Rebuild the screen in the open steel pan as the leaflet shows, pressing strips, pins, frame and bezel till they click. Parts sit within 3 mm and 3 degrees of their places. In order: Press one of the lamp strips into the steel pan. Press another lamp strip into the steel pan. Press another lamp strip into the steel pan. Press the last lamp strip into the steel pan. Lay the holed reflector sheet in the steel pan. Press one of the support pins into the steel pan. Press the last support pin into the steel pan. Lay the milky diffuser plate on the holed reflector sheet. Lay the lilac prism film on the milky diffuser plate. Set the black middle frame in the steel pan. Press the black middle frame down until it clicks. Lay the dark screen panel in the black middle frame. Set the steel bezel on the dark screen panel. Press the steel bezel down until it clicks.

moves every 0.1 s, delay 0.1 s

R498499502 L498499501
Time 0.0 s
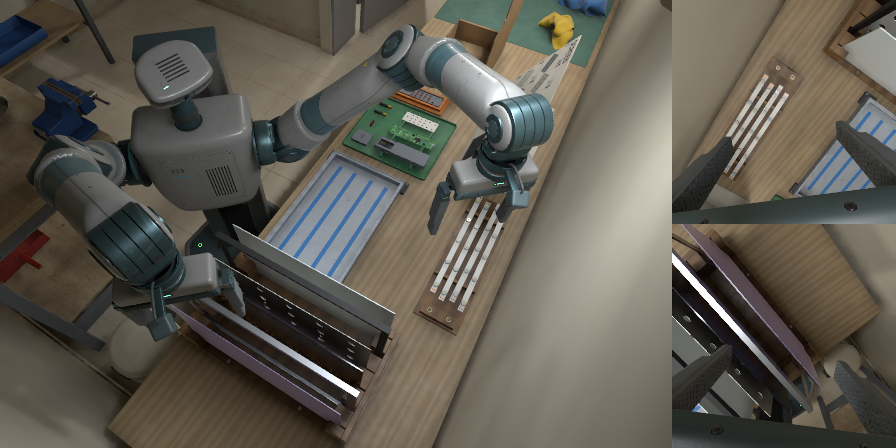C560 R442671304500600500402500481128e387640359 L562674351500600500402500481128e536637426

L493509502500496500500
L484525503499489499500e511506516
L476539504499483499500e517510523
R499500501 L471546504498480499500
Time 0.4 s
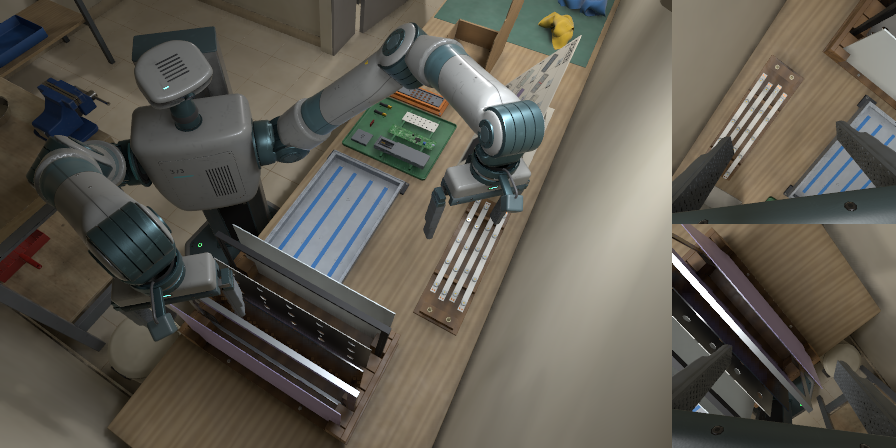C560 R442671304500600500402500481128e387640359 L560679351500600500403500475128e537637428

L469548504498479500500
L469549503498479500500e516514516
L475539503499483500500e515515510
L484523502
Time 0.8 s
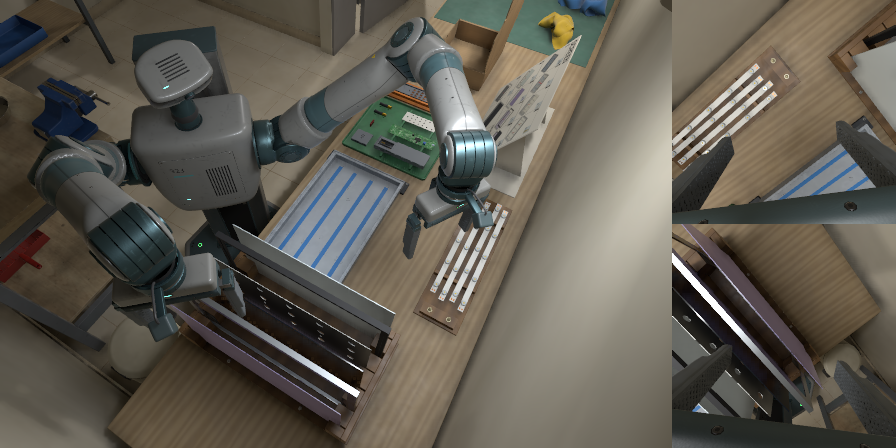C560 R442671304500600500402500481128e388640359 L551695352502600498412501453128e542640436

hold
R498499502
hold
L498499501
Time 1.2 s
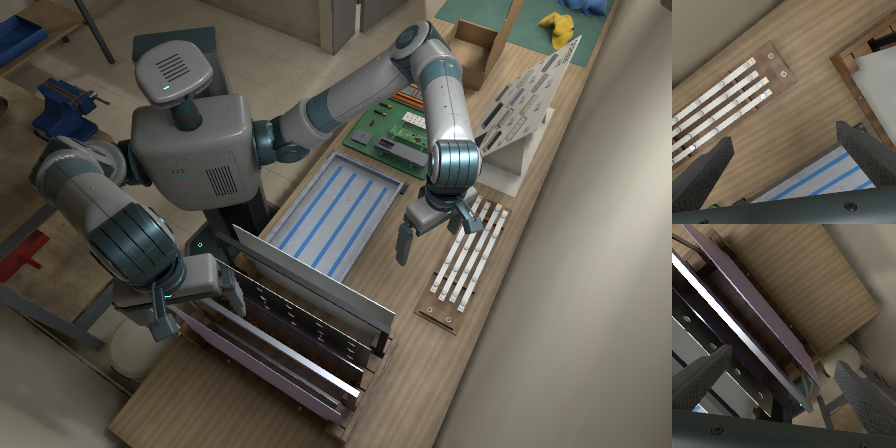C560 R442671304500600500402500481128e388640359 L548699352502600498415501448128e544643438

hold
R498498501e502500498 L499497501
R498495501e502497498 L499494501
R498490502e502493498 L499489501e501491498
R498486502e503489499 L498485501e501487498
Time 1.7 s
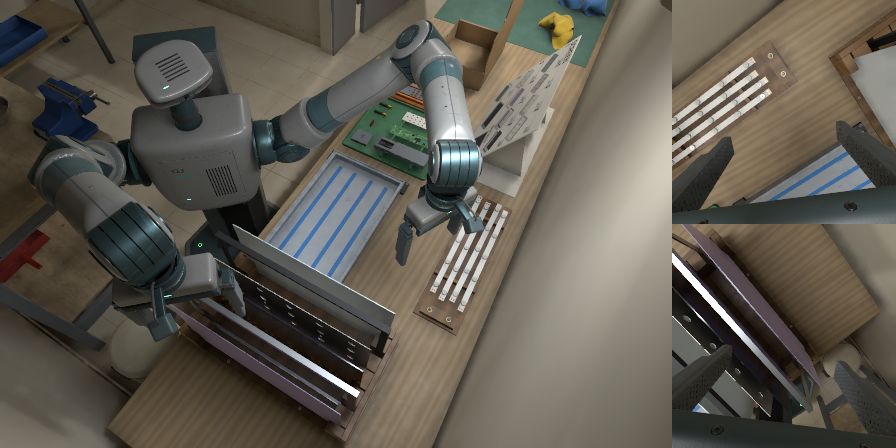C560 R442671304500600500402500481128e388640359 L548699352502600498415500448128e545643438

R498482502e503485499 L499481501e500483498
R498478501e503481498 L499477501e500479498
R499474501e504479498 L499473501e500475498
R499470501e506478497 L498469501e500473497
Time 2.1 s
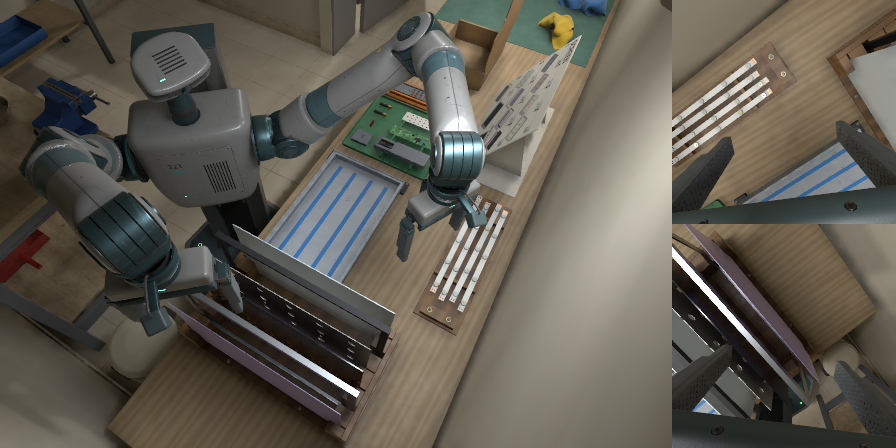C560 R442665304500600500402500481128e387634359 L548694352502600498415500448128e544637438

R498467501e509478498 L498466501e499471497
R498466502e509479498 L498465501e499471497
R498467502e509479498 L499467501e499471497
R498470502e506477498 L499469501e499472497
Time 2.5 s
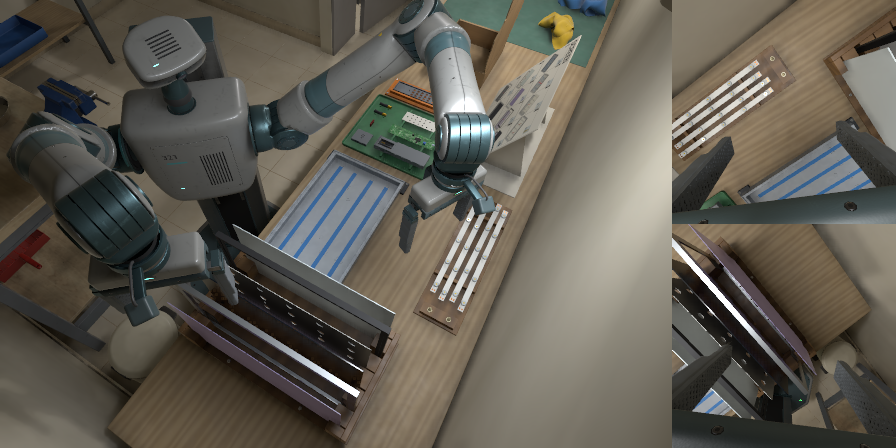C560 R442655304500600500402500482128e389626359 L548683352502600498415500448128e544628438

R498472501e504476498 L499471501e500473497
R498472501e503475498 L499472501e500473498
R498472501e502475498 L498471501e501473498
R498471502e503475498 L499471501e500472498
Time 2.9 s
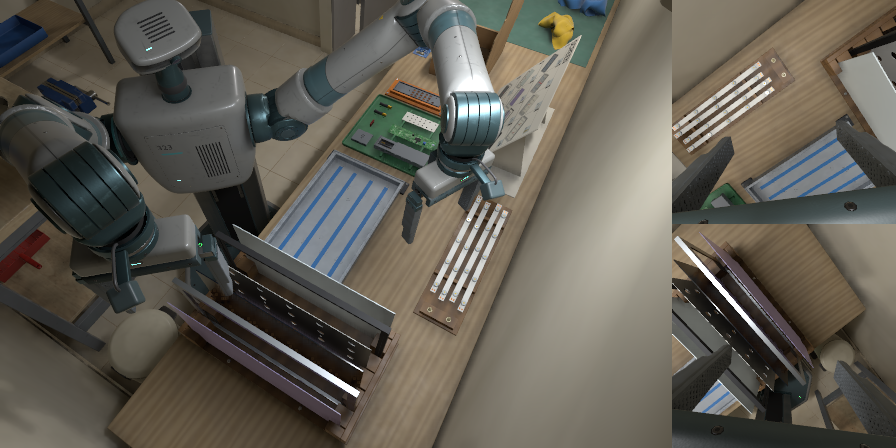C560 R442646304500600500402500481128e389617359 L548674352502600498415500448128e544619438

R498471502e504476498 L498470501e500472497
R498471502e503475498 L499471501e500473497
R498471502e504476498 L498470501e500472497
R498472501e503475498 L499471501e501473497
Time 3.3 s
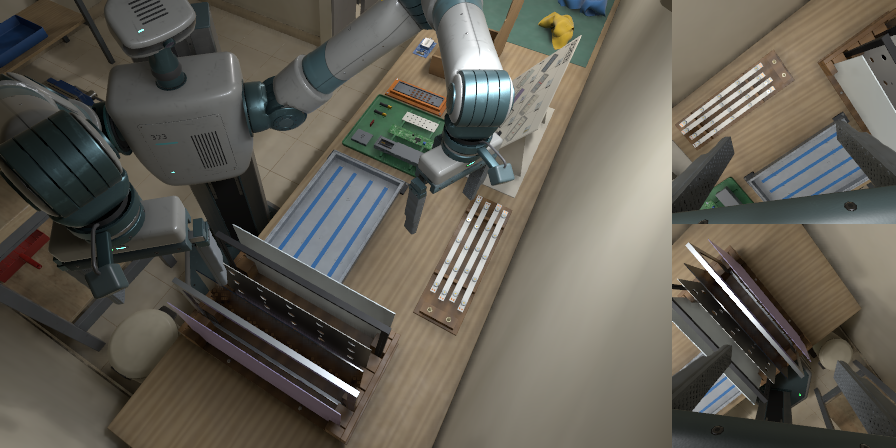C560 R442636304500600500402500481128e389608359 L548664352502600498415500448128e544609438

R498471501e504475498 L498470501e500472498
R498470501e505475498 L499469501e500472497
R498471502e503474498 L498470501e500471498
R498470502e504475498 L499469501e500471497
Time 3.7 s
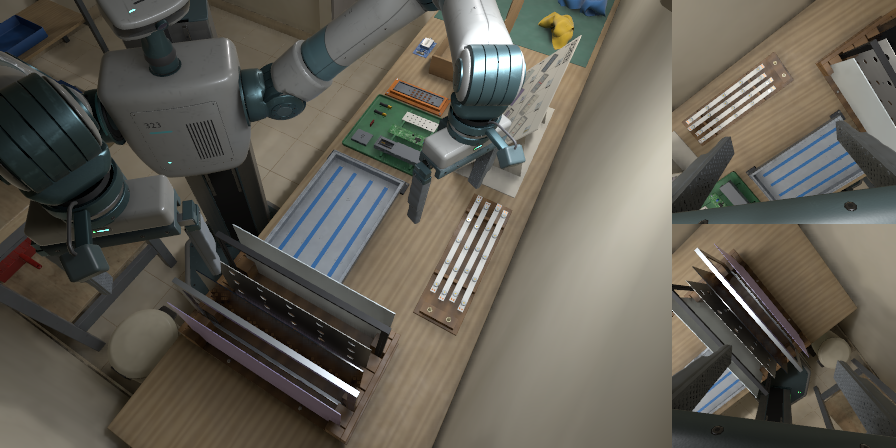C560 R442627304500600500402500481128e389598359 L548655352502600498415500448128e544600438

R498472502e502474498 L498470501e500472498
R498470502e504475498 L498469501e500472497
R498470502e505476498 L498469501e500472497
R498470502e504475499 L499470501e500472497
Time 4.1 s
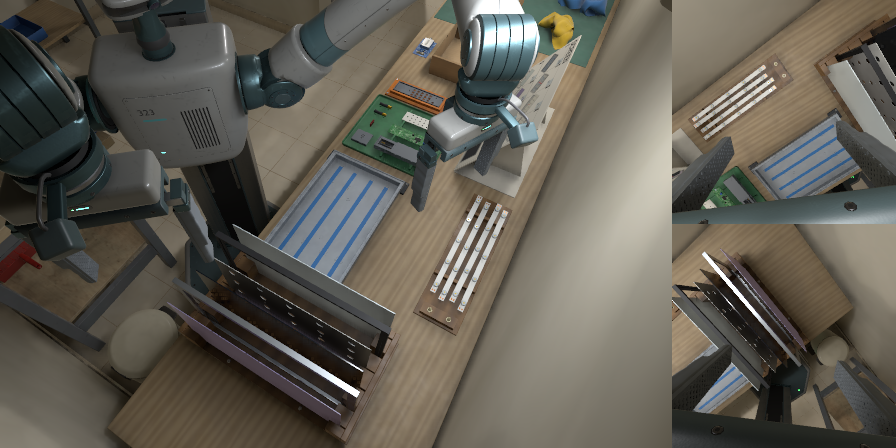C560 R442617304500600500402500481128e389589359 L548645352502600498415500448128e544590438

R498471502e505475498 L499470501e500472497
R498472502e502474499 L499472501e500472498
R497472502e503475498 L498471501e500472498
R497471502e504476498 L498470501e500473498
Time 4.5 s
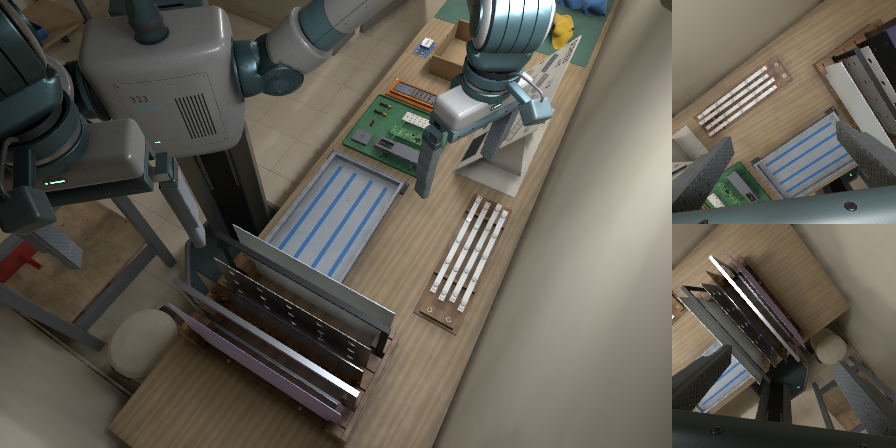C560 R442608304500600500402500481128e389579359 L548636352502600498415500448128e544581438

R497471501e505477498 L498470501e500473497
R498471501e505477498 L498470501e500473497
R498473502e504476498 L499471502e501473497
R498473502e503476498 L499472502e501473498
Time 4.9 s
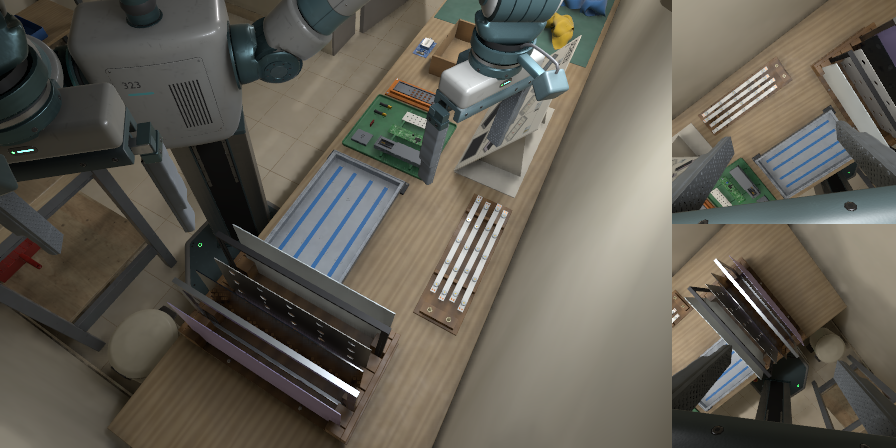C560 R442598304500600500402500481128e389570359 L548626352502600498415500448128e544571438

R498472502e503476498 L498472502e500473498
R498470502e505476498 L498470501e500472497
R498470502e505476498 L498469501e500472497
R497471502e504475498 L498469501e500472497
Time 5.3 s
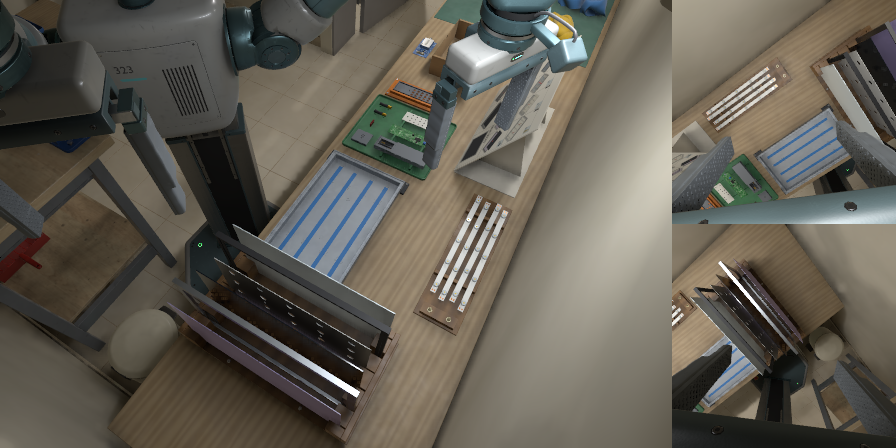C560 R442589304500600500402500481128e389560359 L548617352502600498415500448128e544562438

R497472502e503475498 L498471501e500472497
R497472502e503475498 L498471501e500473497
R498474502e502475498 L498473501e501473497
R498476502e499473498 L498475501e502474497
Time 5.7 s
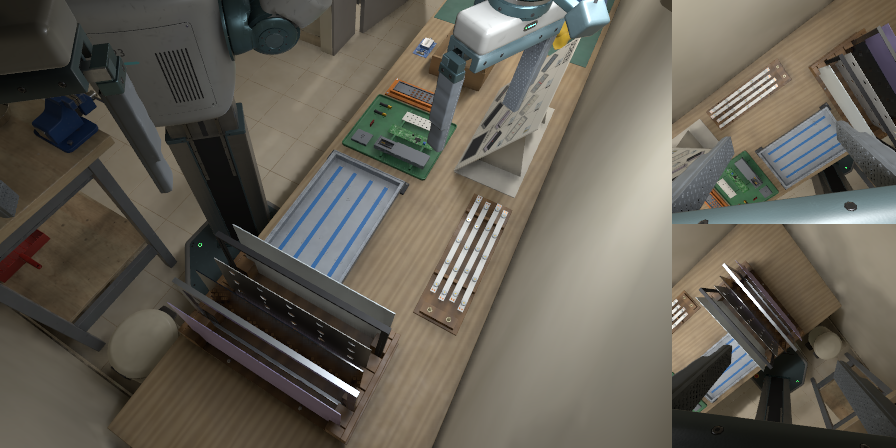C560 R442580304500600500402500481128e389551359 L548608352502600498415500448128e544553438

R498481502e498476498 L499480501e502478498
R498485502e500482498 L499484501e502483497
R498489502e503491498 L498488501e501489497
L498492501e500494497
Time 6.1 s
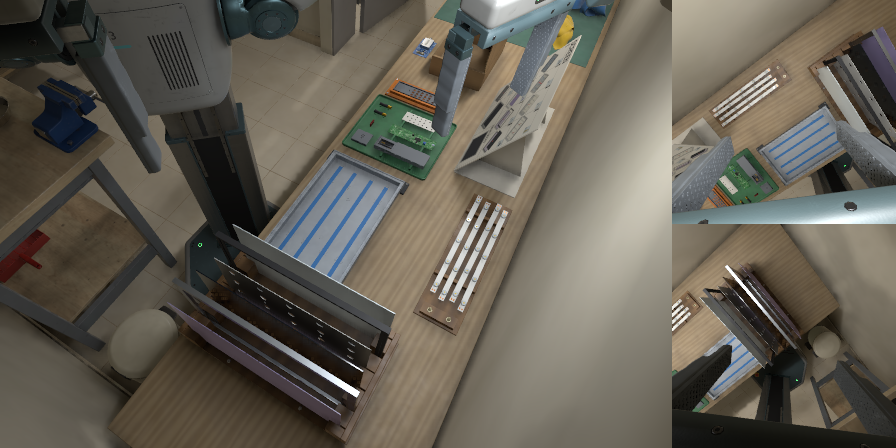C560 R442573304500600500402500481128e387541359 L548601352502600498415500448128e545545438

hold
hold
hold
hold
B495503504
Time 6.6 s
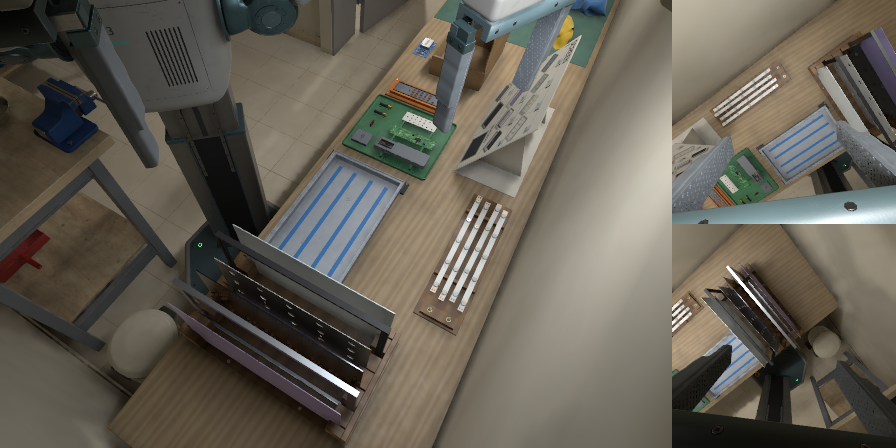C560 R442572304500600500402500481128e387540359 L548600352502600498415500448128e545543438

R497499502 B483510511
B468518520
B458523527
B454525530
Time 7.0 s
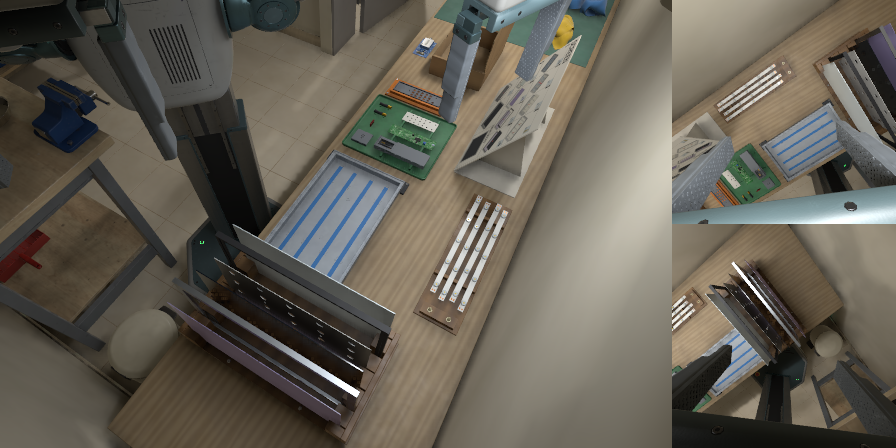C560 R447573309500600501402500479128e392539366 L552600360502600499416501445128e547543449

B458523528
B468518521
L494500489 B484509511
hold
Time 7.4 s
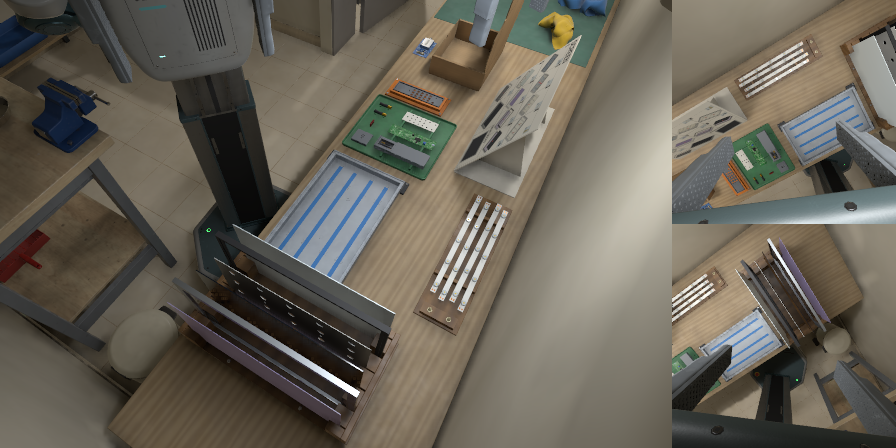C560 R467570339499600499404499471128e404540383 L567599397501600497421499439128e553543478

hold
hold
hold
hold
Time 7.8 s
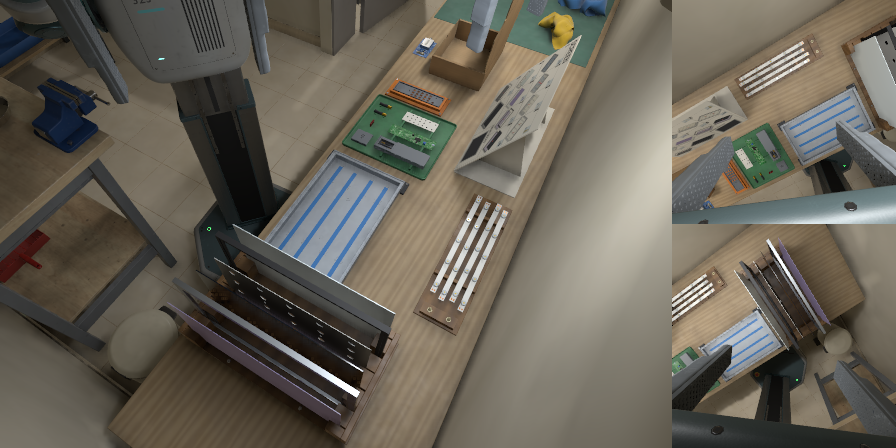C560 R464573332500600501404500471128e405540383 L564600391502600499421501439128e553543478

hold
hold
hold
hold
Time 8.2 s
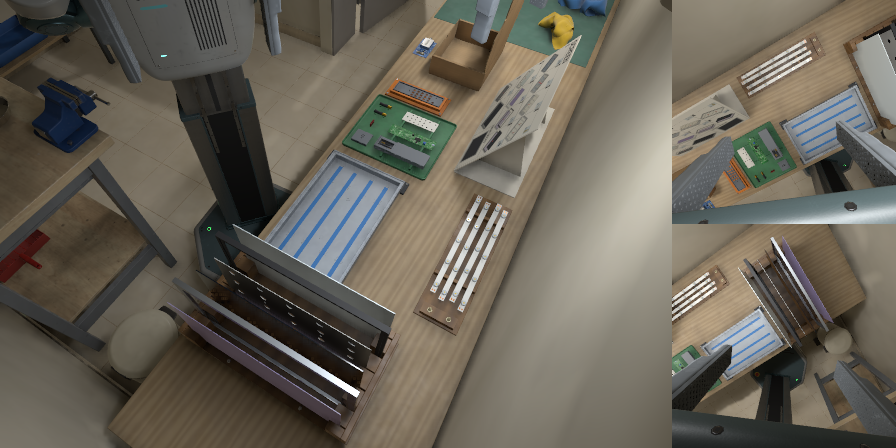C560 R467571338499600499404499470128e405539385 L567599397502600498421500439128e553543481

hold
hold
hold
R499498507 L500498506
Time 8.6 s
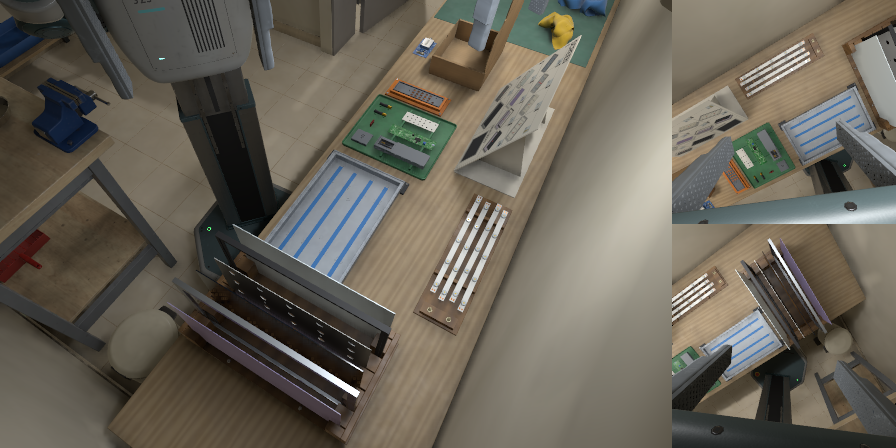C560 R465572334500600501404500471128e405540384 L566600393502600499421501439128e553543479

R499500503
R499504499501501499500
R502508497502502497500
R507512498503503496500
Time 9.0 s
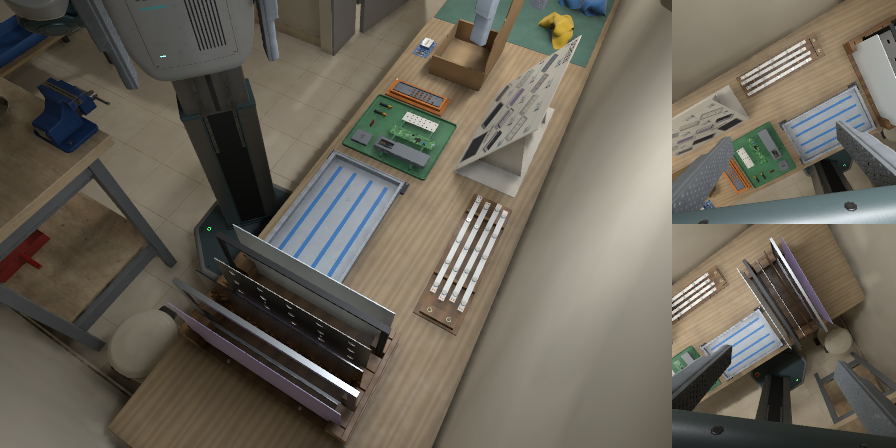C560 R466572336500600500404500471128e405540384 L566599395502600498421500439128e553543480

R512515501504504494500 L497499500
R518519505506505493500
R523523507508507491500
R528527508510509490500
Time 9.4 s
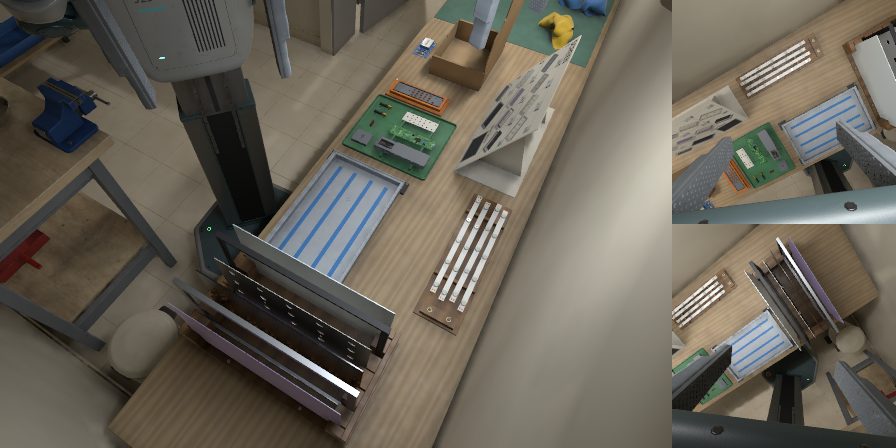C560 R470576335505600504403506475128e404541382 L566600394502600499421501439128e553543480

R531530508512511489500
R535531510514513487500e497515482
R538532513517516487500
R541532518520519486500
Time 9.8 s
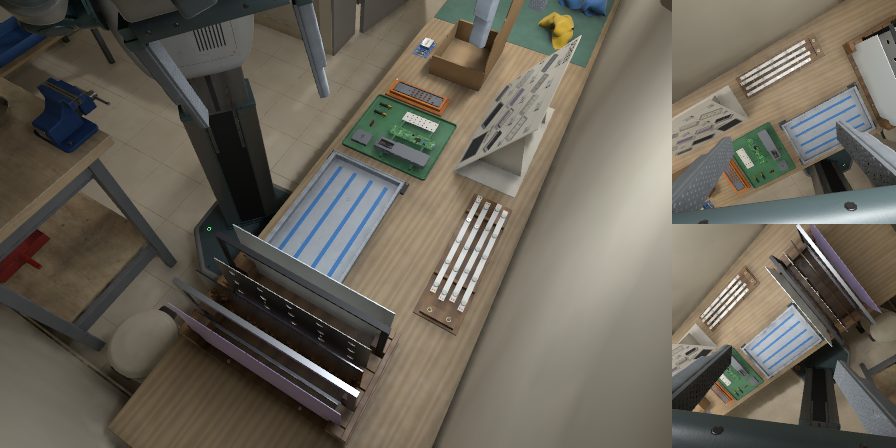C560 R481586337518597515403520488128e403545376 L566600394502600498421500439128e553543480

R543531523523521486500
R544528526527523487500
R544525527531526488500
R544521527535528489500
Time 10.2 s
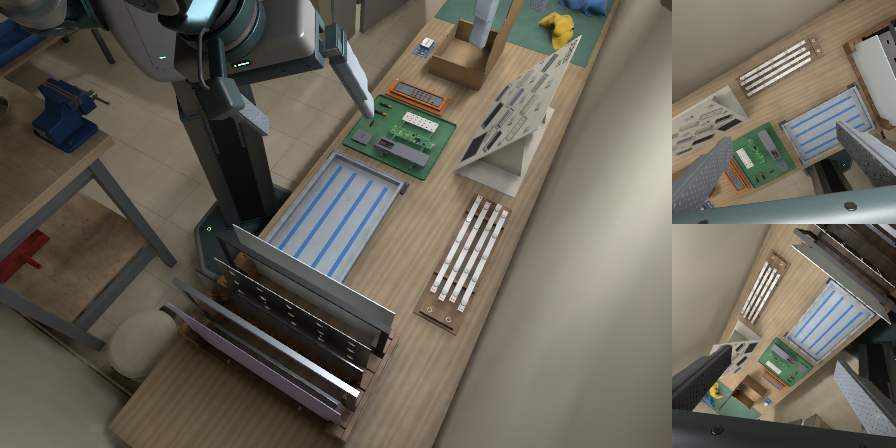C560 R495597344537587532407534516128e399550369 L566600394502600498421500439128e553543480

R543517527539531491500
R541513526543532494500
R539510524547534497500
R535509520551535500500
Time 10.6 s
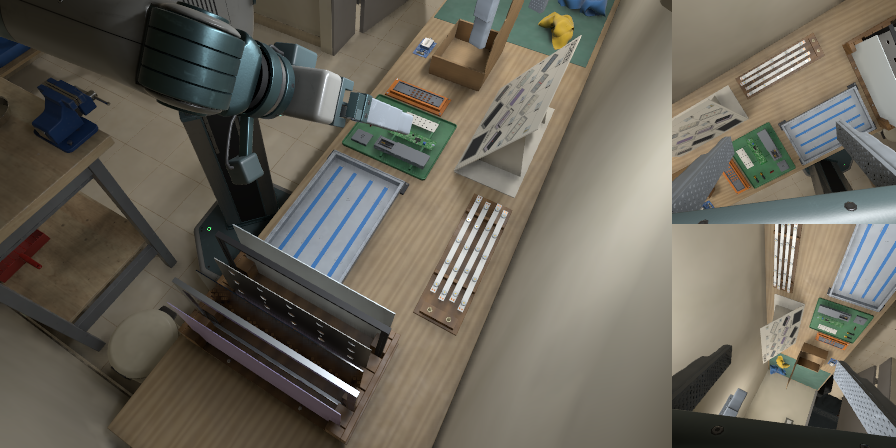C560 R510604352559565548423526558128e395559361 L566600394502600498421500439128e553543480

R531509515554536503500
R525511508558536506500
R520513503561536509500
R515518497563535512500e481543475
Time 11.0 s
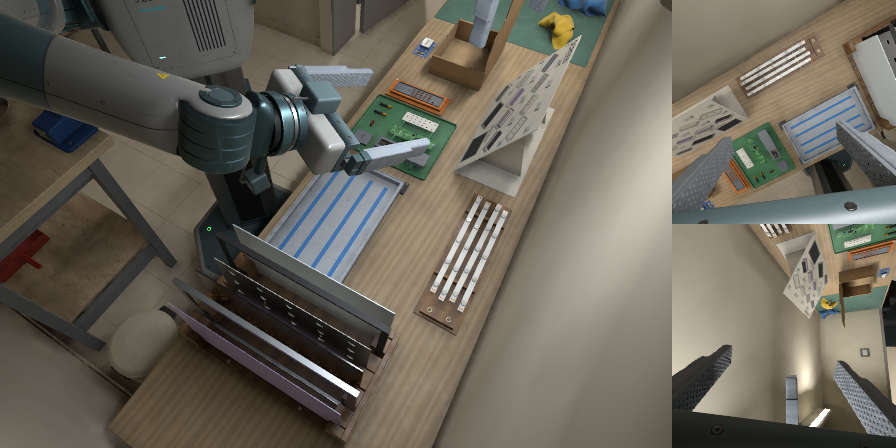C560 R522607357578537551454480586128e389569353 L566600394502600498421500439128e553543480

R510523494564534515500e481544477
R506528491564533517500e482544479
R503531488563532518500e484541483
R501533487561532517500
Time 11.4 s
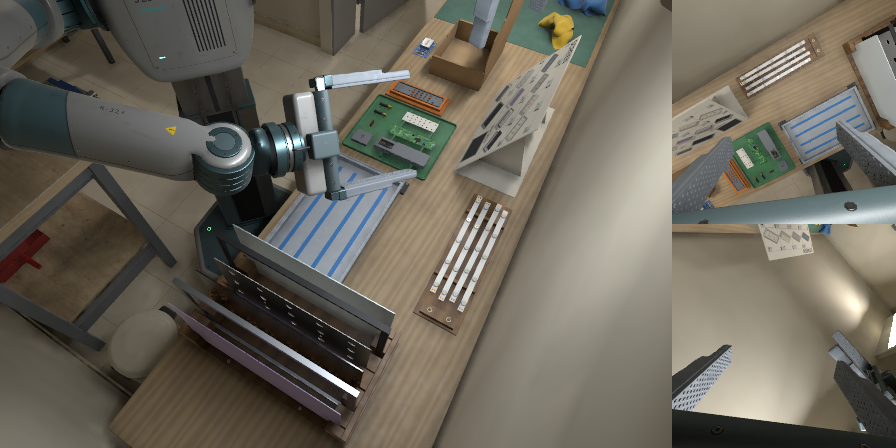C560 R527614356591518536493419559128e383582345 L566600394502600498421500439128e553543480

R499533486558531517500
R497532485556531516500
R495529485553530515500e494534492
R492528485550529514500e497531494
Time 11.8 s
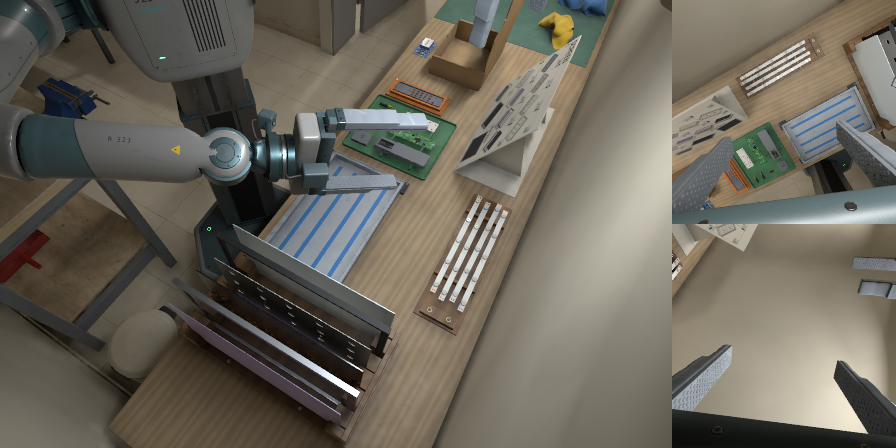C560 R527625351597520514521403492128e378595341 L566600394502600498421500439128e553543480

R490525485547529513500
R487524486545529512500
R484524489542528512500
R481524490540528511500
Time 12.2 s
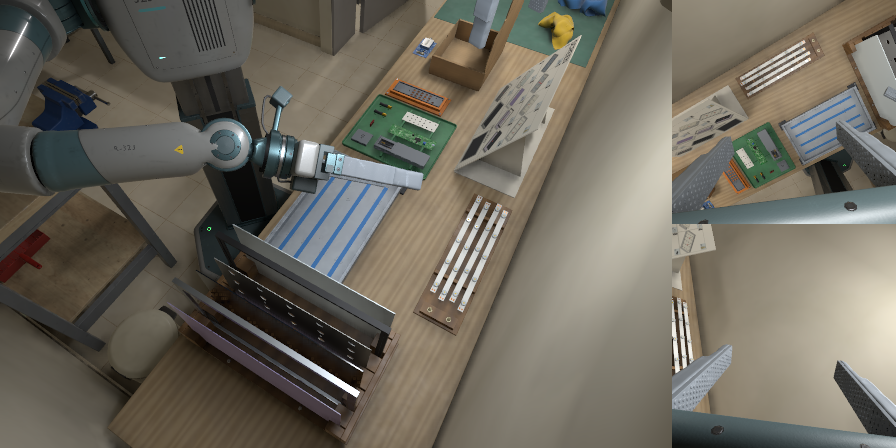C560 R525634345595532496522428434128e377606339 L566600394502600498421500439128e553543480

R477524493537527511500e502523499
R474524494534527511500e500524499
R471524496531526511500e500521500
R469525496527524511500e500520500
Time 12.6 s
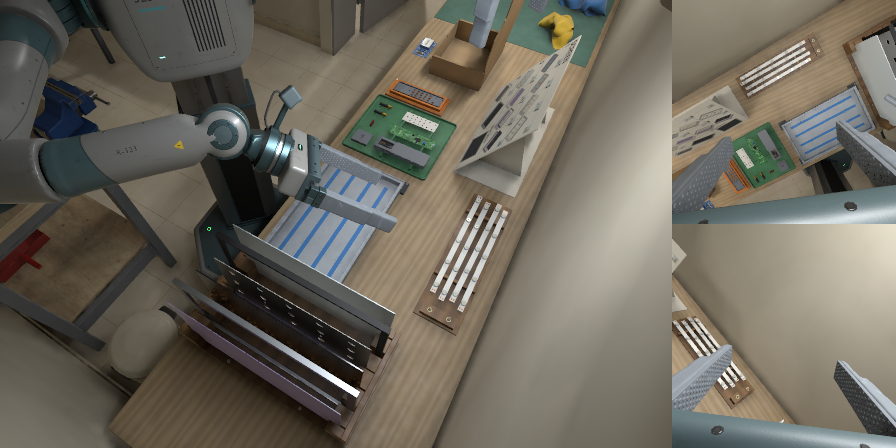C560 R519642342586548485503466406128e376614338 L566600394502600498421500439128e553543480

R468524496523523511500e499519500
R467523496518521511500e499515500
R466521495515519511500e499513500
R467519495512517511500e501511501
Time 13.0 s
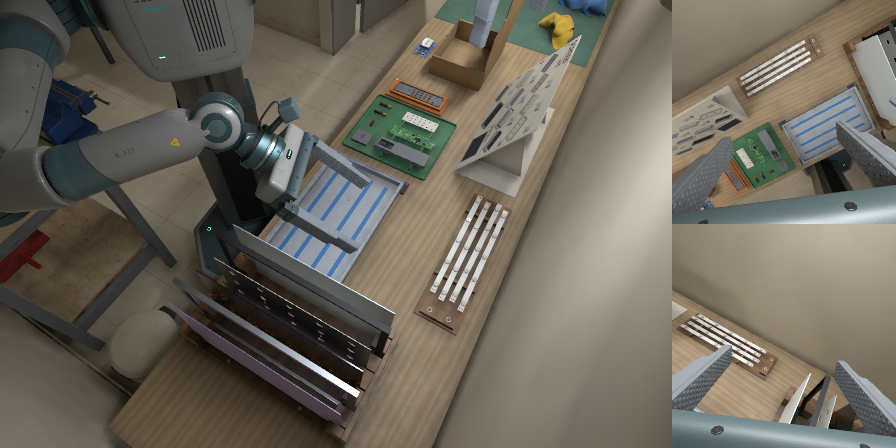C560 R509651341575563479479493402128e376620338 L566600394502600498421500439128e553543480

R468516495509515511500e501511501
R469515496507514510500e501509501
R471514496505512509500e499506500
R474511496504511508500e499506500
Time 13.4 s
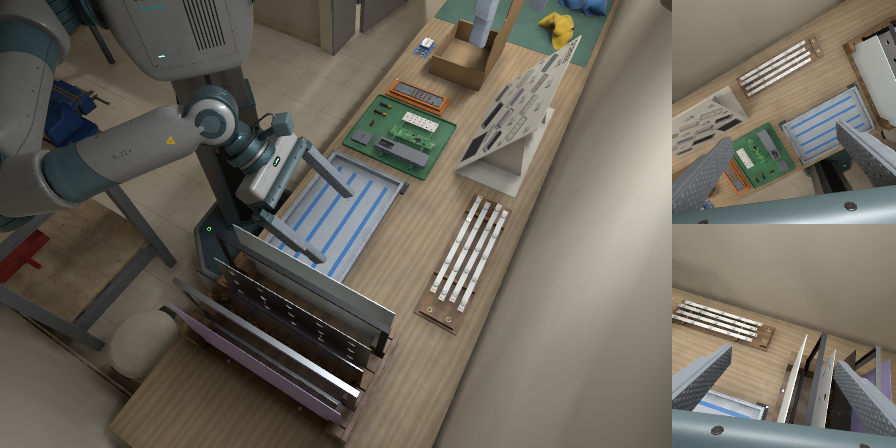C560 R499657339562574475462501407128e375624338 L566600394502600498421500439128e553543480

R477508496503509507500e499505500
R481506497502507506500e500503500
R484505498501506505500e500502500
R488503499501504504500e500502500
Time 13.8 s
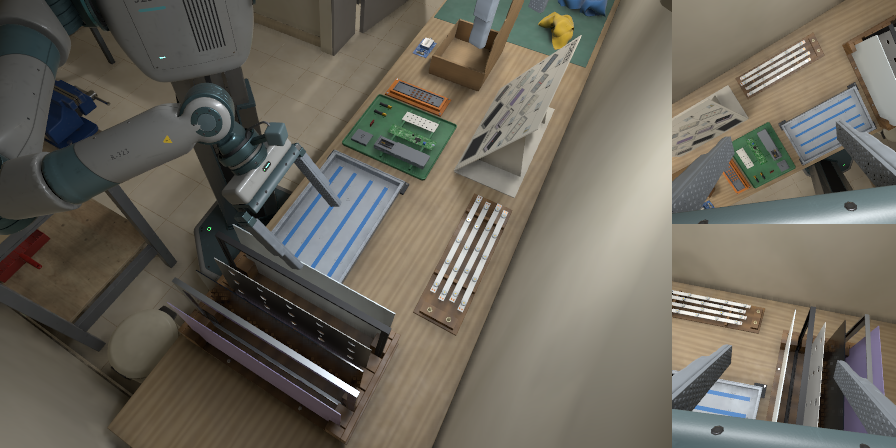C560 R491660337553580472452501412128e374625338 L566600394502600498421500439128e553543480

R492501500
hold
R497500501
R498499501500501500500
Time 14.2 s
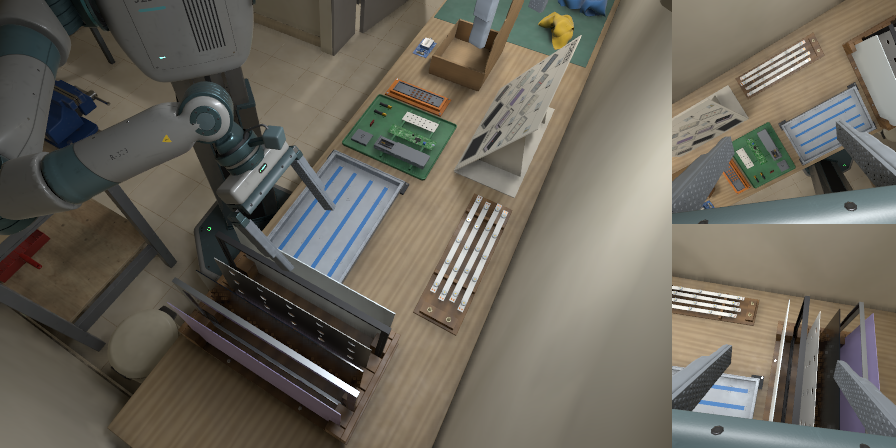C560 R488661337549582471449500414128e374626338 L566600394502600498421500439128e553543480

hold
hold
hold
R492512490500500500460
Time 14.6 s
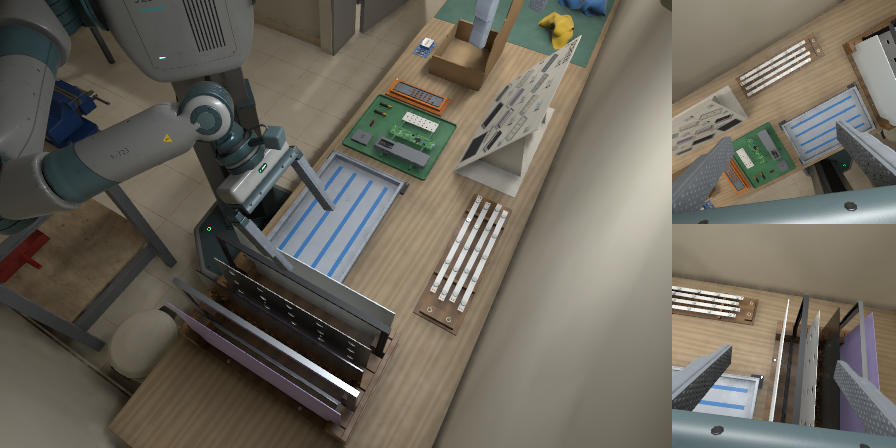C560 R488661337549582470448500414128e374626338 L566600394502600498421500439128e553543480

R485526479500500500460
R478538469500500500460
R476541466500500499460
R476540465500500499460
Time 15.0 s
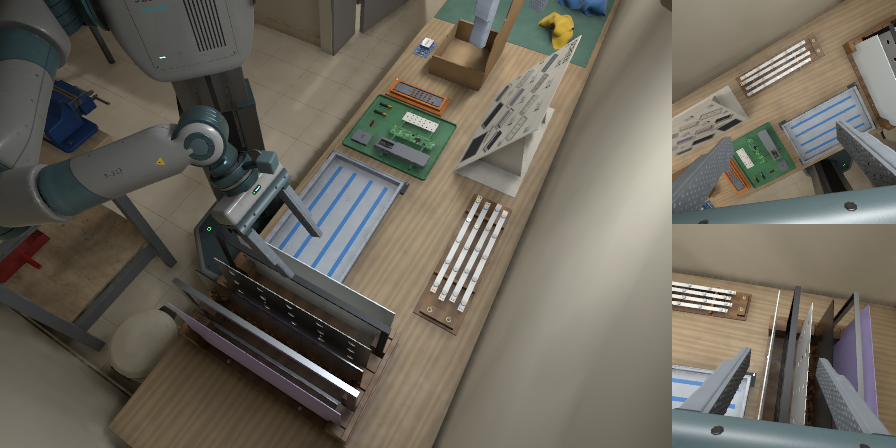C560 R484670330549582471448500414067e370630338 L566600394502600498421500439128e553543480

R477538468500500499474
R484527478
R491514489499500500500
hold
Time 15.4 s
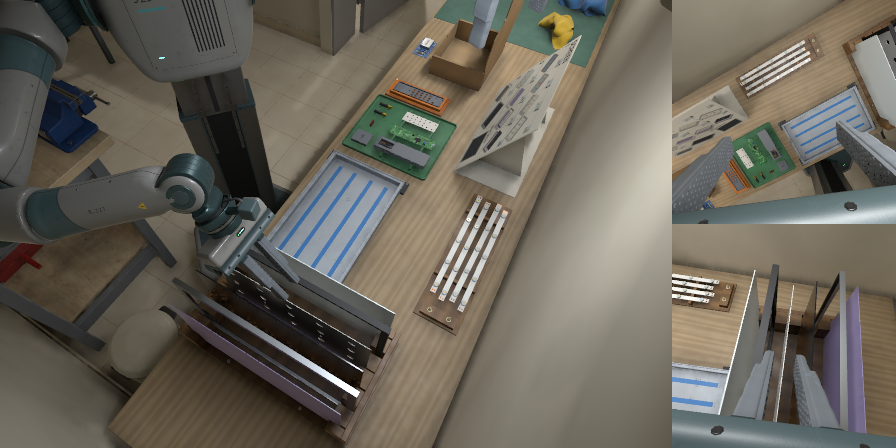C560 R478681320549582471448501414025e360638339 L566600394502600498421500439128e553543480

hold
hold
hold
hold
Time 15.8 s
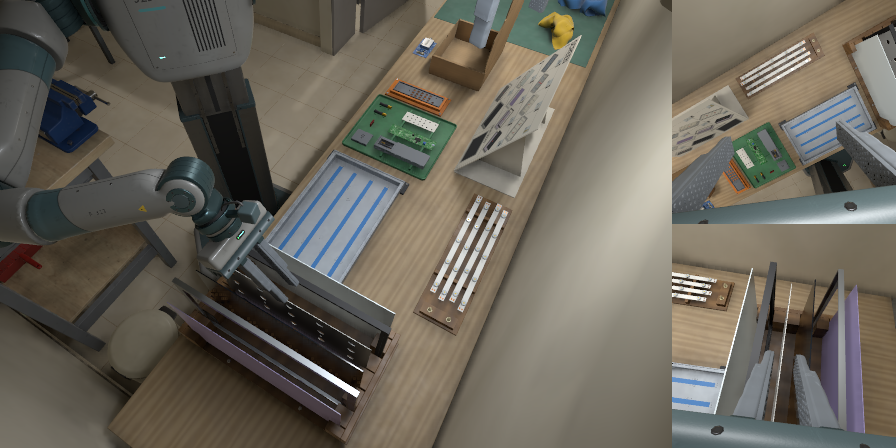C560 R477682320549582470448500414025e360639339 L566600394502600498421500439128e553544480

hold
R497498501
R496498501
hold
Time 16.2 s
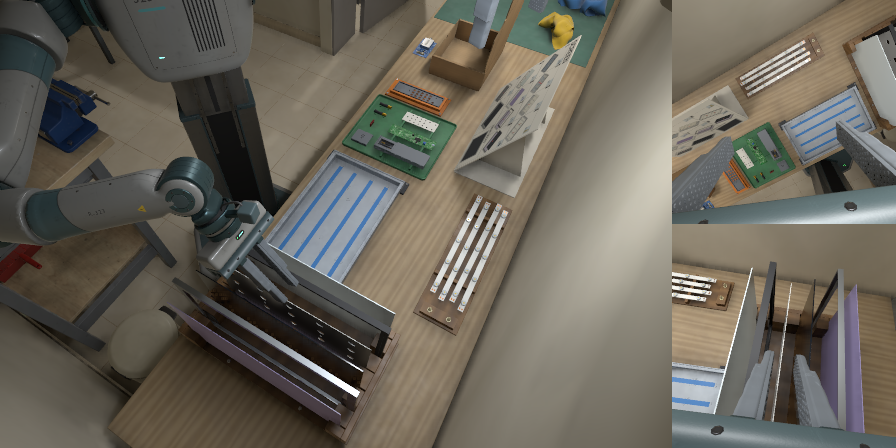C560 R477682320549582470448500414025e360639339 L566600394502600498421500439128e553543480

hold
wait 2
L499499502
L502500505500499500500
L507503510500497500500
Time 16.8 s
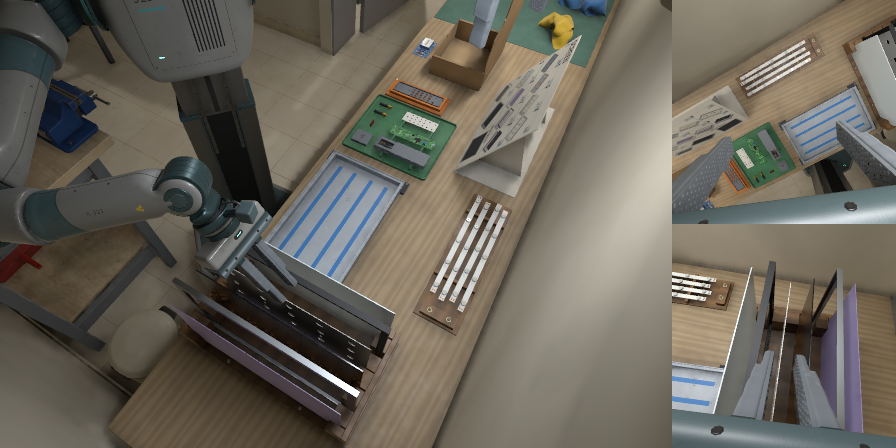C560 R477682320549582470448500414025e359639339 L566600394502600498421500439128e553543480

L513506517500495499500
L519510524501493499500
L524515531501491499500
L528520536501490500500e517523524
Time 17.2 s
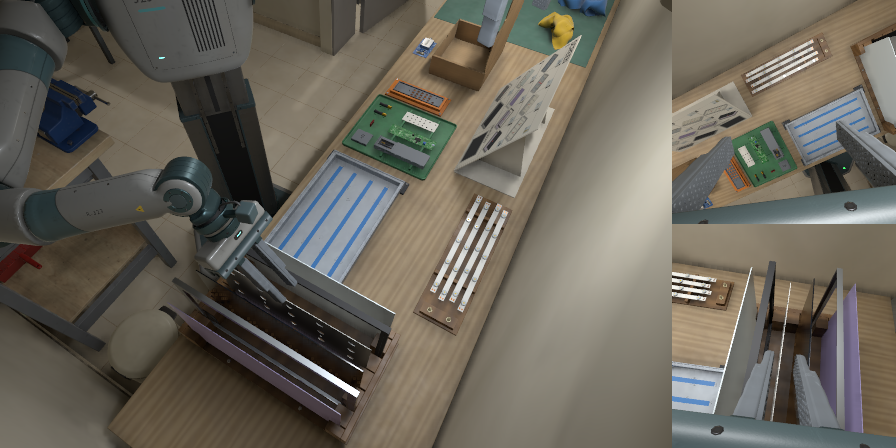C560 R477682320549582470448500414025e359639339 L571602400503600499425501434128e555546484

L530526540501489500500e520529529
L531533543502488500500e522535530
L530539545502487500500e522539531
L528546544503487500500e522545530
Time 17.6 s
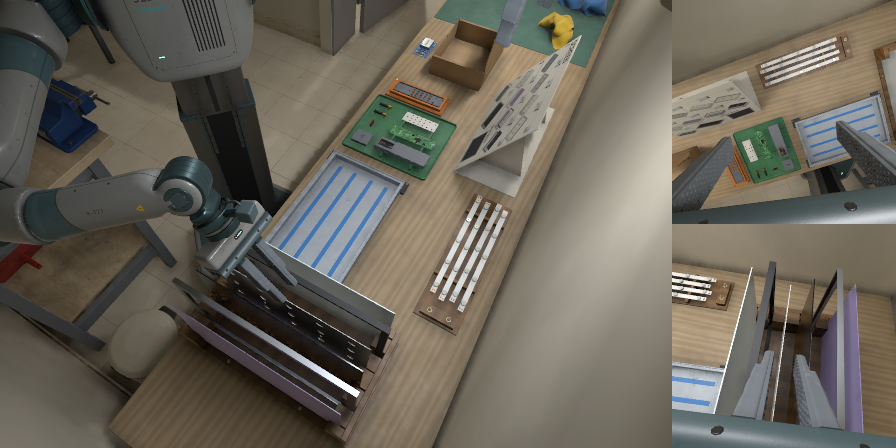C560 R477682320549582470448500414025e359639339 L581611412502600500434502425128e561554494

L524552541503487501500e522551529
L519559537503488501500e523557525
L513564530503489501500e522560520
L507569522503490502500e521563515
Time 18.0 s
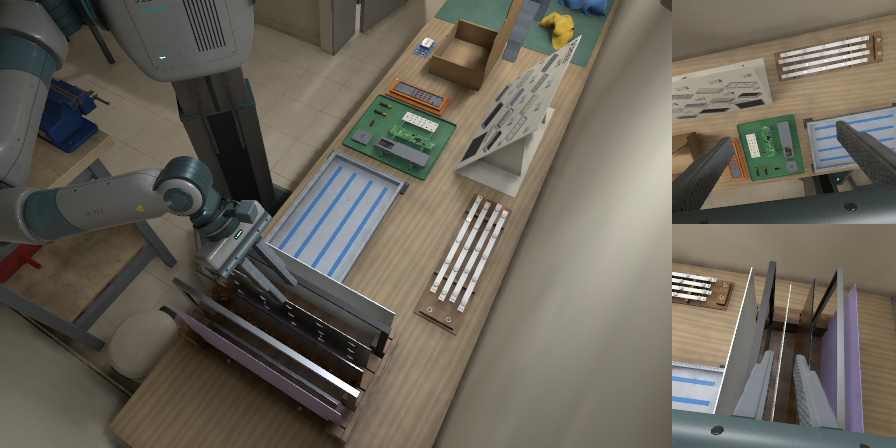C560 R477682320549582470448500414025e359639339 L590629426501600503445503416128e568571505

L501572513503492502500e520566507
L495574503502493502500e519569499
L489574493501494501500e517570492
L482572484e515569484
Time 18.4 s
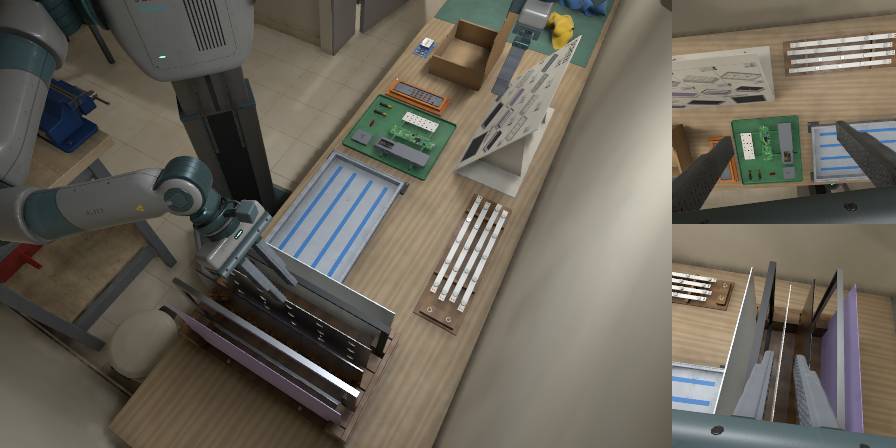C560 R477682320549582470448500414025e359639339 L591653429498600505454503411128e575593509

L476567476
L470561470e512568470
L467554464499501499500e508564467
L464546461498502498500e505556463
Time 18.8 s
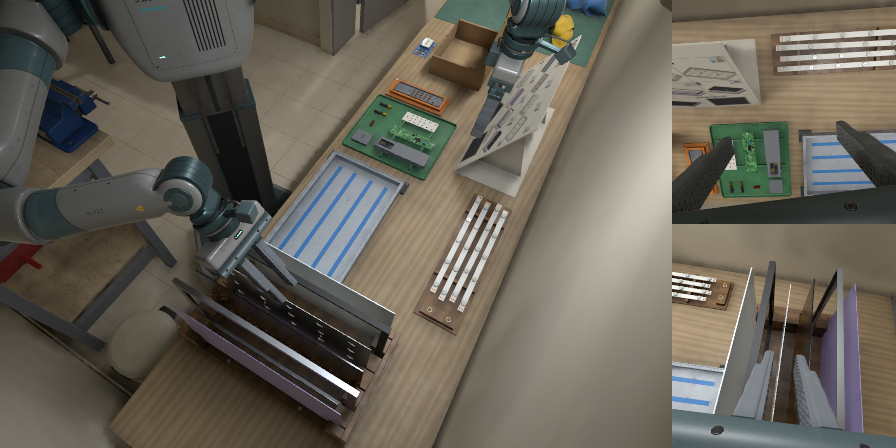C560 R477682320549582470448500414025e359639339 L584675421497600506456504410128e579614504

L463538459497504497500e503547461
L463531459496504497500e501540460
L465524461496504497500e500533462
L467519464496504497500e499527465
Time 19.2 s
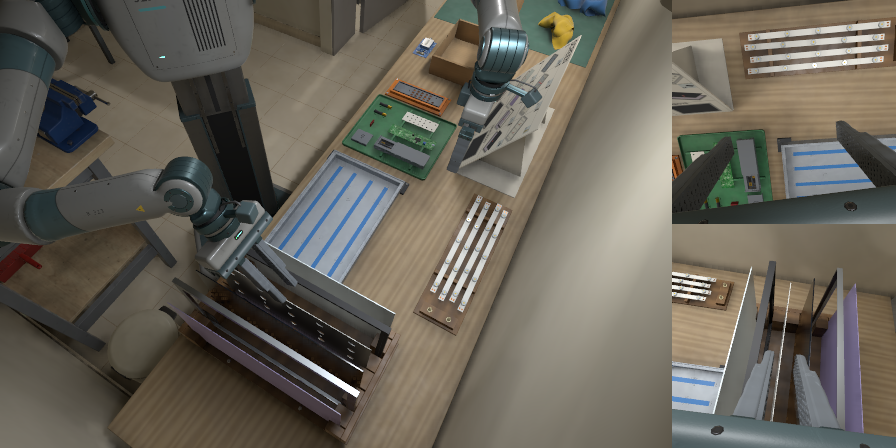C560 R477682320549582470448500414025e359639339 L572689408500600503453503412128e581630492

L470514469496504497500e498522468
L474510474496504497500e497518472
L479506479e497515476
L484503486498502499500e498510483
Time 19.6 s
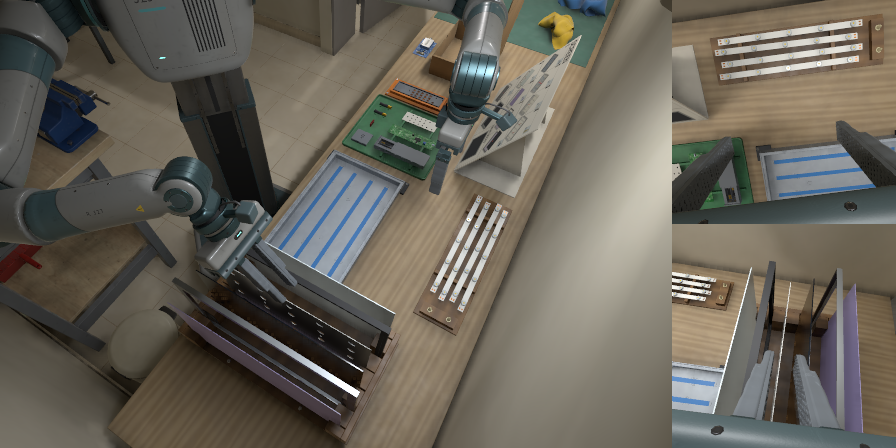C560 R477682320549582470448500414025e359639339 L563694397504600499449501414128e580638481

L491501492
L495500497
R499498501
hold
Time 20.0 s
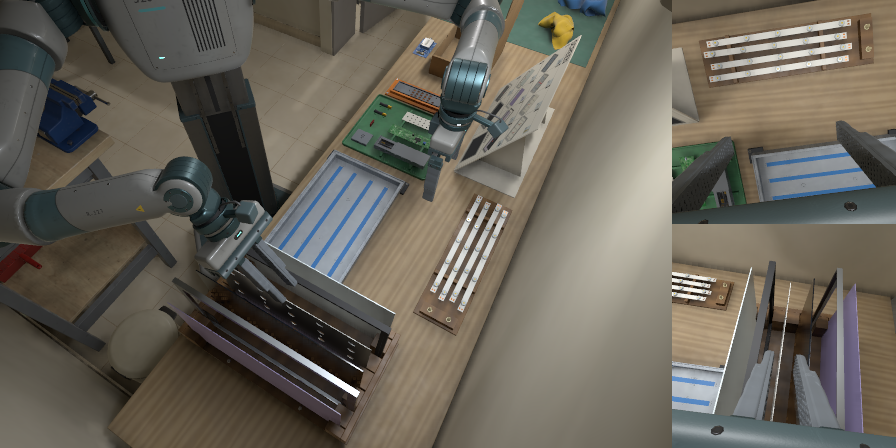C560 R477682320549582470448500414025e359639339 L560695394504600498448500414128e580640477

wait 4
L497498501
L497497501
hold
hold
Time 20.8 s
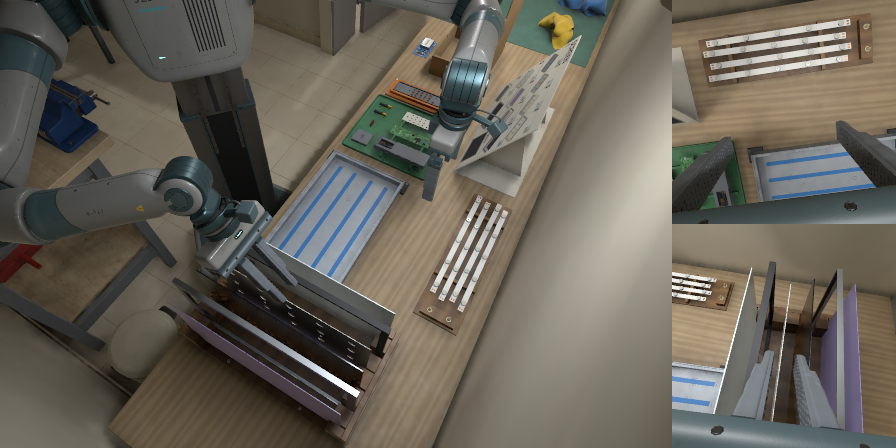C560 R477682320549582470448500414025e359639339 L560694394504600498448500414128e580640477

hold
L510512493500500500460
L522525485500500500460
L533536478500500500460
L537540476
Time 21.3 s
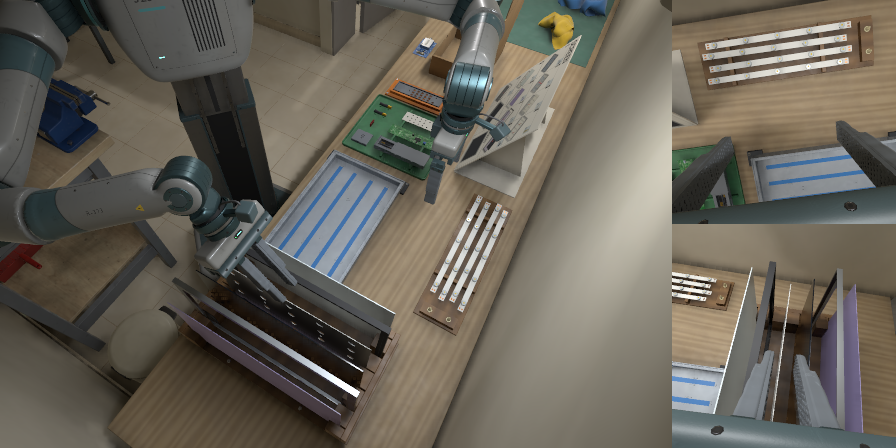C560 R477681320549582470448500414025e359639339 L563697392504600498448500414128e579641476

L537540475
L537540475499500498460
L537539475499500498460
L537540476499500498460
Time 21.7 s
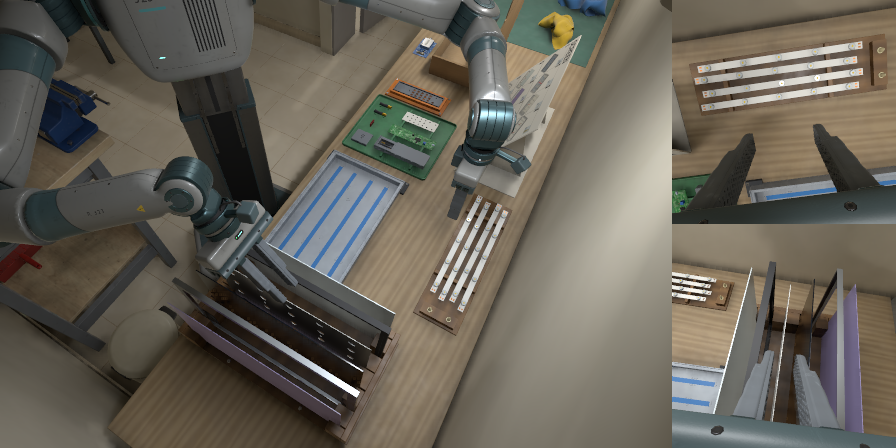C560 R477682320549582470448500414025e359639339 L575711384503600498448500414064e577647471

L537540476499501498474
L537540475
L537539475
L535537476
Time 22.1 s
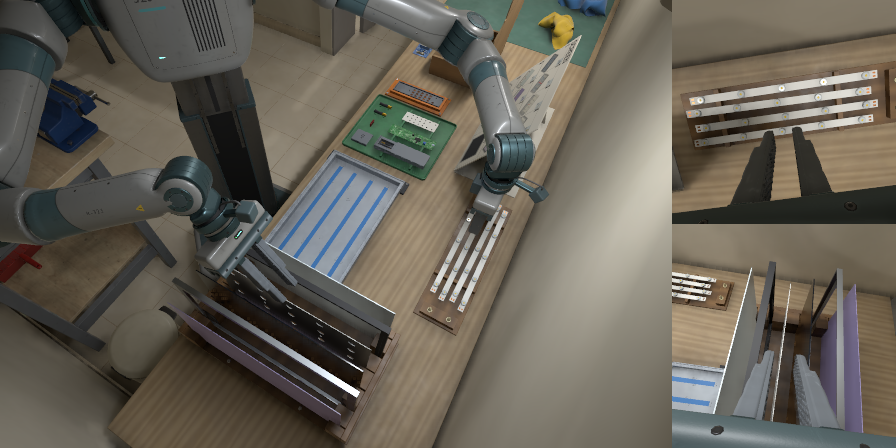C560 R477682320549582470448500414025e359639339 L588724376504600498448500415022e574654462

L525526483
hold
L504503498
L500499501
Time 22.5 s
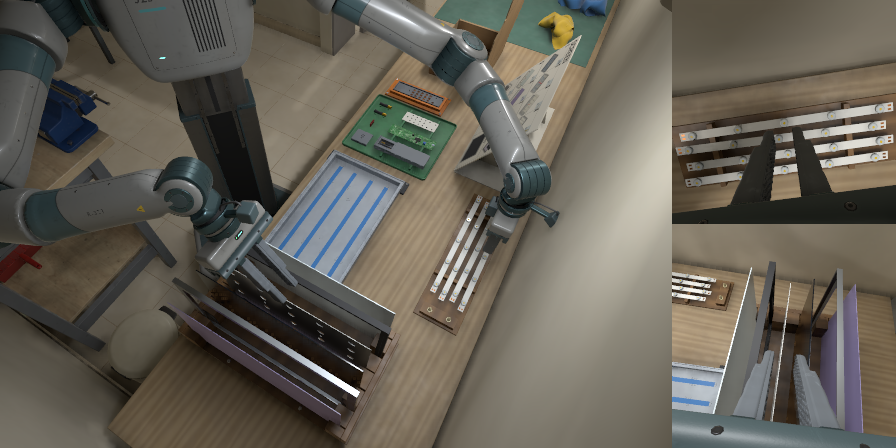C560 R477682320549582470448500414025e359639339 L597735369504600498448500415022e570658453

hold
hold
L499517499
L499534498
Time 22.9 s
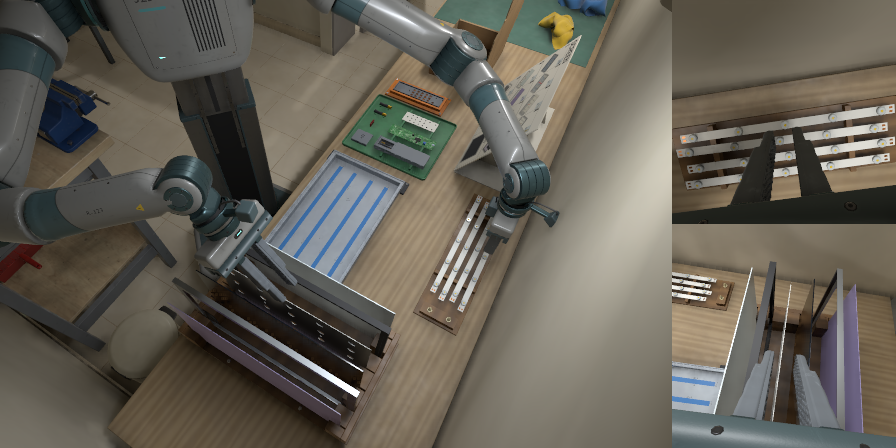C560 R477681320549582470448500414025e359639339 L597735369505600497448500415022e571658453

L499542499
L499534499
L499519500
hold
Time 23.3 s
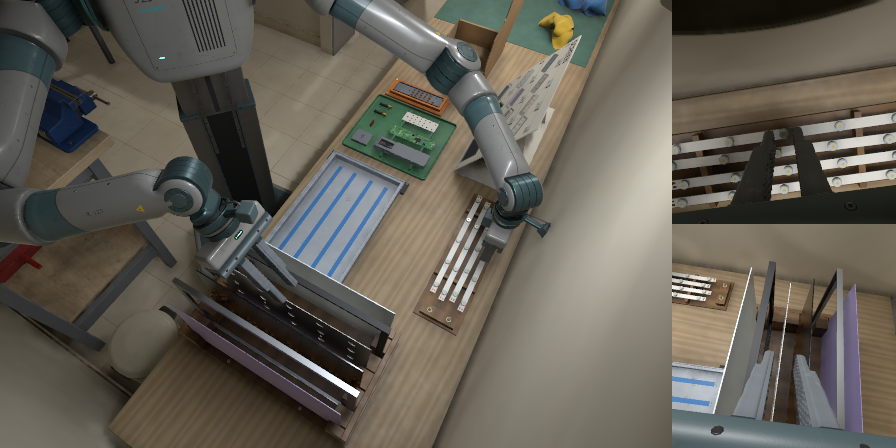C560 R477682320549582470448500414025e359639339 L598746369504600497448500415022e567663451

hold
hold
L499498501500499500478
hold
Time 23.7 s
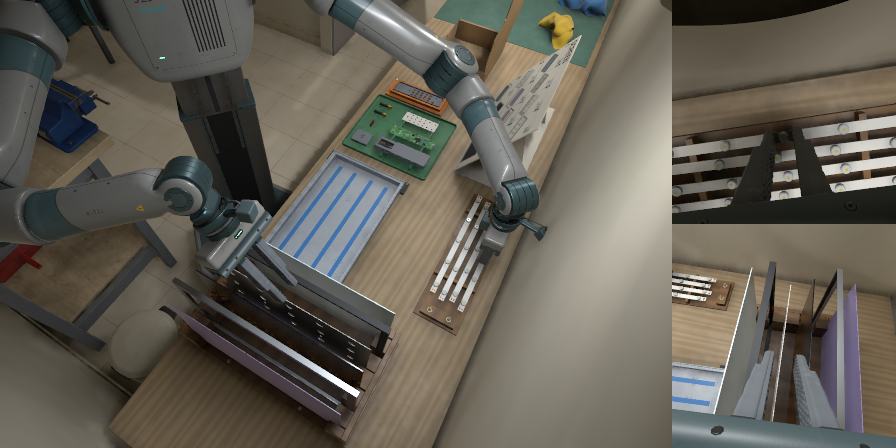C560 R477682320549582470448500414025e359639339 L597748369505600497448500415022e567664450

hold
hold
L497496501
L489482504e506492506
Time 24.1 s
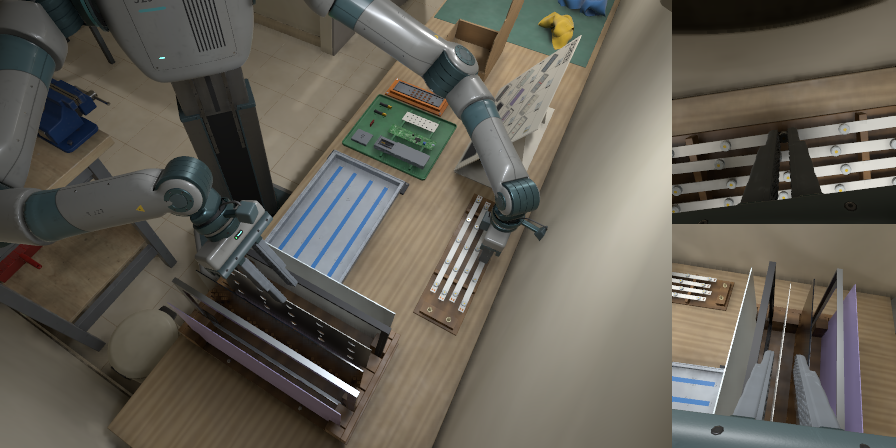C560 R477682320549582470448500414025e359639339 L598748369505600497448500414011e567664450

L478468507
L461467513
L445478518
L435490521
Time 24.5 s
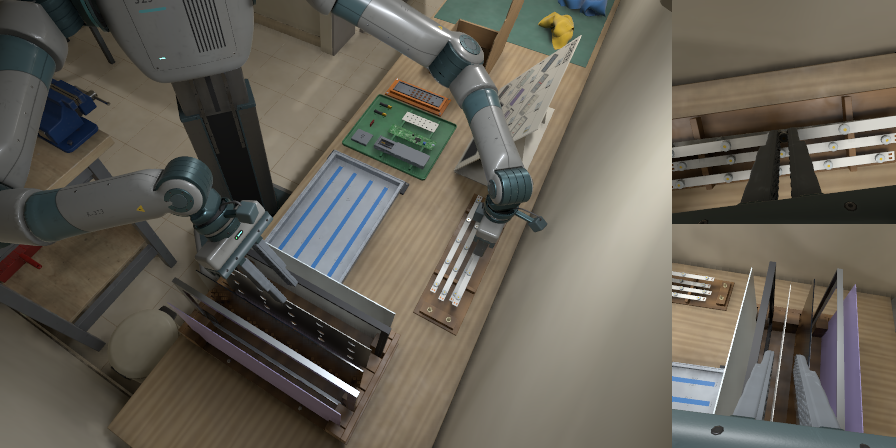C560 R477682320549582470448500414025e359639339 L590740371506600497448500414011e570661455

L431495521
L430497521
L430498521
L430498522
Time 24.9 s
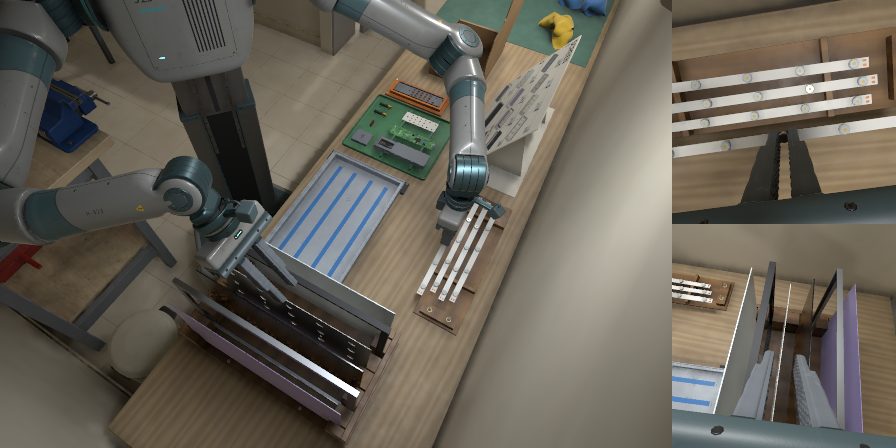C560 R477682320549582470448500414025e359639339 L569739377506600497448500414011e571662463

L430499523
L430499522500500501500e495510502
L430501522
L431503522
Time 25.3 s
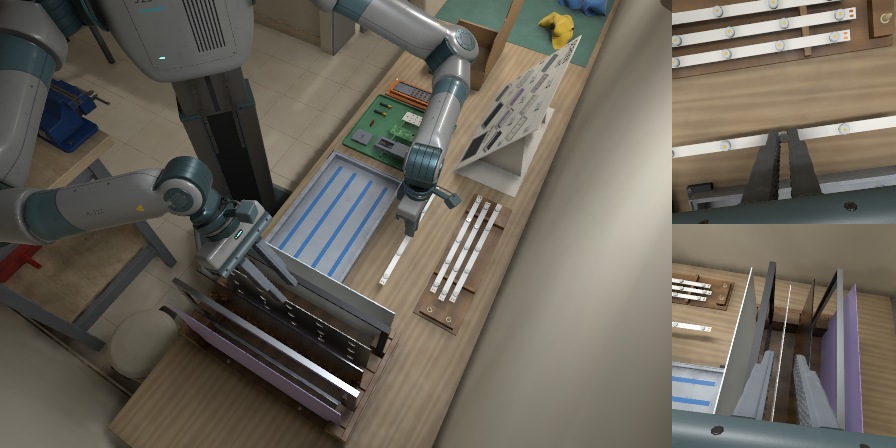C560 R477682320549582470448500414025e359639339 L546738384506600497448500414011e570665467

L431506522
L432509522
L436511521
L454509516
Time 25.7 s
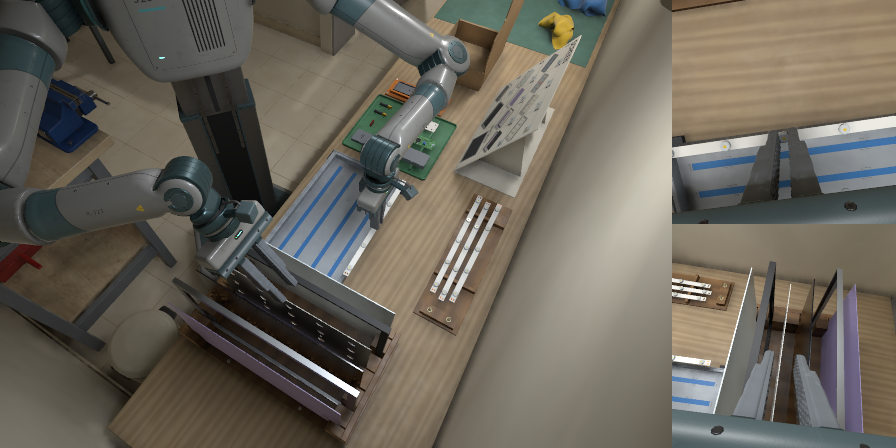C560 R477682320549582470448500414025e359639339 L524741391505600497448500414011e567671466

L474505509
hold
hold
hold
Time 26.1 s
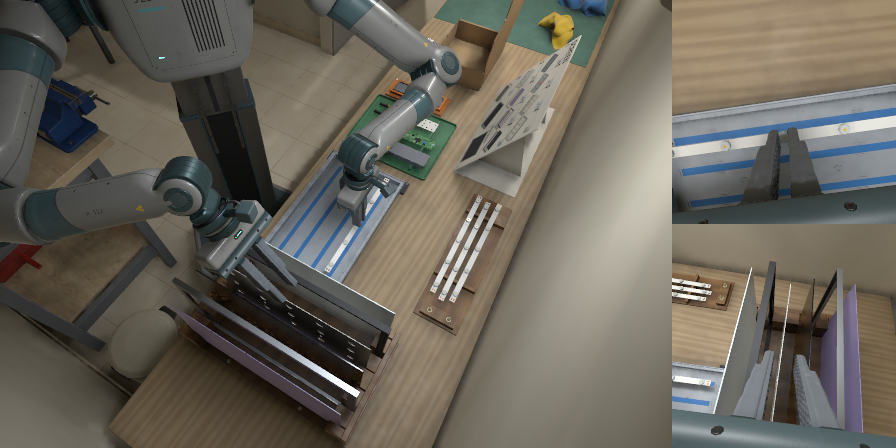C560 R477682320549582470448500414025e359639339 L515743394505600497448500414011e563676464

hold
L500513500
L501527500500501500500
L501531500
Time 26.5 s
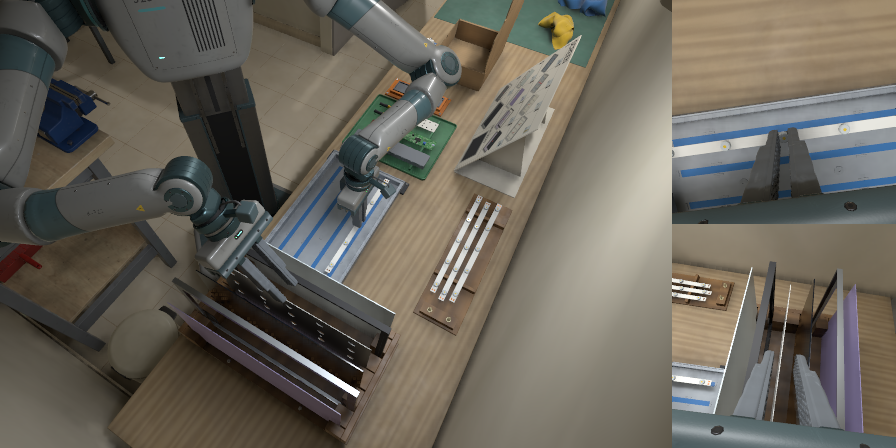C560 R477682320549582470448500414025e359639339 L516745394505600497448500414011e563677464

L501523500
L501512499
L501504499
L498501501
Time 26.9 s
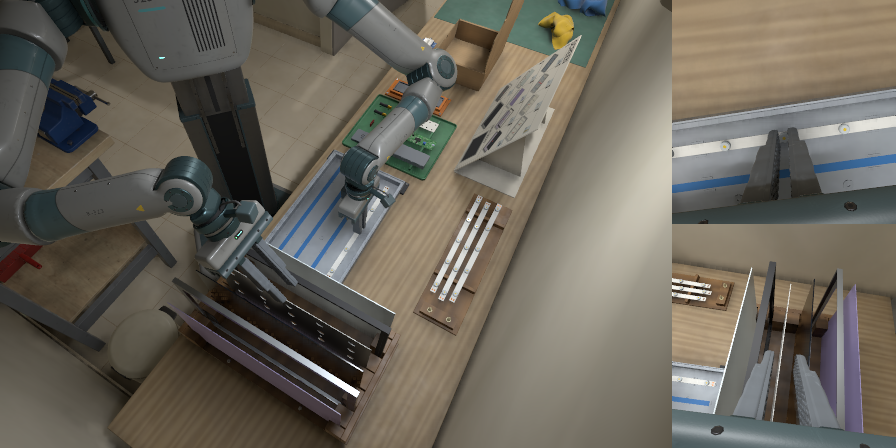C560 R477682320549582470448500414025e359639339 L516752394504600497448500415011e561679466

L495501503
L496504502
L498508501
L499510501
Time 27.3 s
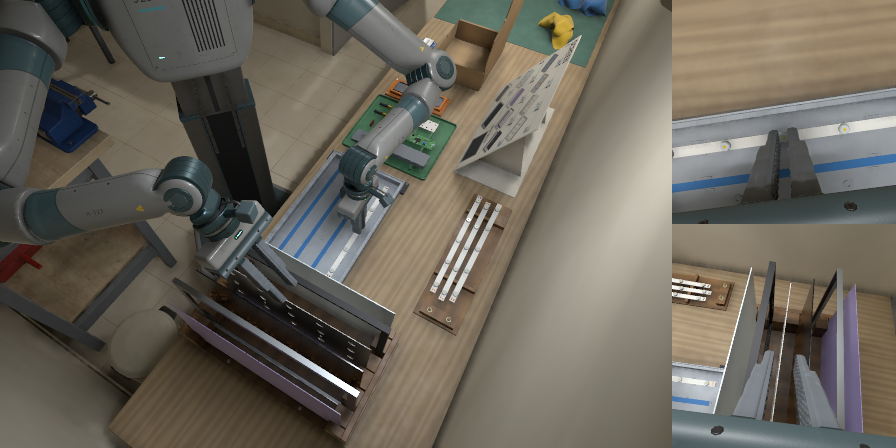C560 R477682320549582470448500414025e359639339 L516752394505600497448500415011e561680466

L499513501
L499512501
L499511501
L499505501
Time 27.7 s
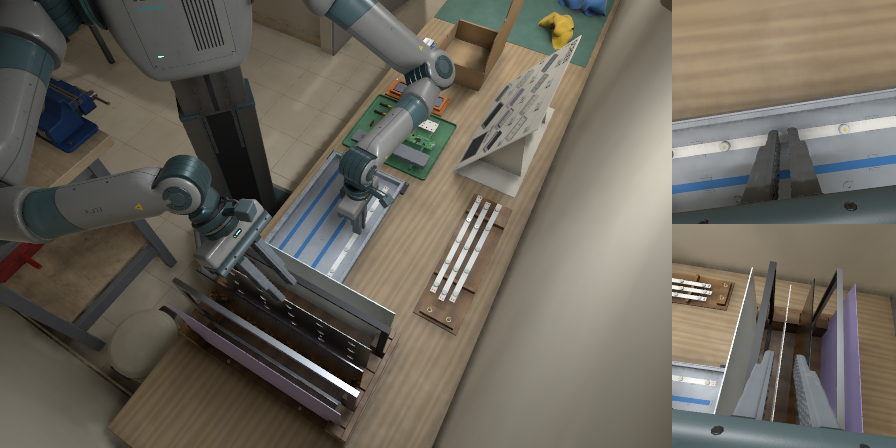C560 R476681320549582470448500414025e359639339 L516753394505600497448500415011e561680466

L499499501
L499497501
hold
hold
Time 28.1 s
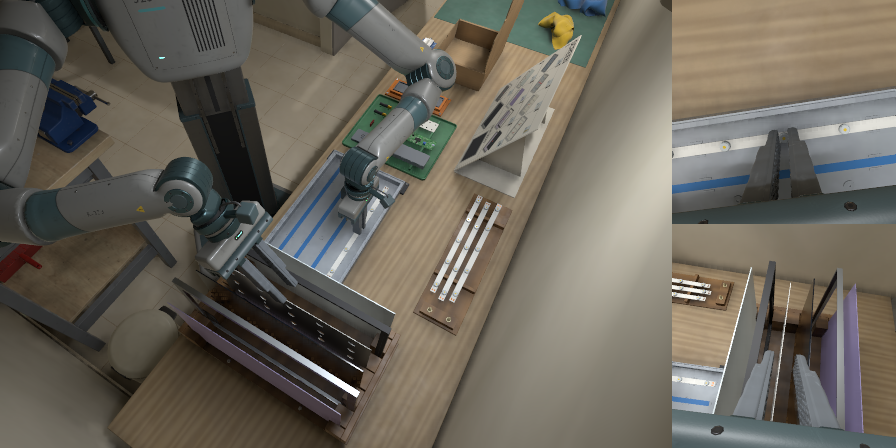C560 R477682319549582470448500414025e359639339 L516753394504600497448500415011e561680466

hold
hold
hold
L499497501500500500511
hold
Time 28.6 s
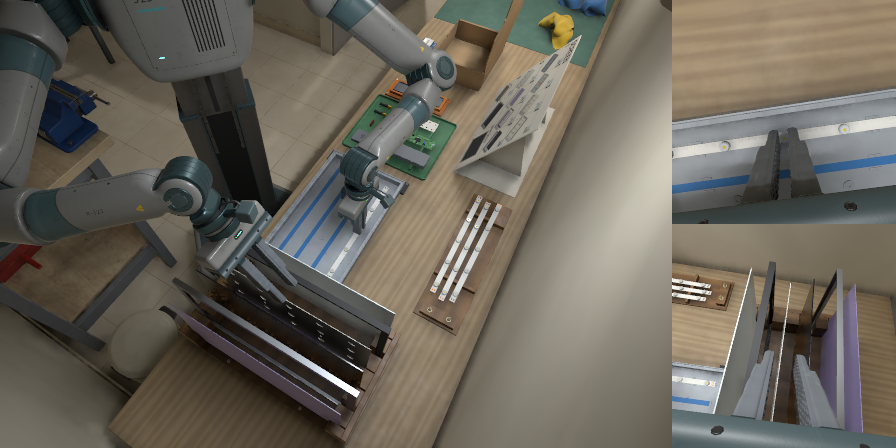C560 R477682320549582470448500414025e359639339 L516753394504600497448500415011e561680466

hold
hold
L502490500
L508471499e510484496
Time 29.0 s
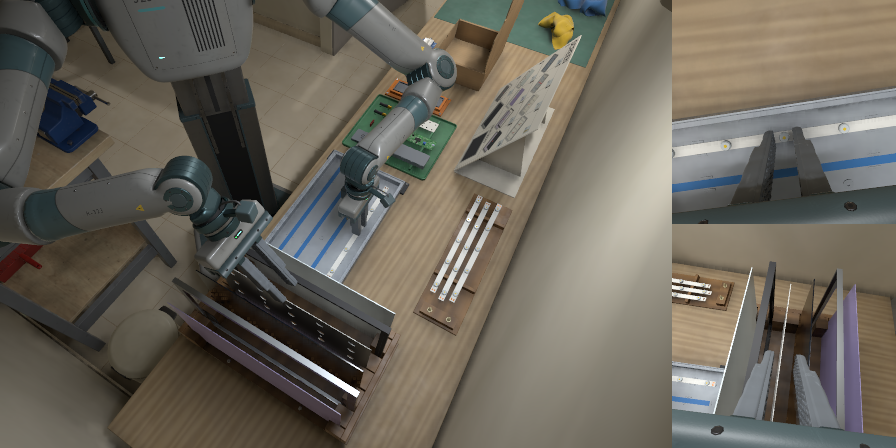C560 R477682320549582470448500414025e359639339 L516752394504600497448500415022e561680466

L522461497
L539463496501500501500
L553475494
L562484491501500502500
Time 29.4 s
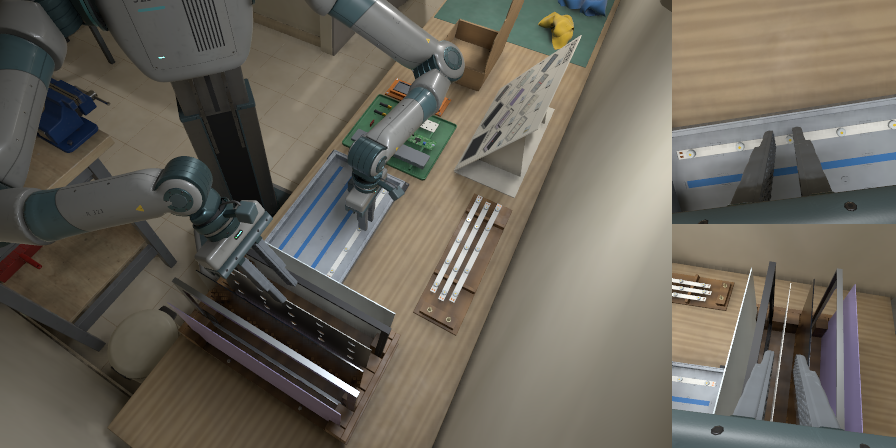C560 R477682320549582470448500414025e359639339 L522743393504600497448500415022e565673466

L564489488501500502500
L565491485
L564492484
L564493483500500500500
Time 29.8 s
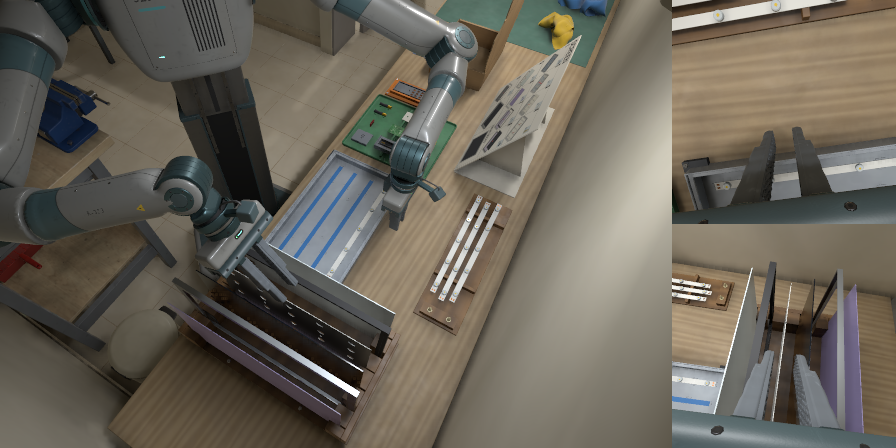C560 R477682320549582470448500414025e359639339 L543739389501600499447500415022e571664470

L564493483
L564494482500500500500
L564494482
L563494481500500500500
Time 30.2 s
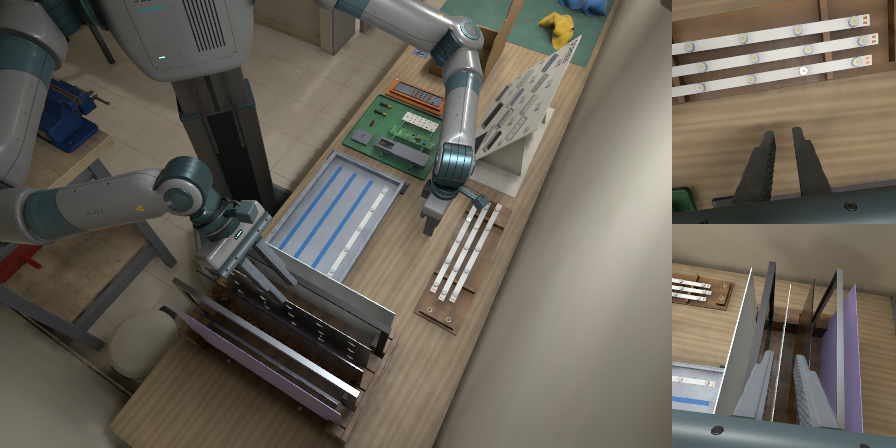C560 R477682320549582470448500414025e359639339 L564737383501600499447500415022e572660468

L563494481
L563494481
L552495485
L532496491500501499500
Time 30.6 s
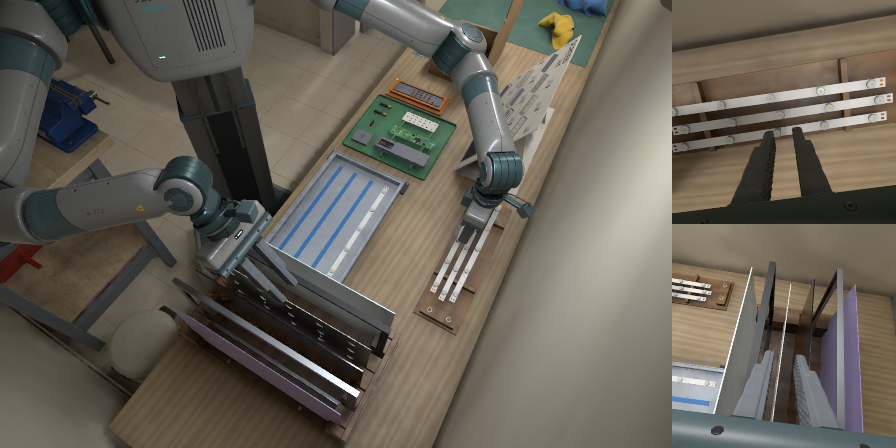C560 R477682320549582470448500414025e359639339 L586735377499600500447499415022e572659461

hold
hold
L499498501
hold
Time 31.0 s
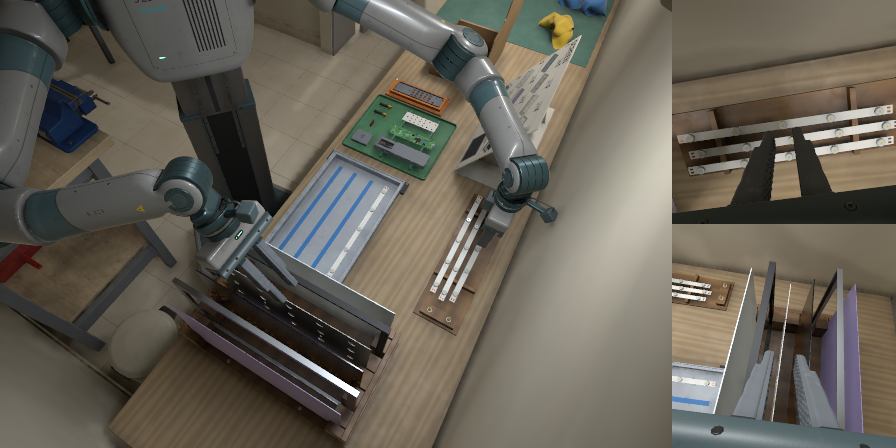C560 R477682320549582470448500414025e359639339 L594735374499600500447500415022e571658457

L499502501
L499518501
L499534501e492513491
L498539501e491515490
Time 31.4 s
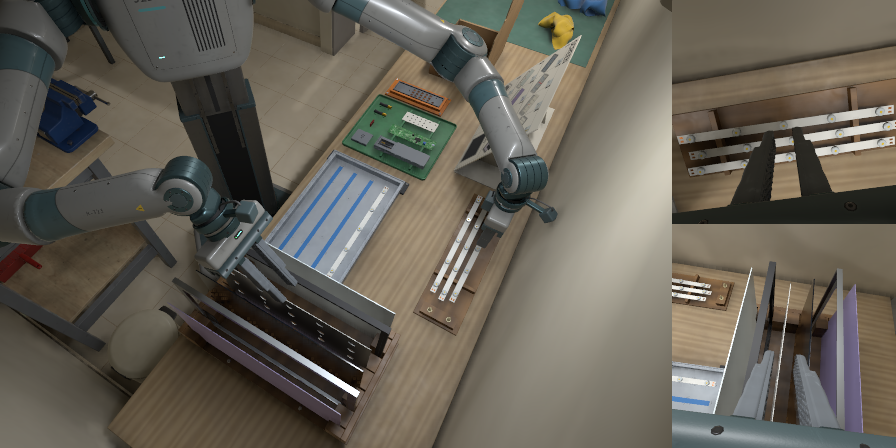C560 R477682320549582470448500414025e359639339 L594736374500600500447500415022e571659457

L499533501
L499519501
hold
hold
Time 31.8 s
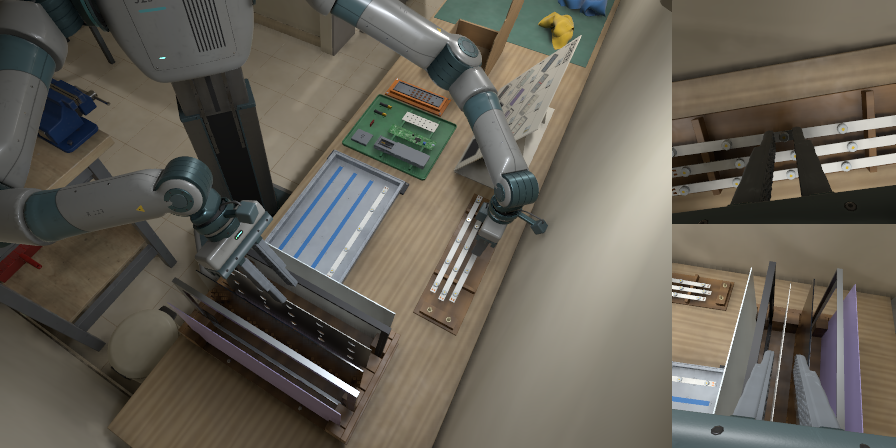C560 R477682320549582470448500414025e359639339 L594748374500600500447500415022e569663455

hold
L499498501500499500478
hold
hold
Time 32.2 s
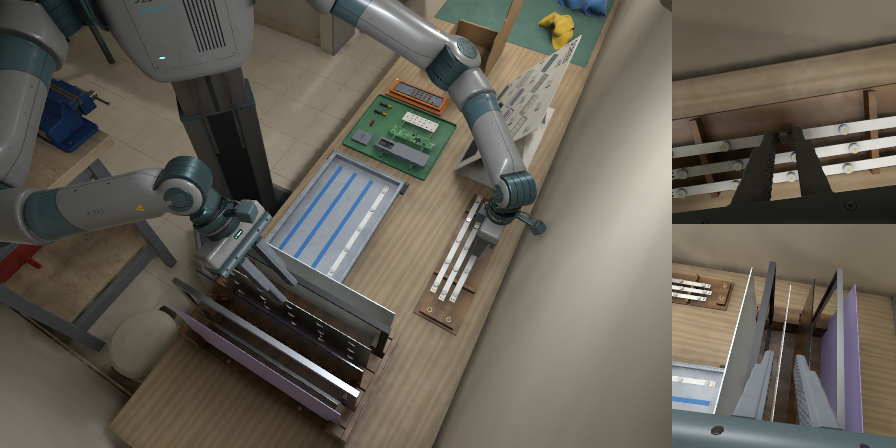C560 R477682320549582470448500414025e359639339 L594748375500600500447500415016e569663455

hold
L497496501
L490482503
L480469506
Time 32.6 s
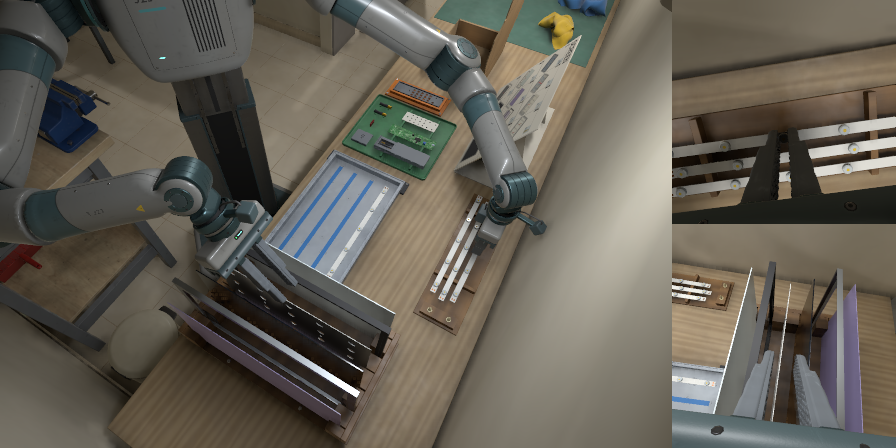C560 R477682320549582470448500414025e359639339 L594748375500600500447500415011e569663455

L463469511
L449479516
L439491519
L435496520
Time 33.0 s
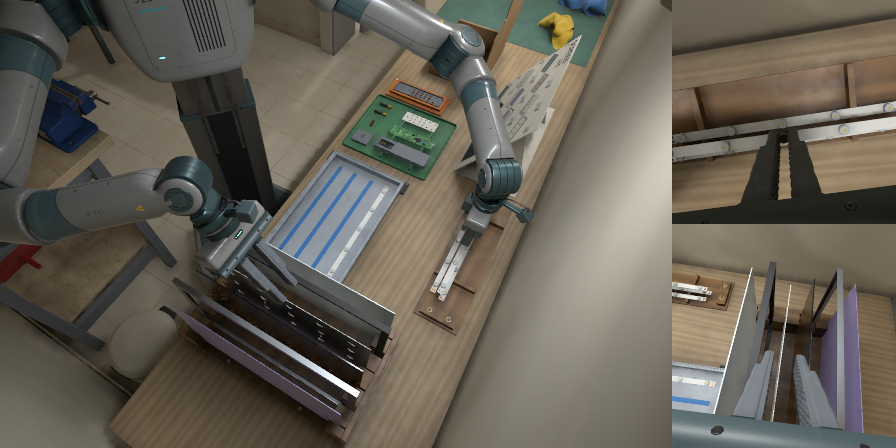C560 R477682320549582470448500414025e359639339 L582740378501600500447500415011e571660461

L434499519
L434499519
L433500519e498506507
L434500520
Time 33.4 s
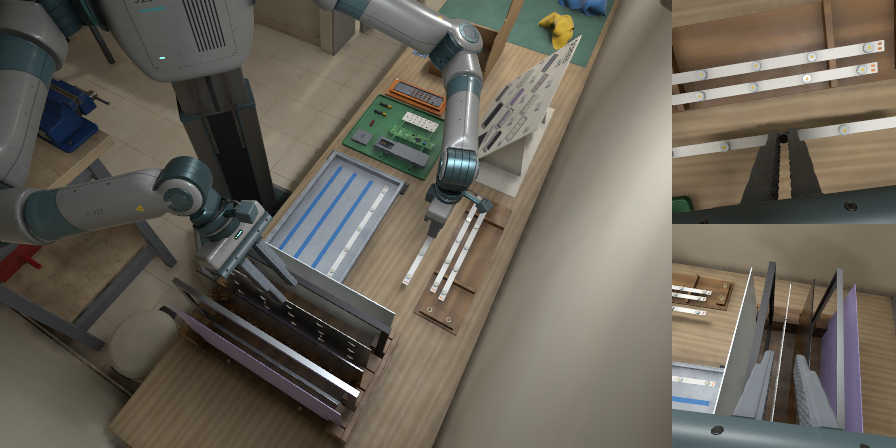C560 R477682320549582470448500414025e359639339 L561740384501600500447500415011e572662468

L434500520
L434501520
L434501519
L434502519
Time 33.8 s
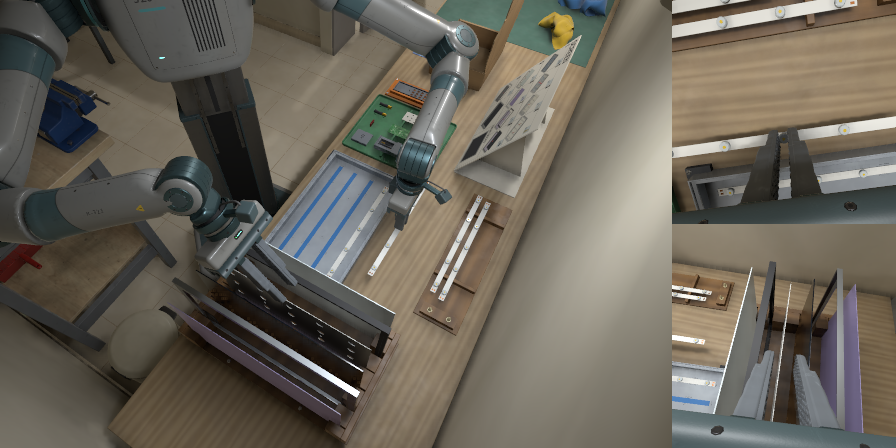C560 R477682320549582470448500414025e359639339 L540740390500600500447500415011e571664470

L434504519500499500500
L435504519
L435505519
L438504518
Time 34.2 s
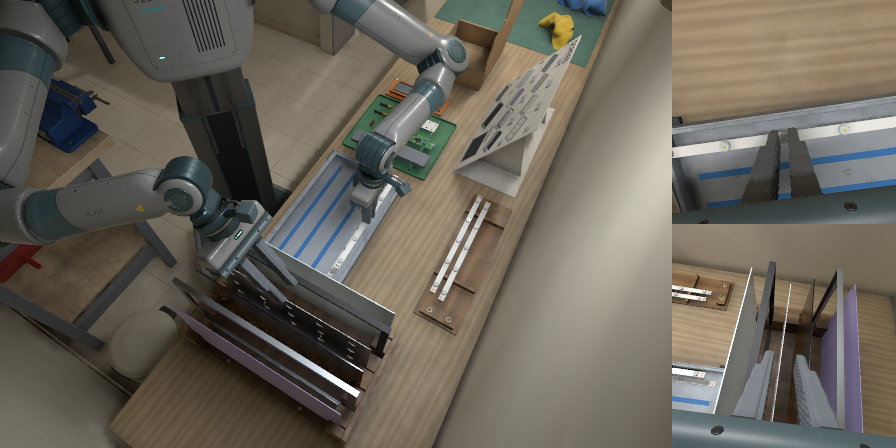C560 R477682320549582470448500414025e359639339 L519742396501600500448500415011e567672468

L455503513
hold
L491500503
hold
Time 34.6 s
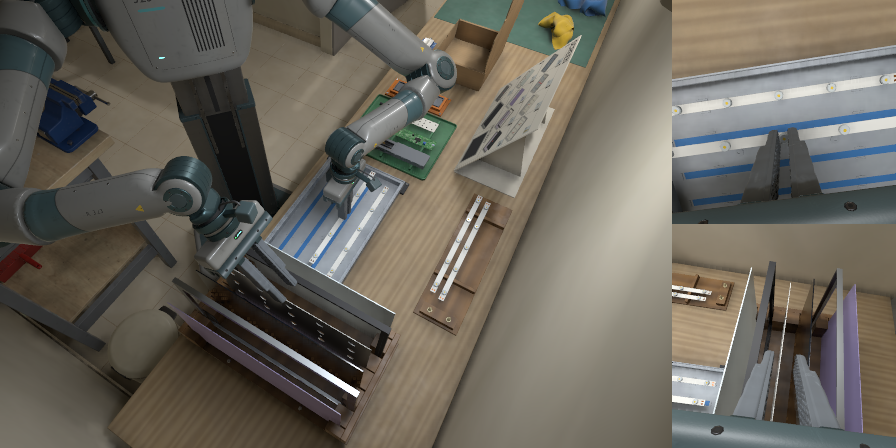C560 R477682320549582470448500414025e359639339 L506743400501600500448500414011e561680464

hold
hold
L499514500
L500528501
L500532501
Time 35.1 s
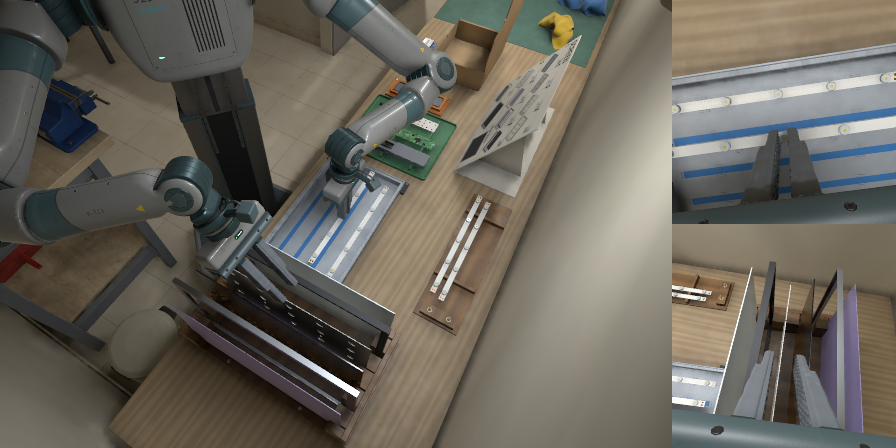C560 R477682320549582470448500414025e359639339 L505743400500600500448500414011e561680464

L500523501
L501511499
L502504499
L499501501
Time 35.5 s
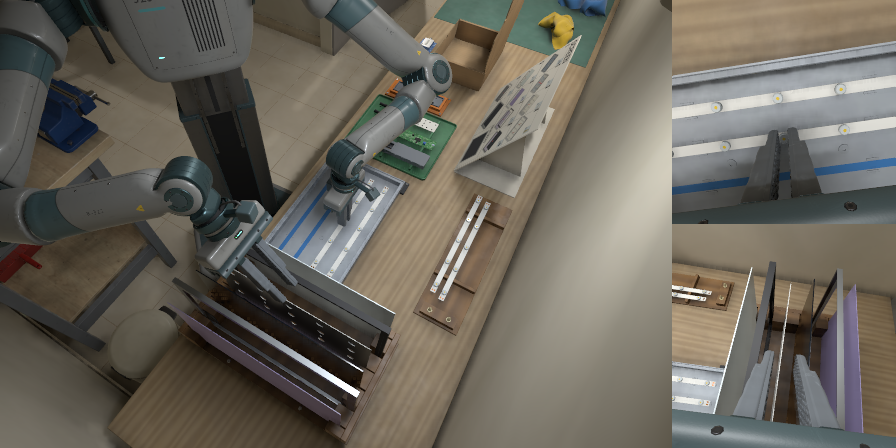C560 R477682320549582470448500414025e359639339 L506752400500600500448500415011e559683466

L496501503
L497504502
L498508501e499501499
L500510501
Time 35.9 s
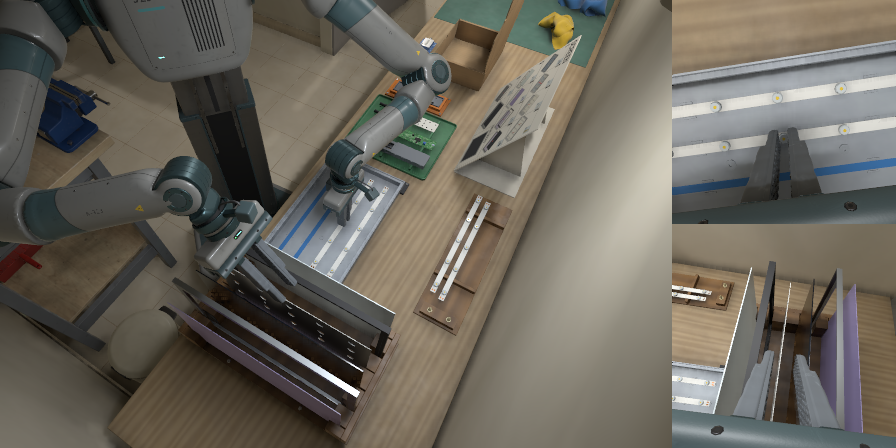C560 R477682320549582470448500414025e359639339 L505753400501600500448500414011e559683466

L500513501
hold
L499511501
L499505501
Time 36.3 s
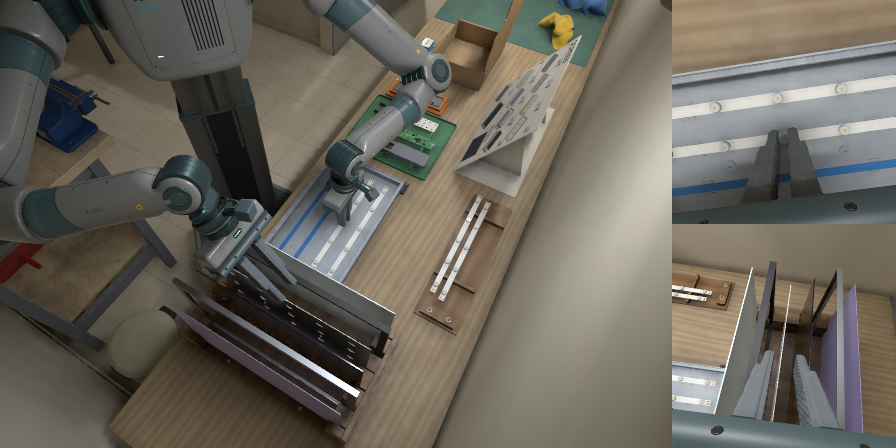C560 R476681320549582470448500414025e359639339 L506753400501600499448500415011e559682466

L499499501
L499497501
hold
hold
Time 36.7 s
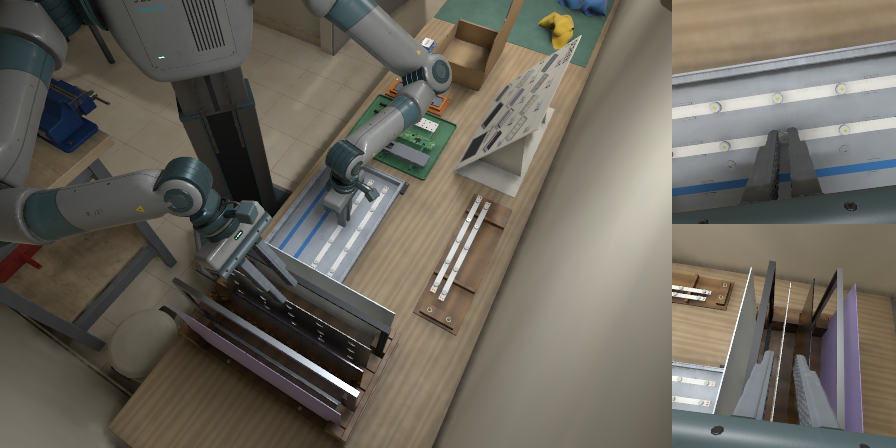C560 R477682319549582470448500414025e359639339 L506753400500600500448500415011e559683466

hold
hold
hold
L499497500500500500511
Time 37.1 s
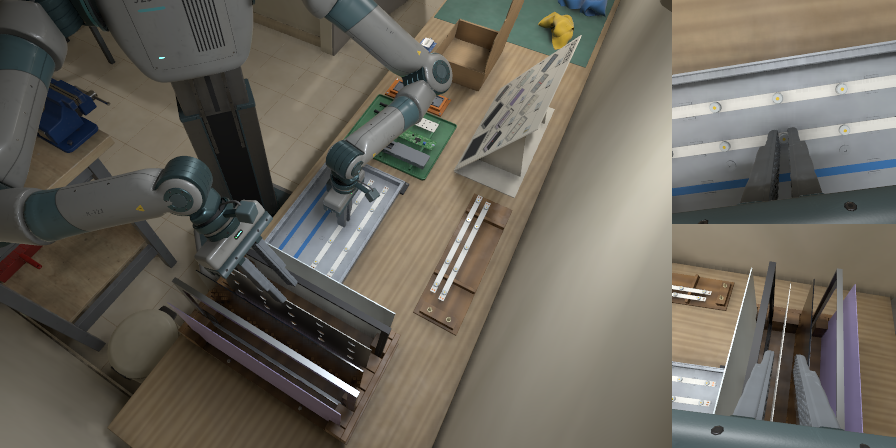C560 R477682320549582470448500414025e359639339 L506753400500600500448500415011e559682466

hold
hold
L499499501
L503489500
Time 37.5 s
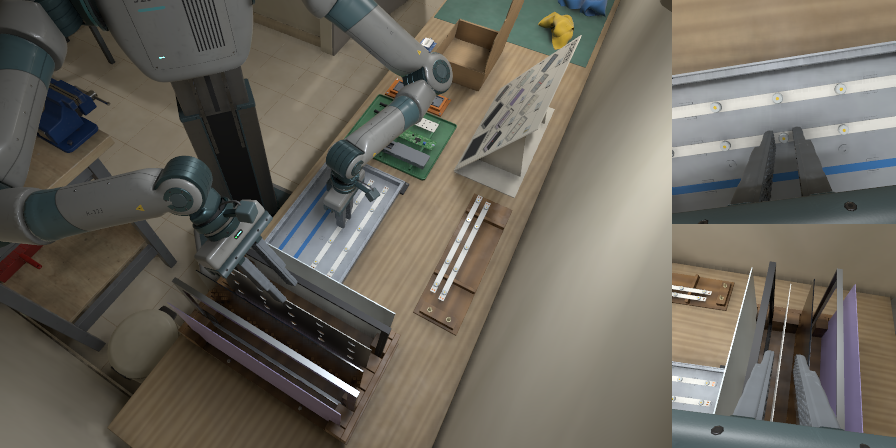C560 R477681320549582470448500414025e359639339 L506752400500600500448500415022e559682466

L510472498
L525462493
L542467488
L556479484
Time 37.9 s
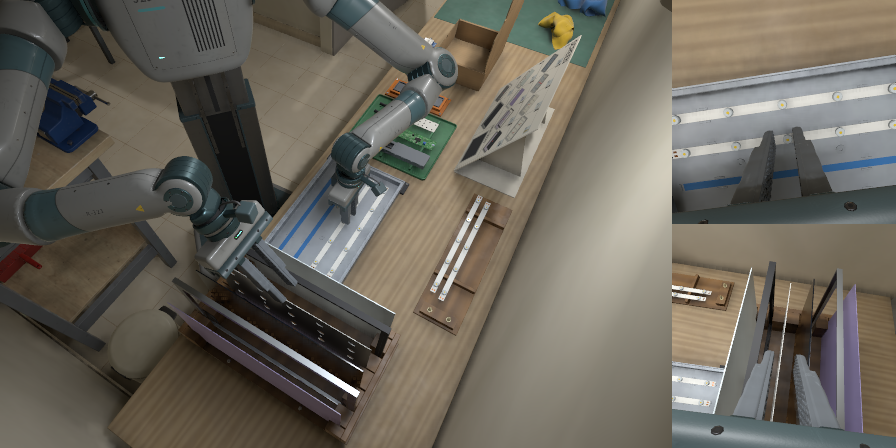C560 R477682320549582470448500414025e359639339 L510744399500600500448500415022e562679466

L564488482
L567491481
L566492481
L566492481
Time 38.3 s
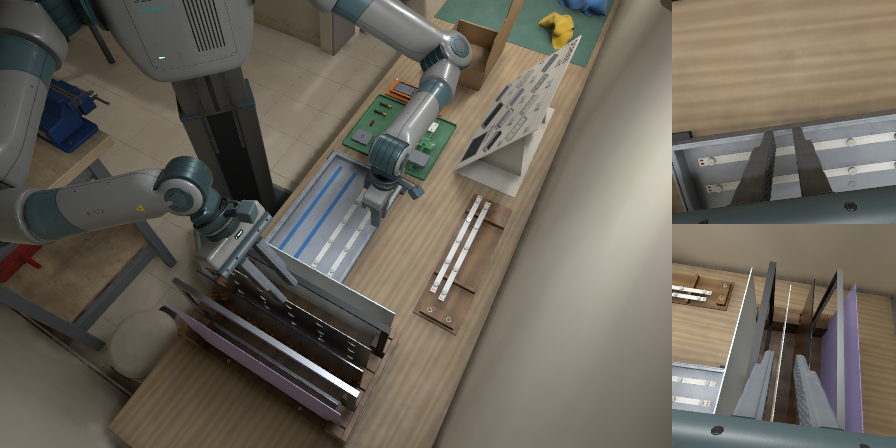C560 R477682320549582470448500414025e359639339 L531740393500600500448500415022e568669469

L566492481
L567492480
L567492480
L566492481e504488487
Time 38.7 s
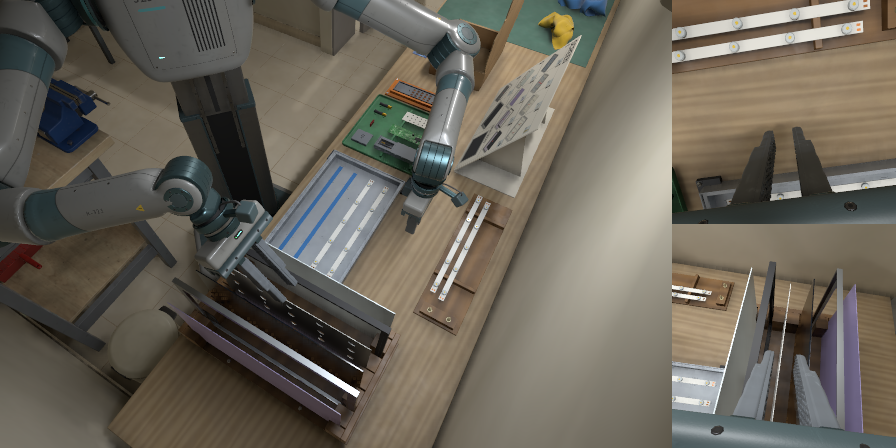C560 R477682320549582470448500414025e359639339 L553738386499600500448500415022e571663469

L567492481e503489484
L566491481
L566491481
L554493484
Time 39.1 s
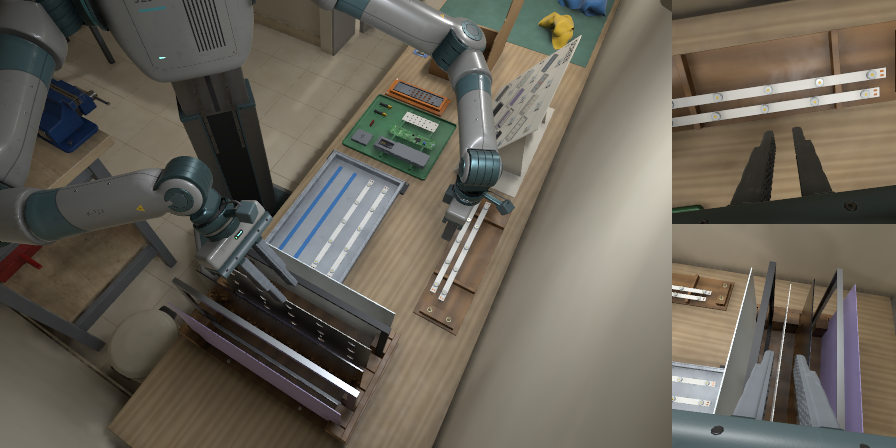C560 R477682320549582470448500414025e359639339 L576736379499600500448500415022e573659465

L534495491
hold
hold
hold
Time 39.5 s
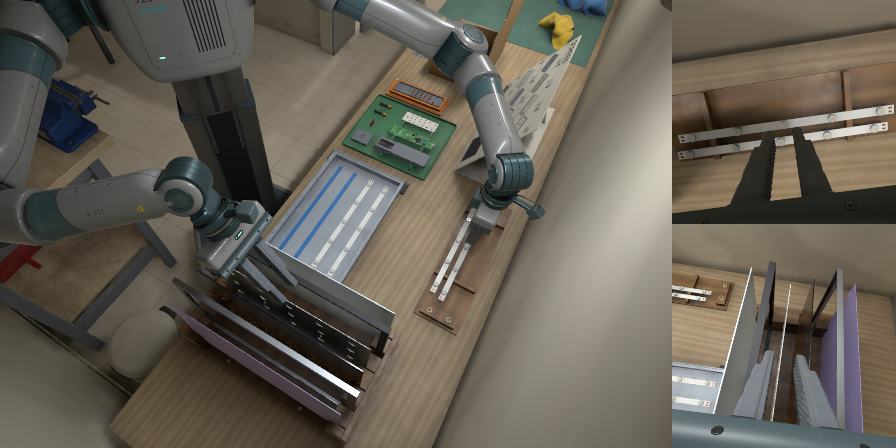C560 R477682320549582470448500414025e359639339 L587735376499600500448500415022e572658460

hold
L498518500
L498535499
L497542500
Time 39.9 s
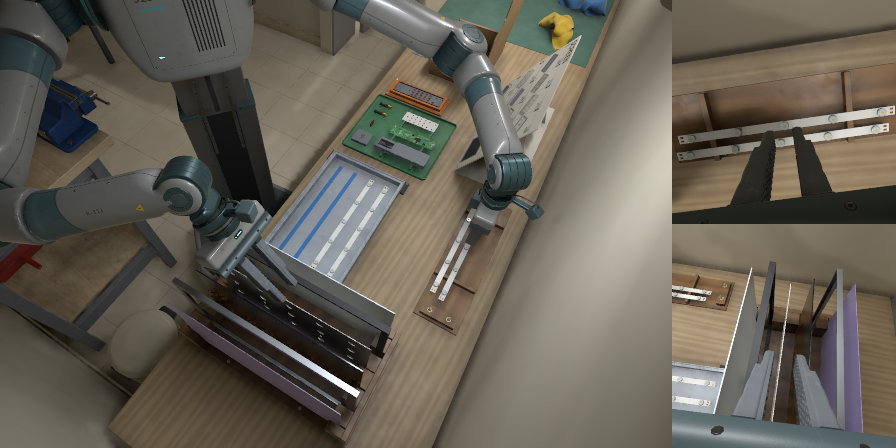C560 R477681320549582470448500414025e359639339 L587737376500600500448500414022e572658460

L498534500
L498519501
hold
L499501501
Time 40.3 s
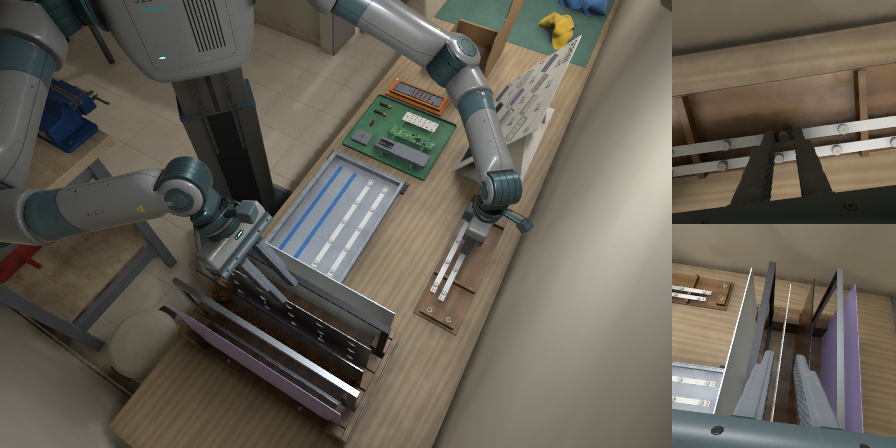C560 R477682320549582470448500414025e359639339 L587748376500600500448500415022e569664458

hold
L499499500500500500478
hold
hold
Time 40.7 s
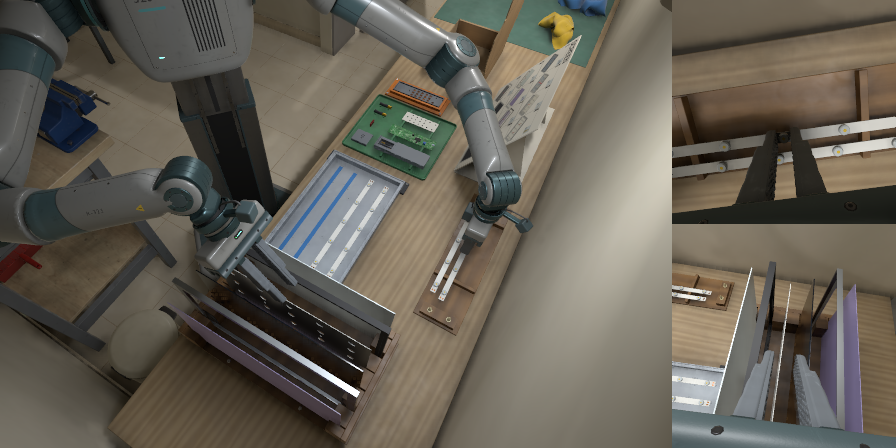C560 R477682320549582470448500414025e359639339 L587749376500600500448500415011e569664458

hold
L497495502
L489482504
L478469508
L461469514
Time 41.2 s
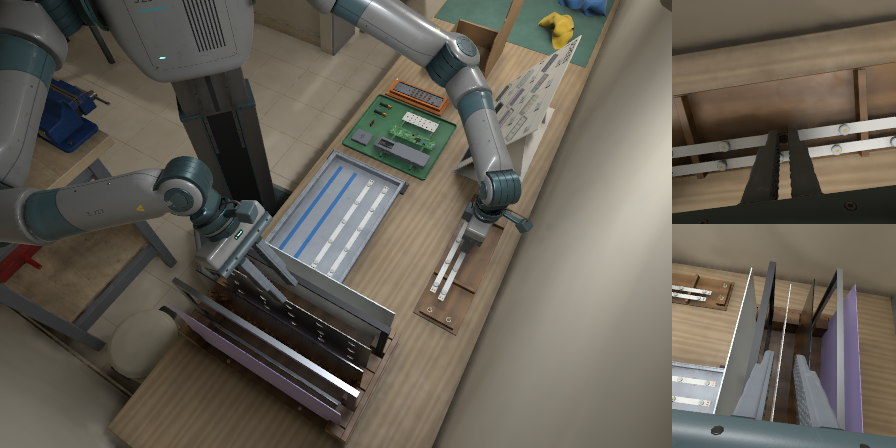C560 R477682320549582470448500414025e359639339 L586748376500600500448500414011e569664459

L445480519
L435492523e503499519
L431498523
L431500524
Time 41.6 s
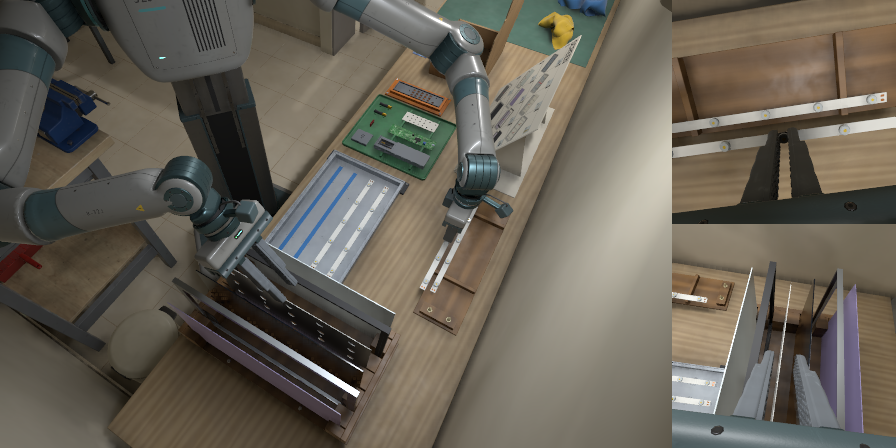C560 R477682320549582470448500414025e359639339 L571740381501600500448500415011e572661466

L430500524
L431500524
L431500524
L431500523
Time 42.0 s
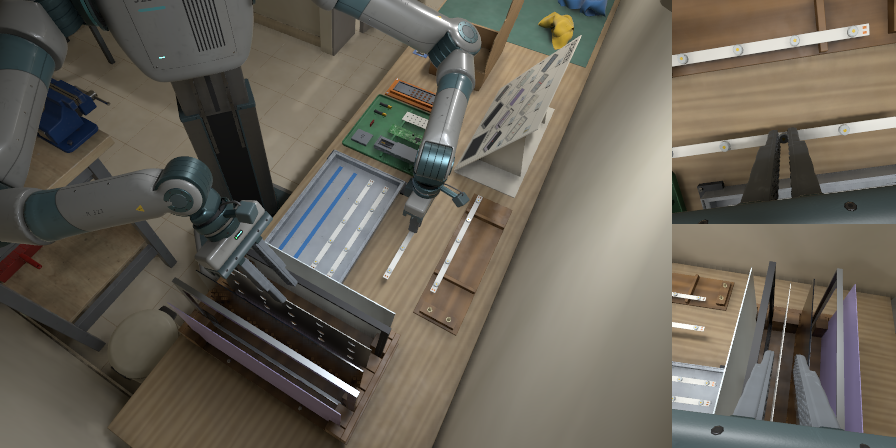C560 R477682320549582470448500414025e359639339 L549740388501600500448500415011e571663470

L431501523
L431501523
L431502524
L431502523
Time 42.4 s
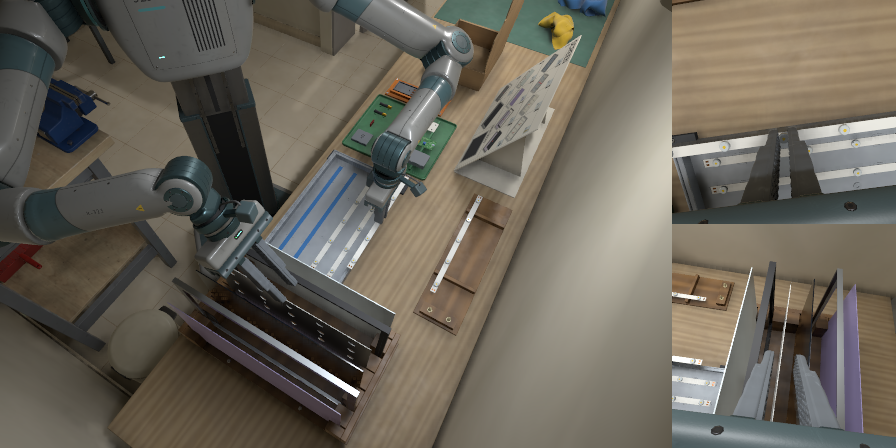C560 R477682320549582470448500414025e359639339 L527741396500600500448500414011e568669470

L431503524e479530484
L432504524
L436504522
L454503516
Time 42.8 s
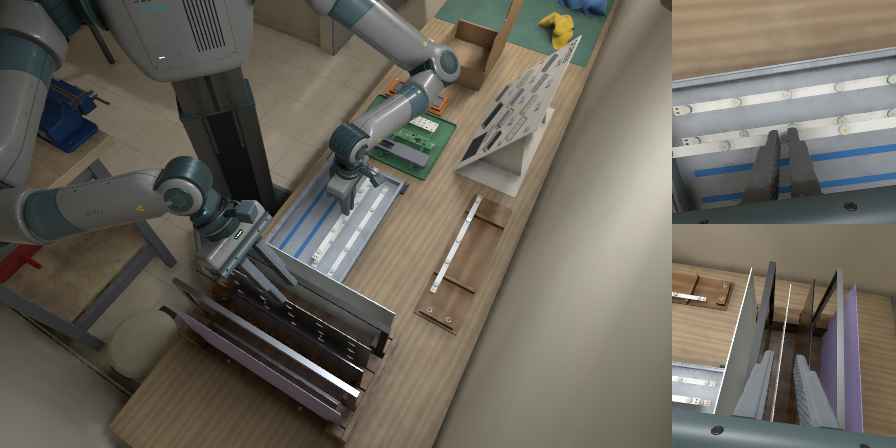C560 R477682320549582470448500414025e359639339 L505742403500600500448500414011e562679466

L474501509
L491500504
hold
hold
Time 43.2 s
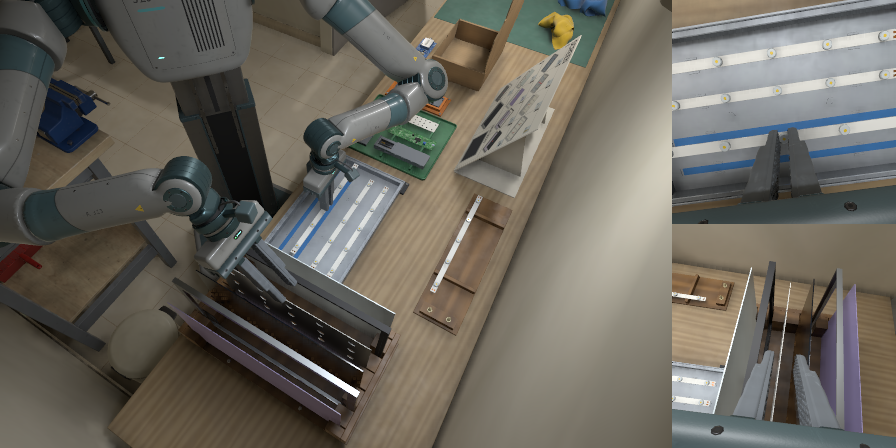C560 R477682320549582470448500414025e359639339 L493743407500600500448500414011e556685463

hold
hold
L499515501
L499529502
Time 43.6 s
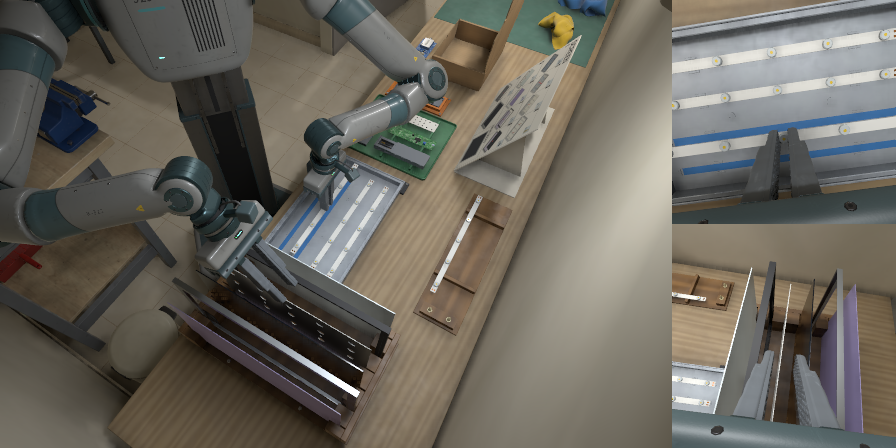C560 R477682320549582470448500414025e359639339 L493743407500600500448500415011e556685463

L499532502
L499523501
L501512500
L502505499
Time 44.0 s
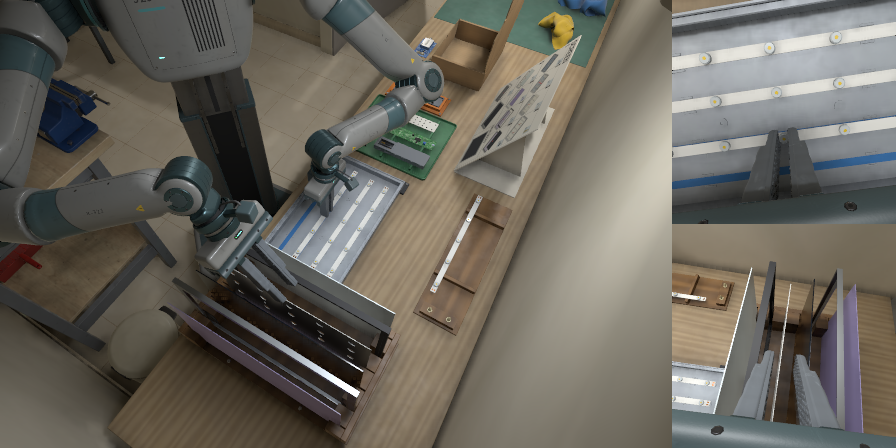C560 R477682320549582470448500414025e359639339 L493752407500600500448500415011e555687466

L499501501
L495501503
L496504503
L498507501
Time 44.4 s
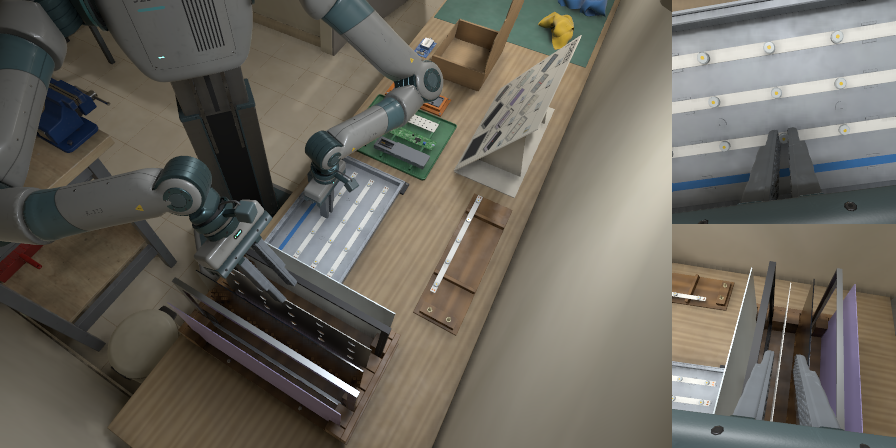C560 R477682320549582470448500414025e359639339 L493753407500600500448500414011e555688466

L499510501
L499512501
L499512501
L499511501
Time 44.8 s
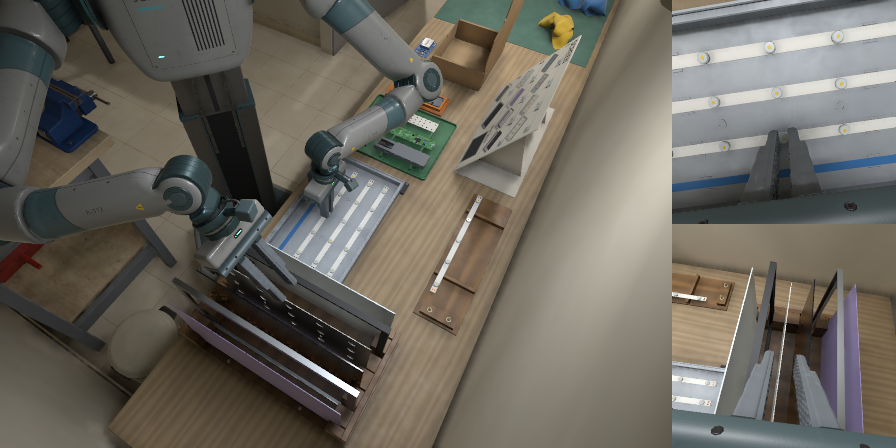C560 R477681320549582470448500414025e360639339 L494753407500600500448500414011e554688466

L499505501
L499499501
L499497501
hold
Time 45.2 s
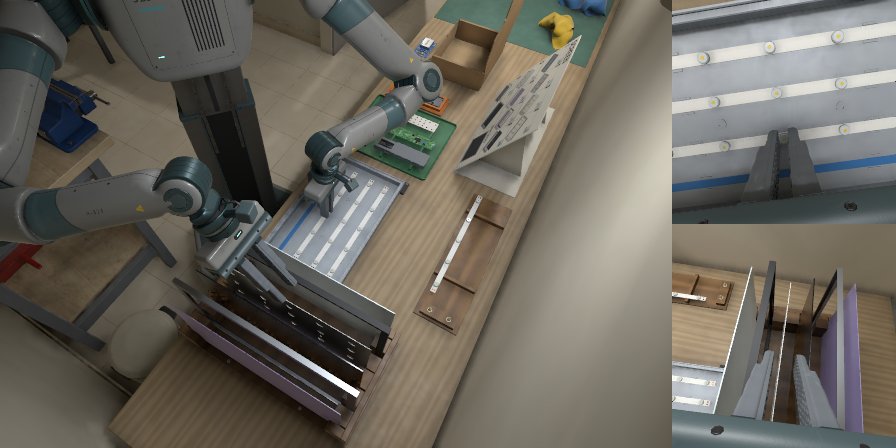C560 R477682320549582470448500414025e359639339 L494753407500600500448500415011e554688466

hold
hold
hold
hold
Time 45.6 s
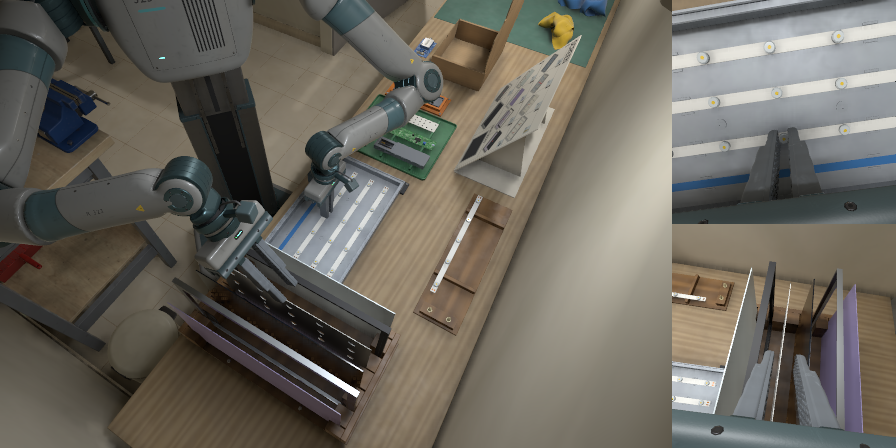C560 R477682320549582470448500414025e359639339 L494753407500600500448500415011e554688466

L499497501500500500511
hold
L499499501
hold
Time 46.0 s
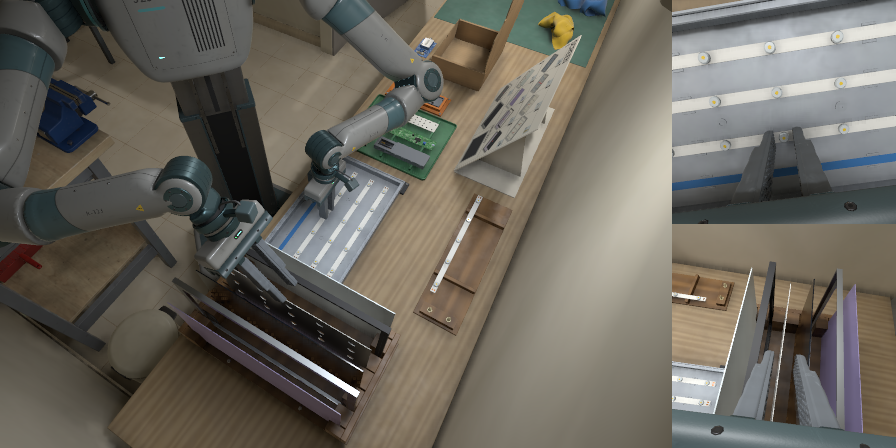C560 R477681320549582470448500414025e359639339 L493752408500600500448500415022e555688466

L502490499
L509472498e511486493
L523462494e520475495
L540467489e526467502
L554479485e527465509
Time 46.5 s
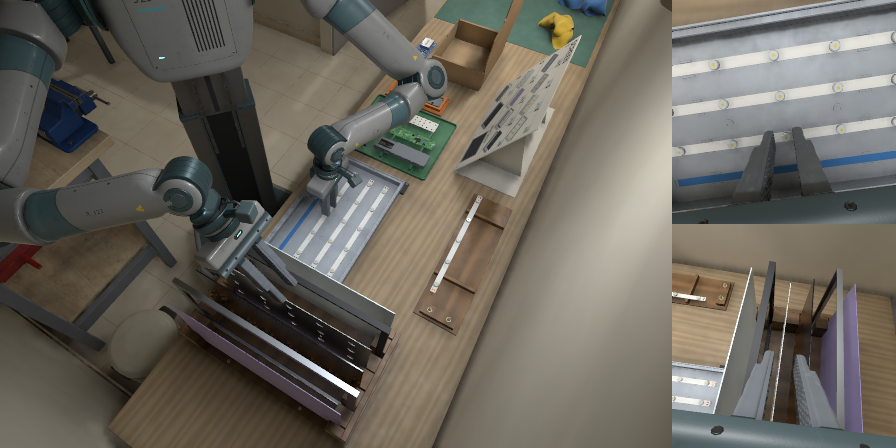C560 R477682320549582470448500414025e359639339 L496746407500600500448500415022e557684465

L561489483e525465513
L563492482e523467513
L564493481
L564493481
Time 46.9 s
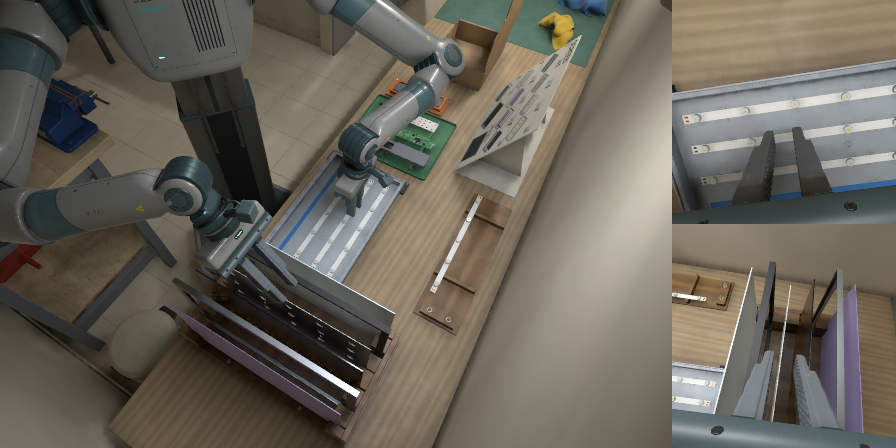C560 R477682320549582470448500414025e359639339 L515741401500600500448500415022e566673469

L564493482
L564493482
L564492482
L564493482
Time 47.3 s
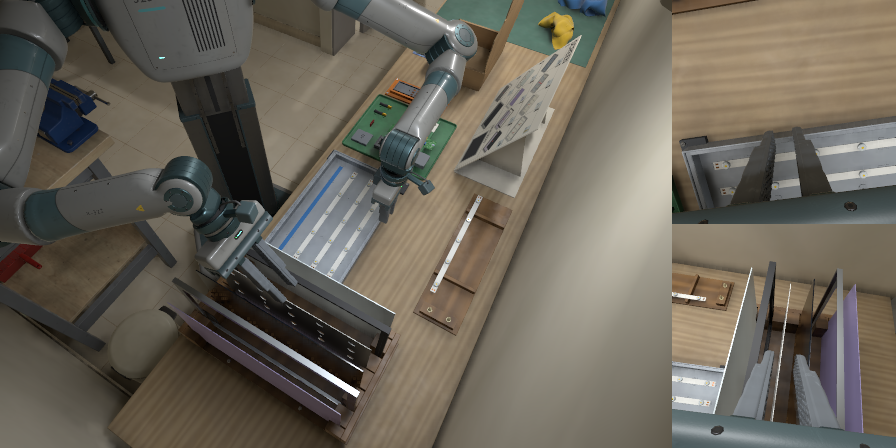C560 R477682320549582470448500414025e359639339 L536739395499600501448500415022e571664472

L564492482
L564493482
L564493482
L564493482
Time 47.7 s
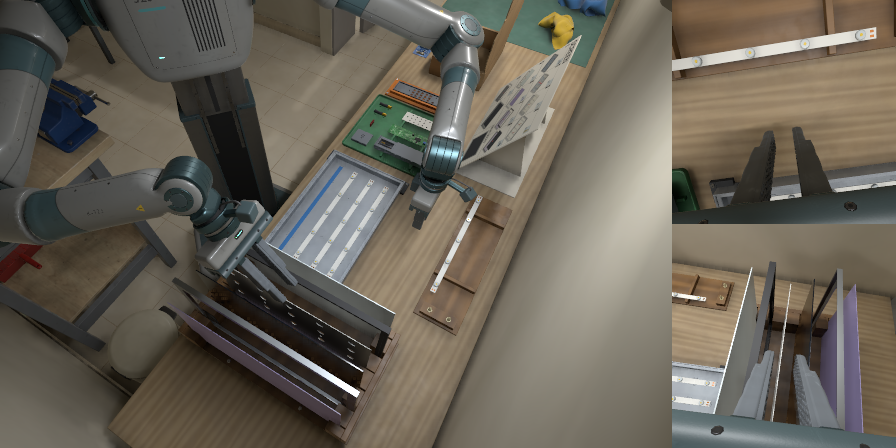C560 R477682320549582470448500414025e359639339 L558737389499600501448500415022e573659472

L564492482
L553493485
L533495491
hold
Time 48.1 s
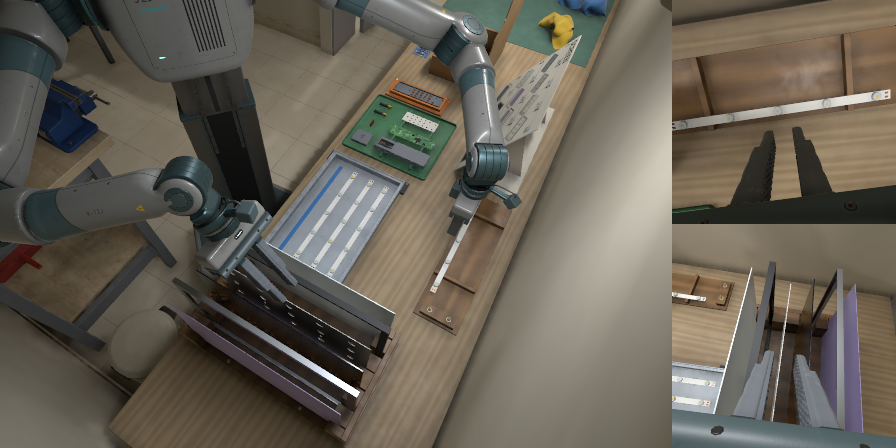C560 R477682320549582470448500414025e359639339 L579735383499600500448500415022e574657467

hold
hold
hold
L498518500
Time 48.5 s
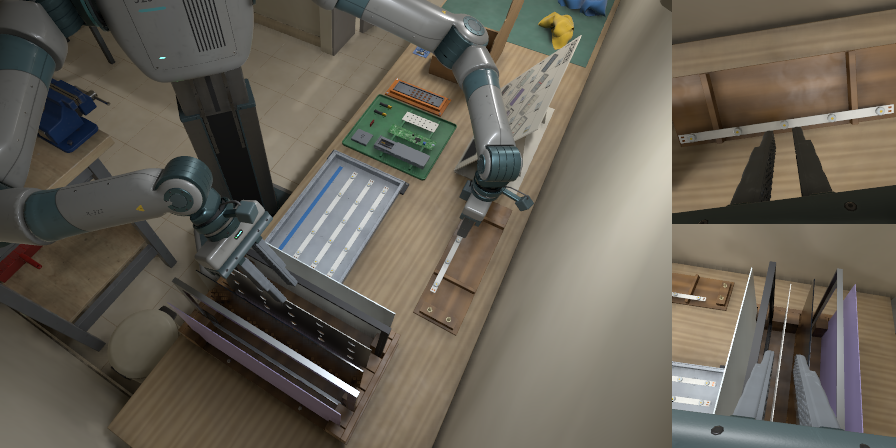C560 R477682320549582470448500414025e359639339 L582735382499600500448500415022e574657466

L498535500
L497542501
L498534501499499499500
L498520501
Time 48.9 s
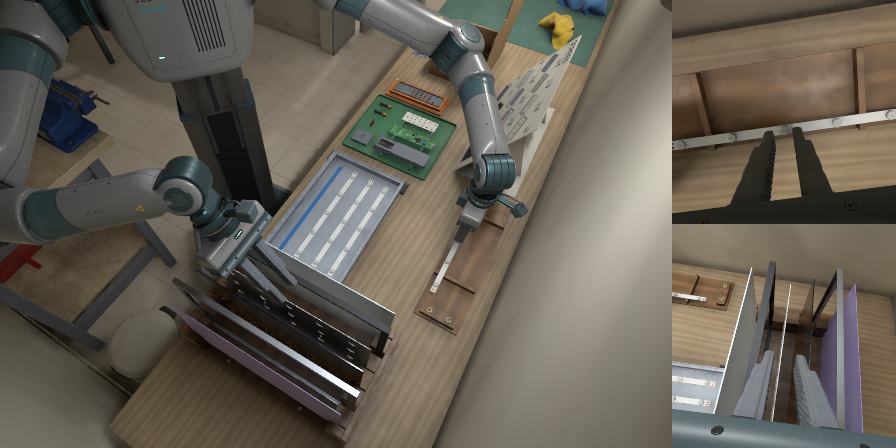C560 R477682320549582470448500414025e359639339 L582743381499600501448500415022e572661465

hold
hold
hold
L499499501500500500478
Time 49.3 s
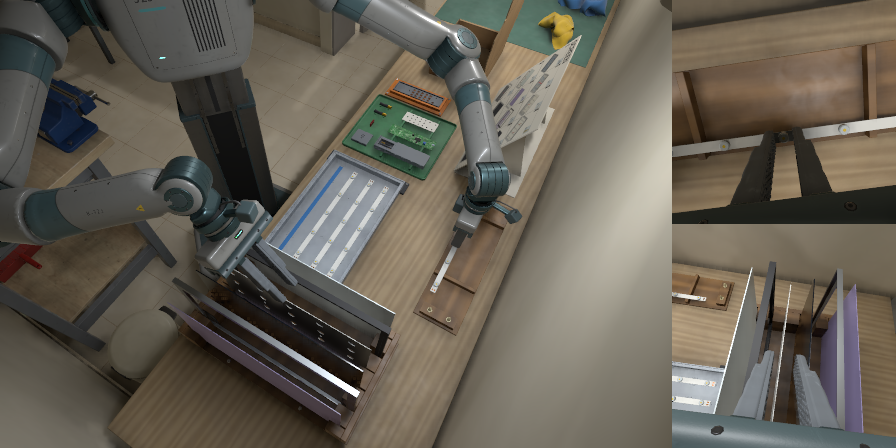C560 R477682320549582470448500414025e359639339 L582749382500600500449500414022e571663465

hold
hold
hold
L497495501
L490482503e504491501
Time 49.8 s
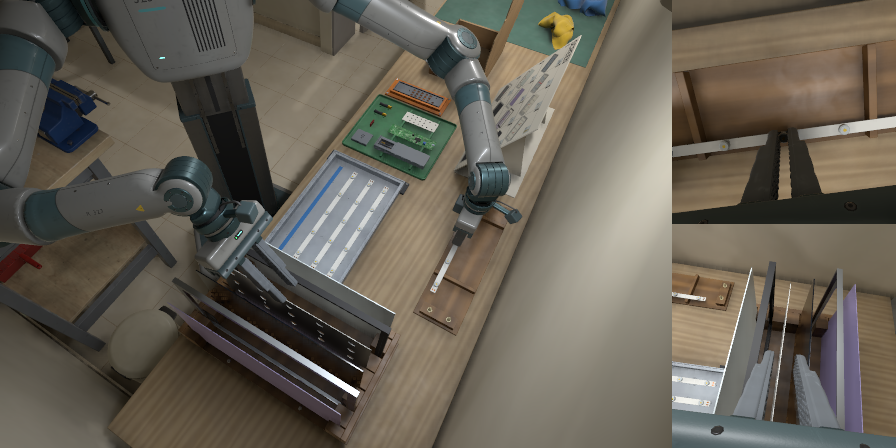C560 R477682320549582470448500414025e359639339 L582749382500600500449500414011e571663465

L480468507
L464468512
L449477517
L439489521
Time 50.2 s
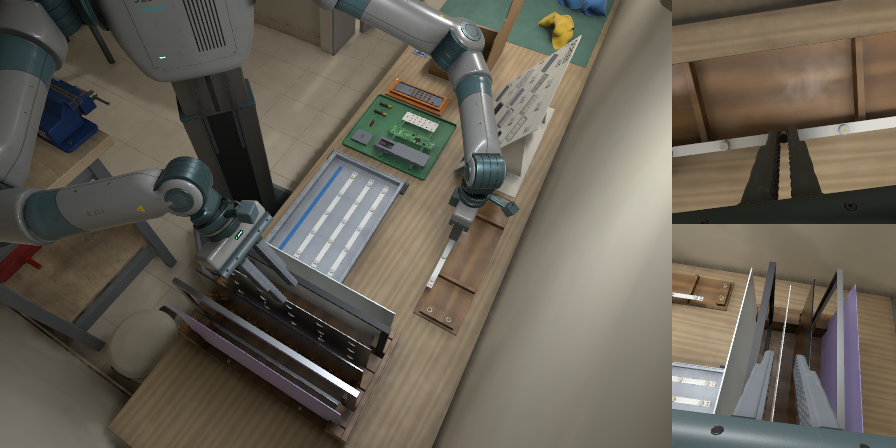C560 R477682320549582470448500414025e359639339 L577742383501600499449500414011e573659468

L435494521
L434496521
L434497522
L434498522
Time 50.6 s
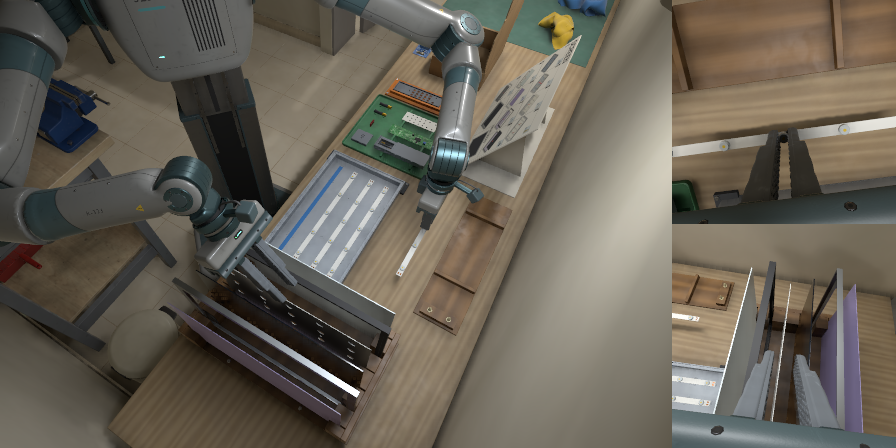C560 R477682320549582470448500414025e359639339 L557739390501600499449500414011e573660473

L434499522
L434499522
L433500522
L434501522e487523488
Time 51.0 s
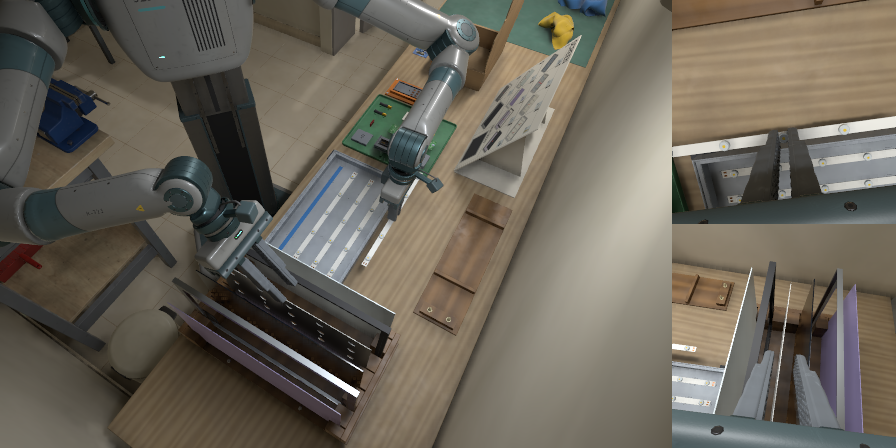C560 R477682320549582470448500414025e359639339 L536739396501600499449500414011e571664474

L434502522e485526486
L434503521e482529484
L435504521
L435505521
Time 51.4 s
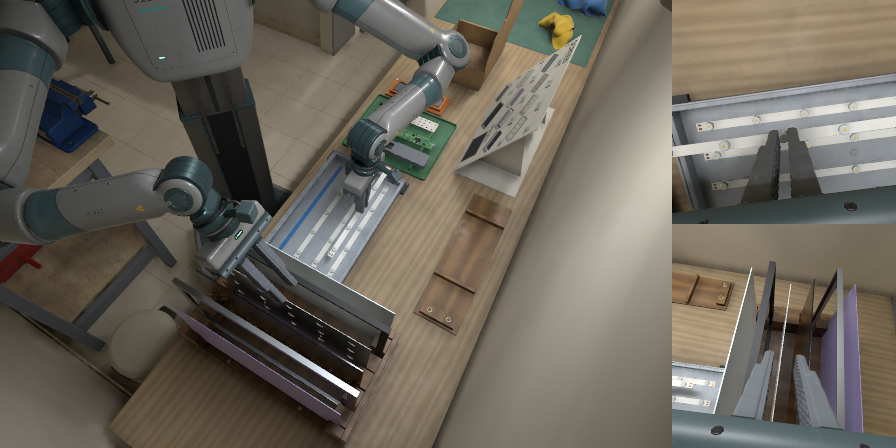C560 R477682320549582470448500414025e359639339 L515739403500600499449500414011e567672471

L435506522
L435507522
L438506521
L455504515501501500500
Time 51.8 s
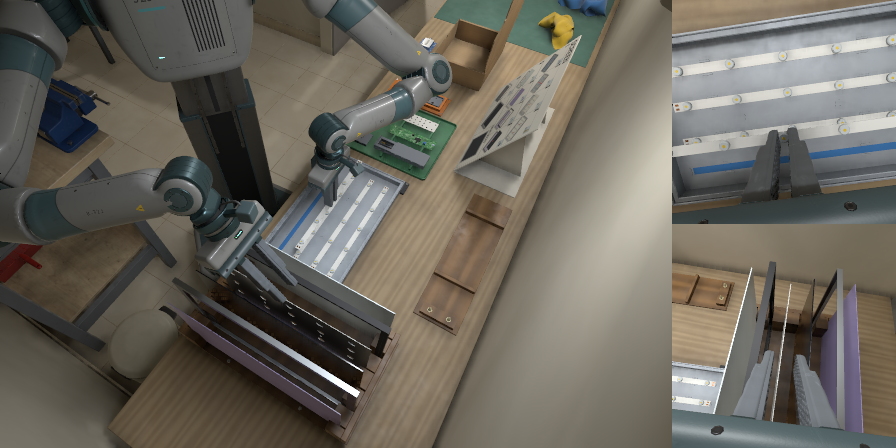C560 R477682320549582470448500414025e359639339 L494742410500600499449500414011e557684465

hold
L491500503
hold
hold
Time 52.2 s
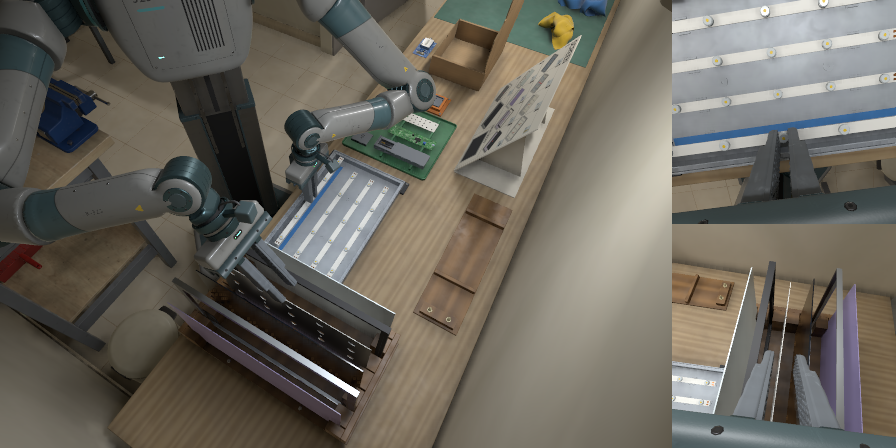C560 R477682320549582470448500414025e359639339 L483743414500600500448500414011e550692462

hold
hold
L500514501
L500528502499499500500
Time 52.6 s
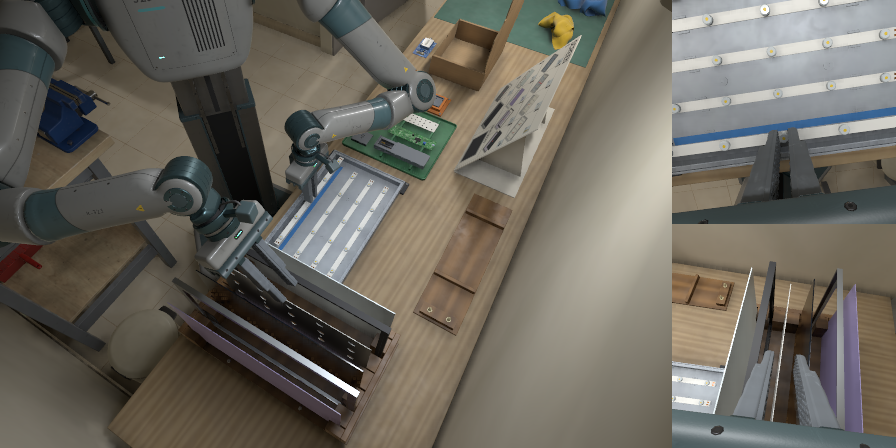C560 R477682320549582470448500414025e359639339 L483743414500600500448500415011e550692462

L500532502
L500524502
L501512499
L502505499
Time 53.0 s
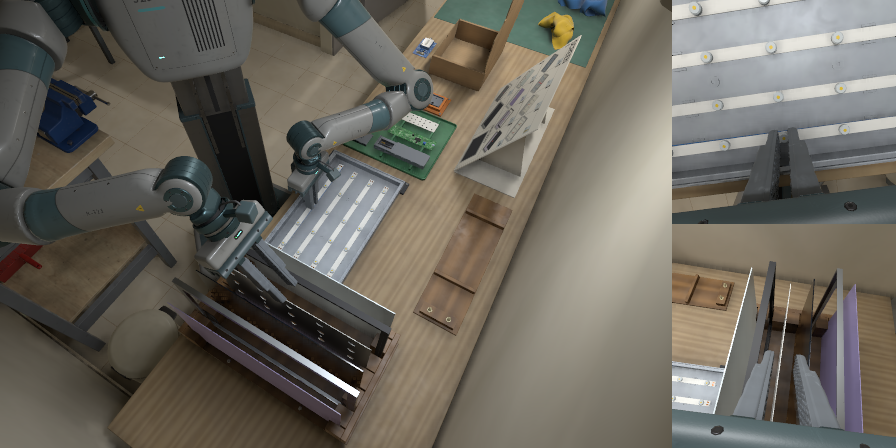C560 R477682320549582470448500414025e359639339 L483752414500600500449500414011e549693466

L499501501e502498497
L495501503
L496504502
L498508501
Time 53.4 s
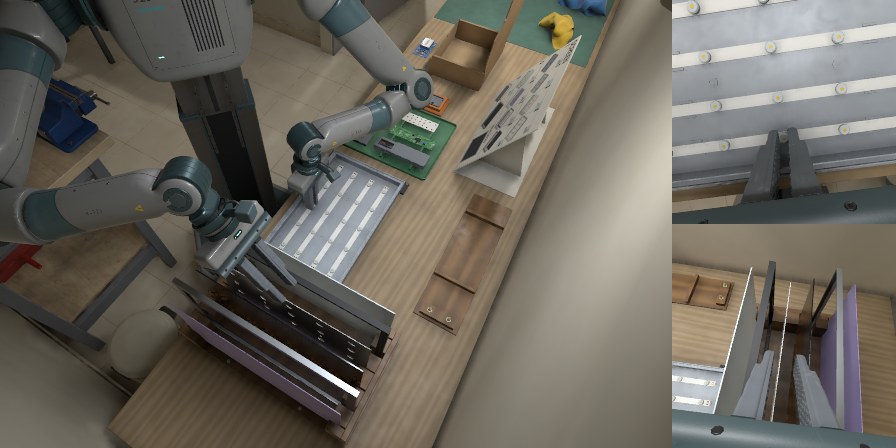C560 R477682320549582470448500414025e359639339 L483753414500600499449500414011e549693466

L499510501
L500512501
hold
hold
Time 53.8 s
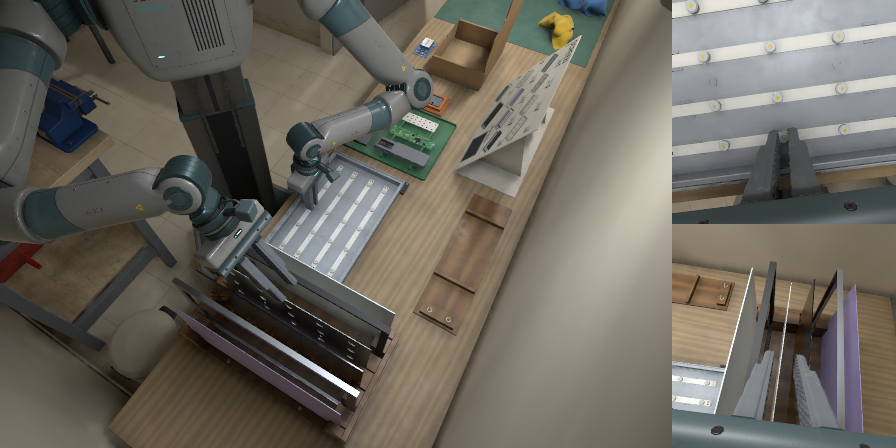C560 R477681320549582470448500414025e360639339 L483753414501600499449500414011e549693466

L499505501
L499499501
L499497501
hold
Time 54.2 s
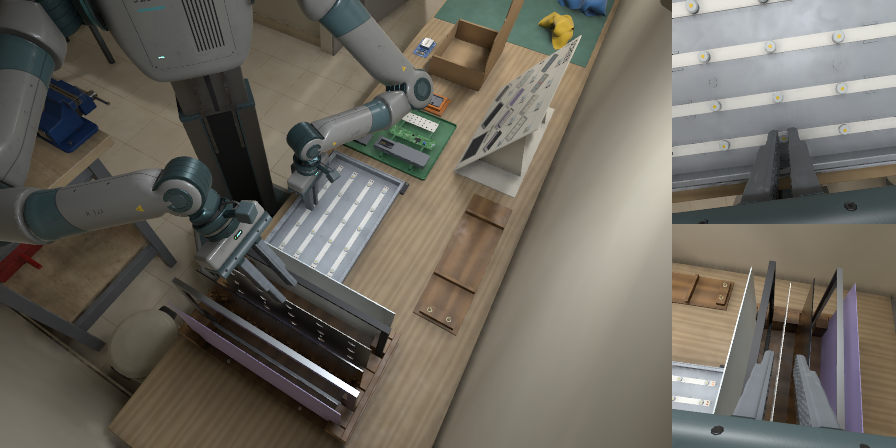C560 R477682320549582470448500414025e359639339 L483753414500600500449500414011e549693466

hold
hold
hold
hold
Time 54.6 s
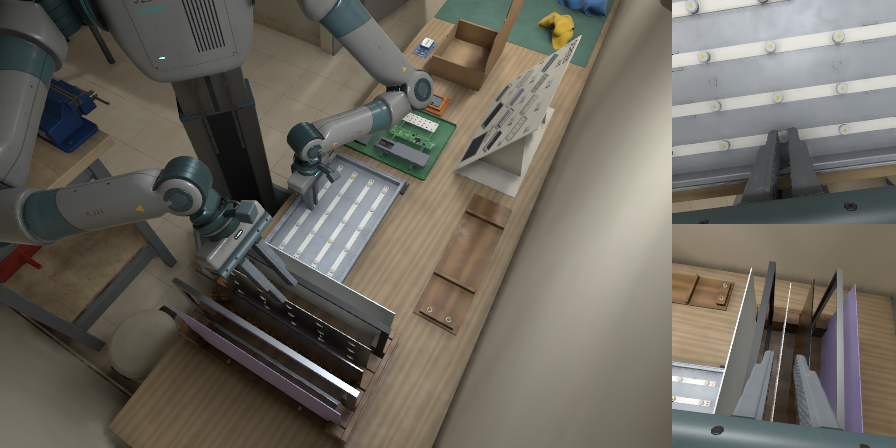C560 R477682320549582470448500414025e359639339 L483753414500600500449500414011e549693466

L499497501500500500511
hold
hold
hold
L503490501
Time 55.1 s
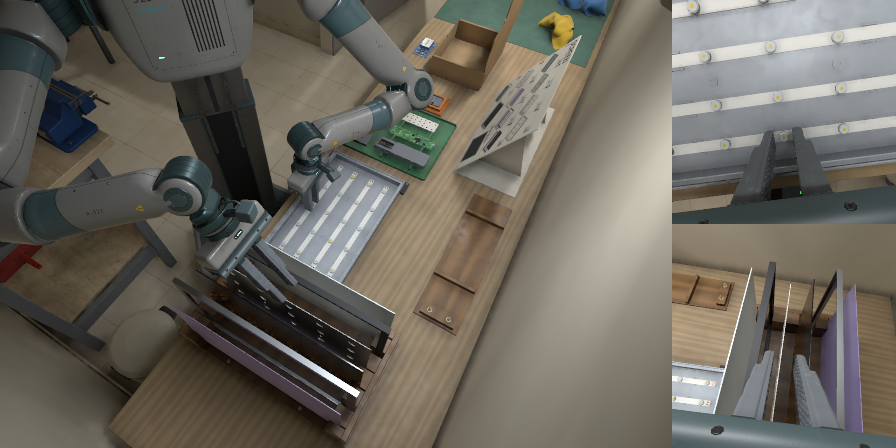C560 R477681320549582470448500414025e359639339 L483752414500600500449500414022e549693466

L511471501501500501500
L526460502502500503485
L543464503503500505500
L558475505504500506500
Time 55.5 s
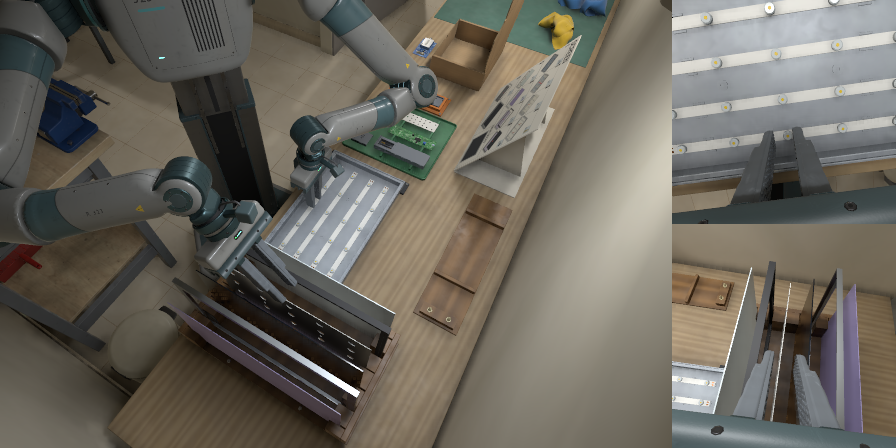C560 R477682320549582470448500414025e359639339 L486746414499600500449500414020e553690466

L566484506504500507500
L569486506504500507500e541437537
L569487507504500507500
L568485509504500507500
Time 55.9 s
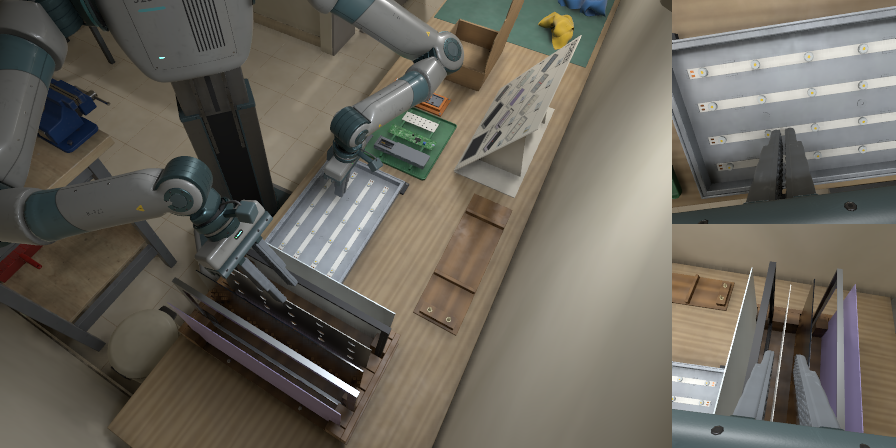C560 R477682320549582470448500414025e359639339 L506739416491600505449500414005e567672477

L566483515505500508500
L562480522505500508500
L558477531505500509500
L552475539505500509500
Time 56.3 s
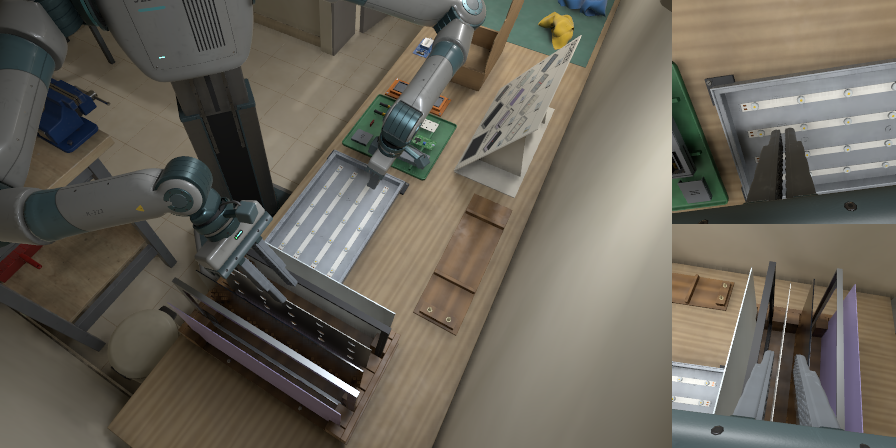C560 R477682320549582470448500414025e359639339 L528734420483598511448500414005e576651488

L547472547505500509500
L540471553506500509500
L534469557506500508500
L529469559506500509500
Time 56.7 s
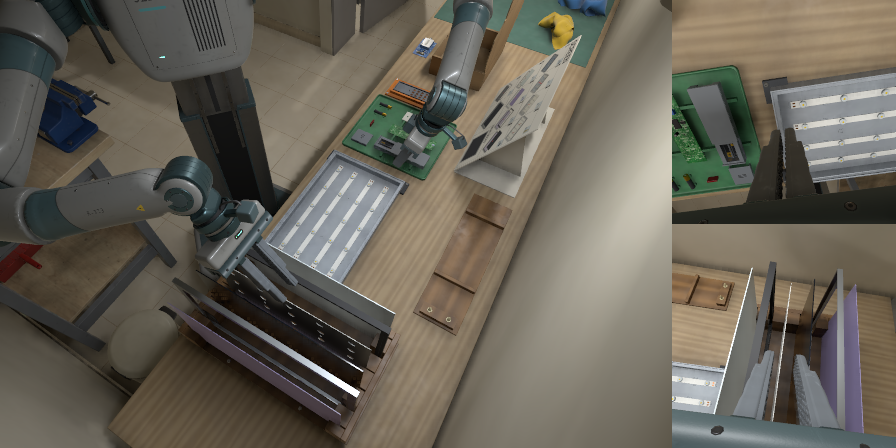C560 R477682320549582470448500414025e359639339 L545726434472595516448499414005e579629500

L527468561506500509500
L527468562506500509500
L527468562506500509500
L522473551505500507500
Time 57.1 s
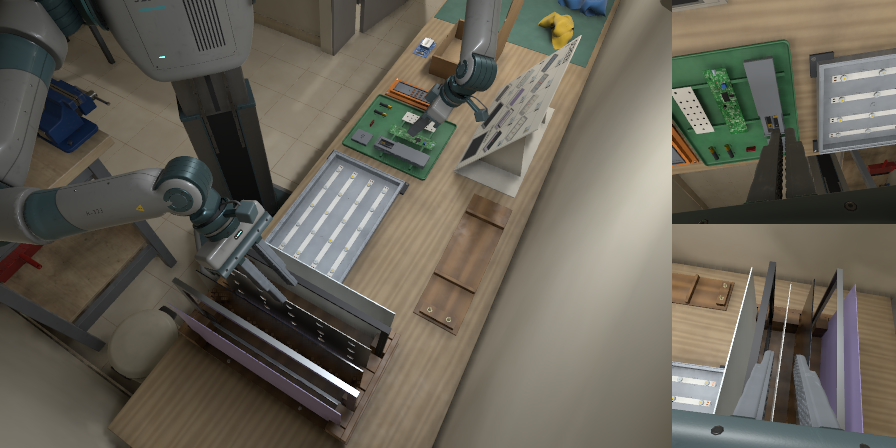C560 R477682320549582470448500414025e359639339 L555716453463590522448500414005e578605508

L513483532
hold
L500497504
hold
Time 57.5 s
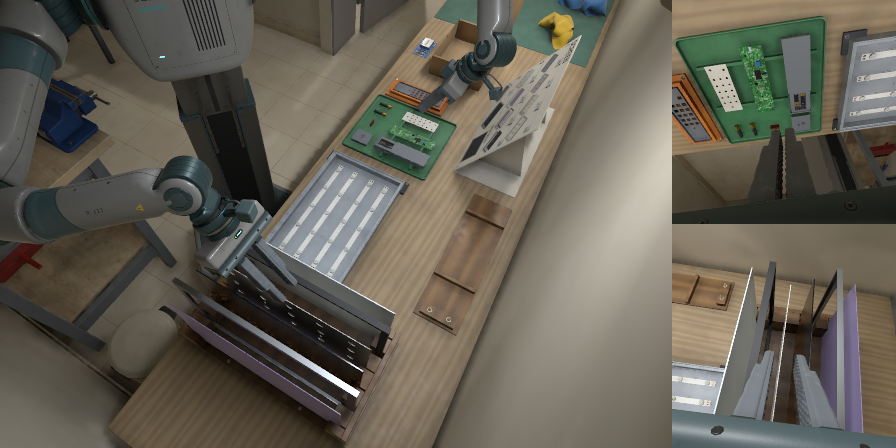C560 R477682320549582470448500414025e359639339 L561709466457587525449500414005e575594511

L499499501500500500500
hold
hold
R499513501
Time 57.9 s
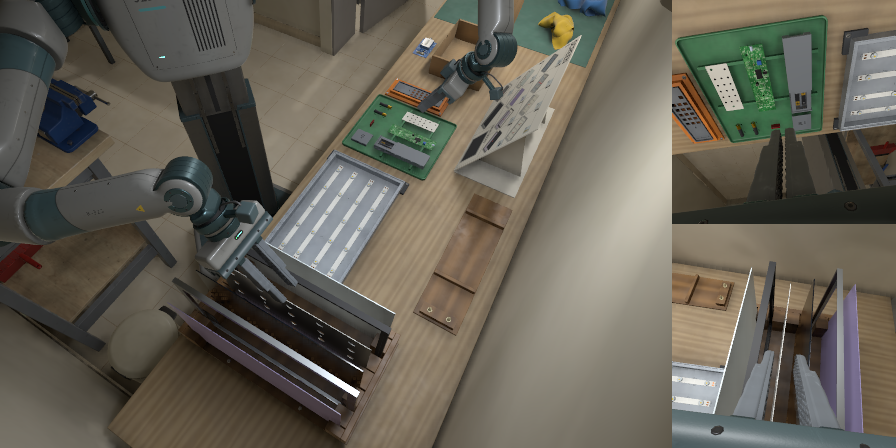C560 R477682320549582470448500414025e359639339 L561709466457587526448500414005e575594511

R500528501e501514503
R500539501
R501539501
R500533501
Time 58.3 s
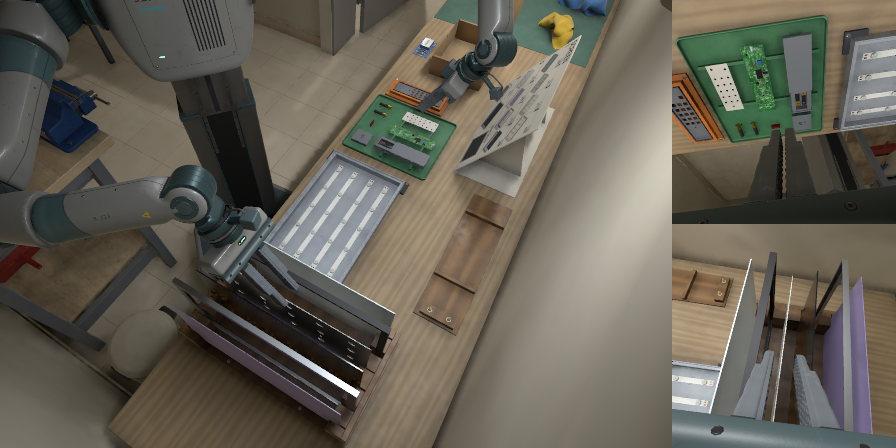C560 R477689320549582470448500414025e359642340 L561709466457587526448500414005e575594511

R499526501
R498516501
hold
hold
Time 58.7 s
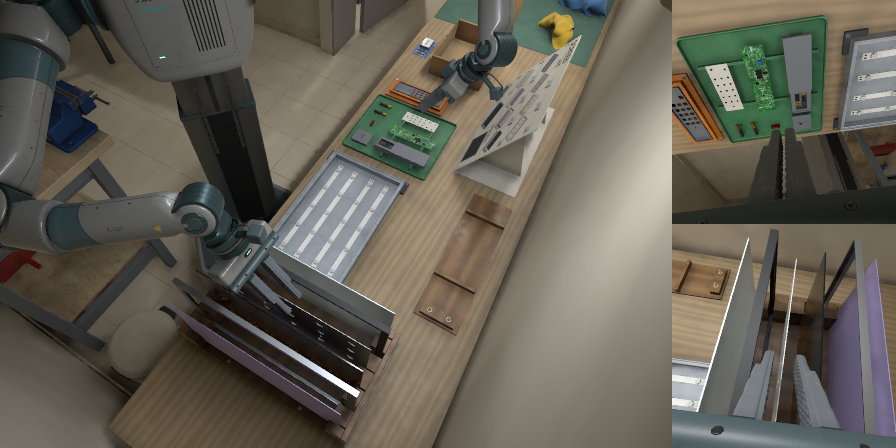C560 R477698320549582470448500414025e359648341 L561709466457587526448500414005e575594511

hold
R499499501500500500475
hold
hold
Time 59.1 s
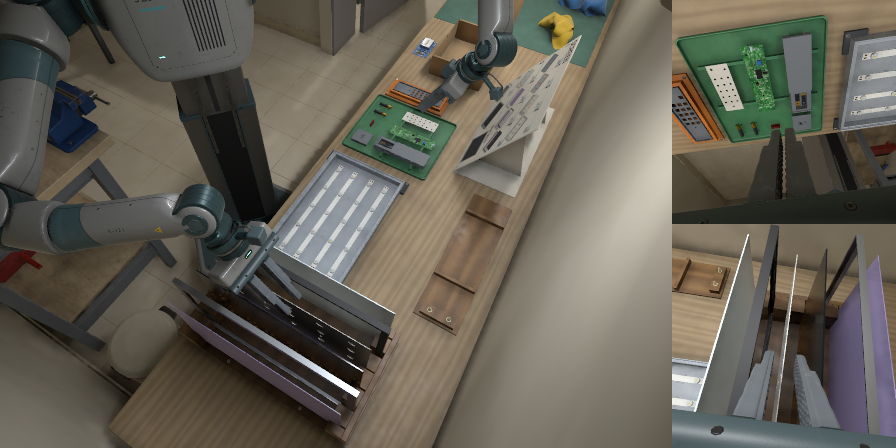C560 R477699320549582470448500414023e359649341 L561709466457587526448500414005e575594511

hold
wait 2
R499476501
R499453501
R499432500e504461490
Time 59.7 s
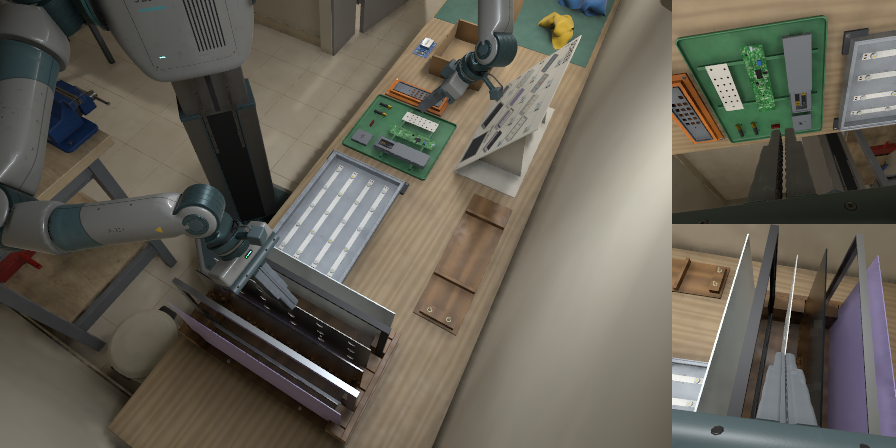C560 R477699320549582470448500415000e359648341 L561709466457587526448500414005e575594511

R498428501e503456490
R498427501
R498427501
R498427501
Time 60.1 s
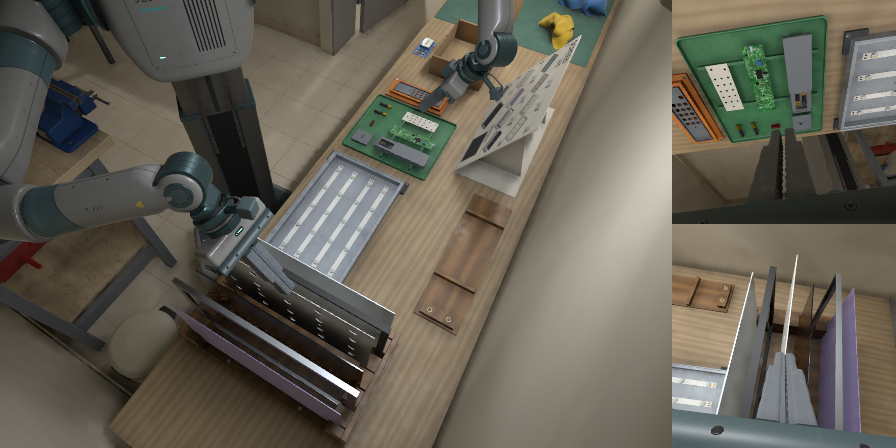C560 R477676320549582470448500414000e360635338 L561709466457587526448500414005e575594511

R499427501
R499427501
R499428501e510454500
R500428504500499500500
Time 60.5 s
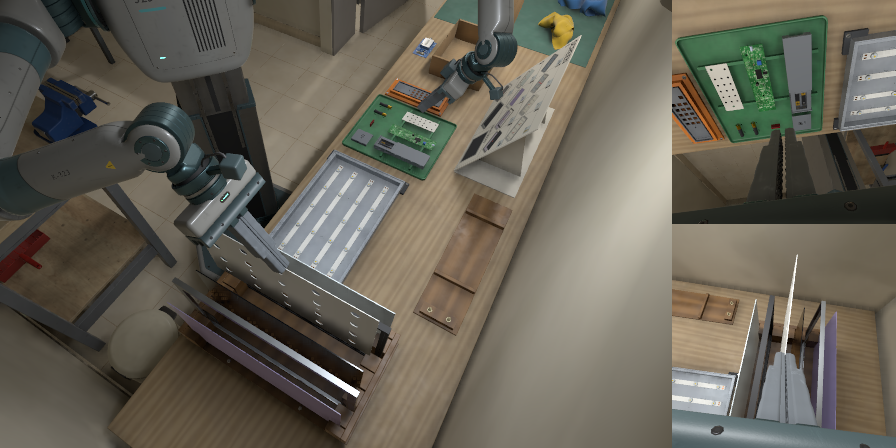C560 R477653320549582470448500414000e362621337 L561709466457587526448500414005e575594511

R503432511499497500500
R513447527497492500500 L498498501
R522468544495487501500
R531484557493483502500
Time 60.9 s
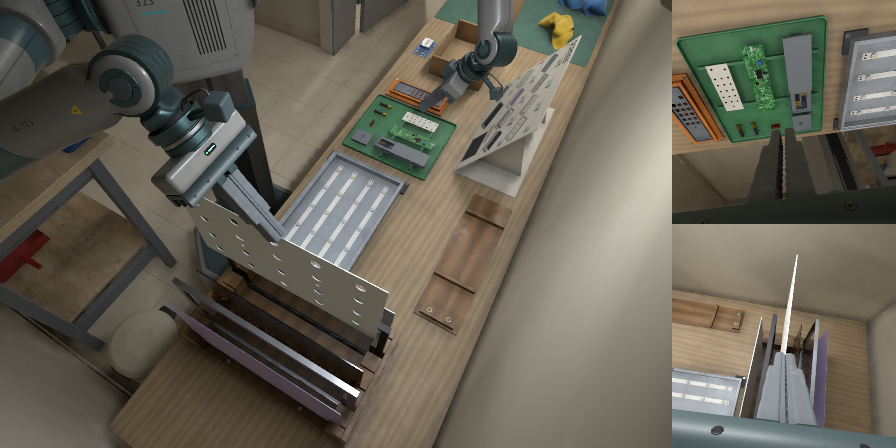C560 R479631323550582471451499413000e366606338 L561709466457587526448500414005e574594511

R533492563493482502500
R534495565492481502500
R532496565492480502500
R529498564492479501500e534491507
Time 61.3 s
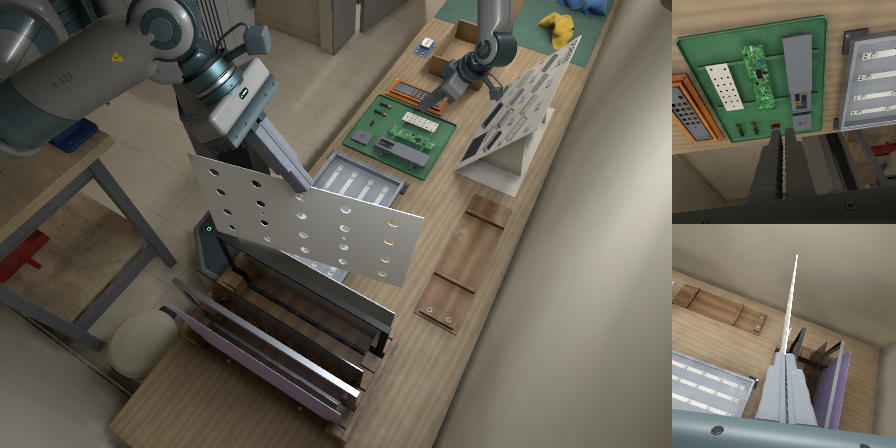C560 R490627342553581475469491405000e377602339 L561709466457587526448500414005e574594511

R525499561493477500500
R520502555493476499500
R515504549493476498500
R509506543493476498500
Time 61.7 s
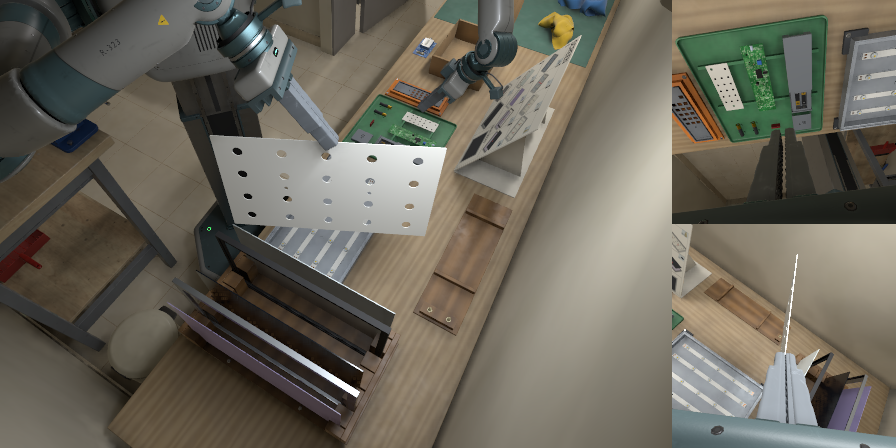C560 R499627362558580481493482402000e386600341 L561709466457587526448500414005e575594511

R505507538493476497500
R502508536494476497500
R501508535494476496500
R501508535494476496500
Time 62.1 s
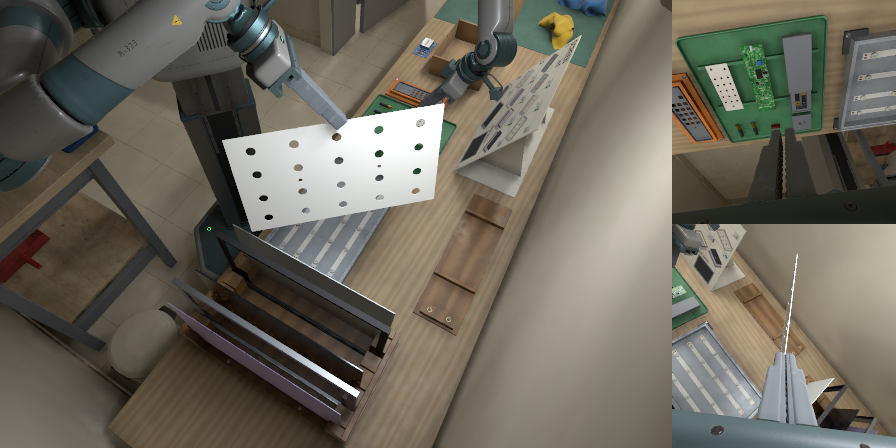C560 R502629375563577492519474405000e389604341 L561709466457587526448500414005e575594511

R501508535493476497500
R500509535493476497500
R500509536493476497500
R500509536494476497500
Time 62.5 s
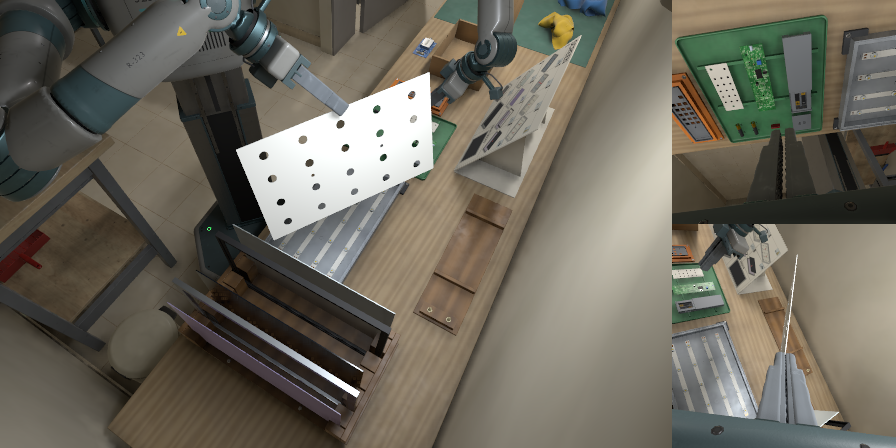C560 R503632386567574504543466416000e389609341 L561709466457587526448500414005e575594511

R499509535494476497500
R499510535494476496500
R497514534493476496500
R493526532492479494500
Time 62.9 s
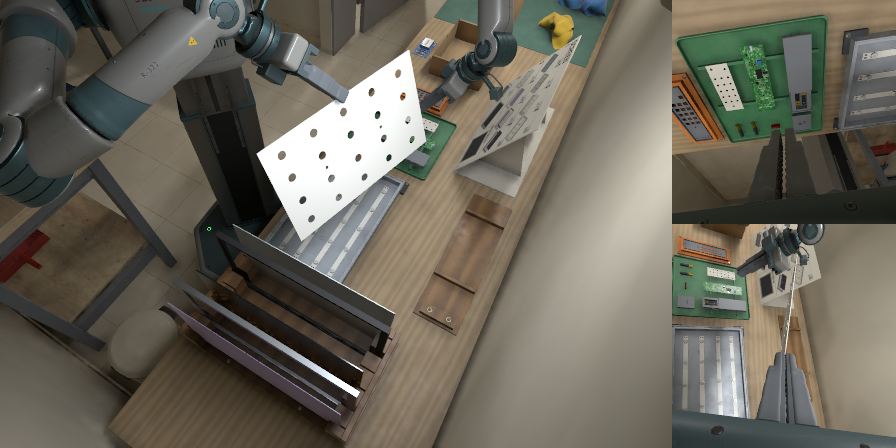C560 R504636397566573517562459434000e392613341 L561709466457587526448500414005e575594511

R489540529491483492500
R484553523491489489500
R481560516491494488500
R479563512492497487500
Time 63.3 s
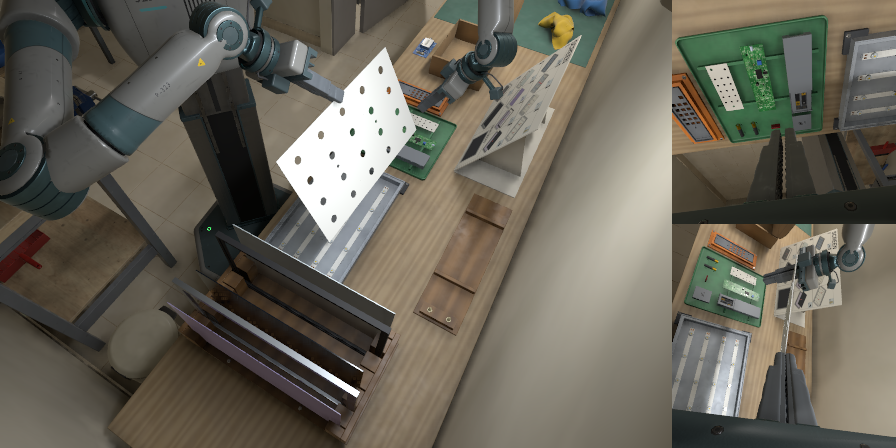C560 R502647407568569524571447452000e391624341 L561709466457587526448500414005e575594511

R479563511493498488500
R479564511493499488500
R479563511492499488500
R479564512492499488500
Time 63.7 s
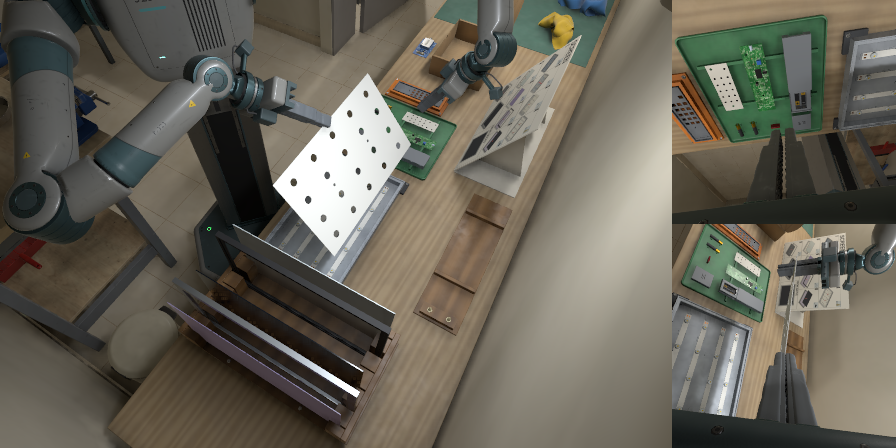C560 R495668410577561520563434460000e381647343 L561709466457587526448500414005e575594511

R479563512492499488500
R479564511492500488500
R478563511492500487500
R478563511492499486500
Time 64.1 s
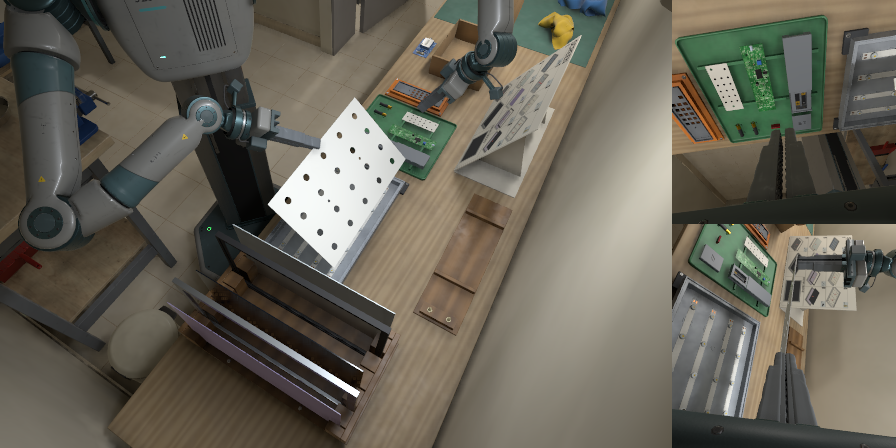C560 R489689413584552516554422467000e366672352 L561709466457587526448500414005e575594511

R479563511491499485500
R479563511490500484500
R479562512489500482500
R479559512489500482500
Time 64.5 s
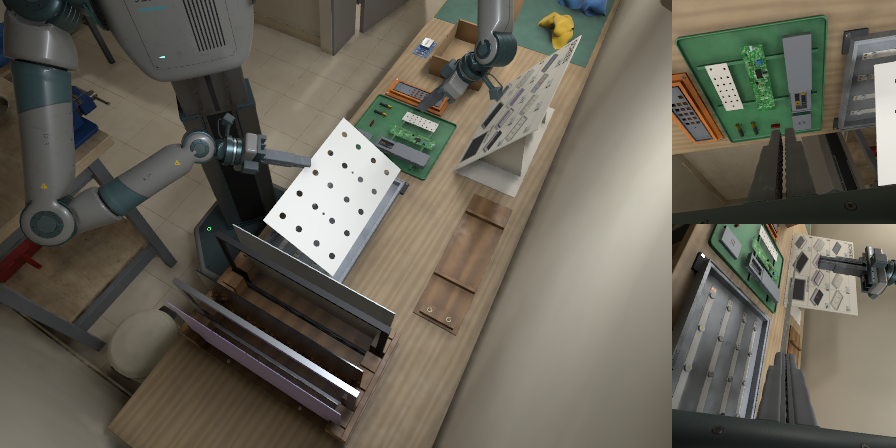C560 R483710417592538512540412475000e346692369 L561709466457587526448500414005e575594511

R480555512488500482500
R482551511489500483500
R483549511489501483500
R483546510491501485500
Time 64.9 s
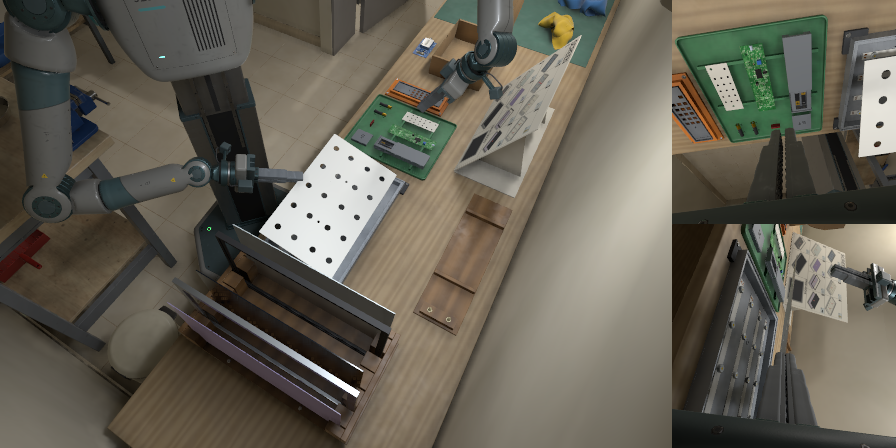C560 R477729420598520509521403487000e329707395 L561709466457587526448500414005e575594511

R486534509493501489500
hold
hold
R499500499
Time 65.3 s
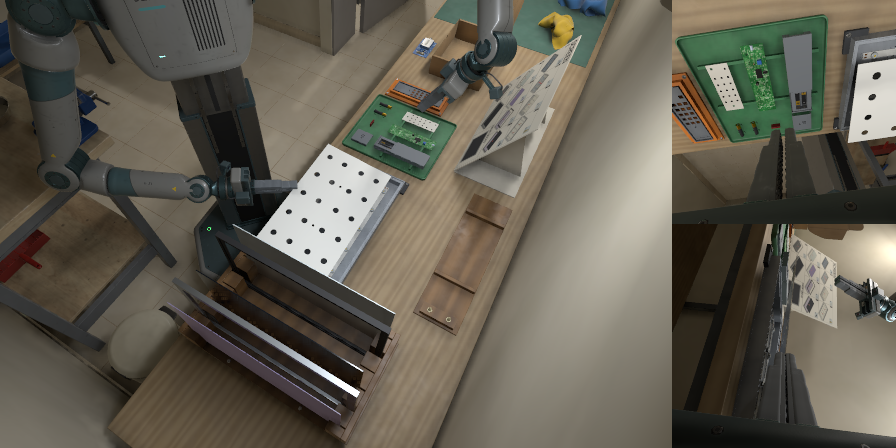C560 R473741423599507507507400496000e323715422 L561709467457587526448500414005e575594511

hold
hold
hold
hold
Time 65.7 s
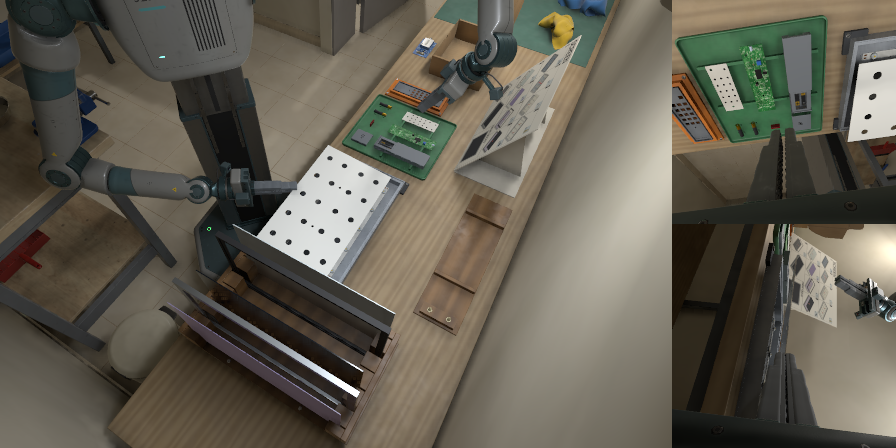C560 R473742423600507507507400496000e323716423 L561709466457587526448500414005e575594511

R499499501
R500499501
hold
hold
hold
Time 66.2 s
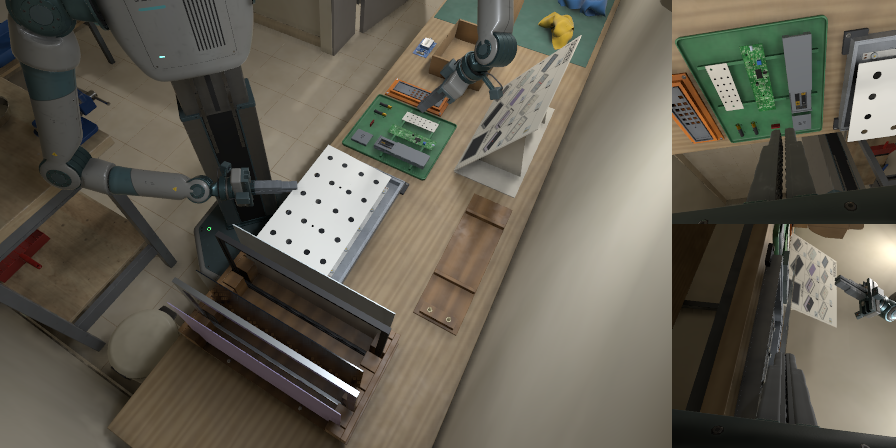C560 R473742423600507507507400496000e323716423 L561709466457587526448500414005e575594511

R498504501
R498510502
R498513502
R499513502500500500514
hold
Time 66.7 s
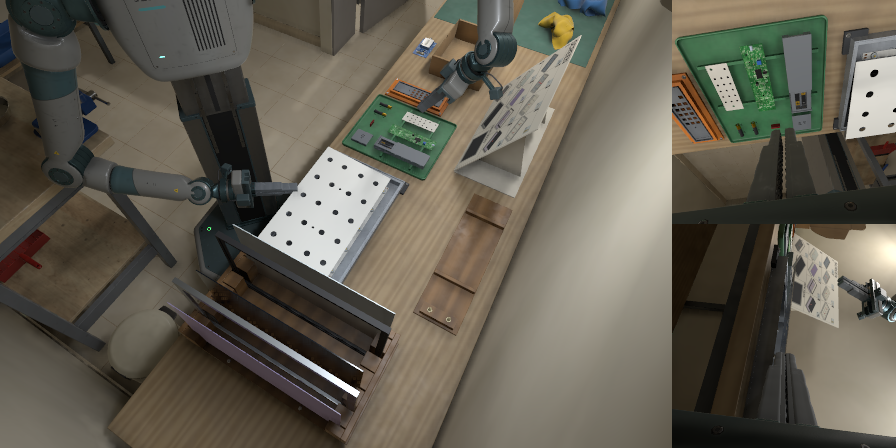C560 R473745423600507507507400496000e324716425 L561709466457587526448500414005e575594511

R499504501
hold
R497500501
R491500505
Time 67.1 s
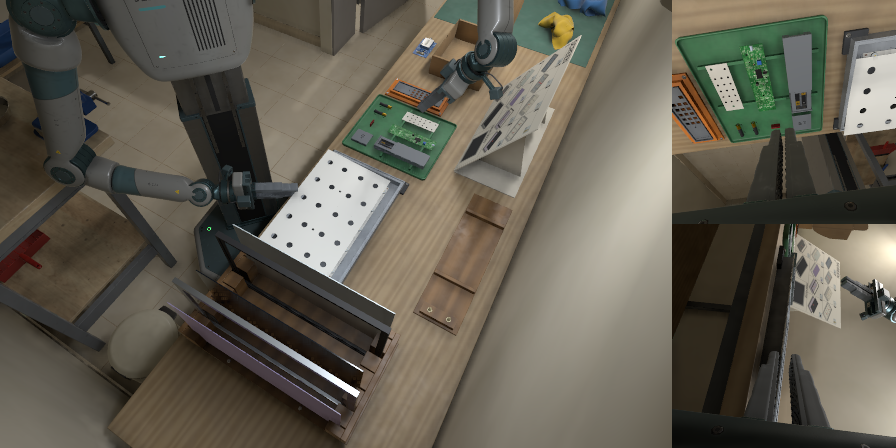C560 R473746423600507507507400496014e325717426 L561709466457587526448500414005e575594511

R485498509
R486491508504502505500
R492482504509503511500
R499477499512505516500
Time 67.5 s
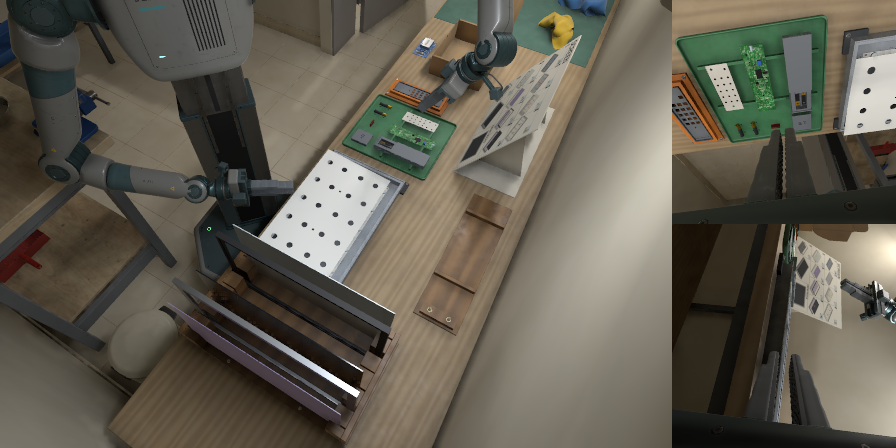C560 R469745426599509506510401493014e321716427 L561709466457587526448500414005e575594511

R503480496514505519500
R507488494514505519500
R512494492514504519500
R515498491514504519500
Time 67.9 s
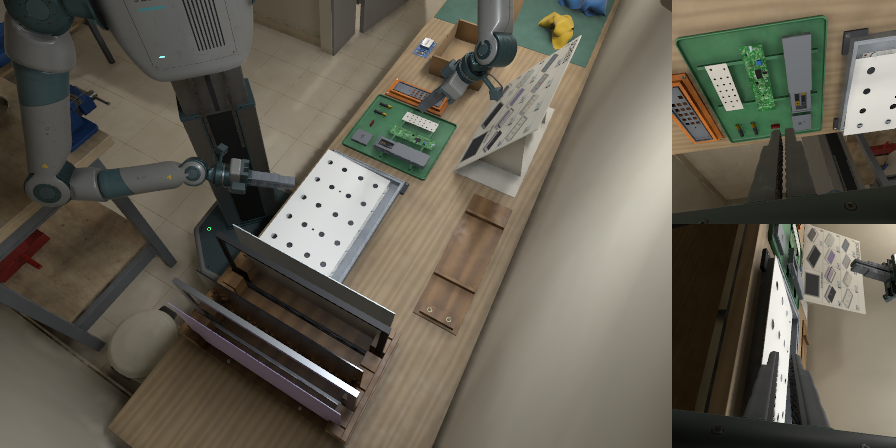C560 R471739424596528503528407477014e323710406 L561709466457587526448500414005e575594511

R516499490514504520500
R516499490514504520500
R516500490513504519500
R514502491512504517500
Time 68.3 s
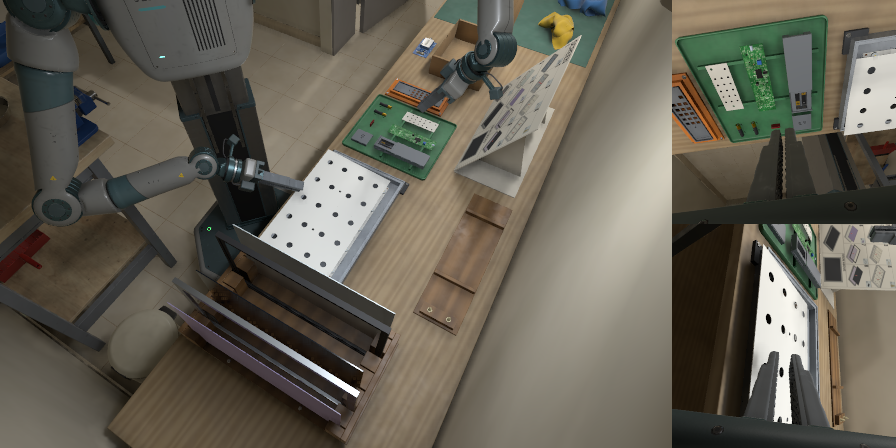C560 R477739420588548504546420461014e336706389 L561709466457587526448500414005e575594511

R512506493510503514500
R507511496507502510500
R503514498
R503512498
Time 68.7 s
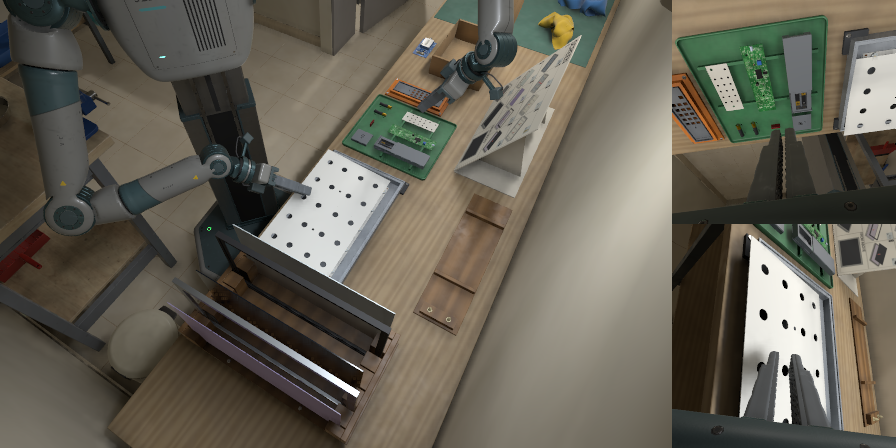C560 R481742418580560507555432451014e348702380 L561709466457587526448500414005e575594511

R505507496
R508503495
R509501495
R510501495
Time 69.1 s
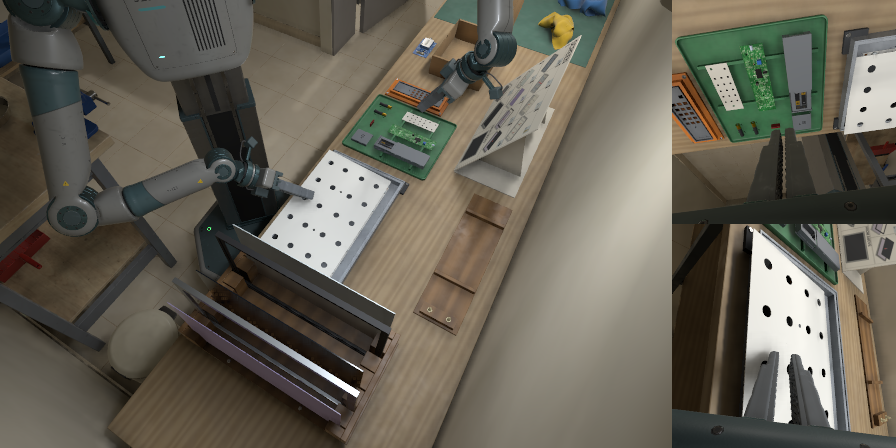C560 R483744416579561508556433451014e350702380 L561709466457587526448500414005e575594511

R509501495
R509501494
R509502494
hold
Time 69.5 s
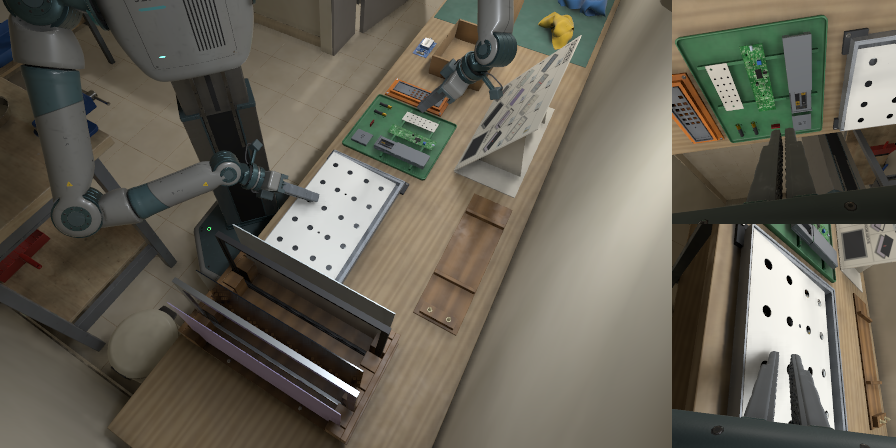C560 R486745415579561508556433451014e353702378 L561709466457587526448500414005e575594511

hold
hold
hold
hold
R497478501505502504512 L498504479499497497515
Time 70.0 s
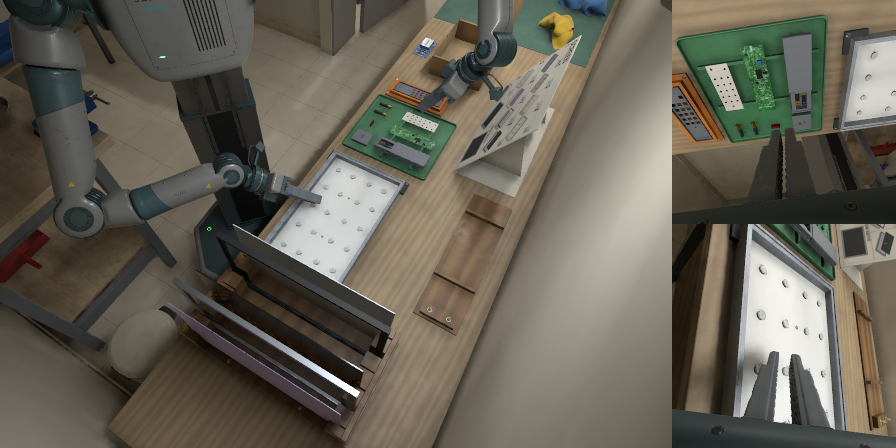C560 R487745414579561508556433451014e355701378 L561709466457587526448500414005e575594511

R496457500510504509500 L497509458499494495500
R498442495514505513500 L497513439499491493500
R500442491516506516500 L497514434499490493500
R503443487517506517500 L497514433498490492500
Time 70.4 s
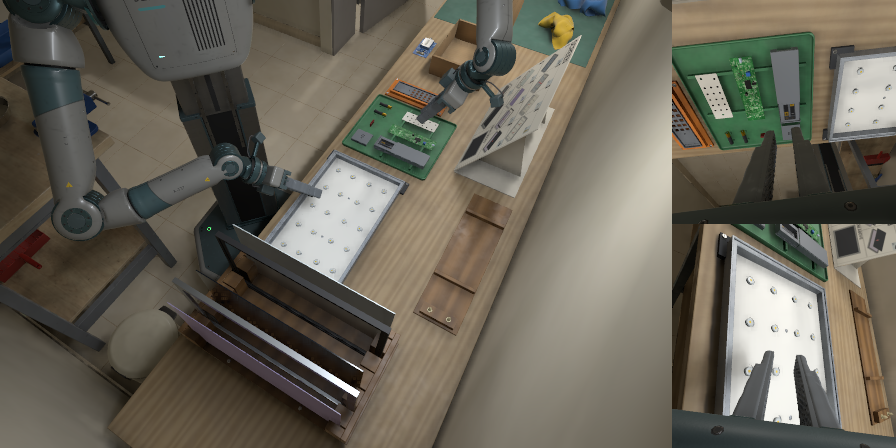C560 R487735413575565510558442443026e359697372 L560711456460589523453501412020e577602509

R504443485517506517500 L496514433498490492500
R504442482517506516500 L496514434498490492500
R503442478517507516500 L496514433498490492500e500570466
R503442471516507514500 L496514433498490492500e497565460
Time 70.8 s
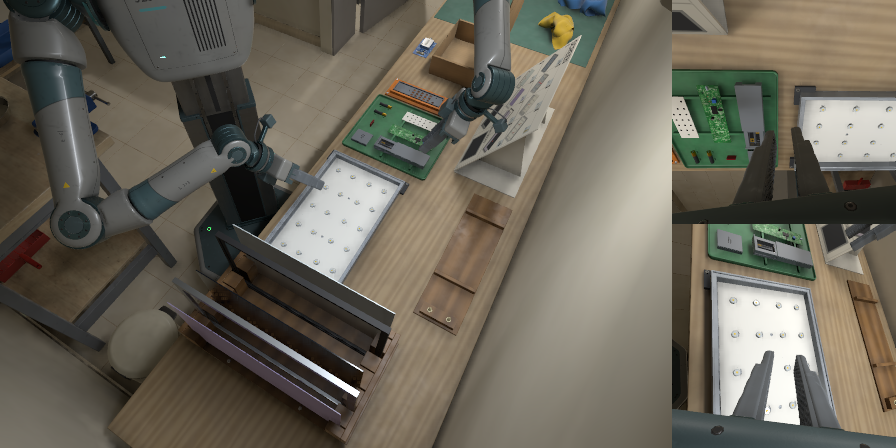C560 R488717408563576519563465430026e371683360 L560717434465592518463504407020e580624502

R503444464514508513500 L497513432498490491500e495557454
R502447458512508510500 L497513433498490491500
R502451453509509508500 L497513433498490491500
R500456448507509505500 L496513434498491492500
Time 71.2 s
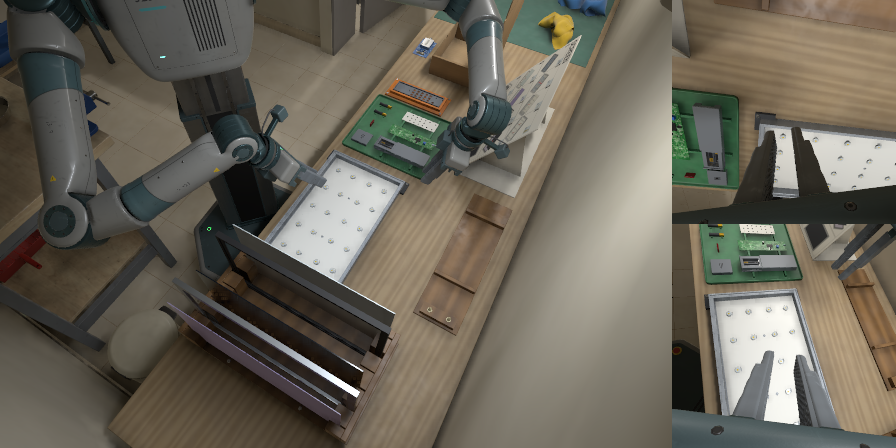C560 R490699397553581527559487421026e377667351 L559721411471595512475505403020e578644488

R500460444505509504500 L496513433497490492500
R499463441503509502500 L497514434497490492500
R499464440502510501500 L497514434498490491500
R498465439502510501500 L497514434498491491500
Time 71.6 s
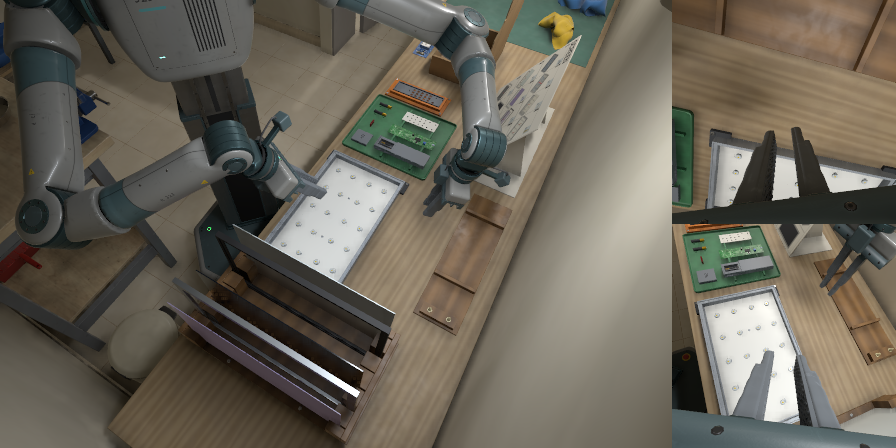C560 R490685379551582527552496414026e376656345 L558726389478597508486505401020e574657470

R498466439502511501500 L497513434498491491500
R497469440502514501500 L497513435498491491500
R496473442501518501500 L498513435498490491500
R494481451501521500500 L498513435497490491500
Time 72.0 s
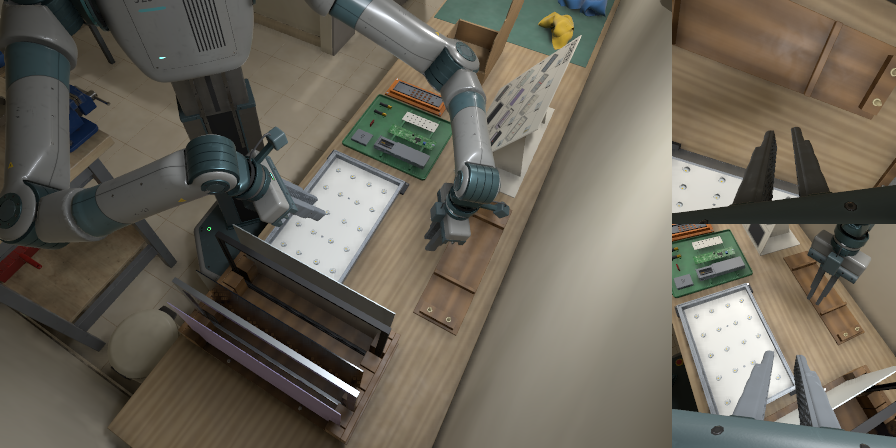C560 R490675359553582523541499409026e374648342 L558731367486599505498504400020e567664450

R492489461500523500500 L498513434497490491500
R491496470500524500500 L498513435497490491500
R491499475499525500500 L498512438498491492500
R490501477499525500500 L499508456498494494500
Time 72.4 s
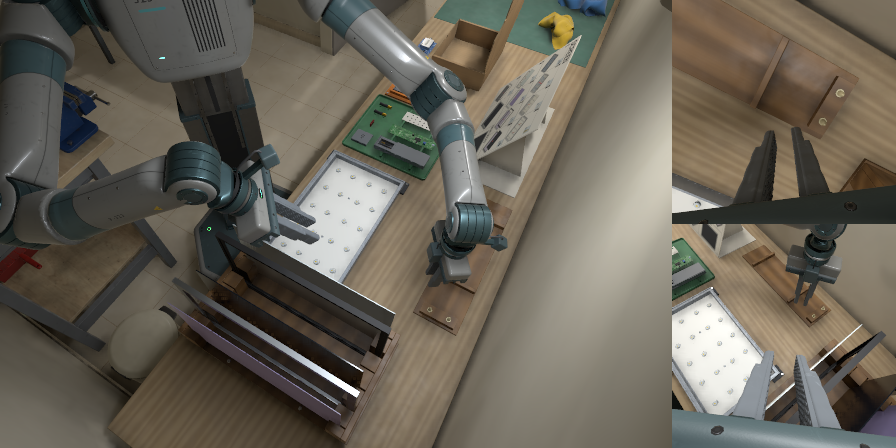C560 R488670344557582510517501401026e370644341 L557736345495600502510502400020e556667430

R490501478500525500500 L499504477
R490501479500525500500
R490501480500524500500
R489501479500524500500e495498499
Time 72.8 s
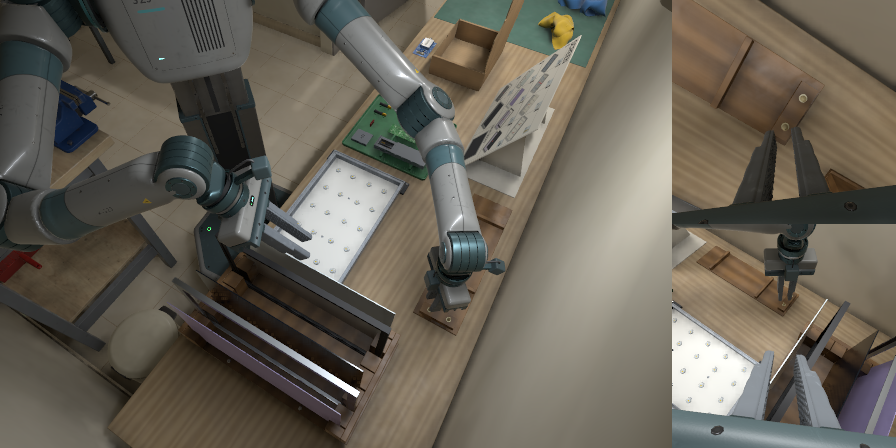C560 R486671336557582494488501401026e367644340 L557738334499600500515501401020e549666419

R488502478500524500500e498499500 Le500496496
R488501476500525500500
R489501479499523500500
R492500486499517500500
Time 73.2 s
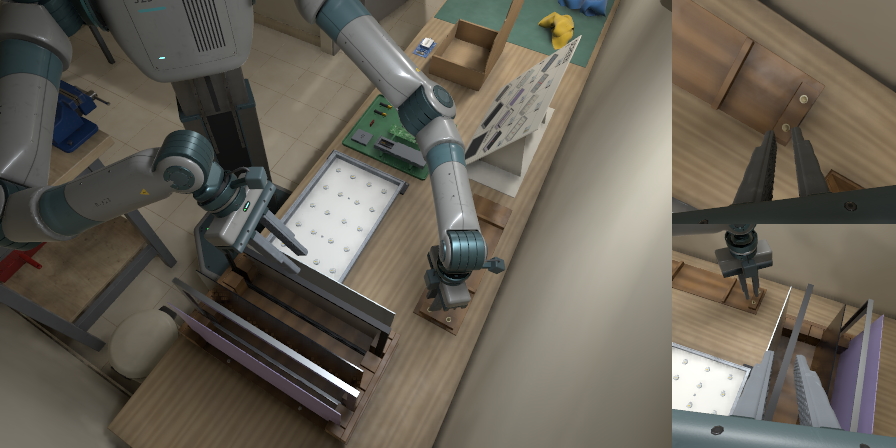C560 R482671328553582479462501408026e366644340 L557738334500600500515500401020e550666420

hold
hold
hold
hold
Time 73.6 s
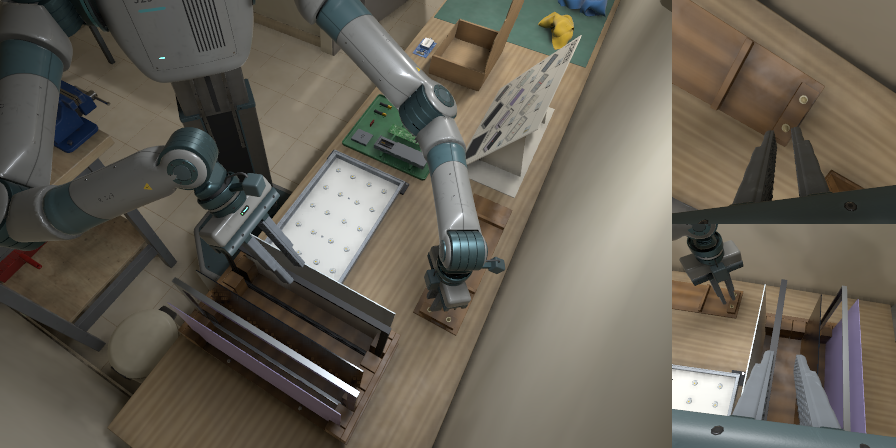C560 R481672325549582470448500414026e367644340 L557738334500600500515500401020e550665420

hold
L499512499
L498524498
L498530499
L498525500
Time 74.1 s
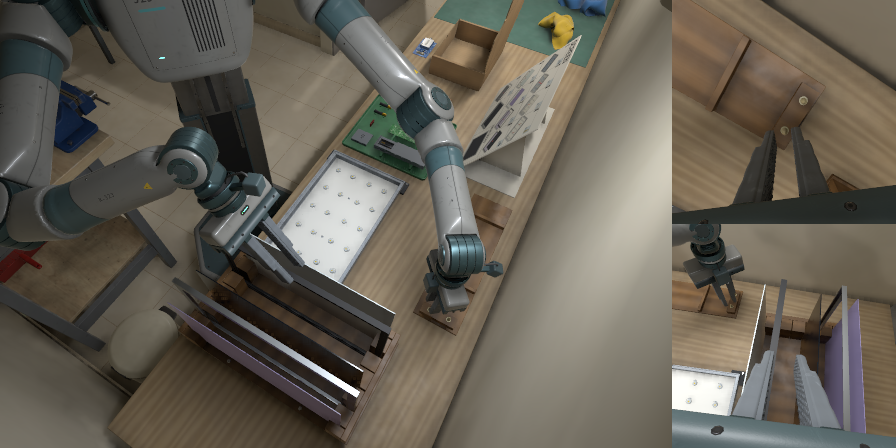C560 R481672325549582470448500414026e367644340 L557743333500600500515500401020e549666419

L498515501
R498499501
hold
hold
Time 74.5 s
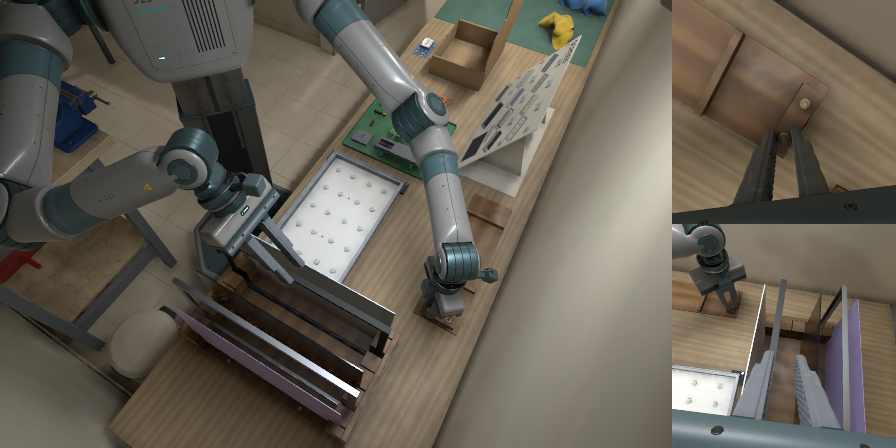C560 R481672325549582470448500414026e367644340 L557748333500600500515500401020e546669418

L499498501500500499480
hold
hold
hold
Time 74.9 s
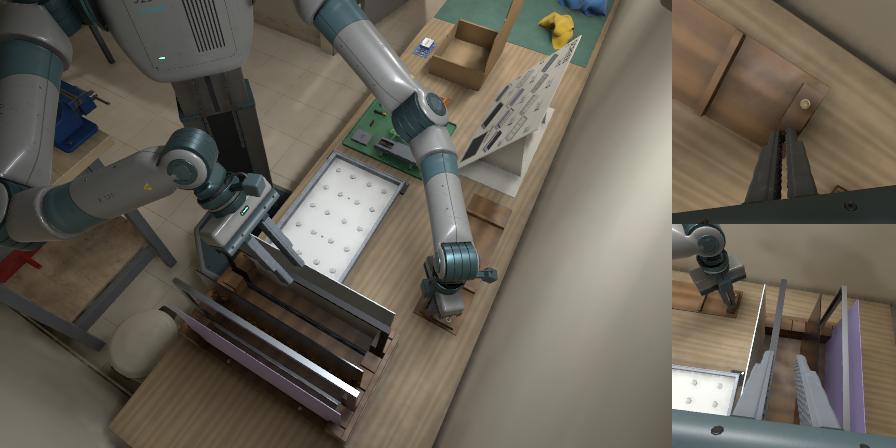C560 R481672325549582470448500414026e367644340 L557748333500600500515500401006e546669418

L499495501
L499490501
L495482508
L487476521500501500500
L478476536500503501500
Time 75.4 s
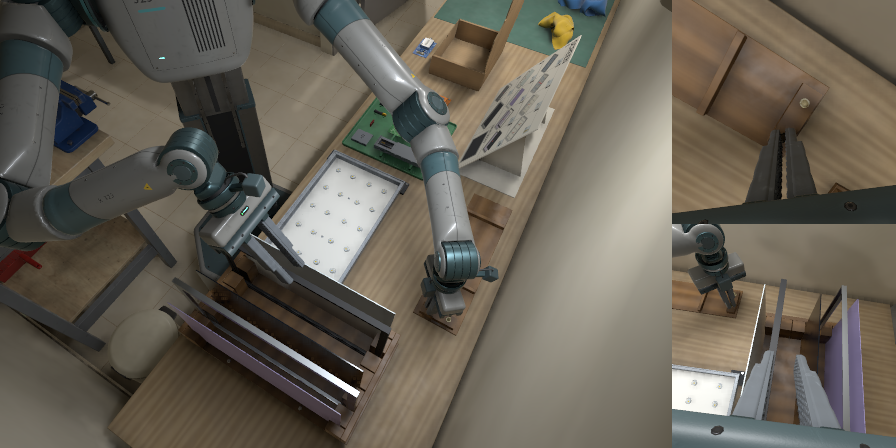C560 R481672325549582470448500414026e367644340 L557746334501600500515500401006e547668419

L471483550500504501500
L467492558501505501500e523509548
L465497561501506501500
L464499561501506501500
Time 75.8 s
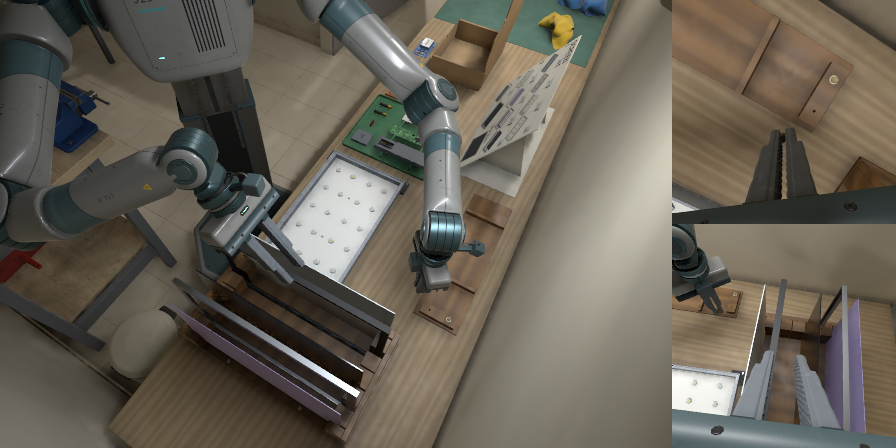C560 R481672325549582470448500414026e367644340 L549740347501600499511499401006e555671433

L463500562501506501500
L463500562501506501500
L464500562501506501500
L464500562501506501500e511499538
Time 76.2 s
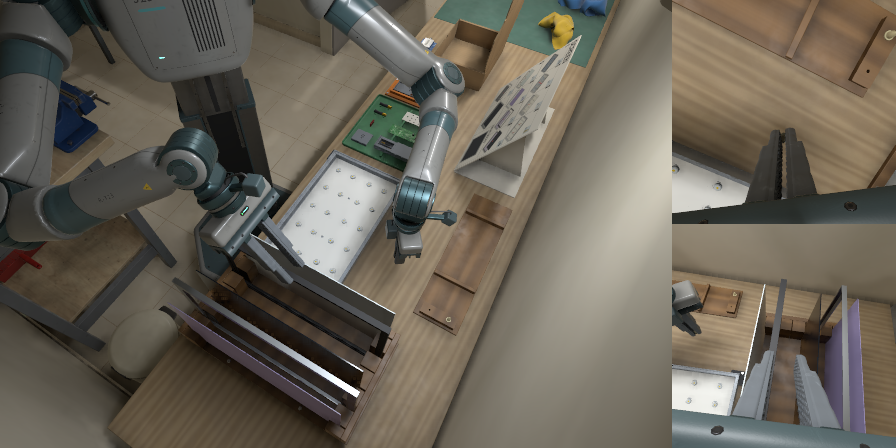C560 R481672325549582470448500414026e367644340 L538740367501600499504499400006e561673449

L464501562501506501500
L464503562501507501500
L464504562501508501500
L465505562501508501500
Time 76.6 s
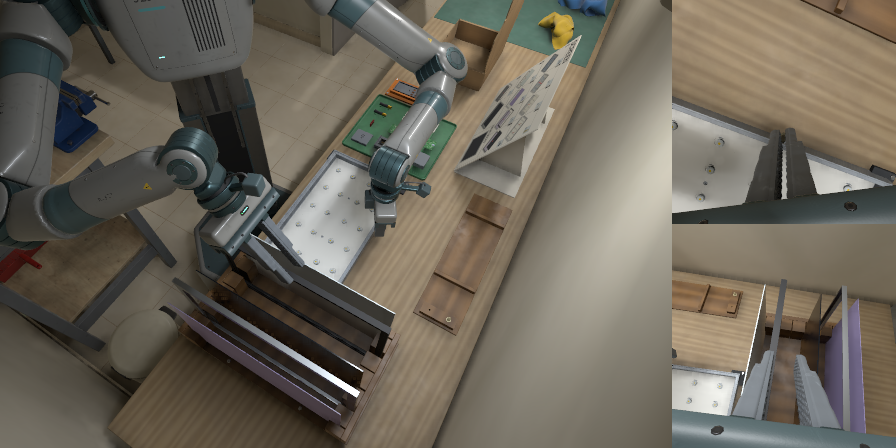C560 R481672325549582470448500414026e367644341 L527740386501600499497499400006e565672463

L465506562501509501500
L466507562501509500500
L465508562501509500500
L471507551501508500500e502499522
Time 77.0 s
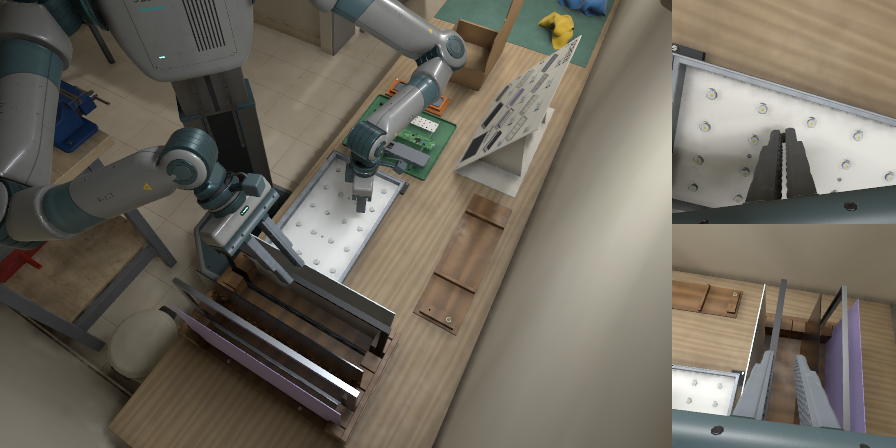C560 R481672325549582470448500414026e367644341 L516743406500600499488499401006e567672475

L481504532
hold
hold
hold
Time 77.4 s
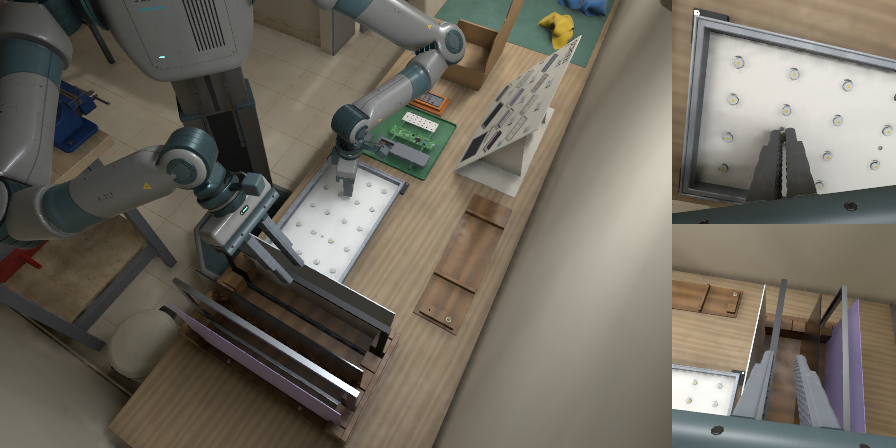C560 R480672325549582470448500414026e367644340 L509745419500600500481500402006e567672481

L499499501
L499500501
L501509501
L502518501
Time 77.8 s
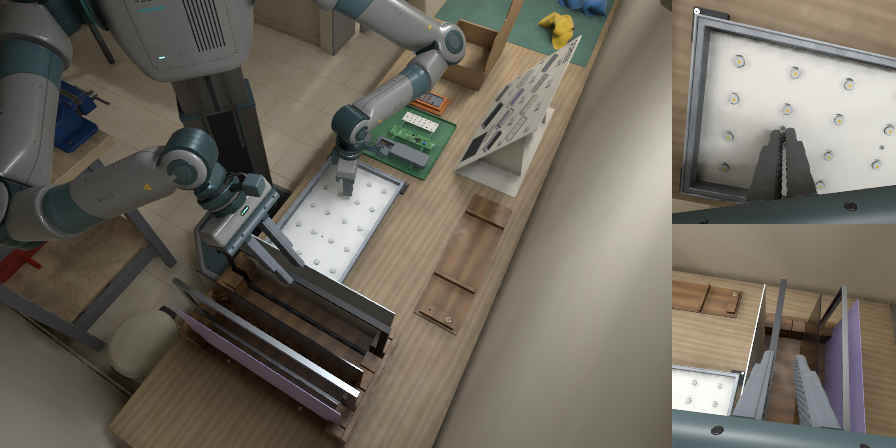C560 R481672325549582470448500414026e367644340 L509745419500600500481500402006e567672481

L502522501
L501518501
L500513500
L500510500
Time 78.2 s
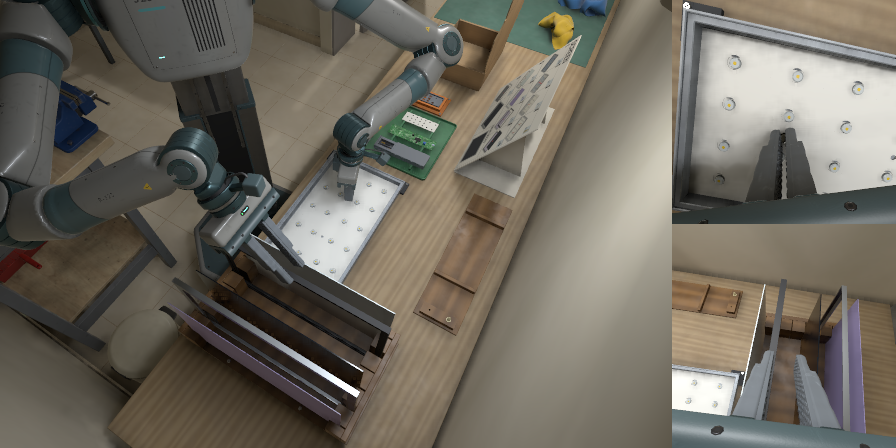C560 R481672325549582470448500414026e367644340 L510751419500600500481500402006e566673482

L499509501
L499511501
L499512501
L499511501
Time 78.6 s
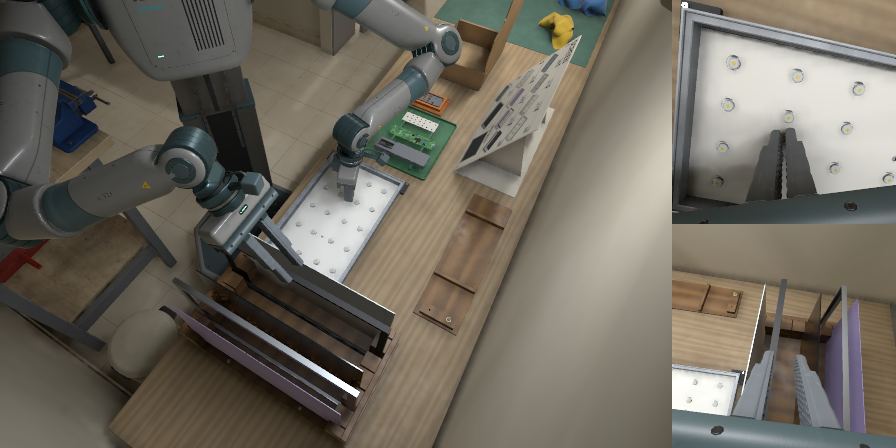C560 R480672325549582470448500414026e367644341 L510752419501600500481500402006e566674482

L499505501
L499500501
L499498501
hold
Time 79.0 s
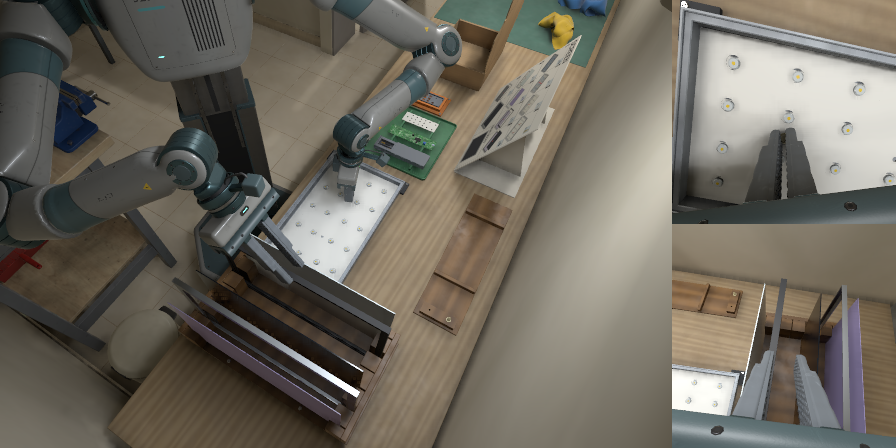C560 R481672325549582470448500414026e367644341 L510752419500600500481500402006e566674482

hold
hold
hold
hold
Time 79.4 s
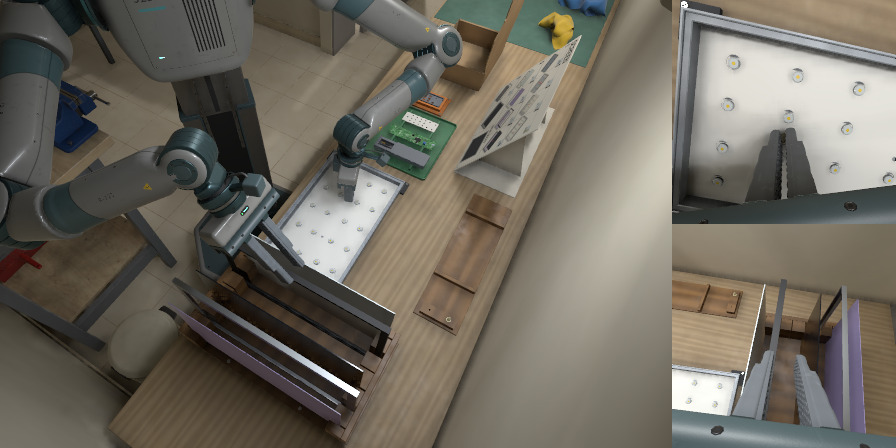C560 R481672325549582470448500414026e367644340 L510752419500600500481500402006e566674482

hold
L499498500
hold
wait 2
L499499501
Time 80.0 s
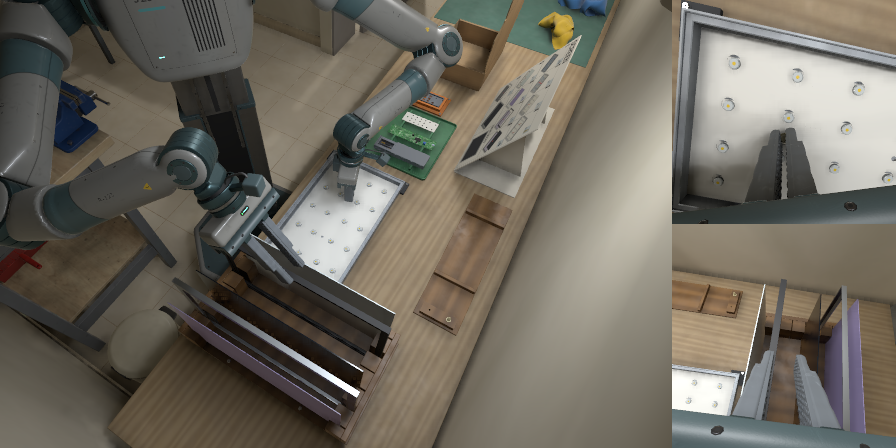C560 R481672325549582470448500414026e367644340 L510751419500600500481500402006e566674482

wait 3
L499492501
L499485501
L499479500
L499480500
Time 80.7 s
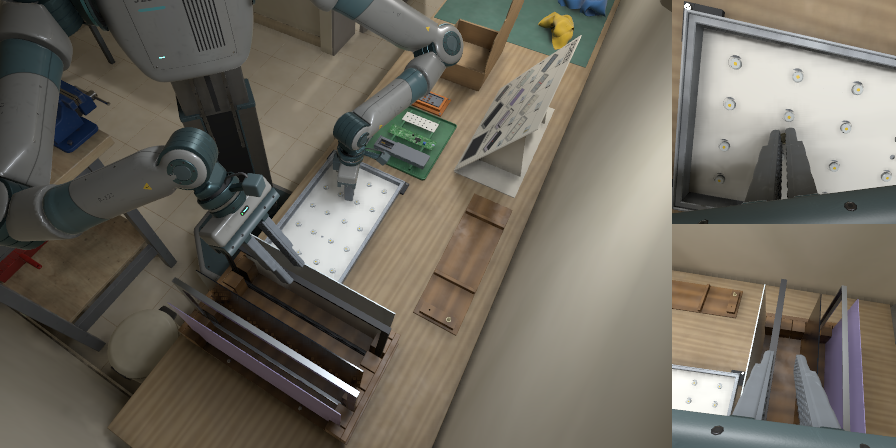C560 R481672325549582470448500414026e367644340 L510750419500600500481500402006e566673482

L499485500
hold
hold
hold
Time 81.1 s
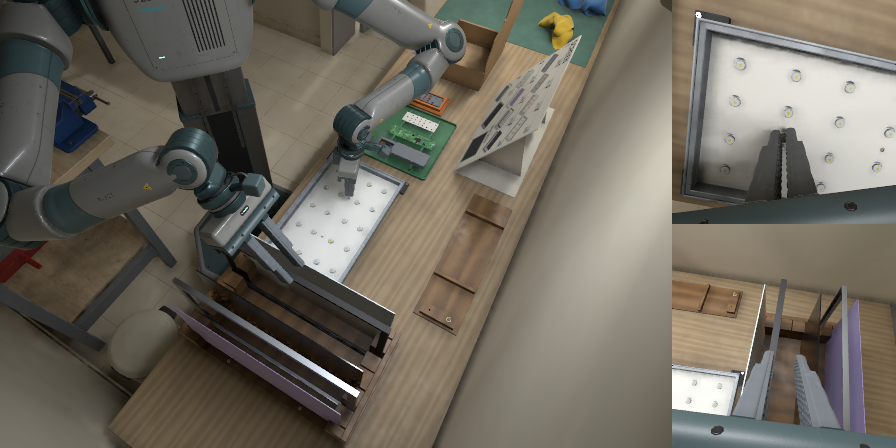C560 R481672325549582470448500414026e367644340 L510744419500600500481500402006e567671481

hold
L498510501
L498520501
L498523501
L498519501
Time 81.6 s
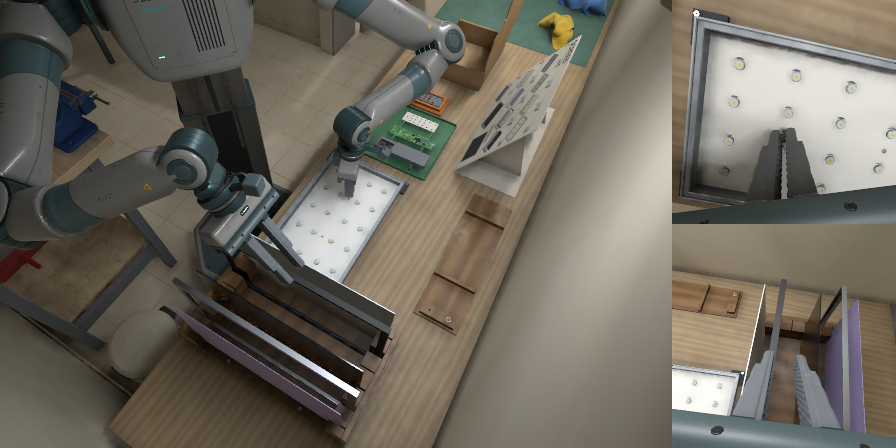C560 R481672325549582470448500414026e367644340 L510747419500600500481500402006e567672482

L499513501
L499511501
L499509501
L500512501
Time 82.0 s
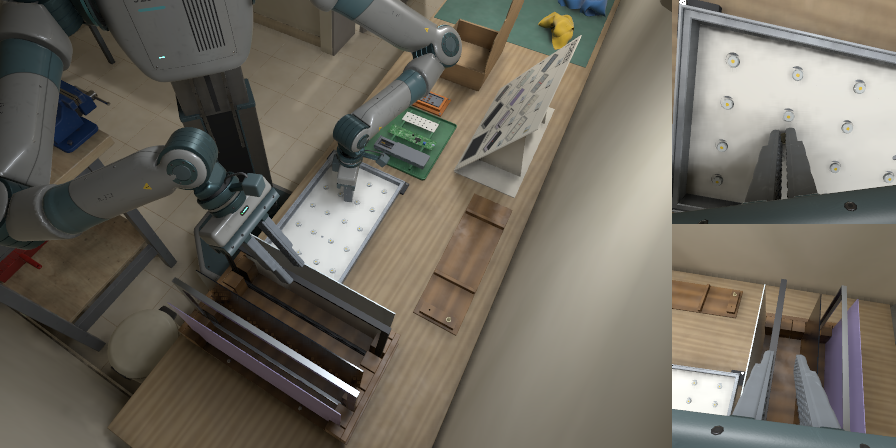C560 R480672325549582470448500414026e367644340 L509752419500600500481500402006e565674482

L501511500
L501510500
L501504500
L501499500
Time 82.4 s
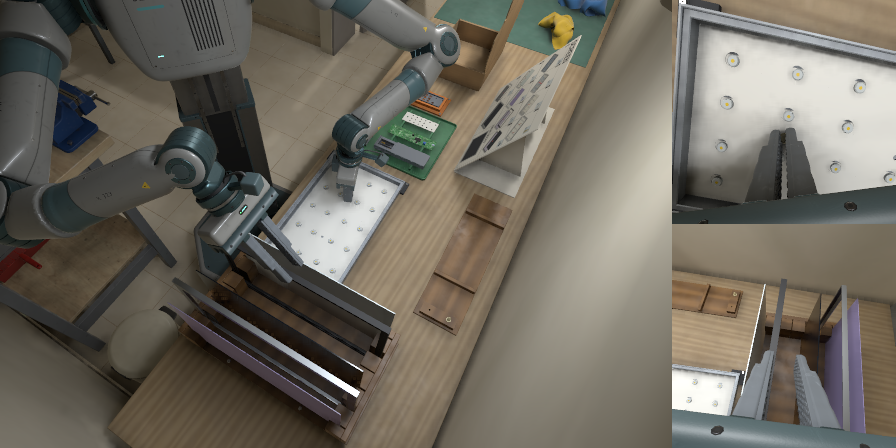C560 R480672325549582470448500414026e367644341 L509752420500600500481500402006e565674482

L501497500
hold
hold
hold
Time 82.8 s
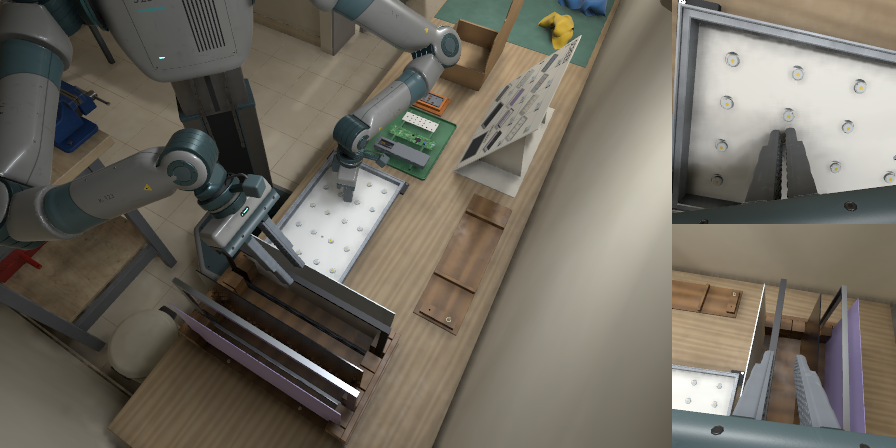C560 R481672324549582470448500414026e367644340 L509752420499600501481500402006e565675482

hold
hold
L501497500500500499510
L501497500500500499508
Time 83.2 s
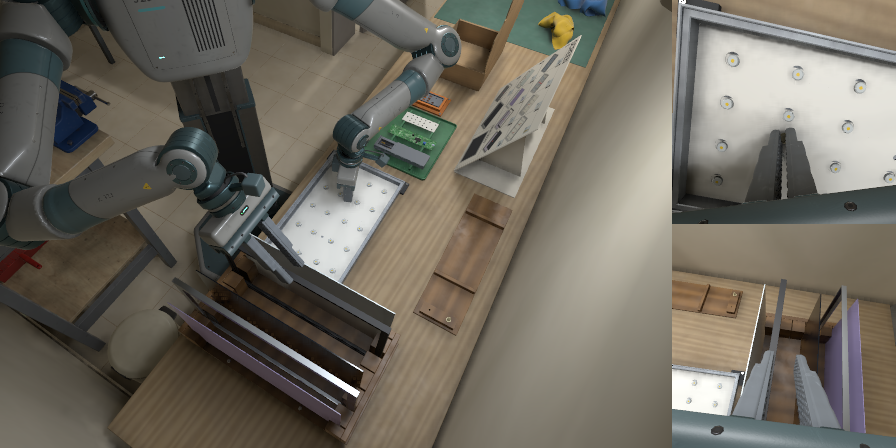C560 R481672325549582470448500414026e367644340 L509752420500600500481500402006e565675482

hold
hold
L498495501
L498488501
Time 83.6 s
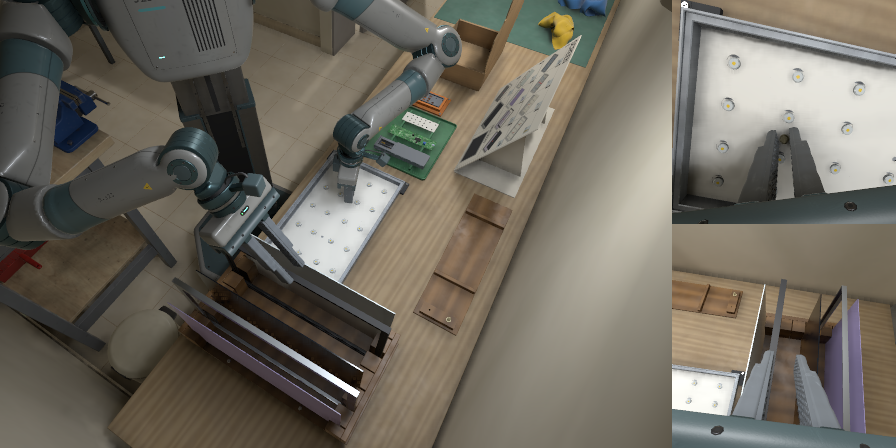C560 R481672325549582470448500414026e367644340 L510752419500600500481500402014e566674482

L501479497
L506472490e509487490
L514473478500501500506
L523479462500502500500
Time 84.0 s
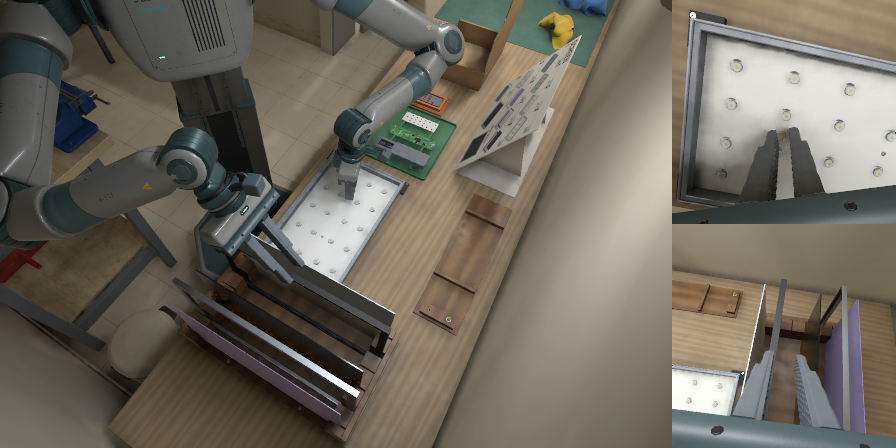C560 R481672325549582470448500414026e367644340 L511745418500600500481500402014e567672481

L531488450500503500500
L535493443500503500500
L537495441500503500500
L537496441499503500500
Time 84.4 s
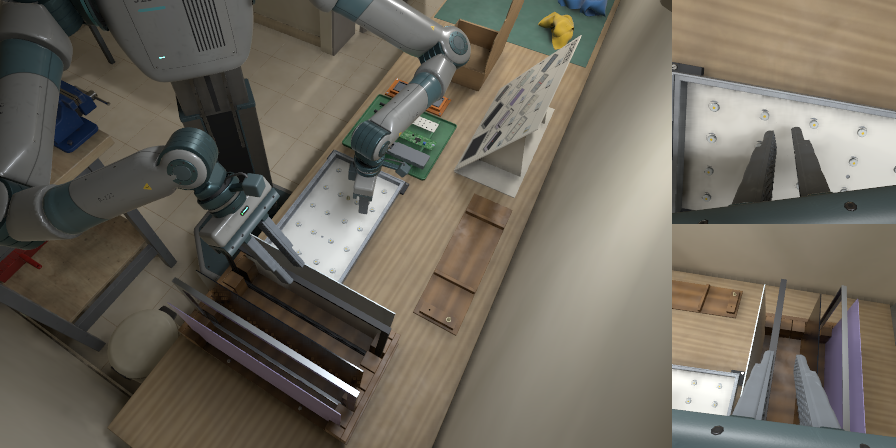C560 R481672325549582470448500414026e367644340 L521741402500600501477501403020e568670473

L537496441499503500500
L537496441499504499500
L537496441e492498458
L537496441499503499500
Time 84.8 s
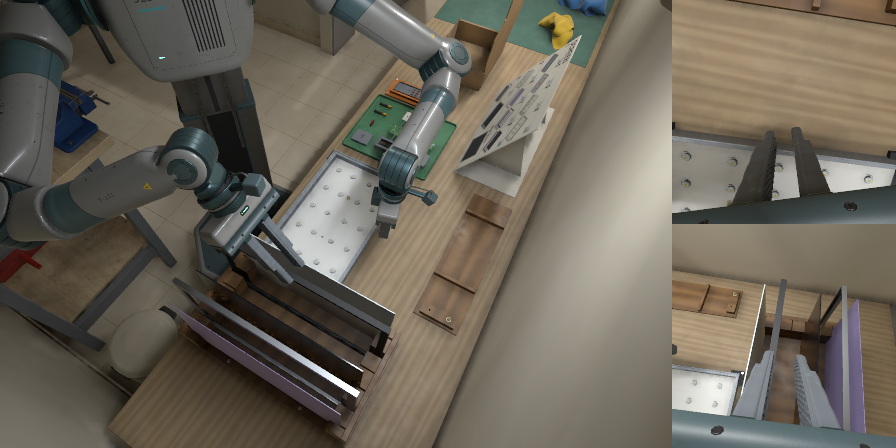C560 R481672325549582470448500414026e367644340 L534740382499600500474500404020e567670462

L537497441499503499500
L537497441499504499500
L536497441
L537496441499503499500
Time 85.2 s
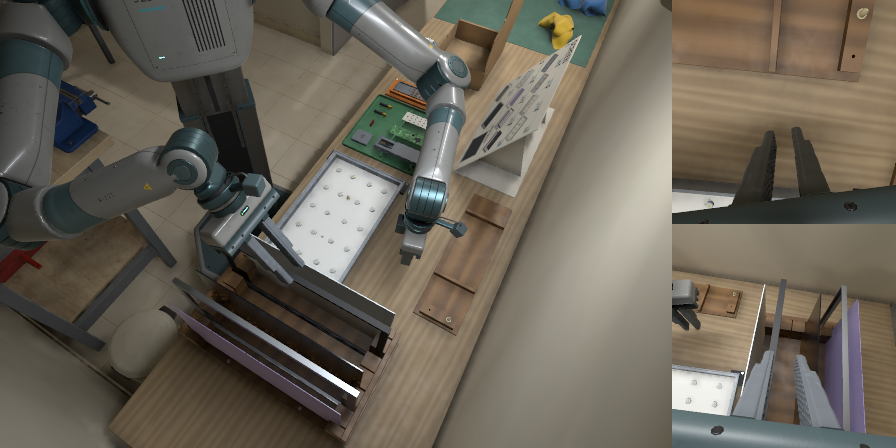C560 R481672325549582470448500414026e367644340 L546740362499600501470500405020e563669448

L537496441499503499500
L537496441499504499500
L535497444
L532497449499503498500
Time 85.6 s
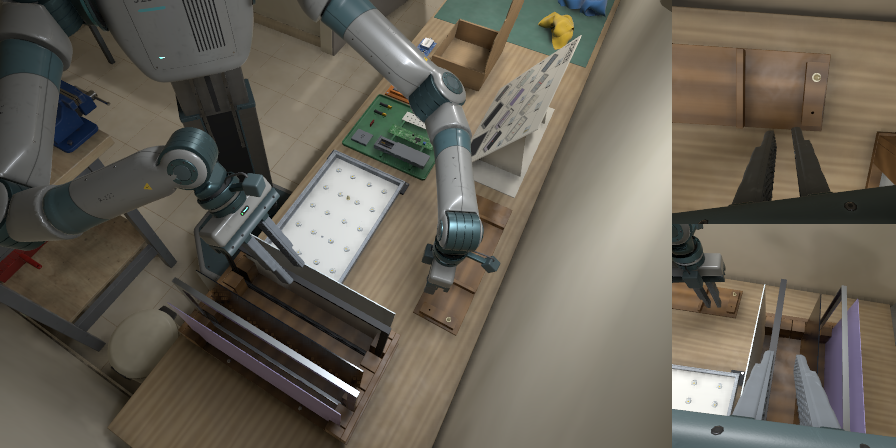C560 R481672325549582470448500414026e367644340 L558739343498600501467500406020e557666430

L529497454499502498500
L521496467499502498500
L511497482
hold
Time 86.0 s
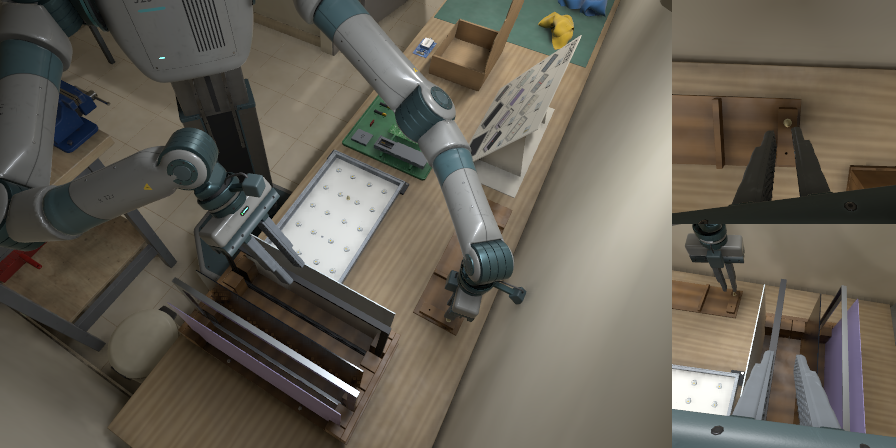C560 R481672324549582470448500414026e367644340 L567738328498600500464500407020e547659411

hold
hold
hold
L498512500500500499497
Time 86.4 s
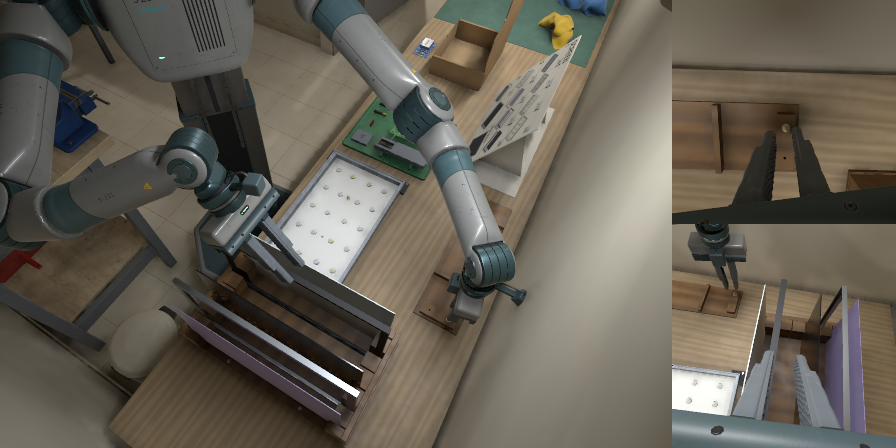C560 R481672325549582470448500414026e367644340 L568738328500600500464500407020e545658409

L496524499
L496529500
L496524501
L498513502
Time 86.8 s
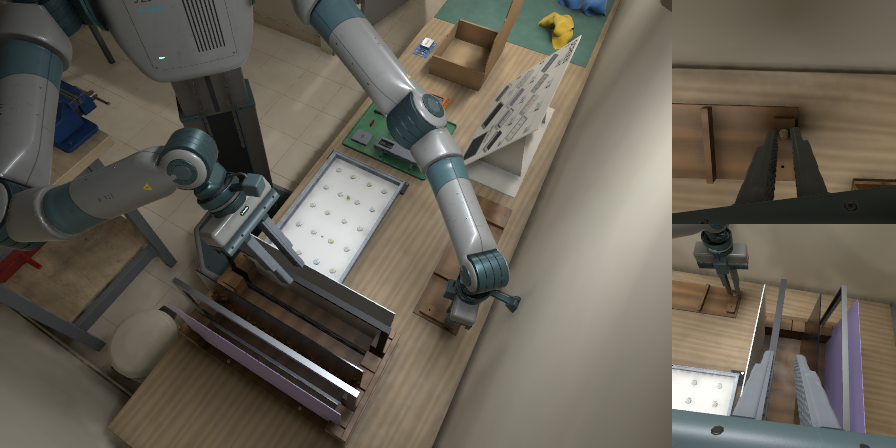C560 R480672325549582470448500414026e367644341 L568746327500600500464500407017e542660407

hold
L499500502
hold
L498498501500500500483
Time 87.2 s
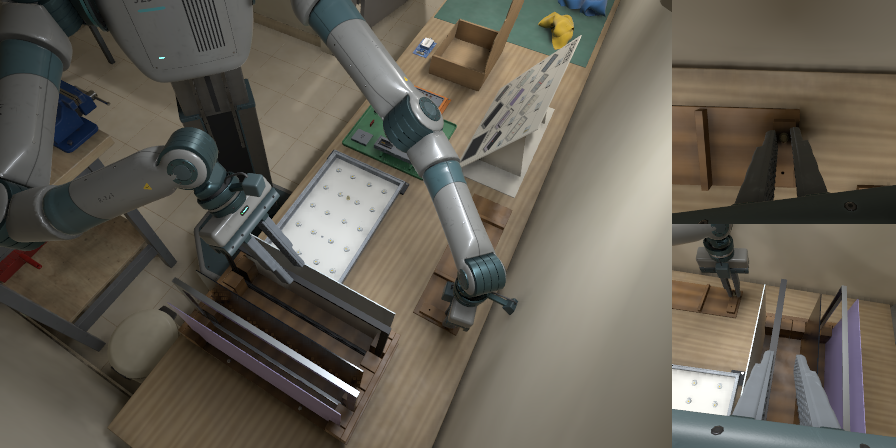C560 R481672325549582470448500414026e367644340 L568749327500600500464500407017e540661406

L498498501
hold
hold
L498495502
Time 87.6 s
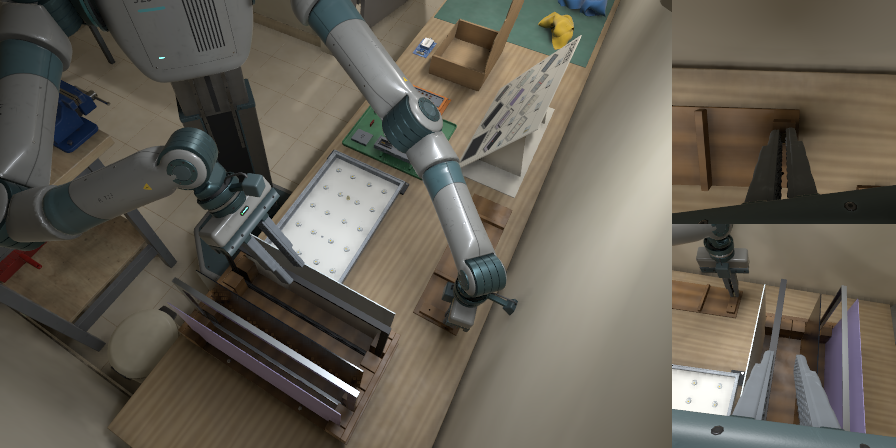C560 R481672325549582470448500414026e367644340 L568749327500600500464500407006e539661405

L498489502
L493483506
L484478513e522503523
L474477521500499500500e527507533
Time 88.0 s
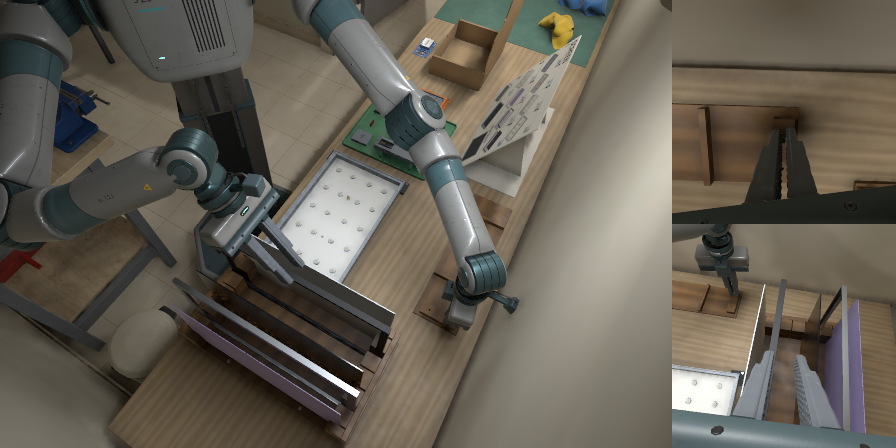C560 R481672325549582470448500414026e367644340 L567746327500600500464500407006e541661407

L462483531500498501500e527512539
L452490538e522517540
L446497543501498501500e517519539
L443499544501498501500
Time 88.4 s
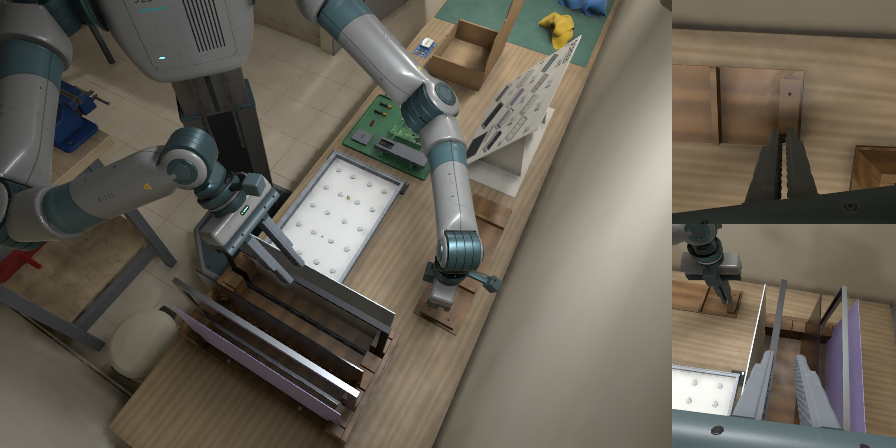C560 R481672325549582470448500414026e367644340 L555741337501600499466500406006e551665421

L443499544501497501500
L443500544
L443500544501497501500
L443501544
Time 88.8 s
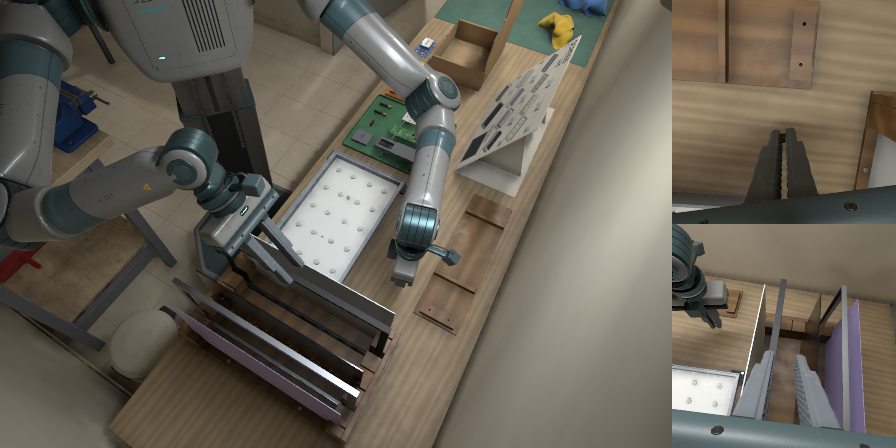C560 R481672325549582470448500414026e367644340 L537741351501600499468500405006e556671433

L443501544501497501500
L444501544501497501500e498514517
L443502544501497501500
L444503544501496501500
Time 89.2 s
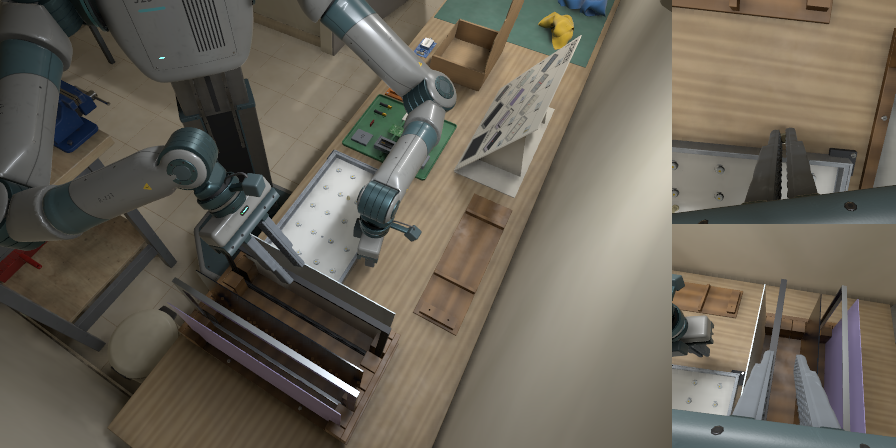C560 R481672325549582470448500414026e367644340 L519741365501600500471500404006e556676441

L444505544501496501500
L445506544500495501500
L444507544500494500500
L448508541500494500500
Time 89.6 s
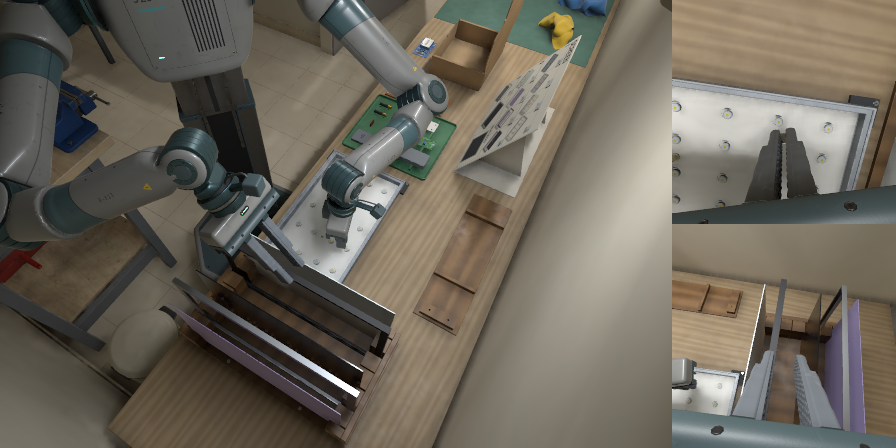C560 R481672325549582470448500414026e367644340 L502743379500600500476500403006e553682446

L462505530
hold
L493500506
hold
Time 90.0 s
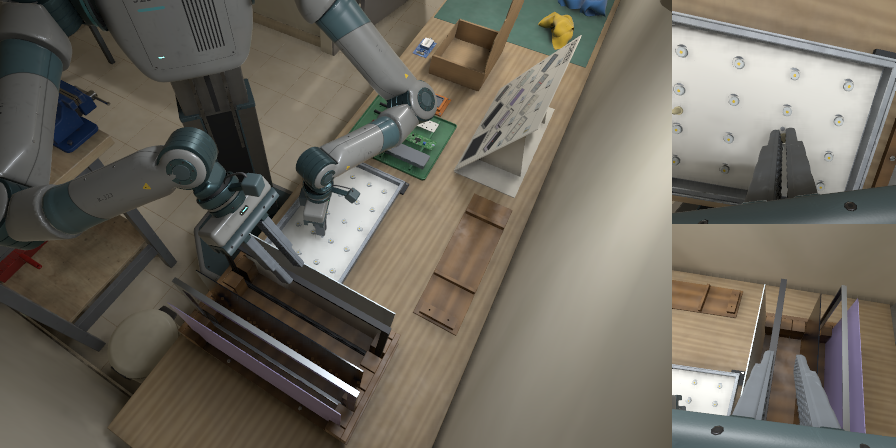C560 R480672325549582470448500414026e367644340 L490745388500600500480500402006e548689448

hold
L499499501500499500500
L499499501
hold
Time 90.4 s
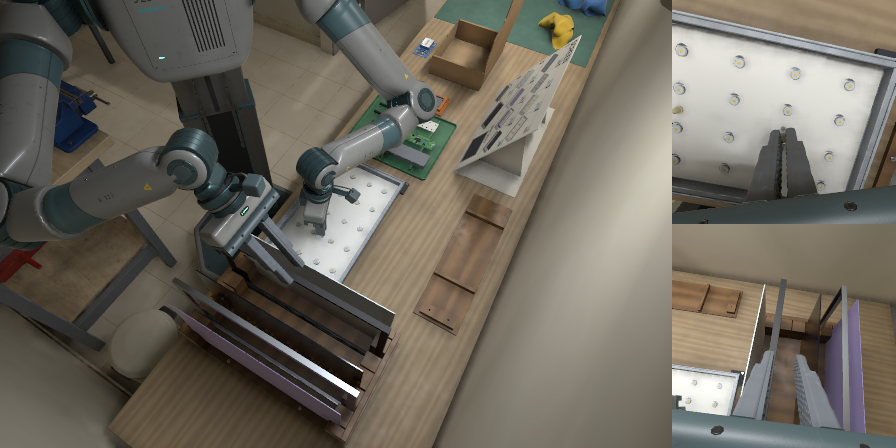C560 R481672325549582470448500414026e367644340 L490745388500600500481500402006e548689448

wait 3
L500500500
hold
hold
L499499501
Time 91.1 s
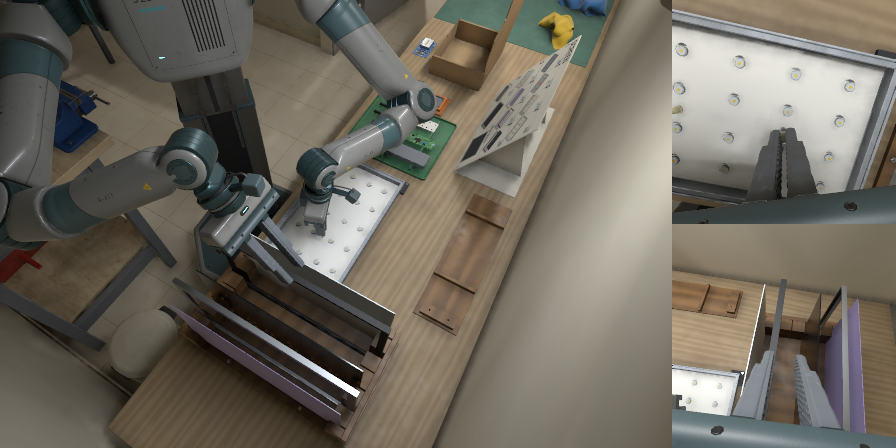C560 R481672325549582470448500414026e367644340 L490745388500600500481500402006e548689448

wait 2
L500509501
L501517501e500501503
L501521501
L500517500
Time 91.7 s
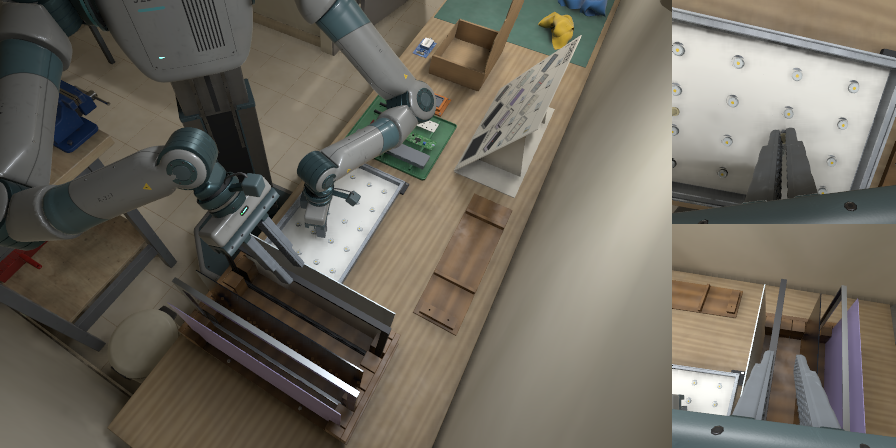C560 R480672325549582470448500414026e367644340 L490748388500600500481500402006e548690449

L500513501
L499510501
L499509501
L499510501
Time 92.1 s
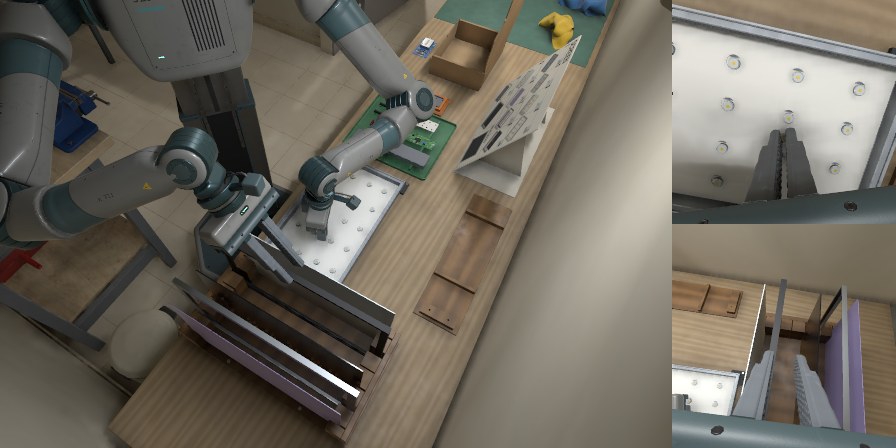C560 R480672325549582470448500414026e367644340 L491752388500600500481500402006e548690450

L499511501
L499510501
L499505501
L500500501
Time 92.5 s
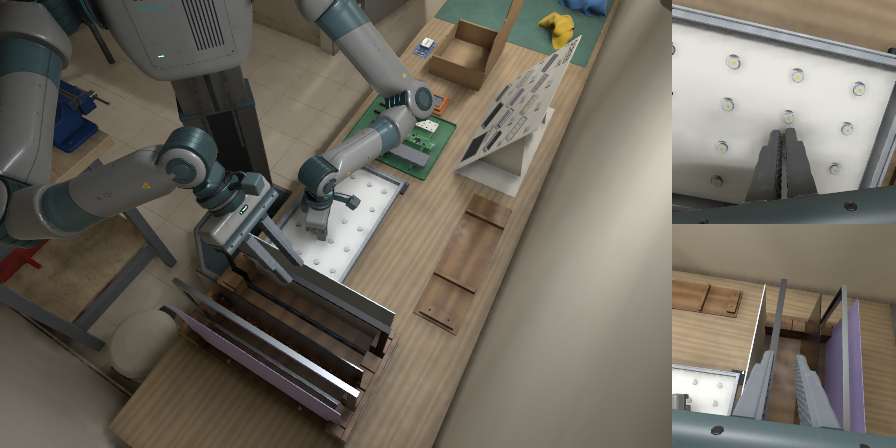C560 R480672325549582470448500414026e367644341 L491752388500600500481500402006e548690450

L500499502
hold
L499498502
hold
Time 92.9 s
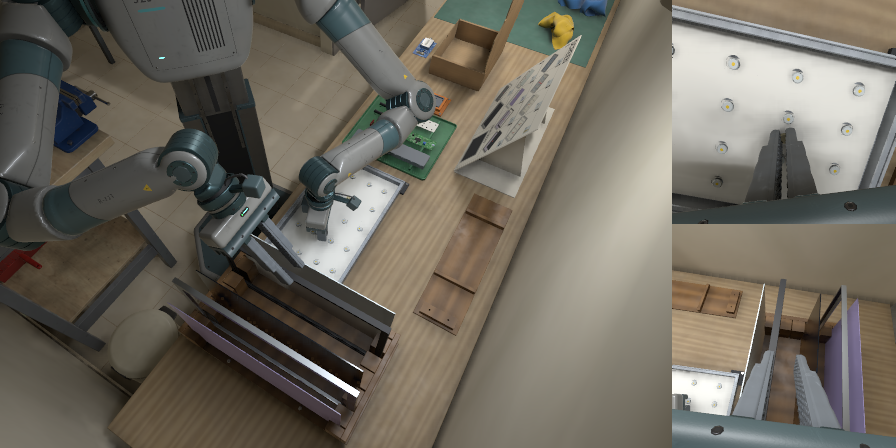C560 R481672324549582470448500414026e367644341 L491752388500600500481500402006e548690450

hold
hold
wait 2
L499498500
hold
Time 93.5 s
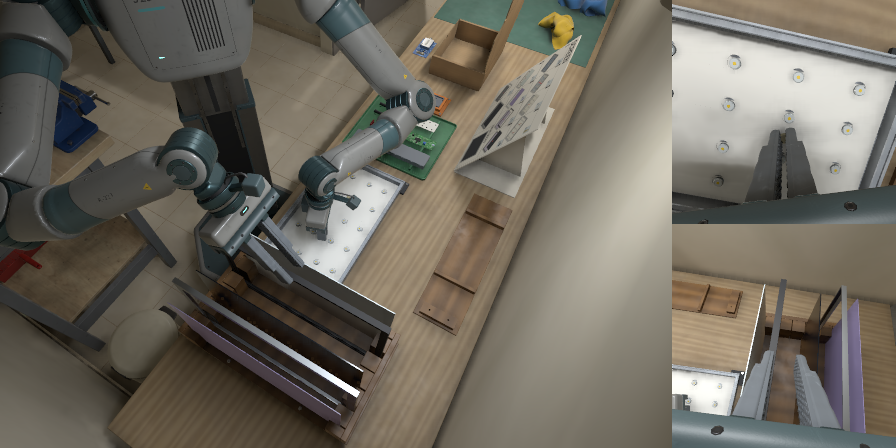C560 R481672325549582470448500414026e367644340 L491752388500600500481500402006e548690450

hold
hold
L499499501
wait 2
L499492501
L499486501
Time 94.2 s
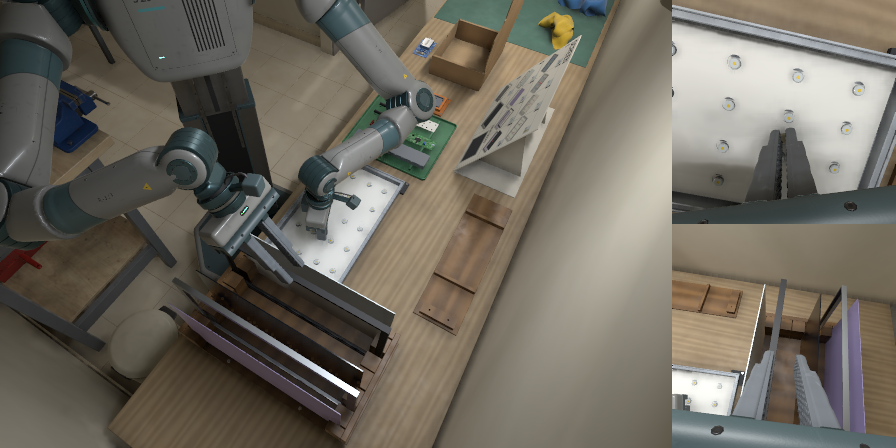C560 R481672325549582470448500414026e367644340 L491751388500600500481500402006e548690450

L499480501
L499479501
L500484501
hold
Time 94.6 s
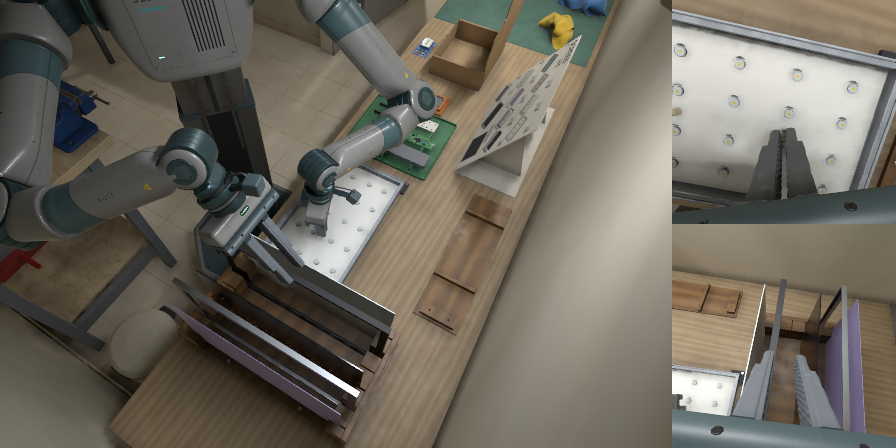C560 R481672325549582470448500414026e367644340 L491746388500600500481500402006e549689449

hold
hold
hold
L498510500
L498520500
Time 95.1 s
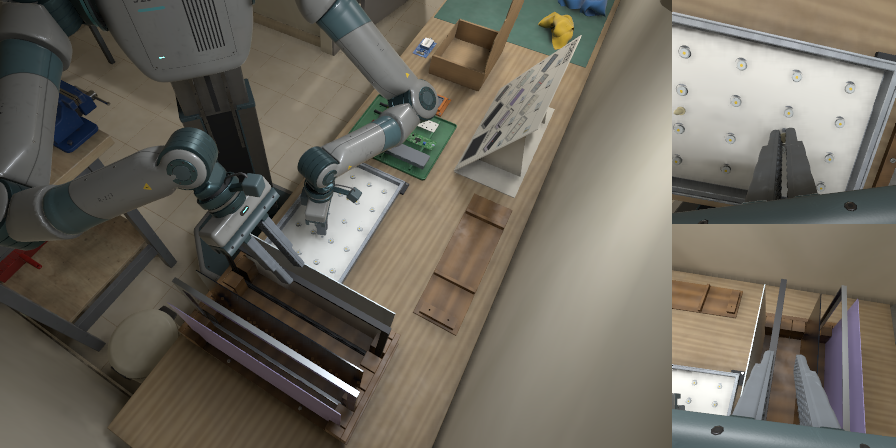C560 R481672325549582470448500414026e367644340 L491744388500600500481500402006e549688449

L498524501
L499519500
L499513501
L499511501
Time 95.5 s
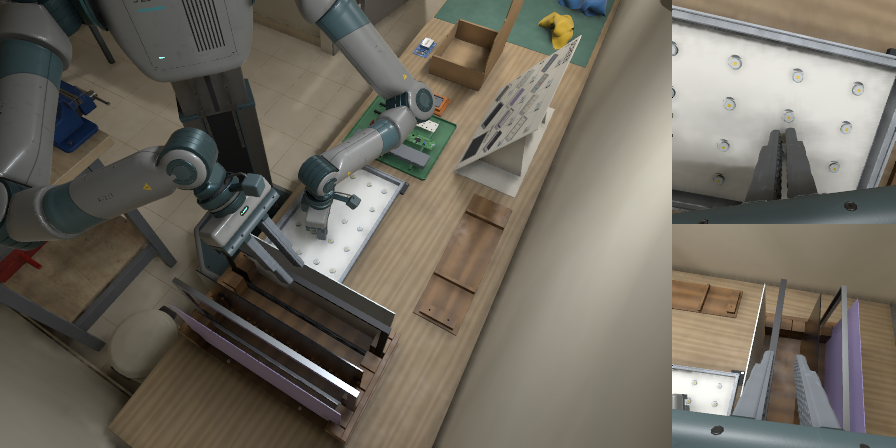C560 R481672325549582470448500414026e367644340 L491751388500600500481500402006e548690450

L499510501
L499512501
L499513501
L499512501
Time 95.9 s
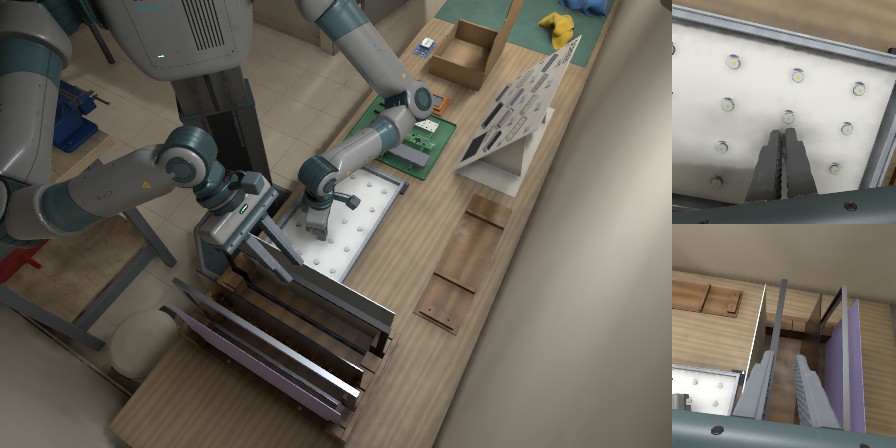C560 R480671325549582470448500414026e367644341 L491752388500600499481499402006e547691451

L499506501e501499499
L499500501e502498497
L499499501
hold
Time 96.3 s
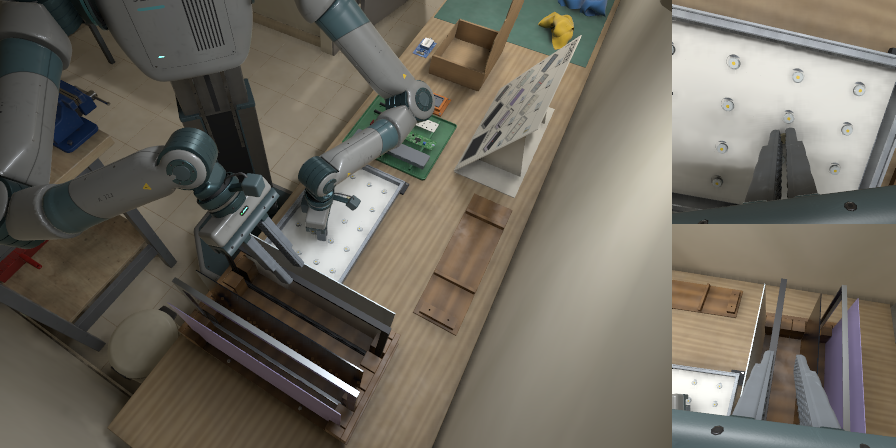C560 R480672325549582470448500414026e367644341 L491752388500600500481500402006e548690450

hold
L499498502
hold
hold
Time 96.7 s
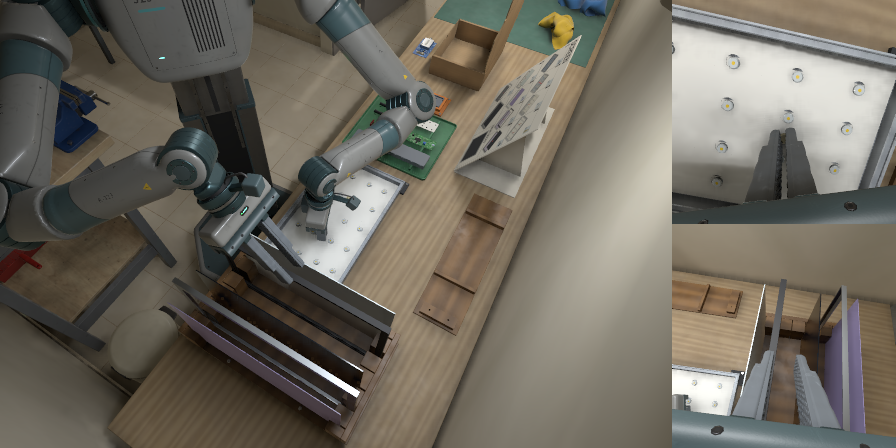C560 R480672325549582470448500414026e367644340 L490752388500600500481500402006e548690450

hold
L501498500
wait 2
L501500500
L501502500500501500510
L501502500500500500508
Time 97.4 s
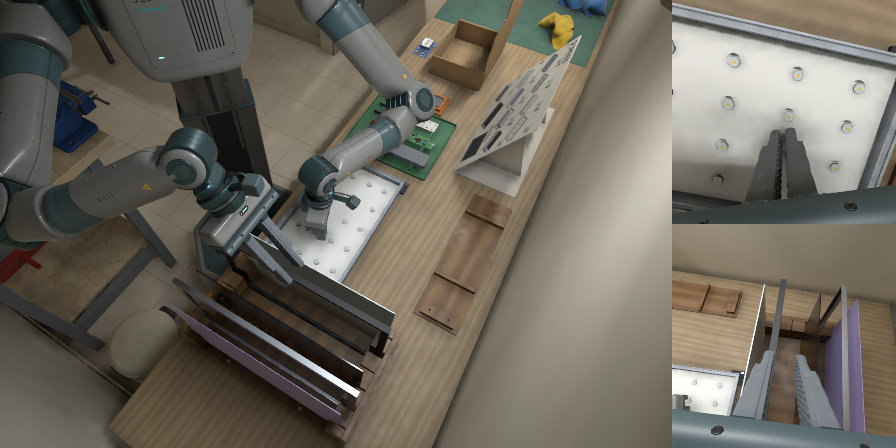C560 R480672325549582470448500414026e367644340 L490751388500600500481500402006e548690450

hold
L499500501
L498499501
L497497501
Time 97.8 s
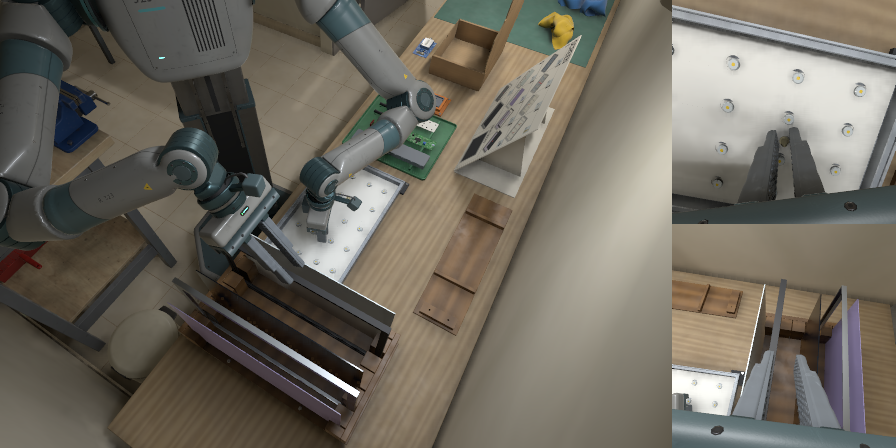C560 R481672325549582470448500414026e367644340 L491752388500600500481500402014e548690450

L496496502
L496497501
hold
hold
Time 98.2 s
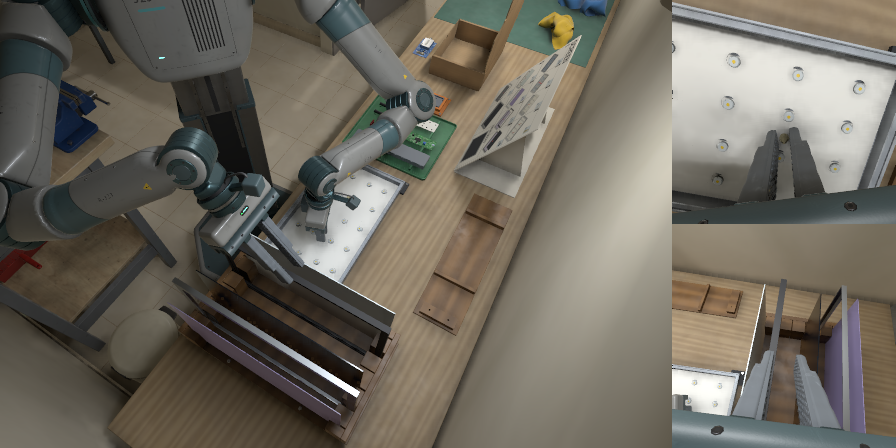C560 R481672325549582470448500414026e367644340 L490751388500600500481500402014e548690450

hold
L499499501500501499485
hold
hold
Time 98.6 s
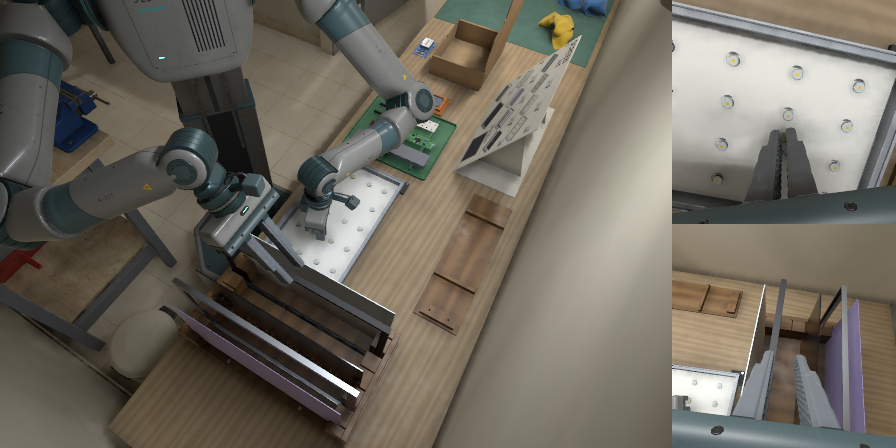C560 R481672325549582470448500414026e367644340 L490752388500600500481500402006e548690450

L499499501500500500500
L499502501
L499505501
L499508501
L499511501
L499512501
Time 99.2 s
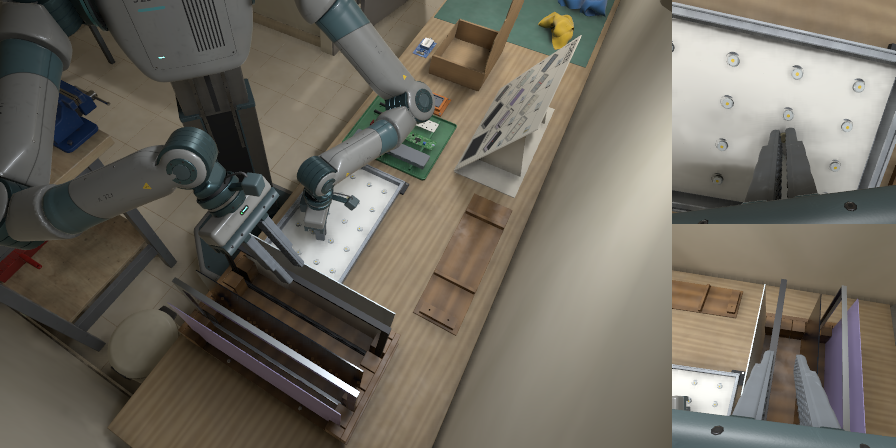C560 R480672325549582470448500414026e367644340 L490752388500600500480500402006e547690450

hold
L499508501
L499502501
L499498501
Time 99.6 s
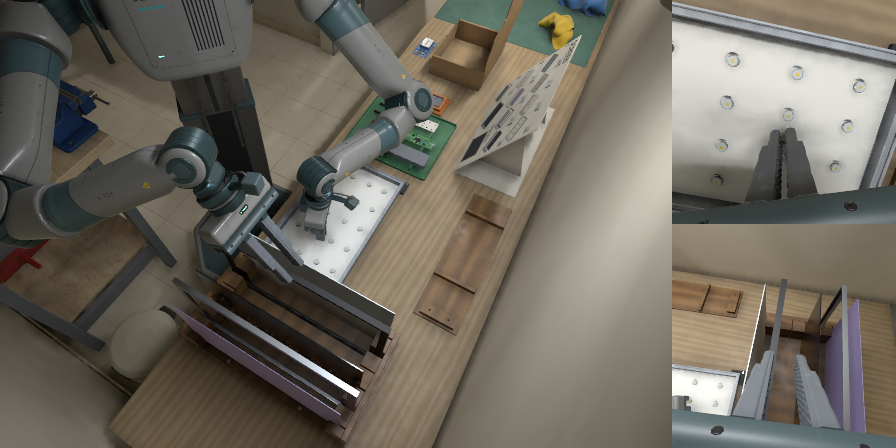C560 R480672325549582470448500414026e367644341 L490752388500600500480500402006e547691450

hold
hold
hold
hold
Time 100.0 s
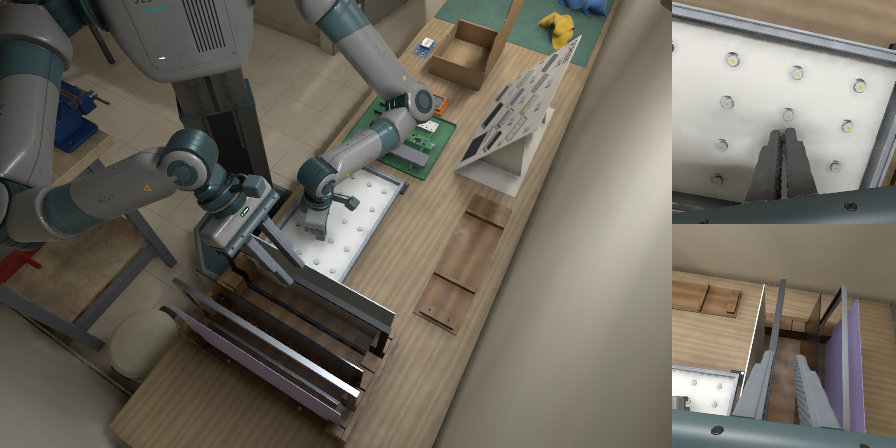C560 R481672324549582470448500414026e367644340 L490752388500600501480501402006e547691450

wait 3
L499497501
hold
hold
L499497501500500500510
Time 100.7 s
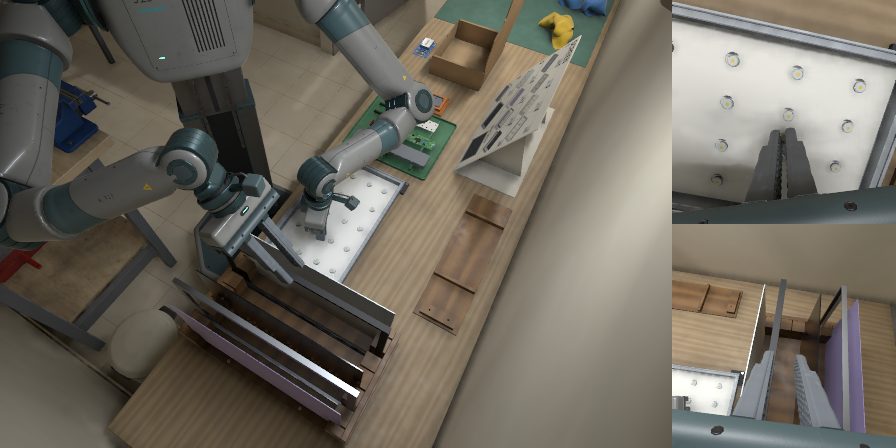C560 R481672325549582470448500414026e367644340 L490752388500600500480500402006e547691450

L499497501500500500508
L499497501
hold
R503505507 L499495501
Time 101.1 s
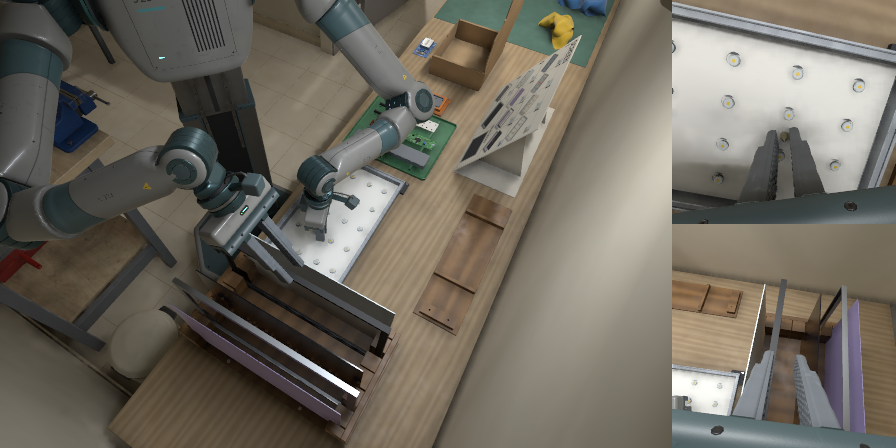C560 R480672325549582470448500414026e367644340 L490751388500600500480500402014e547690450

R510514519 L499488501
R517524531 L501478503
R522528538 L506469509500501501500
R519525534 L516466519501502503492
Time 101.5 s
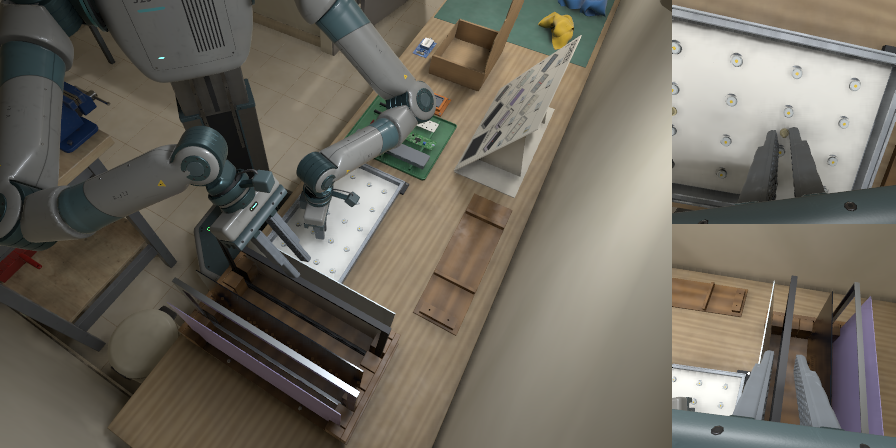C560 R484677331549582470448500414026e370647341 L490747388500600500480500402014e548690449

R512515522 L528468532502504506500
L538473543503505508500e544461546
L543476549504506509500
L544477551504506509500
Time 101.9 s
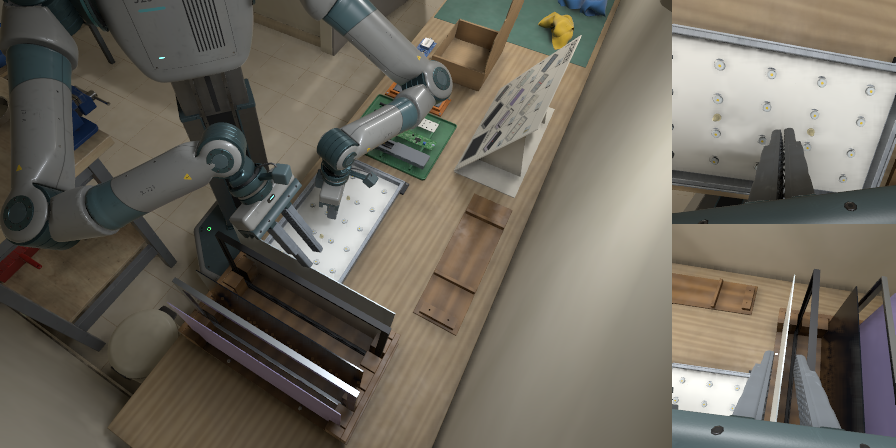C560 R488682337549582470448500414026e375652344 L500737398494600502476500403003e558682458

L544478552504507509500
L544478552504507509500
R498499501 L545478552504507509500
L545477551504506510500
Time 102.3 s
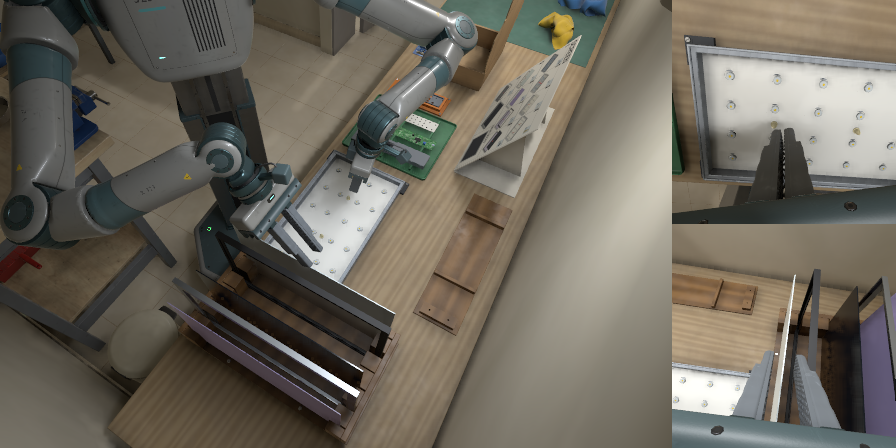C560 R488682337549582470448500414026e375652344 L514730415484598507468502405003e572664478

L545477551504506509500
L545477551504506509500
L545478552504506509500
L545478552504506509500
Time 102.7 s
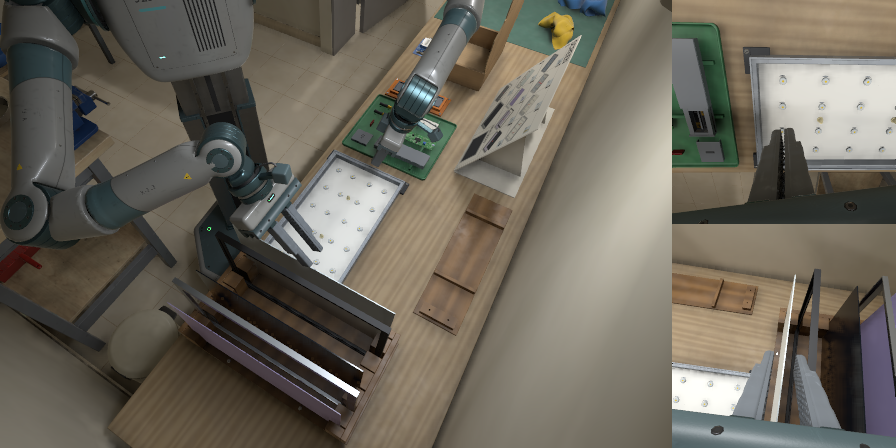C560 R488682338549582470448500414026e375652344 L530723432474596513461502408003e579638497

L545477552504506509500
L545477552504506509500
L545477551504507509500
L546477552504507509500
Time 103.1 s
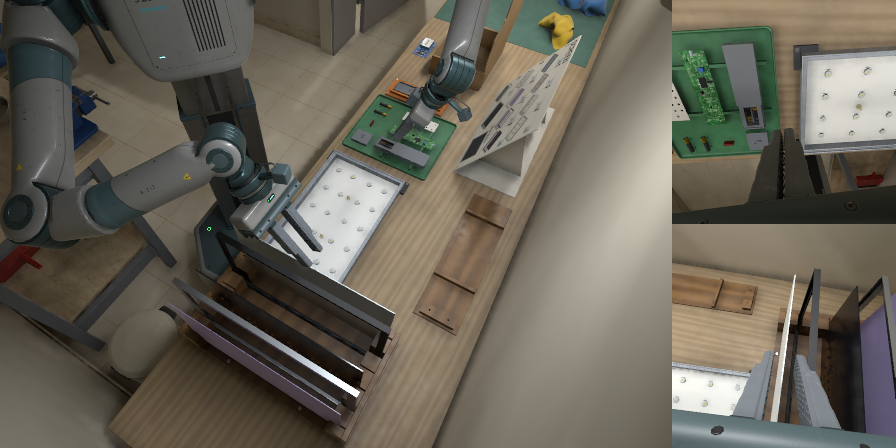C560 R488682337549582470448500414026e375652344 L545716449465592519455501411003e578610506

L546477552504507509500
L538480543503505508500
L523487528
L509494512501502502500
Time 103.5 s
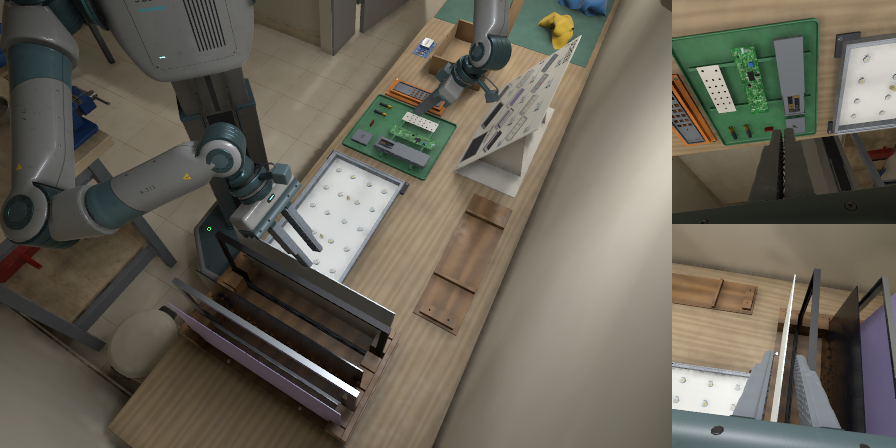C560 R488682337549582470448500414026e375652344 L559710464458587524449500414003e575595510

hold
L498499501
hold
hold
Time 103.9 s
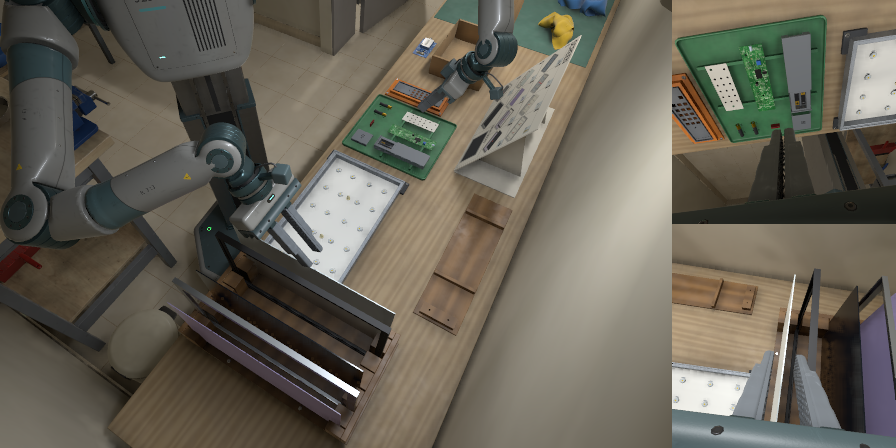C560 R488682337549582470448500414026e375652344 L561709466457587526448500415003e575593511

hold
hold
L499500501
hold
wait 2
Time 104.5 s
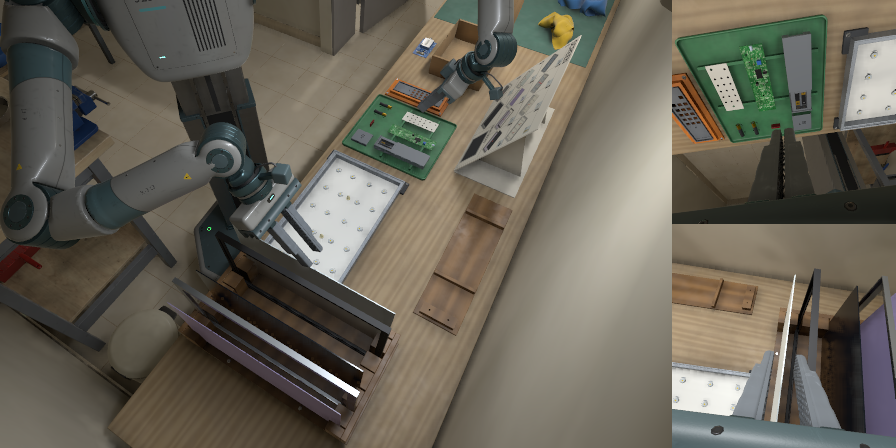C560 R488682337549582470448500414026e375652344 L561709466457587526448500415003e575593511

hold
R498516500
R497532499
R497541499
R498535499
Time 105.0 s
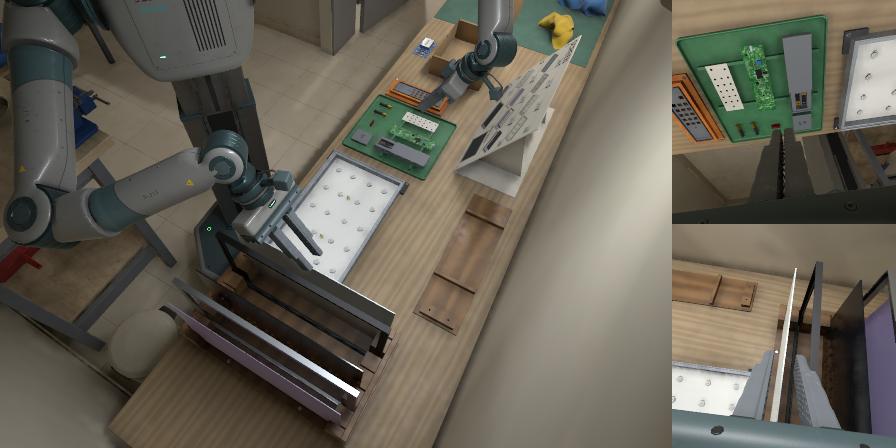C560 R488688337549582470448500414026e374654344 L561709466457587526448500415003e575593511

R498522501
hold
hold
hold
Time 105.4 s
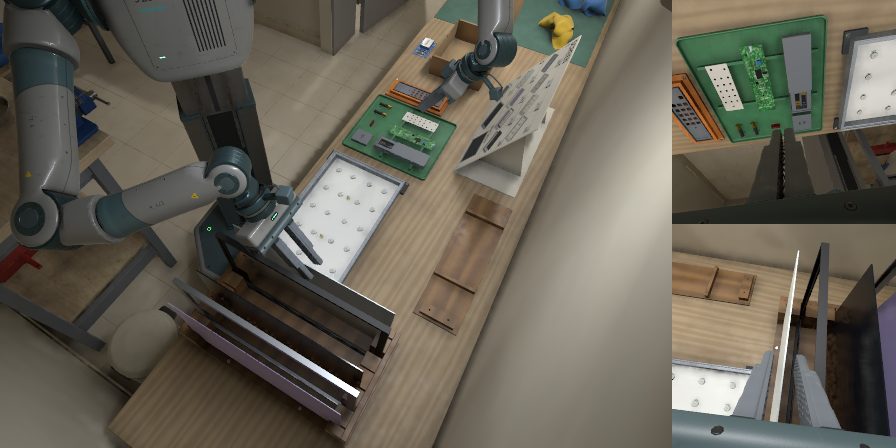C560 R488696337549582470448500414026e372660347 L561709466457587526448500415003e575593511

R499499500500500500474
hold
hold
hold
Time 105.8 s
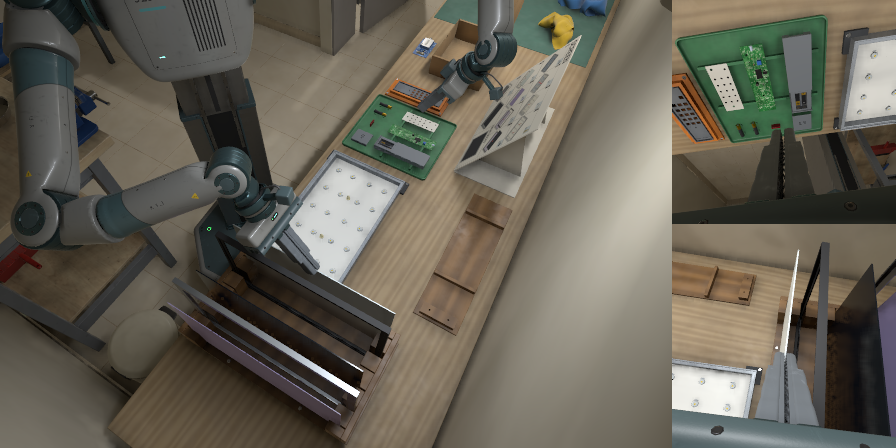C560 R488696337549582470448500414001e372660347 L561709466457587526448500415003e575593511

R498495501e501494498
R498476501e504483494 Le501506502
R499454502e508472490
R503440508500498500500e513464488
R508439517500495500500e519465490
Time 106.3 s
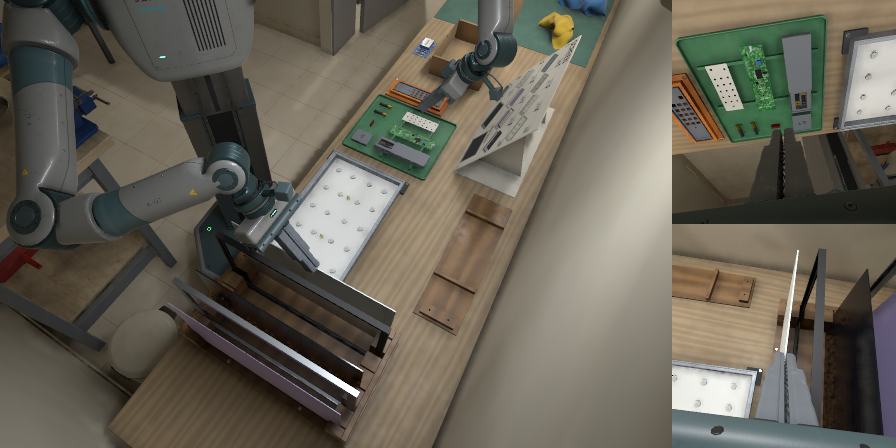C560 R488691337549582471448500415001e373656345 L561709466457587526448500414003e575594511

R518457534499490500500e525476496
R525475548499485499500e528489502
R524492553497480499500e522499504
R518500550495478498500e514503504
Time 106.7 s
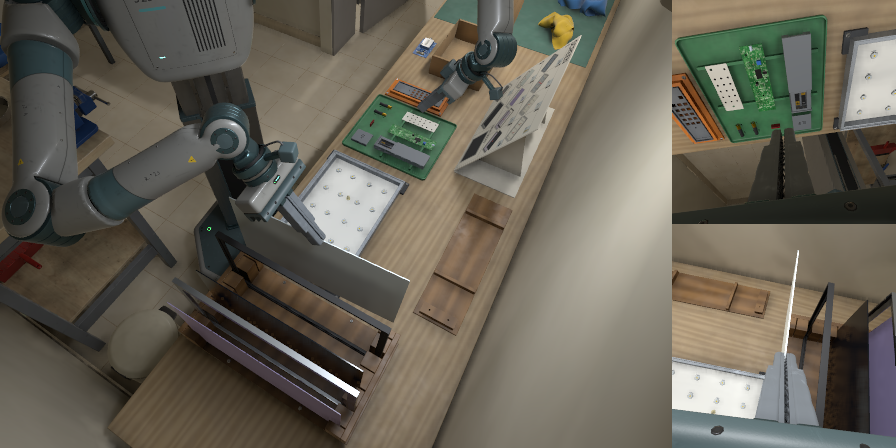C560 R493675345551582474455500410001e380647343 L561709466457587526448500415003e575594511

R511503543493477498500
R506503538492476498500
R503504535492476498500
R503504534492476498500
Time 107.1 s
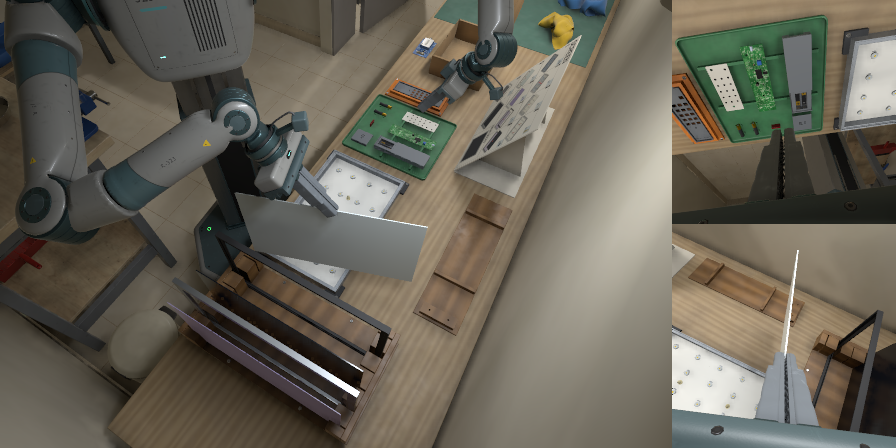C560 R499676360558580483479494402001e383648344 L561709466457587526448500415003e575594511

R503504534492477498500
R503504535491477498500
R502503535491477497500
R502504535491477497500
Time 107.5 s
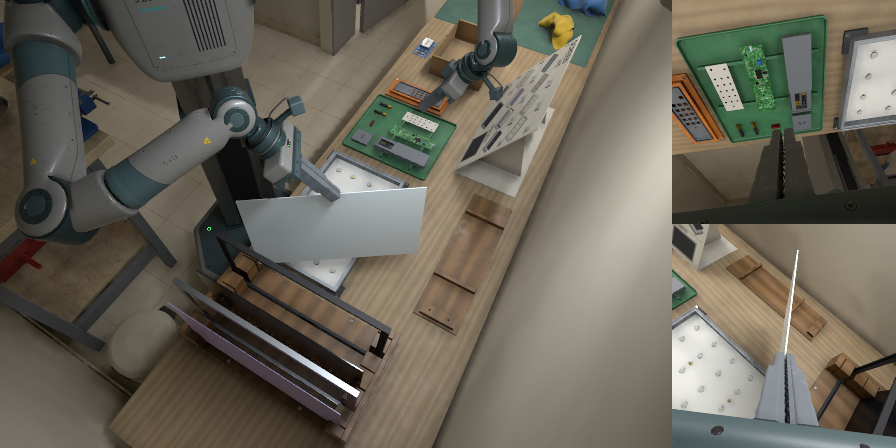C560 R500678371563577491506484401001e383649344 L561709466457587526448500415003e575594511

R501504534492477498500
R501504535492477498500
R502504535492476498500
R502504535491477498500
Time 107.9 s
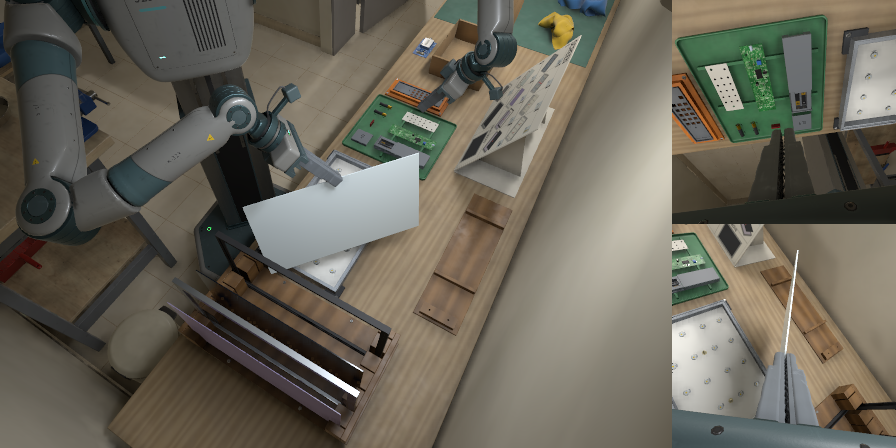C560 R501679382566575501531474408001e383649344 L561709466457587526448500415003e575594511

R501505535491477498500
R500505535491477498500
R498507535491477496500
R496509533490478494500
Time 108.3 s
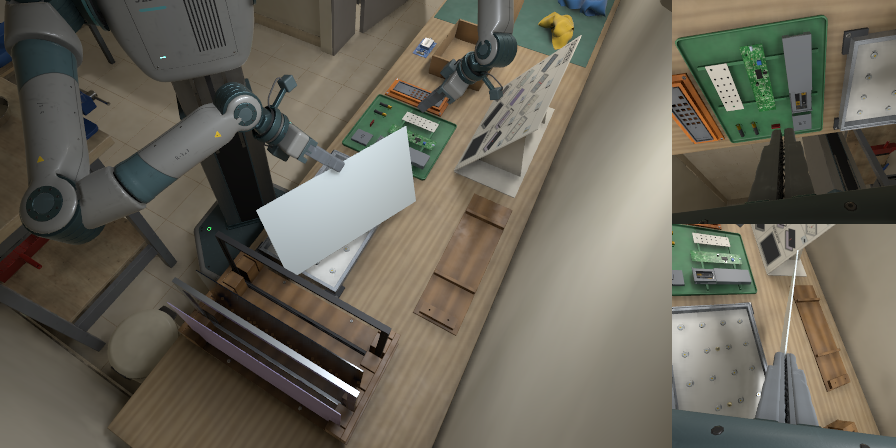C560 R502681394566574511553465423001e385648344 L561709466457587526448500415003e575594511

R490515530488482491500
R484520527486485488500
R478525525486488485500
R475526522486491483500
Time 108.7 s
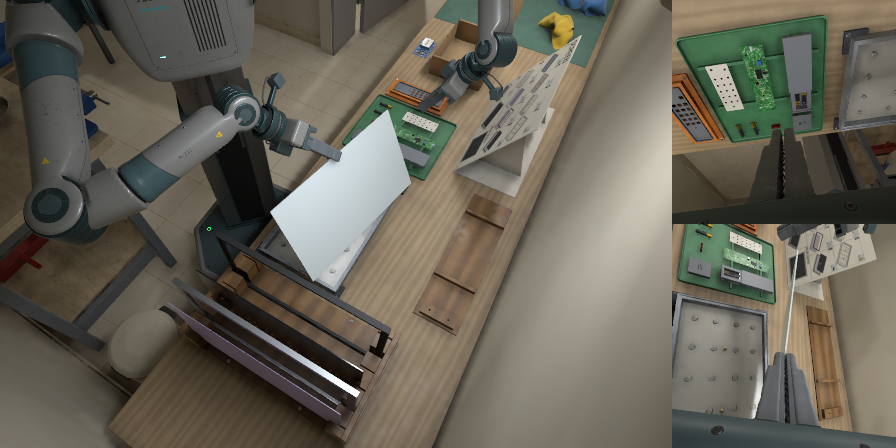C560 R500686404569570517565451442001e384652345 L561709466457587526448500415003e575594511

R473527520486493481500
R472528519486493481500
R472529519486493480500
R472531518486494480500
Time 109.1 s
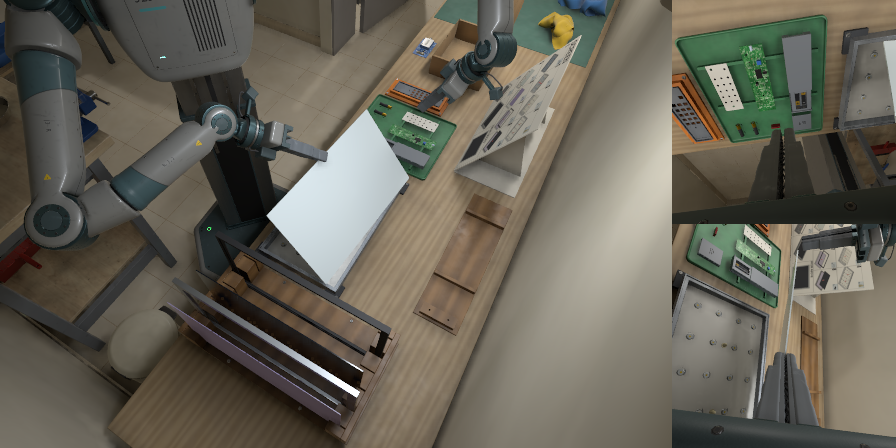C560 R492695410581558514557430457001e371669351 L561709466457587526448500415003e575594511

R473536518486495480500
R475541516486497480500
R478547514487498480500
R479552513487499480500
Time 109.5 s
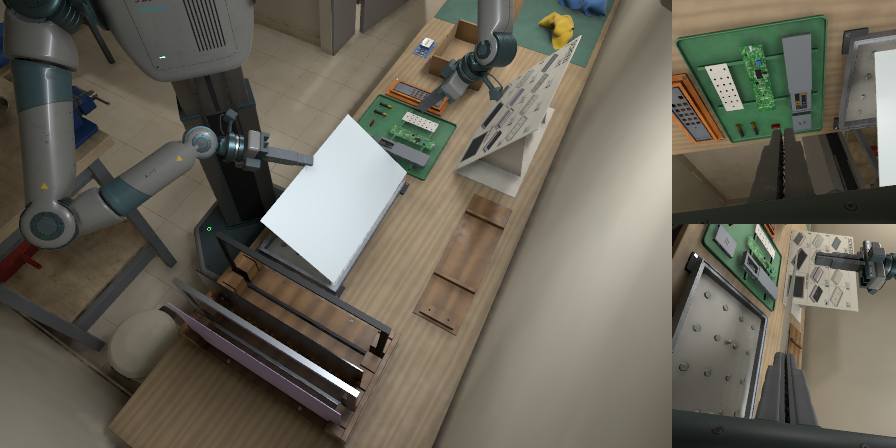C560 R484707416591540511541413473001e351688364 L561709466457587526448500415003e575594511

R481551511488500482500e446546575
R483547511489500484500e455541579
R485543509491500485500e464538585
R486541509491500486500
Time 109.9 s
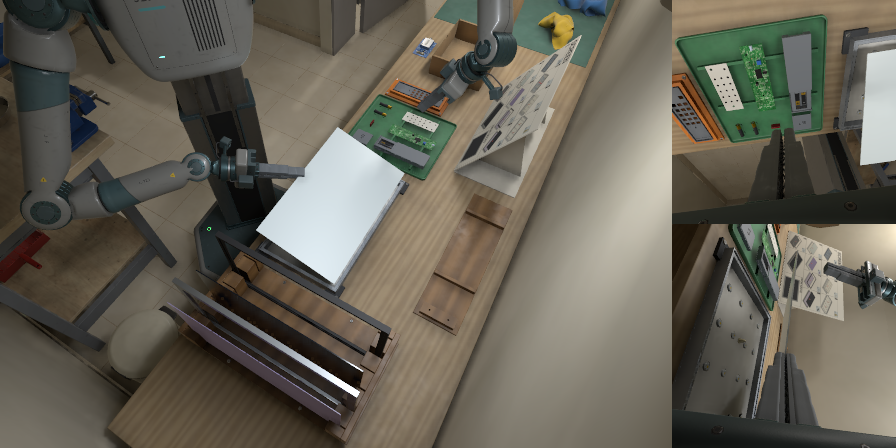C560 R479723419597521508522403486001e332704387 L561709466457587526448500415003e575594511

R486541509491501486500
R485540509492501487500e491528602
R487531507494501490500e498518576
hold
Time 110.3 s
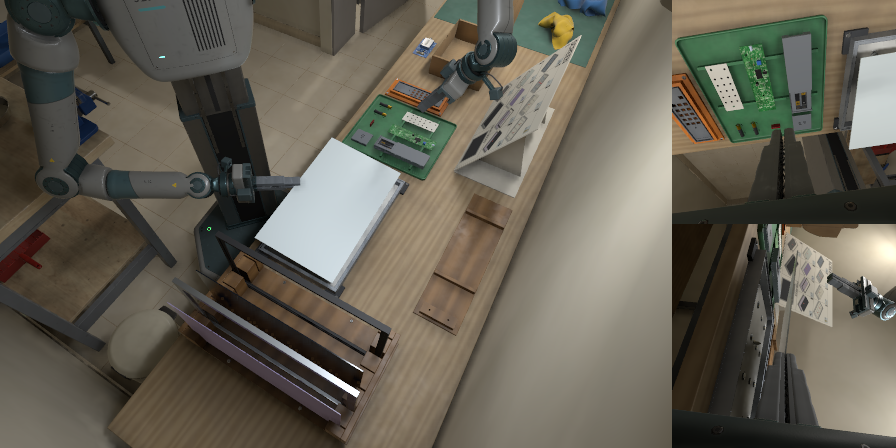C560 R475737422600506508506400496001e324715419 L561709466457587526448500415003e575595511

hold
hold
R500499500
hold
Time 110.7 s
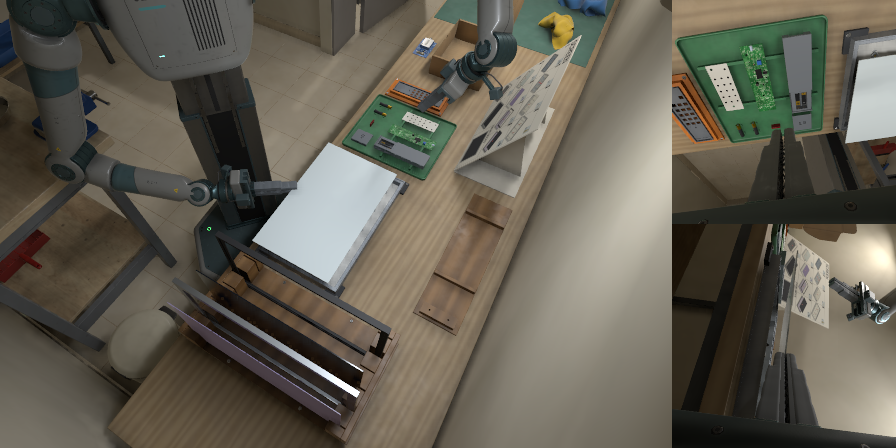C560 R473741423600501507501400499001e324717429 L561709466457587526448500415003e575595511

R499501502
R499506504
R500511504
R500514503
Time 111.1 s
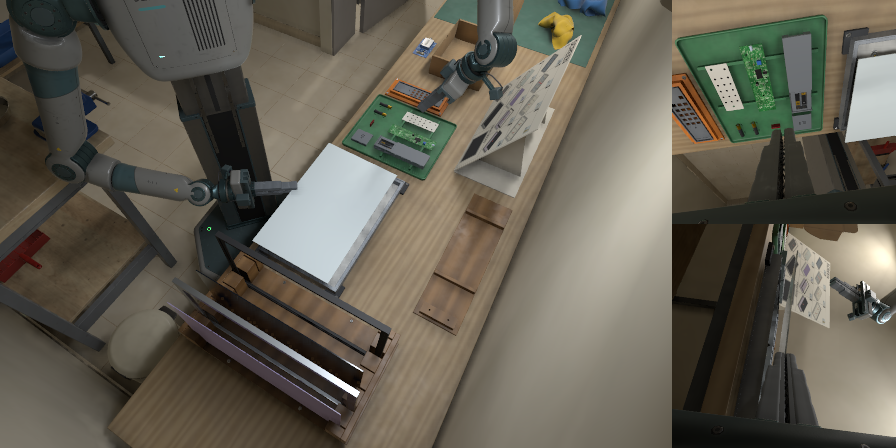C560 R473742423600502507502400498001e325717429 L561709466457587526448500415003e575595511

R500513502499500499513
R499509501
hold
hold
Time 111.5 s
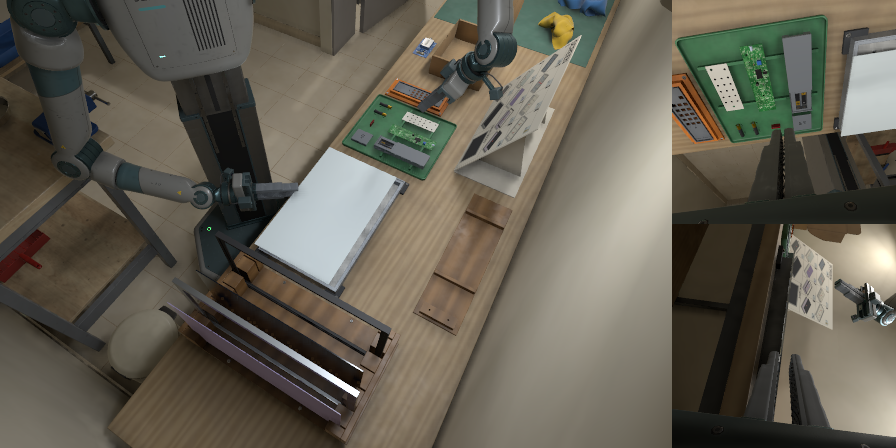C560 R473747424600501507501400499014e327718433 L561709466457587526448500415003e575595511

R497499501
R493499504
R489499506
R486500508
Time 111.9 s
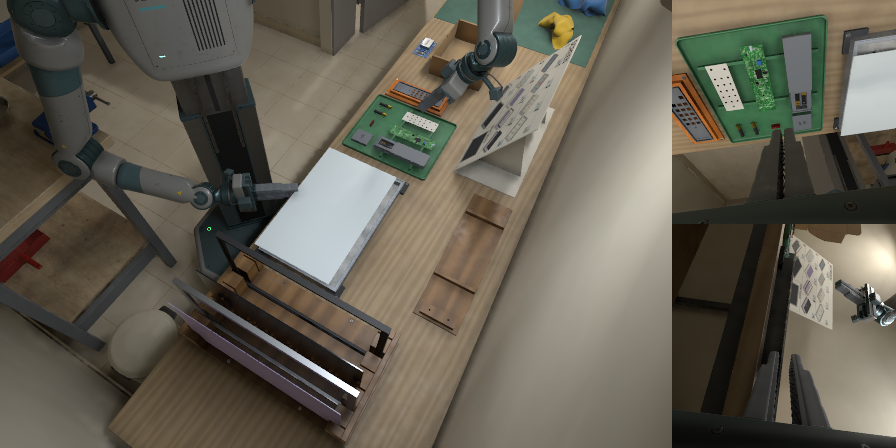C560 R473747424600501507501400499014e326718434 L561709466457587526448500415003e575595511

R488497507502501502500
R492490505506502507500
R497483502509503512500
R501479498512504516500
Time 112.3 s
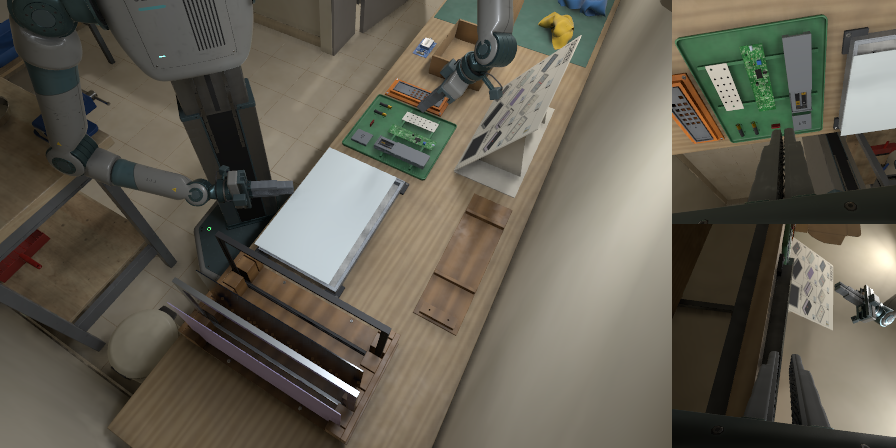C560 R469746426600503506503400497014e322717434 L561709466457587526448500415003e575595511

R505481494513504518500
R513487489513504518500
R521493485513504518500
R527498482513504518500
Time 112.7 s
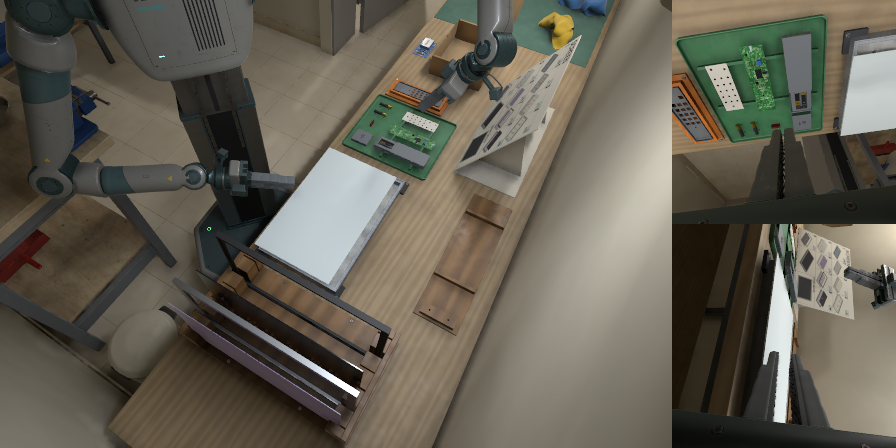C560 R471740424598521503521404483014e322711410 L561709466457587526448500415003e575595511

R531499480513504519500
R532499480513504519500
R532498480513503519500
R531498480513503518500
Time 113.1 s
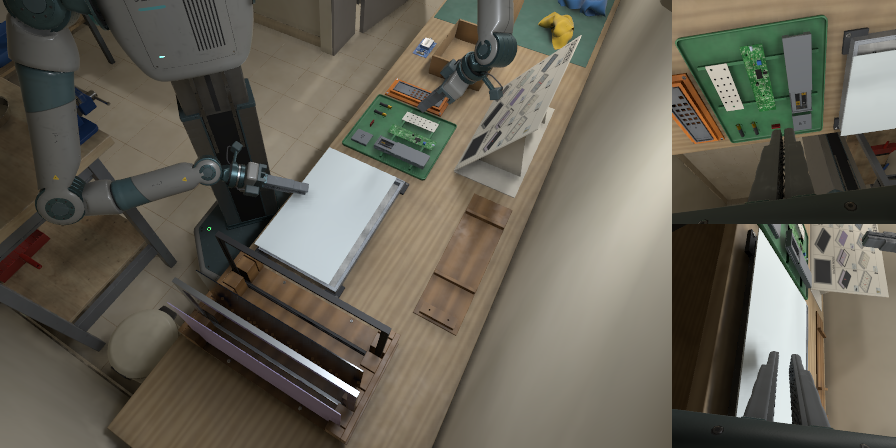C560 R481740418592540503538414467014e339706388 L561709466457587526448500415003e575595511

R529499481512503517500
R524503484510503515500
R518507488507503511500
R510511494504502507500
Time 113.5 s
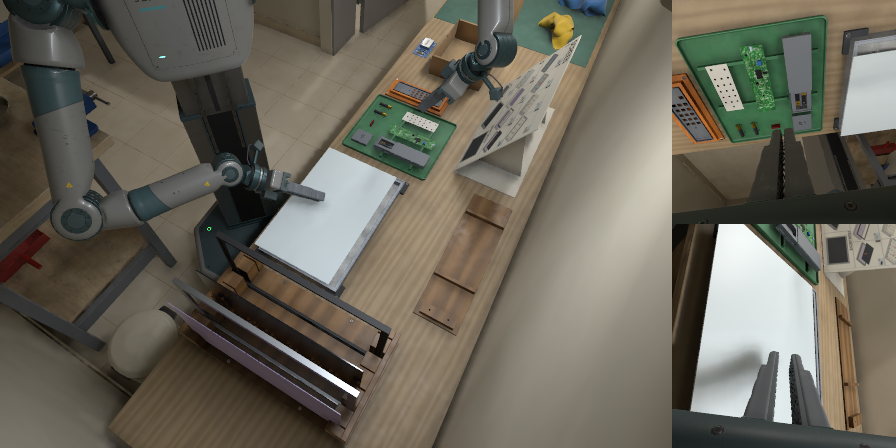C560 R491740411583556506552428454014e357698374 L561709466457587526448500415003e575594511

R504512497
R502509497
R504505496
R506503495
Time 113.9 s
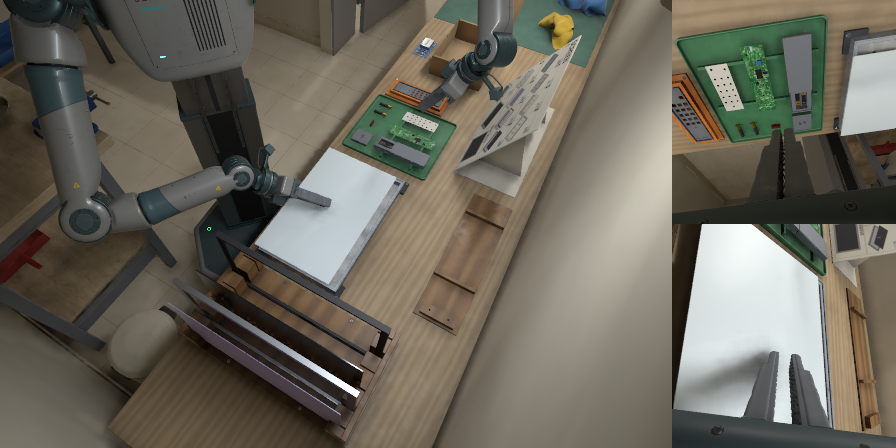C560 R494743409579561507556433451014e362696372 L561709466457587526448500415003e575594511

R507503494
R507502494
R506502493
R506503493
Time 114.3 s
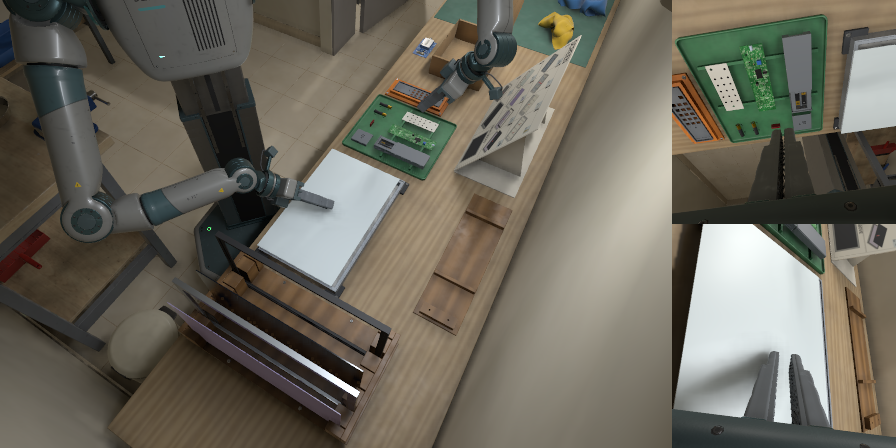C560 R496744408579561507556433451014e365695371 L561709466457587526448500415003e575595511

R505503493
hold
hold
hold
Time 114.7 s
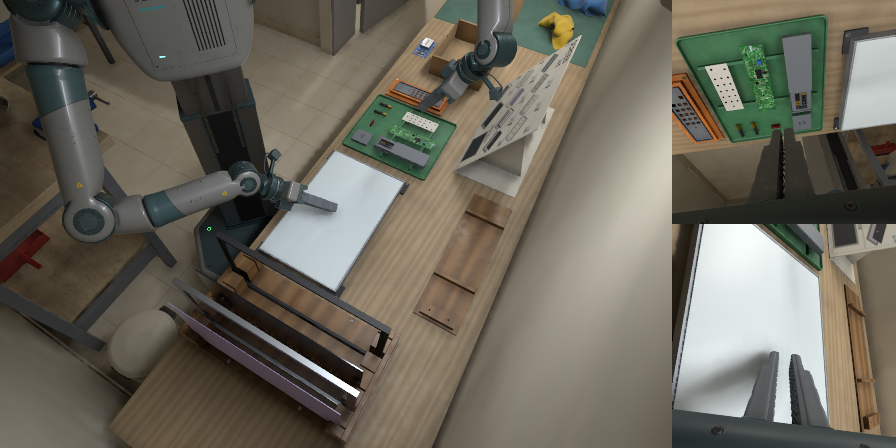C560 R498744406579561507556433451014e366694370 L561709466457587526448500415003e575594511

hold
R495478502504502498512
R489456503509505496500
R477440505514508494500
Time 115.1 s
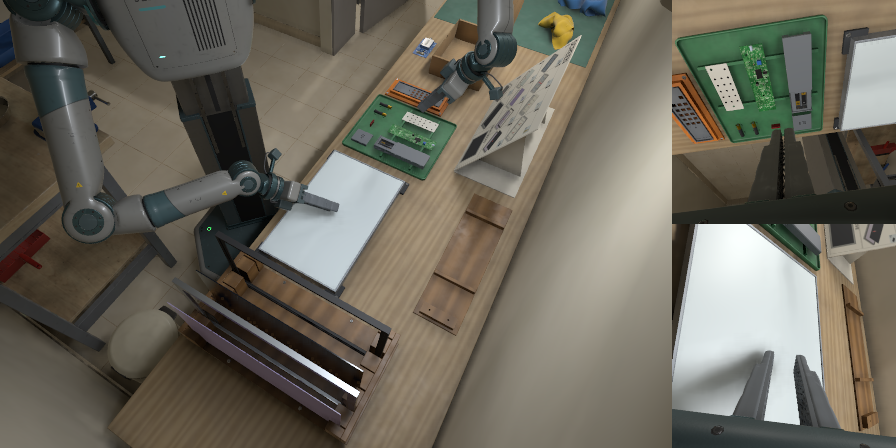C560 R498742406579560508555434449026e366694370 L561709466457587526448500415003e575594511

R467436503518510492500
R460438501520511492500
R459440497521511492500
R462442488521512494500
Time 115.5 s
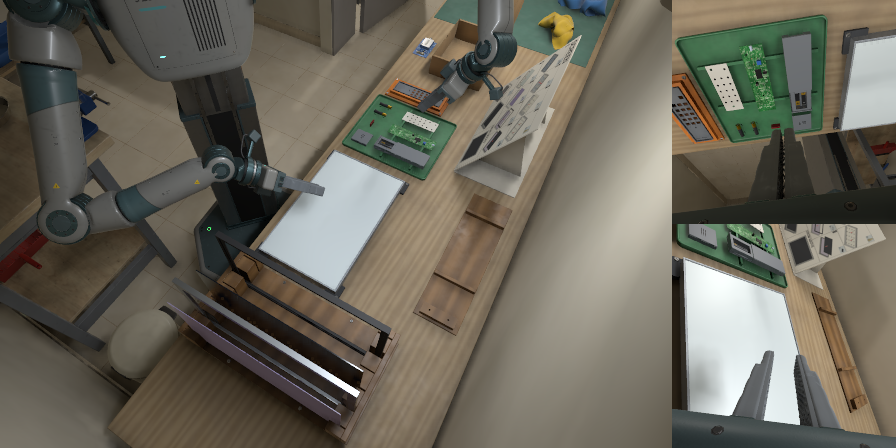C560 R488721406585552509543442431026e354694370 L561709466457587526448500415003e575594511

R466445480522512496500
R471448470522512498500
R474450463522512500500
R477452456522511502500
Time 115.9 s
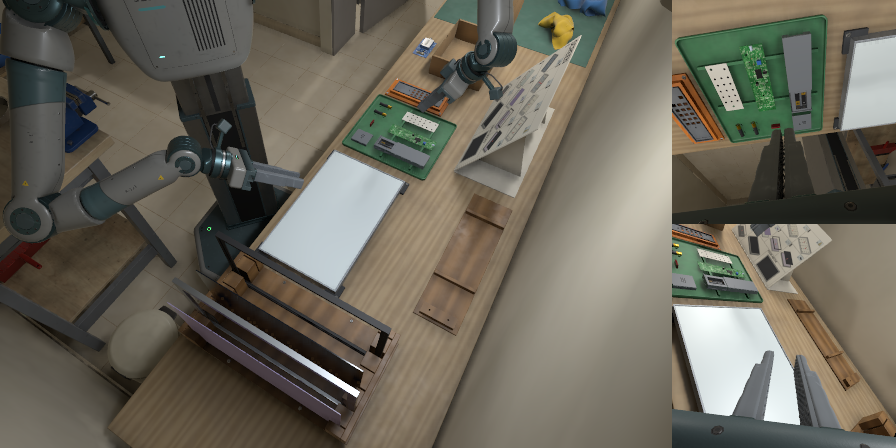C560 R477704399588547510531460414026e340691369 L561709466457587526448500415003e575594511

R479454452522511503500
R481455448522511504500
R482457447522511504500
R484459445521512505500
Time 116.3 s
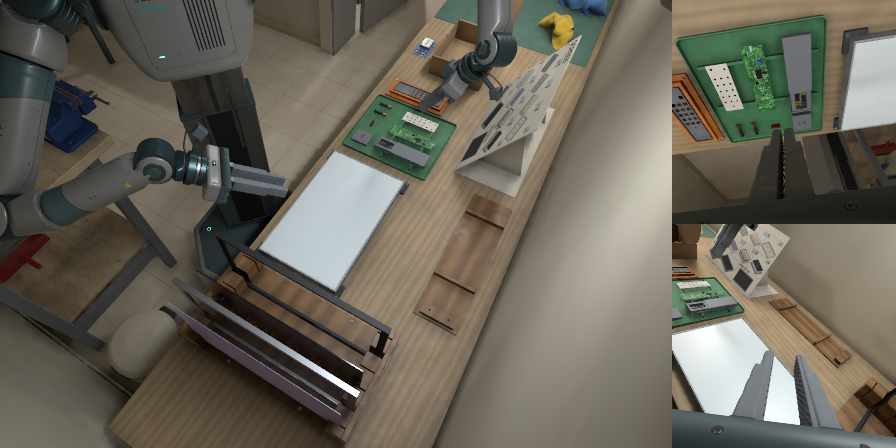C560 R471689383587547510520485403026e332678361 L561709466457587526448500415003e575594511

R485463442519513506500
R487471436515514508500
R488480432511515509500
R491491428507516511500
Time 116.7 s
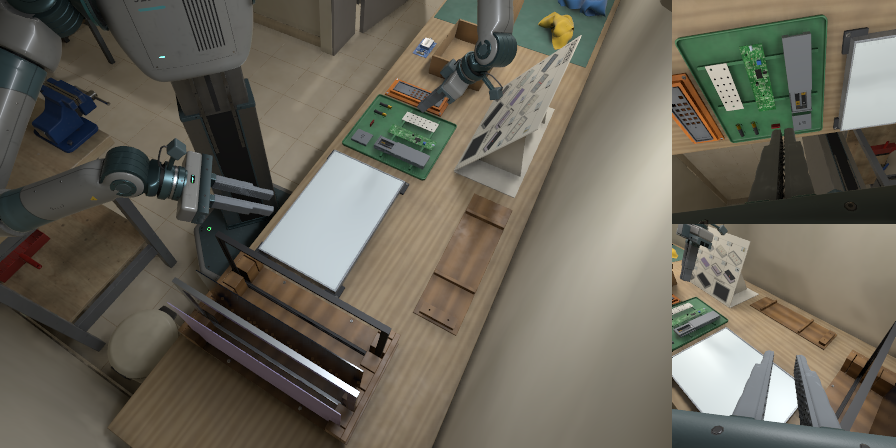C560 R466678364585552508505506400026e327664354 L561709466457587526448500415003e575594511

R493498427504517512500
R494503426501518513500
R494506426500518513500
R494507425499518513500
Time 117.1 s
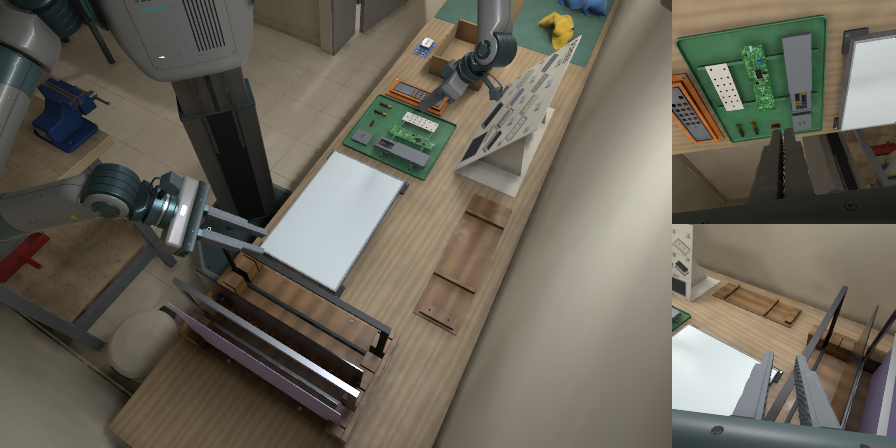C560 R464677339578563495485511402026e329655349 L561709466457587526448500415003e575594511

R494507425499517514500e526477485
R494507425499518514500e530476485
R493506425499518514500e533475485
R493506426499518514500
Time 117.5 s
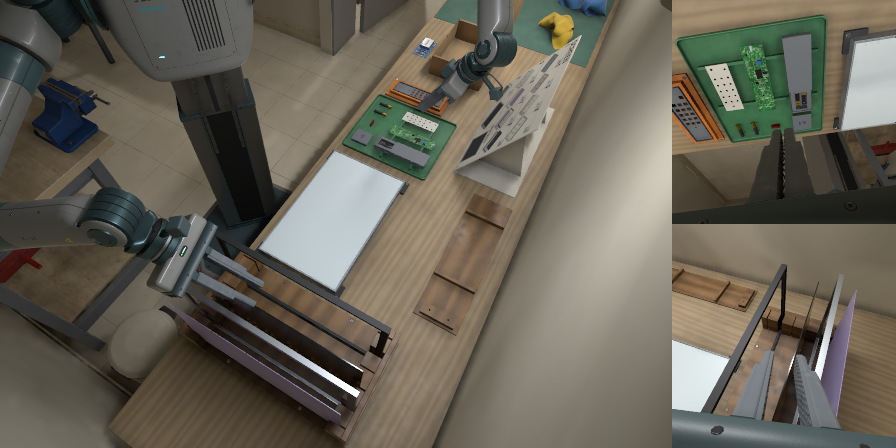C560 R463680314565574481465507406026e336648344 L561709466457587526448500415003e575594511

R493505430499517513500
R494503450499512510500
hold
hold
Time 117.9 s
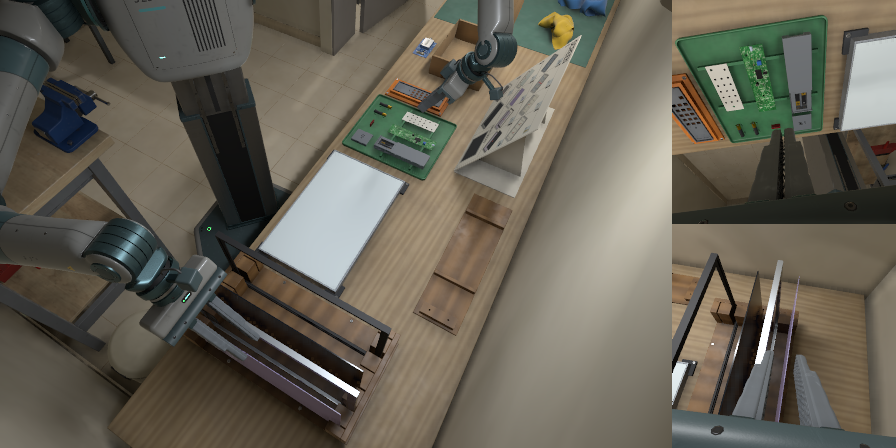C560 R462682293550582472450501414026e347641340 L561709466457587526448500415003e575594511

hold
hold
hold
R500516501
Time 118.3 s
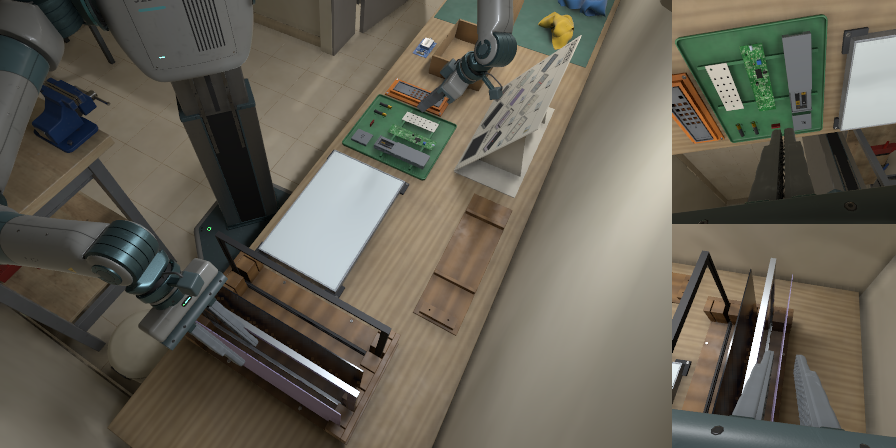C560 R461682293549582471449500414026e348641340 L561709466457587526448500415003e575594511

R501533502
R500541503
R500535502
R498521501
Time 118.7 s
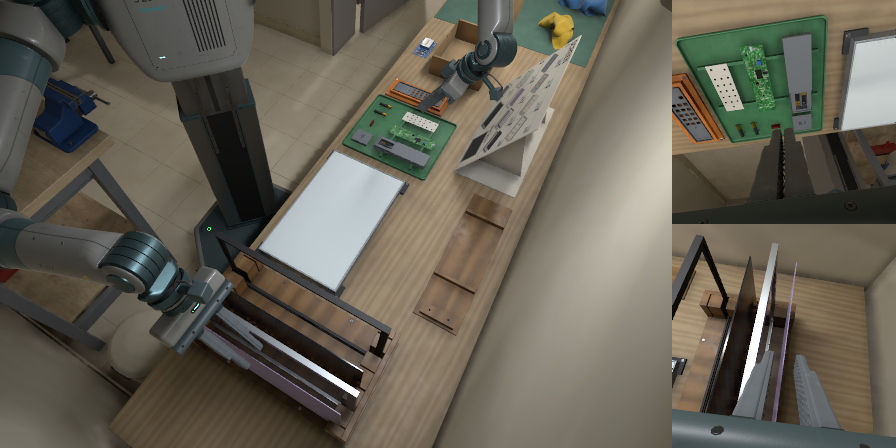C560 R462691293549582471449500414026e349645341 L561709466457587526448500415003e575594511

hold
hold
hold
R499499501500501500474
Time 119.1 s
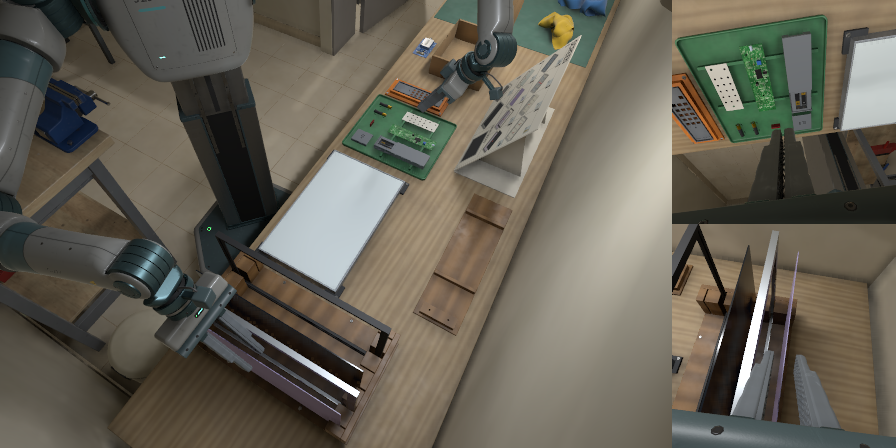C560 R462695293549582471449500414026e349648342 L561709466457587526448500415003e575594511

hold
hold
hold
hold
hold
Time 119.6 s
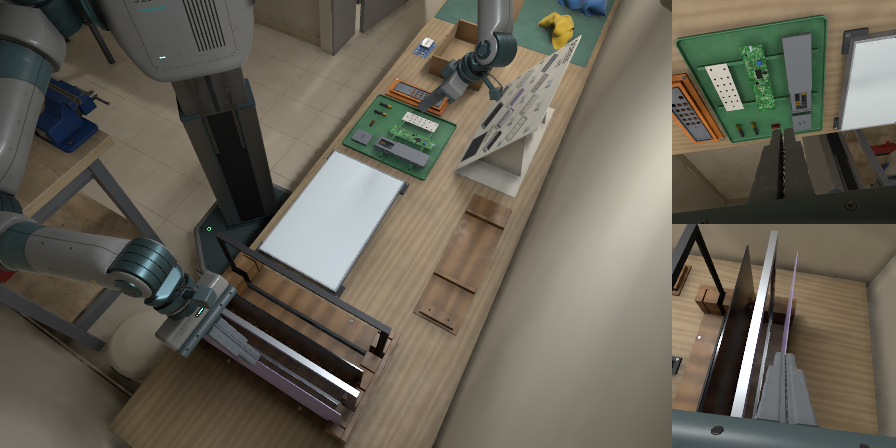C560 R462695293549582470448500415000e349648342 L561709466457587526448500415003e575594511

R498477501
R498454501e501474493
R499433501e503462490
R499427501
R499426502
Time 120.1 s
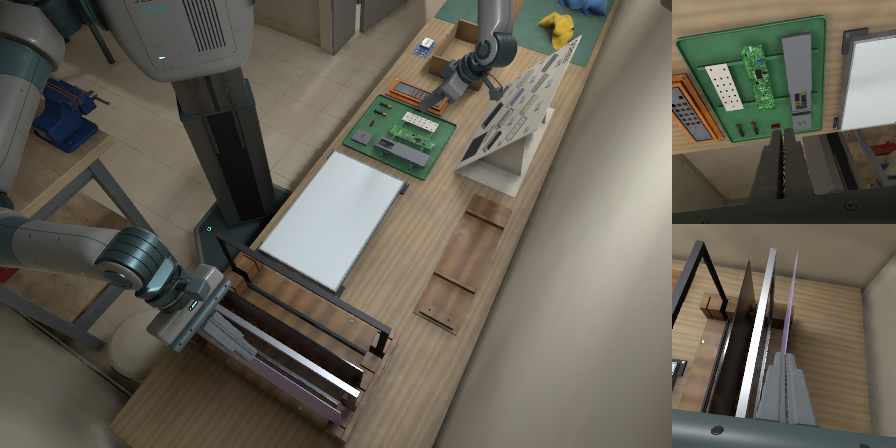C560 R461685293549582470448500415000e349642340 L561709466457587526448500415003e575594511

R499427501
R498427501
R498427501
R498427501e510457496 Le501502499
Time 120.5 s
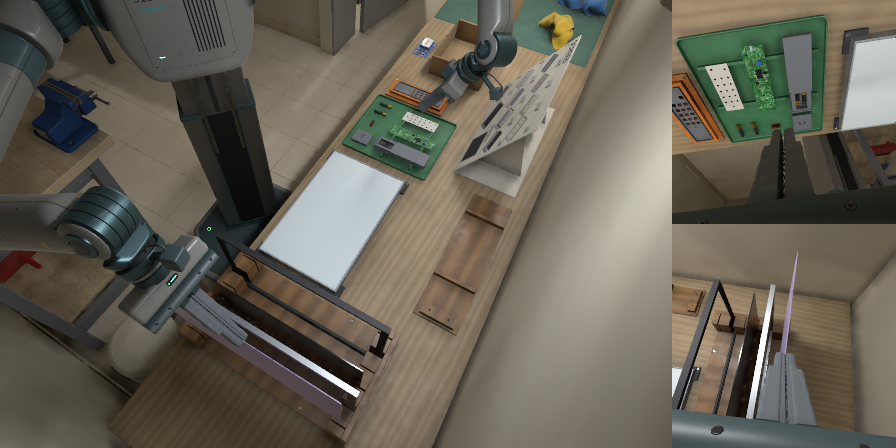C560 R462661293549582470448500415000e350629338 L561709466457587526448500415003e575594511

R499427502e512456498
R501429504499499500500e514455499
R504433511499498500500
R513449526498494500500
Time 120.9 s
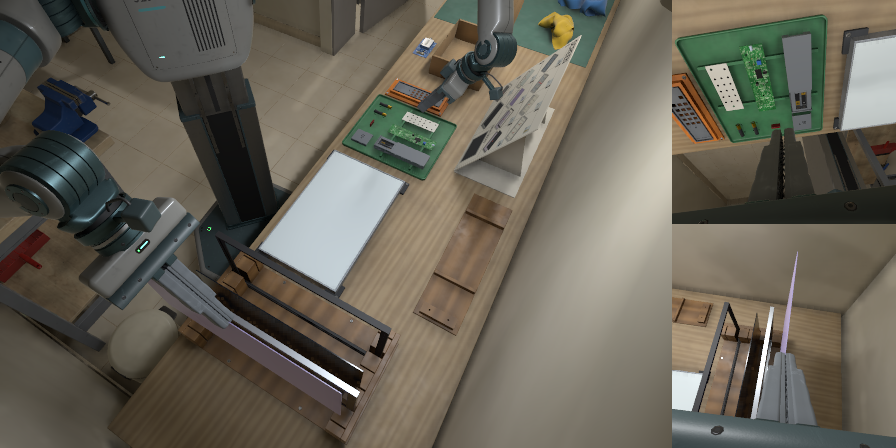C560 R462637293549582470448500415000e354615337 L561709466457587526448500415003e575594511

R522468543496491500500
R530485556495488501500
R533492562495487501500
R534495564495487502500
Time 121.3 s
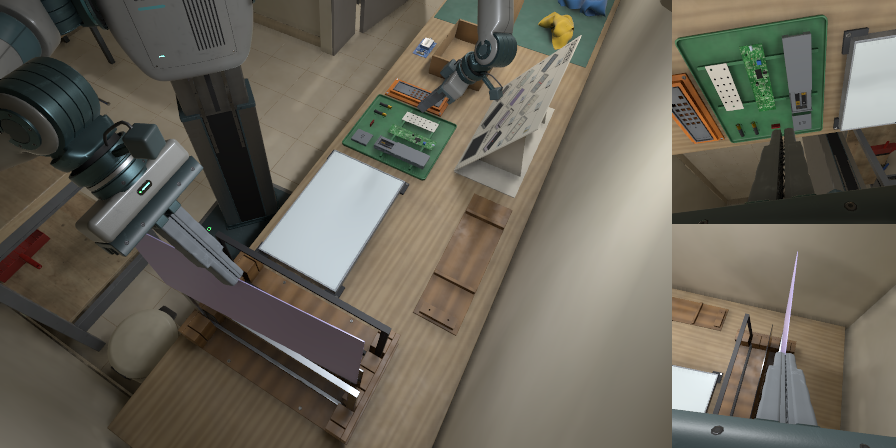C560 R468624304551581472455497411000e358607337 L561709466457587526448500415003e575594511

R534496564495487502500
R534496564495486502500e531491503
R534497564495486501500e533491504
R533498565495485501500e534491505
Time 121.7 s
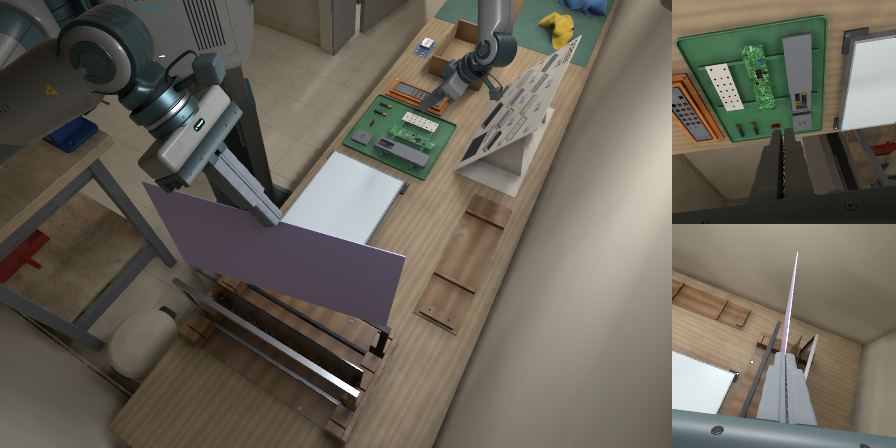C560 R480623325553581474469490405000e367605338 L561709466457587526448500415003e575594511

R532498565495484501500
R530500565494481500500
R527502563493479499500
R521504558493477498500
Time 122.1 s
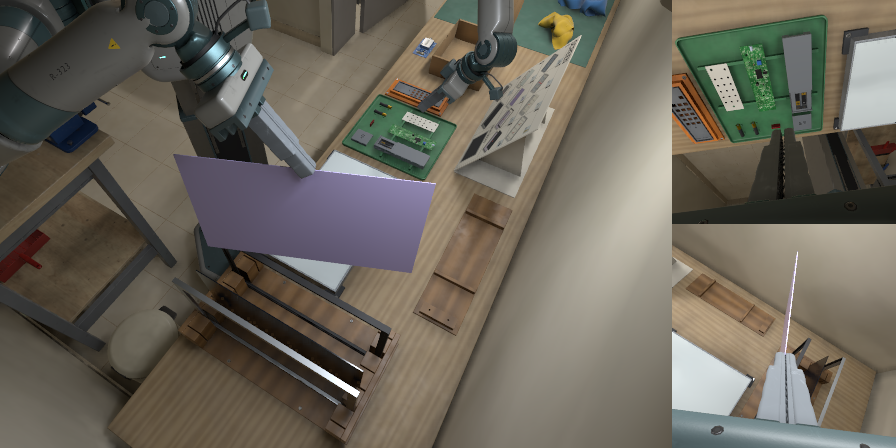C560 R491623346556580479487484402000e378602339 L561709466457587526448500415003e575594511

R516506552493476498500
R511508547494476497500
R509509544494476497500
R508509542494476497500
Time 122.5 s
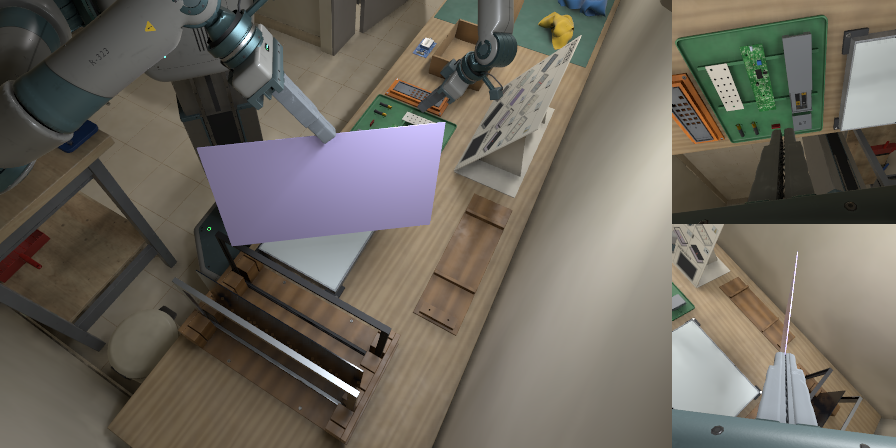C560 R498625364562578488512476404000e384604340 L561709466457587526448500415003e575594511

R508508542494476497500
R507509542494476497500
R507509542494476496500
R506509541493476497500
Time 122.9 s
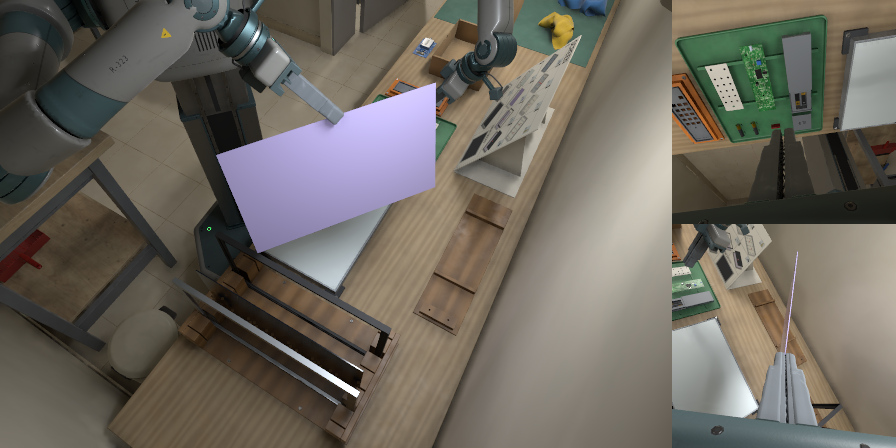C560 R501628377566575500536468412000e387609340 L561709466457587526448500415003e575594511

R506509541493476497500
R506509541493476497500
R506510542494476496500
R503516542493476495500
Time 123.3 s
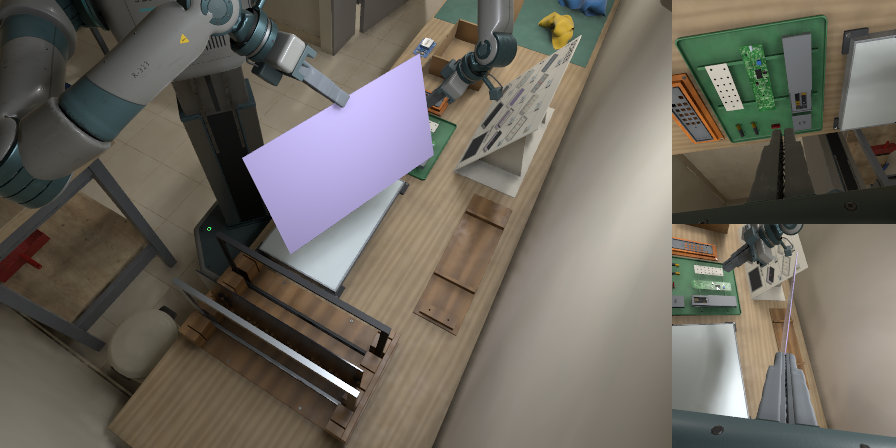C560 R504631390567573513557460428000e391614341 L561709466457587526448500415003e575594511

R500523541492478494500
R493538534491483492500
R486550526491488490500
R481559518491493488500
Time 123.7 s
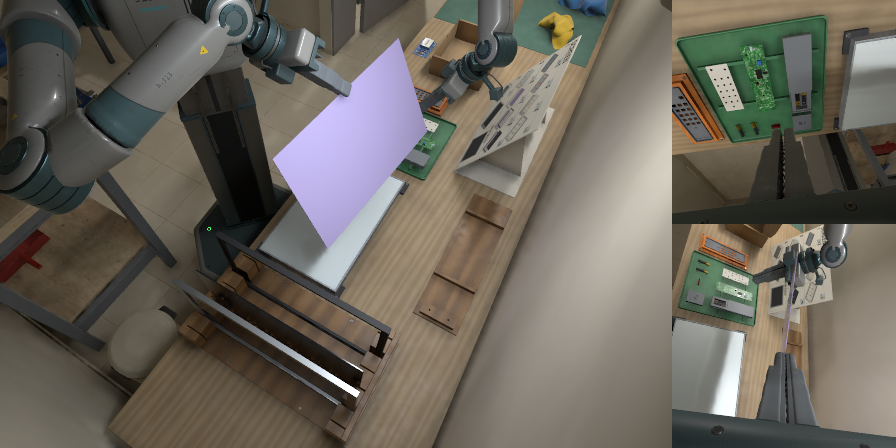C560 R505639403567571523570451448000e395621342 L561709466457587526448500415003e575594511

R478562514492497488500
R477563512492498488500
R477563513493499488500
R477563512492499488500
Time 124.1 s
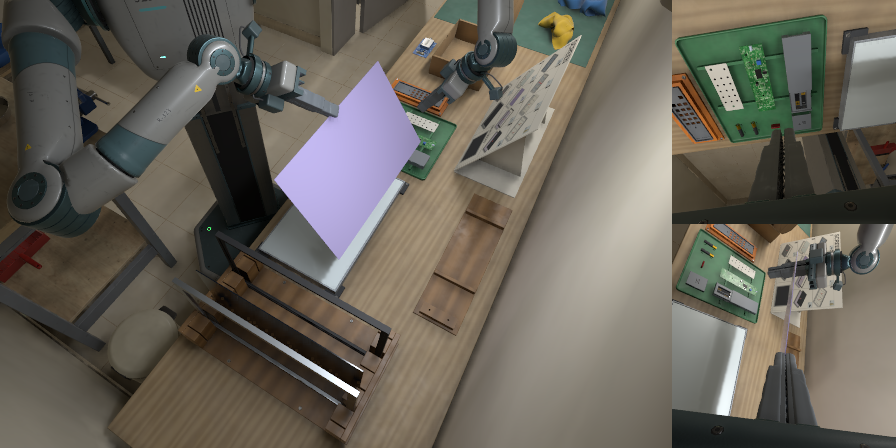C560 R499659408574564520565437458000e386641343 L561709466457587526448500415003e575594511

R478562513492499487500
R477562512492499487500
R477562512492499487500
R477563511492499487500
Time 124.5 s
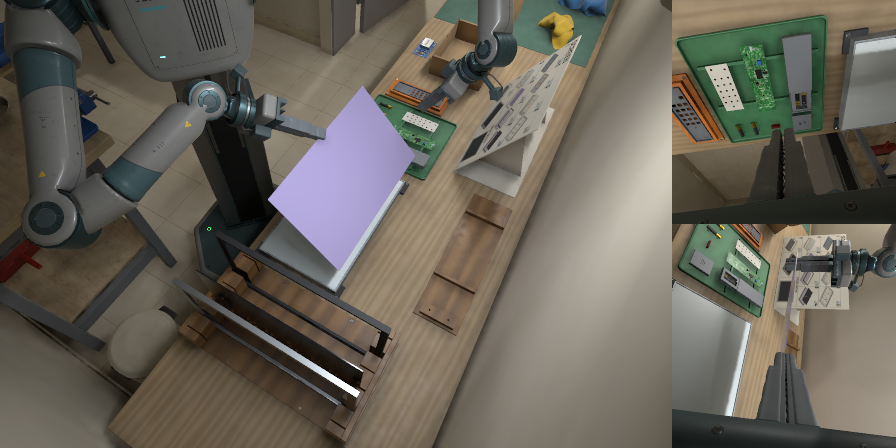C560 R492680412583554516556425465000e373666349 L561709466457587526448500415003e575594511

R478563511492499487500
R479563511491500486500
R479562512490500484500
R480562512489500482500
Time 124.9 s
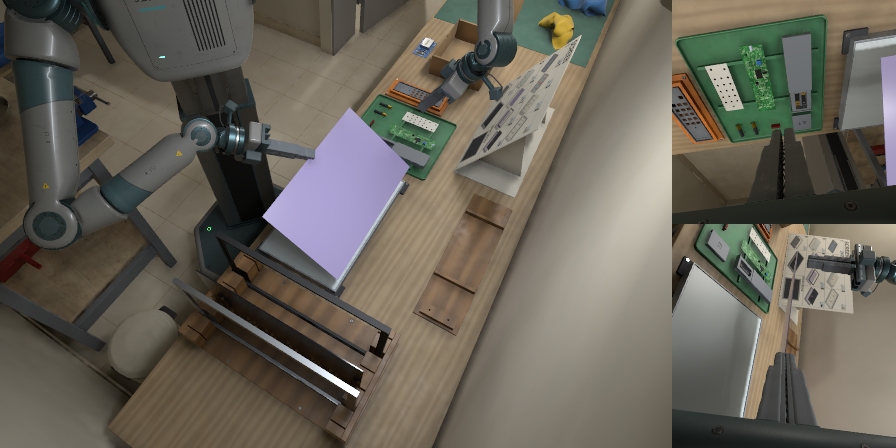C560 R486701415590542513544414473000e354687363 L561709466457587526448500415003e575594511

R480561512488500481500
R481558511488500481500
R482554511488500481500
R483551510489500483500
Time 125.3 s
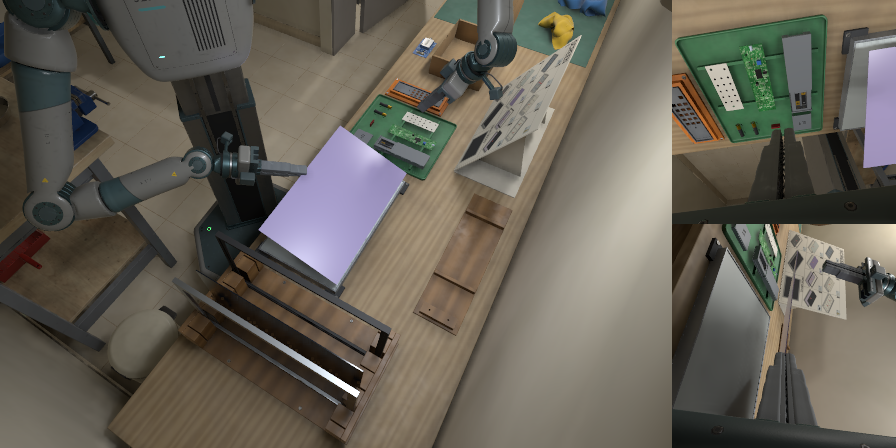C560 R480721419597524509525404484000e334704387 L561709466457587526448500415003e575594511

R483550510489500484500
R483548510490501485500
R487535508493501489500
R491519505
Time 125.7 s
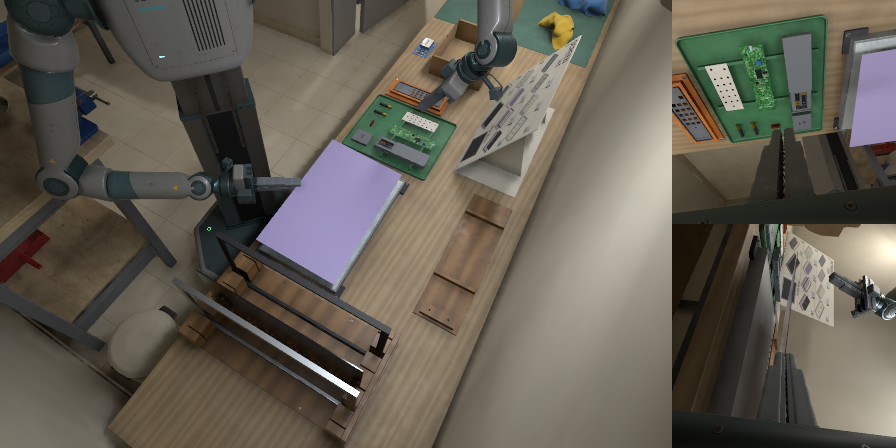C560 R475737422600506508506400497000e325715418 L561709466457587526448500415003e575594511

hold
hold
hold
hold
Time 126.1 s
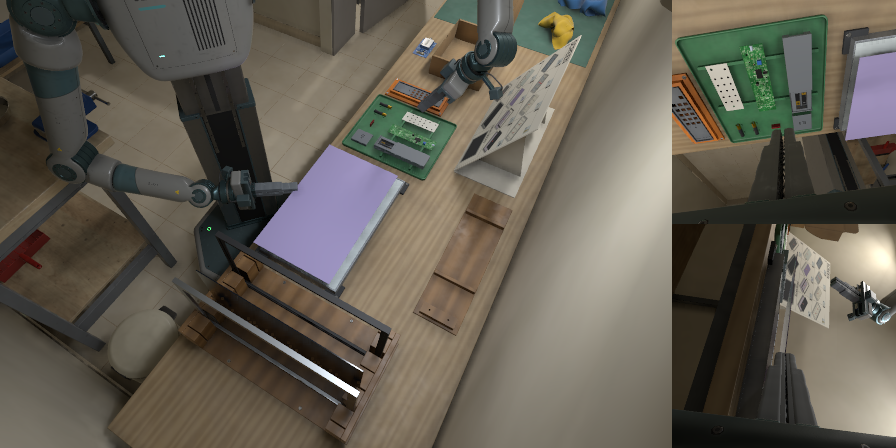C560 R473743423600501507501400500000e325717429 L561709466457587526448500415003e575595511

R500504504
R501509506500501499500
R501513506e507504510
R500513503500500499514e507503508
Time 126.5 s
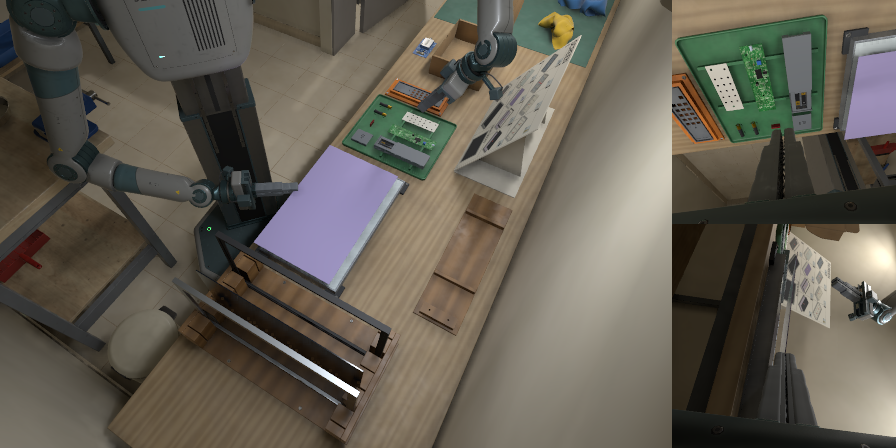C560 R473744423600501506501400500000e326718430 L561709466457587526448500415003e575595511

R499509501e504502502
Re503501501
hold
R498500501
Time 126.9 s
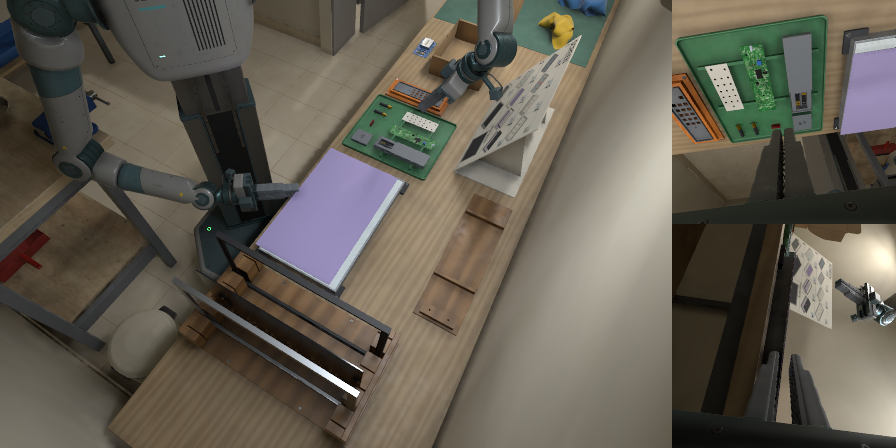C560 R474747424600500506500400499014e327718432 L561709466457587526448500415003e575595511

R491499505
R485498509500501501500
R486492508504502506500
R492485505508503511500
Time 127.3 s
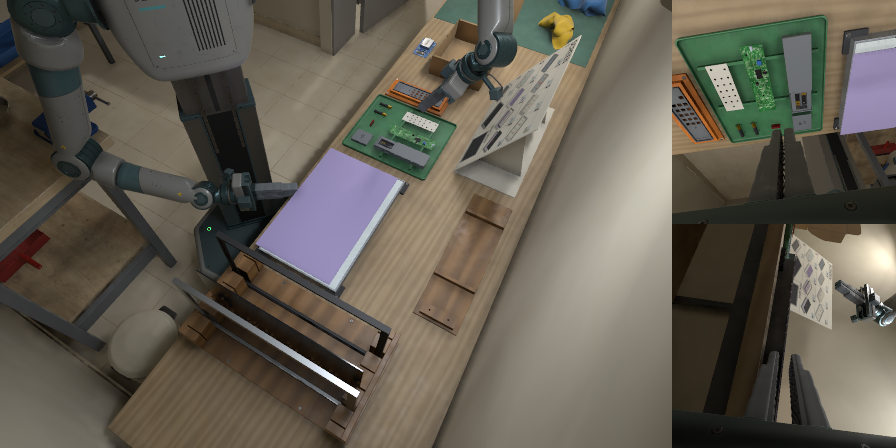C560 R472747425600500506500400500014e325718433 L561709466457587526448500415003e575595511

R498480499511504515500
R502480497513504517500
R511485491514504518500
R519491486514504518500
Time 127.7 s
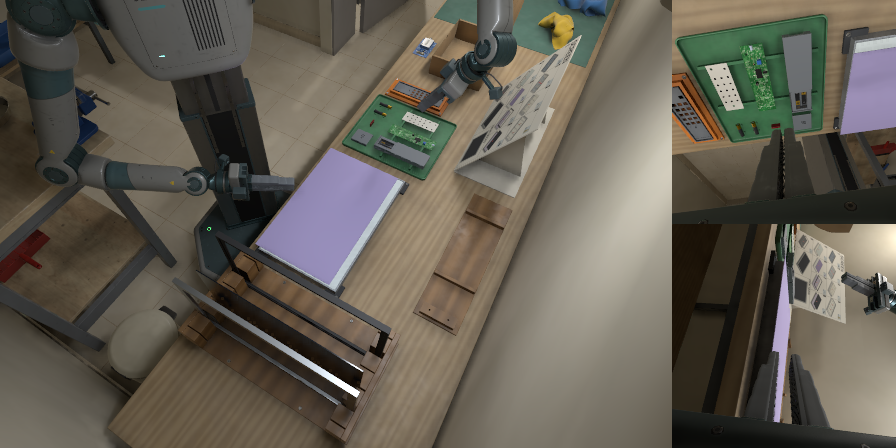C560 R471742426599514503514402489014e321714422 L561709466457587526448500415003e575595511

R526495482513504518500
R530497480513503518500
R531498479513503518500
R531498479513503519500
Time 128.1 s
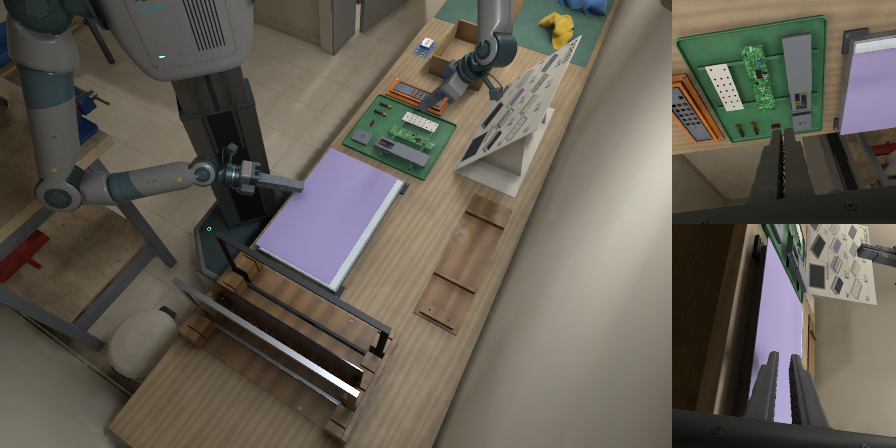C560 R478740420594533502532409473014e332711400 L561709466457587526448500415003e575595511

R530498479513504519500
R529498480513504518500
R525501483511503516500
R520504487509502513500
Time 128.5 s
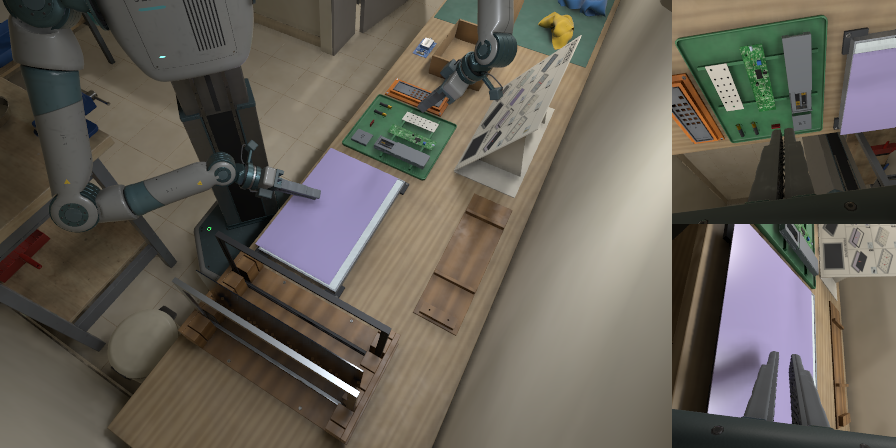C560 R489740413586552504548423458014e350704383 L561709466457587526448500415003e575594511

R512510493
R506513497
R503511497
R504505496
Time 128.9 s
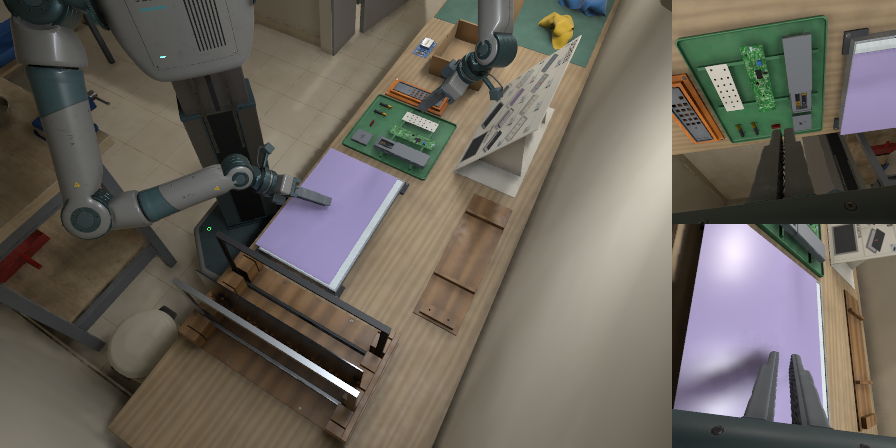C560 R494743409579561507556433451014e360700376 L561709466457587526448500415003e575594511

R506502493
R508502492
R509502492
R508502492
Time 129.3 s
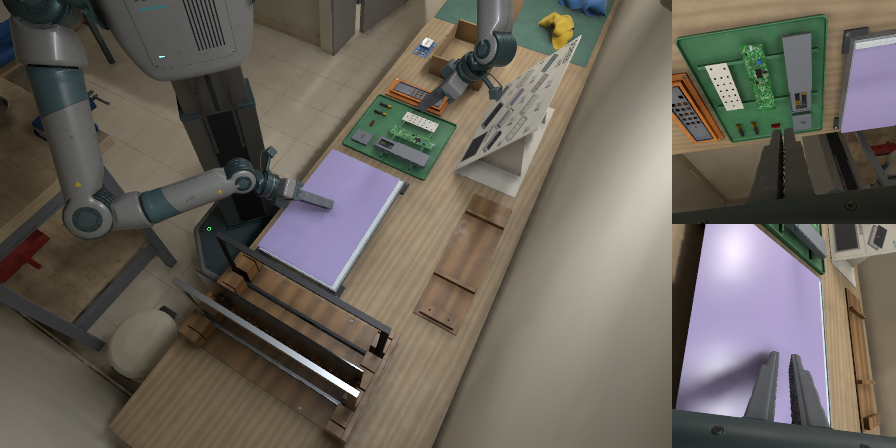C560 R496744408579560508556433451014e362700376 L560709466457587526448500415003e575594511

hold
hold
hold
hold
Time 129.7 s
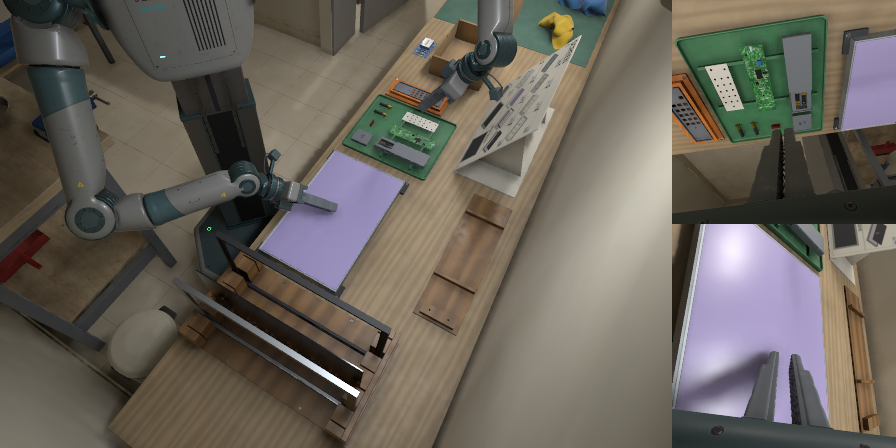C560 R498744406579560508556433451014e364699375 L561709466457587526448500415003e575594511

hold
R495479501504502497518
R489458504508503494500
R474447510513504491500
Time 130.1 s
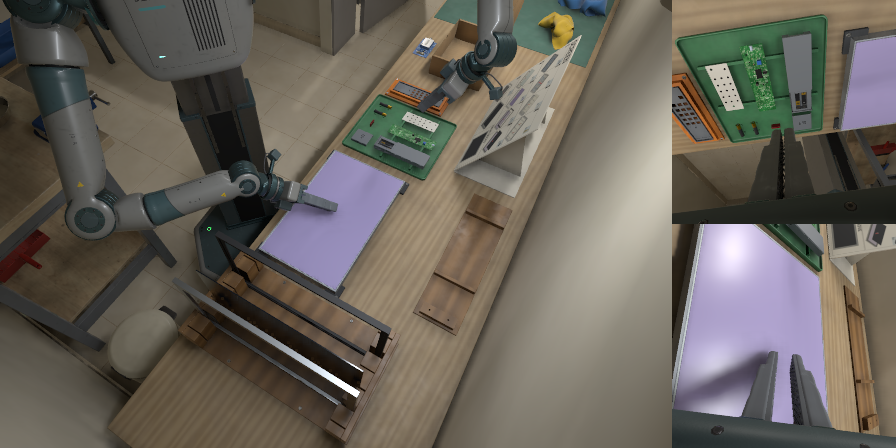C560 R499742406580560508555433451030e364698374 L561709466457587526448500415003e575594511

R464442513515505489500
R455445513517506488500
R453446511518506488500
R455446503520507490500
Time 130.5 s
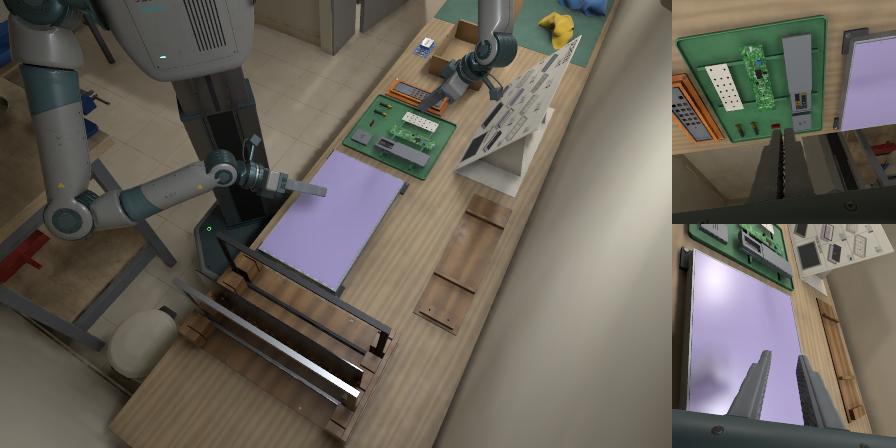C560 R489725409586550512546437437032e350699376 L561709466457587526448500415003e575594511

R459446493521507493500
R466447481522507497500
R472449472523506501500
R478451465523506504500
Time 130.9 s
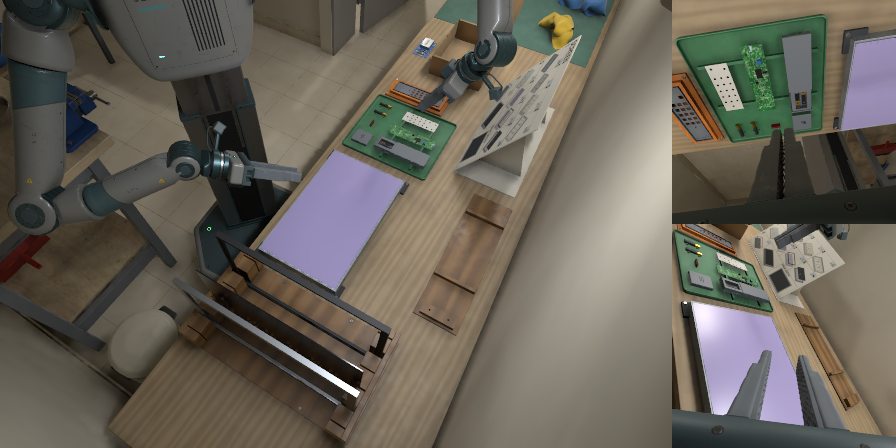C560 R475708408591540515535450421032e333696377 L561709466457587526448500415003e575594511

R482453460522506507500
R485455458522505508500
R487457456522505509500
R488457456522505509500
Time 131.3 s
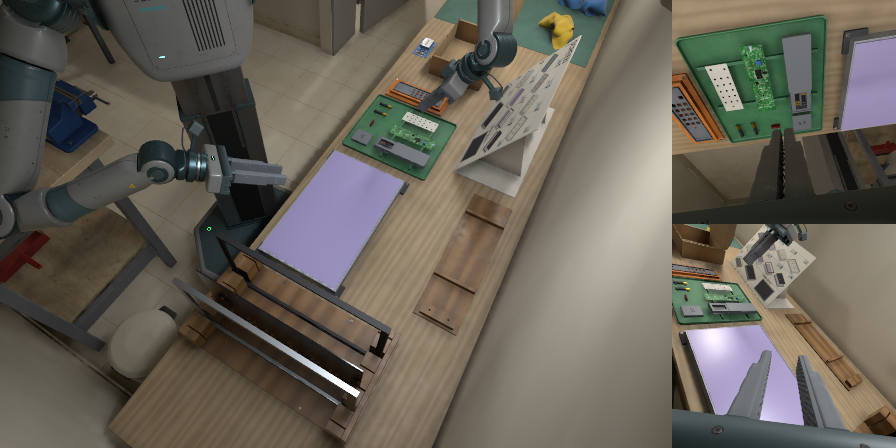C560 R469693395589541519531474409032e327682365 L561709466457587526448500415003e575594511

R489458454521506509500
R492461453519508510500
R496467451517511511500
R504476451512515512500
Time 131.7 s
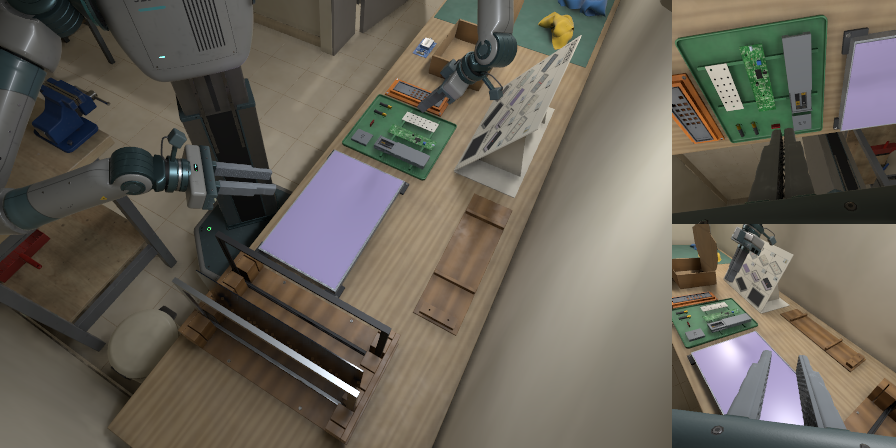C560 R466680380586545523526500403032e324664355 L561709466457587526448500415003e575594511

R509487452508517513500
R515495454503519513500
R517501456500520514500
R518504457498521514500
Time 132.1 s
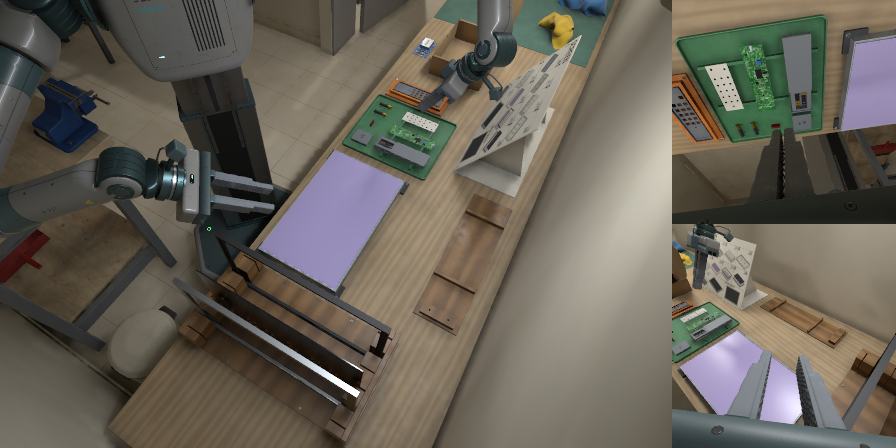C560 R468674364582555514508514401032e330655348 L561709466457587526448500415003e575594511

R517504457497521514500
R517504458497521513500
R516504458497521513500
R516504458498520513500
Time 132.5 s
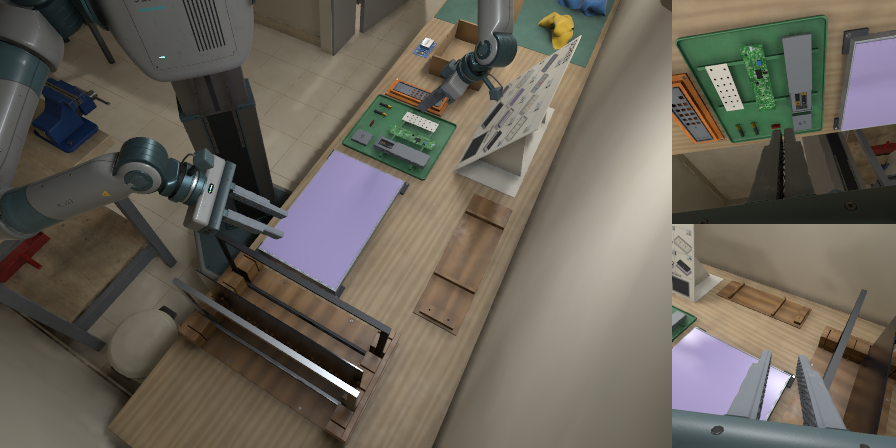C560 R474676349573568495483512402032e343650344 L561709466457587526448500415003e575594511

R516504459498520514500
R516503459498520514500
R514503462497520513500
R509501473498515510500
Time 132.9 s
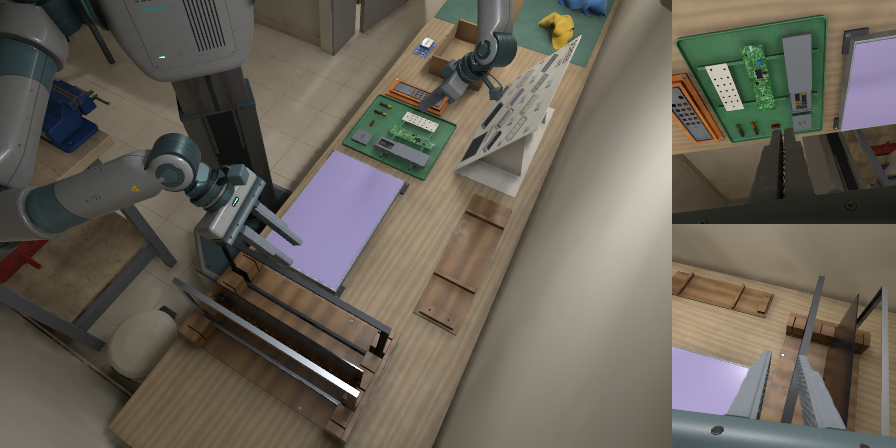C560 R480677335559578479460506409032e358645340 L561709466457587526448500415003e575594511

R504500486
hold
hold
hold
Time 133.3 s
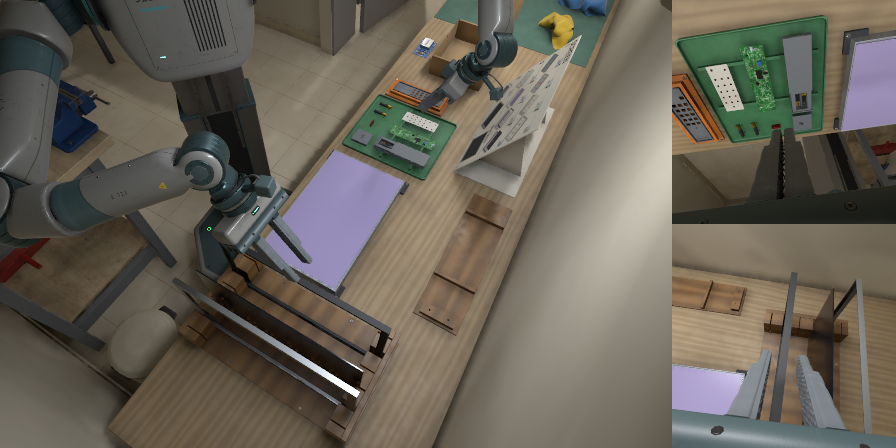C560 R483678328549582470448500415032e367641340 L561709466457587526448500415003e575594511

hold
hold
hold
R499500500
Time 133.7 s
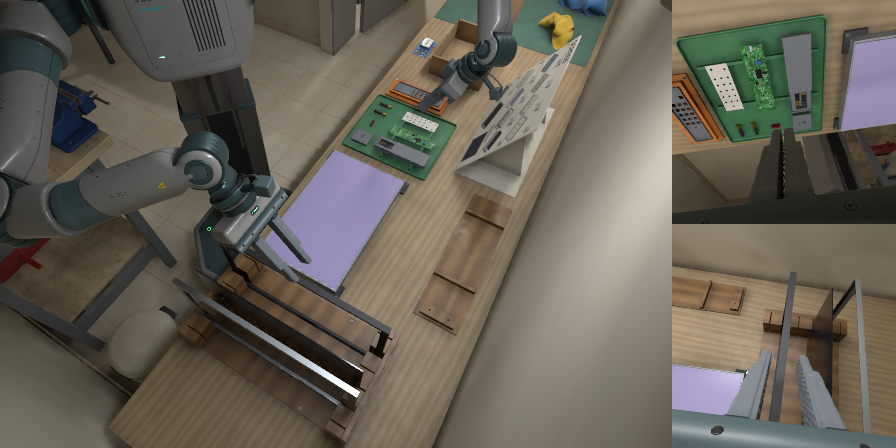C560 R483678328549582470448500415032e367641340 L561709466457587526448500415003e575594511

hold
hold
hold
hold
R498516501
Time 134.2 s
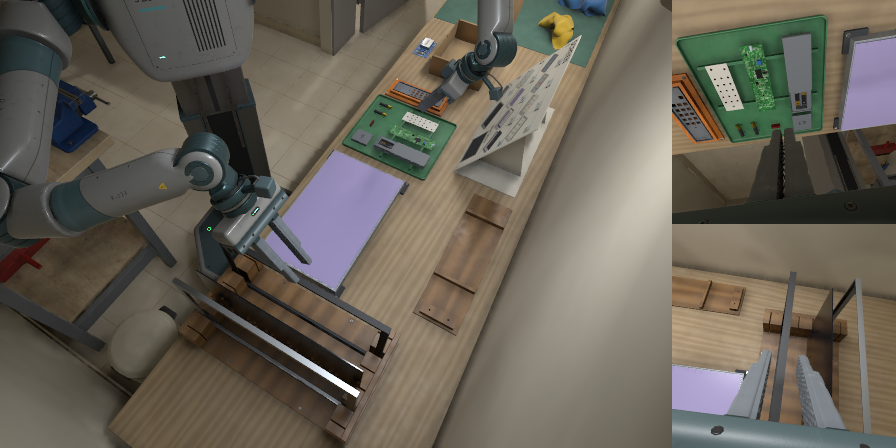C560 R483678328549582470448500415032e367641340 L561709466457587526448500415003e575594511

R498532501e496517504
R498541501
R498534501
R498521501
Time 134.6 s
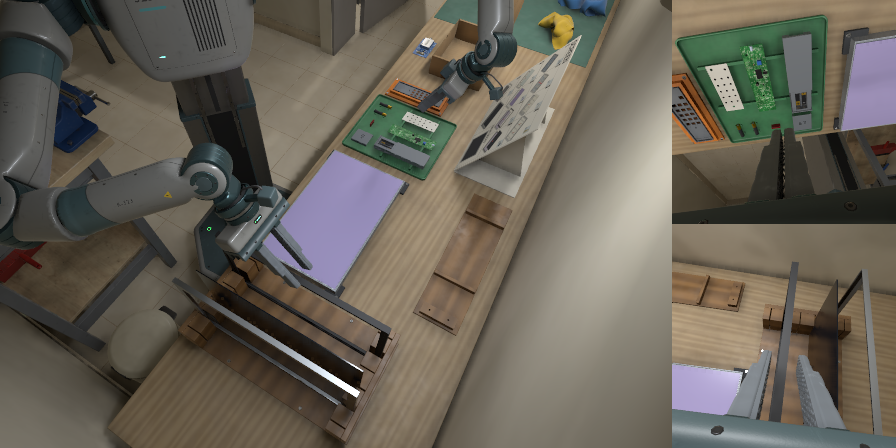C560 R483686328549582470448500415032e366645341 L561709466457587526448500415003e575594511

R498510501
hold
hold
hold
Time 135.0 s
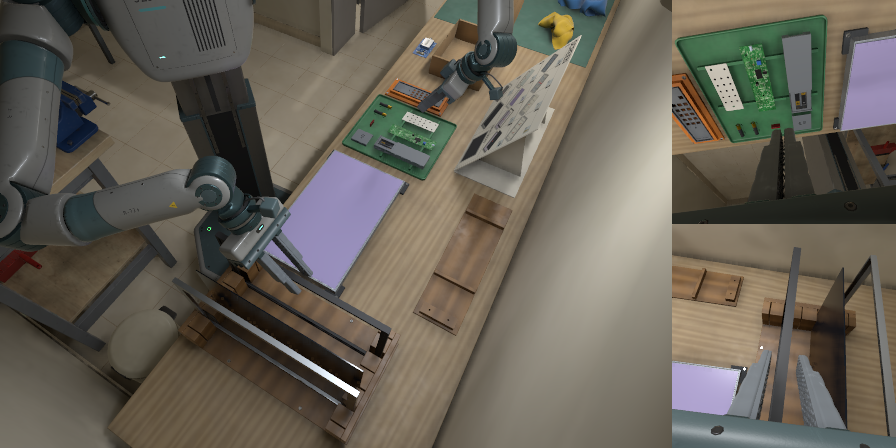C560 R483692328549582470448500415032e366649342 L561709466457587526448500415003e575594511

R499499501500499499468
hold
hold
R499499501500500500500
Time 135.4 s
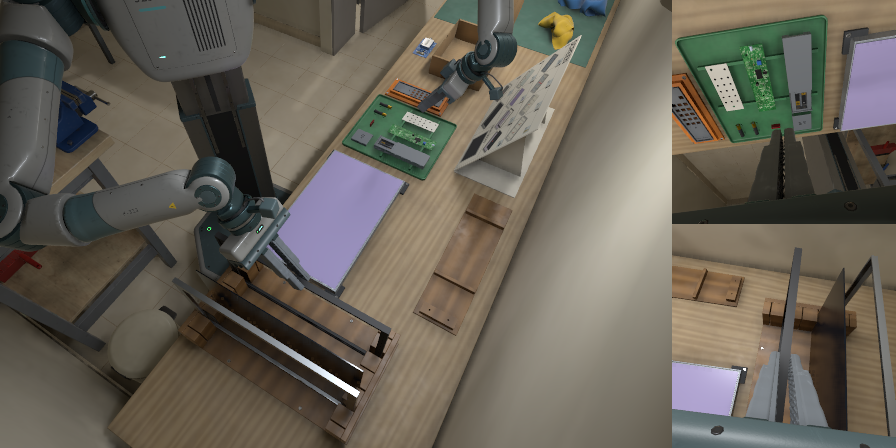C560 R483692328549582470448500414012e365649342 L561709466457587526448500415003e575594511

R499486502
R499464501
R501445505500499500500
R505438512500497500500
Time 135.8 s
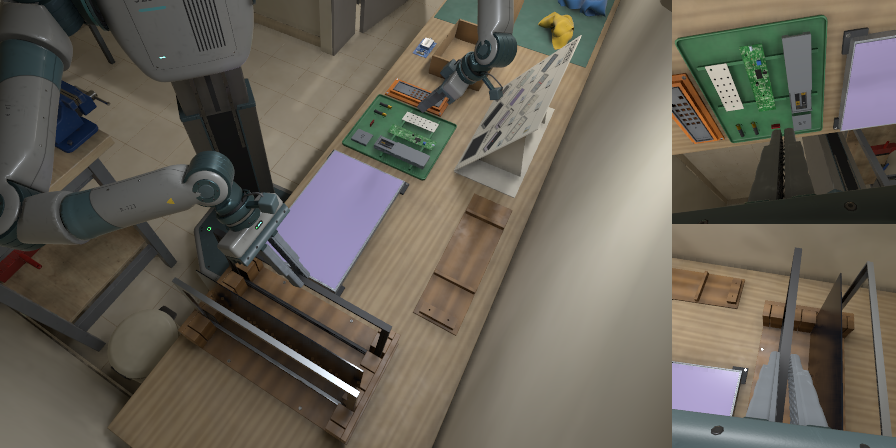C560 R483686328549582470448500414012e366647341 L561709466457587526448500415003e575594511

R514448527500493500500
R525467543500487499500
R532484552500481499500e528493502
R531496550500478499500e525498503
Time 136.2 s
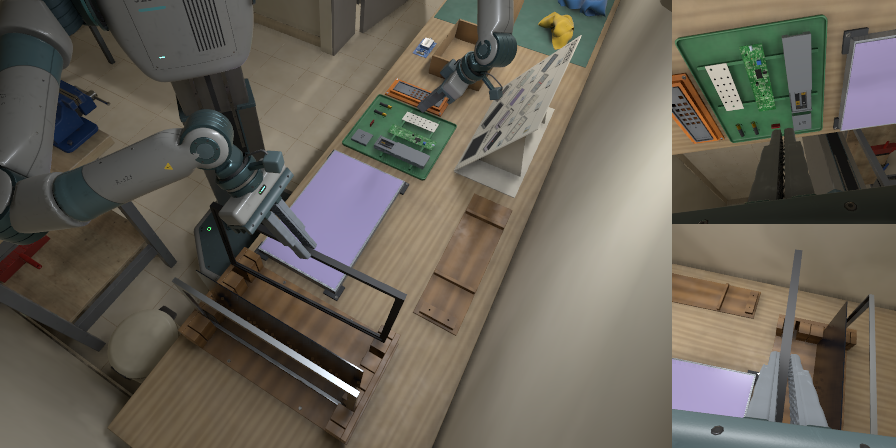C560 R488671337551582475456500410012e372637339 L561709466457587526448500415003e575594511

R529499543500476499500e521499503
R525501536500475499500
R523501532500474499500
R522501531500474500500
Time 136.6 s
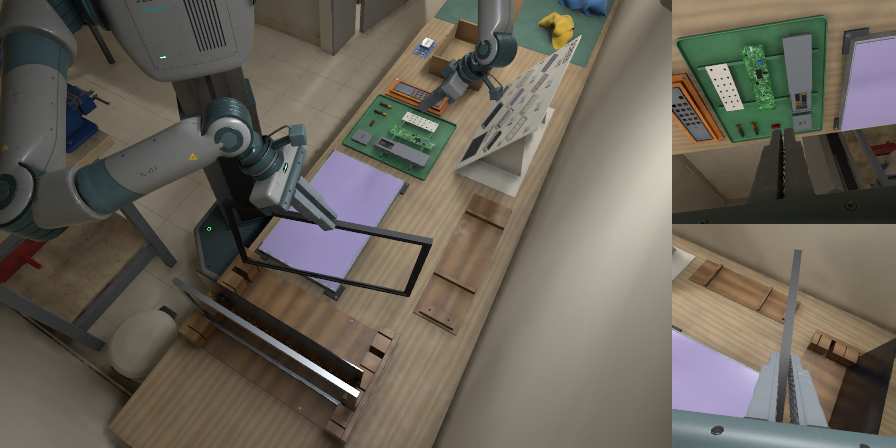C560 R498671351557582489482500402012e379636340 L561709466457587526448500415003e575594511

R523501531500475500500
R522501531500475500500
R522501531500475499500
R521501530500475499500
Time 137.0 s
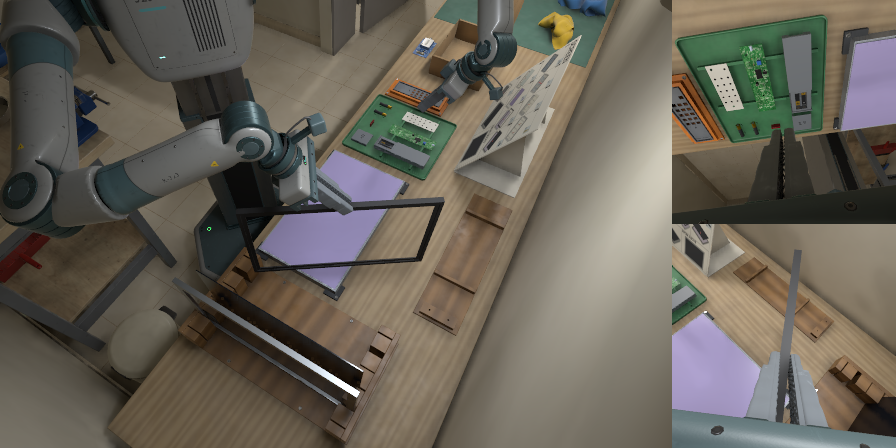C560 R506672361557582506511500401012e386637342 L561709466457587526448500415003e575594511

R521500530500475499500
R520500531500475500500
R520501531500476500500
R520501530499476500500
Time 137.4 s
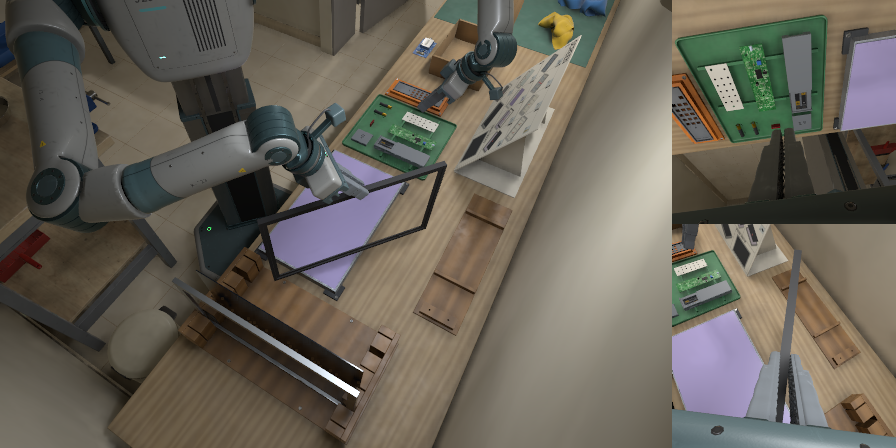C560 R514672371553582523539500408012e394637344 L561709466457587526448500415003e575594511

R520502530499476499500
R519502530499475499500
R516504531499475499500
R512507532499475498500
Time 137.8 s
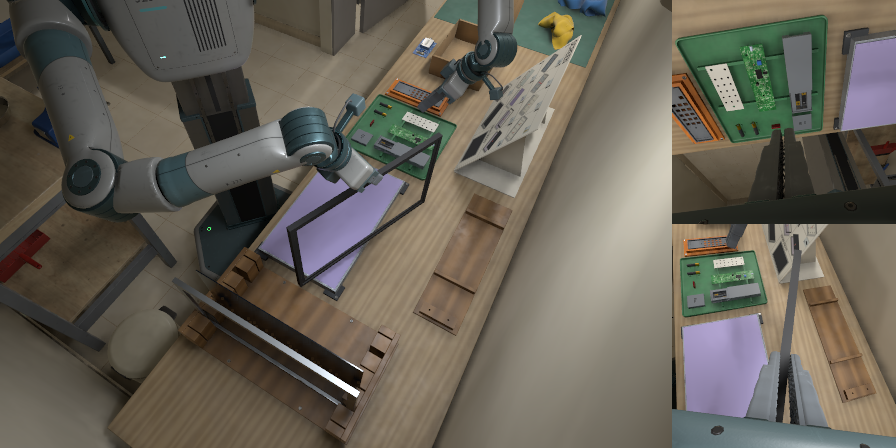C560 R521674380544582536564500423012e406638349 L561709466457587526448500415003e575594511

R504512532498476497500
R496519532497478495500
R488523528495483494500e502517505
R484524522495490494500e490520500
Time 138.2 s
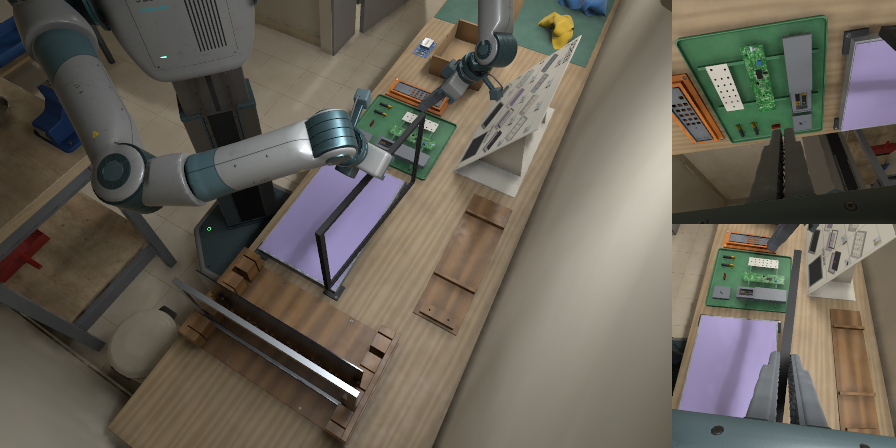C560 R523678390536582545582495443012e414640354 L561709466457587526448500415003e575594511

R481523516495495492500e479519494
R476520515494499490500e470522491
R470519518492500487500
R463516522490500483500
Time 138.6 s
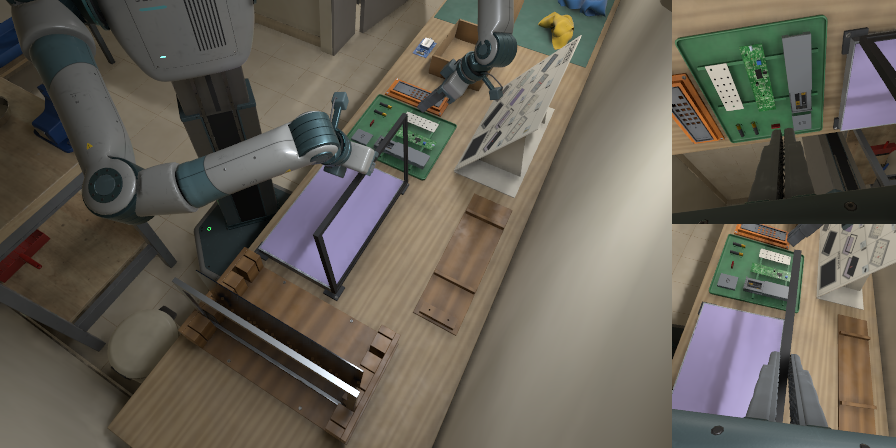C560 R517686396541581541584483448012e408647353 L561709466457587526448500415003e575594511

R458516526489499480500
R456518527488499479500
R456521527488499480500
R459524526488499480500
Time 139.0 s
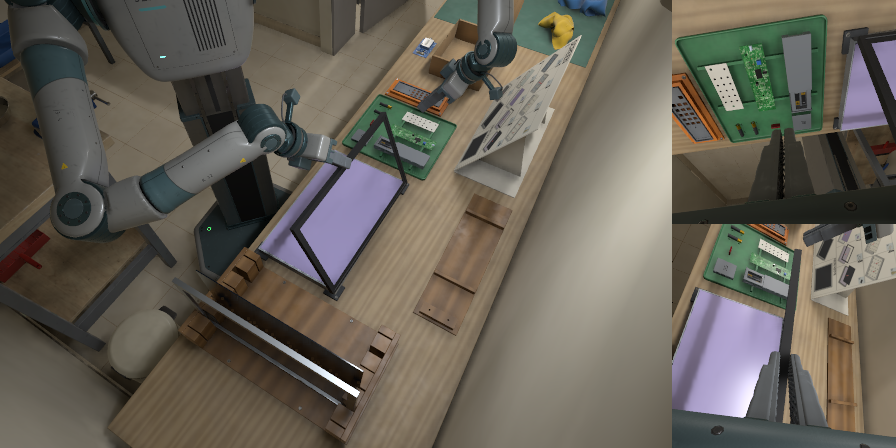C560 R504692404560574530577458452012e390658349 L561709466457587526448500415003e575594511

R461527525488499479500
R462530524487499479500
R464533523487499479500
R467536521487499479500
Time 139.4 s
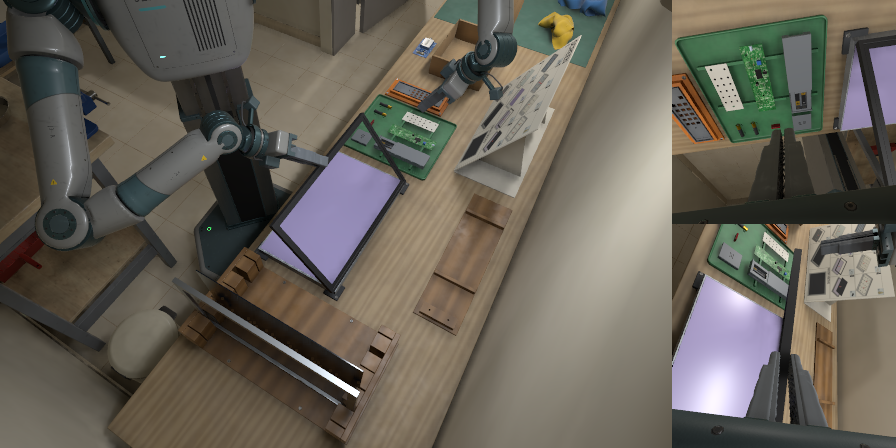C560 R491701411576561521564434460012e370676355 L561709466457587526448500415003e575594511

R470539519487499479500
R472542517487500479500
R474544515487500479500
R476546514487501479500
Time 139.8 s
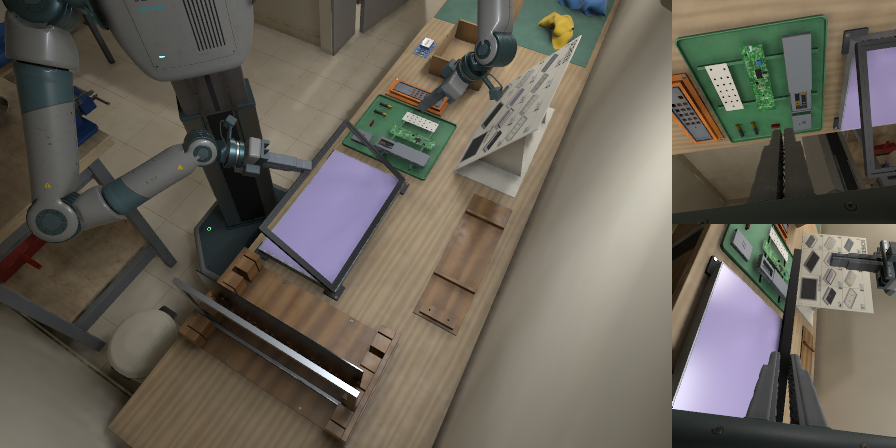C560 R482714417589543513545415472012e348694371 L561709466457587526448500415003e575594511

R479547512487501479500
R482549511487501479500
R485548509488500480500
R489544508489500483500
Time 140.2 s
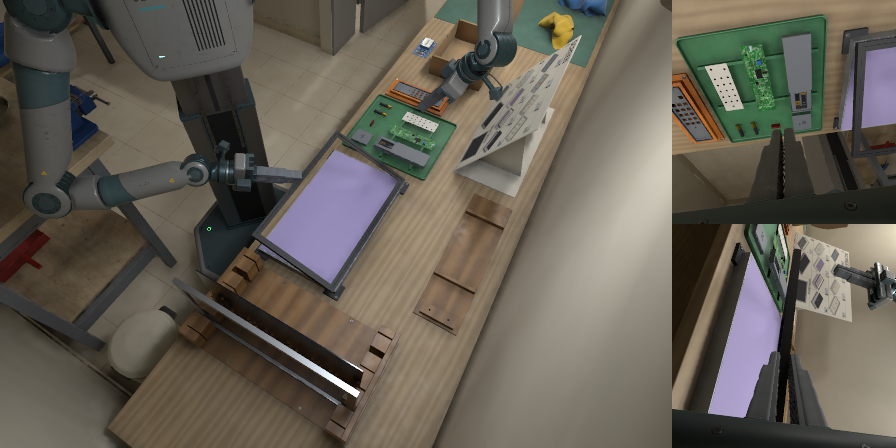C560 R476730421597521508522404486012e329707395 L561709466457587526448500415003e575594511

R492539505491500485500
R494535504492501487500
R495528502494501490500
R496517502
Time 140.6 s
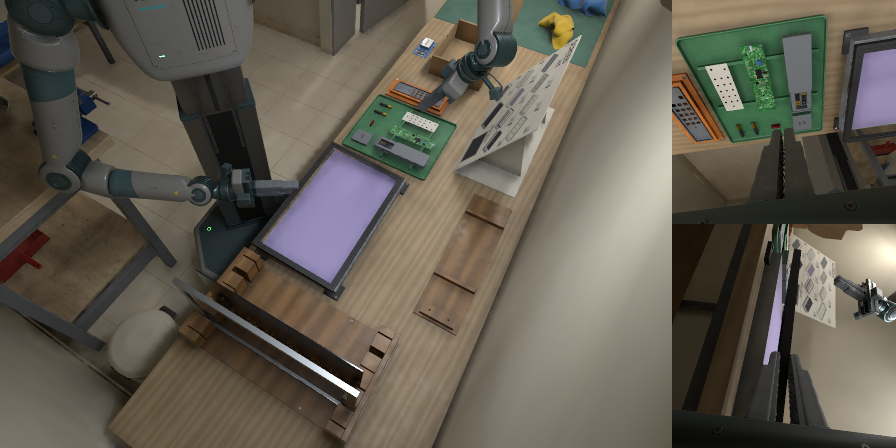C560 R473743422600504508504400497012e324715420 L561709466457587526448500415003e575595511

R498507501499501498500
hold
hold
hold
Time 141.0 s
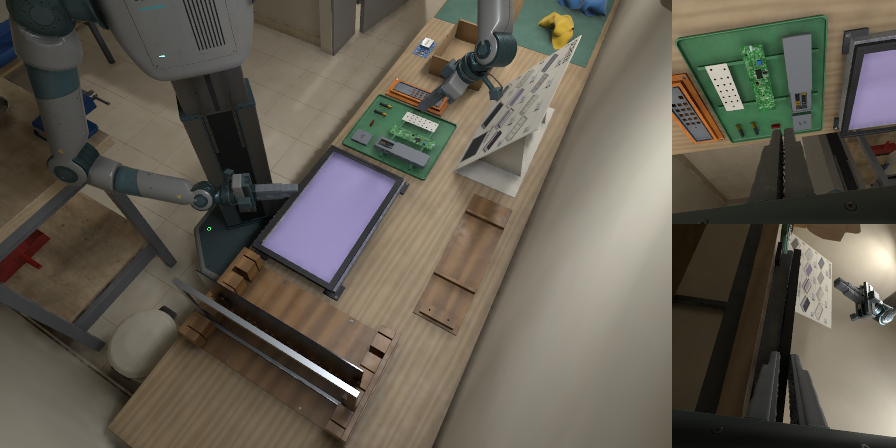C560 R473746423600501507501400500012e326717427 L561709466457587526448500415003e575595511

R499500502
R500500503
R500503503500499500500
R500506503499499498510
hold
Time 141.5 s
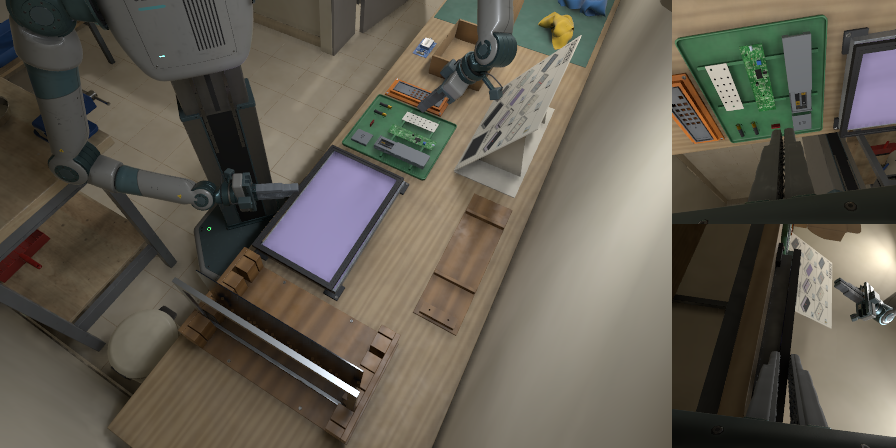C560 R473746423600500507500400500012e326717428 L561709466457587526448500415003e575595511

R499503501499499498500
hold
R497499501
R491499505
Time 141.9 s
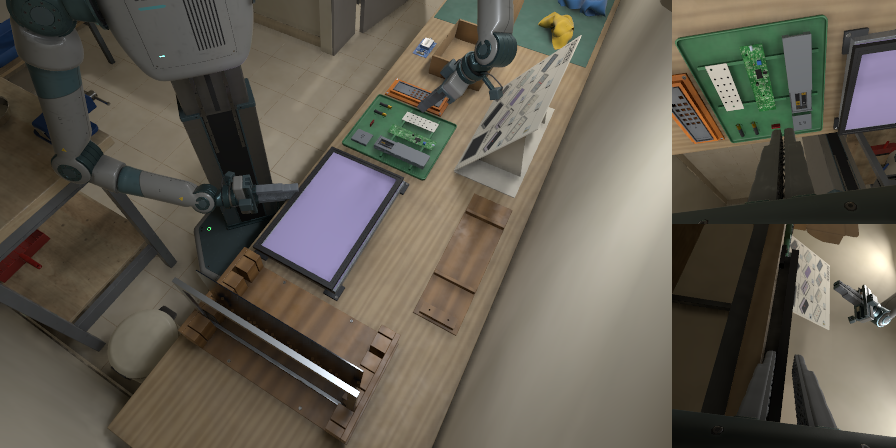C560 R473748423600498508498400501022e328718429 L561709466457587526448500415003e575595511

R484498509
R485493508
R490487503
R498487498
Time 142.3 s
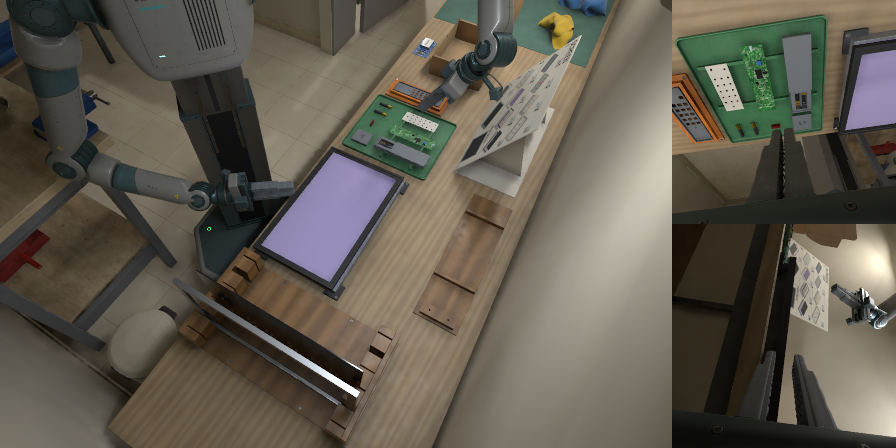C560 R469747425600499508498400501022e324717431 L561709466457587526448500415003e575595511

R503491495
R506497495
R507499495
R507499496
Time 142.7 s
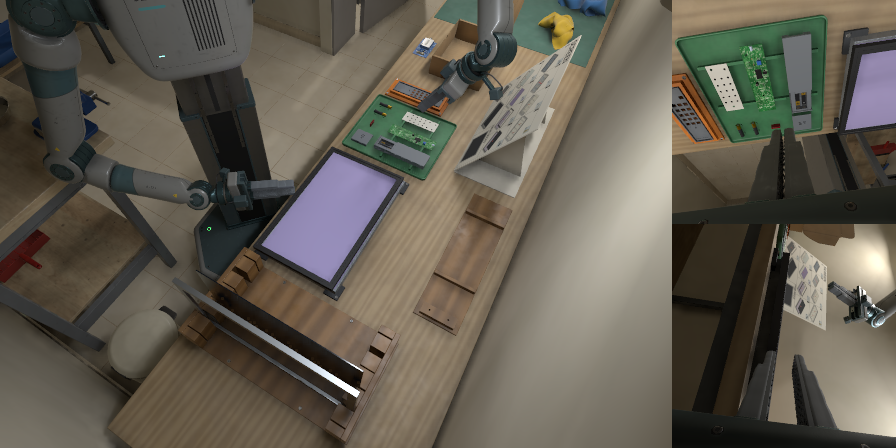C560 R471744424600498508498400501022e324717429 L561709466457587526448500415003e575595511

R507499496 L497500498500500499500
L490506481498500496500
R502499499 L481514462496500493500
R497493501501501502500 L474520446494500491500
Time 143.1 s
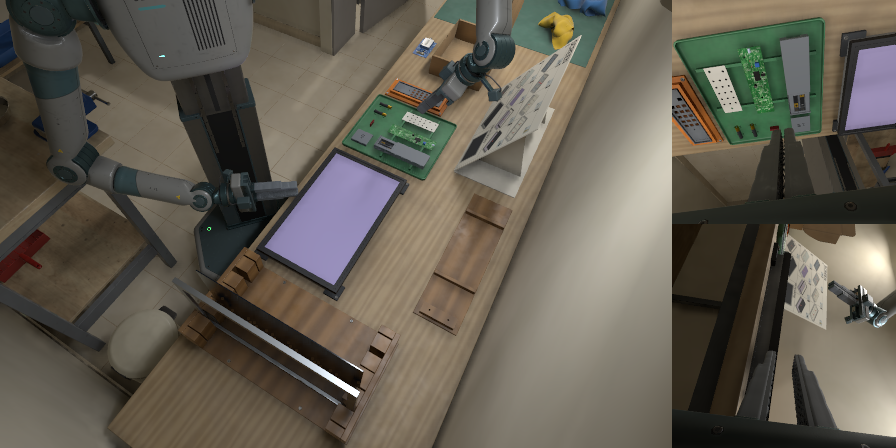C560 R473744423600498508498400501022e326717427 L559710463459588525448500415003e575595511

R495487502503502505500 L471523440493500489500
R497486501507503510500 L471523438493500489500
R500490500510503514500 L471522438492500489500
R503493497512504516500 L471522438492500489500
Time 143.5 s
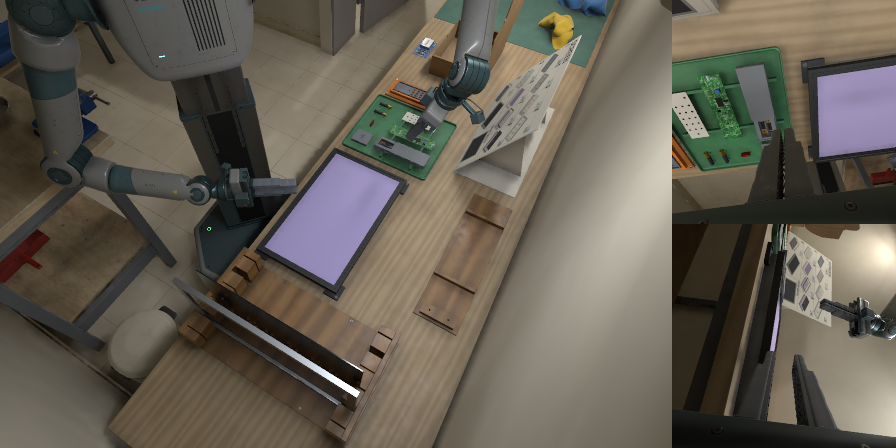C560 R472741423600505506505400496022e323716425 L551718444470593519448501415003e579611506

R505495496513504518500 L471522438492500488500
R505496496513504518500 L471522438493499488500
R505496497513504518500e517491456 L472521438493499488500
R504496497514504518500 L472521438492500489500
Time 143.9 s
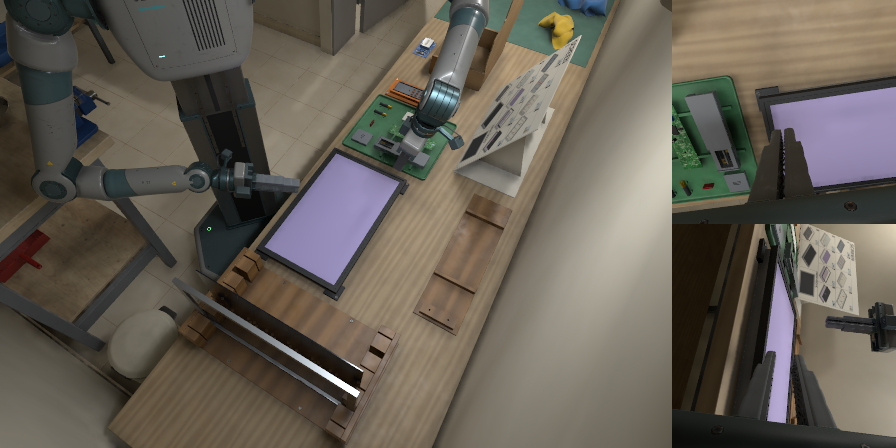C560 R474739421597524503524405481022e325712410 L542726424482598512448501415003e579637496

R504495498514504519500 L471522439492500489500
R504495497513504519500 L471523439492500489500
R504495498513504519500 L471525441493500489500
R503495498513504519500 L472532446495500492500
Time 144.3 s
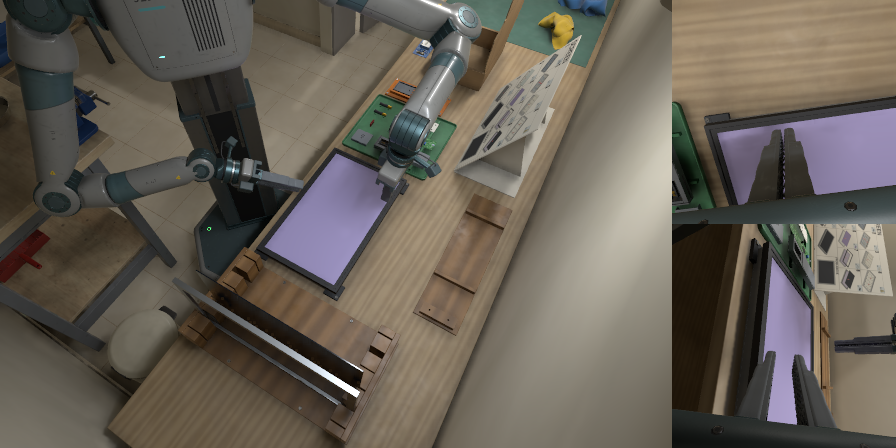C560 R476738420590543503541416465022e332710398 L533733403494600504448500414003e573660480

R503496498513504518500 L474537454497500495500e472541455
R502504500510503514500 L482532469
R501512500506502509500 L490521485
R500515501503501505500 L497510496
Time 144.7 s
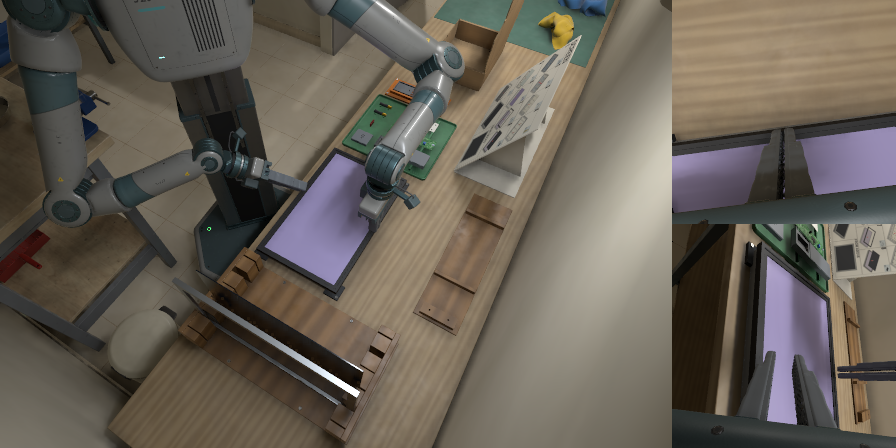C560 R477738419581558506554430453022e342708390 L525744389499600501448501414003e564674465

R499513501 L498506501
hold
hold
R499502500
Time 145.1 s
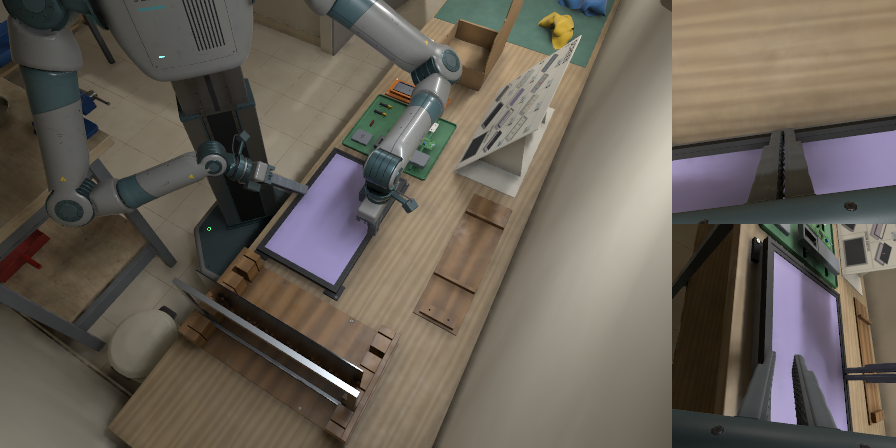C560 R477742419579561507556433451021e343708390 L525746388500600500448500414003e563676464

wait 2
R499505500 L499505501
R499509500 L499509501
R499509500
L499509501
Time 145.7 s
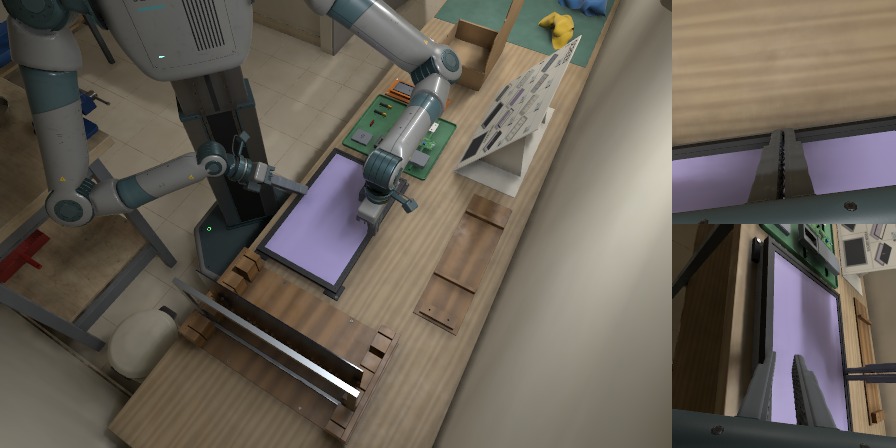C560 R477742419579560507556433451021e343708390 L525747388500600500448500414003e563676464

L499509501500500500500
hold
hold
hold
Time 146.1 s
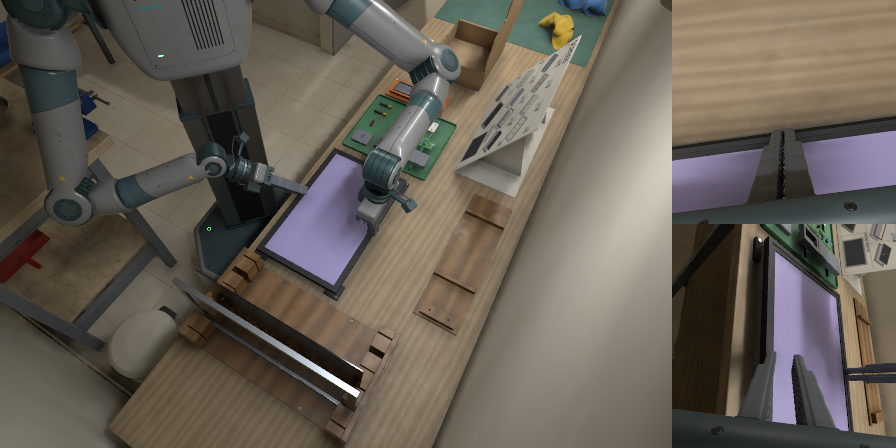C560 R477743420580560507555432451020e343708390 L525747388500600500448500414003e563676464

R498485499504505504506 L501489506501500501500
R498464497508509507500 L505472513502500502500
R501446491512513510500 L512461528503500505500
R506436485513515510500 L517459542504500507500
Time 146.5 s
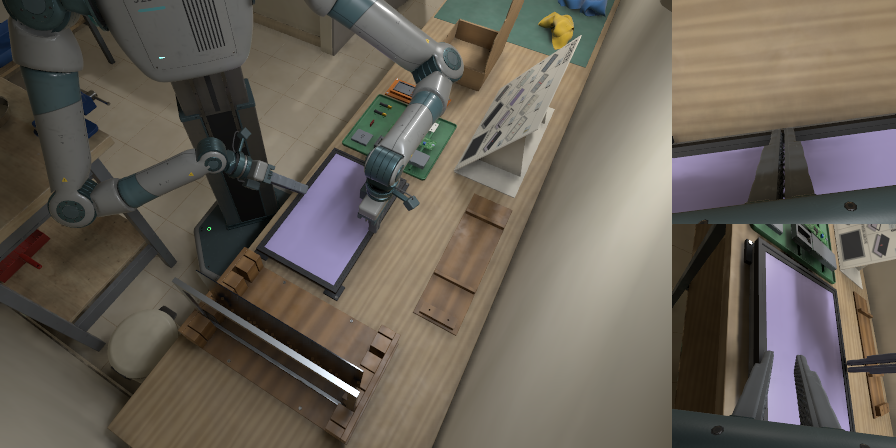C560 R477737418577563506555438444026e344708390 L526743390499600501448500414003e564675465

R510437480513517510500 L521468554505500509500
R513439477514517510500 L524474558506500509500
R514441471514517510500 L525477558506500510500
R513443465514518510500 L525477558506500510500
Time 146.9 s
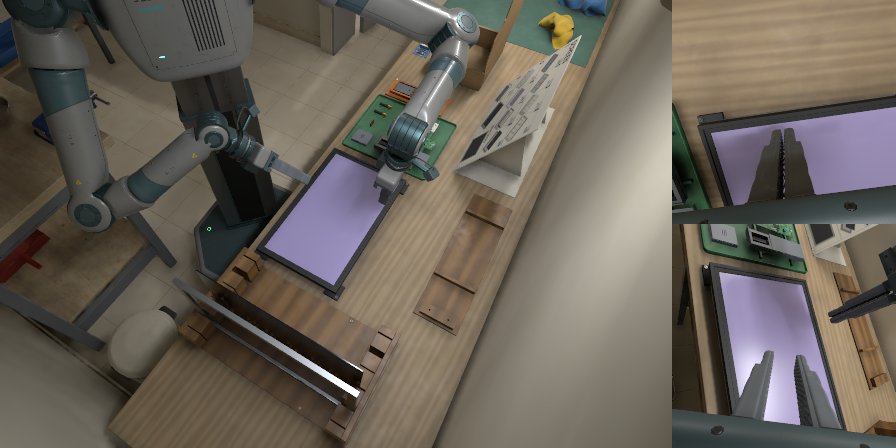C560 R481717412570571503549454426026e359706384 L533732407490599506448500414003e572662478

R512446459513518509500 L524477557506500510500
R510450454513518507500 L524476558506500510500
R509456449512517506500 L524477558506500510500
R508461444510517504500 L525476558506500509500
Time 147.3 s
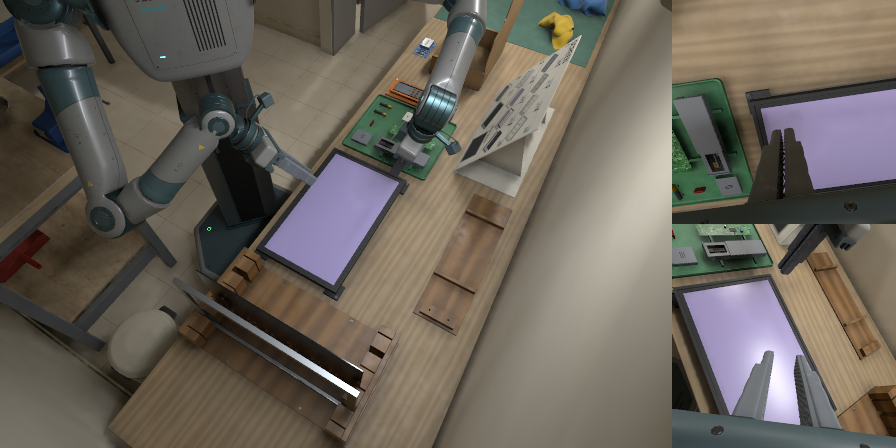C560 R485700398563577501537471412026e376699376 L542725426479597513448500415003e578641494

R507466439509516503500e518475479 L525476558506500509500
R506470437508516502500e514477481 L525476558507500509500
R505472435508516502500e511477481 L525476558506500510500
R504474434507516502500e510476481 L525477558506500510500
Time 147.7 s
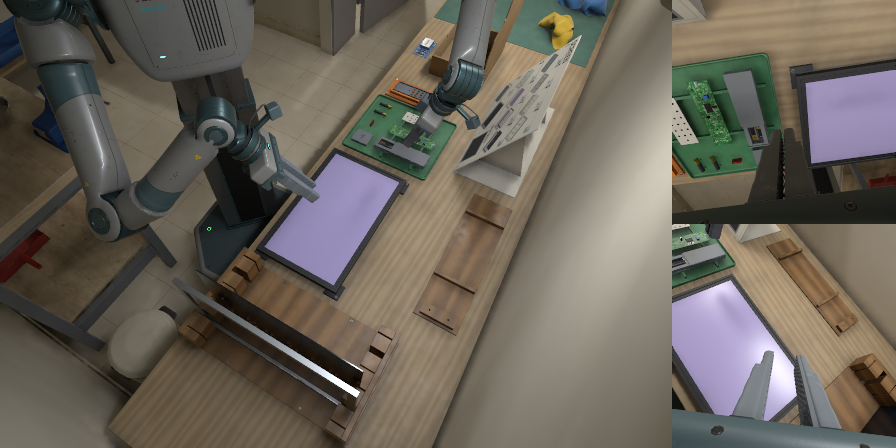C560 R488689378560580499521483404026e382690369 L551718444469593519448500415003e579616505

R504475434507516501500 L526476558506500510500e490450513
R501477434506517501500 L524477556506500509500
R496481433506518500500 L517483540
R490487432505520500500 L508490523503500503500
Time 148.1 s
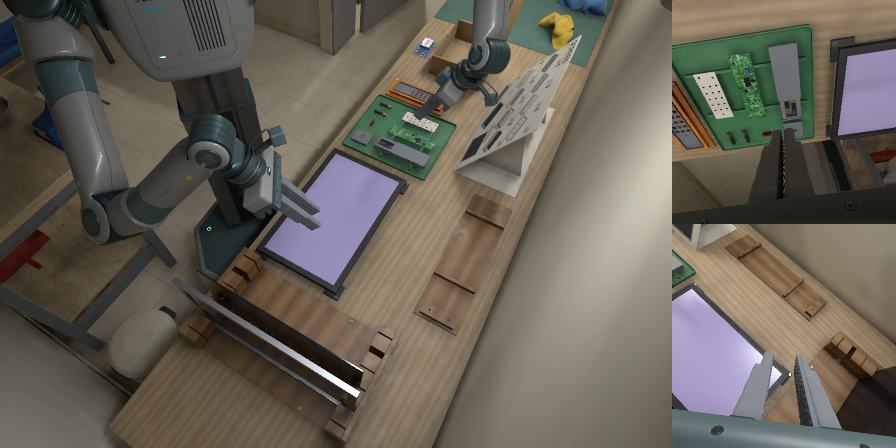C560 R490681356558581495503491400026e385682363 L559710463459588524448499414003e576596509

R482495432504522499500
R475501433503524499500
R470505436503525499500
R468507438502525499500
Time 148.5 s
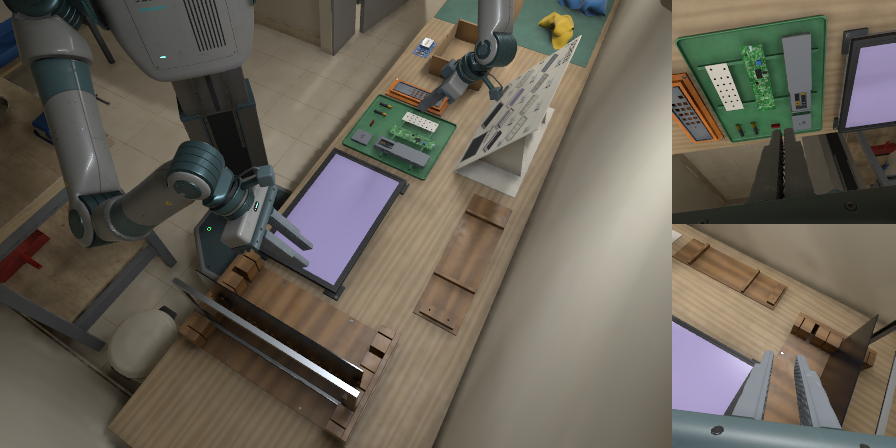C560 R484680334556582485479497402026e382678359 L561709466457587526448500414003e575593510

R467509439502525499500
R468509442502524499500
R476506459501517500500
R486503478
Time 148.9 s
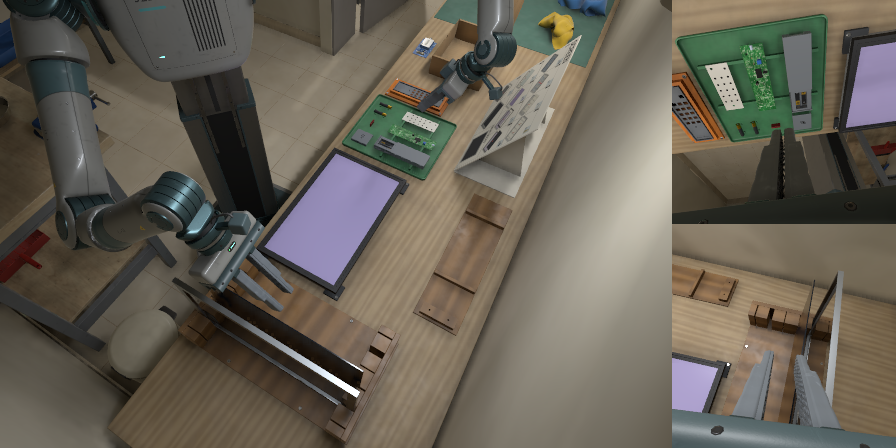C560 R474683314551582473453500412026e376678357 L560709466457587526448500414003e575593510

hold
hold
L499499501
hold
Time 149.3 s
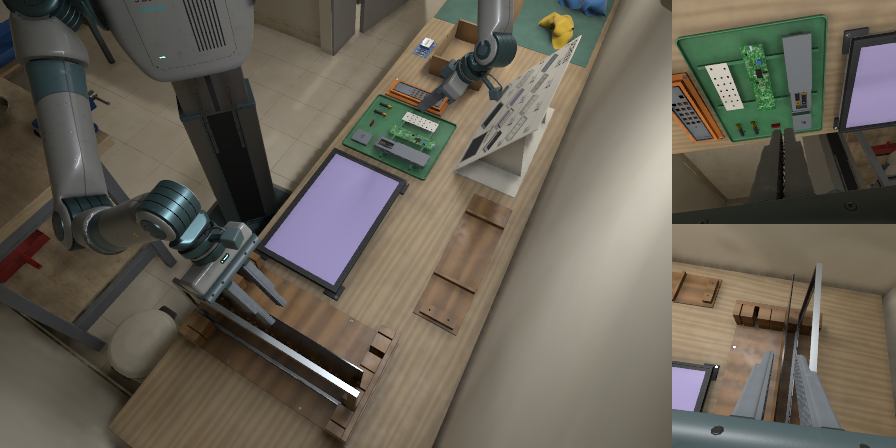C560 R472684310549582470449500414026e375678357 L560709466457587526448500414003e575593510

hold
hold
R498498501 L499499500
R498498501
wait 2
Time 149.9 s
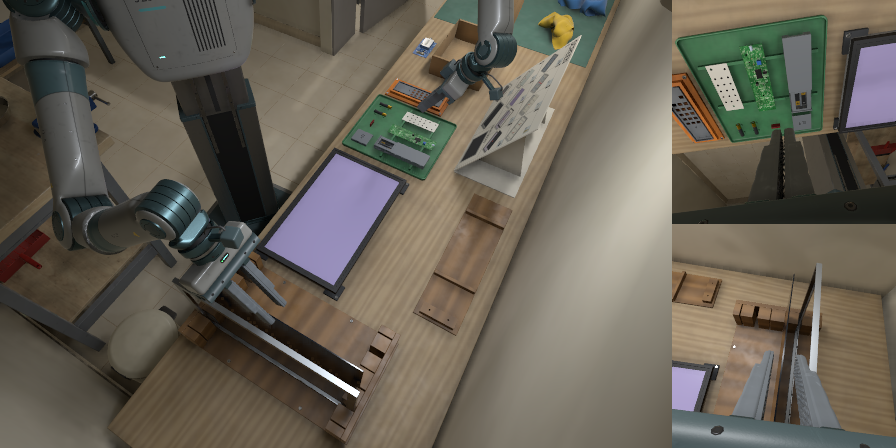C560 R472683310549582470449500414026e375678357 L561709466457587526448500414003e575593510

R498516501
R499533501500501500500
R498542501
R498536500
R498522500
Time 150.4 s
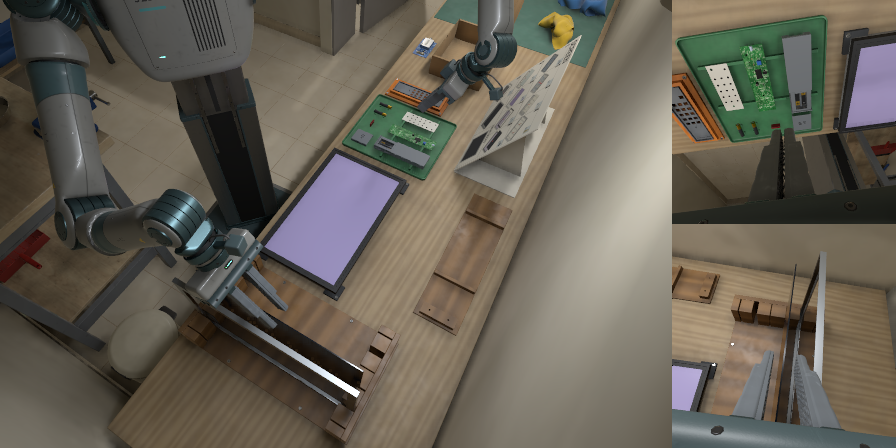C560 R472691311549582470448500415026e373682360 L561709466457587526448500414003e575593510

hold
hold
hold
R499499501500500500474
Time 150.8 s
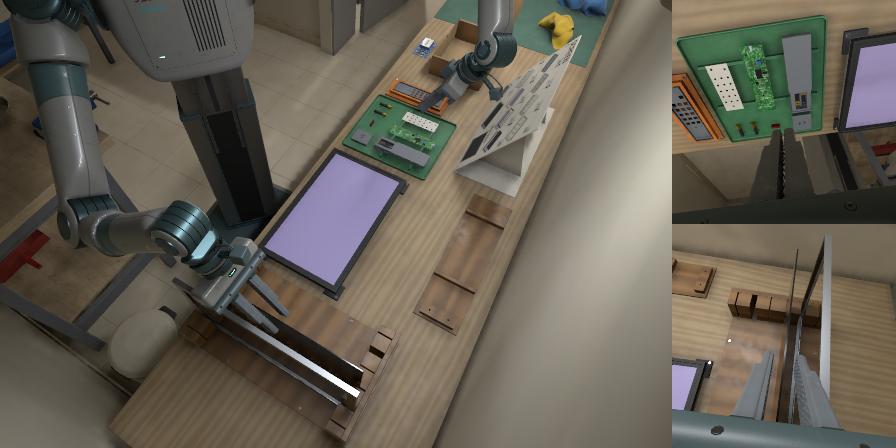C560 R472697310549582470448500415026e372684361 L561709466457587526448500414003e575593510

hold
hold
hold
R498495501
R498476501
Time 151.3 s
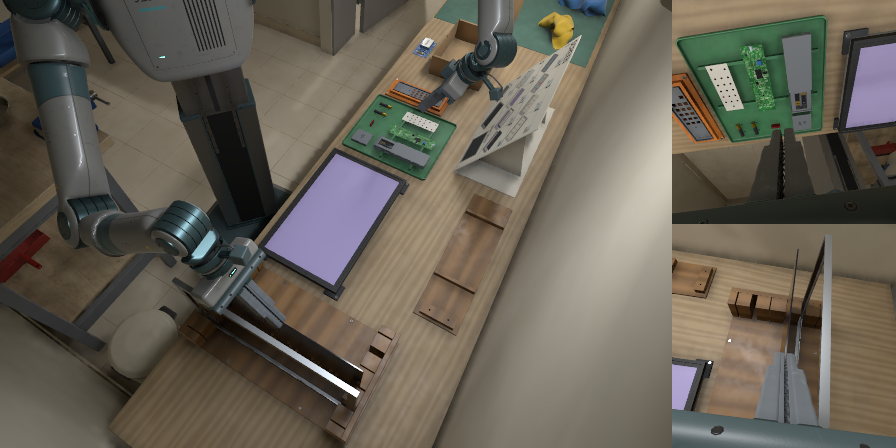C560 R472697310549582470448500415002e372684362 L561709466457587526448500414003e575593510

R499454502
R503437508500498499500
R509438518499495499500
R518455535499490498500
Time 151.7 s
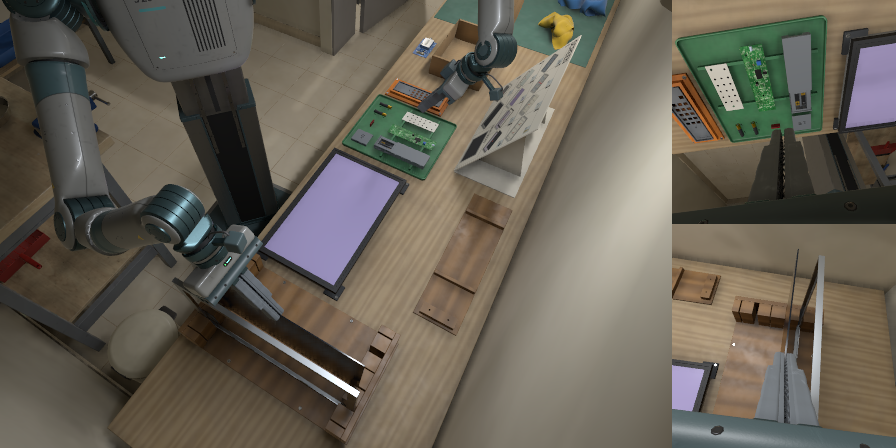C560 R472684311548583471448500415002e375679358 L561709466457587526448500414003e575593510

R527473551499484498500
R528491560498480498500
R525499561495478498500
R519502558493477498500
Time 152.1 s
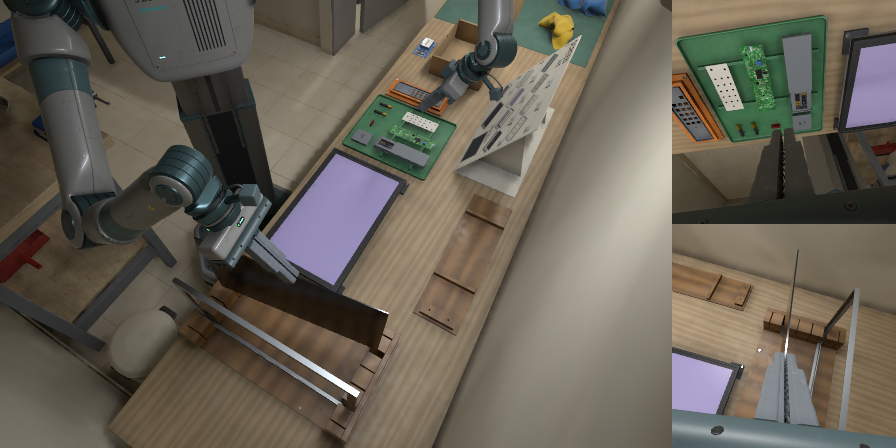C560 R481676327553581477463498407002e381675356 L561709466457587526448500414003e575593510

R515502555492477498500
R513503553492477498500
R513504553492476498500
R513503553492476498500e504511509
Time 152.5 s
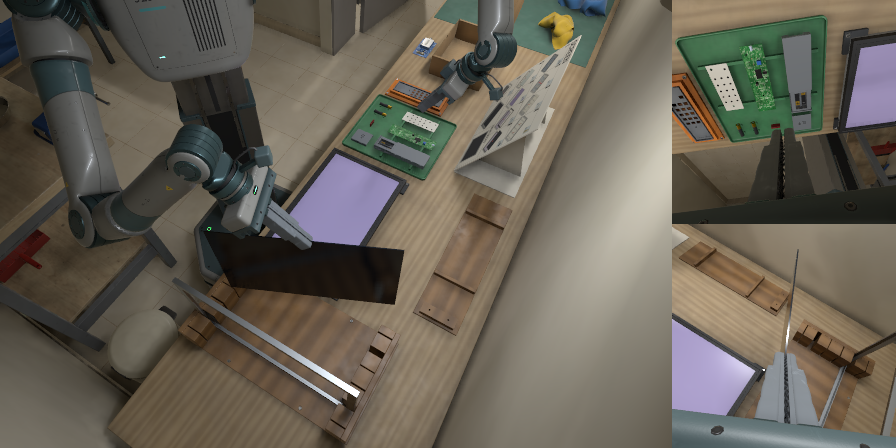C560 R487678344560578485489490401002e381679359 L561709466457587526448500414003e575593510

R512504553491476498500
R512503553491477498500
R512504553491477498500
R511504553492477498500
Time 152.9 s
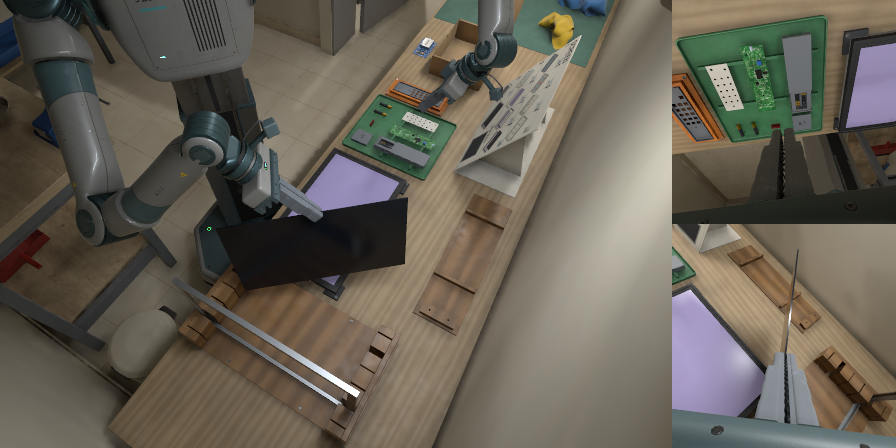C560 R491679361565576494515480403002e382683362 L561709466457587526448500414003e575593510

R511504553492477498500
R511504553492476498500
R511503552491477497500
R511503553491476497500
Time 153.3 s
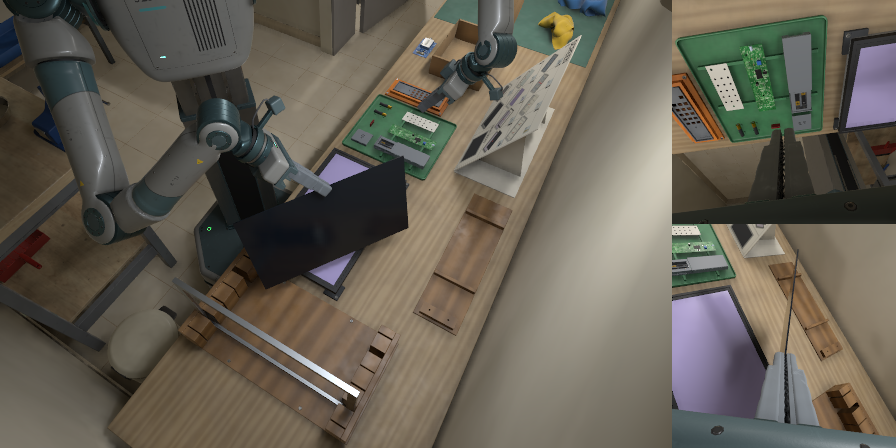C560 R496681379566575505540471413002e385684364 L561709466457587526448500414003e575593510

R510504552491477497500
R507506551490478496500e513504508
R503509549489479495500
R496513544488481491500
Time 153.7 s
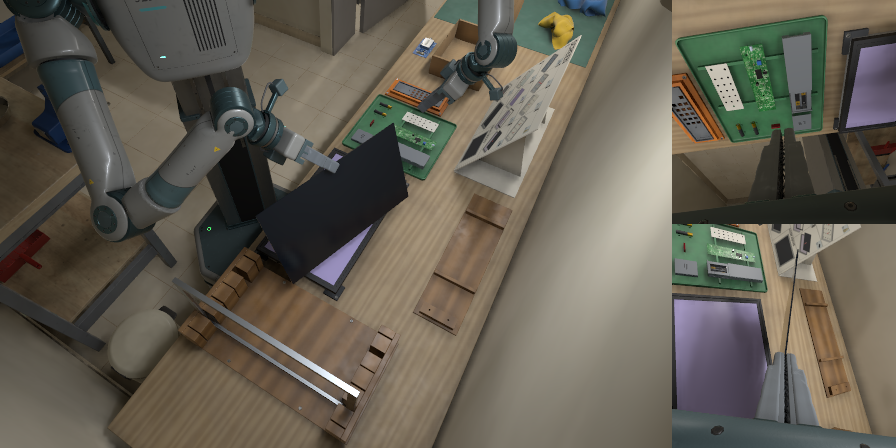C560 R499684395566574515559461430002e389684365 L561709466457587526448500414003e575593510

R489517537487484488500
R481521528486488484500
R476523523485491482500
R473525520485493481500
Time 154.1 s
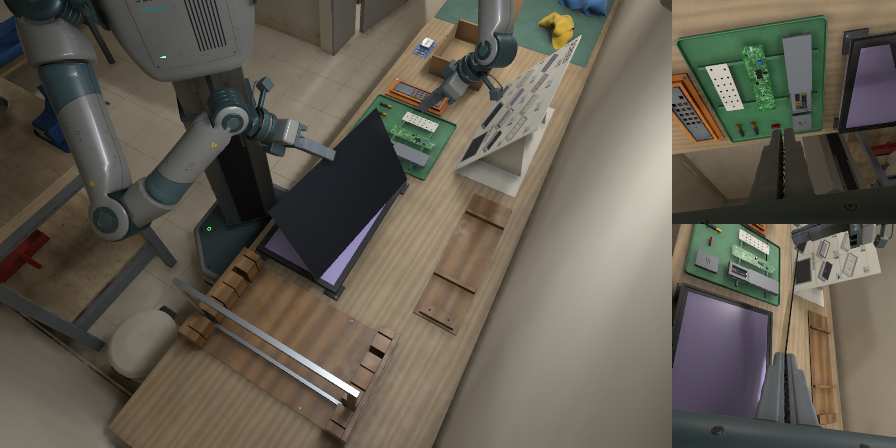C560 R497690407573566516563443448002e383690369 L561709466457587526448500414003e575593510

R473525519486493481500
R473526519486493480500
R473528518486494480500
R474533517486495480500
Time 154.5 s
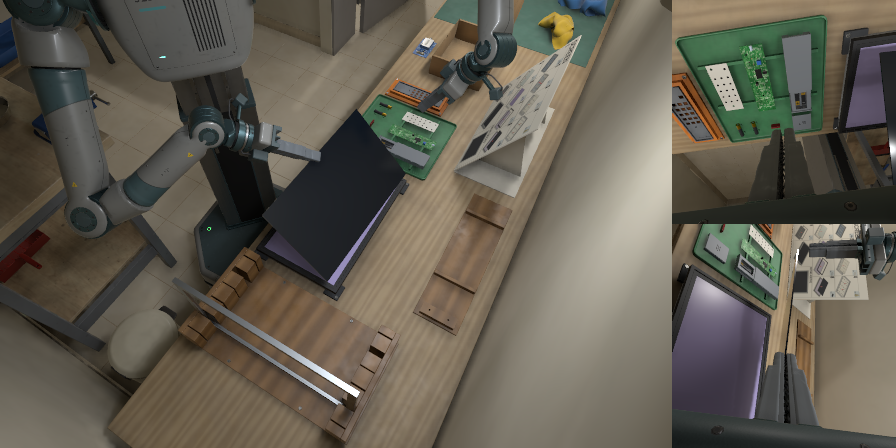C560 R488699413585551513552423464002e362701378 L561709466457587526448500414003e575593510

R475538516486497480500
R477546514486498479500
R479552513486499479500
R480557512486500478500
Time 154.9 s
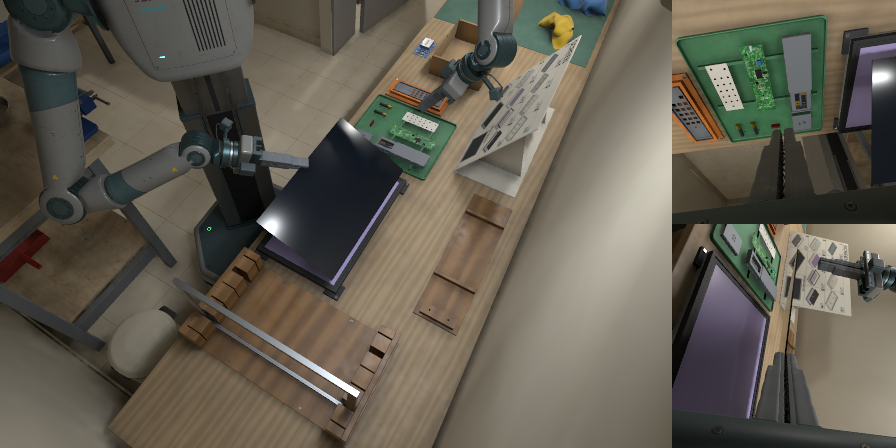C560 R481712418594532510533408479002e339708392 L561709466457587526448500414003e575593510

R480558512486500479500
R480559512486500479500
R480556512487500480500
R485540510491500485500
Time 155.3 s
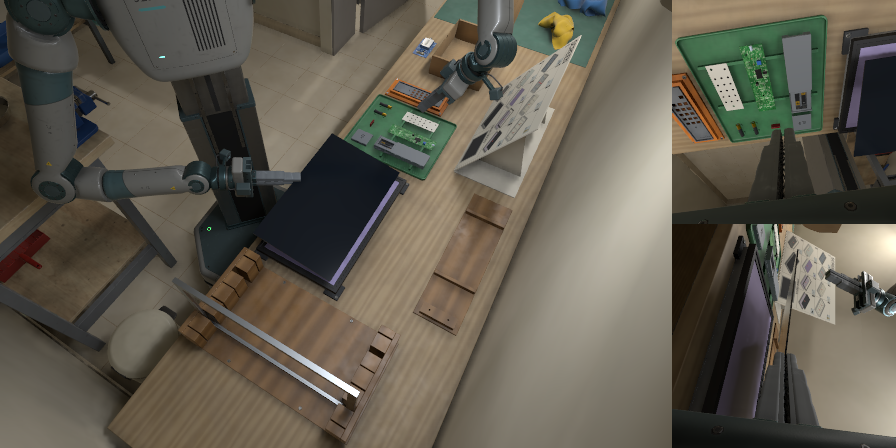C560 R475732421599510507510401494002e325712410 L561709466457587526448500414003e575594510

R491521507
R496505503498501497500
hold
hold
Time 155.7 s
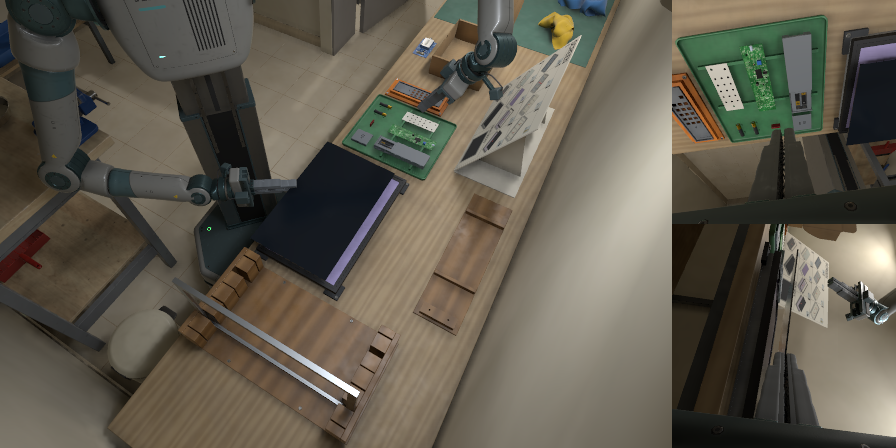C560 R472740423600501506502400499002e324715420 L561709466457587526448500414003e575594510

hold
R500504503
R501511504
R501516504
R500516502499500498512
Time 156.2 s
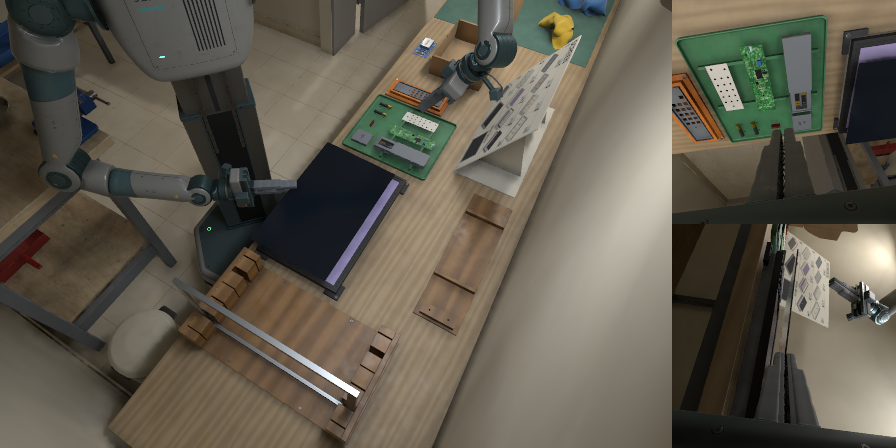C560 R473742424600501506501400499002e324715421 L561709466457587526448500414003e575594510

R499511501
hold
hold
R498500501
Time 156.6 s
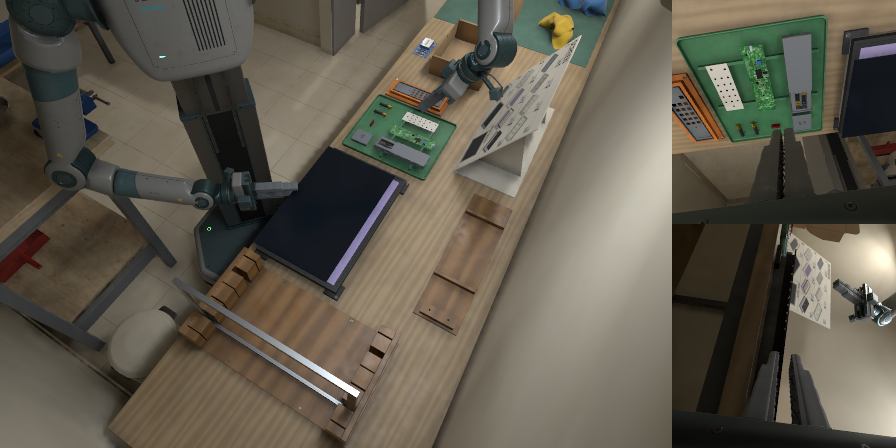C560 R473746424600500506500400500014e326717423 L561709466457587526448500414003e575594510

R494499504
R489499507
R485500509
R484499509501500501500
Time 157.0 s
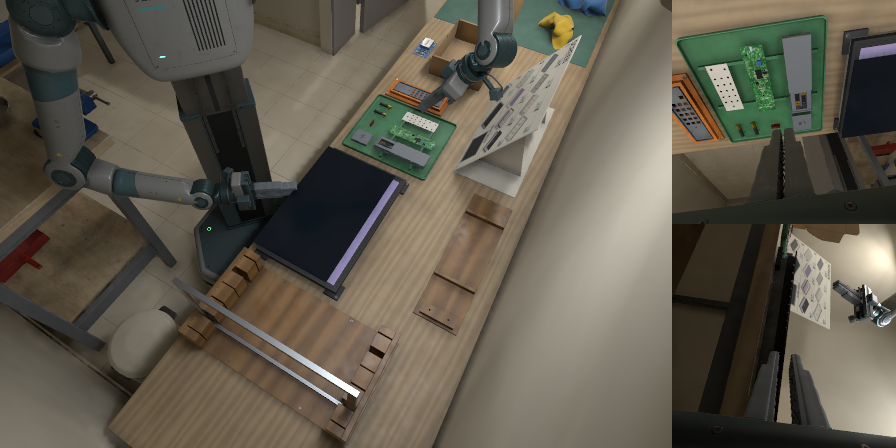C560 R472746425600500506500400500014e325716424 L561709466457587526448500414003e575594510

R489492506504502506500
R494485502508503511500
R499480499511504515500
R503480497513504517500
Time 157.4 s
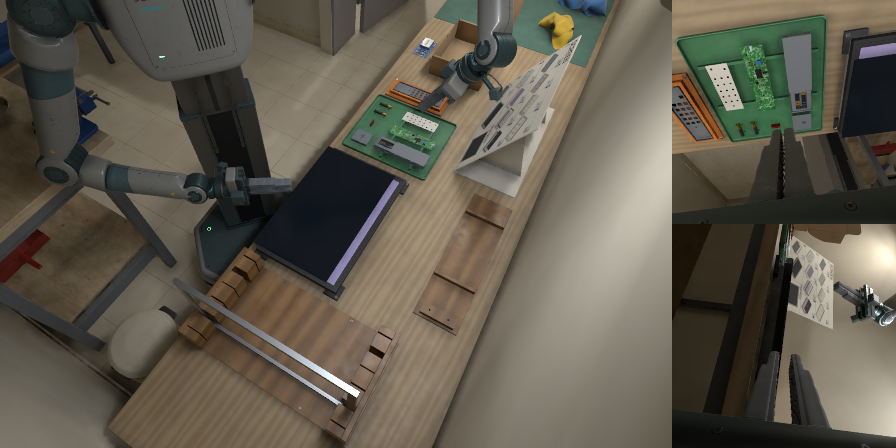C560 R468744427600505505505400496014e320715425 L561709466457587526448500414003e575594510

R512485492513504518500e511500481
R521490485514504518500
R529495481513504518500
R533496479513504518500
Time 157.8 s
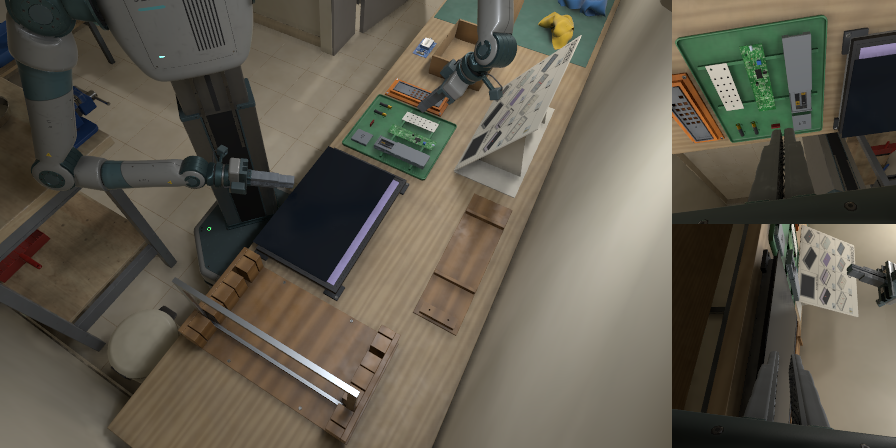C560 R471739424597524502524405481014e321714420 L561709466457587526448500414003e575594510

R533498478513504518500
R533497478513504518500
R533497478513504518500
R532497479513504518500
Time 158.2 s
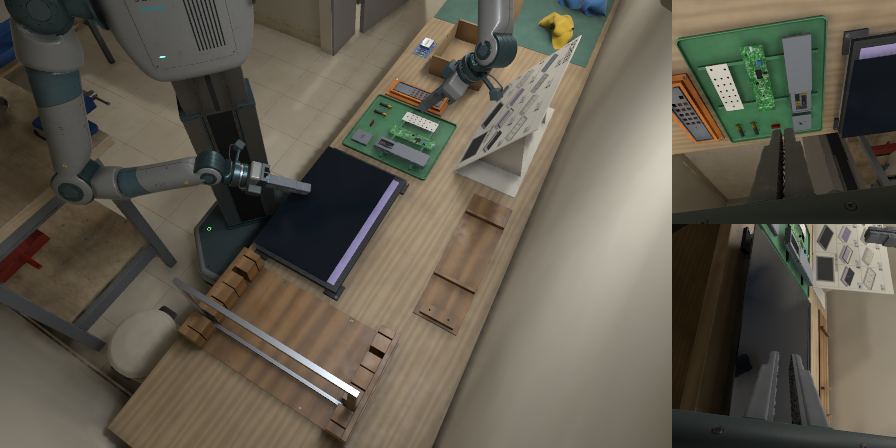C560 R483739417590543503541415466014e337716410 L561709466457587526448500415003e575594510

R528500482511504516500
R522505486509503513500
R513511492506502508500
R506513495503501504500
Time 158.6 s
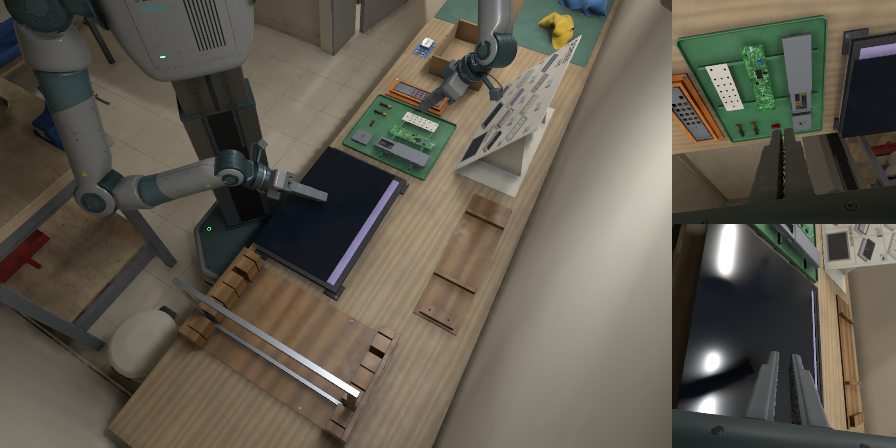C560 R493739410581558506554430453014e354715401 L561709466457587526448500415003e575594510

R503511497
R505506495e507500501
R507503494
R509502492
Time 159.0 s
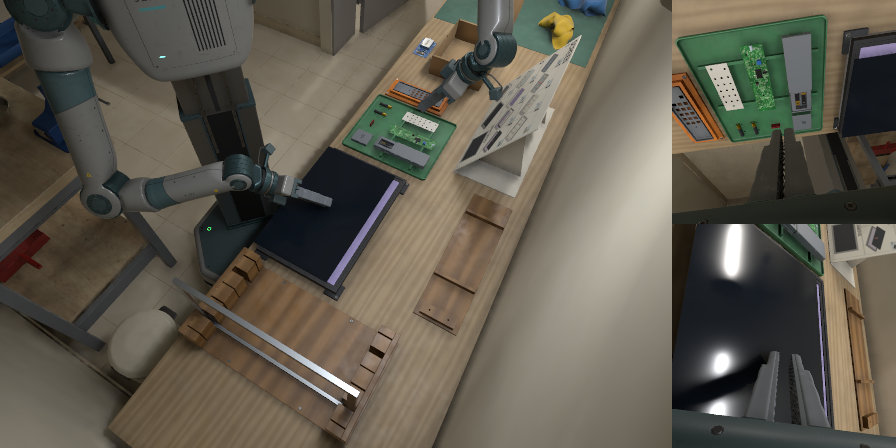C560 R495742409579560507556433451014e357714399 L560709466457587526448500414003e575593510

R510502493
R509502492
R509502492
R508502492
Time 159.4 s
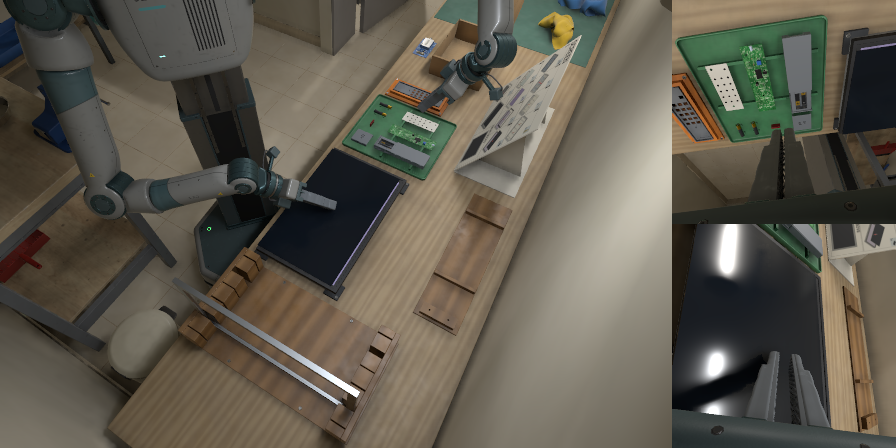C560 R498743407579561507556433451014e360714398 L561709466457587526448500414003e575594510

hold
R503501497
hold
hold
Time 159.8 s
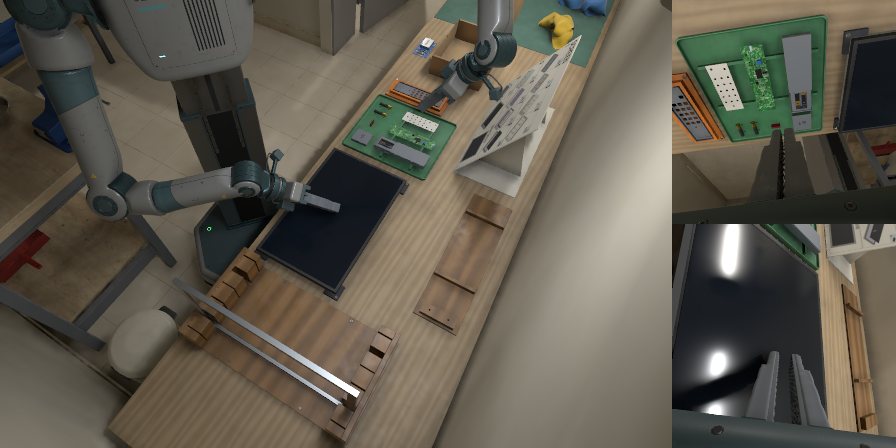C560 R500743405579561507556433451014e362713397 L560709466457587526448500414003e575594510

R495479503502500495516
R487458508506499490500
R472448518509498485500
R457452527511498483500
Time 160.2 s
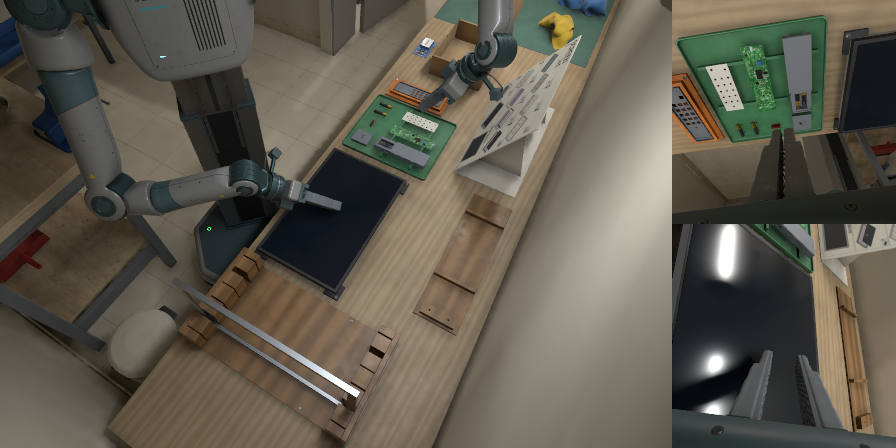C560 R499738405581558509553432449030e360713396 L561709466457587526448500414003e575594510

R447460532512497482500
R442462532513497482500
R442460526516498484500
R444456516518498487500e435477494
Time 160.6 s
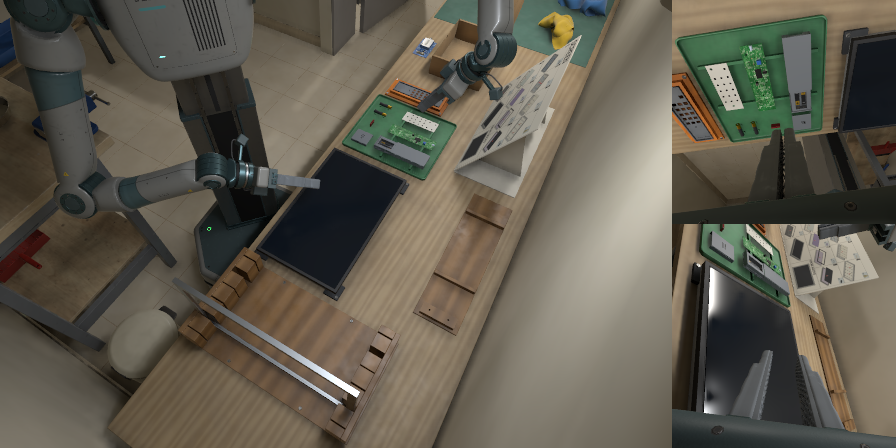C560 R485724414590540517542430442030e340712399 L560709466457587526448500414003e575593510

R451452500521498493500e447469478
R458450485523498500500e461462462
R468451472523498506500e476457449
R476454464522497510500e488455443
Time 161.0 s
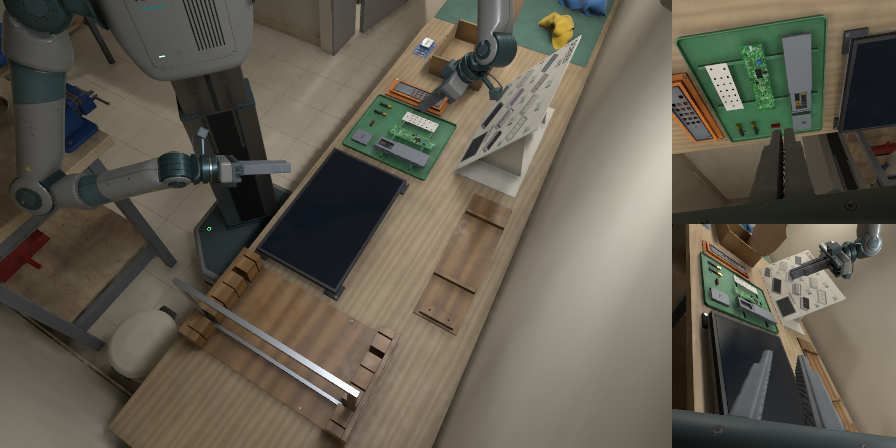C560 R468709416593527526537441428030e321704395 L560709466457587526448500414003e575594510

R482457459521497513500e496453442
R485458457521497514500
R486459457521497515500
R487459457520497515500
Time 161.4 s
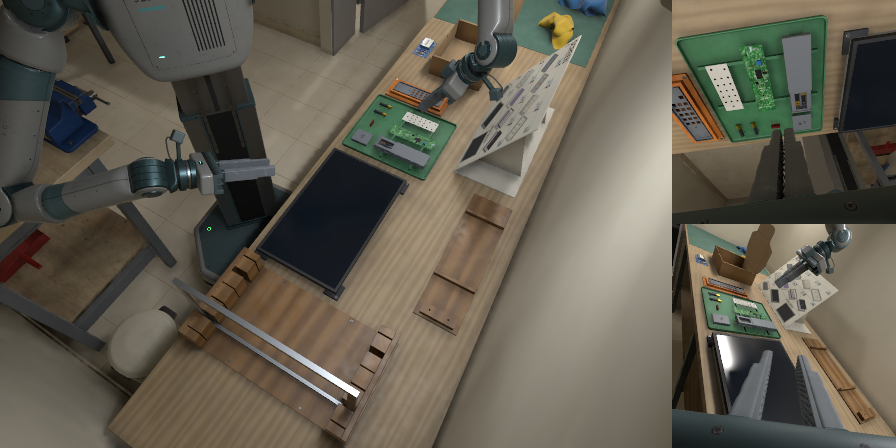C560 R461695403588531535545466417030e318689377 L561709466457587526448500414003e575594510

R487459457520498515500
R487459456520498515500
R488460453519500515500
R490462448518503515500
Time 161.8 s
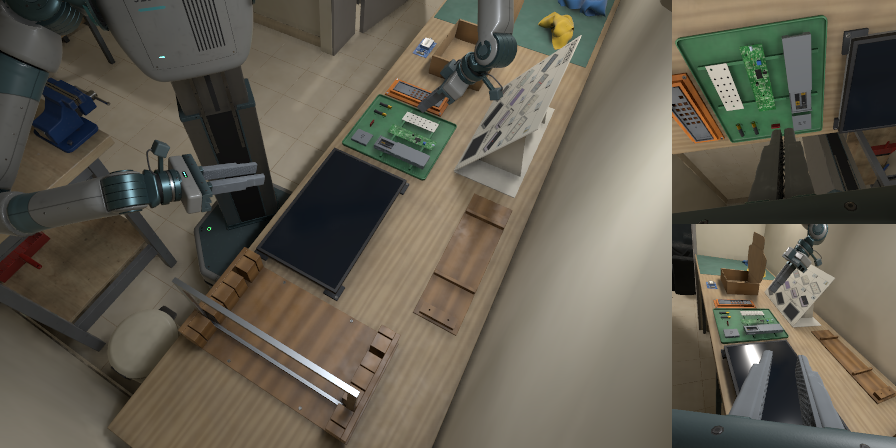C560 R457682388581537545550494414030e319674363 L561709466457587526448500415003e575594510

R496470444513508515500
R501481441508514515500
R506492441502518514500e507465480
R508499443499521513500e506468483
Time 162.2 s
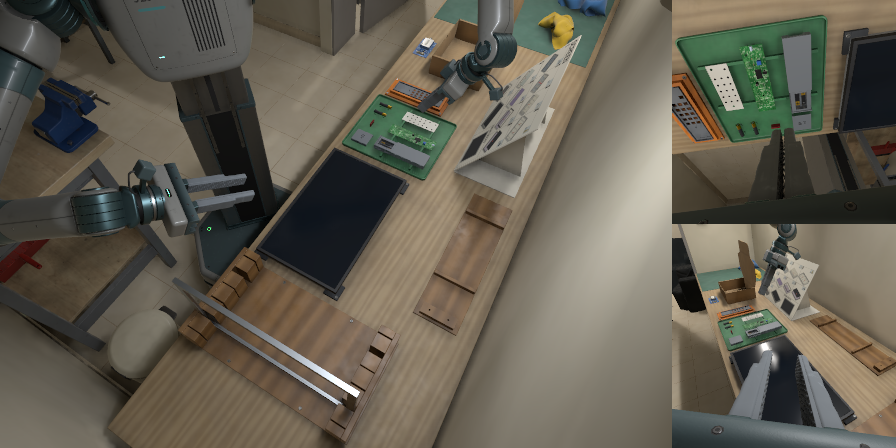C560 R456672370578543546543517411030e322663355 L561709466457587526448500414003e575593510

R509502444496522512500
R509503445496522512500
R509503445495522512500
R509504446495522513500
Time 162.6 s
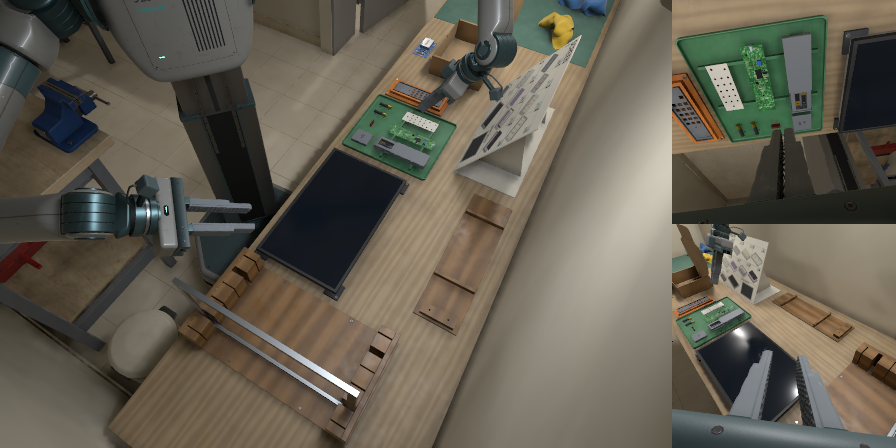C560 R459673351579555527518520404030e324653350 L561709466457587526448500415003e575593510

R508504445495522513500
R507504446495522513500
R507503445495522512500
R506503446495522512500
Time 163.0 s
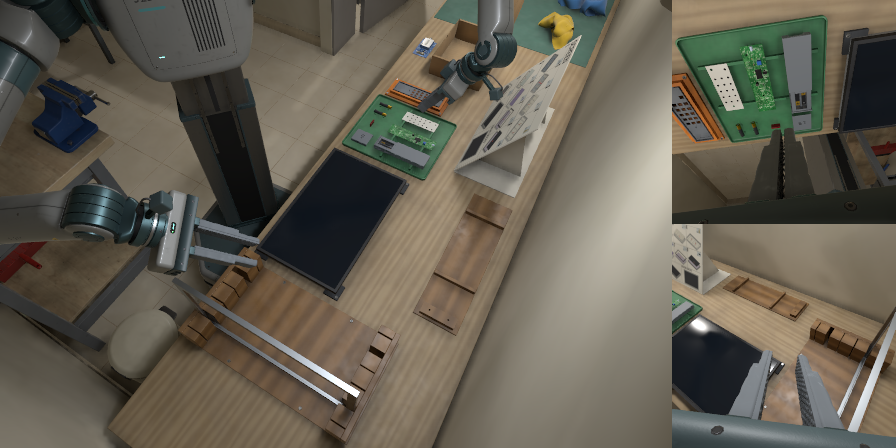C560 R462674333574567505492516402030e330646345 L561709466457587526448500415003e575593510

R506503446495522512500e533478487
R505503446495522513500
R505502446495522513500
R505502450495521512500
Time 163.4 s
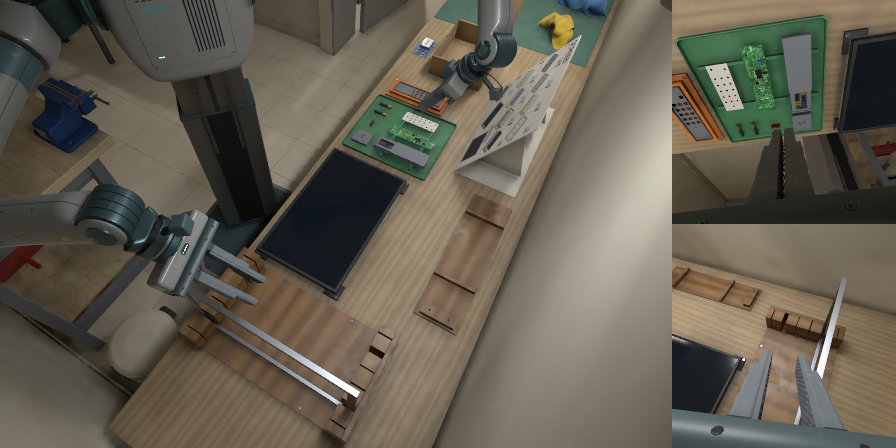C560 R465676315563576485466509406030e340639341 L561709466457587526448500415003e575593510

R503501464496515508500
R501500481498509505500
R498499494
hold
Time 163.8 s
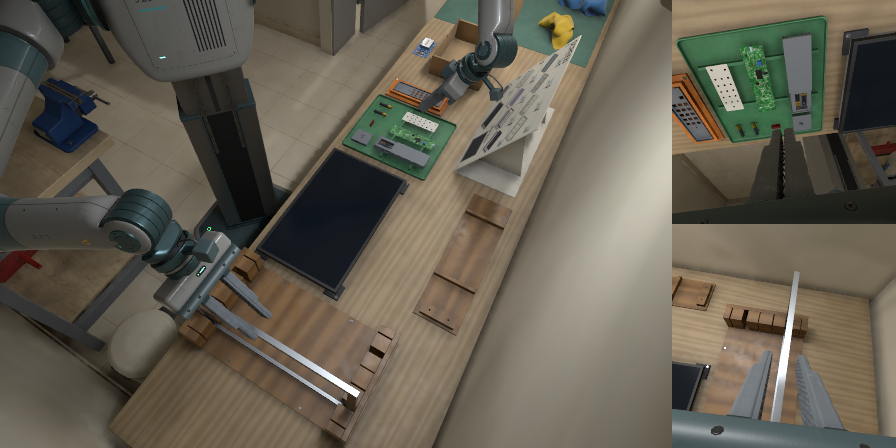C560 R467677302550582471449501414030e350634339 L561709466457587526448500415003e575593510

hold
hold
R500517501
R500534502500499499500
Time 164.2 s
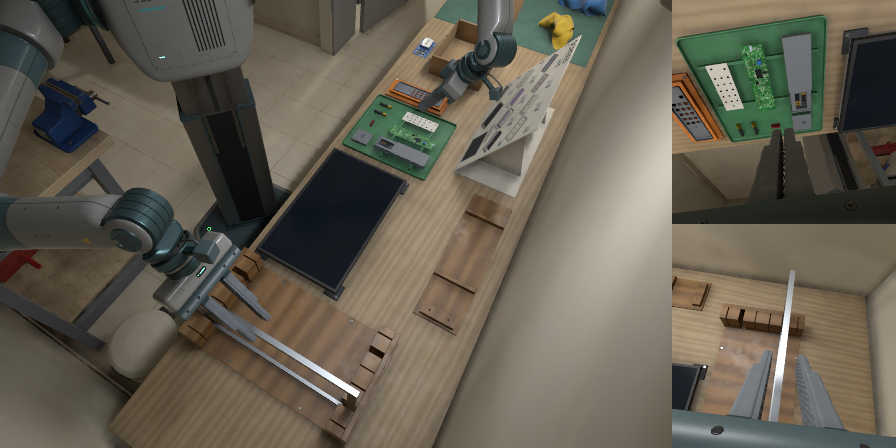C560 R466676301549582470448500415030e351634339 L560709466457587526448500414003e575593510

R500542502
R498536501
R498521500
R498510501
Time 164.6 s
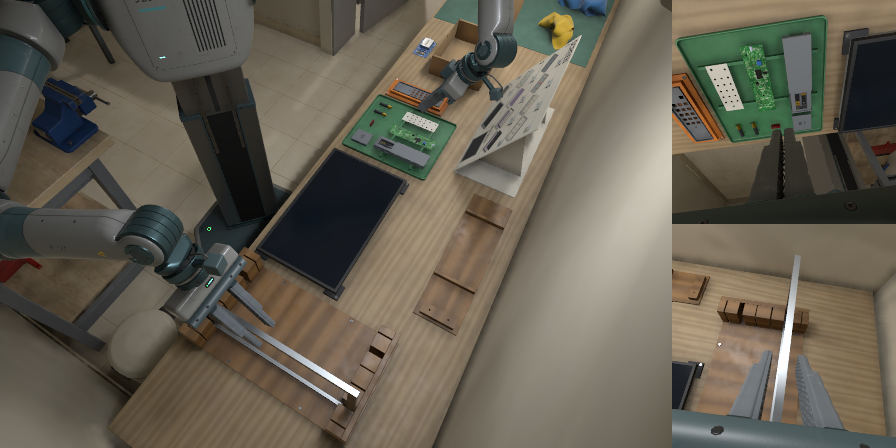C560 R467687302549582471448501414030e350641340 L561709466457587526448500414003e575593510

R499502501
hold
hold
R498499501500500500470
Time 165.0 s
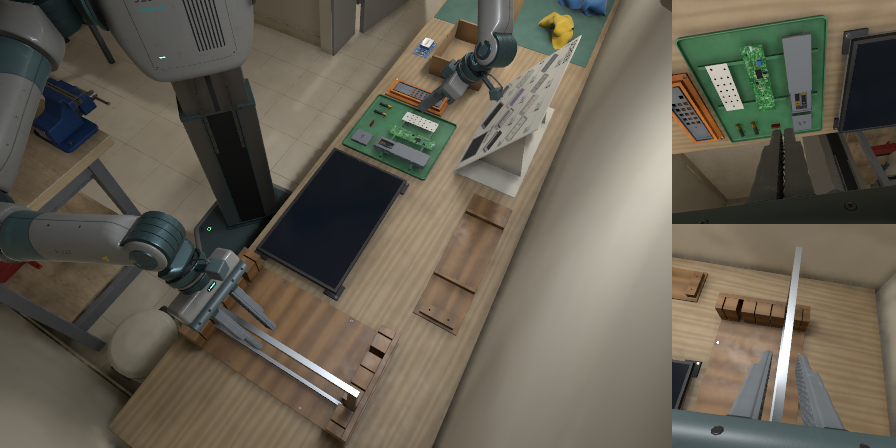C560 R467690301550582471448500414030e350643340 L561709466457587526448500414003e575593510

hold
hold
hold
R499486501
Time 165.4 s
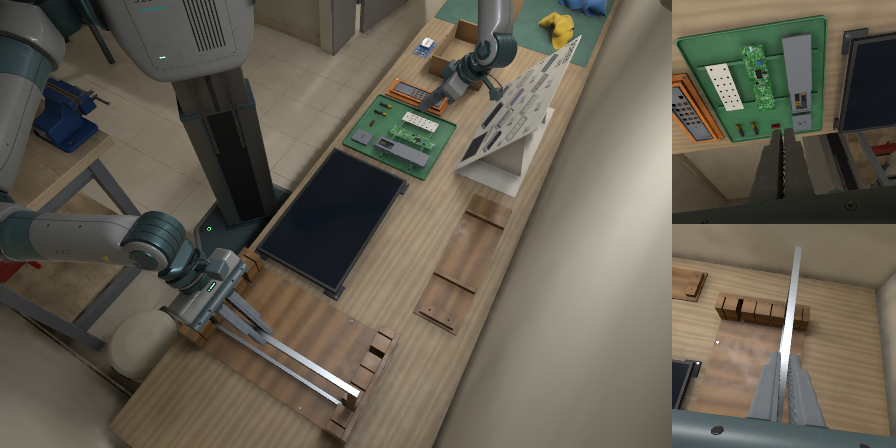C560 R467690301550582470448500414010e350643340 L561709466457587526448500414003e575593510

R499464501e503478495
R501445505500499500500e505468493
R506436513499497500500e507464493
R514448528499492500500e511474495
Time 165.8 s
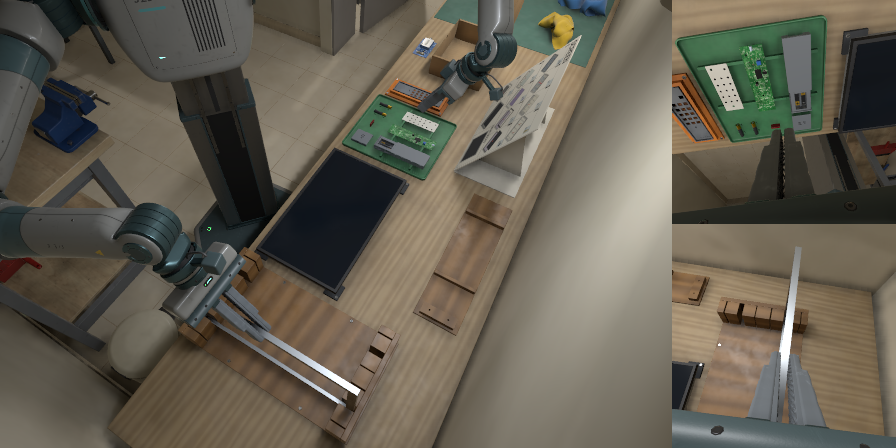C560 R467682301549582470448500415010e351637339 L561709466457587526448500414003e575593510

R526466545500487499500e516486497
R534484556501482499500e522495498
R537495558501479499500e526501499
R537500556500476500500e528503500
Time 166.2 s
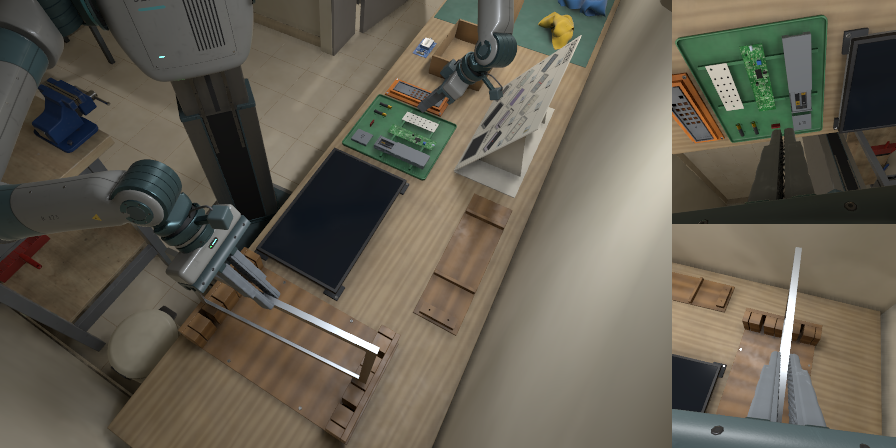C560 R474669313552582476458500409010e355631338 L561709466457587526448500414003e575593510

R536501553500475500500e530505501
R535501552500474500500e532505502
R534501551500475499500e532503502
R534500551500475499500e535502503
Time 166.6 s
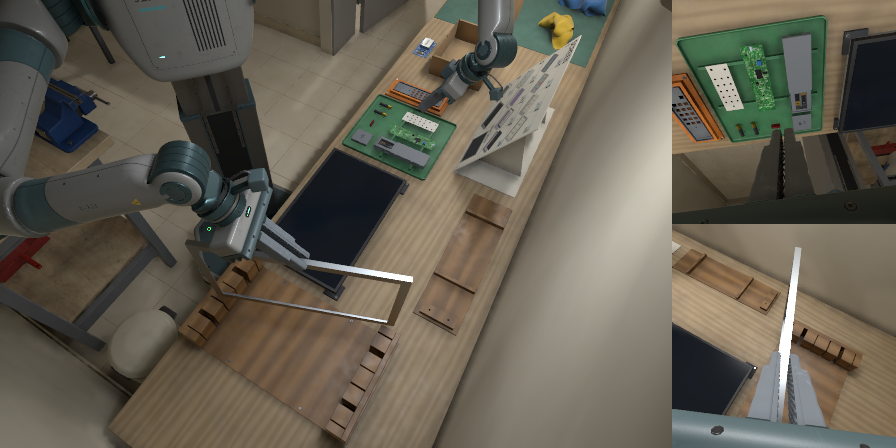C560 R486670331556582491485500401010e365632338 L561709466457587526448500414003e575593510

R533501550500475499500
R533501549500475500500
R532501549500475500500
R532501550500475500500
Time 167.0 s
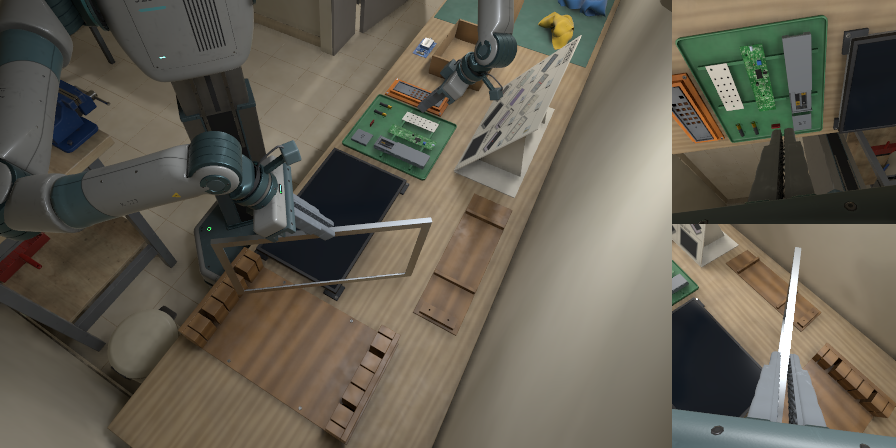C560 R498670347557582508514500401010e376632339 L561709466457587526448500414003e575593510

R532500550500475499500
R532500550500475499500
R532500549499475499500
R531501549499475499500
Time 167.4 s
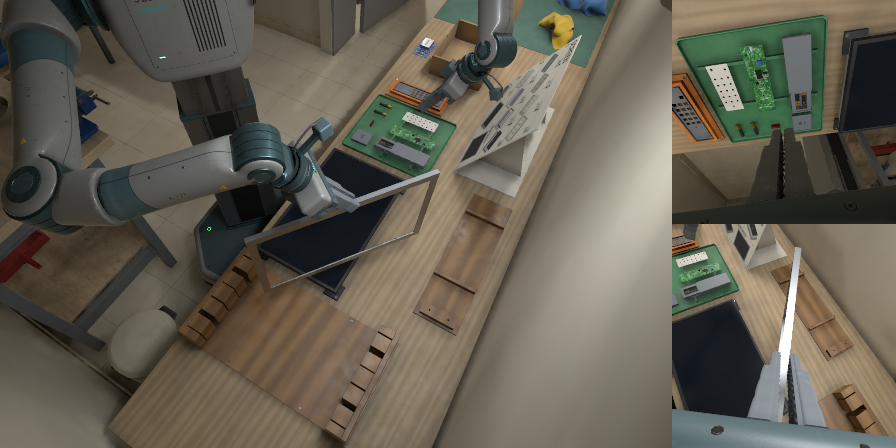C560 R509671363552582524542500409010e390634342 L561709466457587526448500415003e575593510

R530501549499475499500
R526504548499476499500
R521506547499476499500
R511512543498477497500
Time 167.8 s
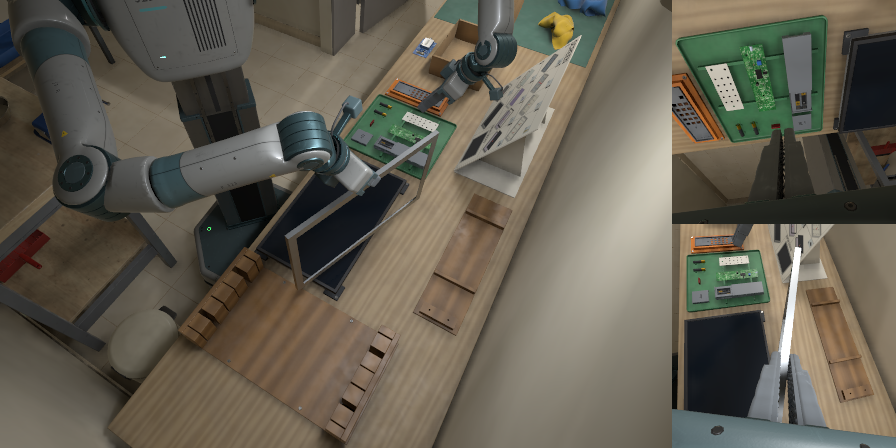C560 R520672379543582538567499425010e407635349 L561709466457587526448500415003e575593510

R499518539497478495500e517512512
R490522531495483494500
R484523523495490493500
R480522517495495492500
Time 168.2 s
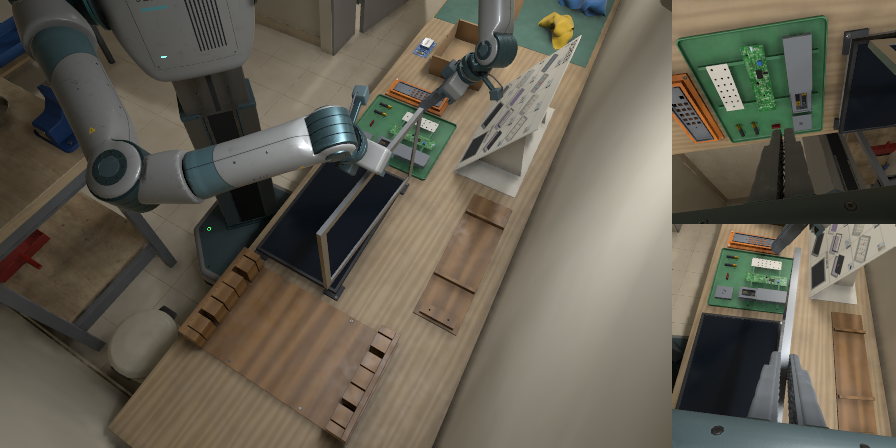C560 R522678392536582545583494445010e413638353 L561709466457587526448500414003e575593510

R476520515494499490500
R469518518492499487500
R462516522490500483500
R456517526488499481500
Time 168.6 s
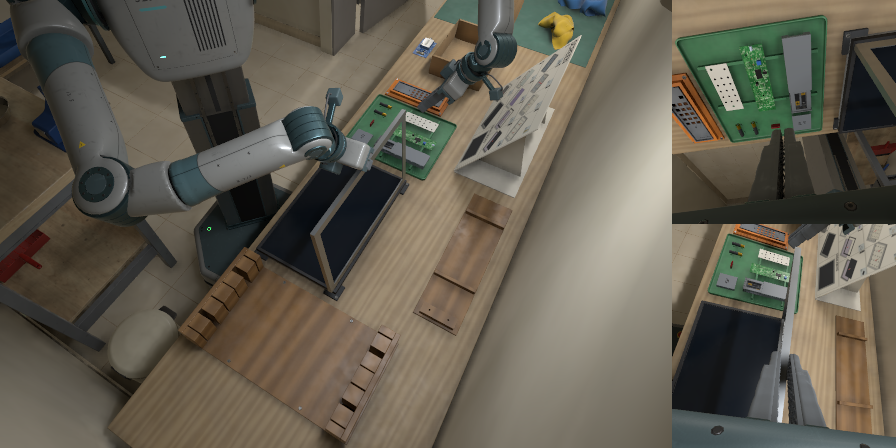C560 R515685397544580540583480448010e404645350 L561709466457587526448500414003e575593510

R454519528487499480500
R455524527487499480500
R457527525488499480500
R460531524488499480500
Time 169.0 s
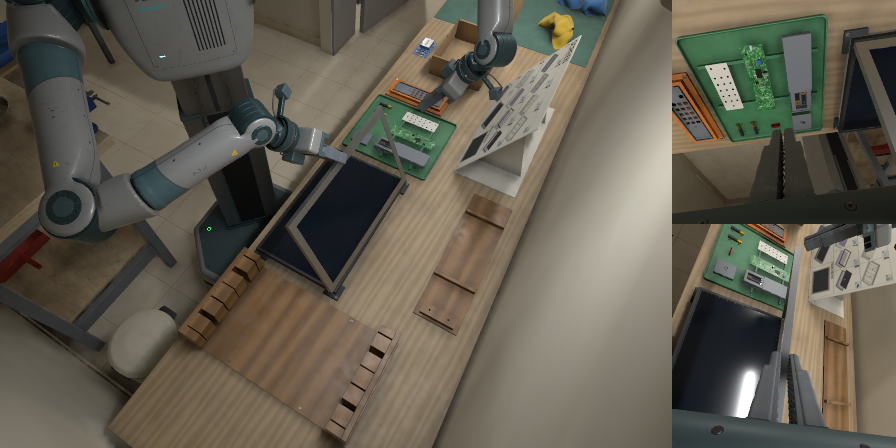C560 R501691405563573529575454453010e385657348 L560709466457587526448500414003e575593510

R462534523488499480500
R464536523488500479500
R466539522488500479500e433568548
R468541520488500479500e430563556
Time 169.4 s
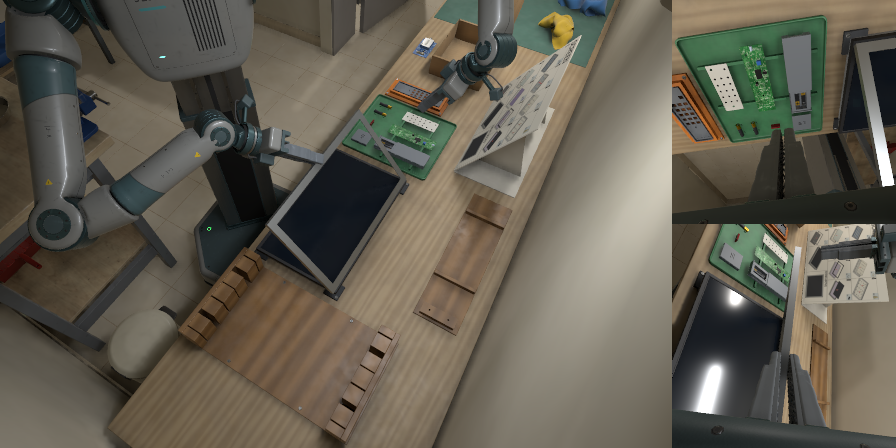C560 R489701413578559519561431463010e365678356 L561709466457587526448500414003e575593510

R471544518487500479500e429555562
R474546516487501479500e431547567
R476549514487501479500e436541573
R479550512487501480500e444538579
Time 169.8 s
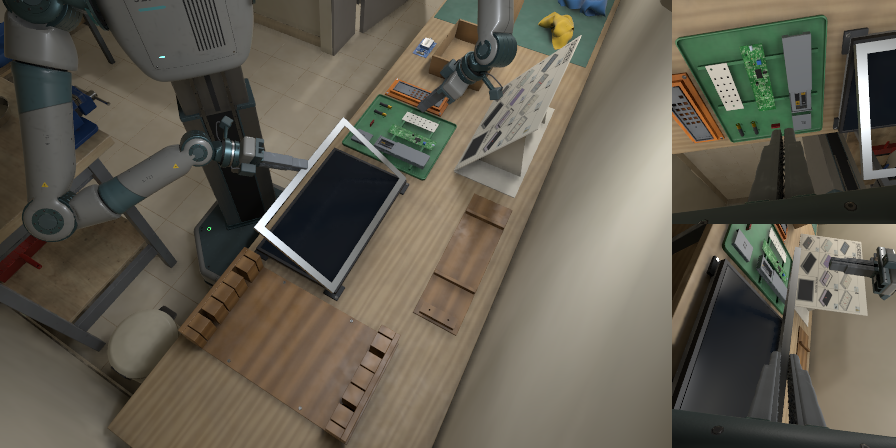C560 R480715419591540512541413474010e342697375 L561709466457587526448500414003e575593510

R482551510487500480500e453536587
R485550509488500481500
R489545507490500483500
R492540506491501486500
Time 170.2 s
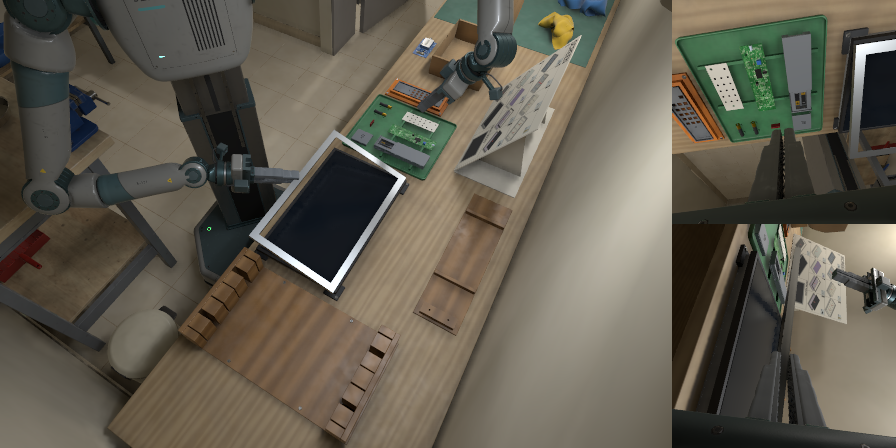C560 R474731422598518508519402489010e325709402 L560709466457587526448500414003e575594510

R494535504492501487500
R495528503494501490500
R496517502
hold
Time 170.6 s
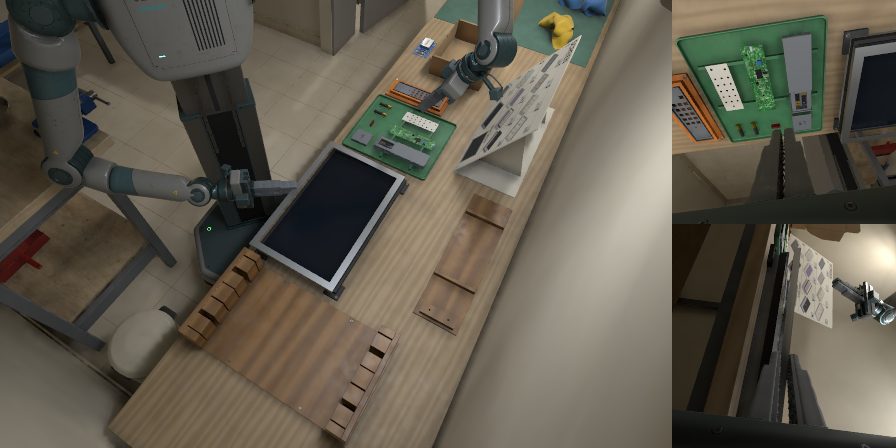C560 R472744423600502507502400499010e324717427 L561709466457587526448500414003e575594510

hold
hold
hold
R499500502
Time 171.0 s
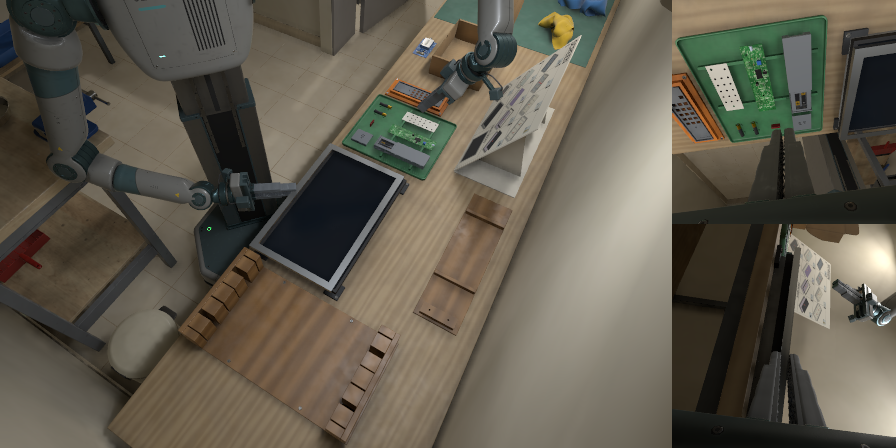C560 R472745423600500507500400500010e325717430 L561709466457587526448500414003e575594510

R499500504
R499502504500500500500
R499503504
R499504502499499499500
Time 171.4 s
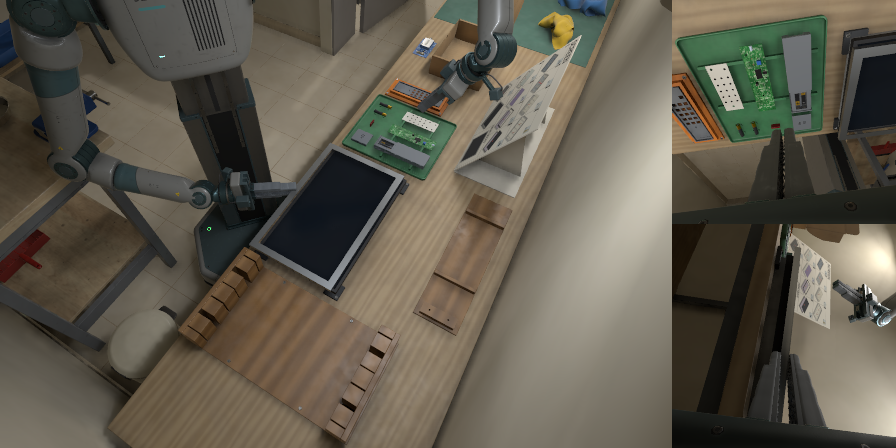C560 R472746424600500506500400500010e325717431 L561709466457587526448500415003e575594510

R499505501499499499511
hold
hold
R499500500500500500500
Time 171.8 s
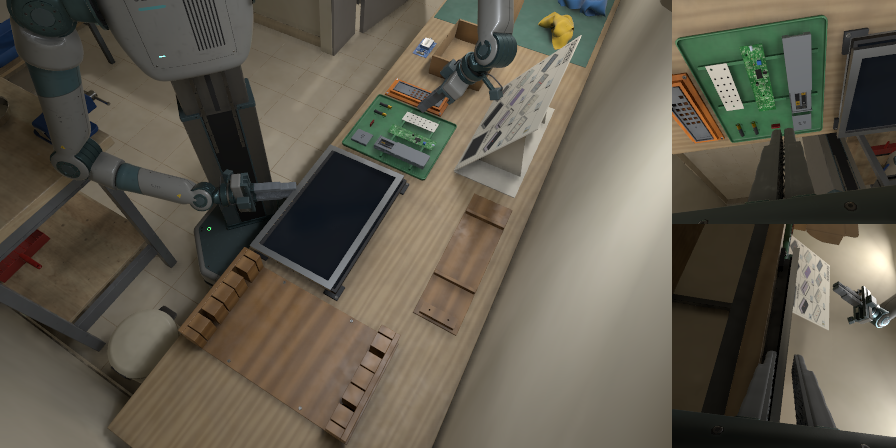C560 R472747424600499507498400501021e326718432 L561709466457587526448500414003e575594510

R498500501
R491499505
R485498509
R485491507
R490485502
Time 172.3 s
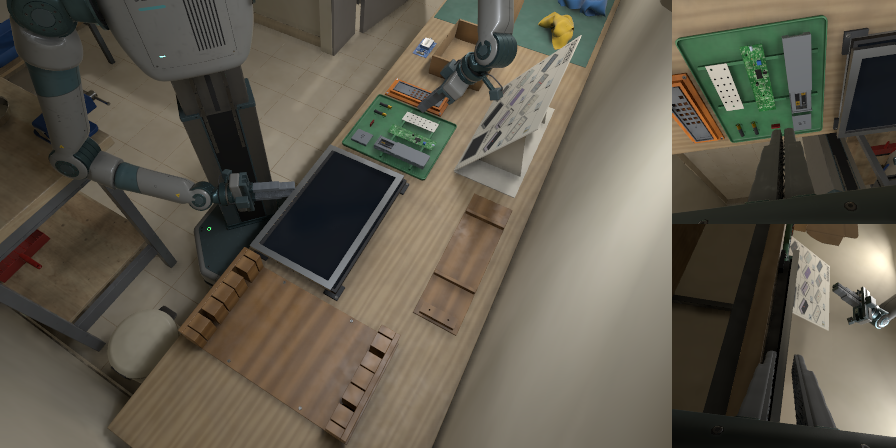C560 R470747425600499507499400501021e324717433 L561709466457587526448500414003e575594510

R499485497
R504490495
R507496494
R508498495
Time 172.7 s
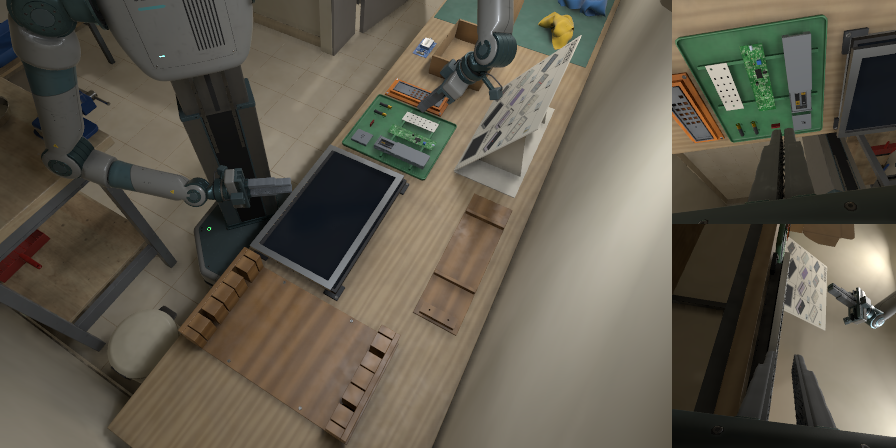C560 R469744425600499507499400501021e322716432 L561709466457587526448500414003e575594510

R508499495
R508499496 L497500498
R506499497 L490506481498500496500
R503498499 L481514462495500493500
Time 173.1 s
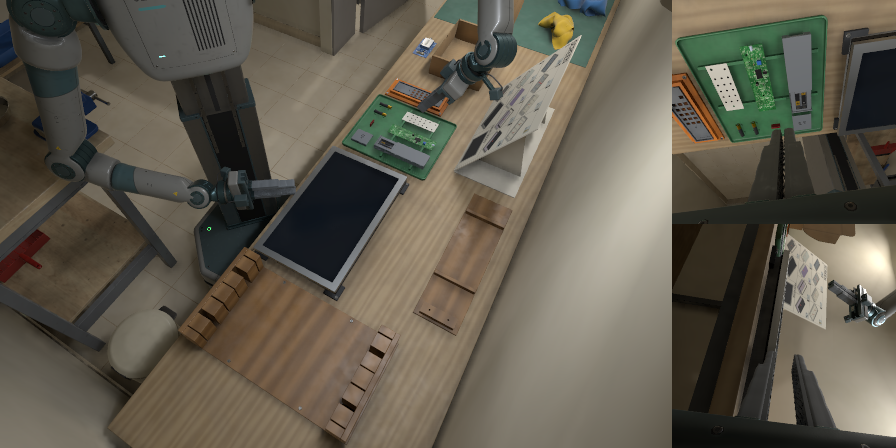C560 R471743424600499507499400501021e324717430 L561709466457587526448500414003e575594510

R497493501502500502500 L474520446494500490500
R495488502503501504500 L471522440493500489500
R497487501507502509500 L471522438493500489500
R501490499510503514500 L471522438492500489500
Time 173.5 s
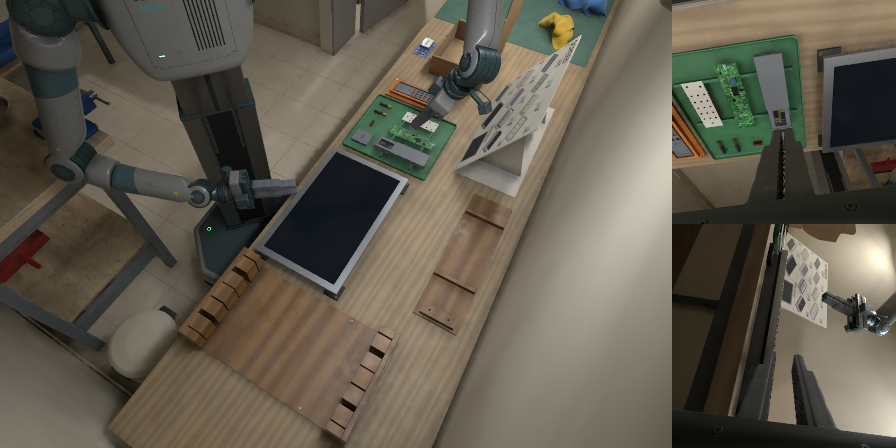C560 R472742423600500507500400499021e324716428 L554715451466591522448501415003e578606507

R504494497512504517500 L471522438492500489500
R505496496513505518500 L472522438492500489500
R505497496513505518500 L472522438492500488500
R505496496513504518500 L472521438492500488500
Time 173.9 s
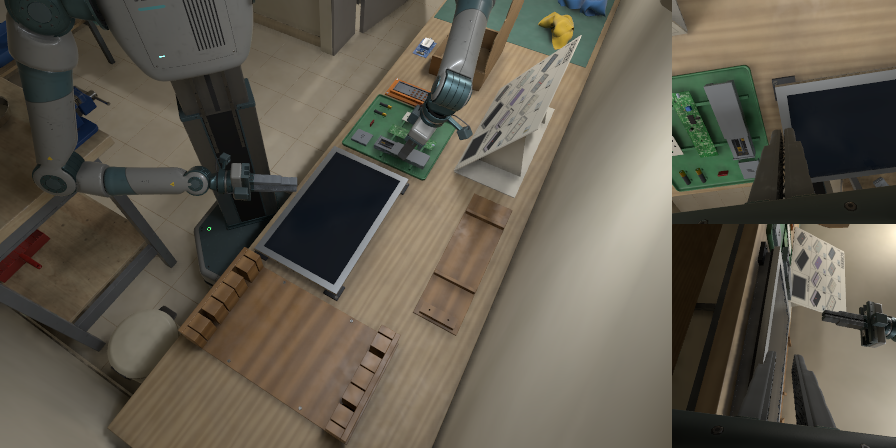C560 R473739422599516503517402487021e323713414 L545722431477596515448500415003e579631500

R505496497513504518500 L471521439493500488500
R505496497513504519500e527489457 L471521439493499489500
R504496497514504519500e530490462 L471523439493500489500
R504496497514503519500 L472525441493500490500e475551445
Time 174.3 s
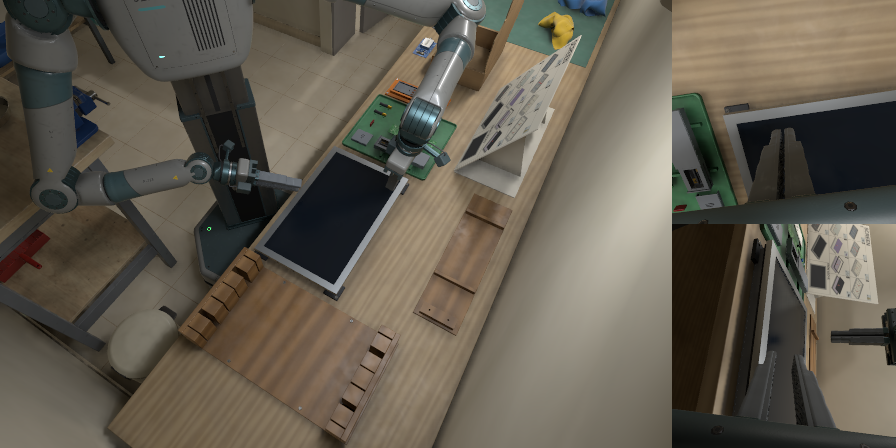C560 R475738421593536502535411471021e330710399 L536730411490599507448501415003e574657485

R504495498514503518500 L472532446495500492500
R504497498512503518500 L474537454496500495500
R503504499510503514500 L481531469498500497500
R501513500506502510500 L490521485
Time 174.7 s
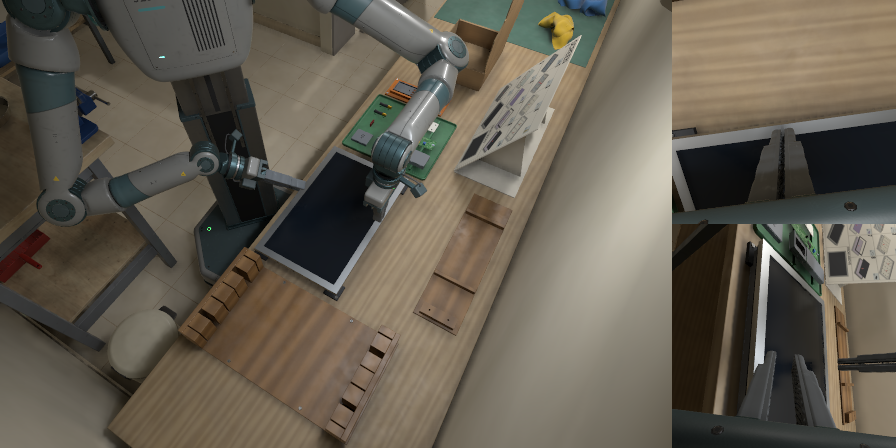C560 R477737420584554505550425456021e340707389 L527740392499600501448501414003e566673467

R500515501 L496510496
R499513501 L498506501
R499507501
hold
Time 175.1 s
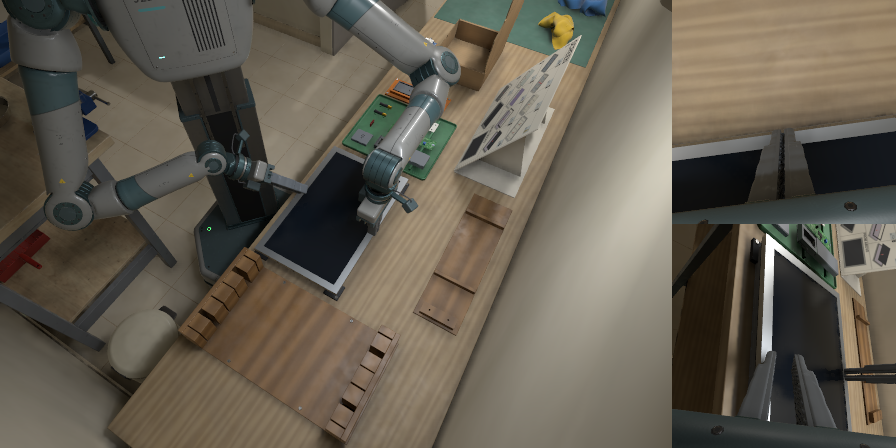C560 R477741419579561507556433452021e344706387 L525746388500600500448500414003e562677464

L499501501
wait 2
R499506500 L499505501
R499509500 L499509501
R499510500
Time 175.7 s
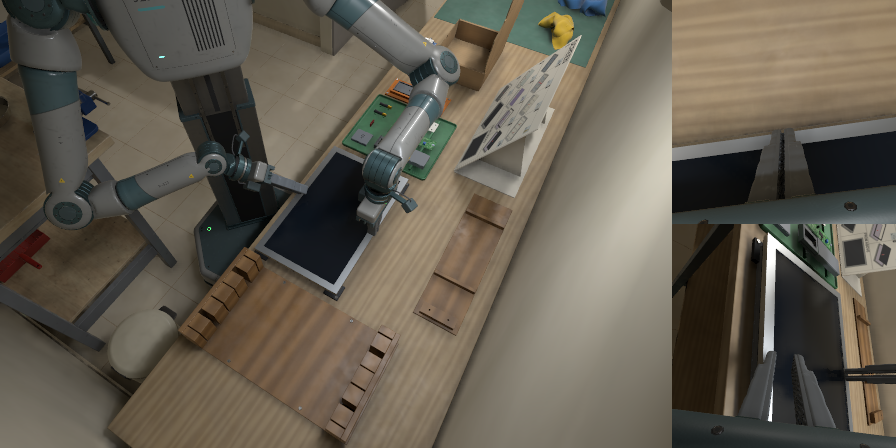C560 R477742419580560507556432452020e344706387 L525746388500600500448500414003e562677464

hold
hold
hold
R496485500500500502531 L500491502
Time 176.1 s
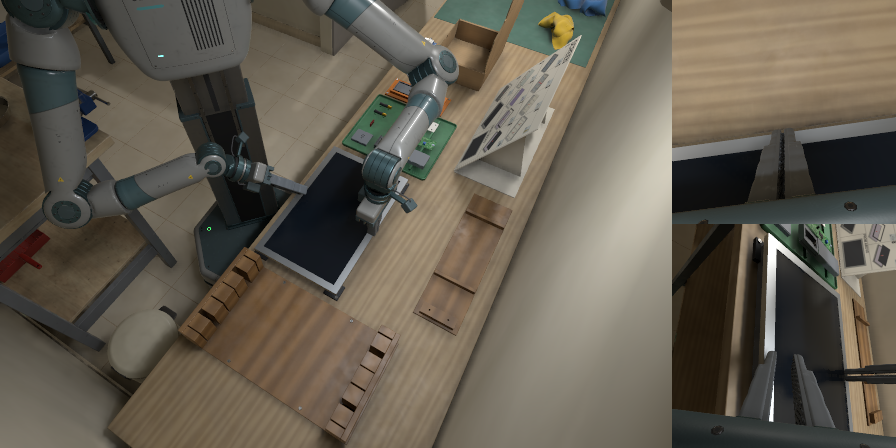C560 R477742420580559507555432452019e343706387 L525746388500600500448500414003e562677464

R491462498 L501473504500500500540
R484442492 L505457510500500500540
R477433486500500500500 L508447517499500500526
R472434481 L511448523500500500500
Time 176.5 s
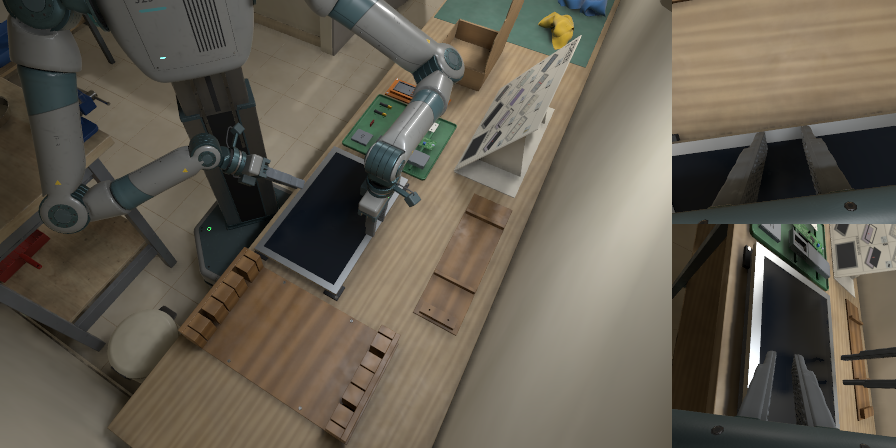C560 R475731418579561507556433451021e344704383 L526738389500600500448500414050e564675464

R473439480 L513451526
R481456485 L515453527
R490476491 L514456526
L510468519
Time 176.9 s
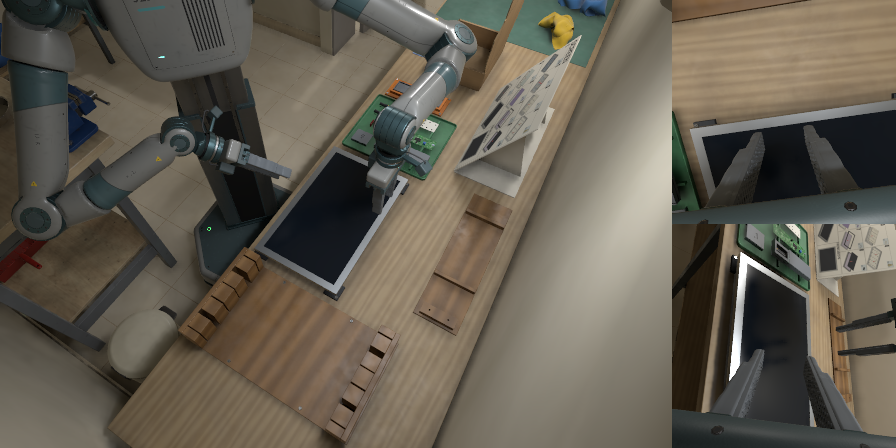C560 R467713412579561507556433451050e340695373 L531722397500600500448500414050e571665471

hold
L500493504
hold
hold
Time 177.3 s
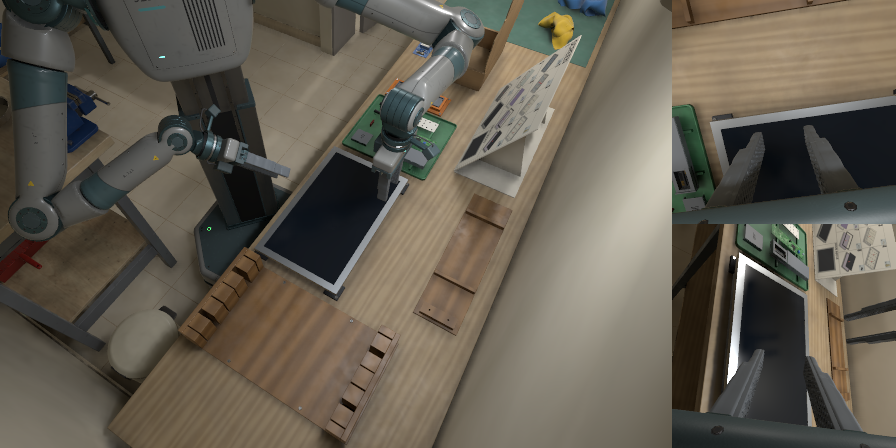C560 R467712411579561507556433451050e339693372 L533716401500600500448500414050e574659475

R499499501
hold
hold
hold
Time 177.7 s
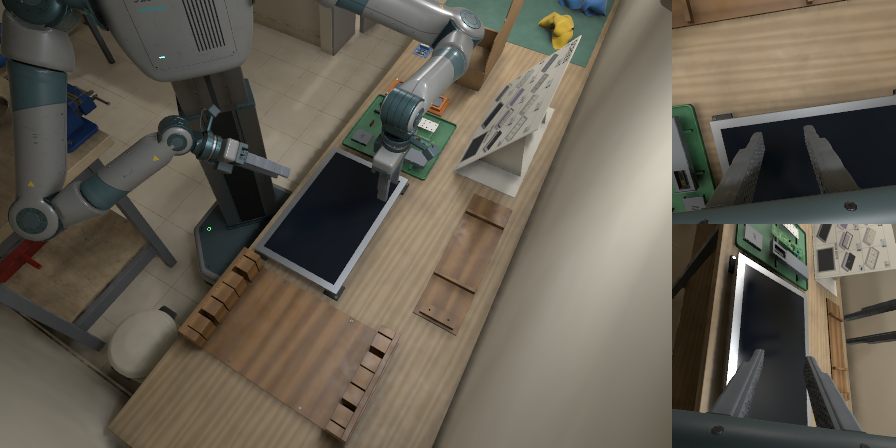C560 R467712411579561507556433451050e339693372 L533716401500600500448500414050e574659474

hold
hold
hold
hold
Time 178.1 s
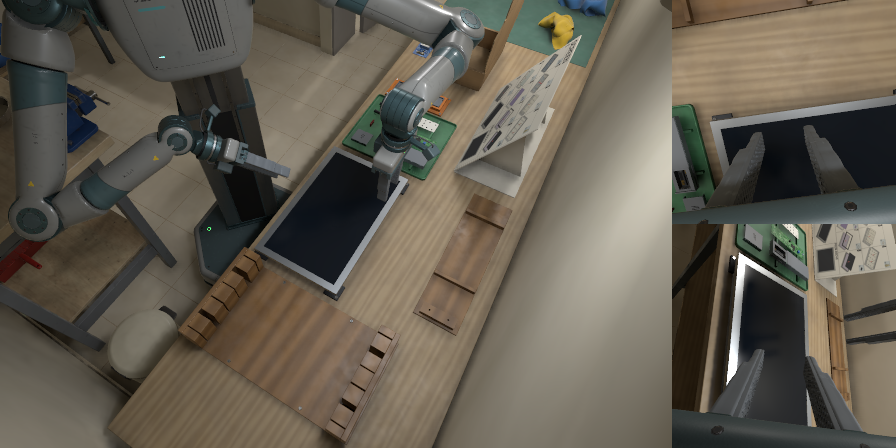C560 R467712411579561507556433451050e339693372 L533716401500600500448500414050e574659474

L499499501
hold
hold
hold
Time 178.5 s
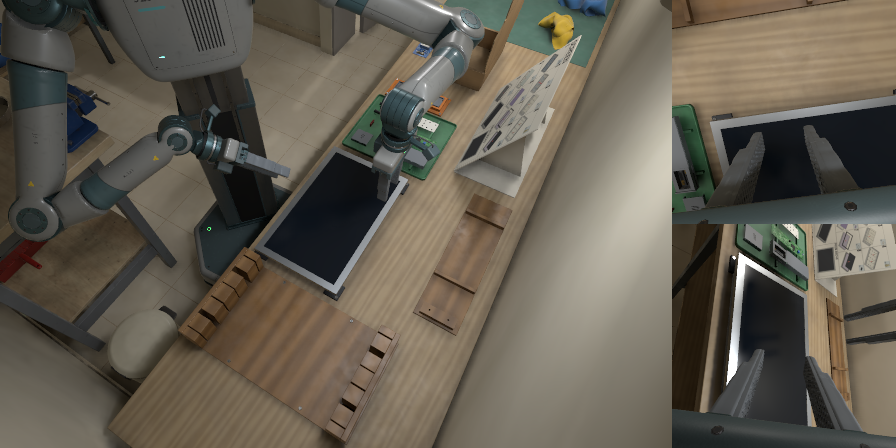C560 R467712411579561507556433451050e339693372 L533716401500600500448500414050e574659474

done
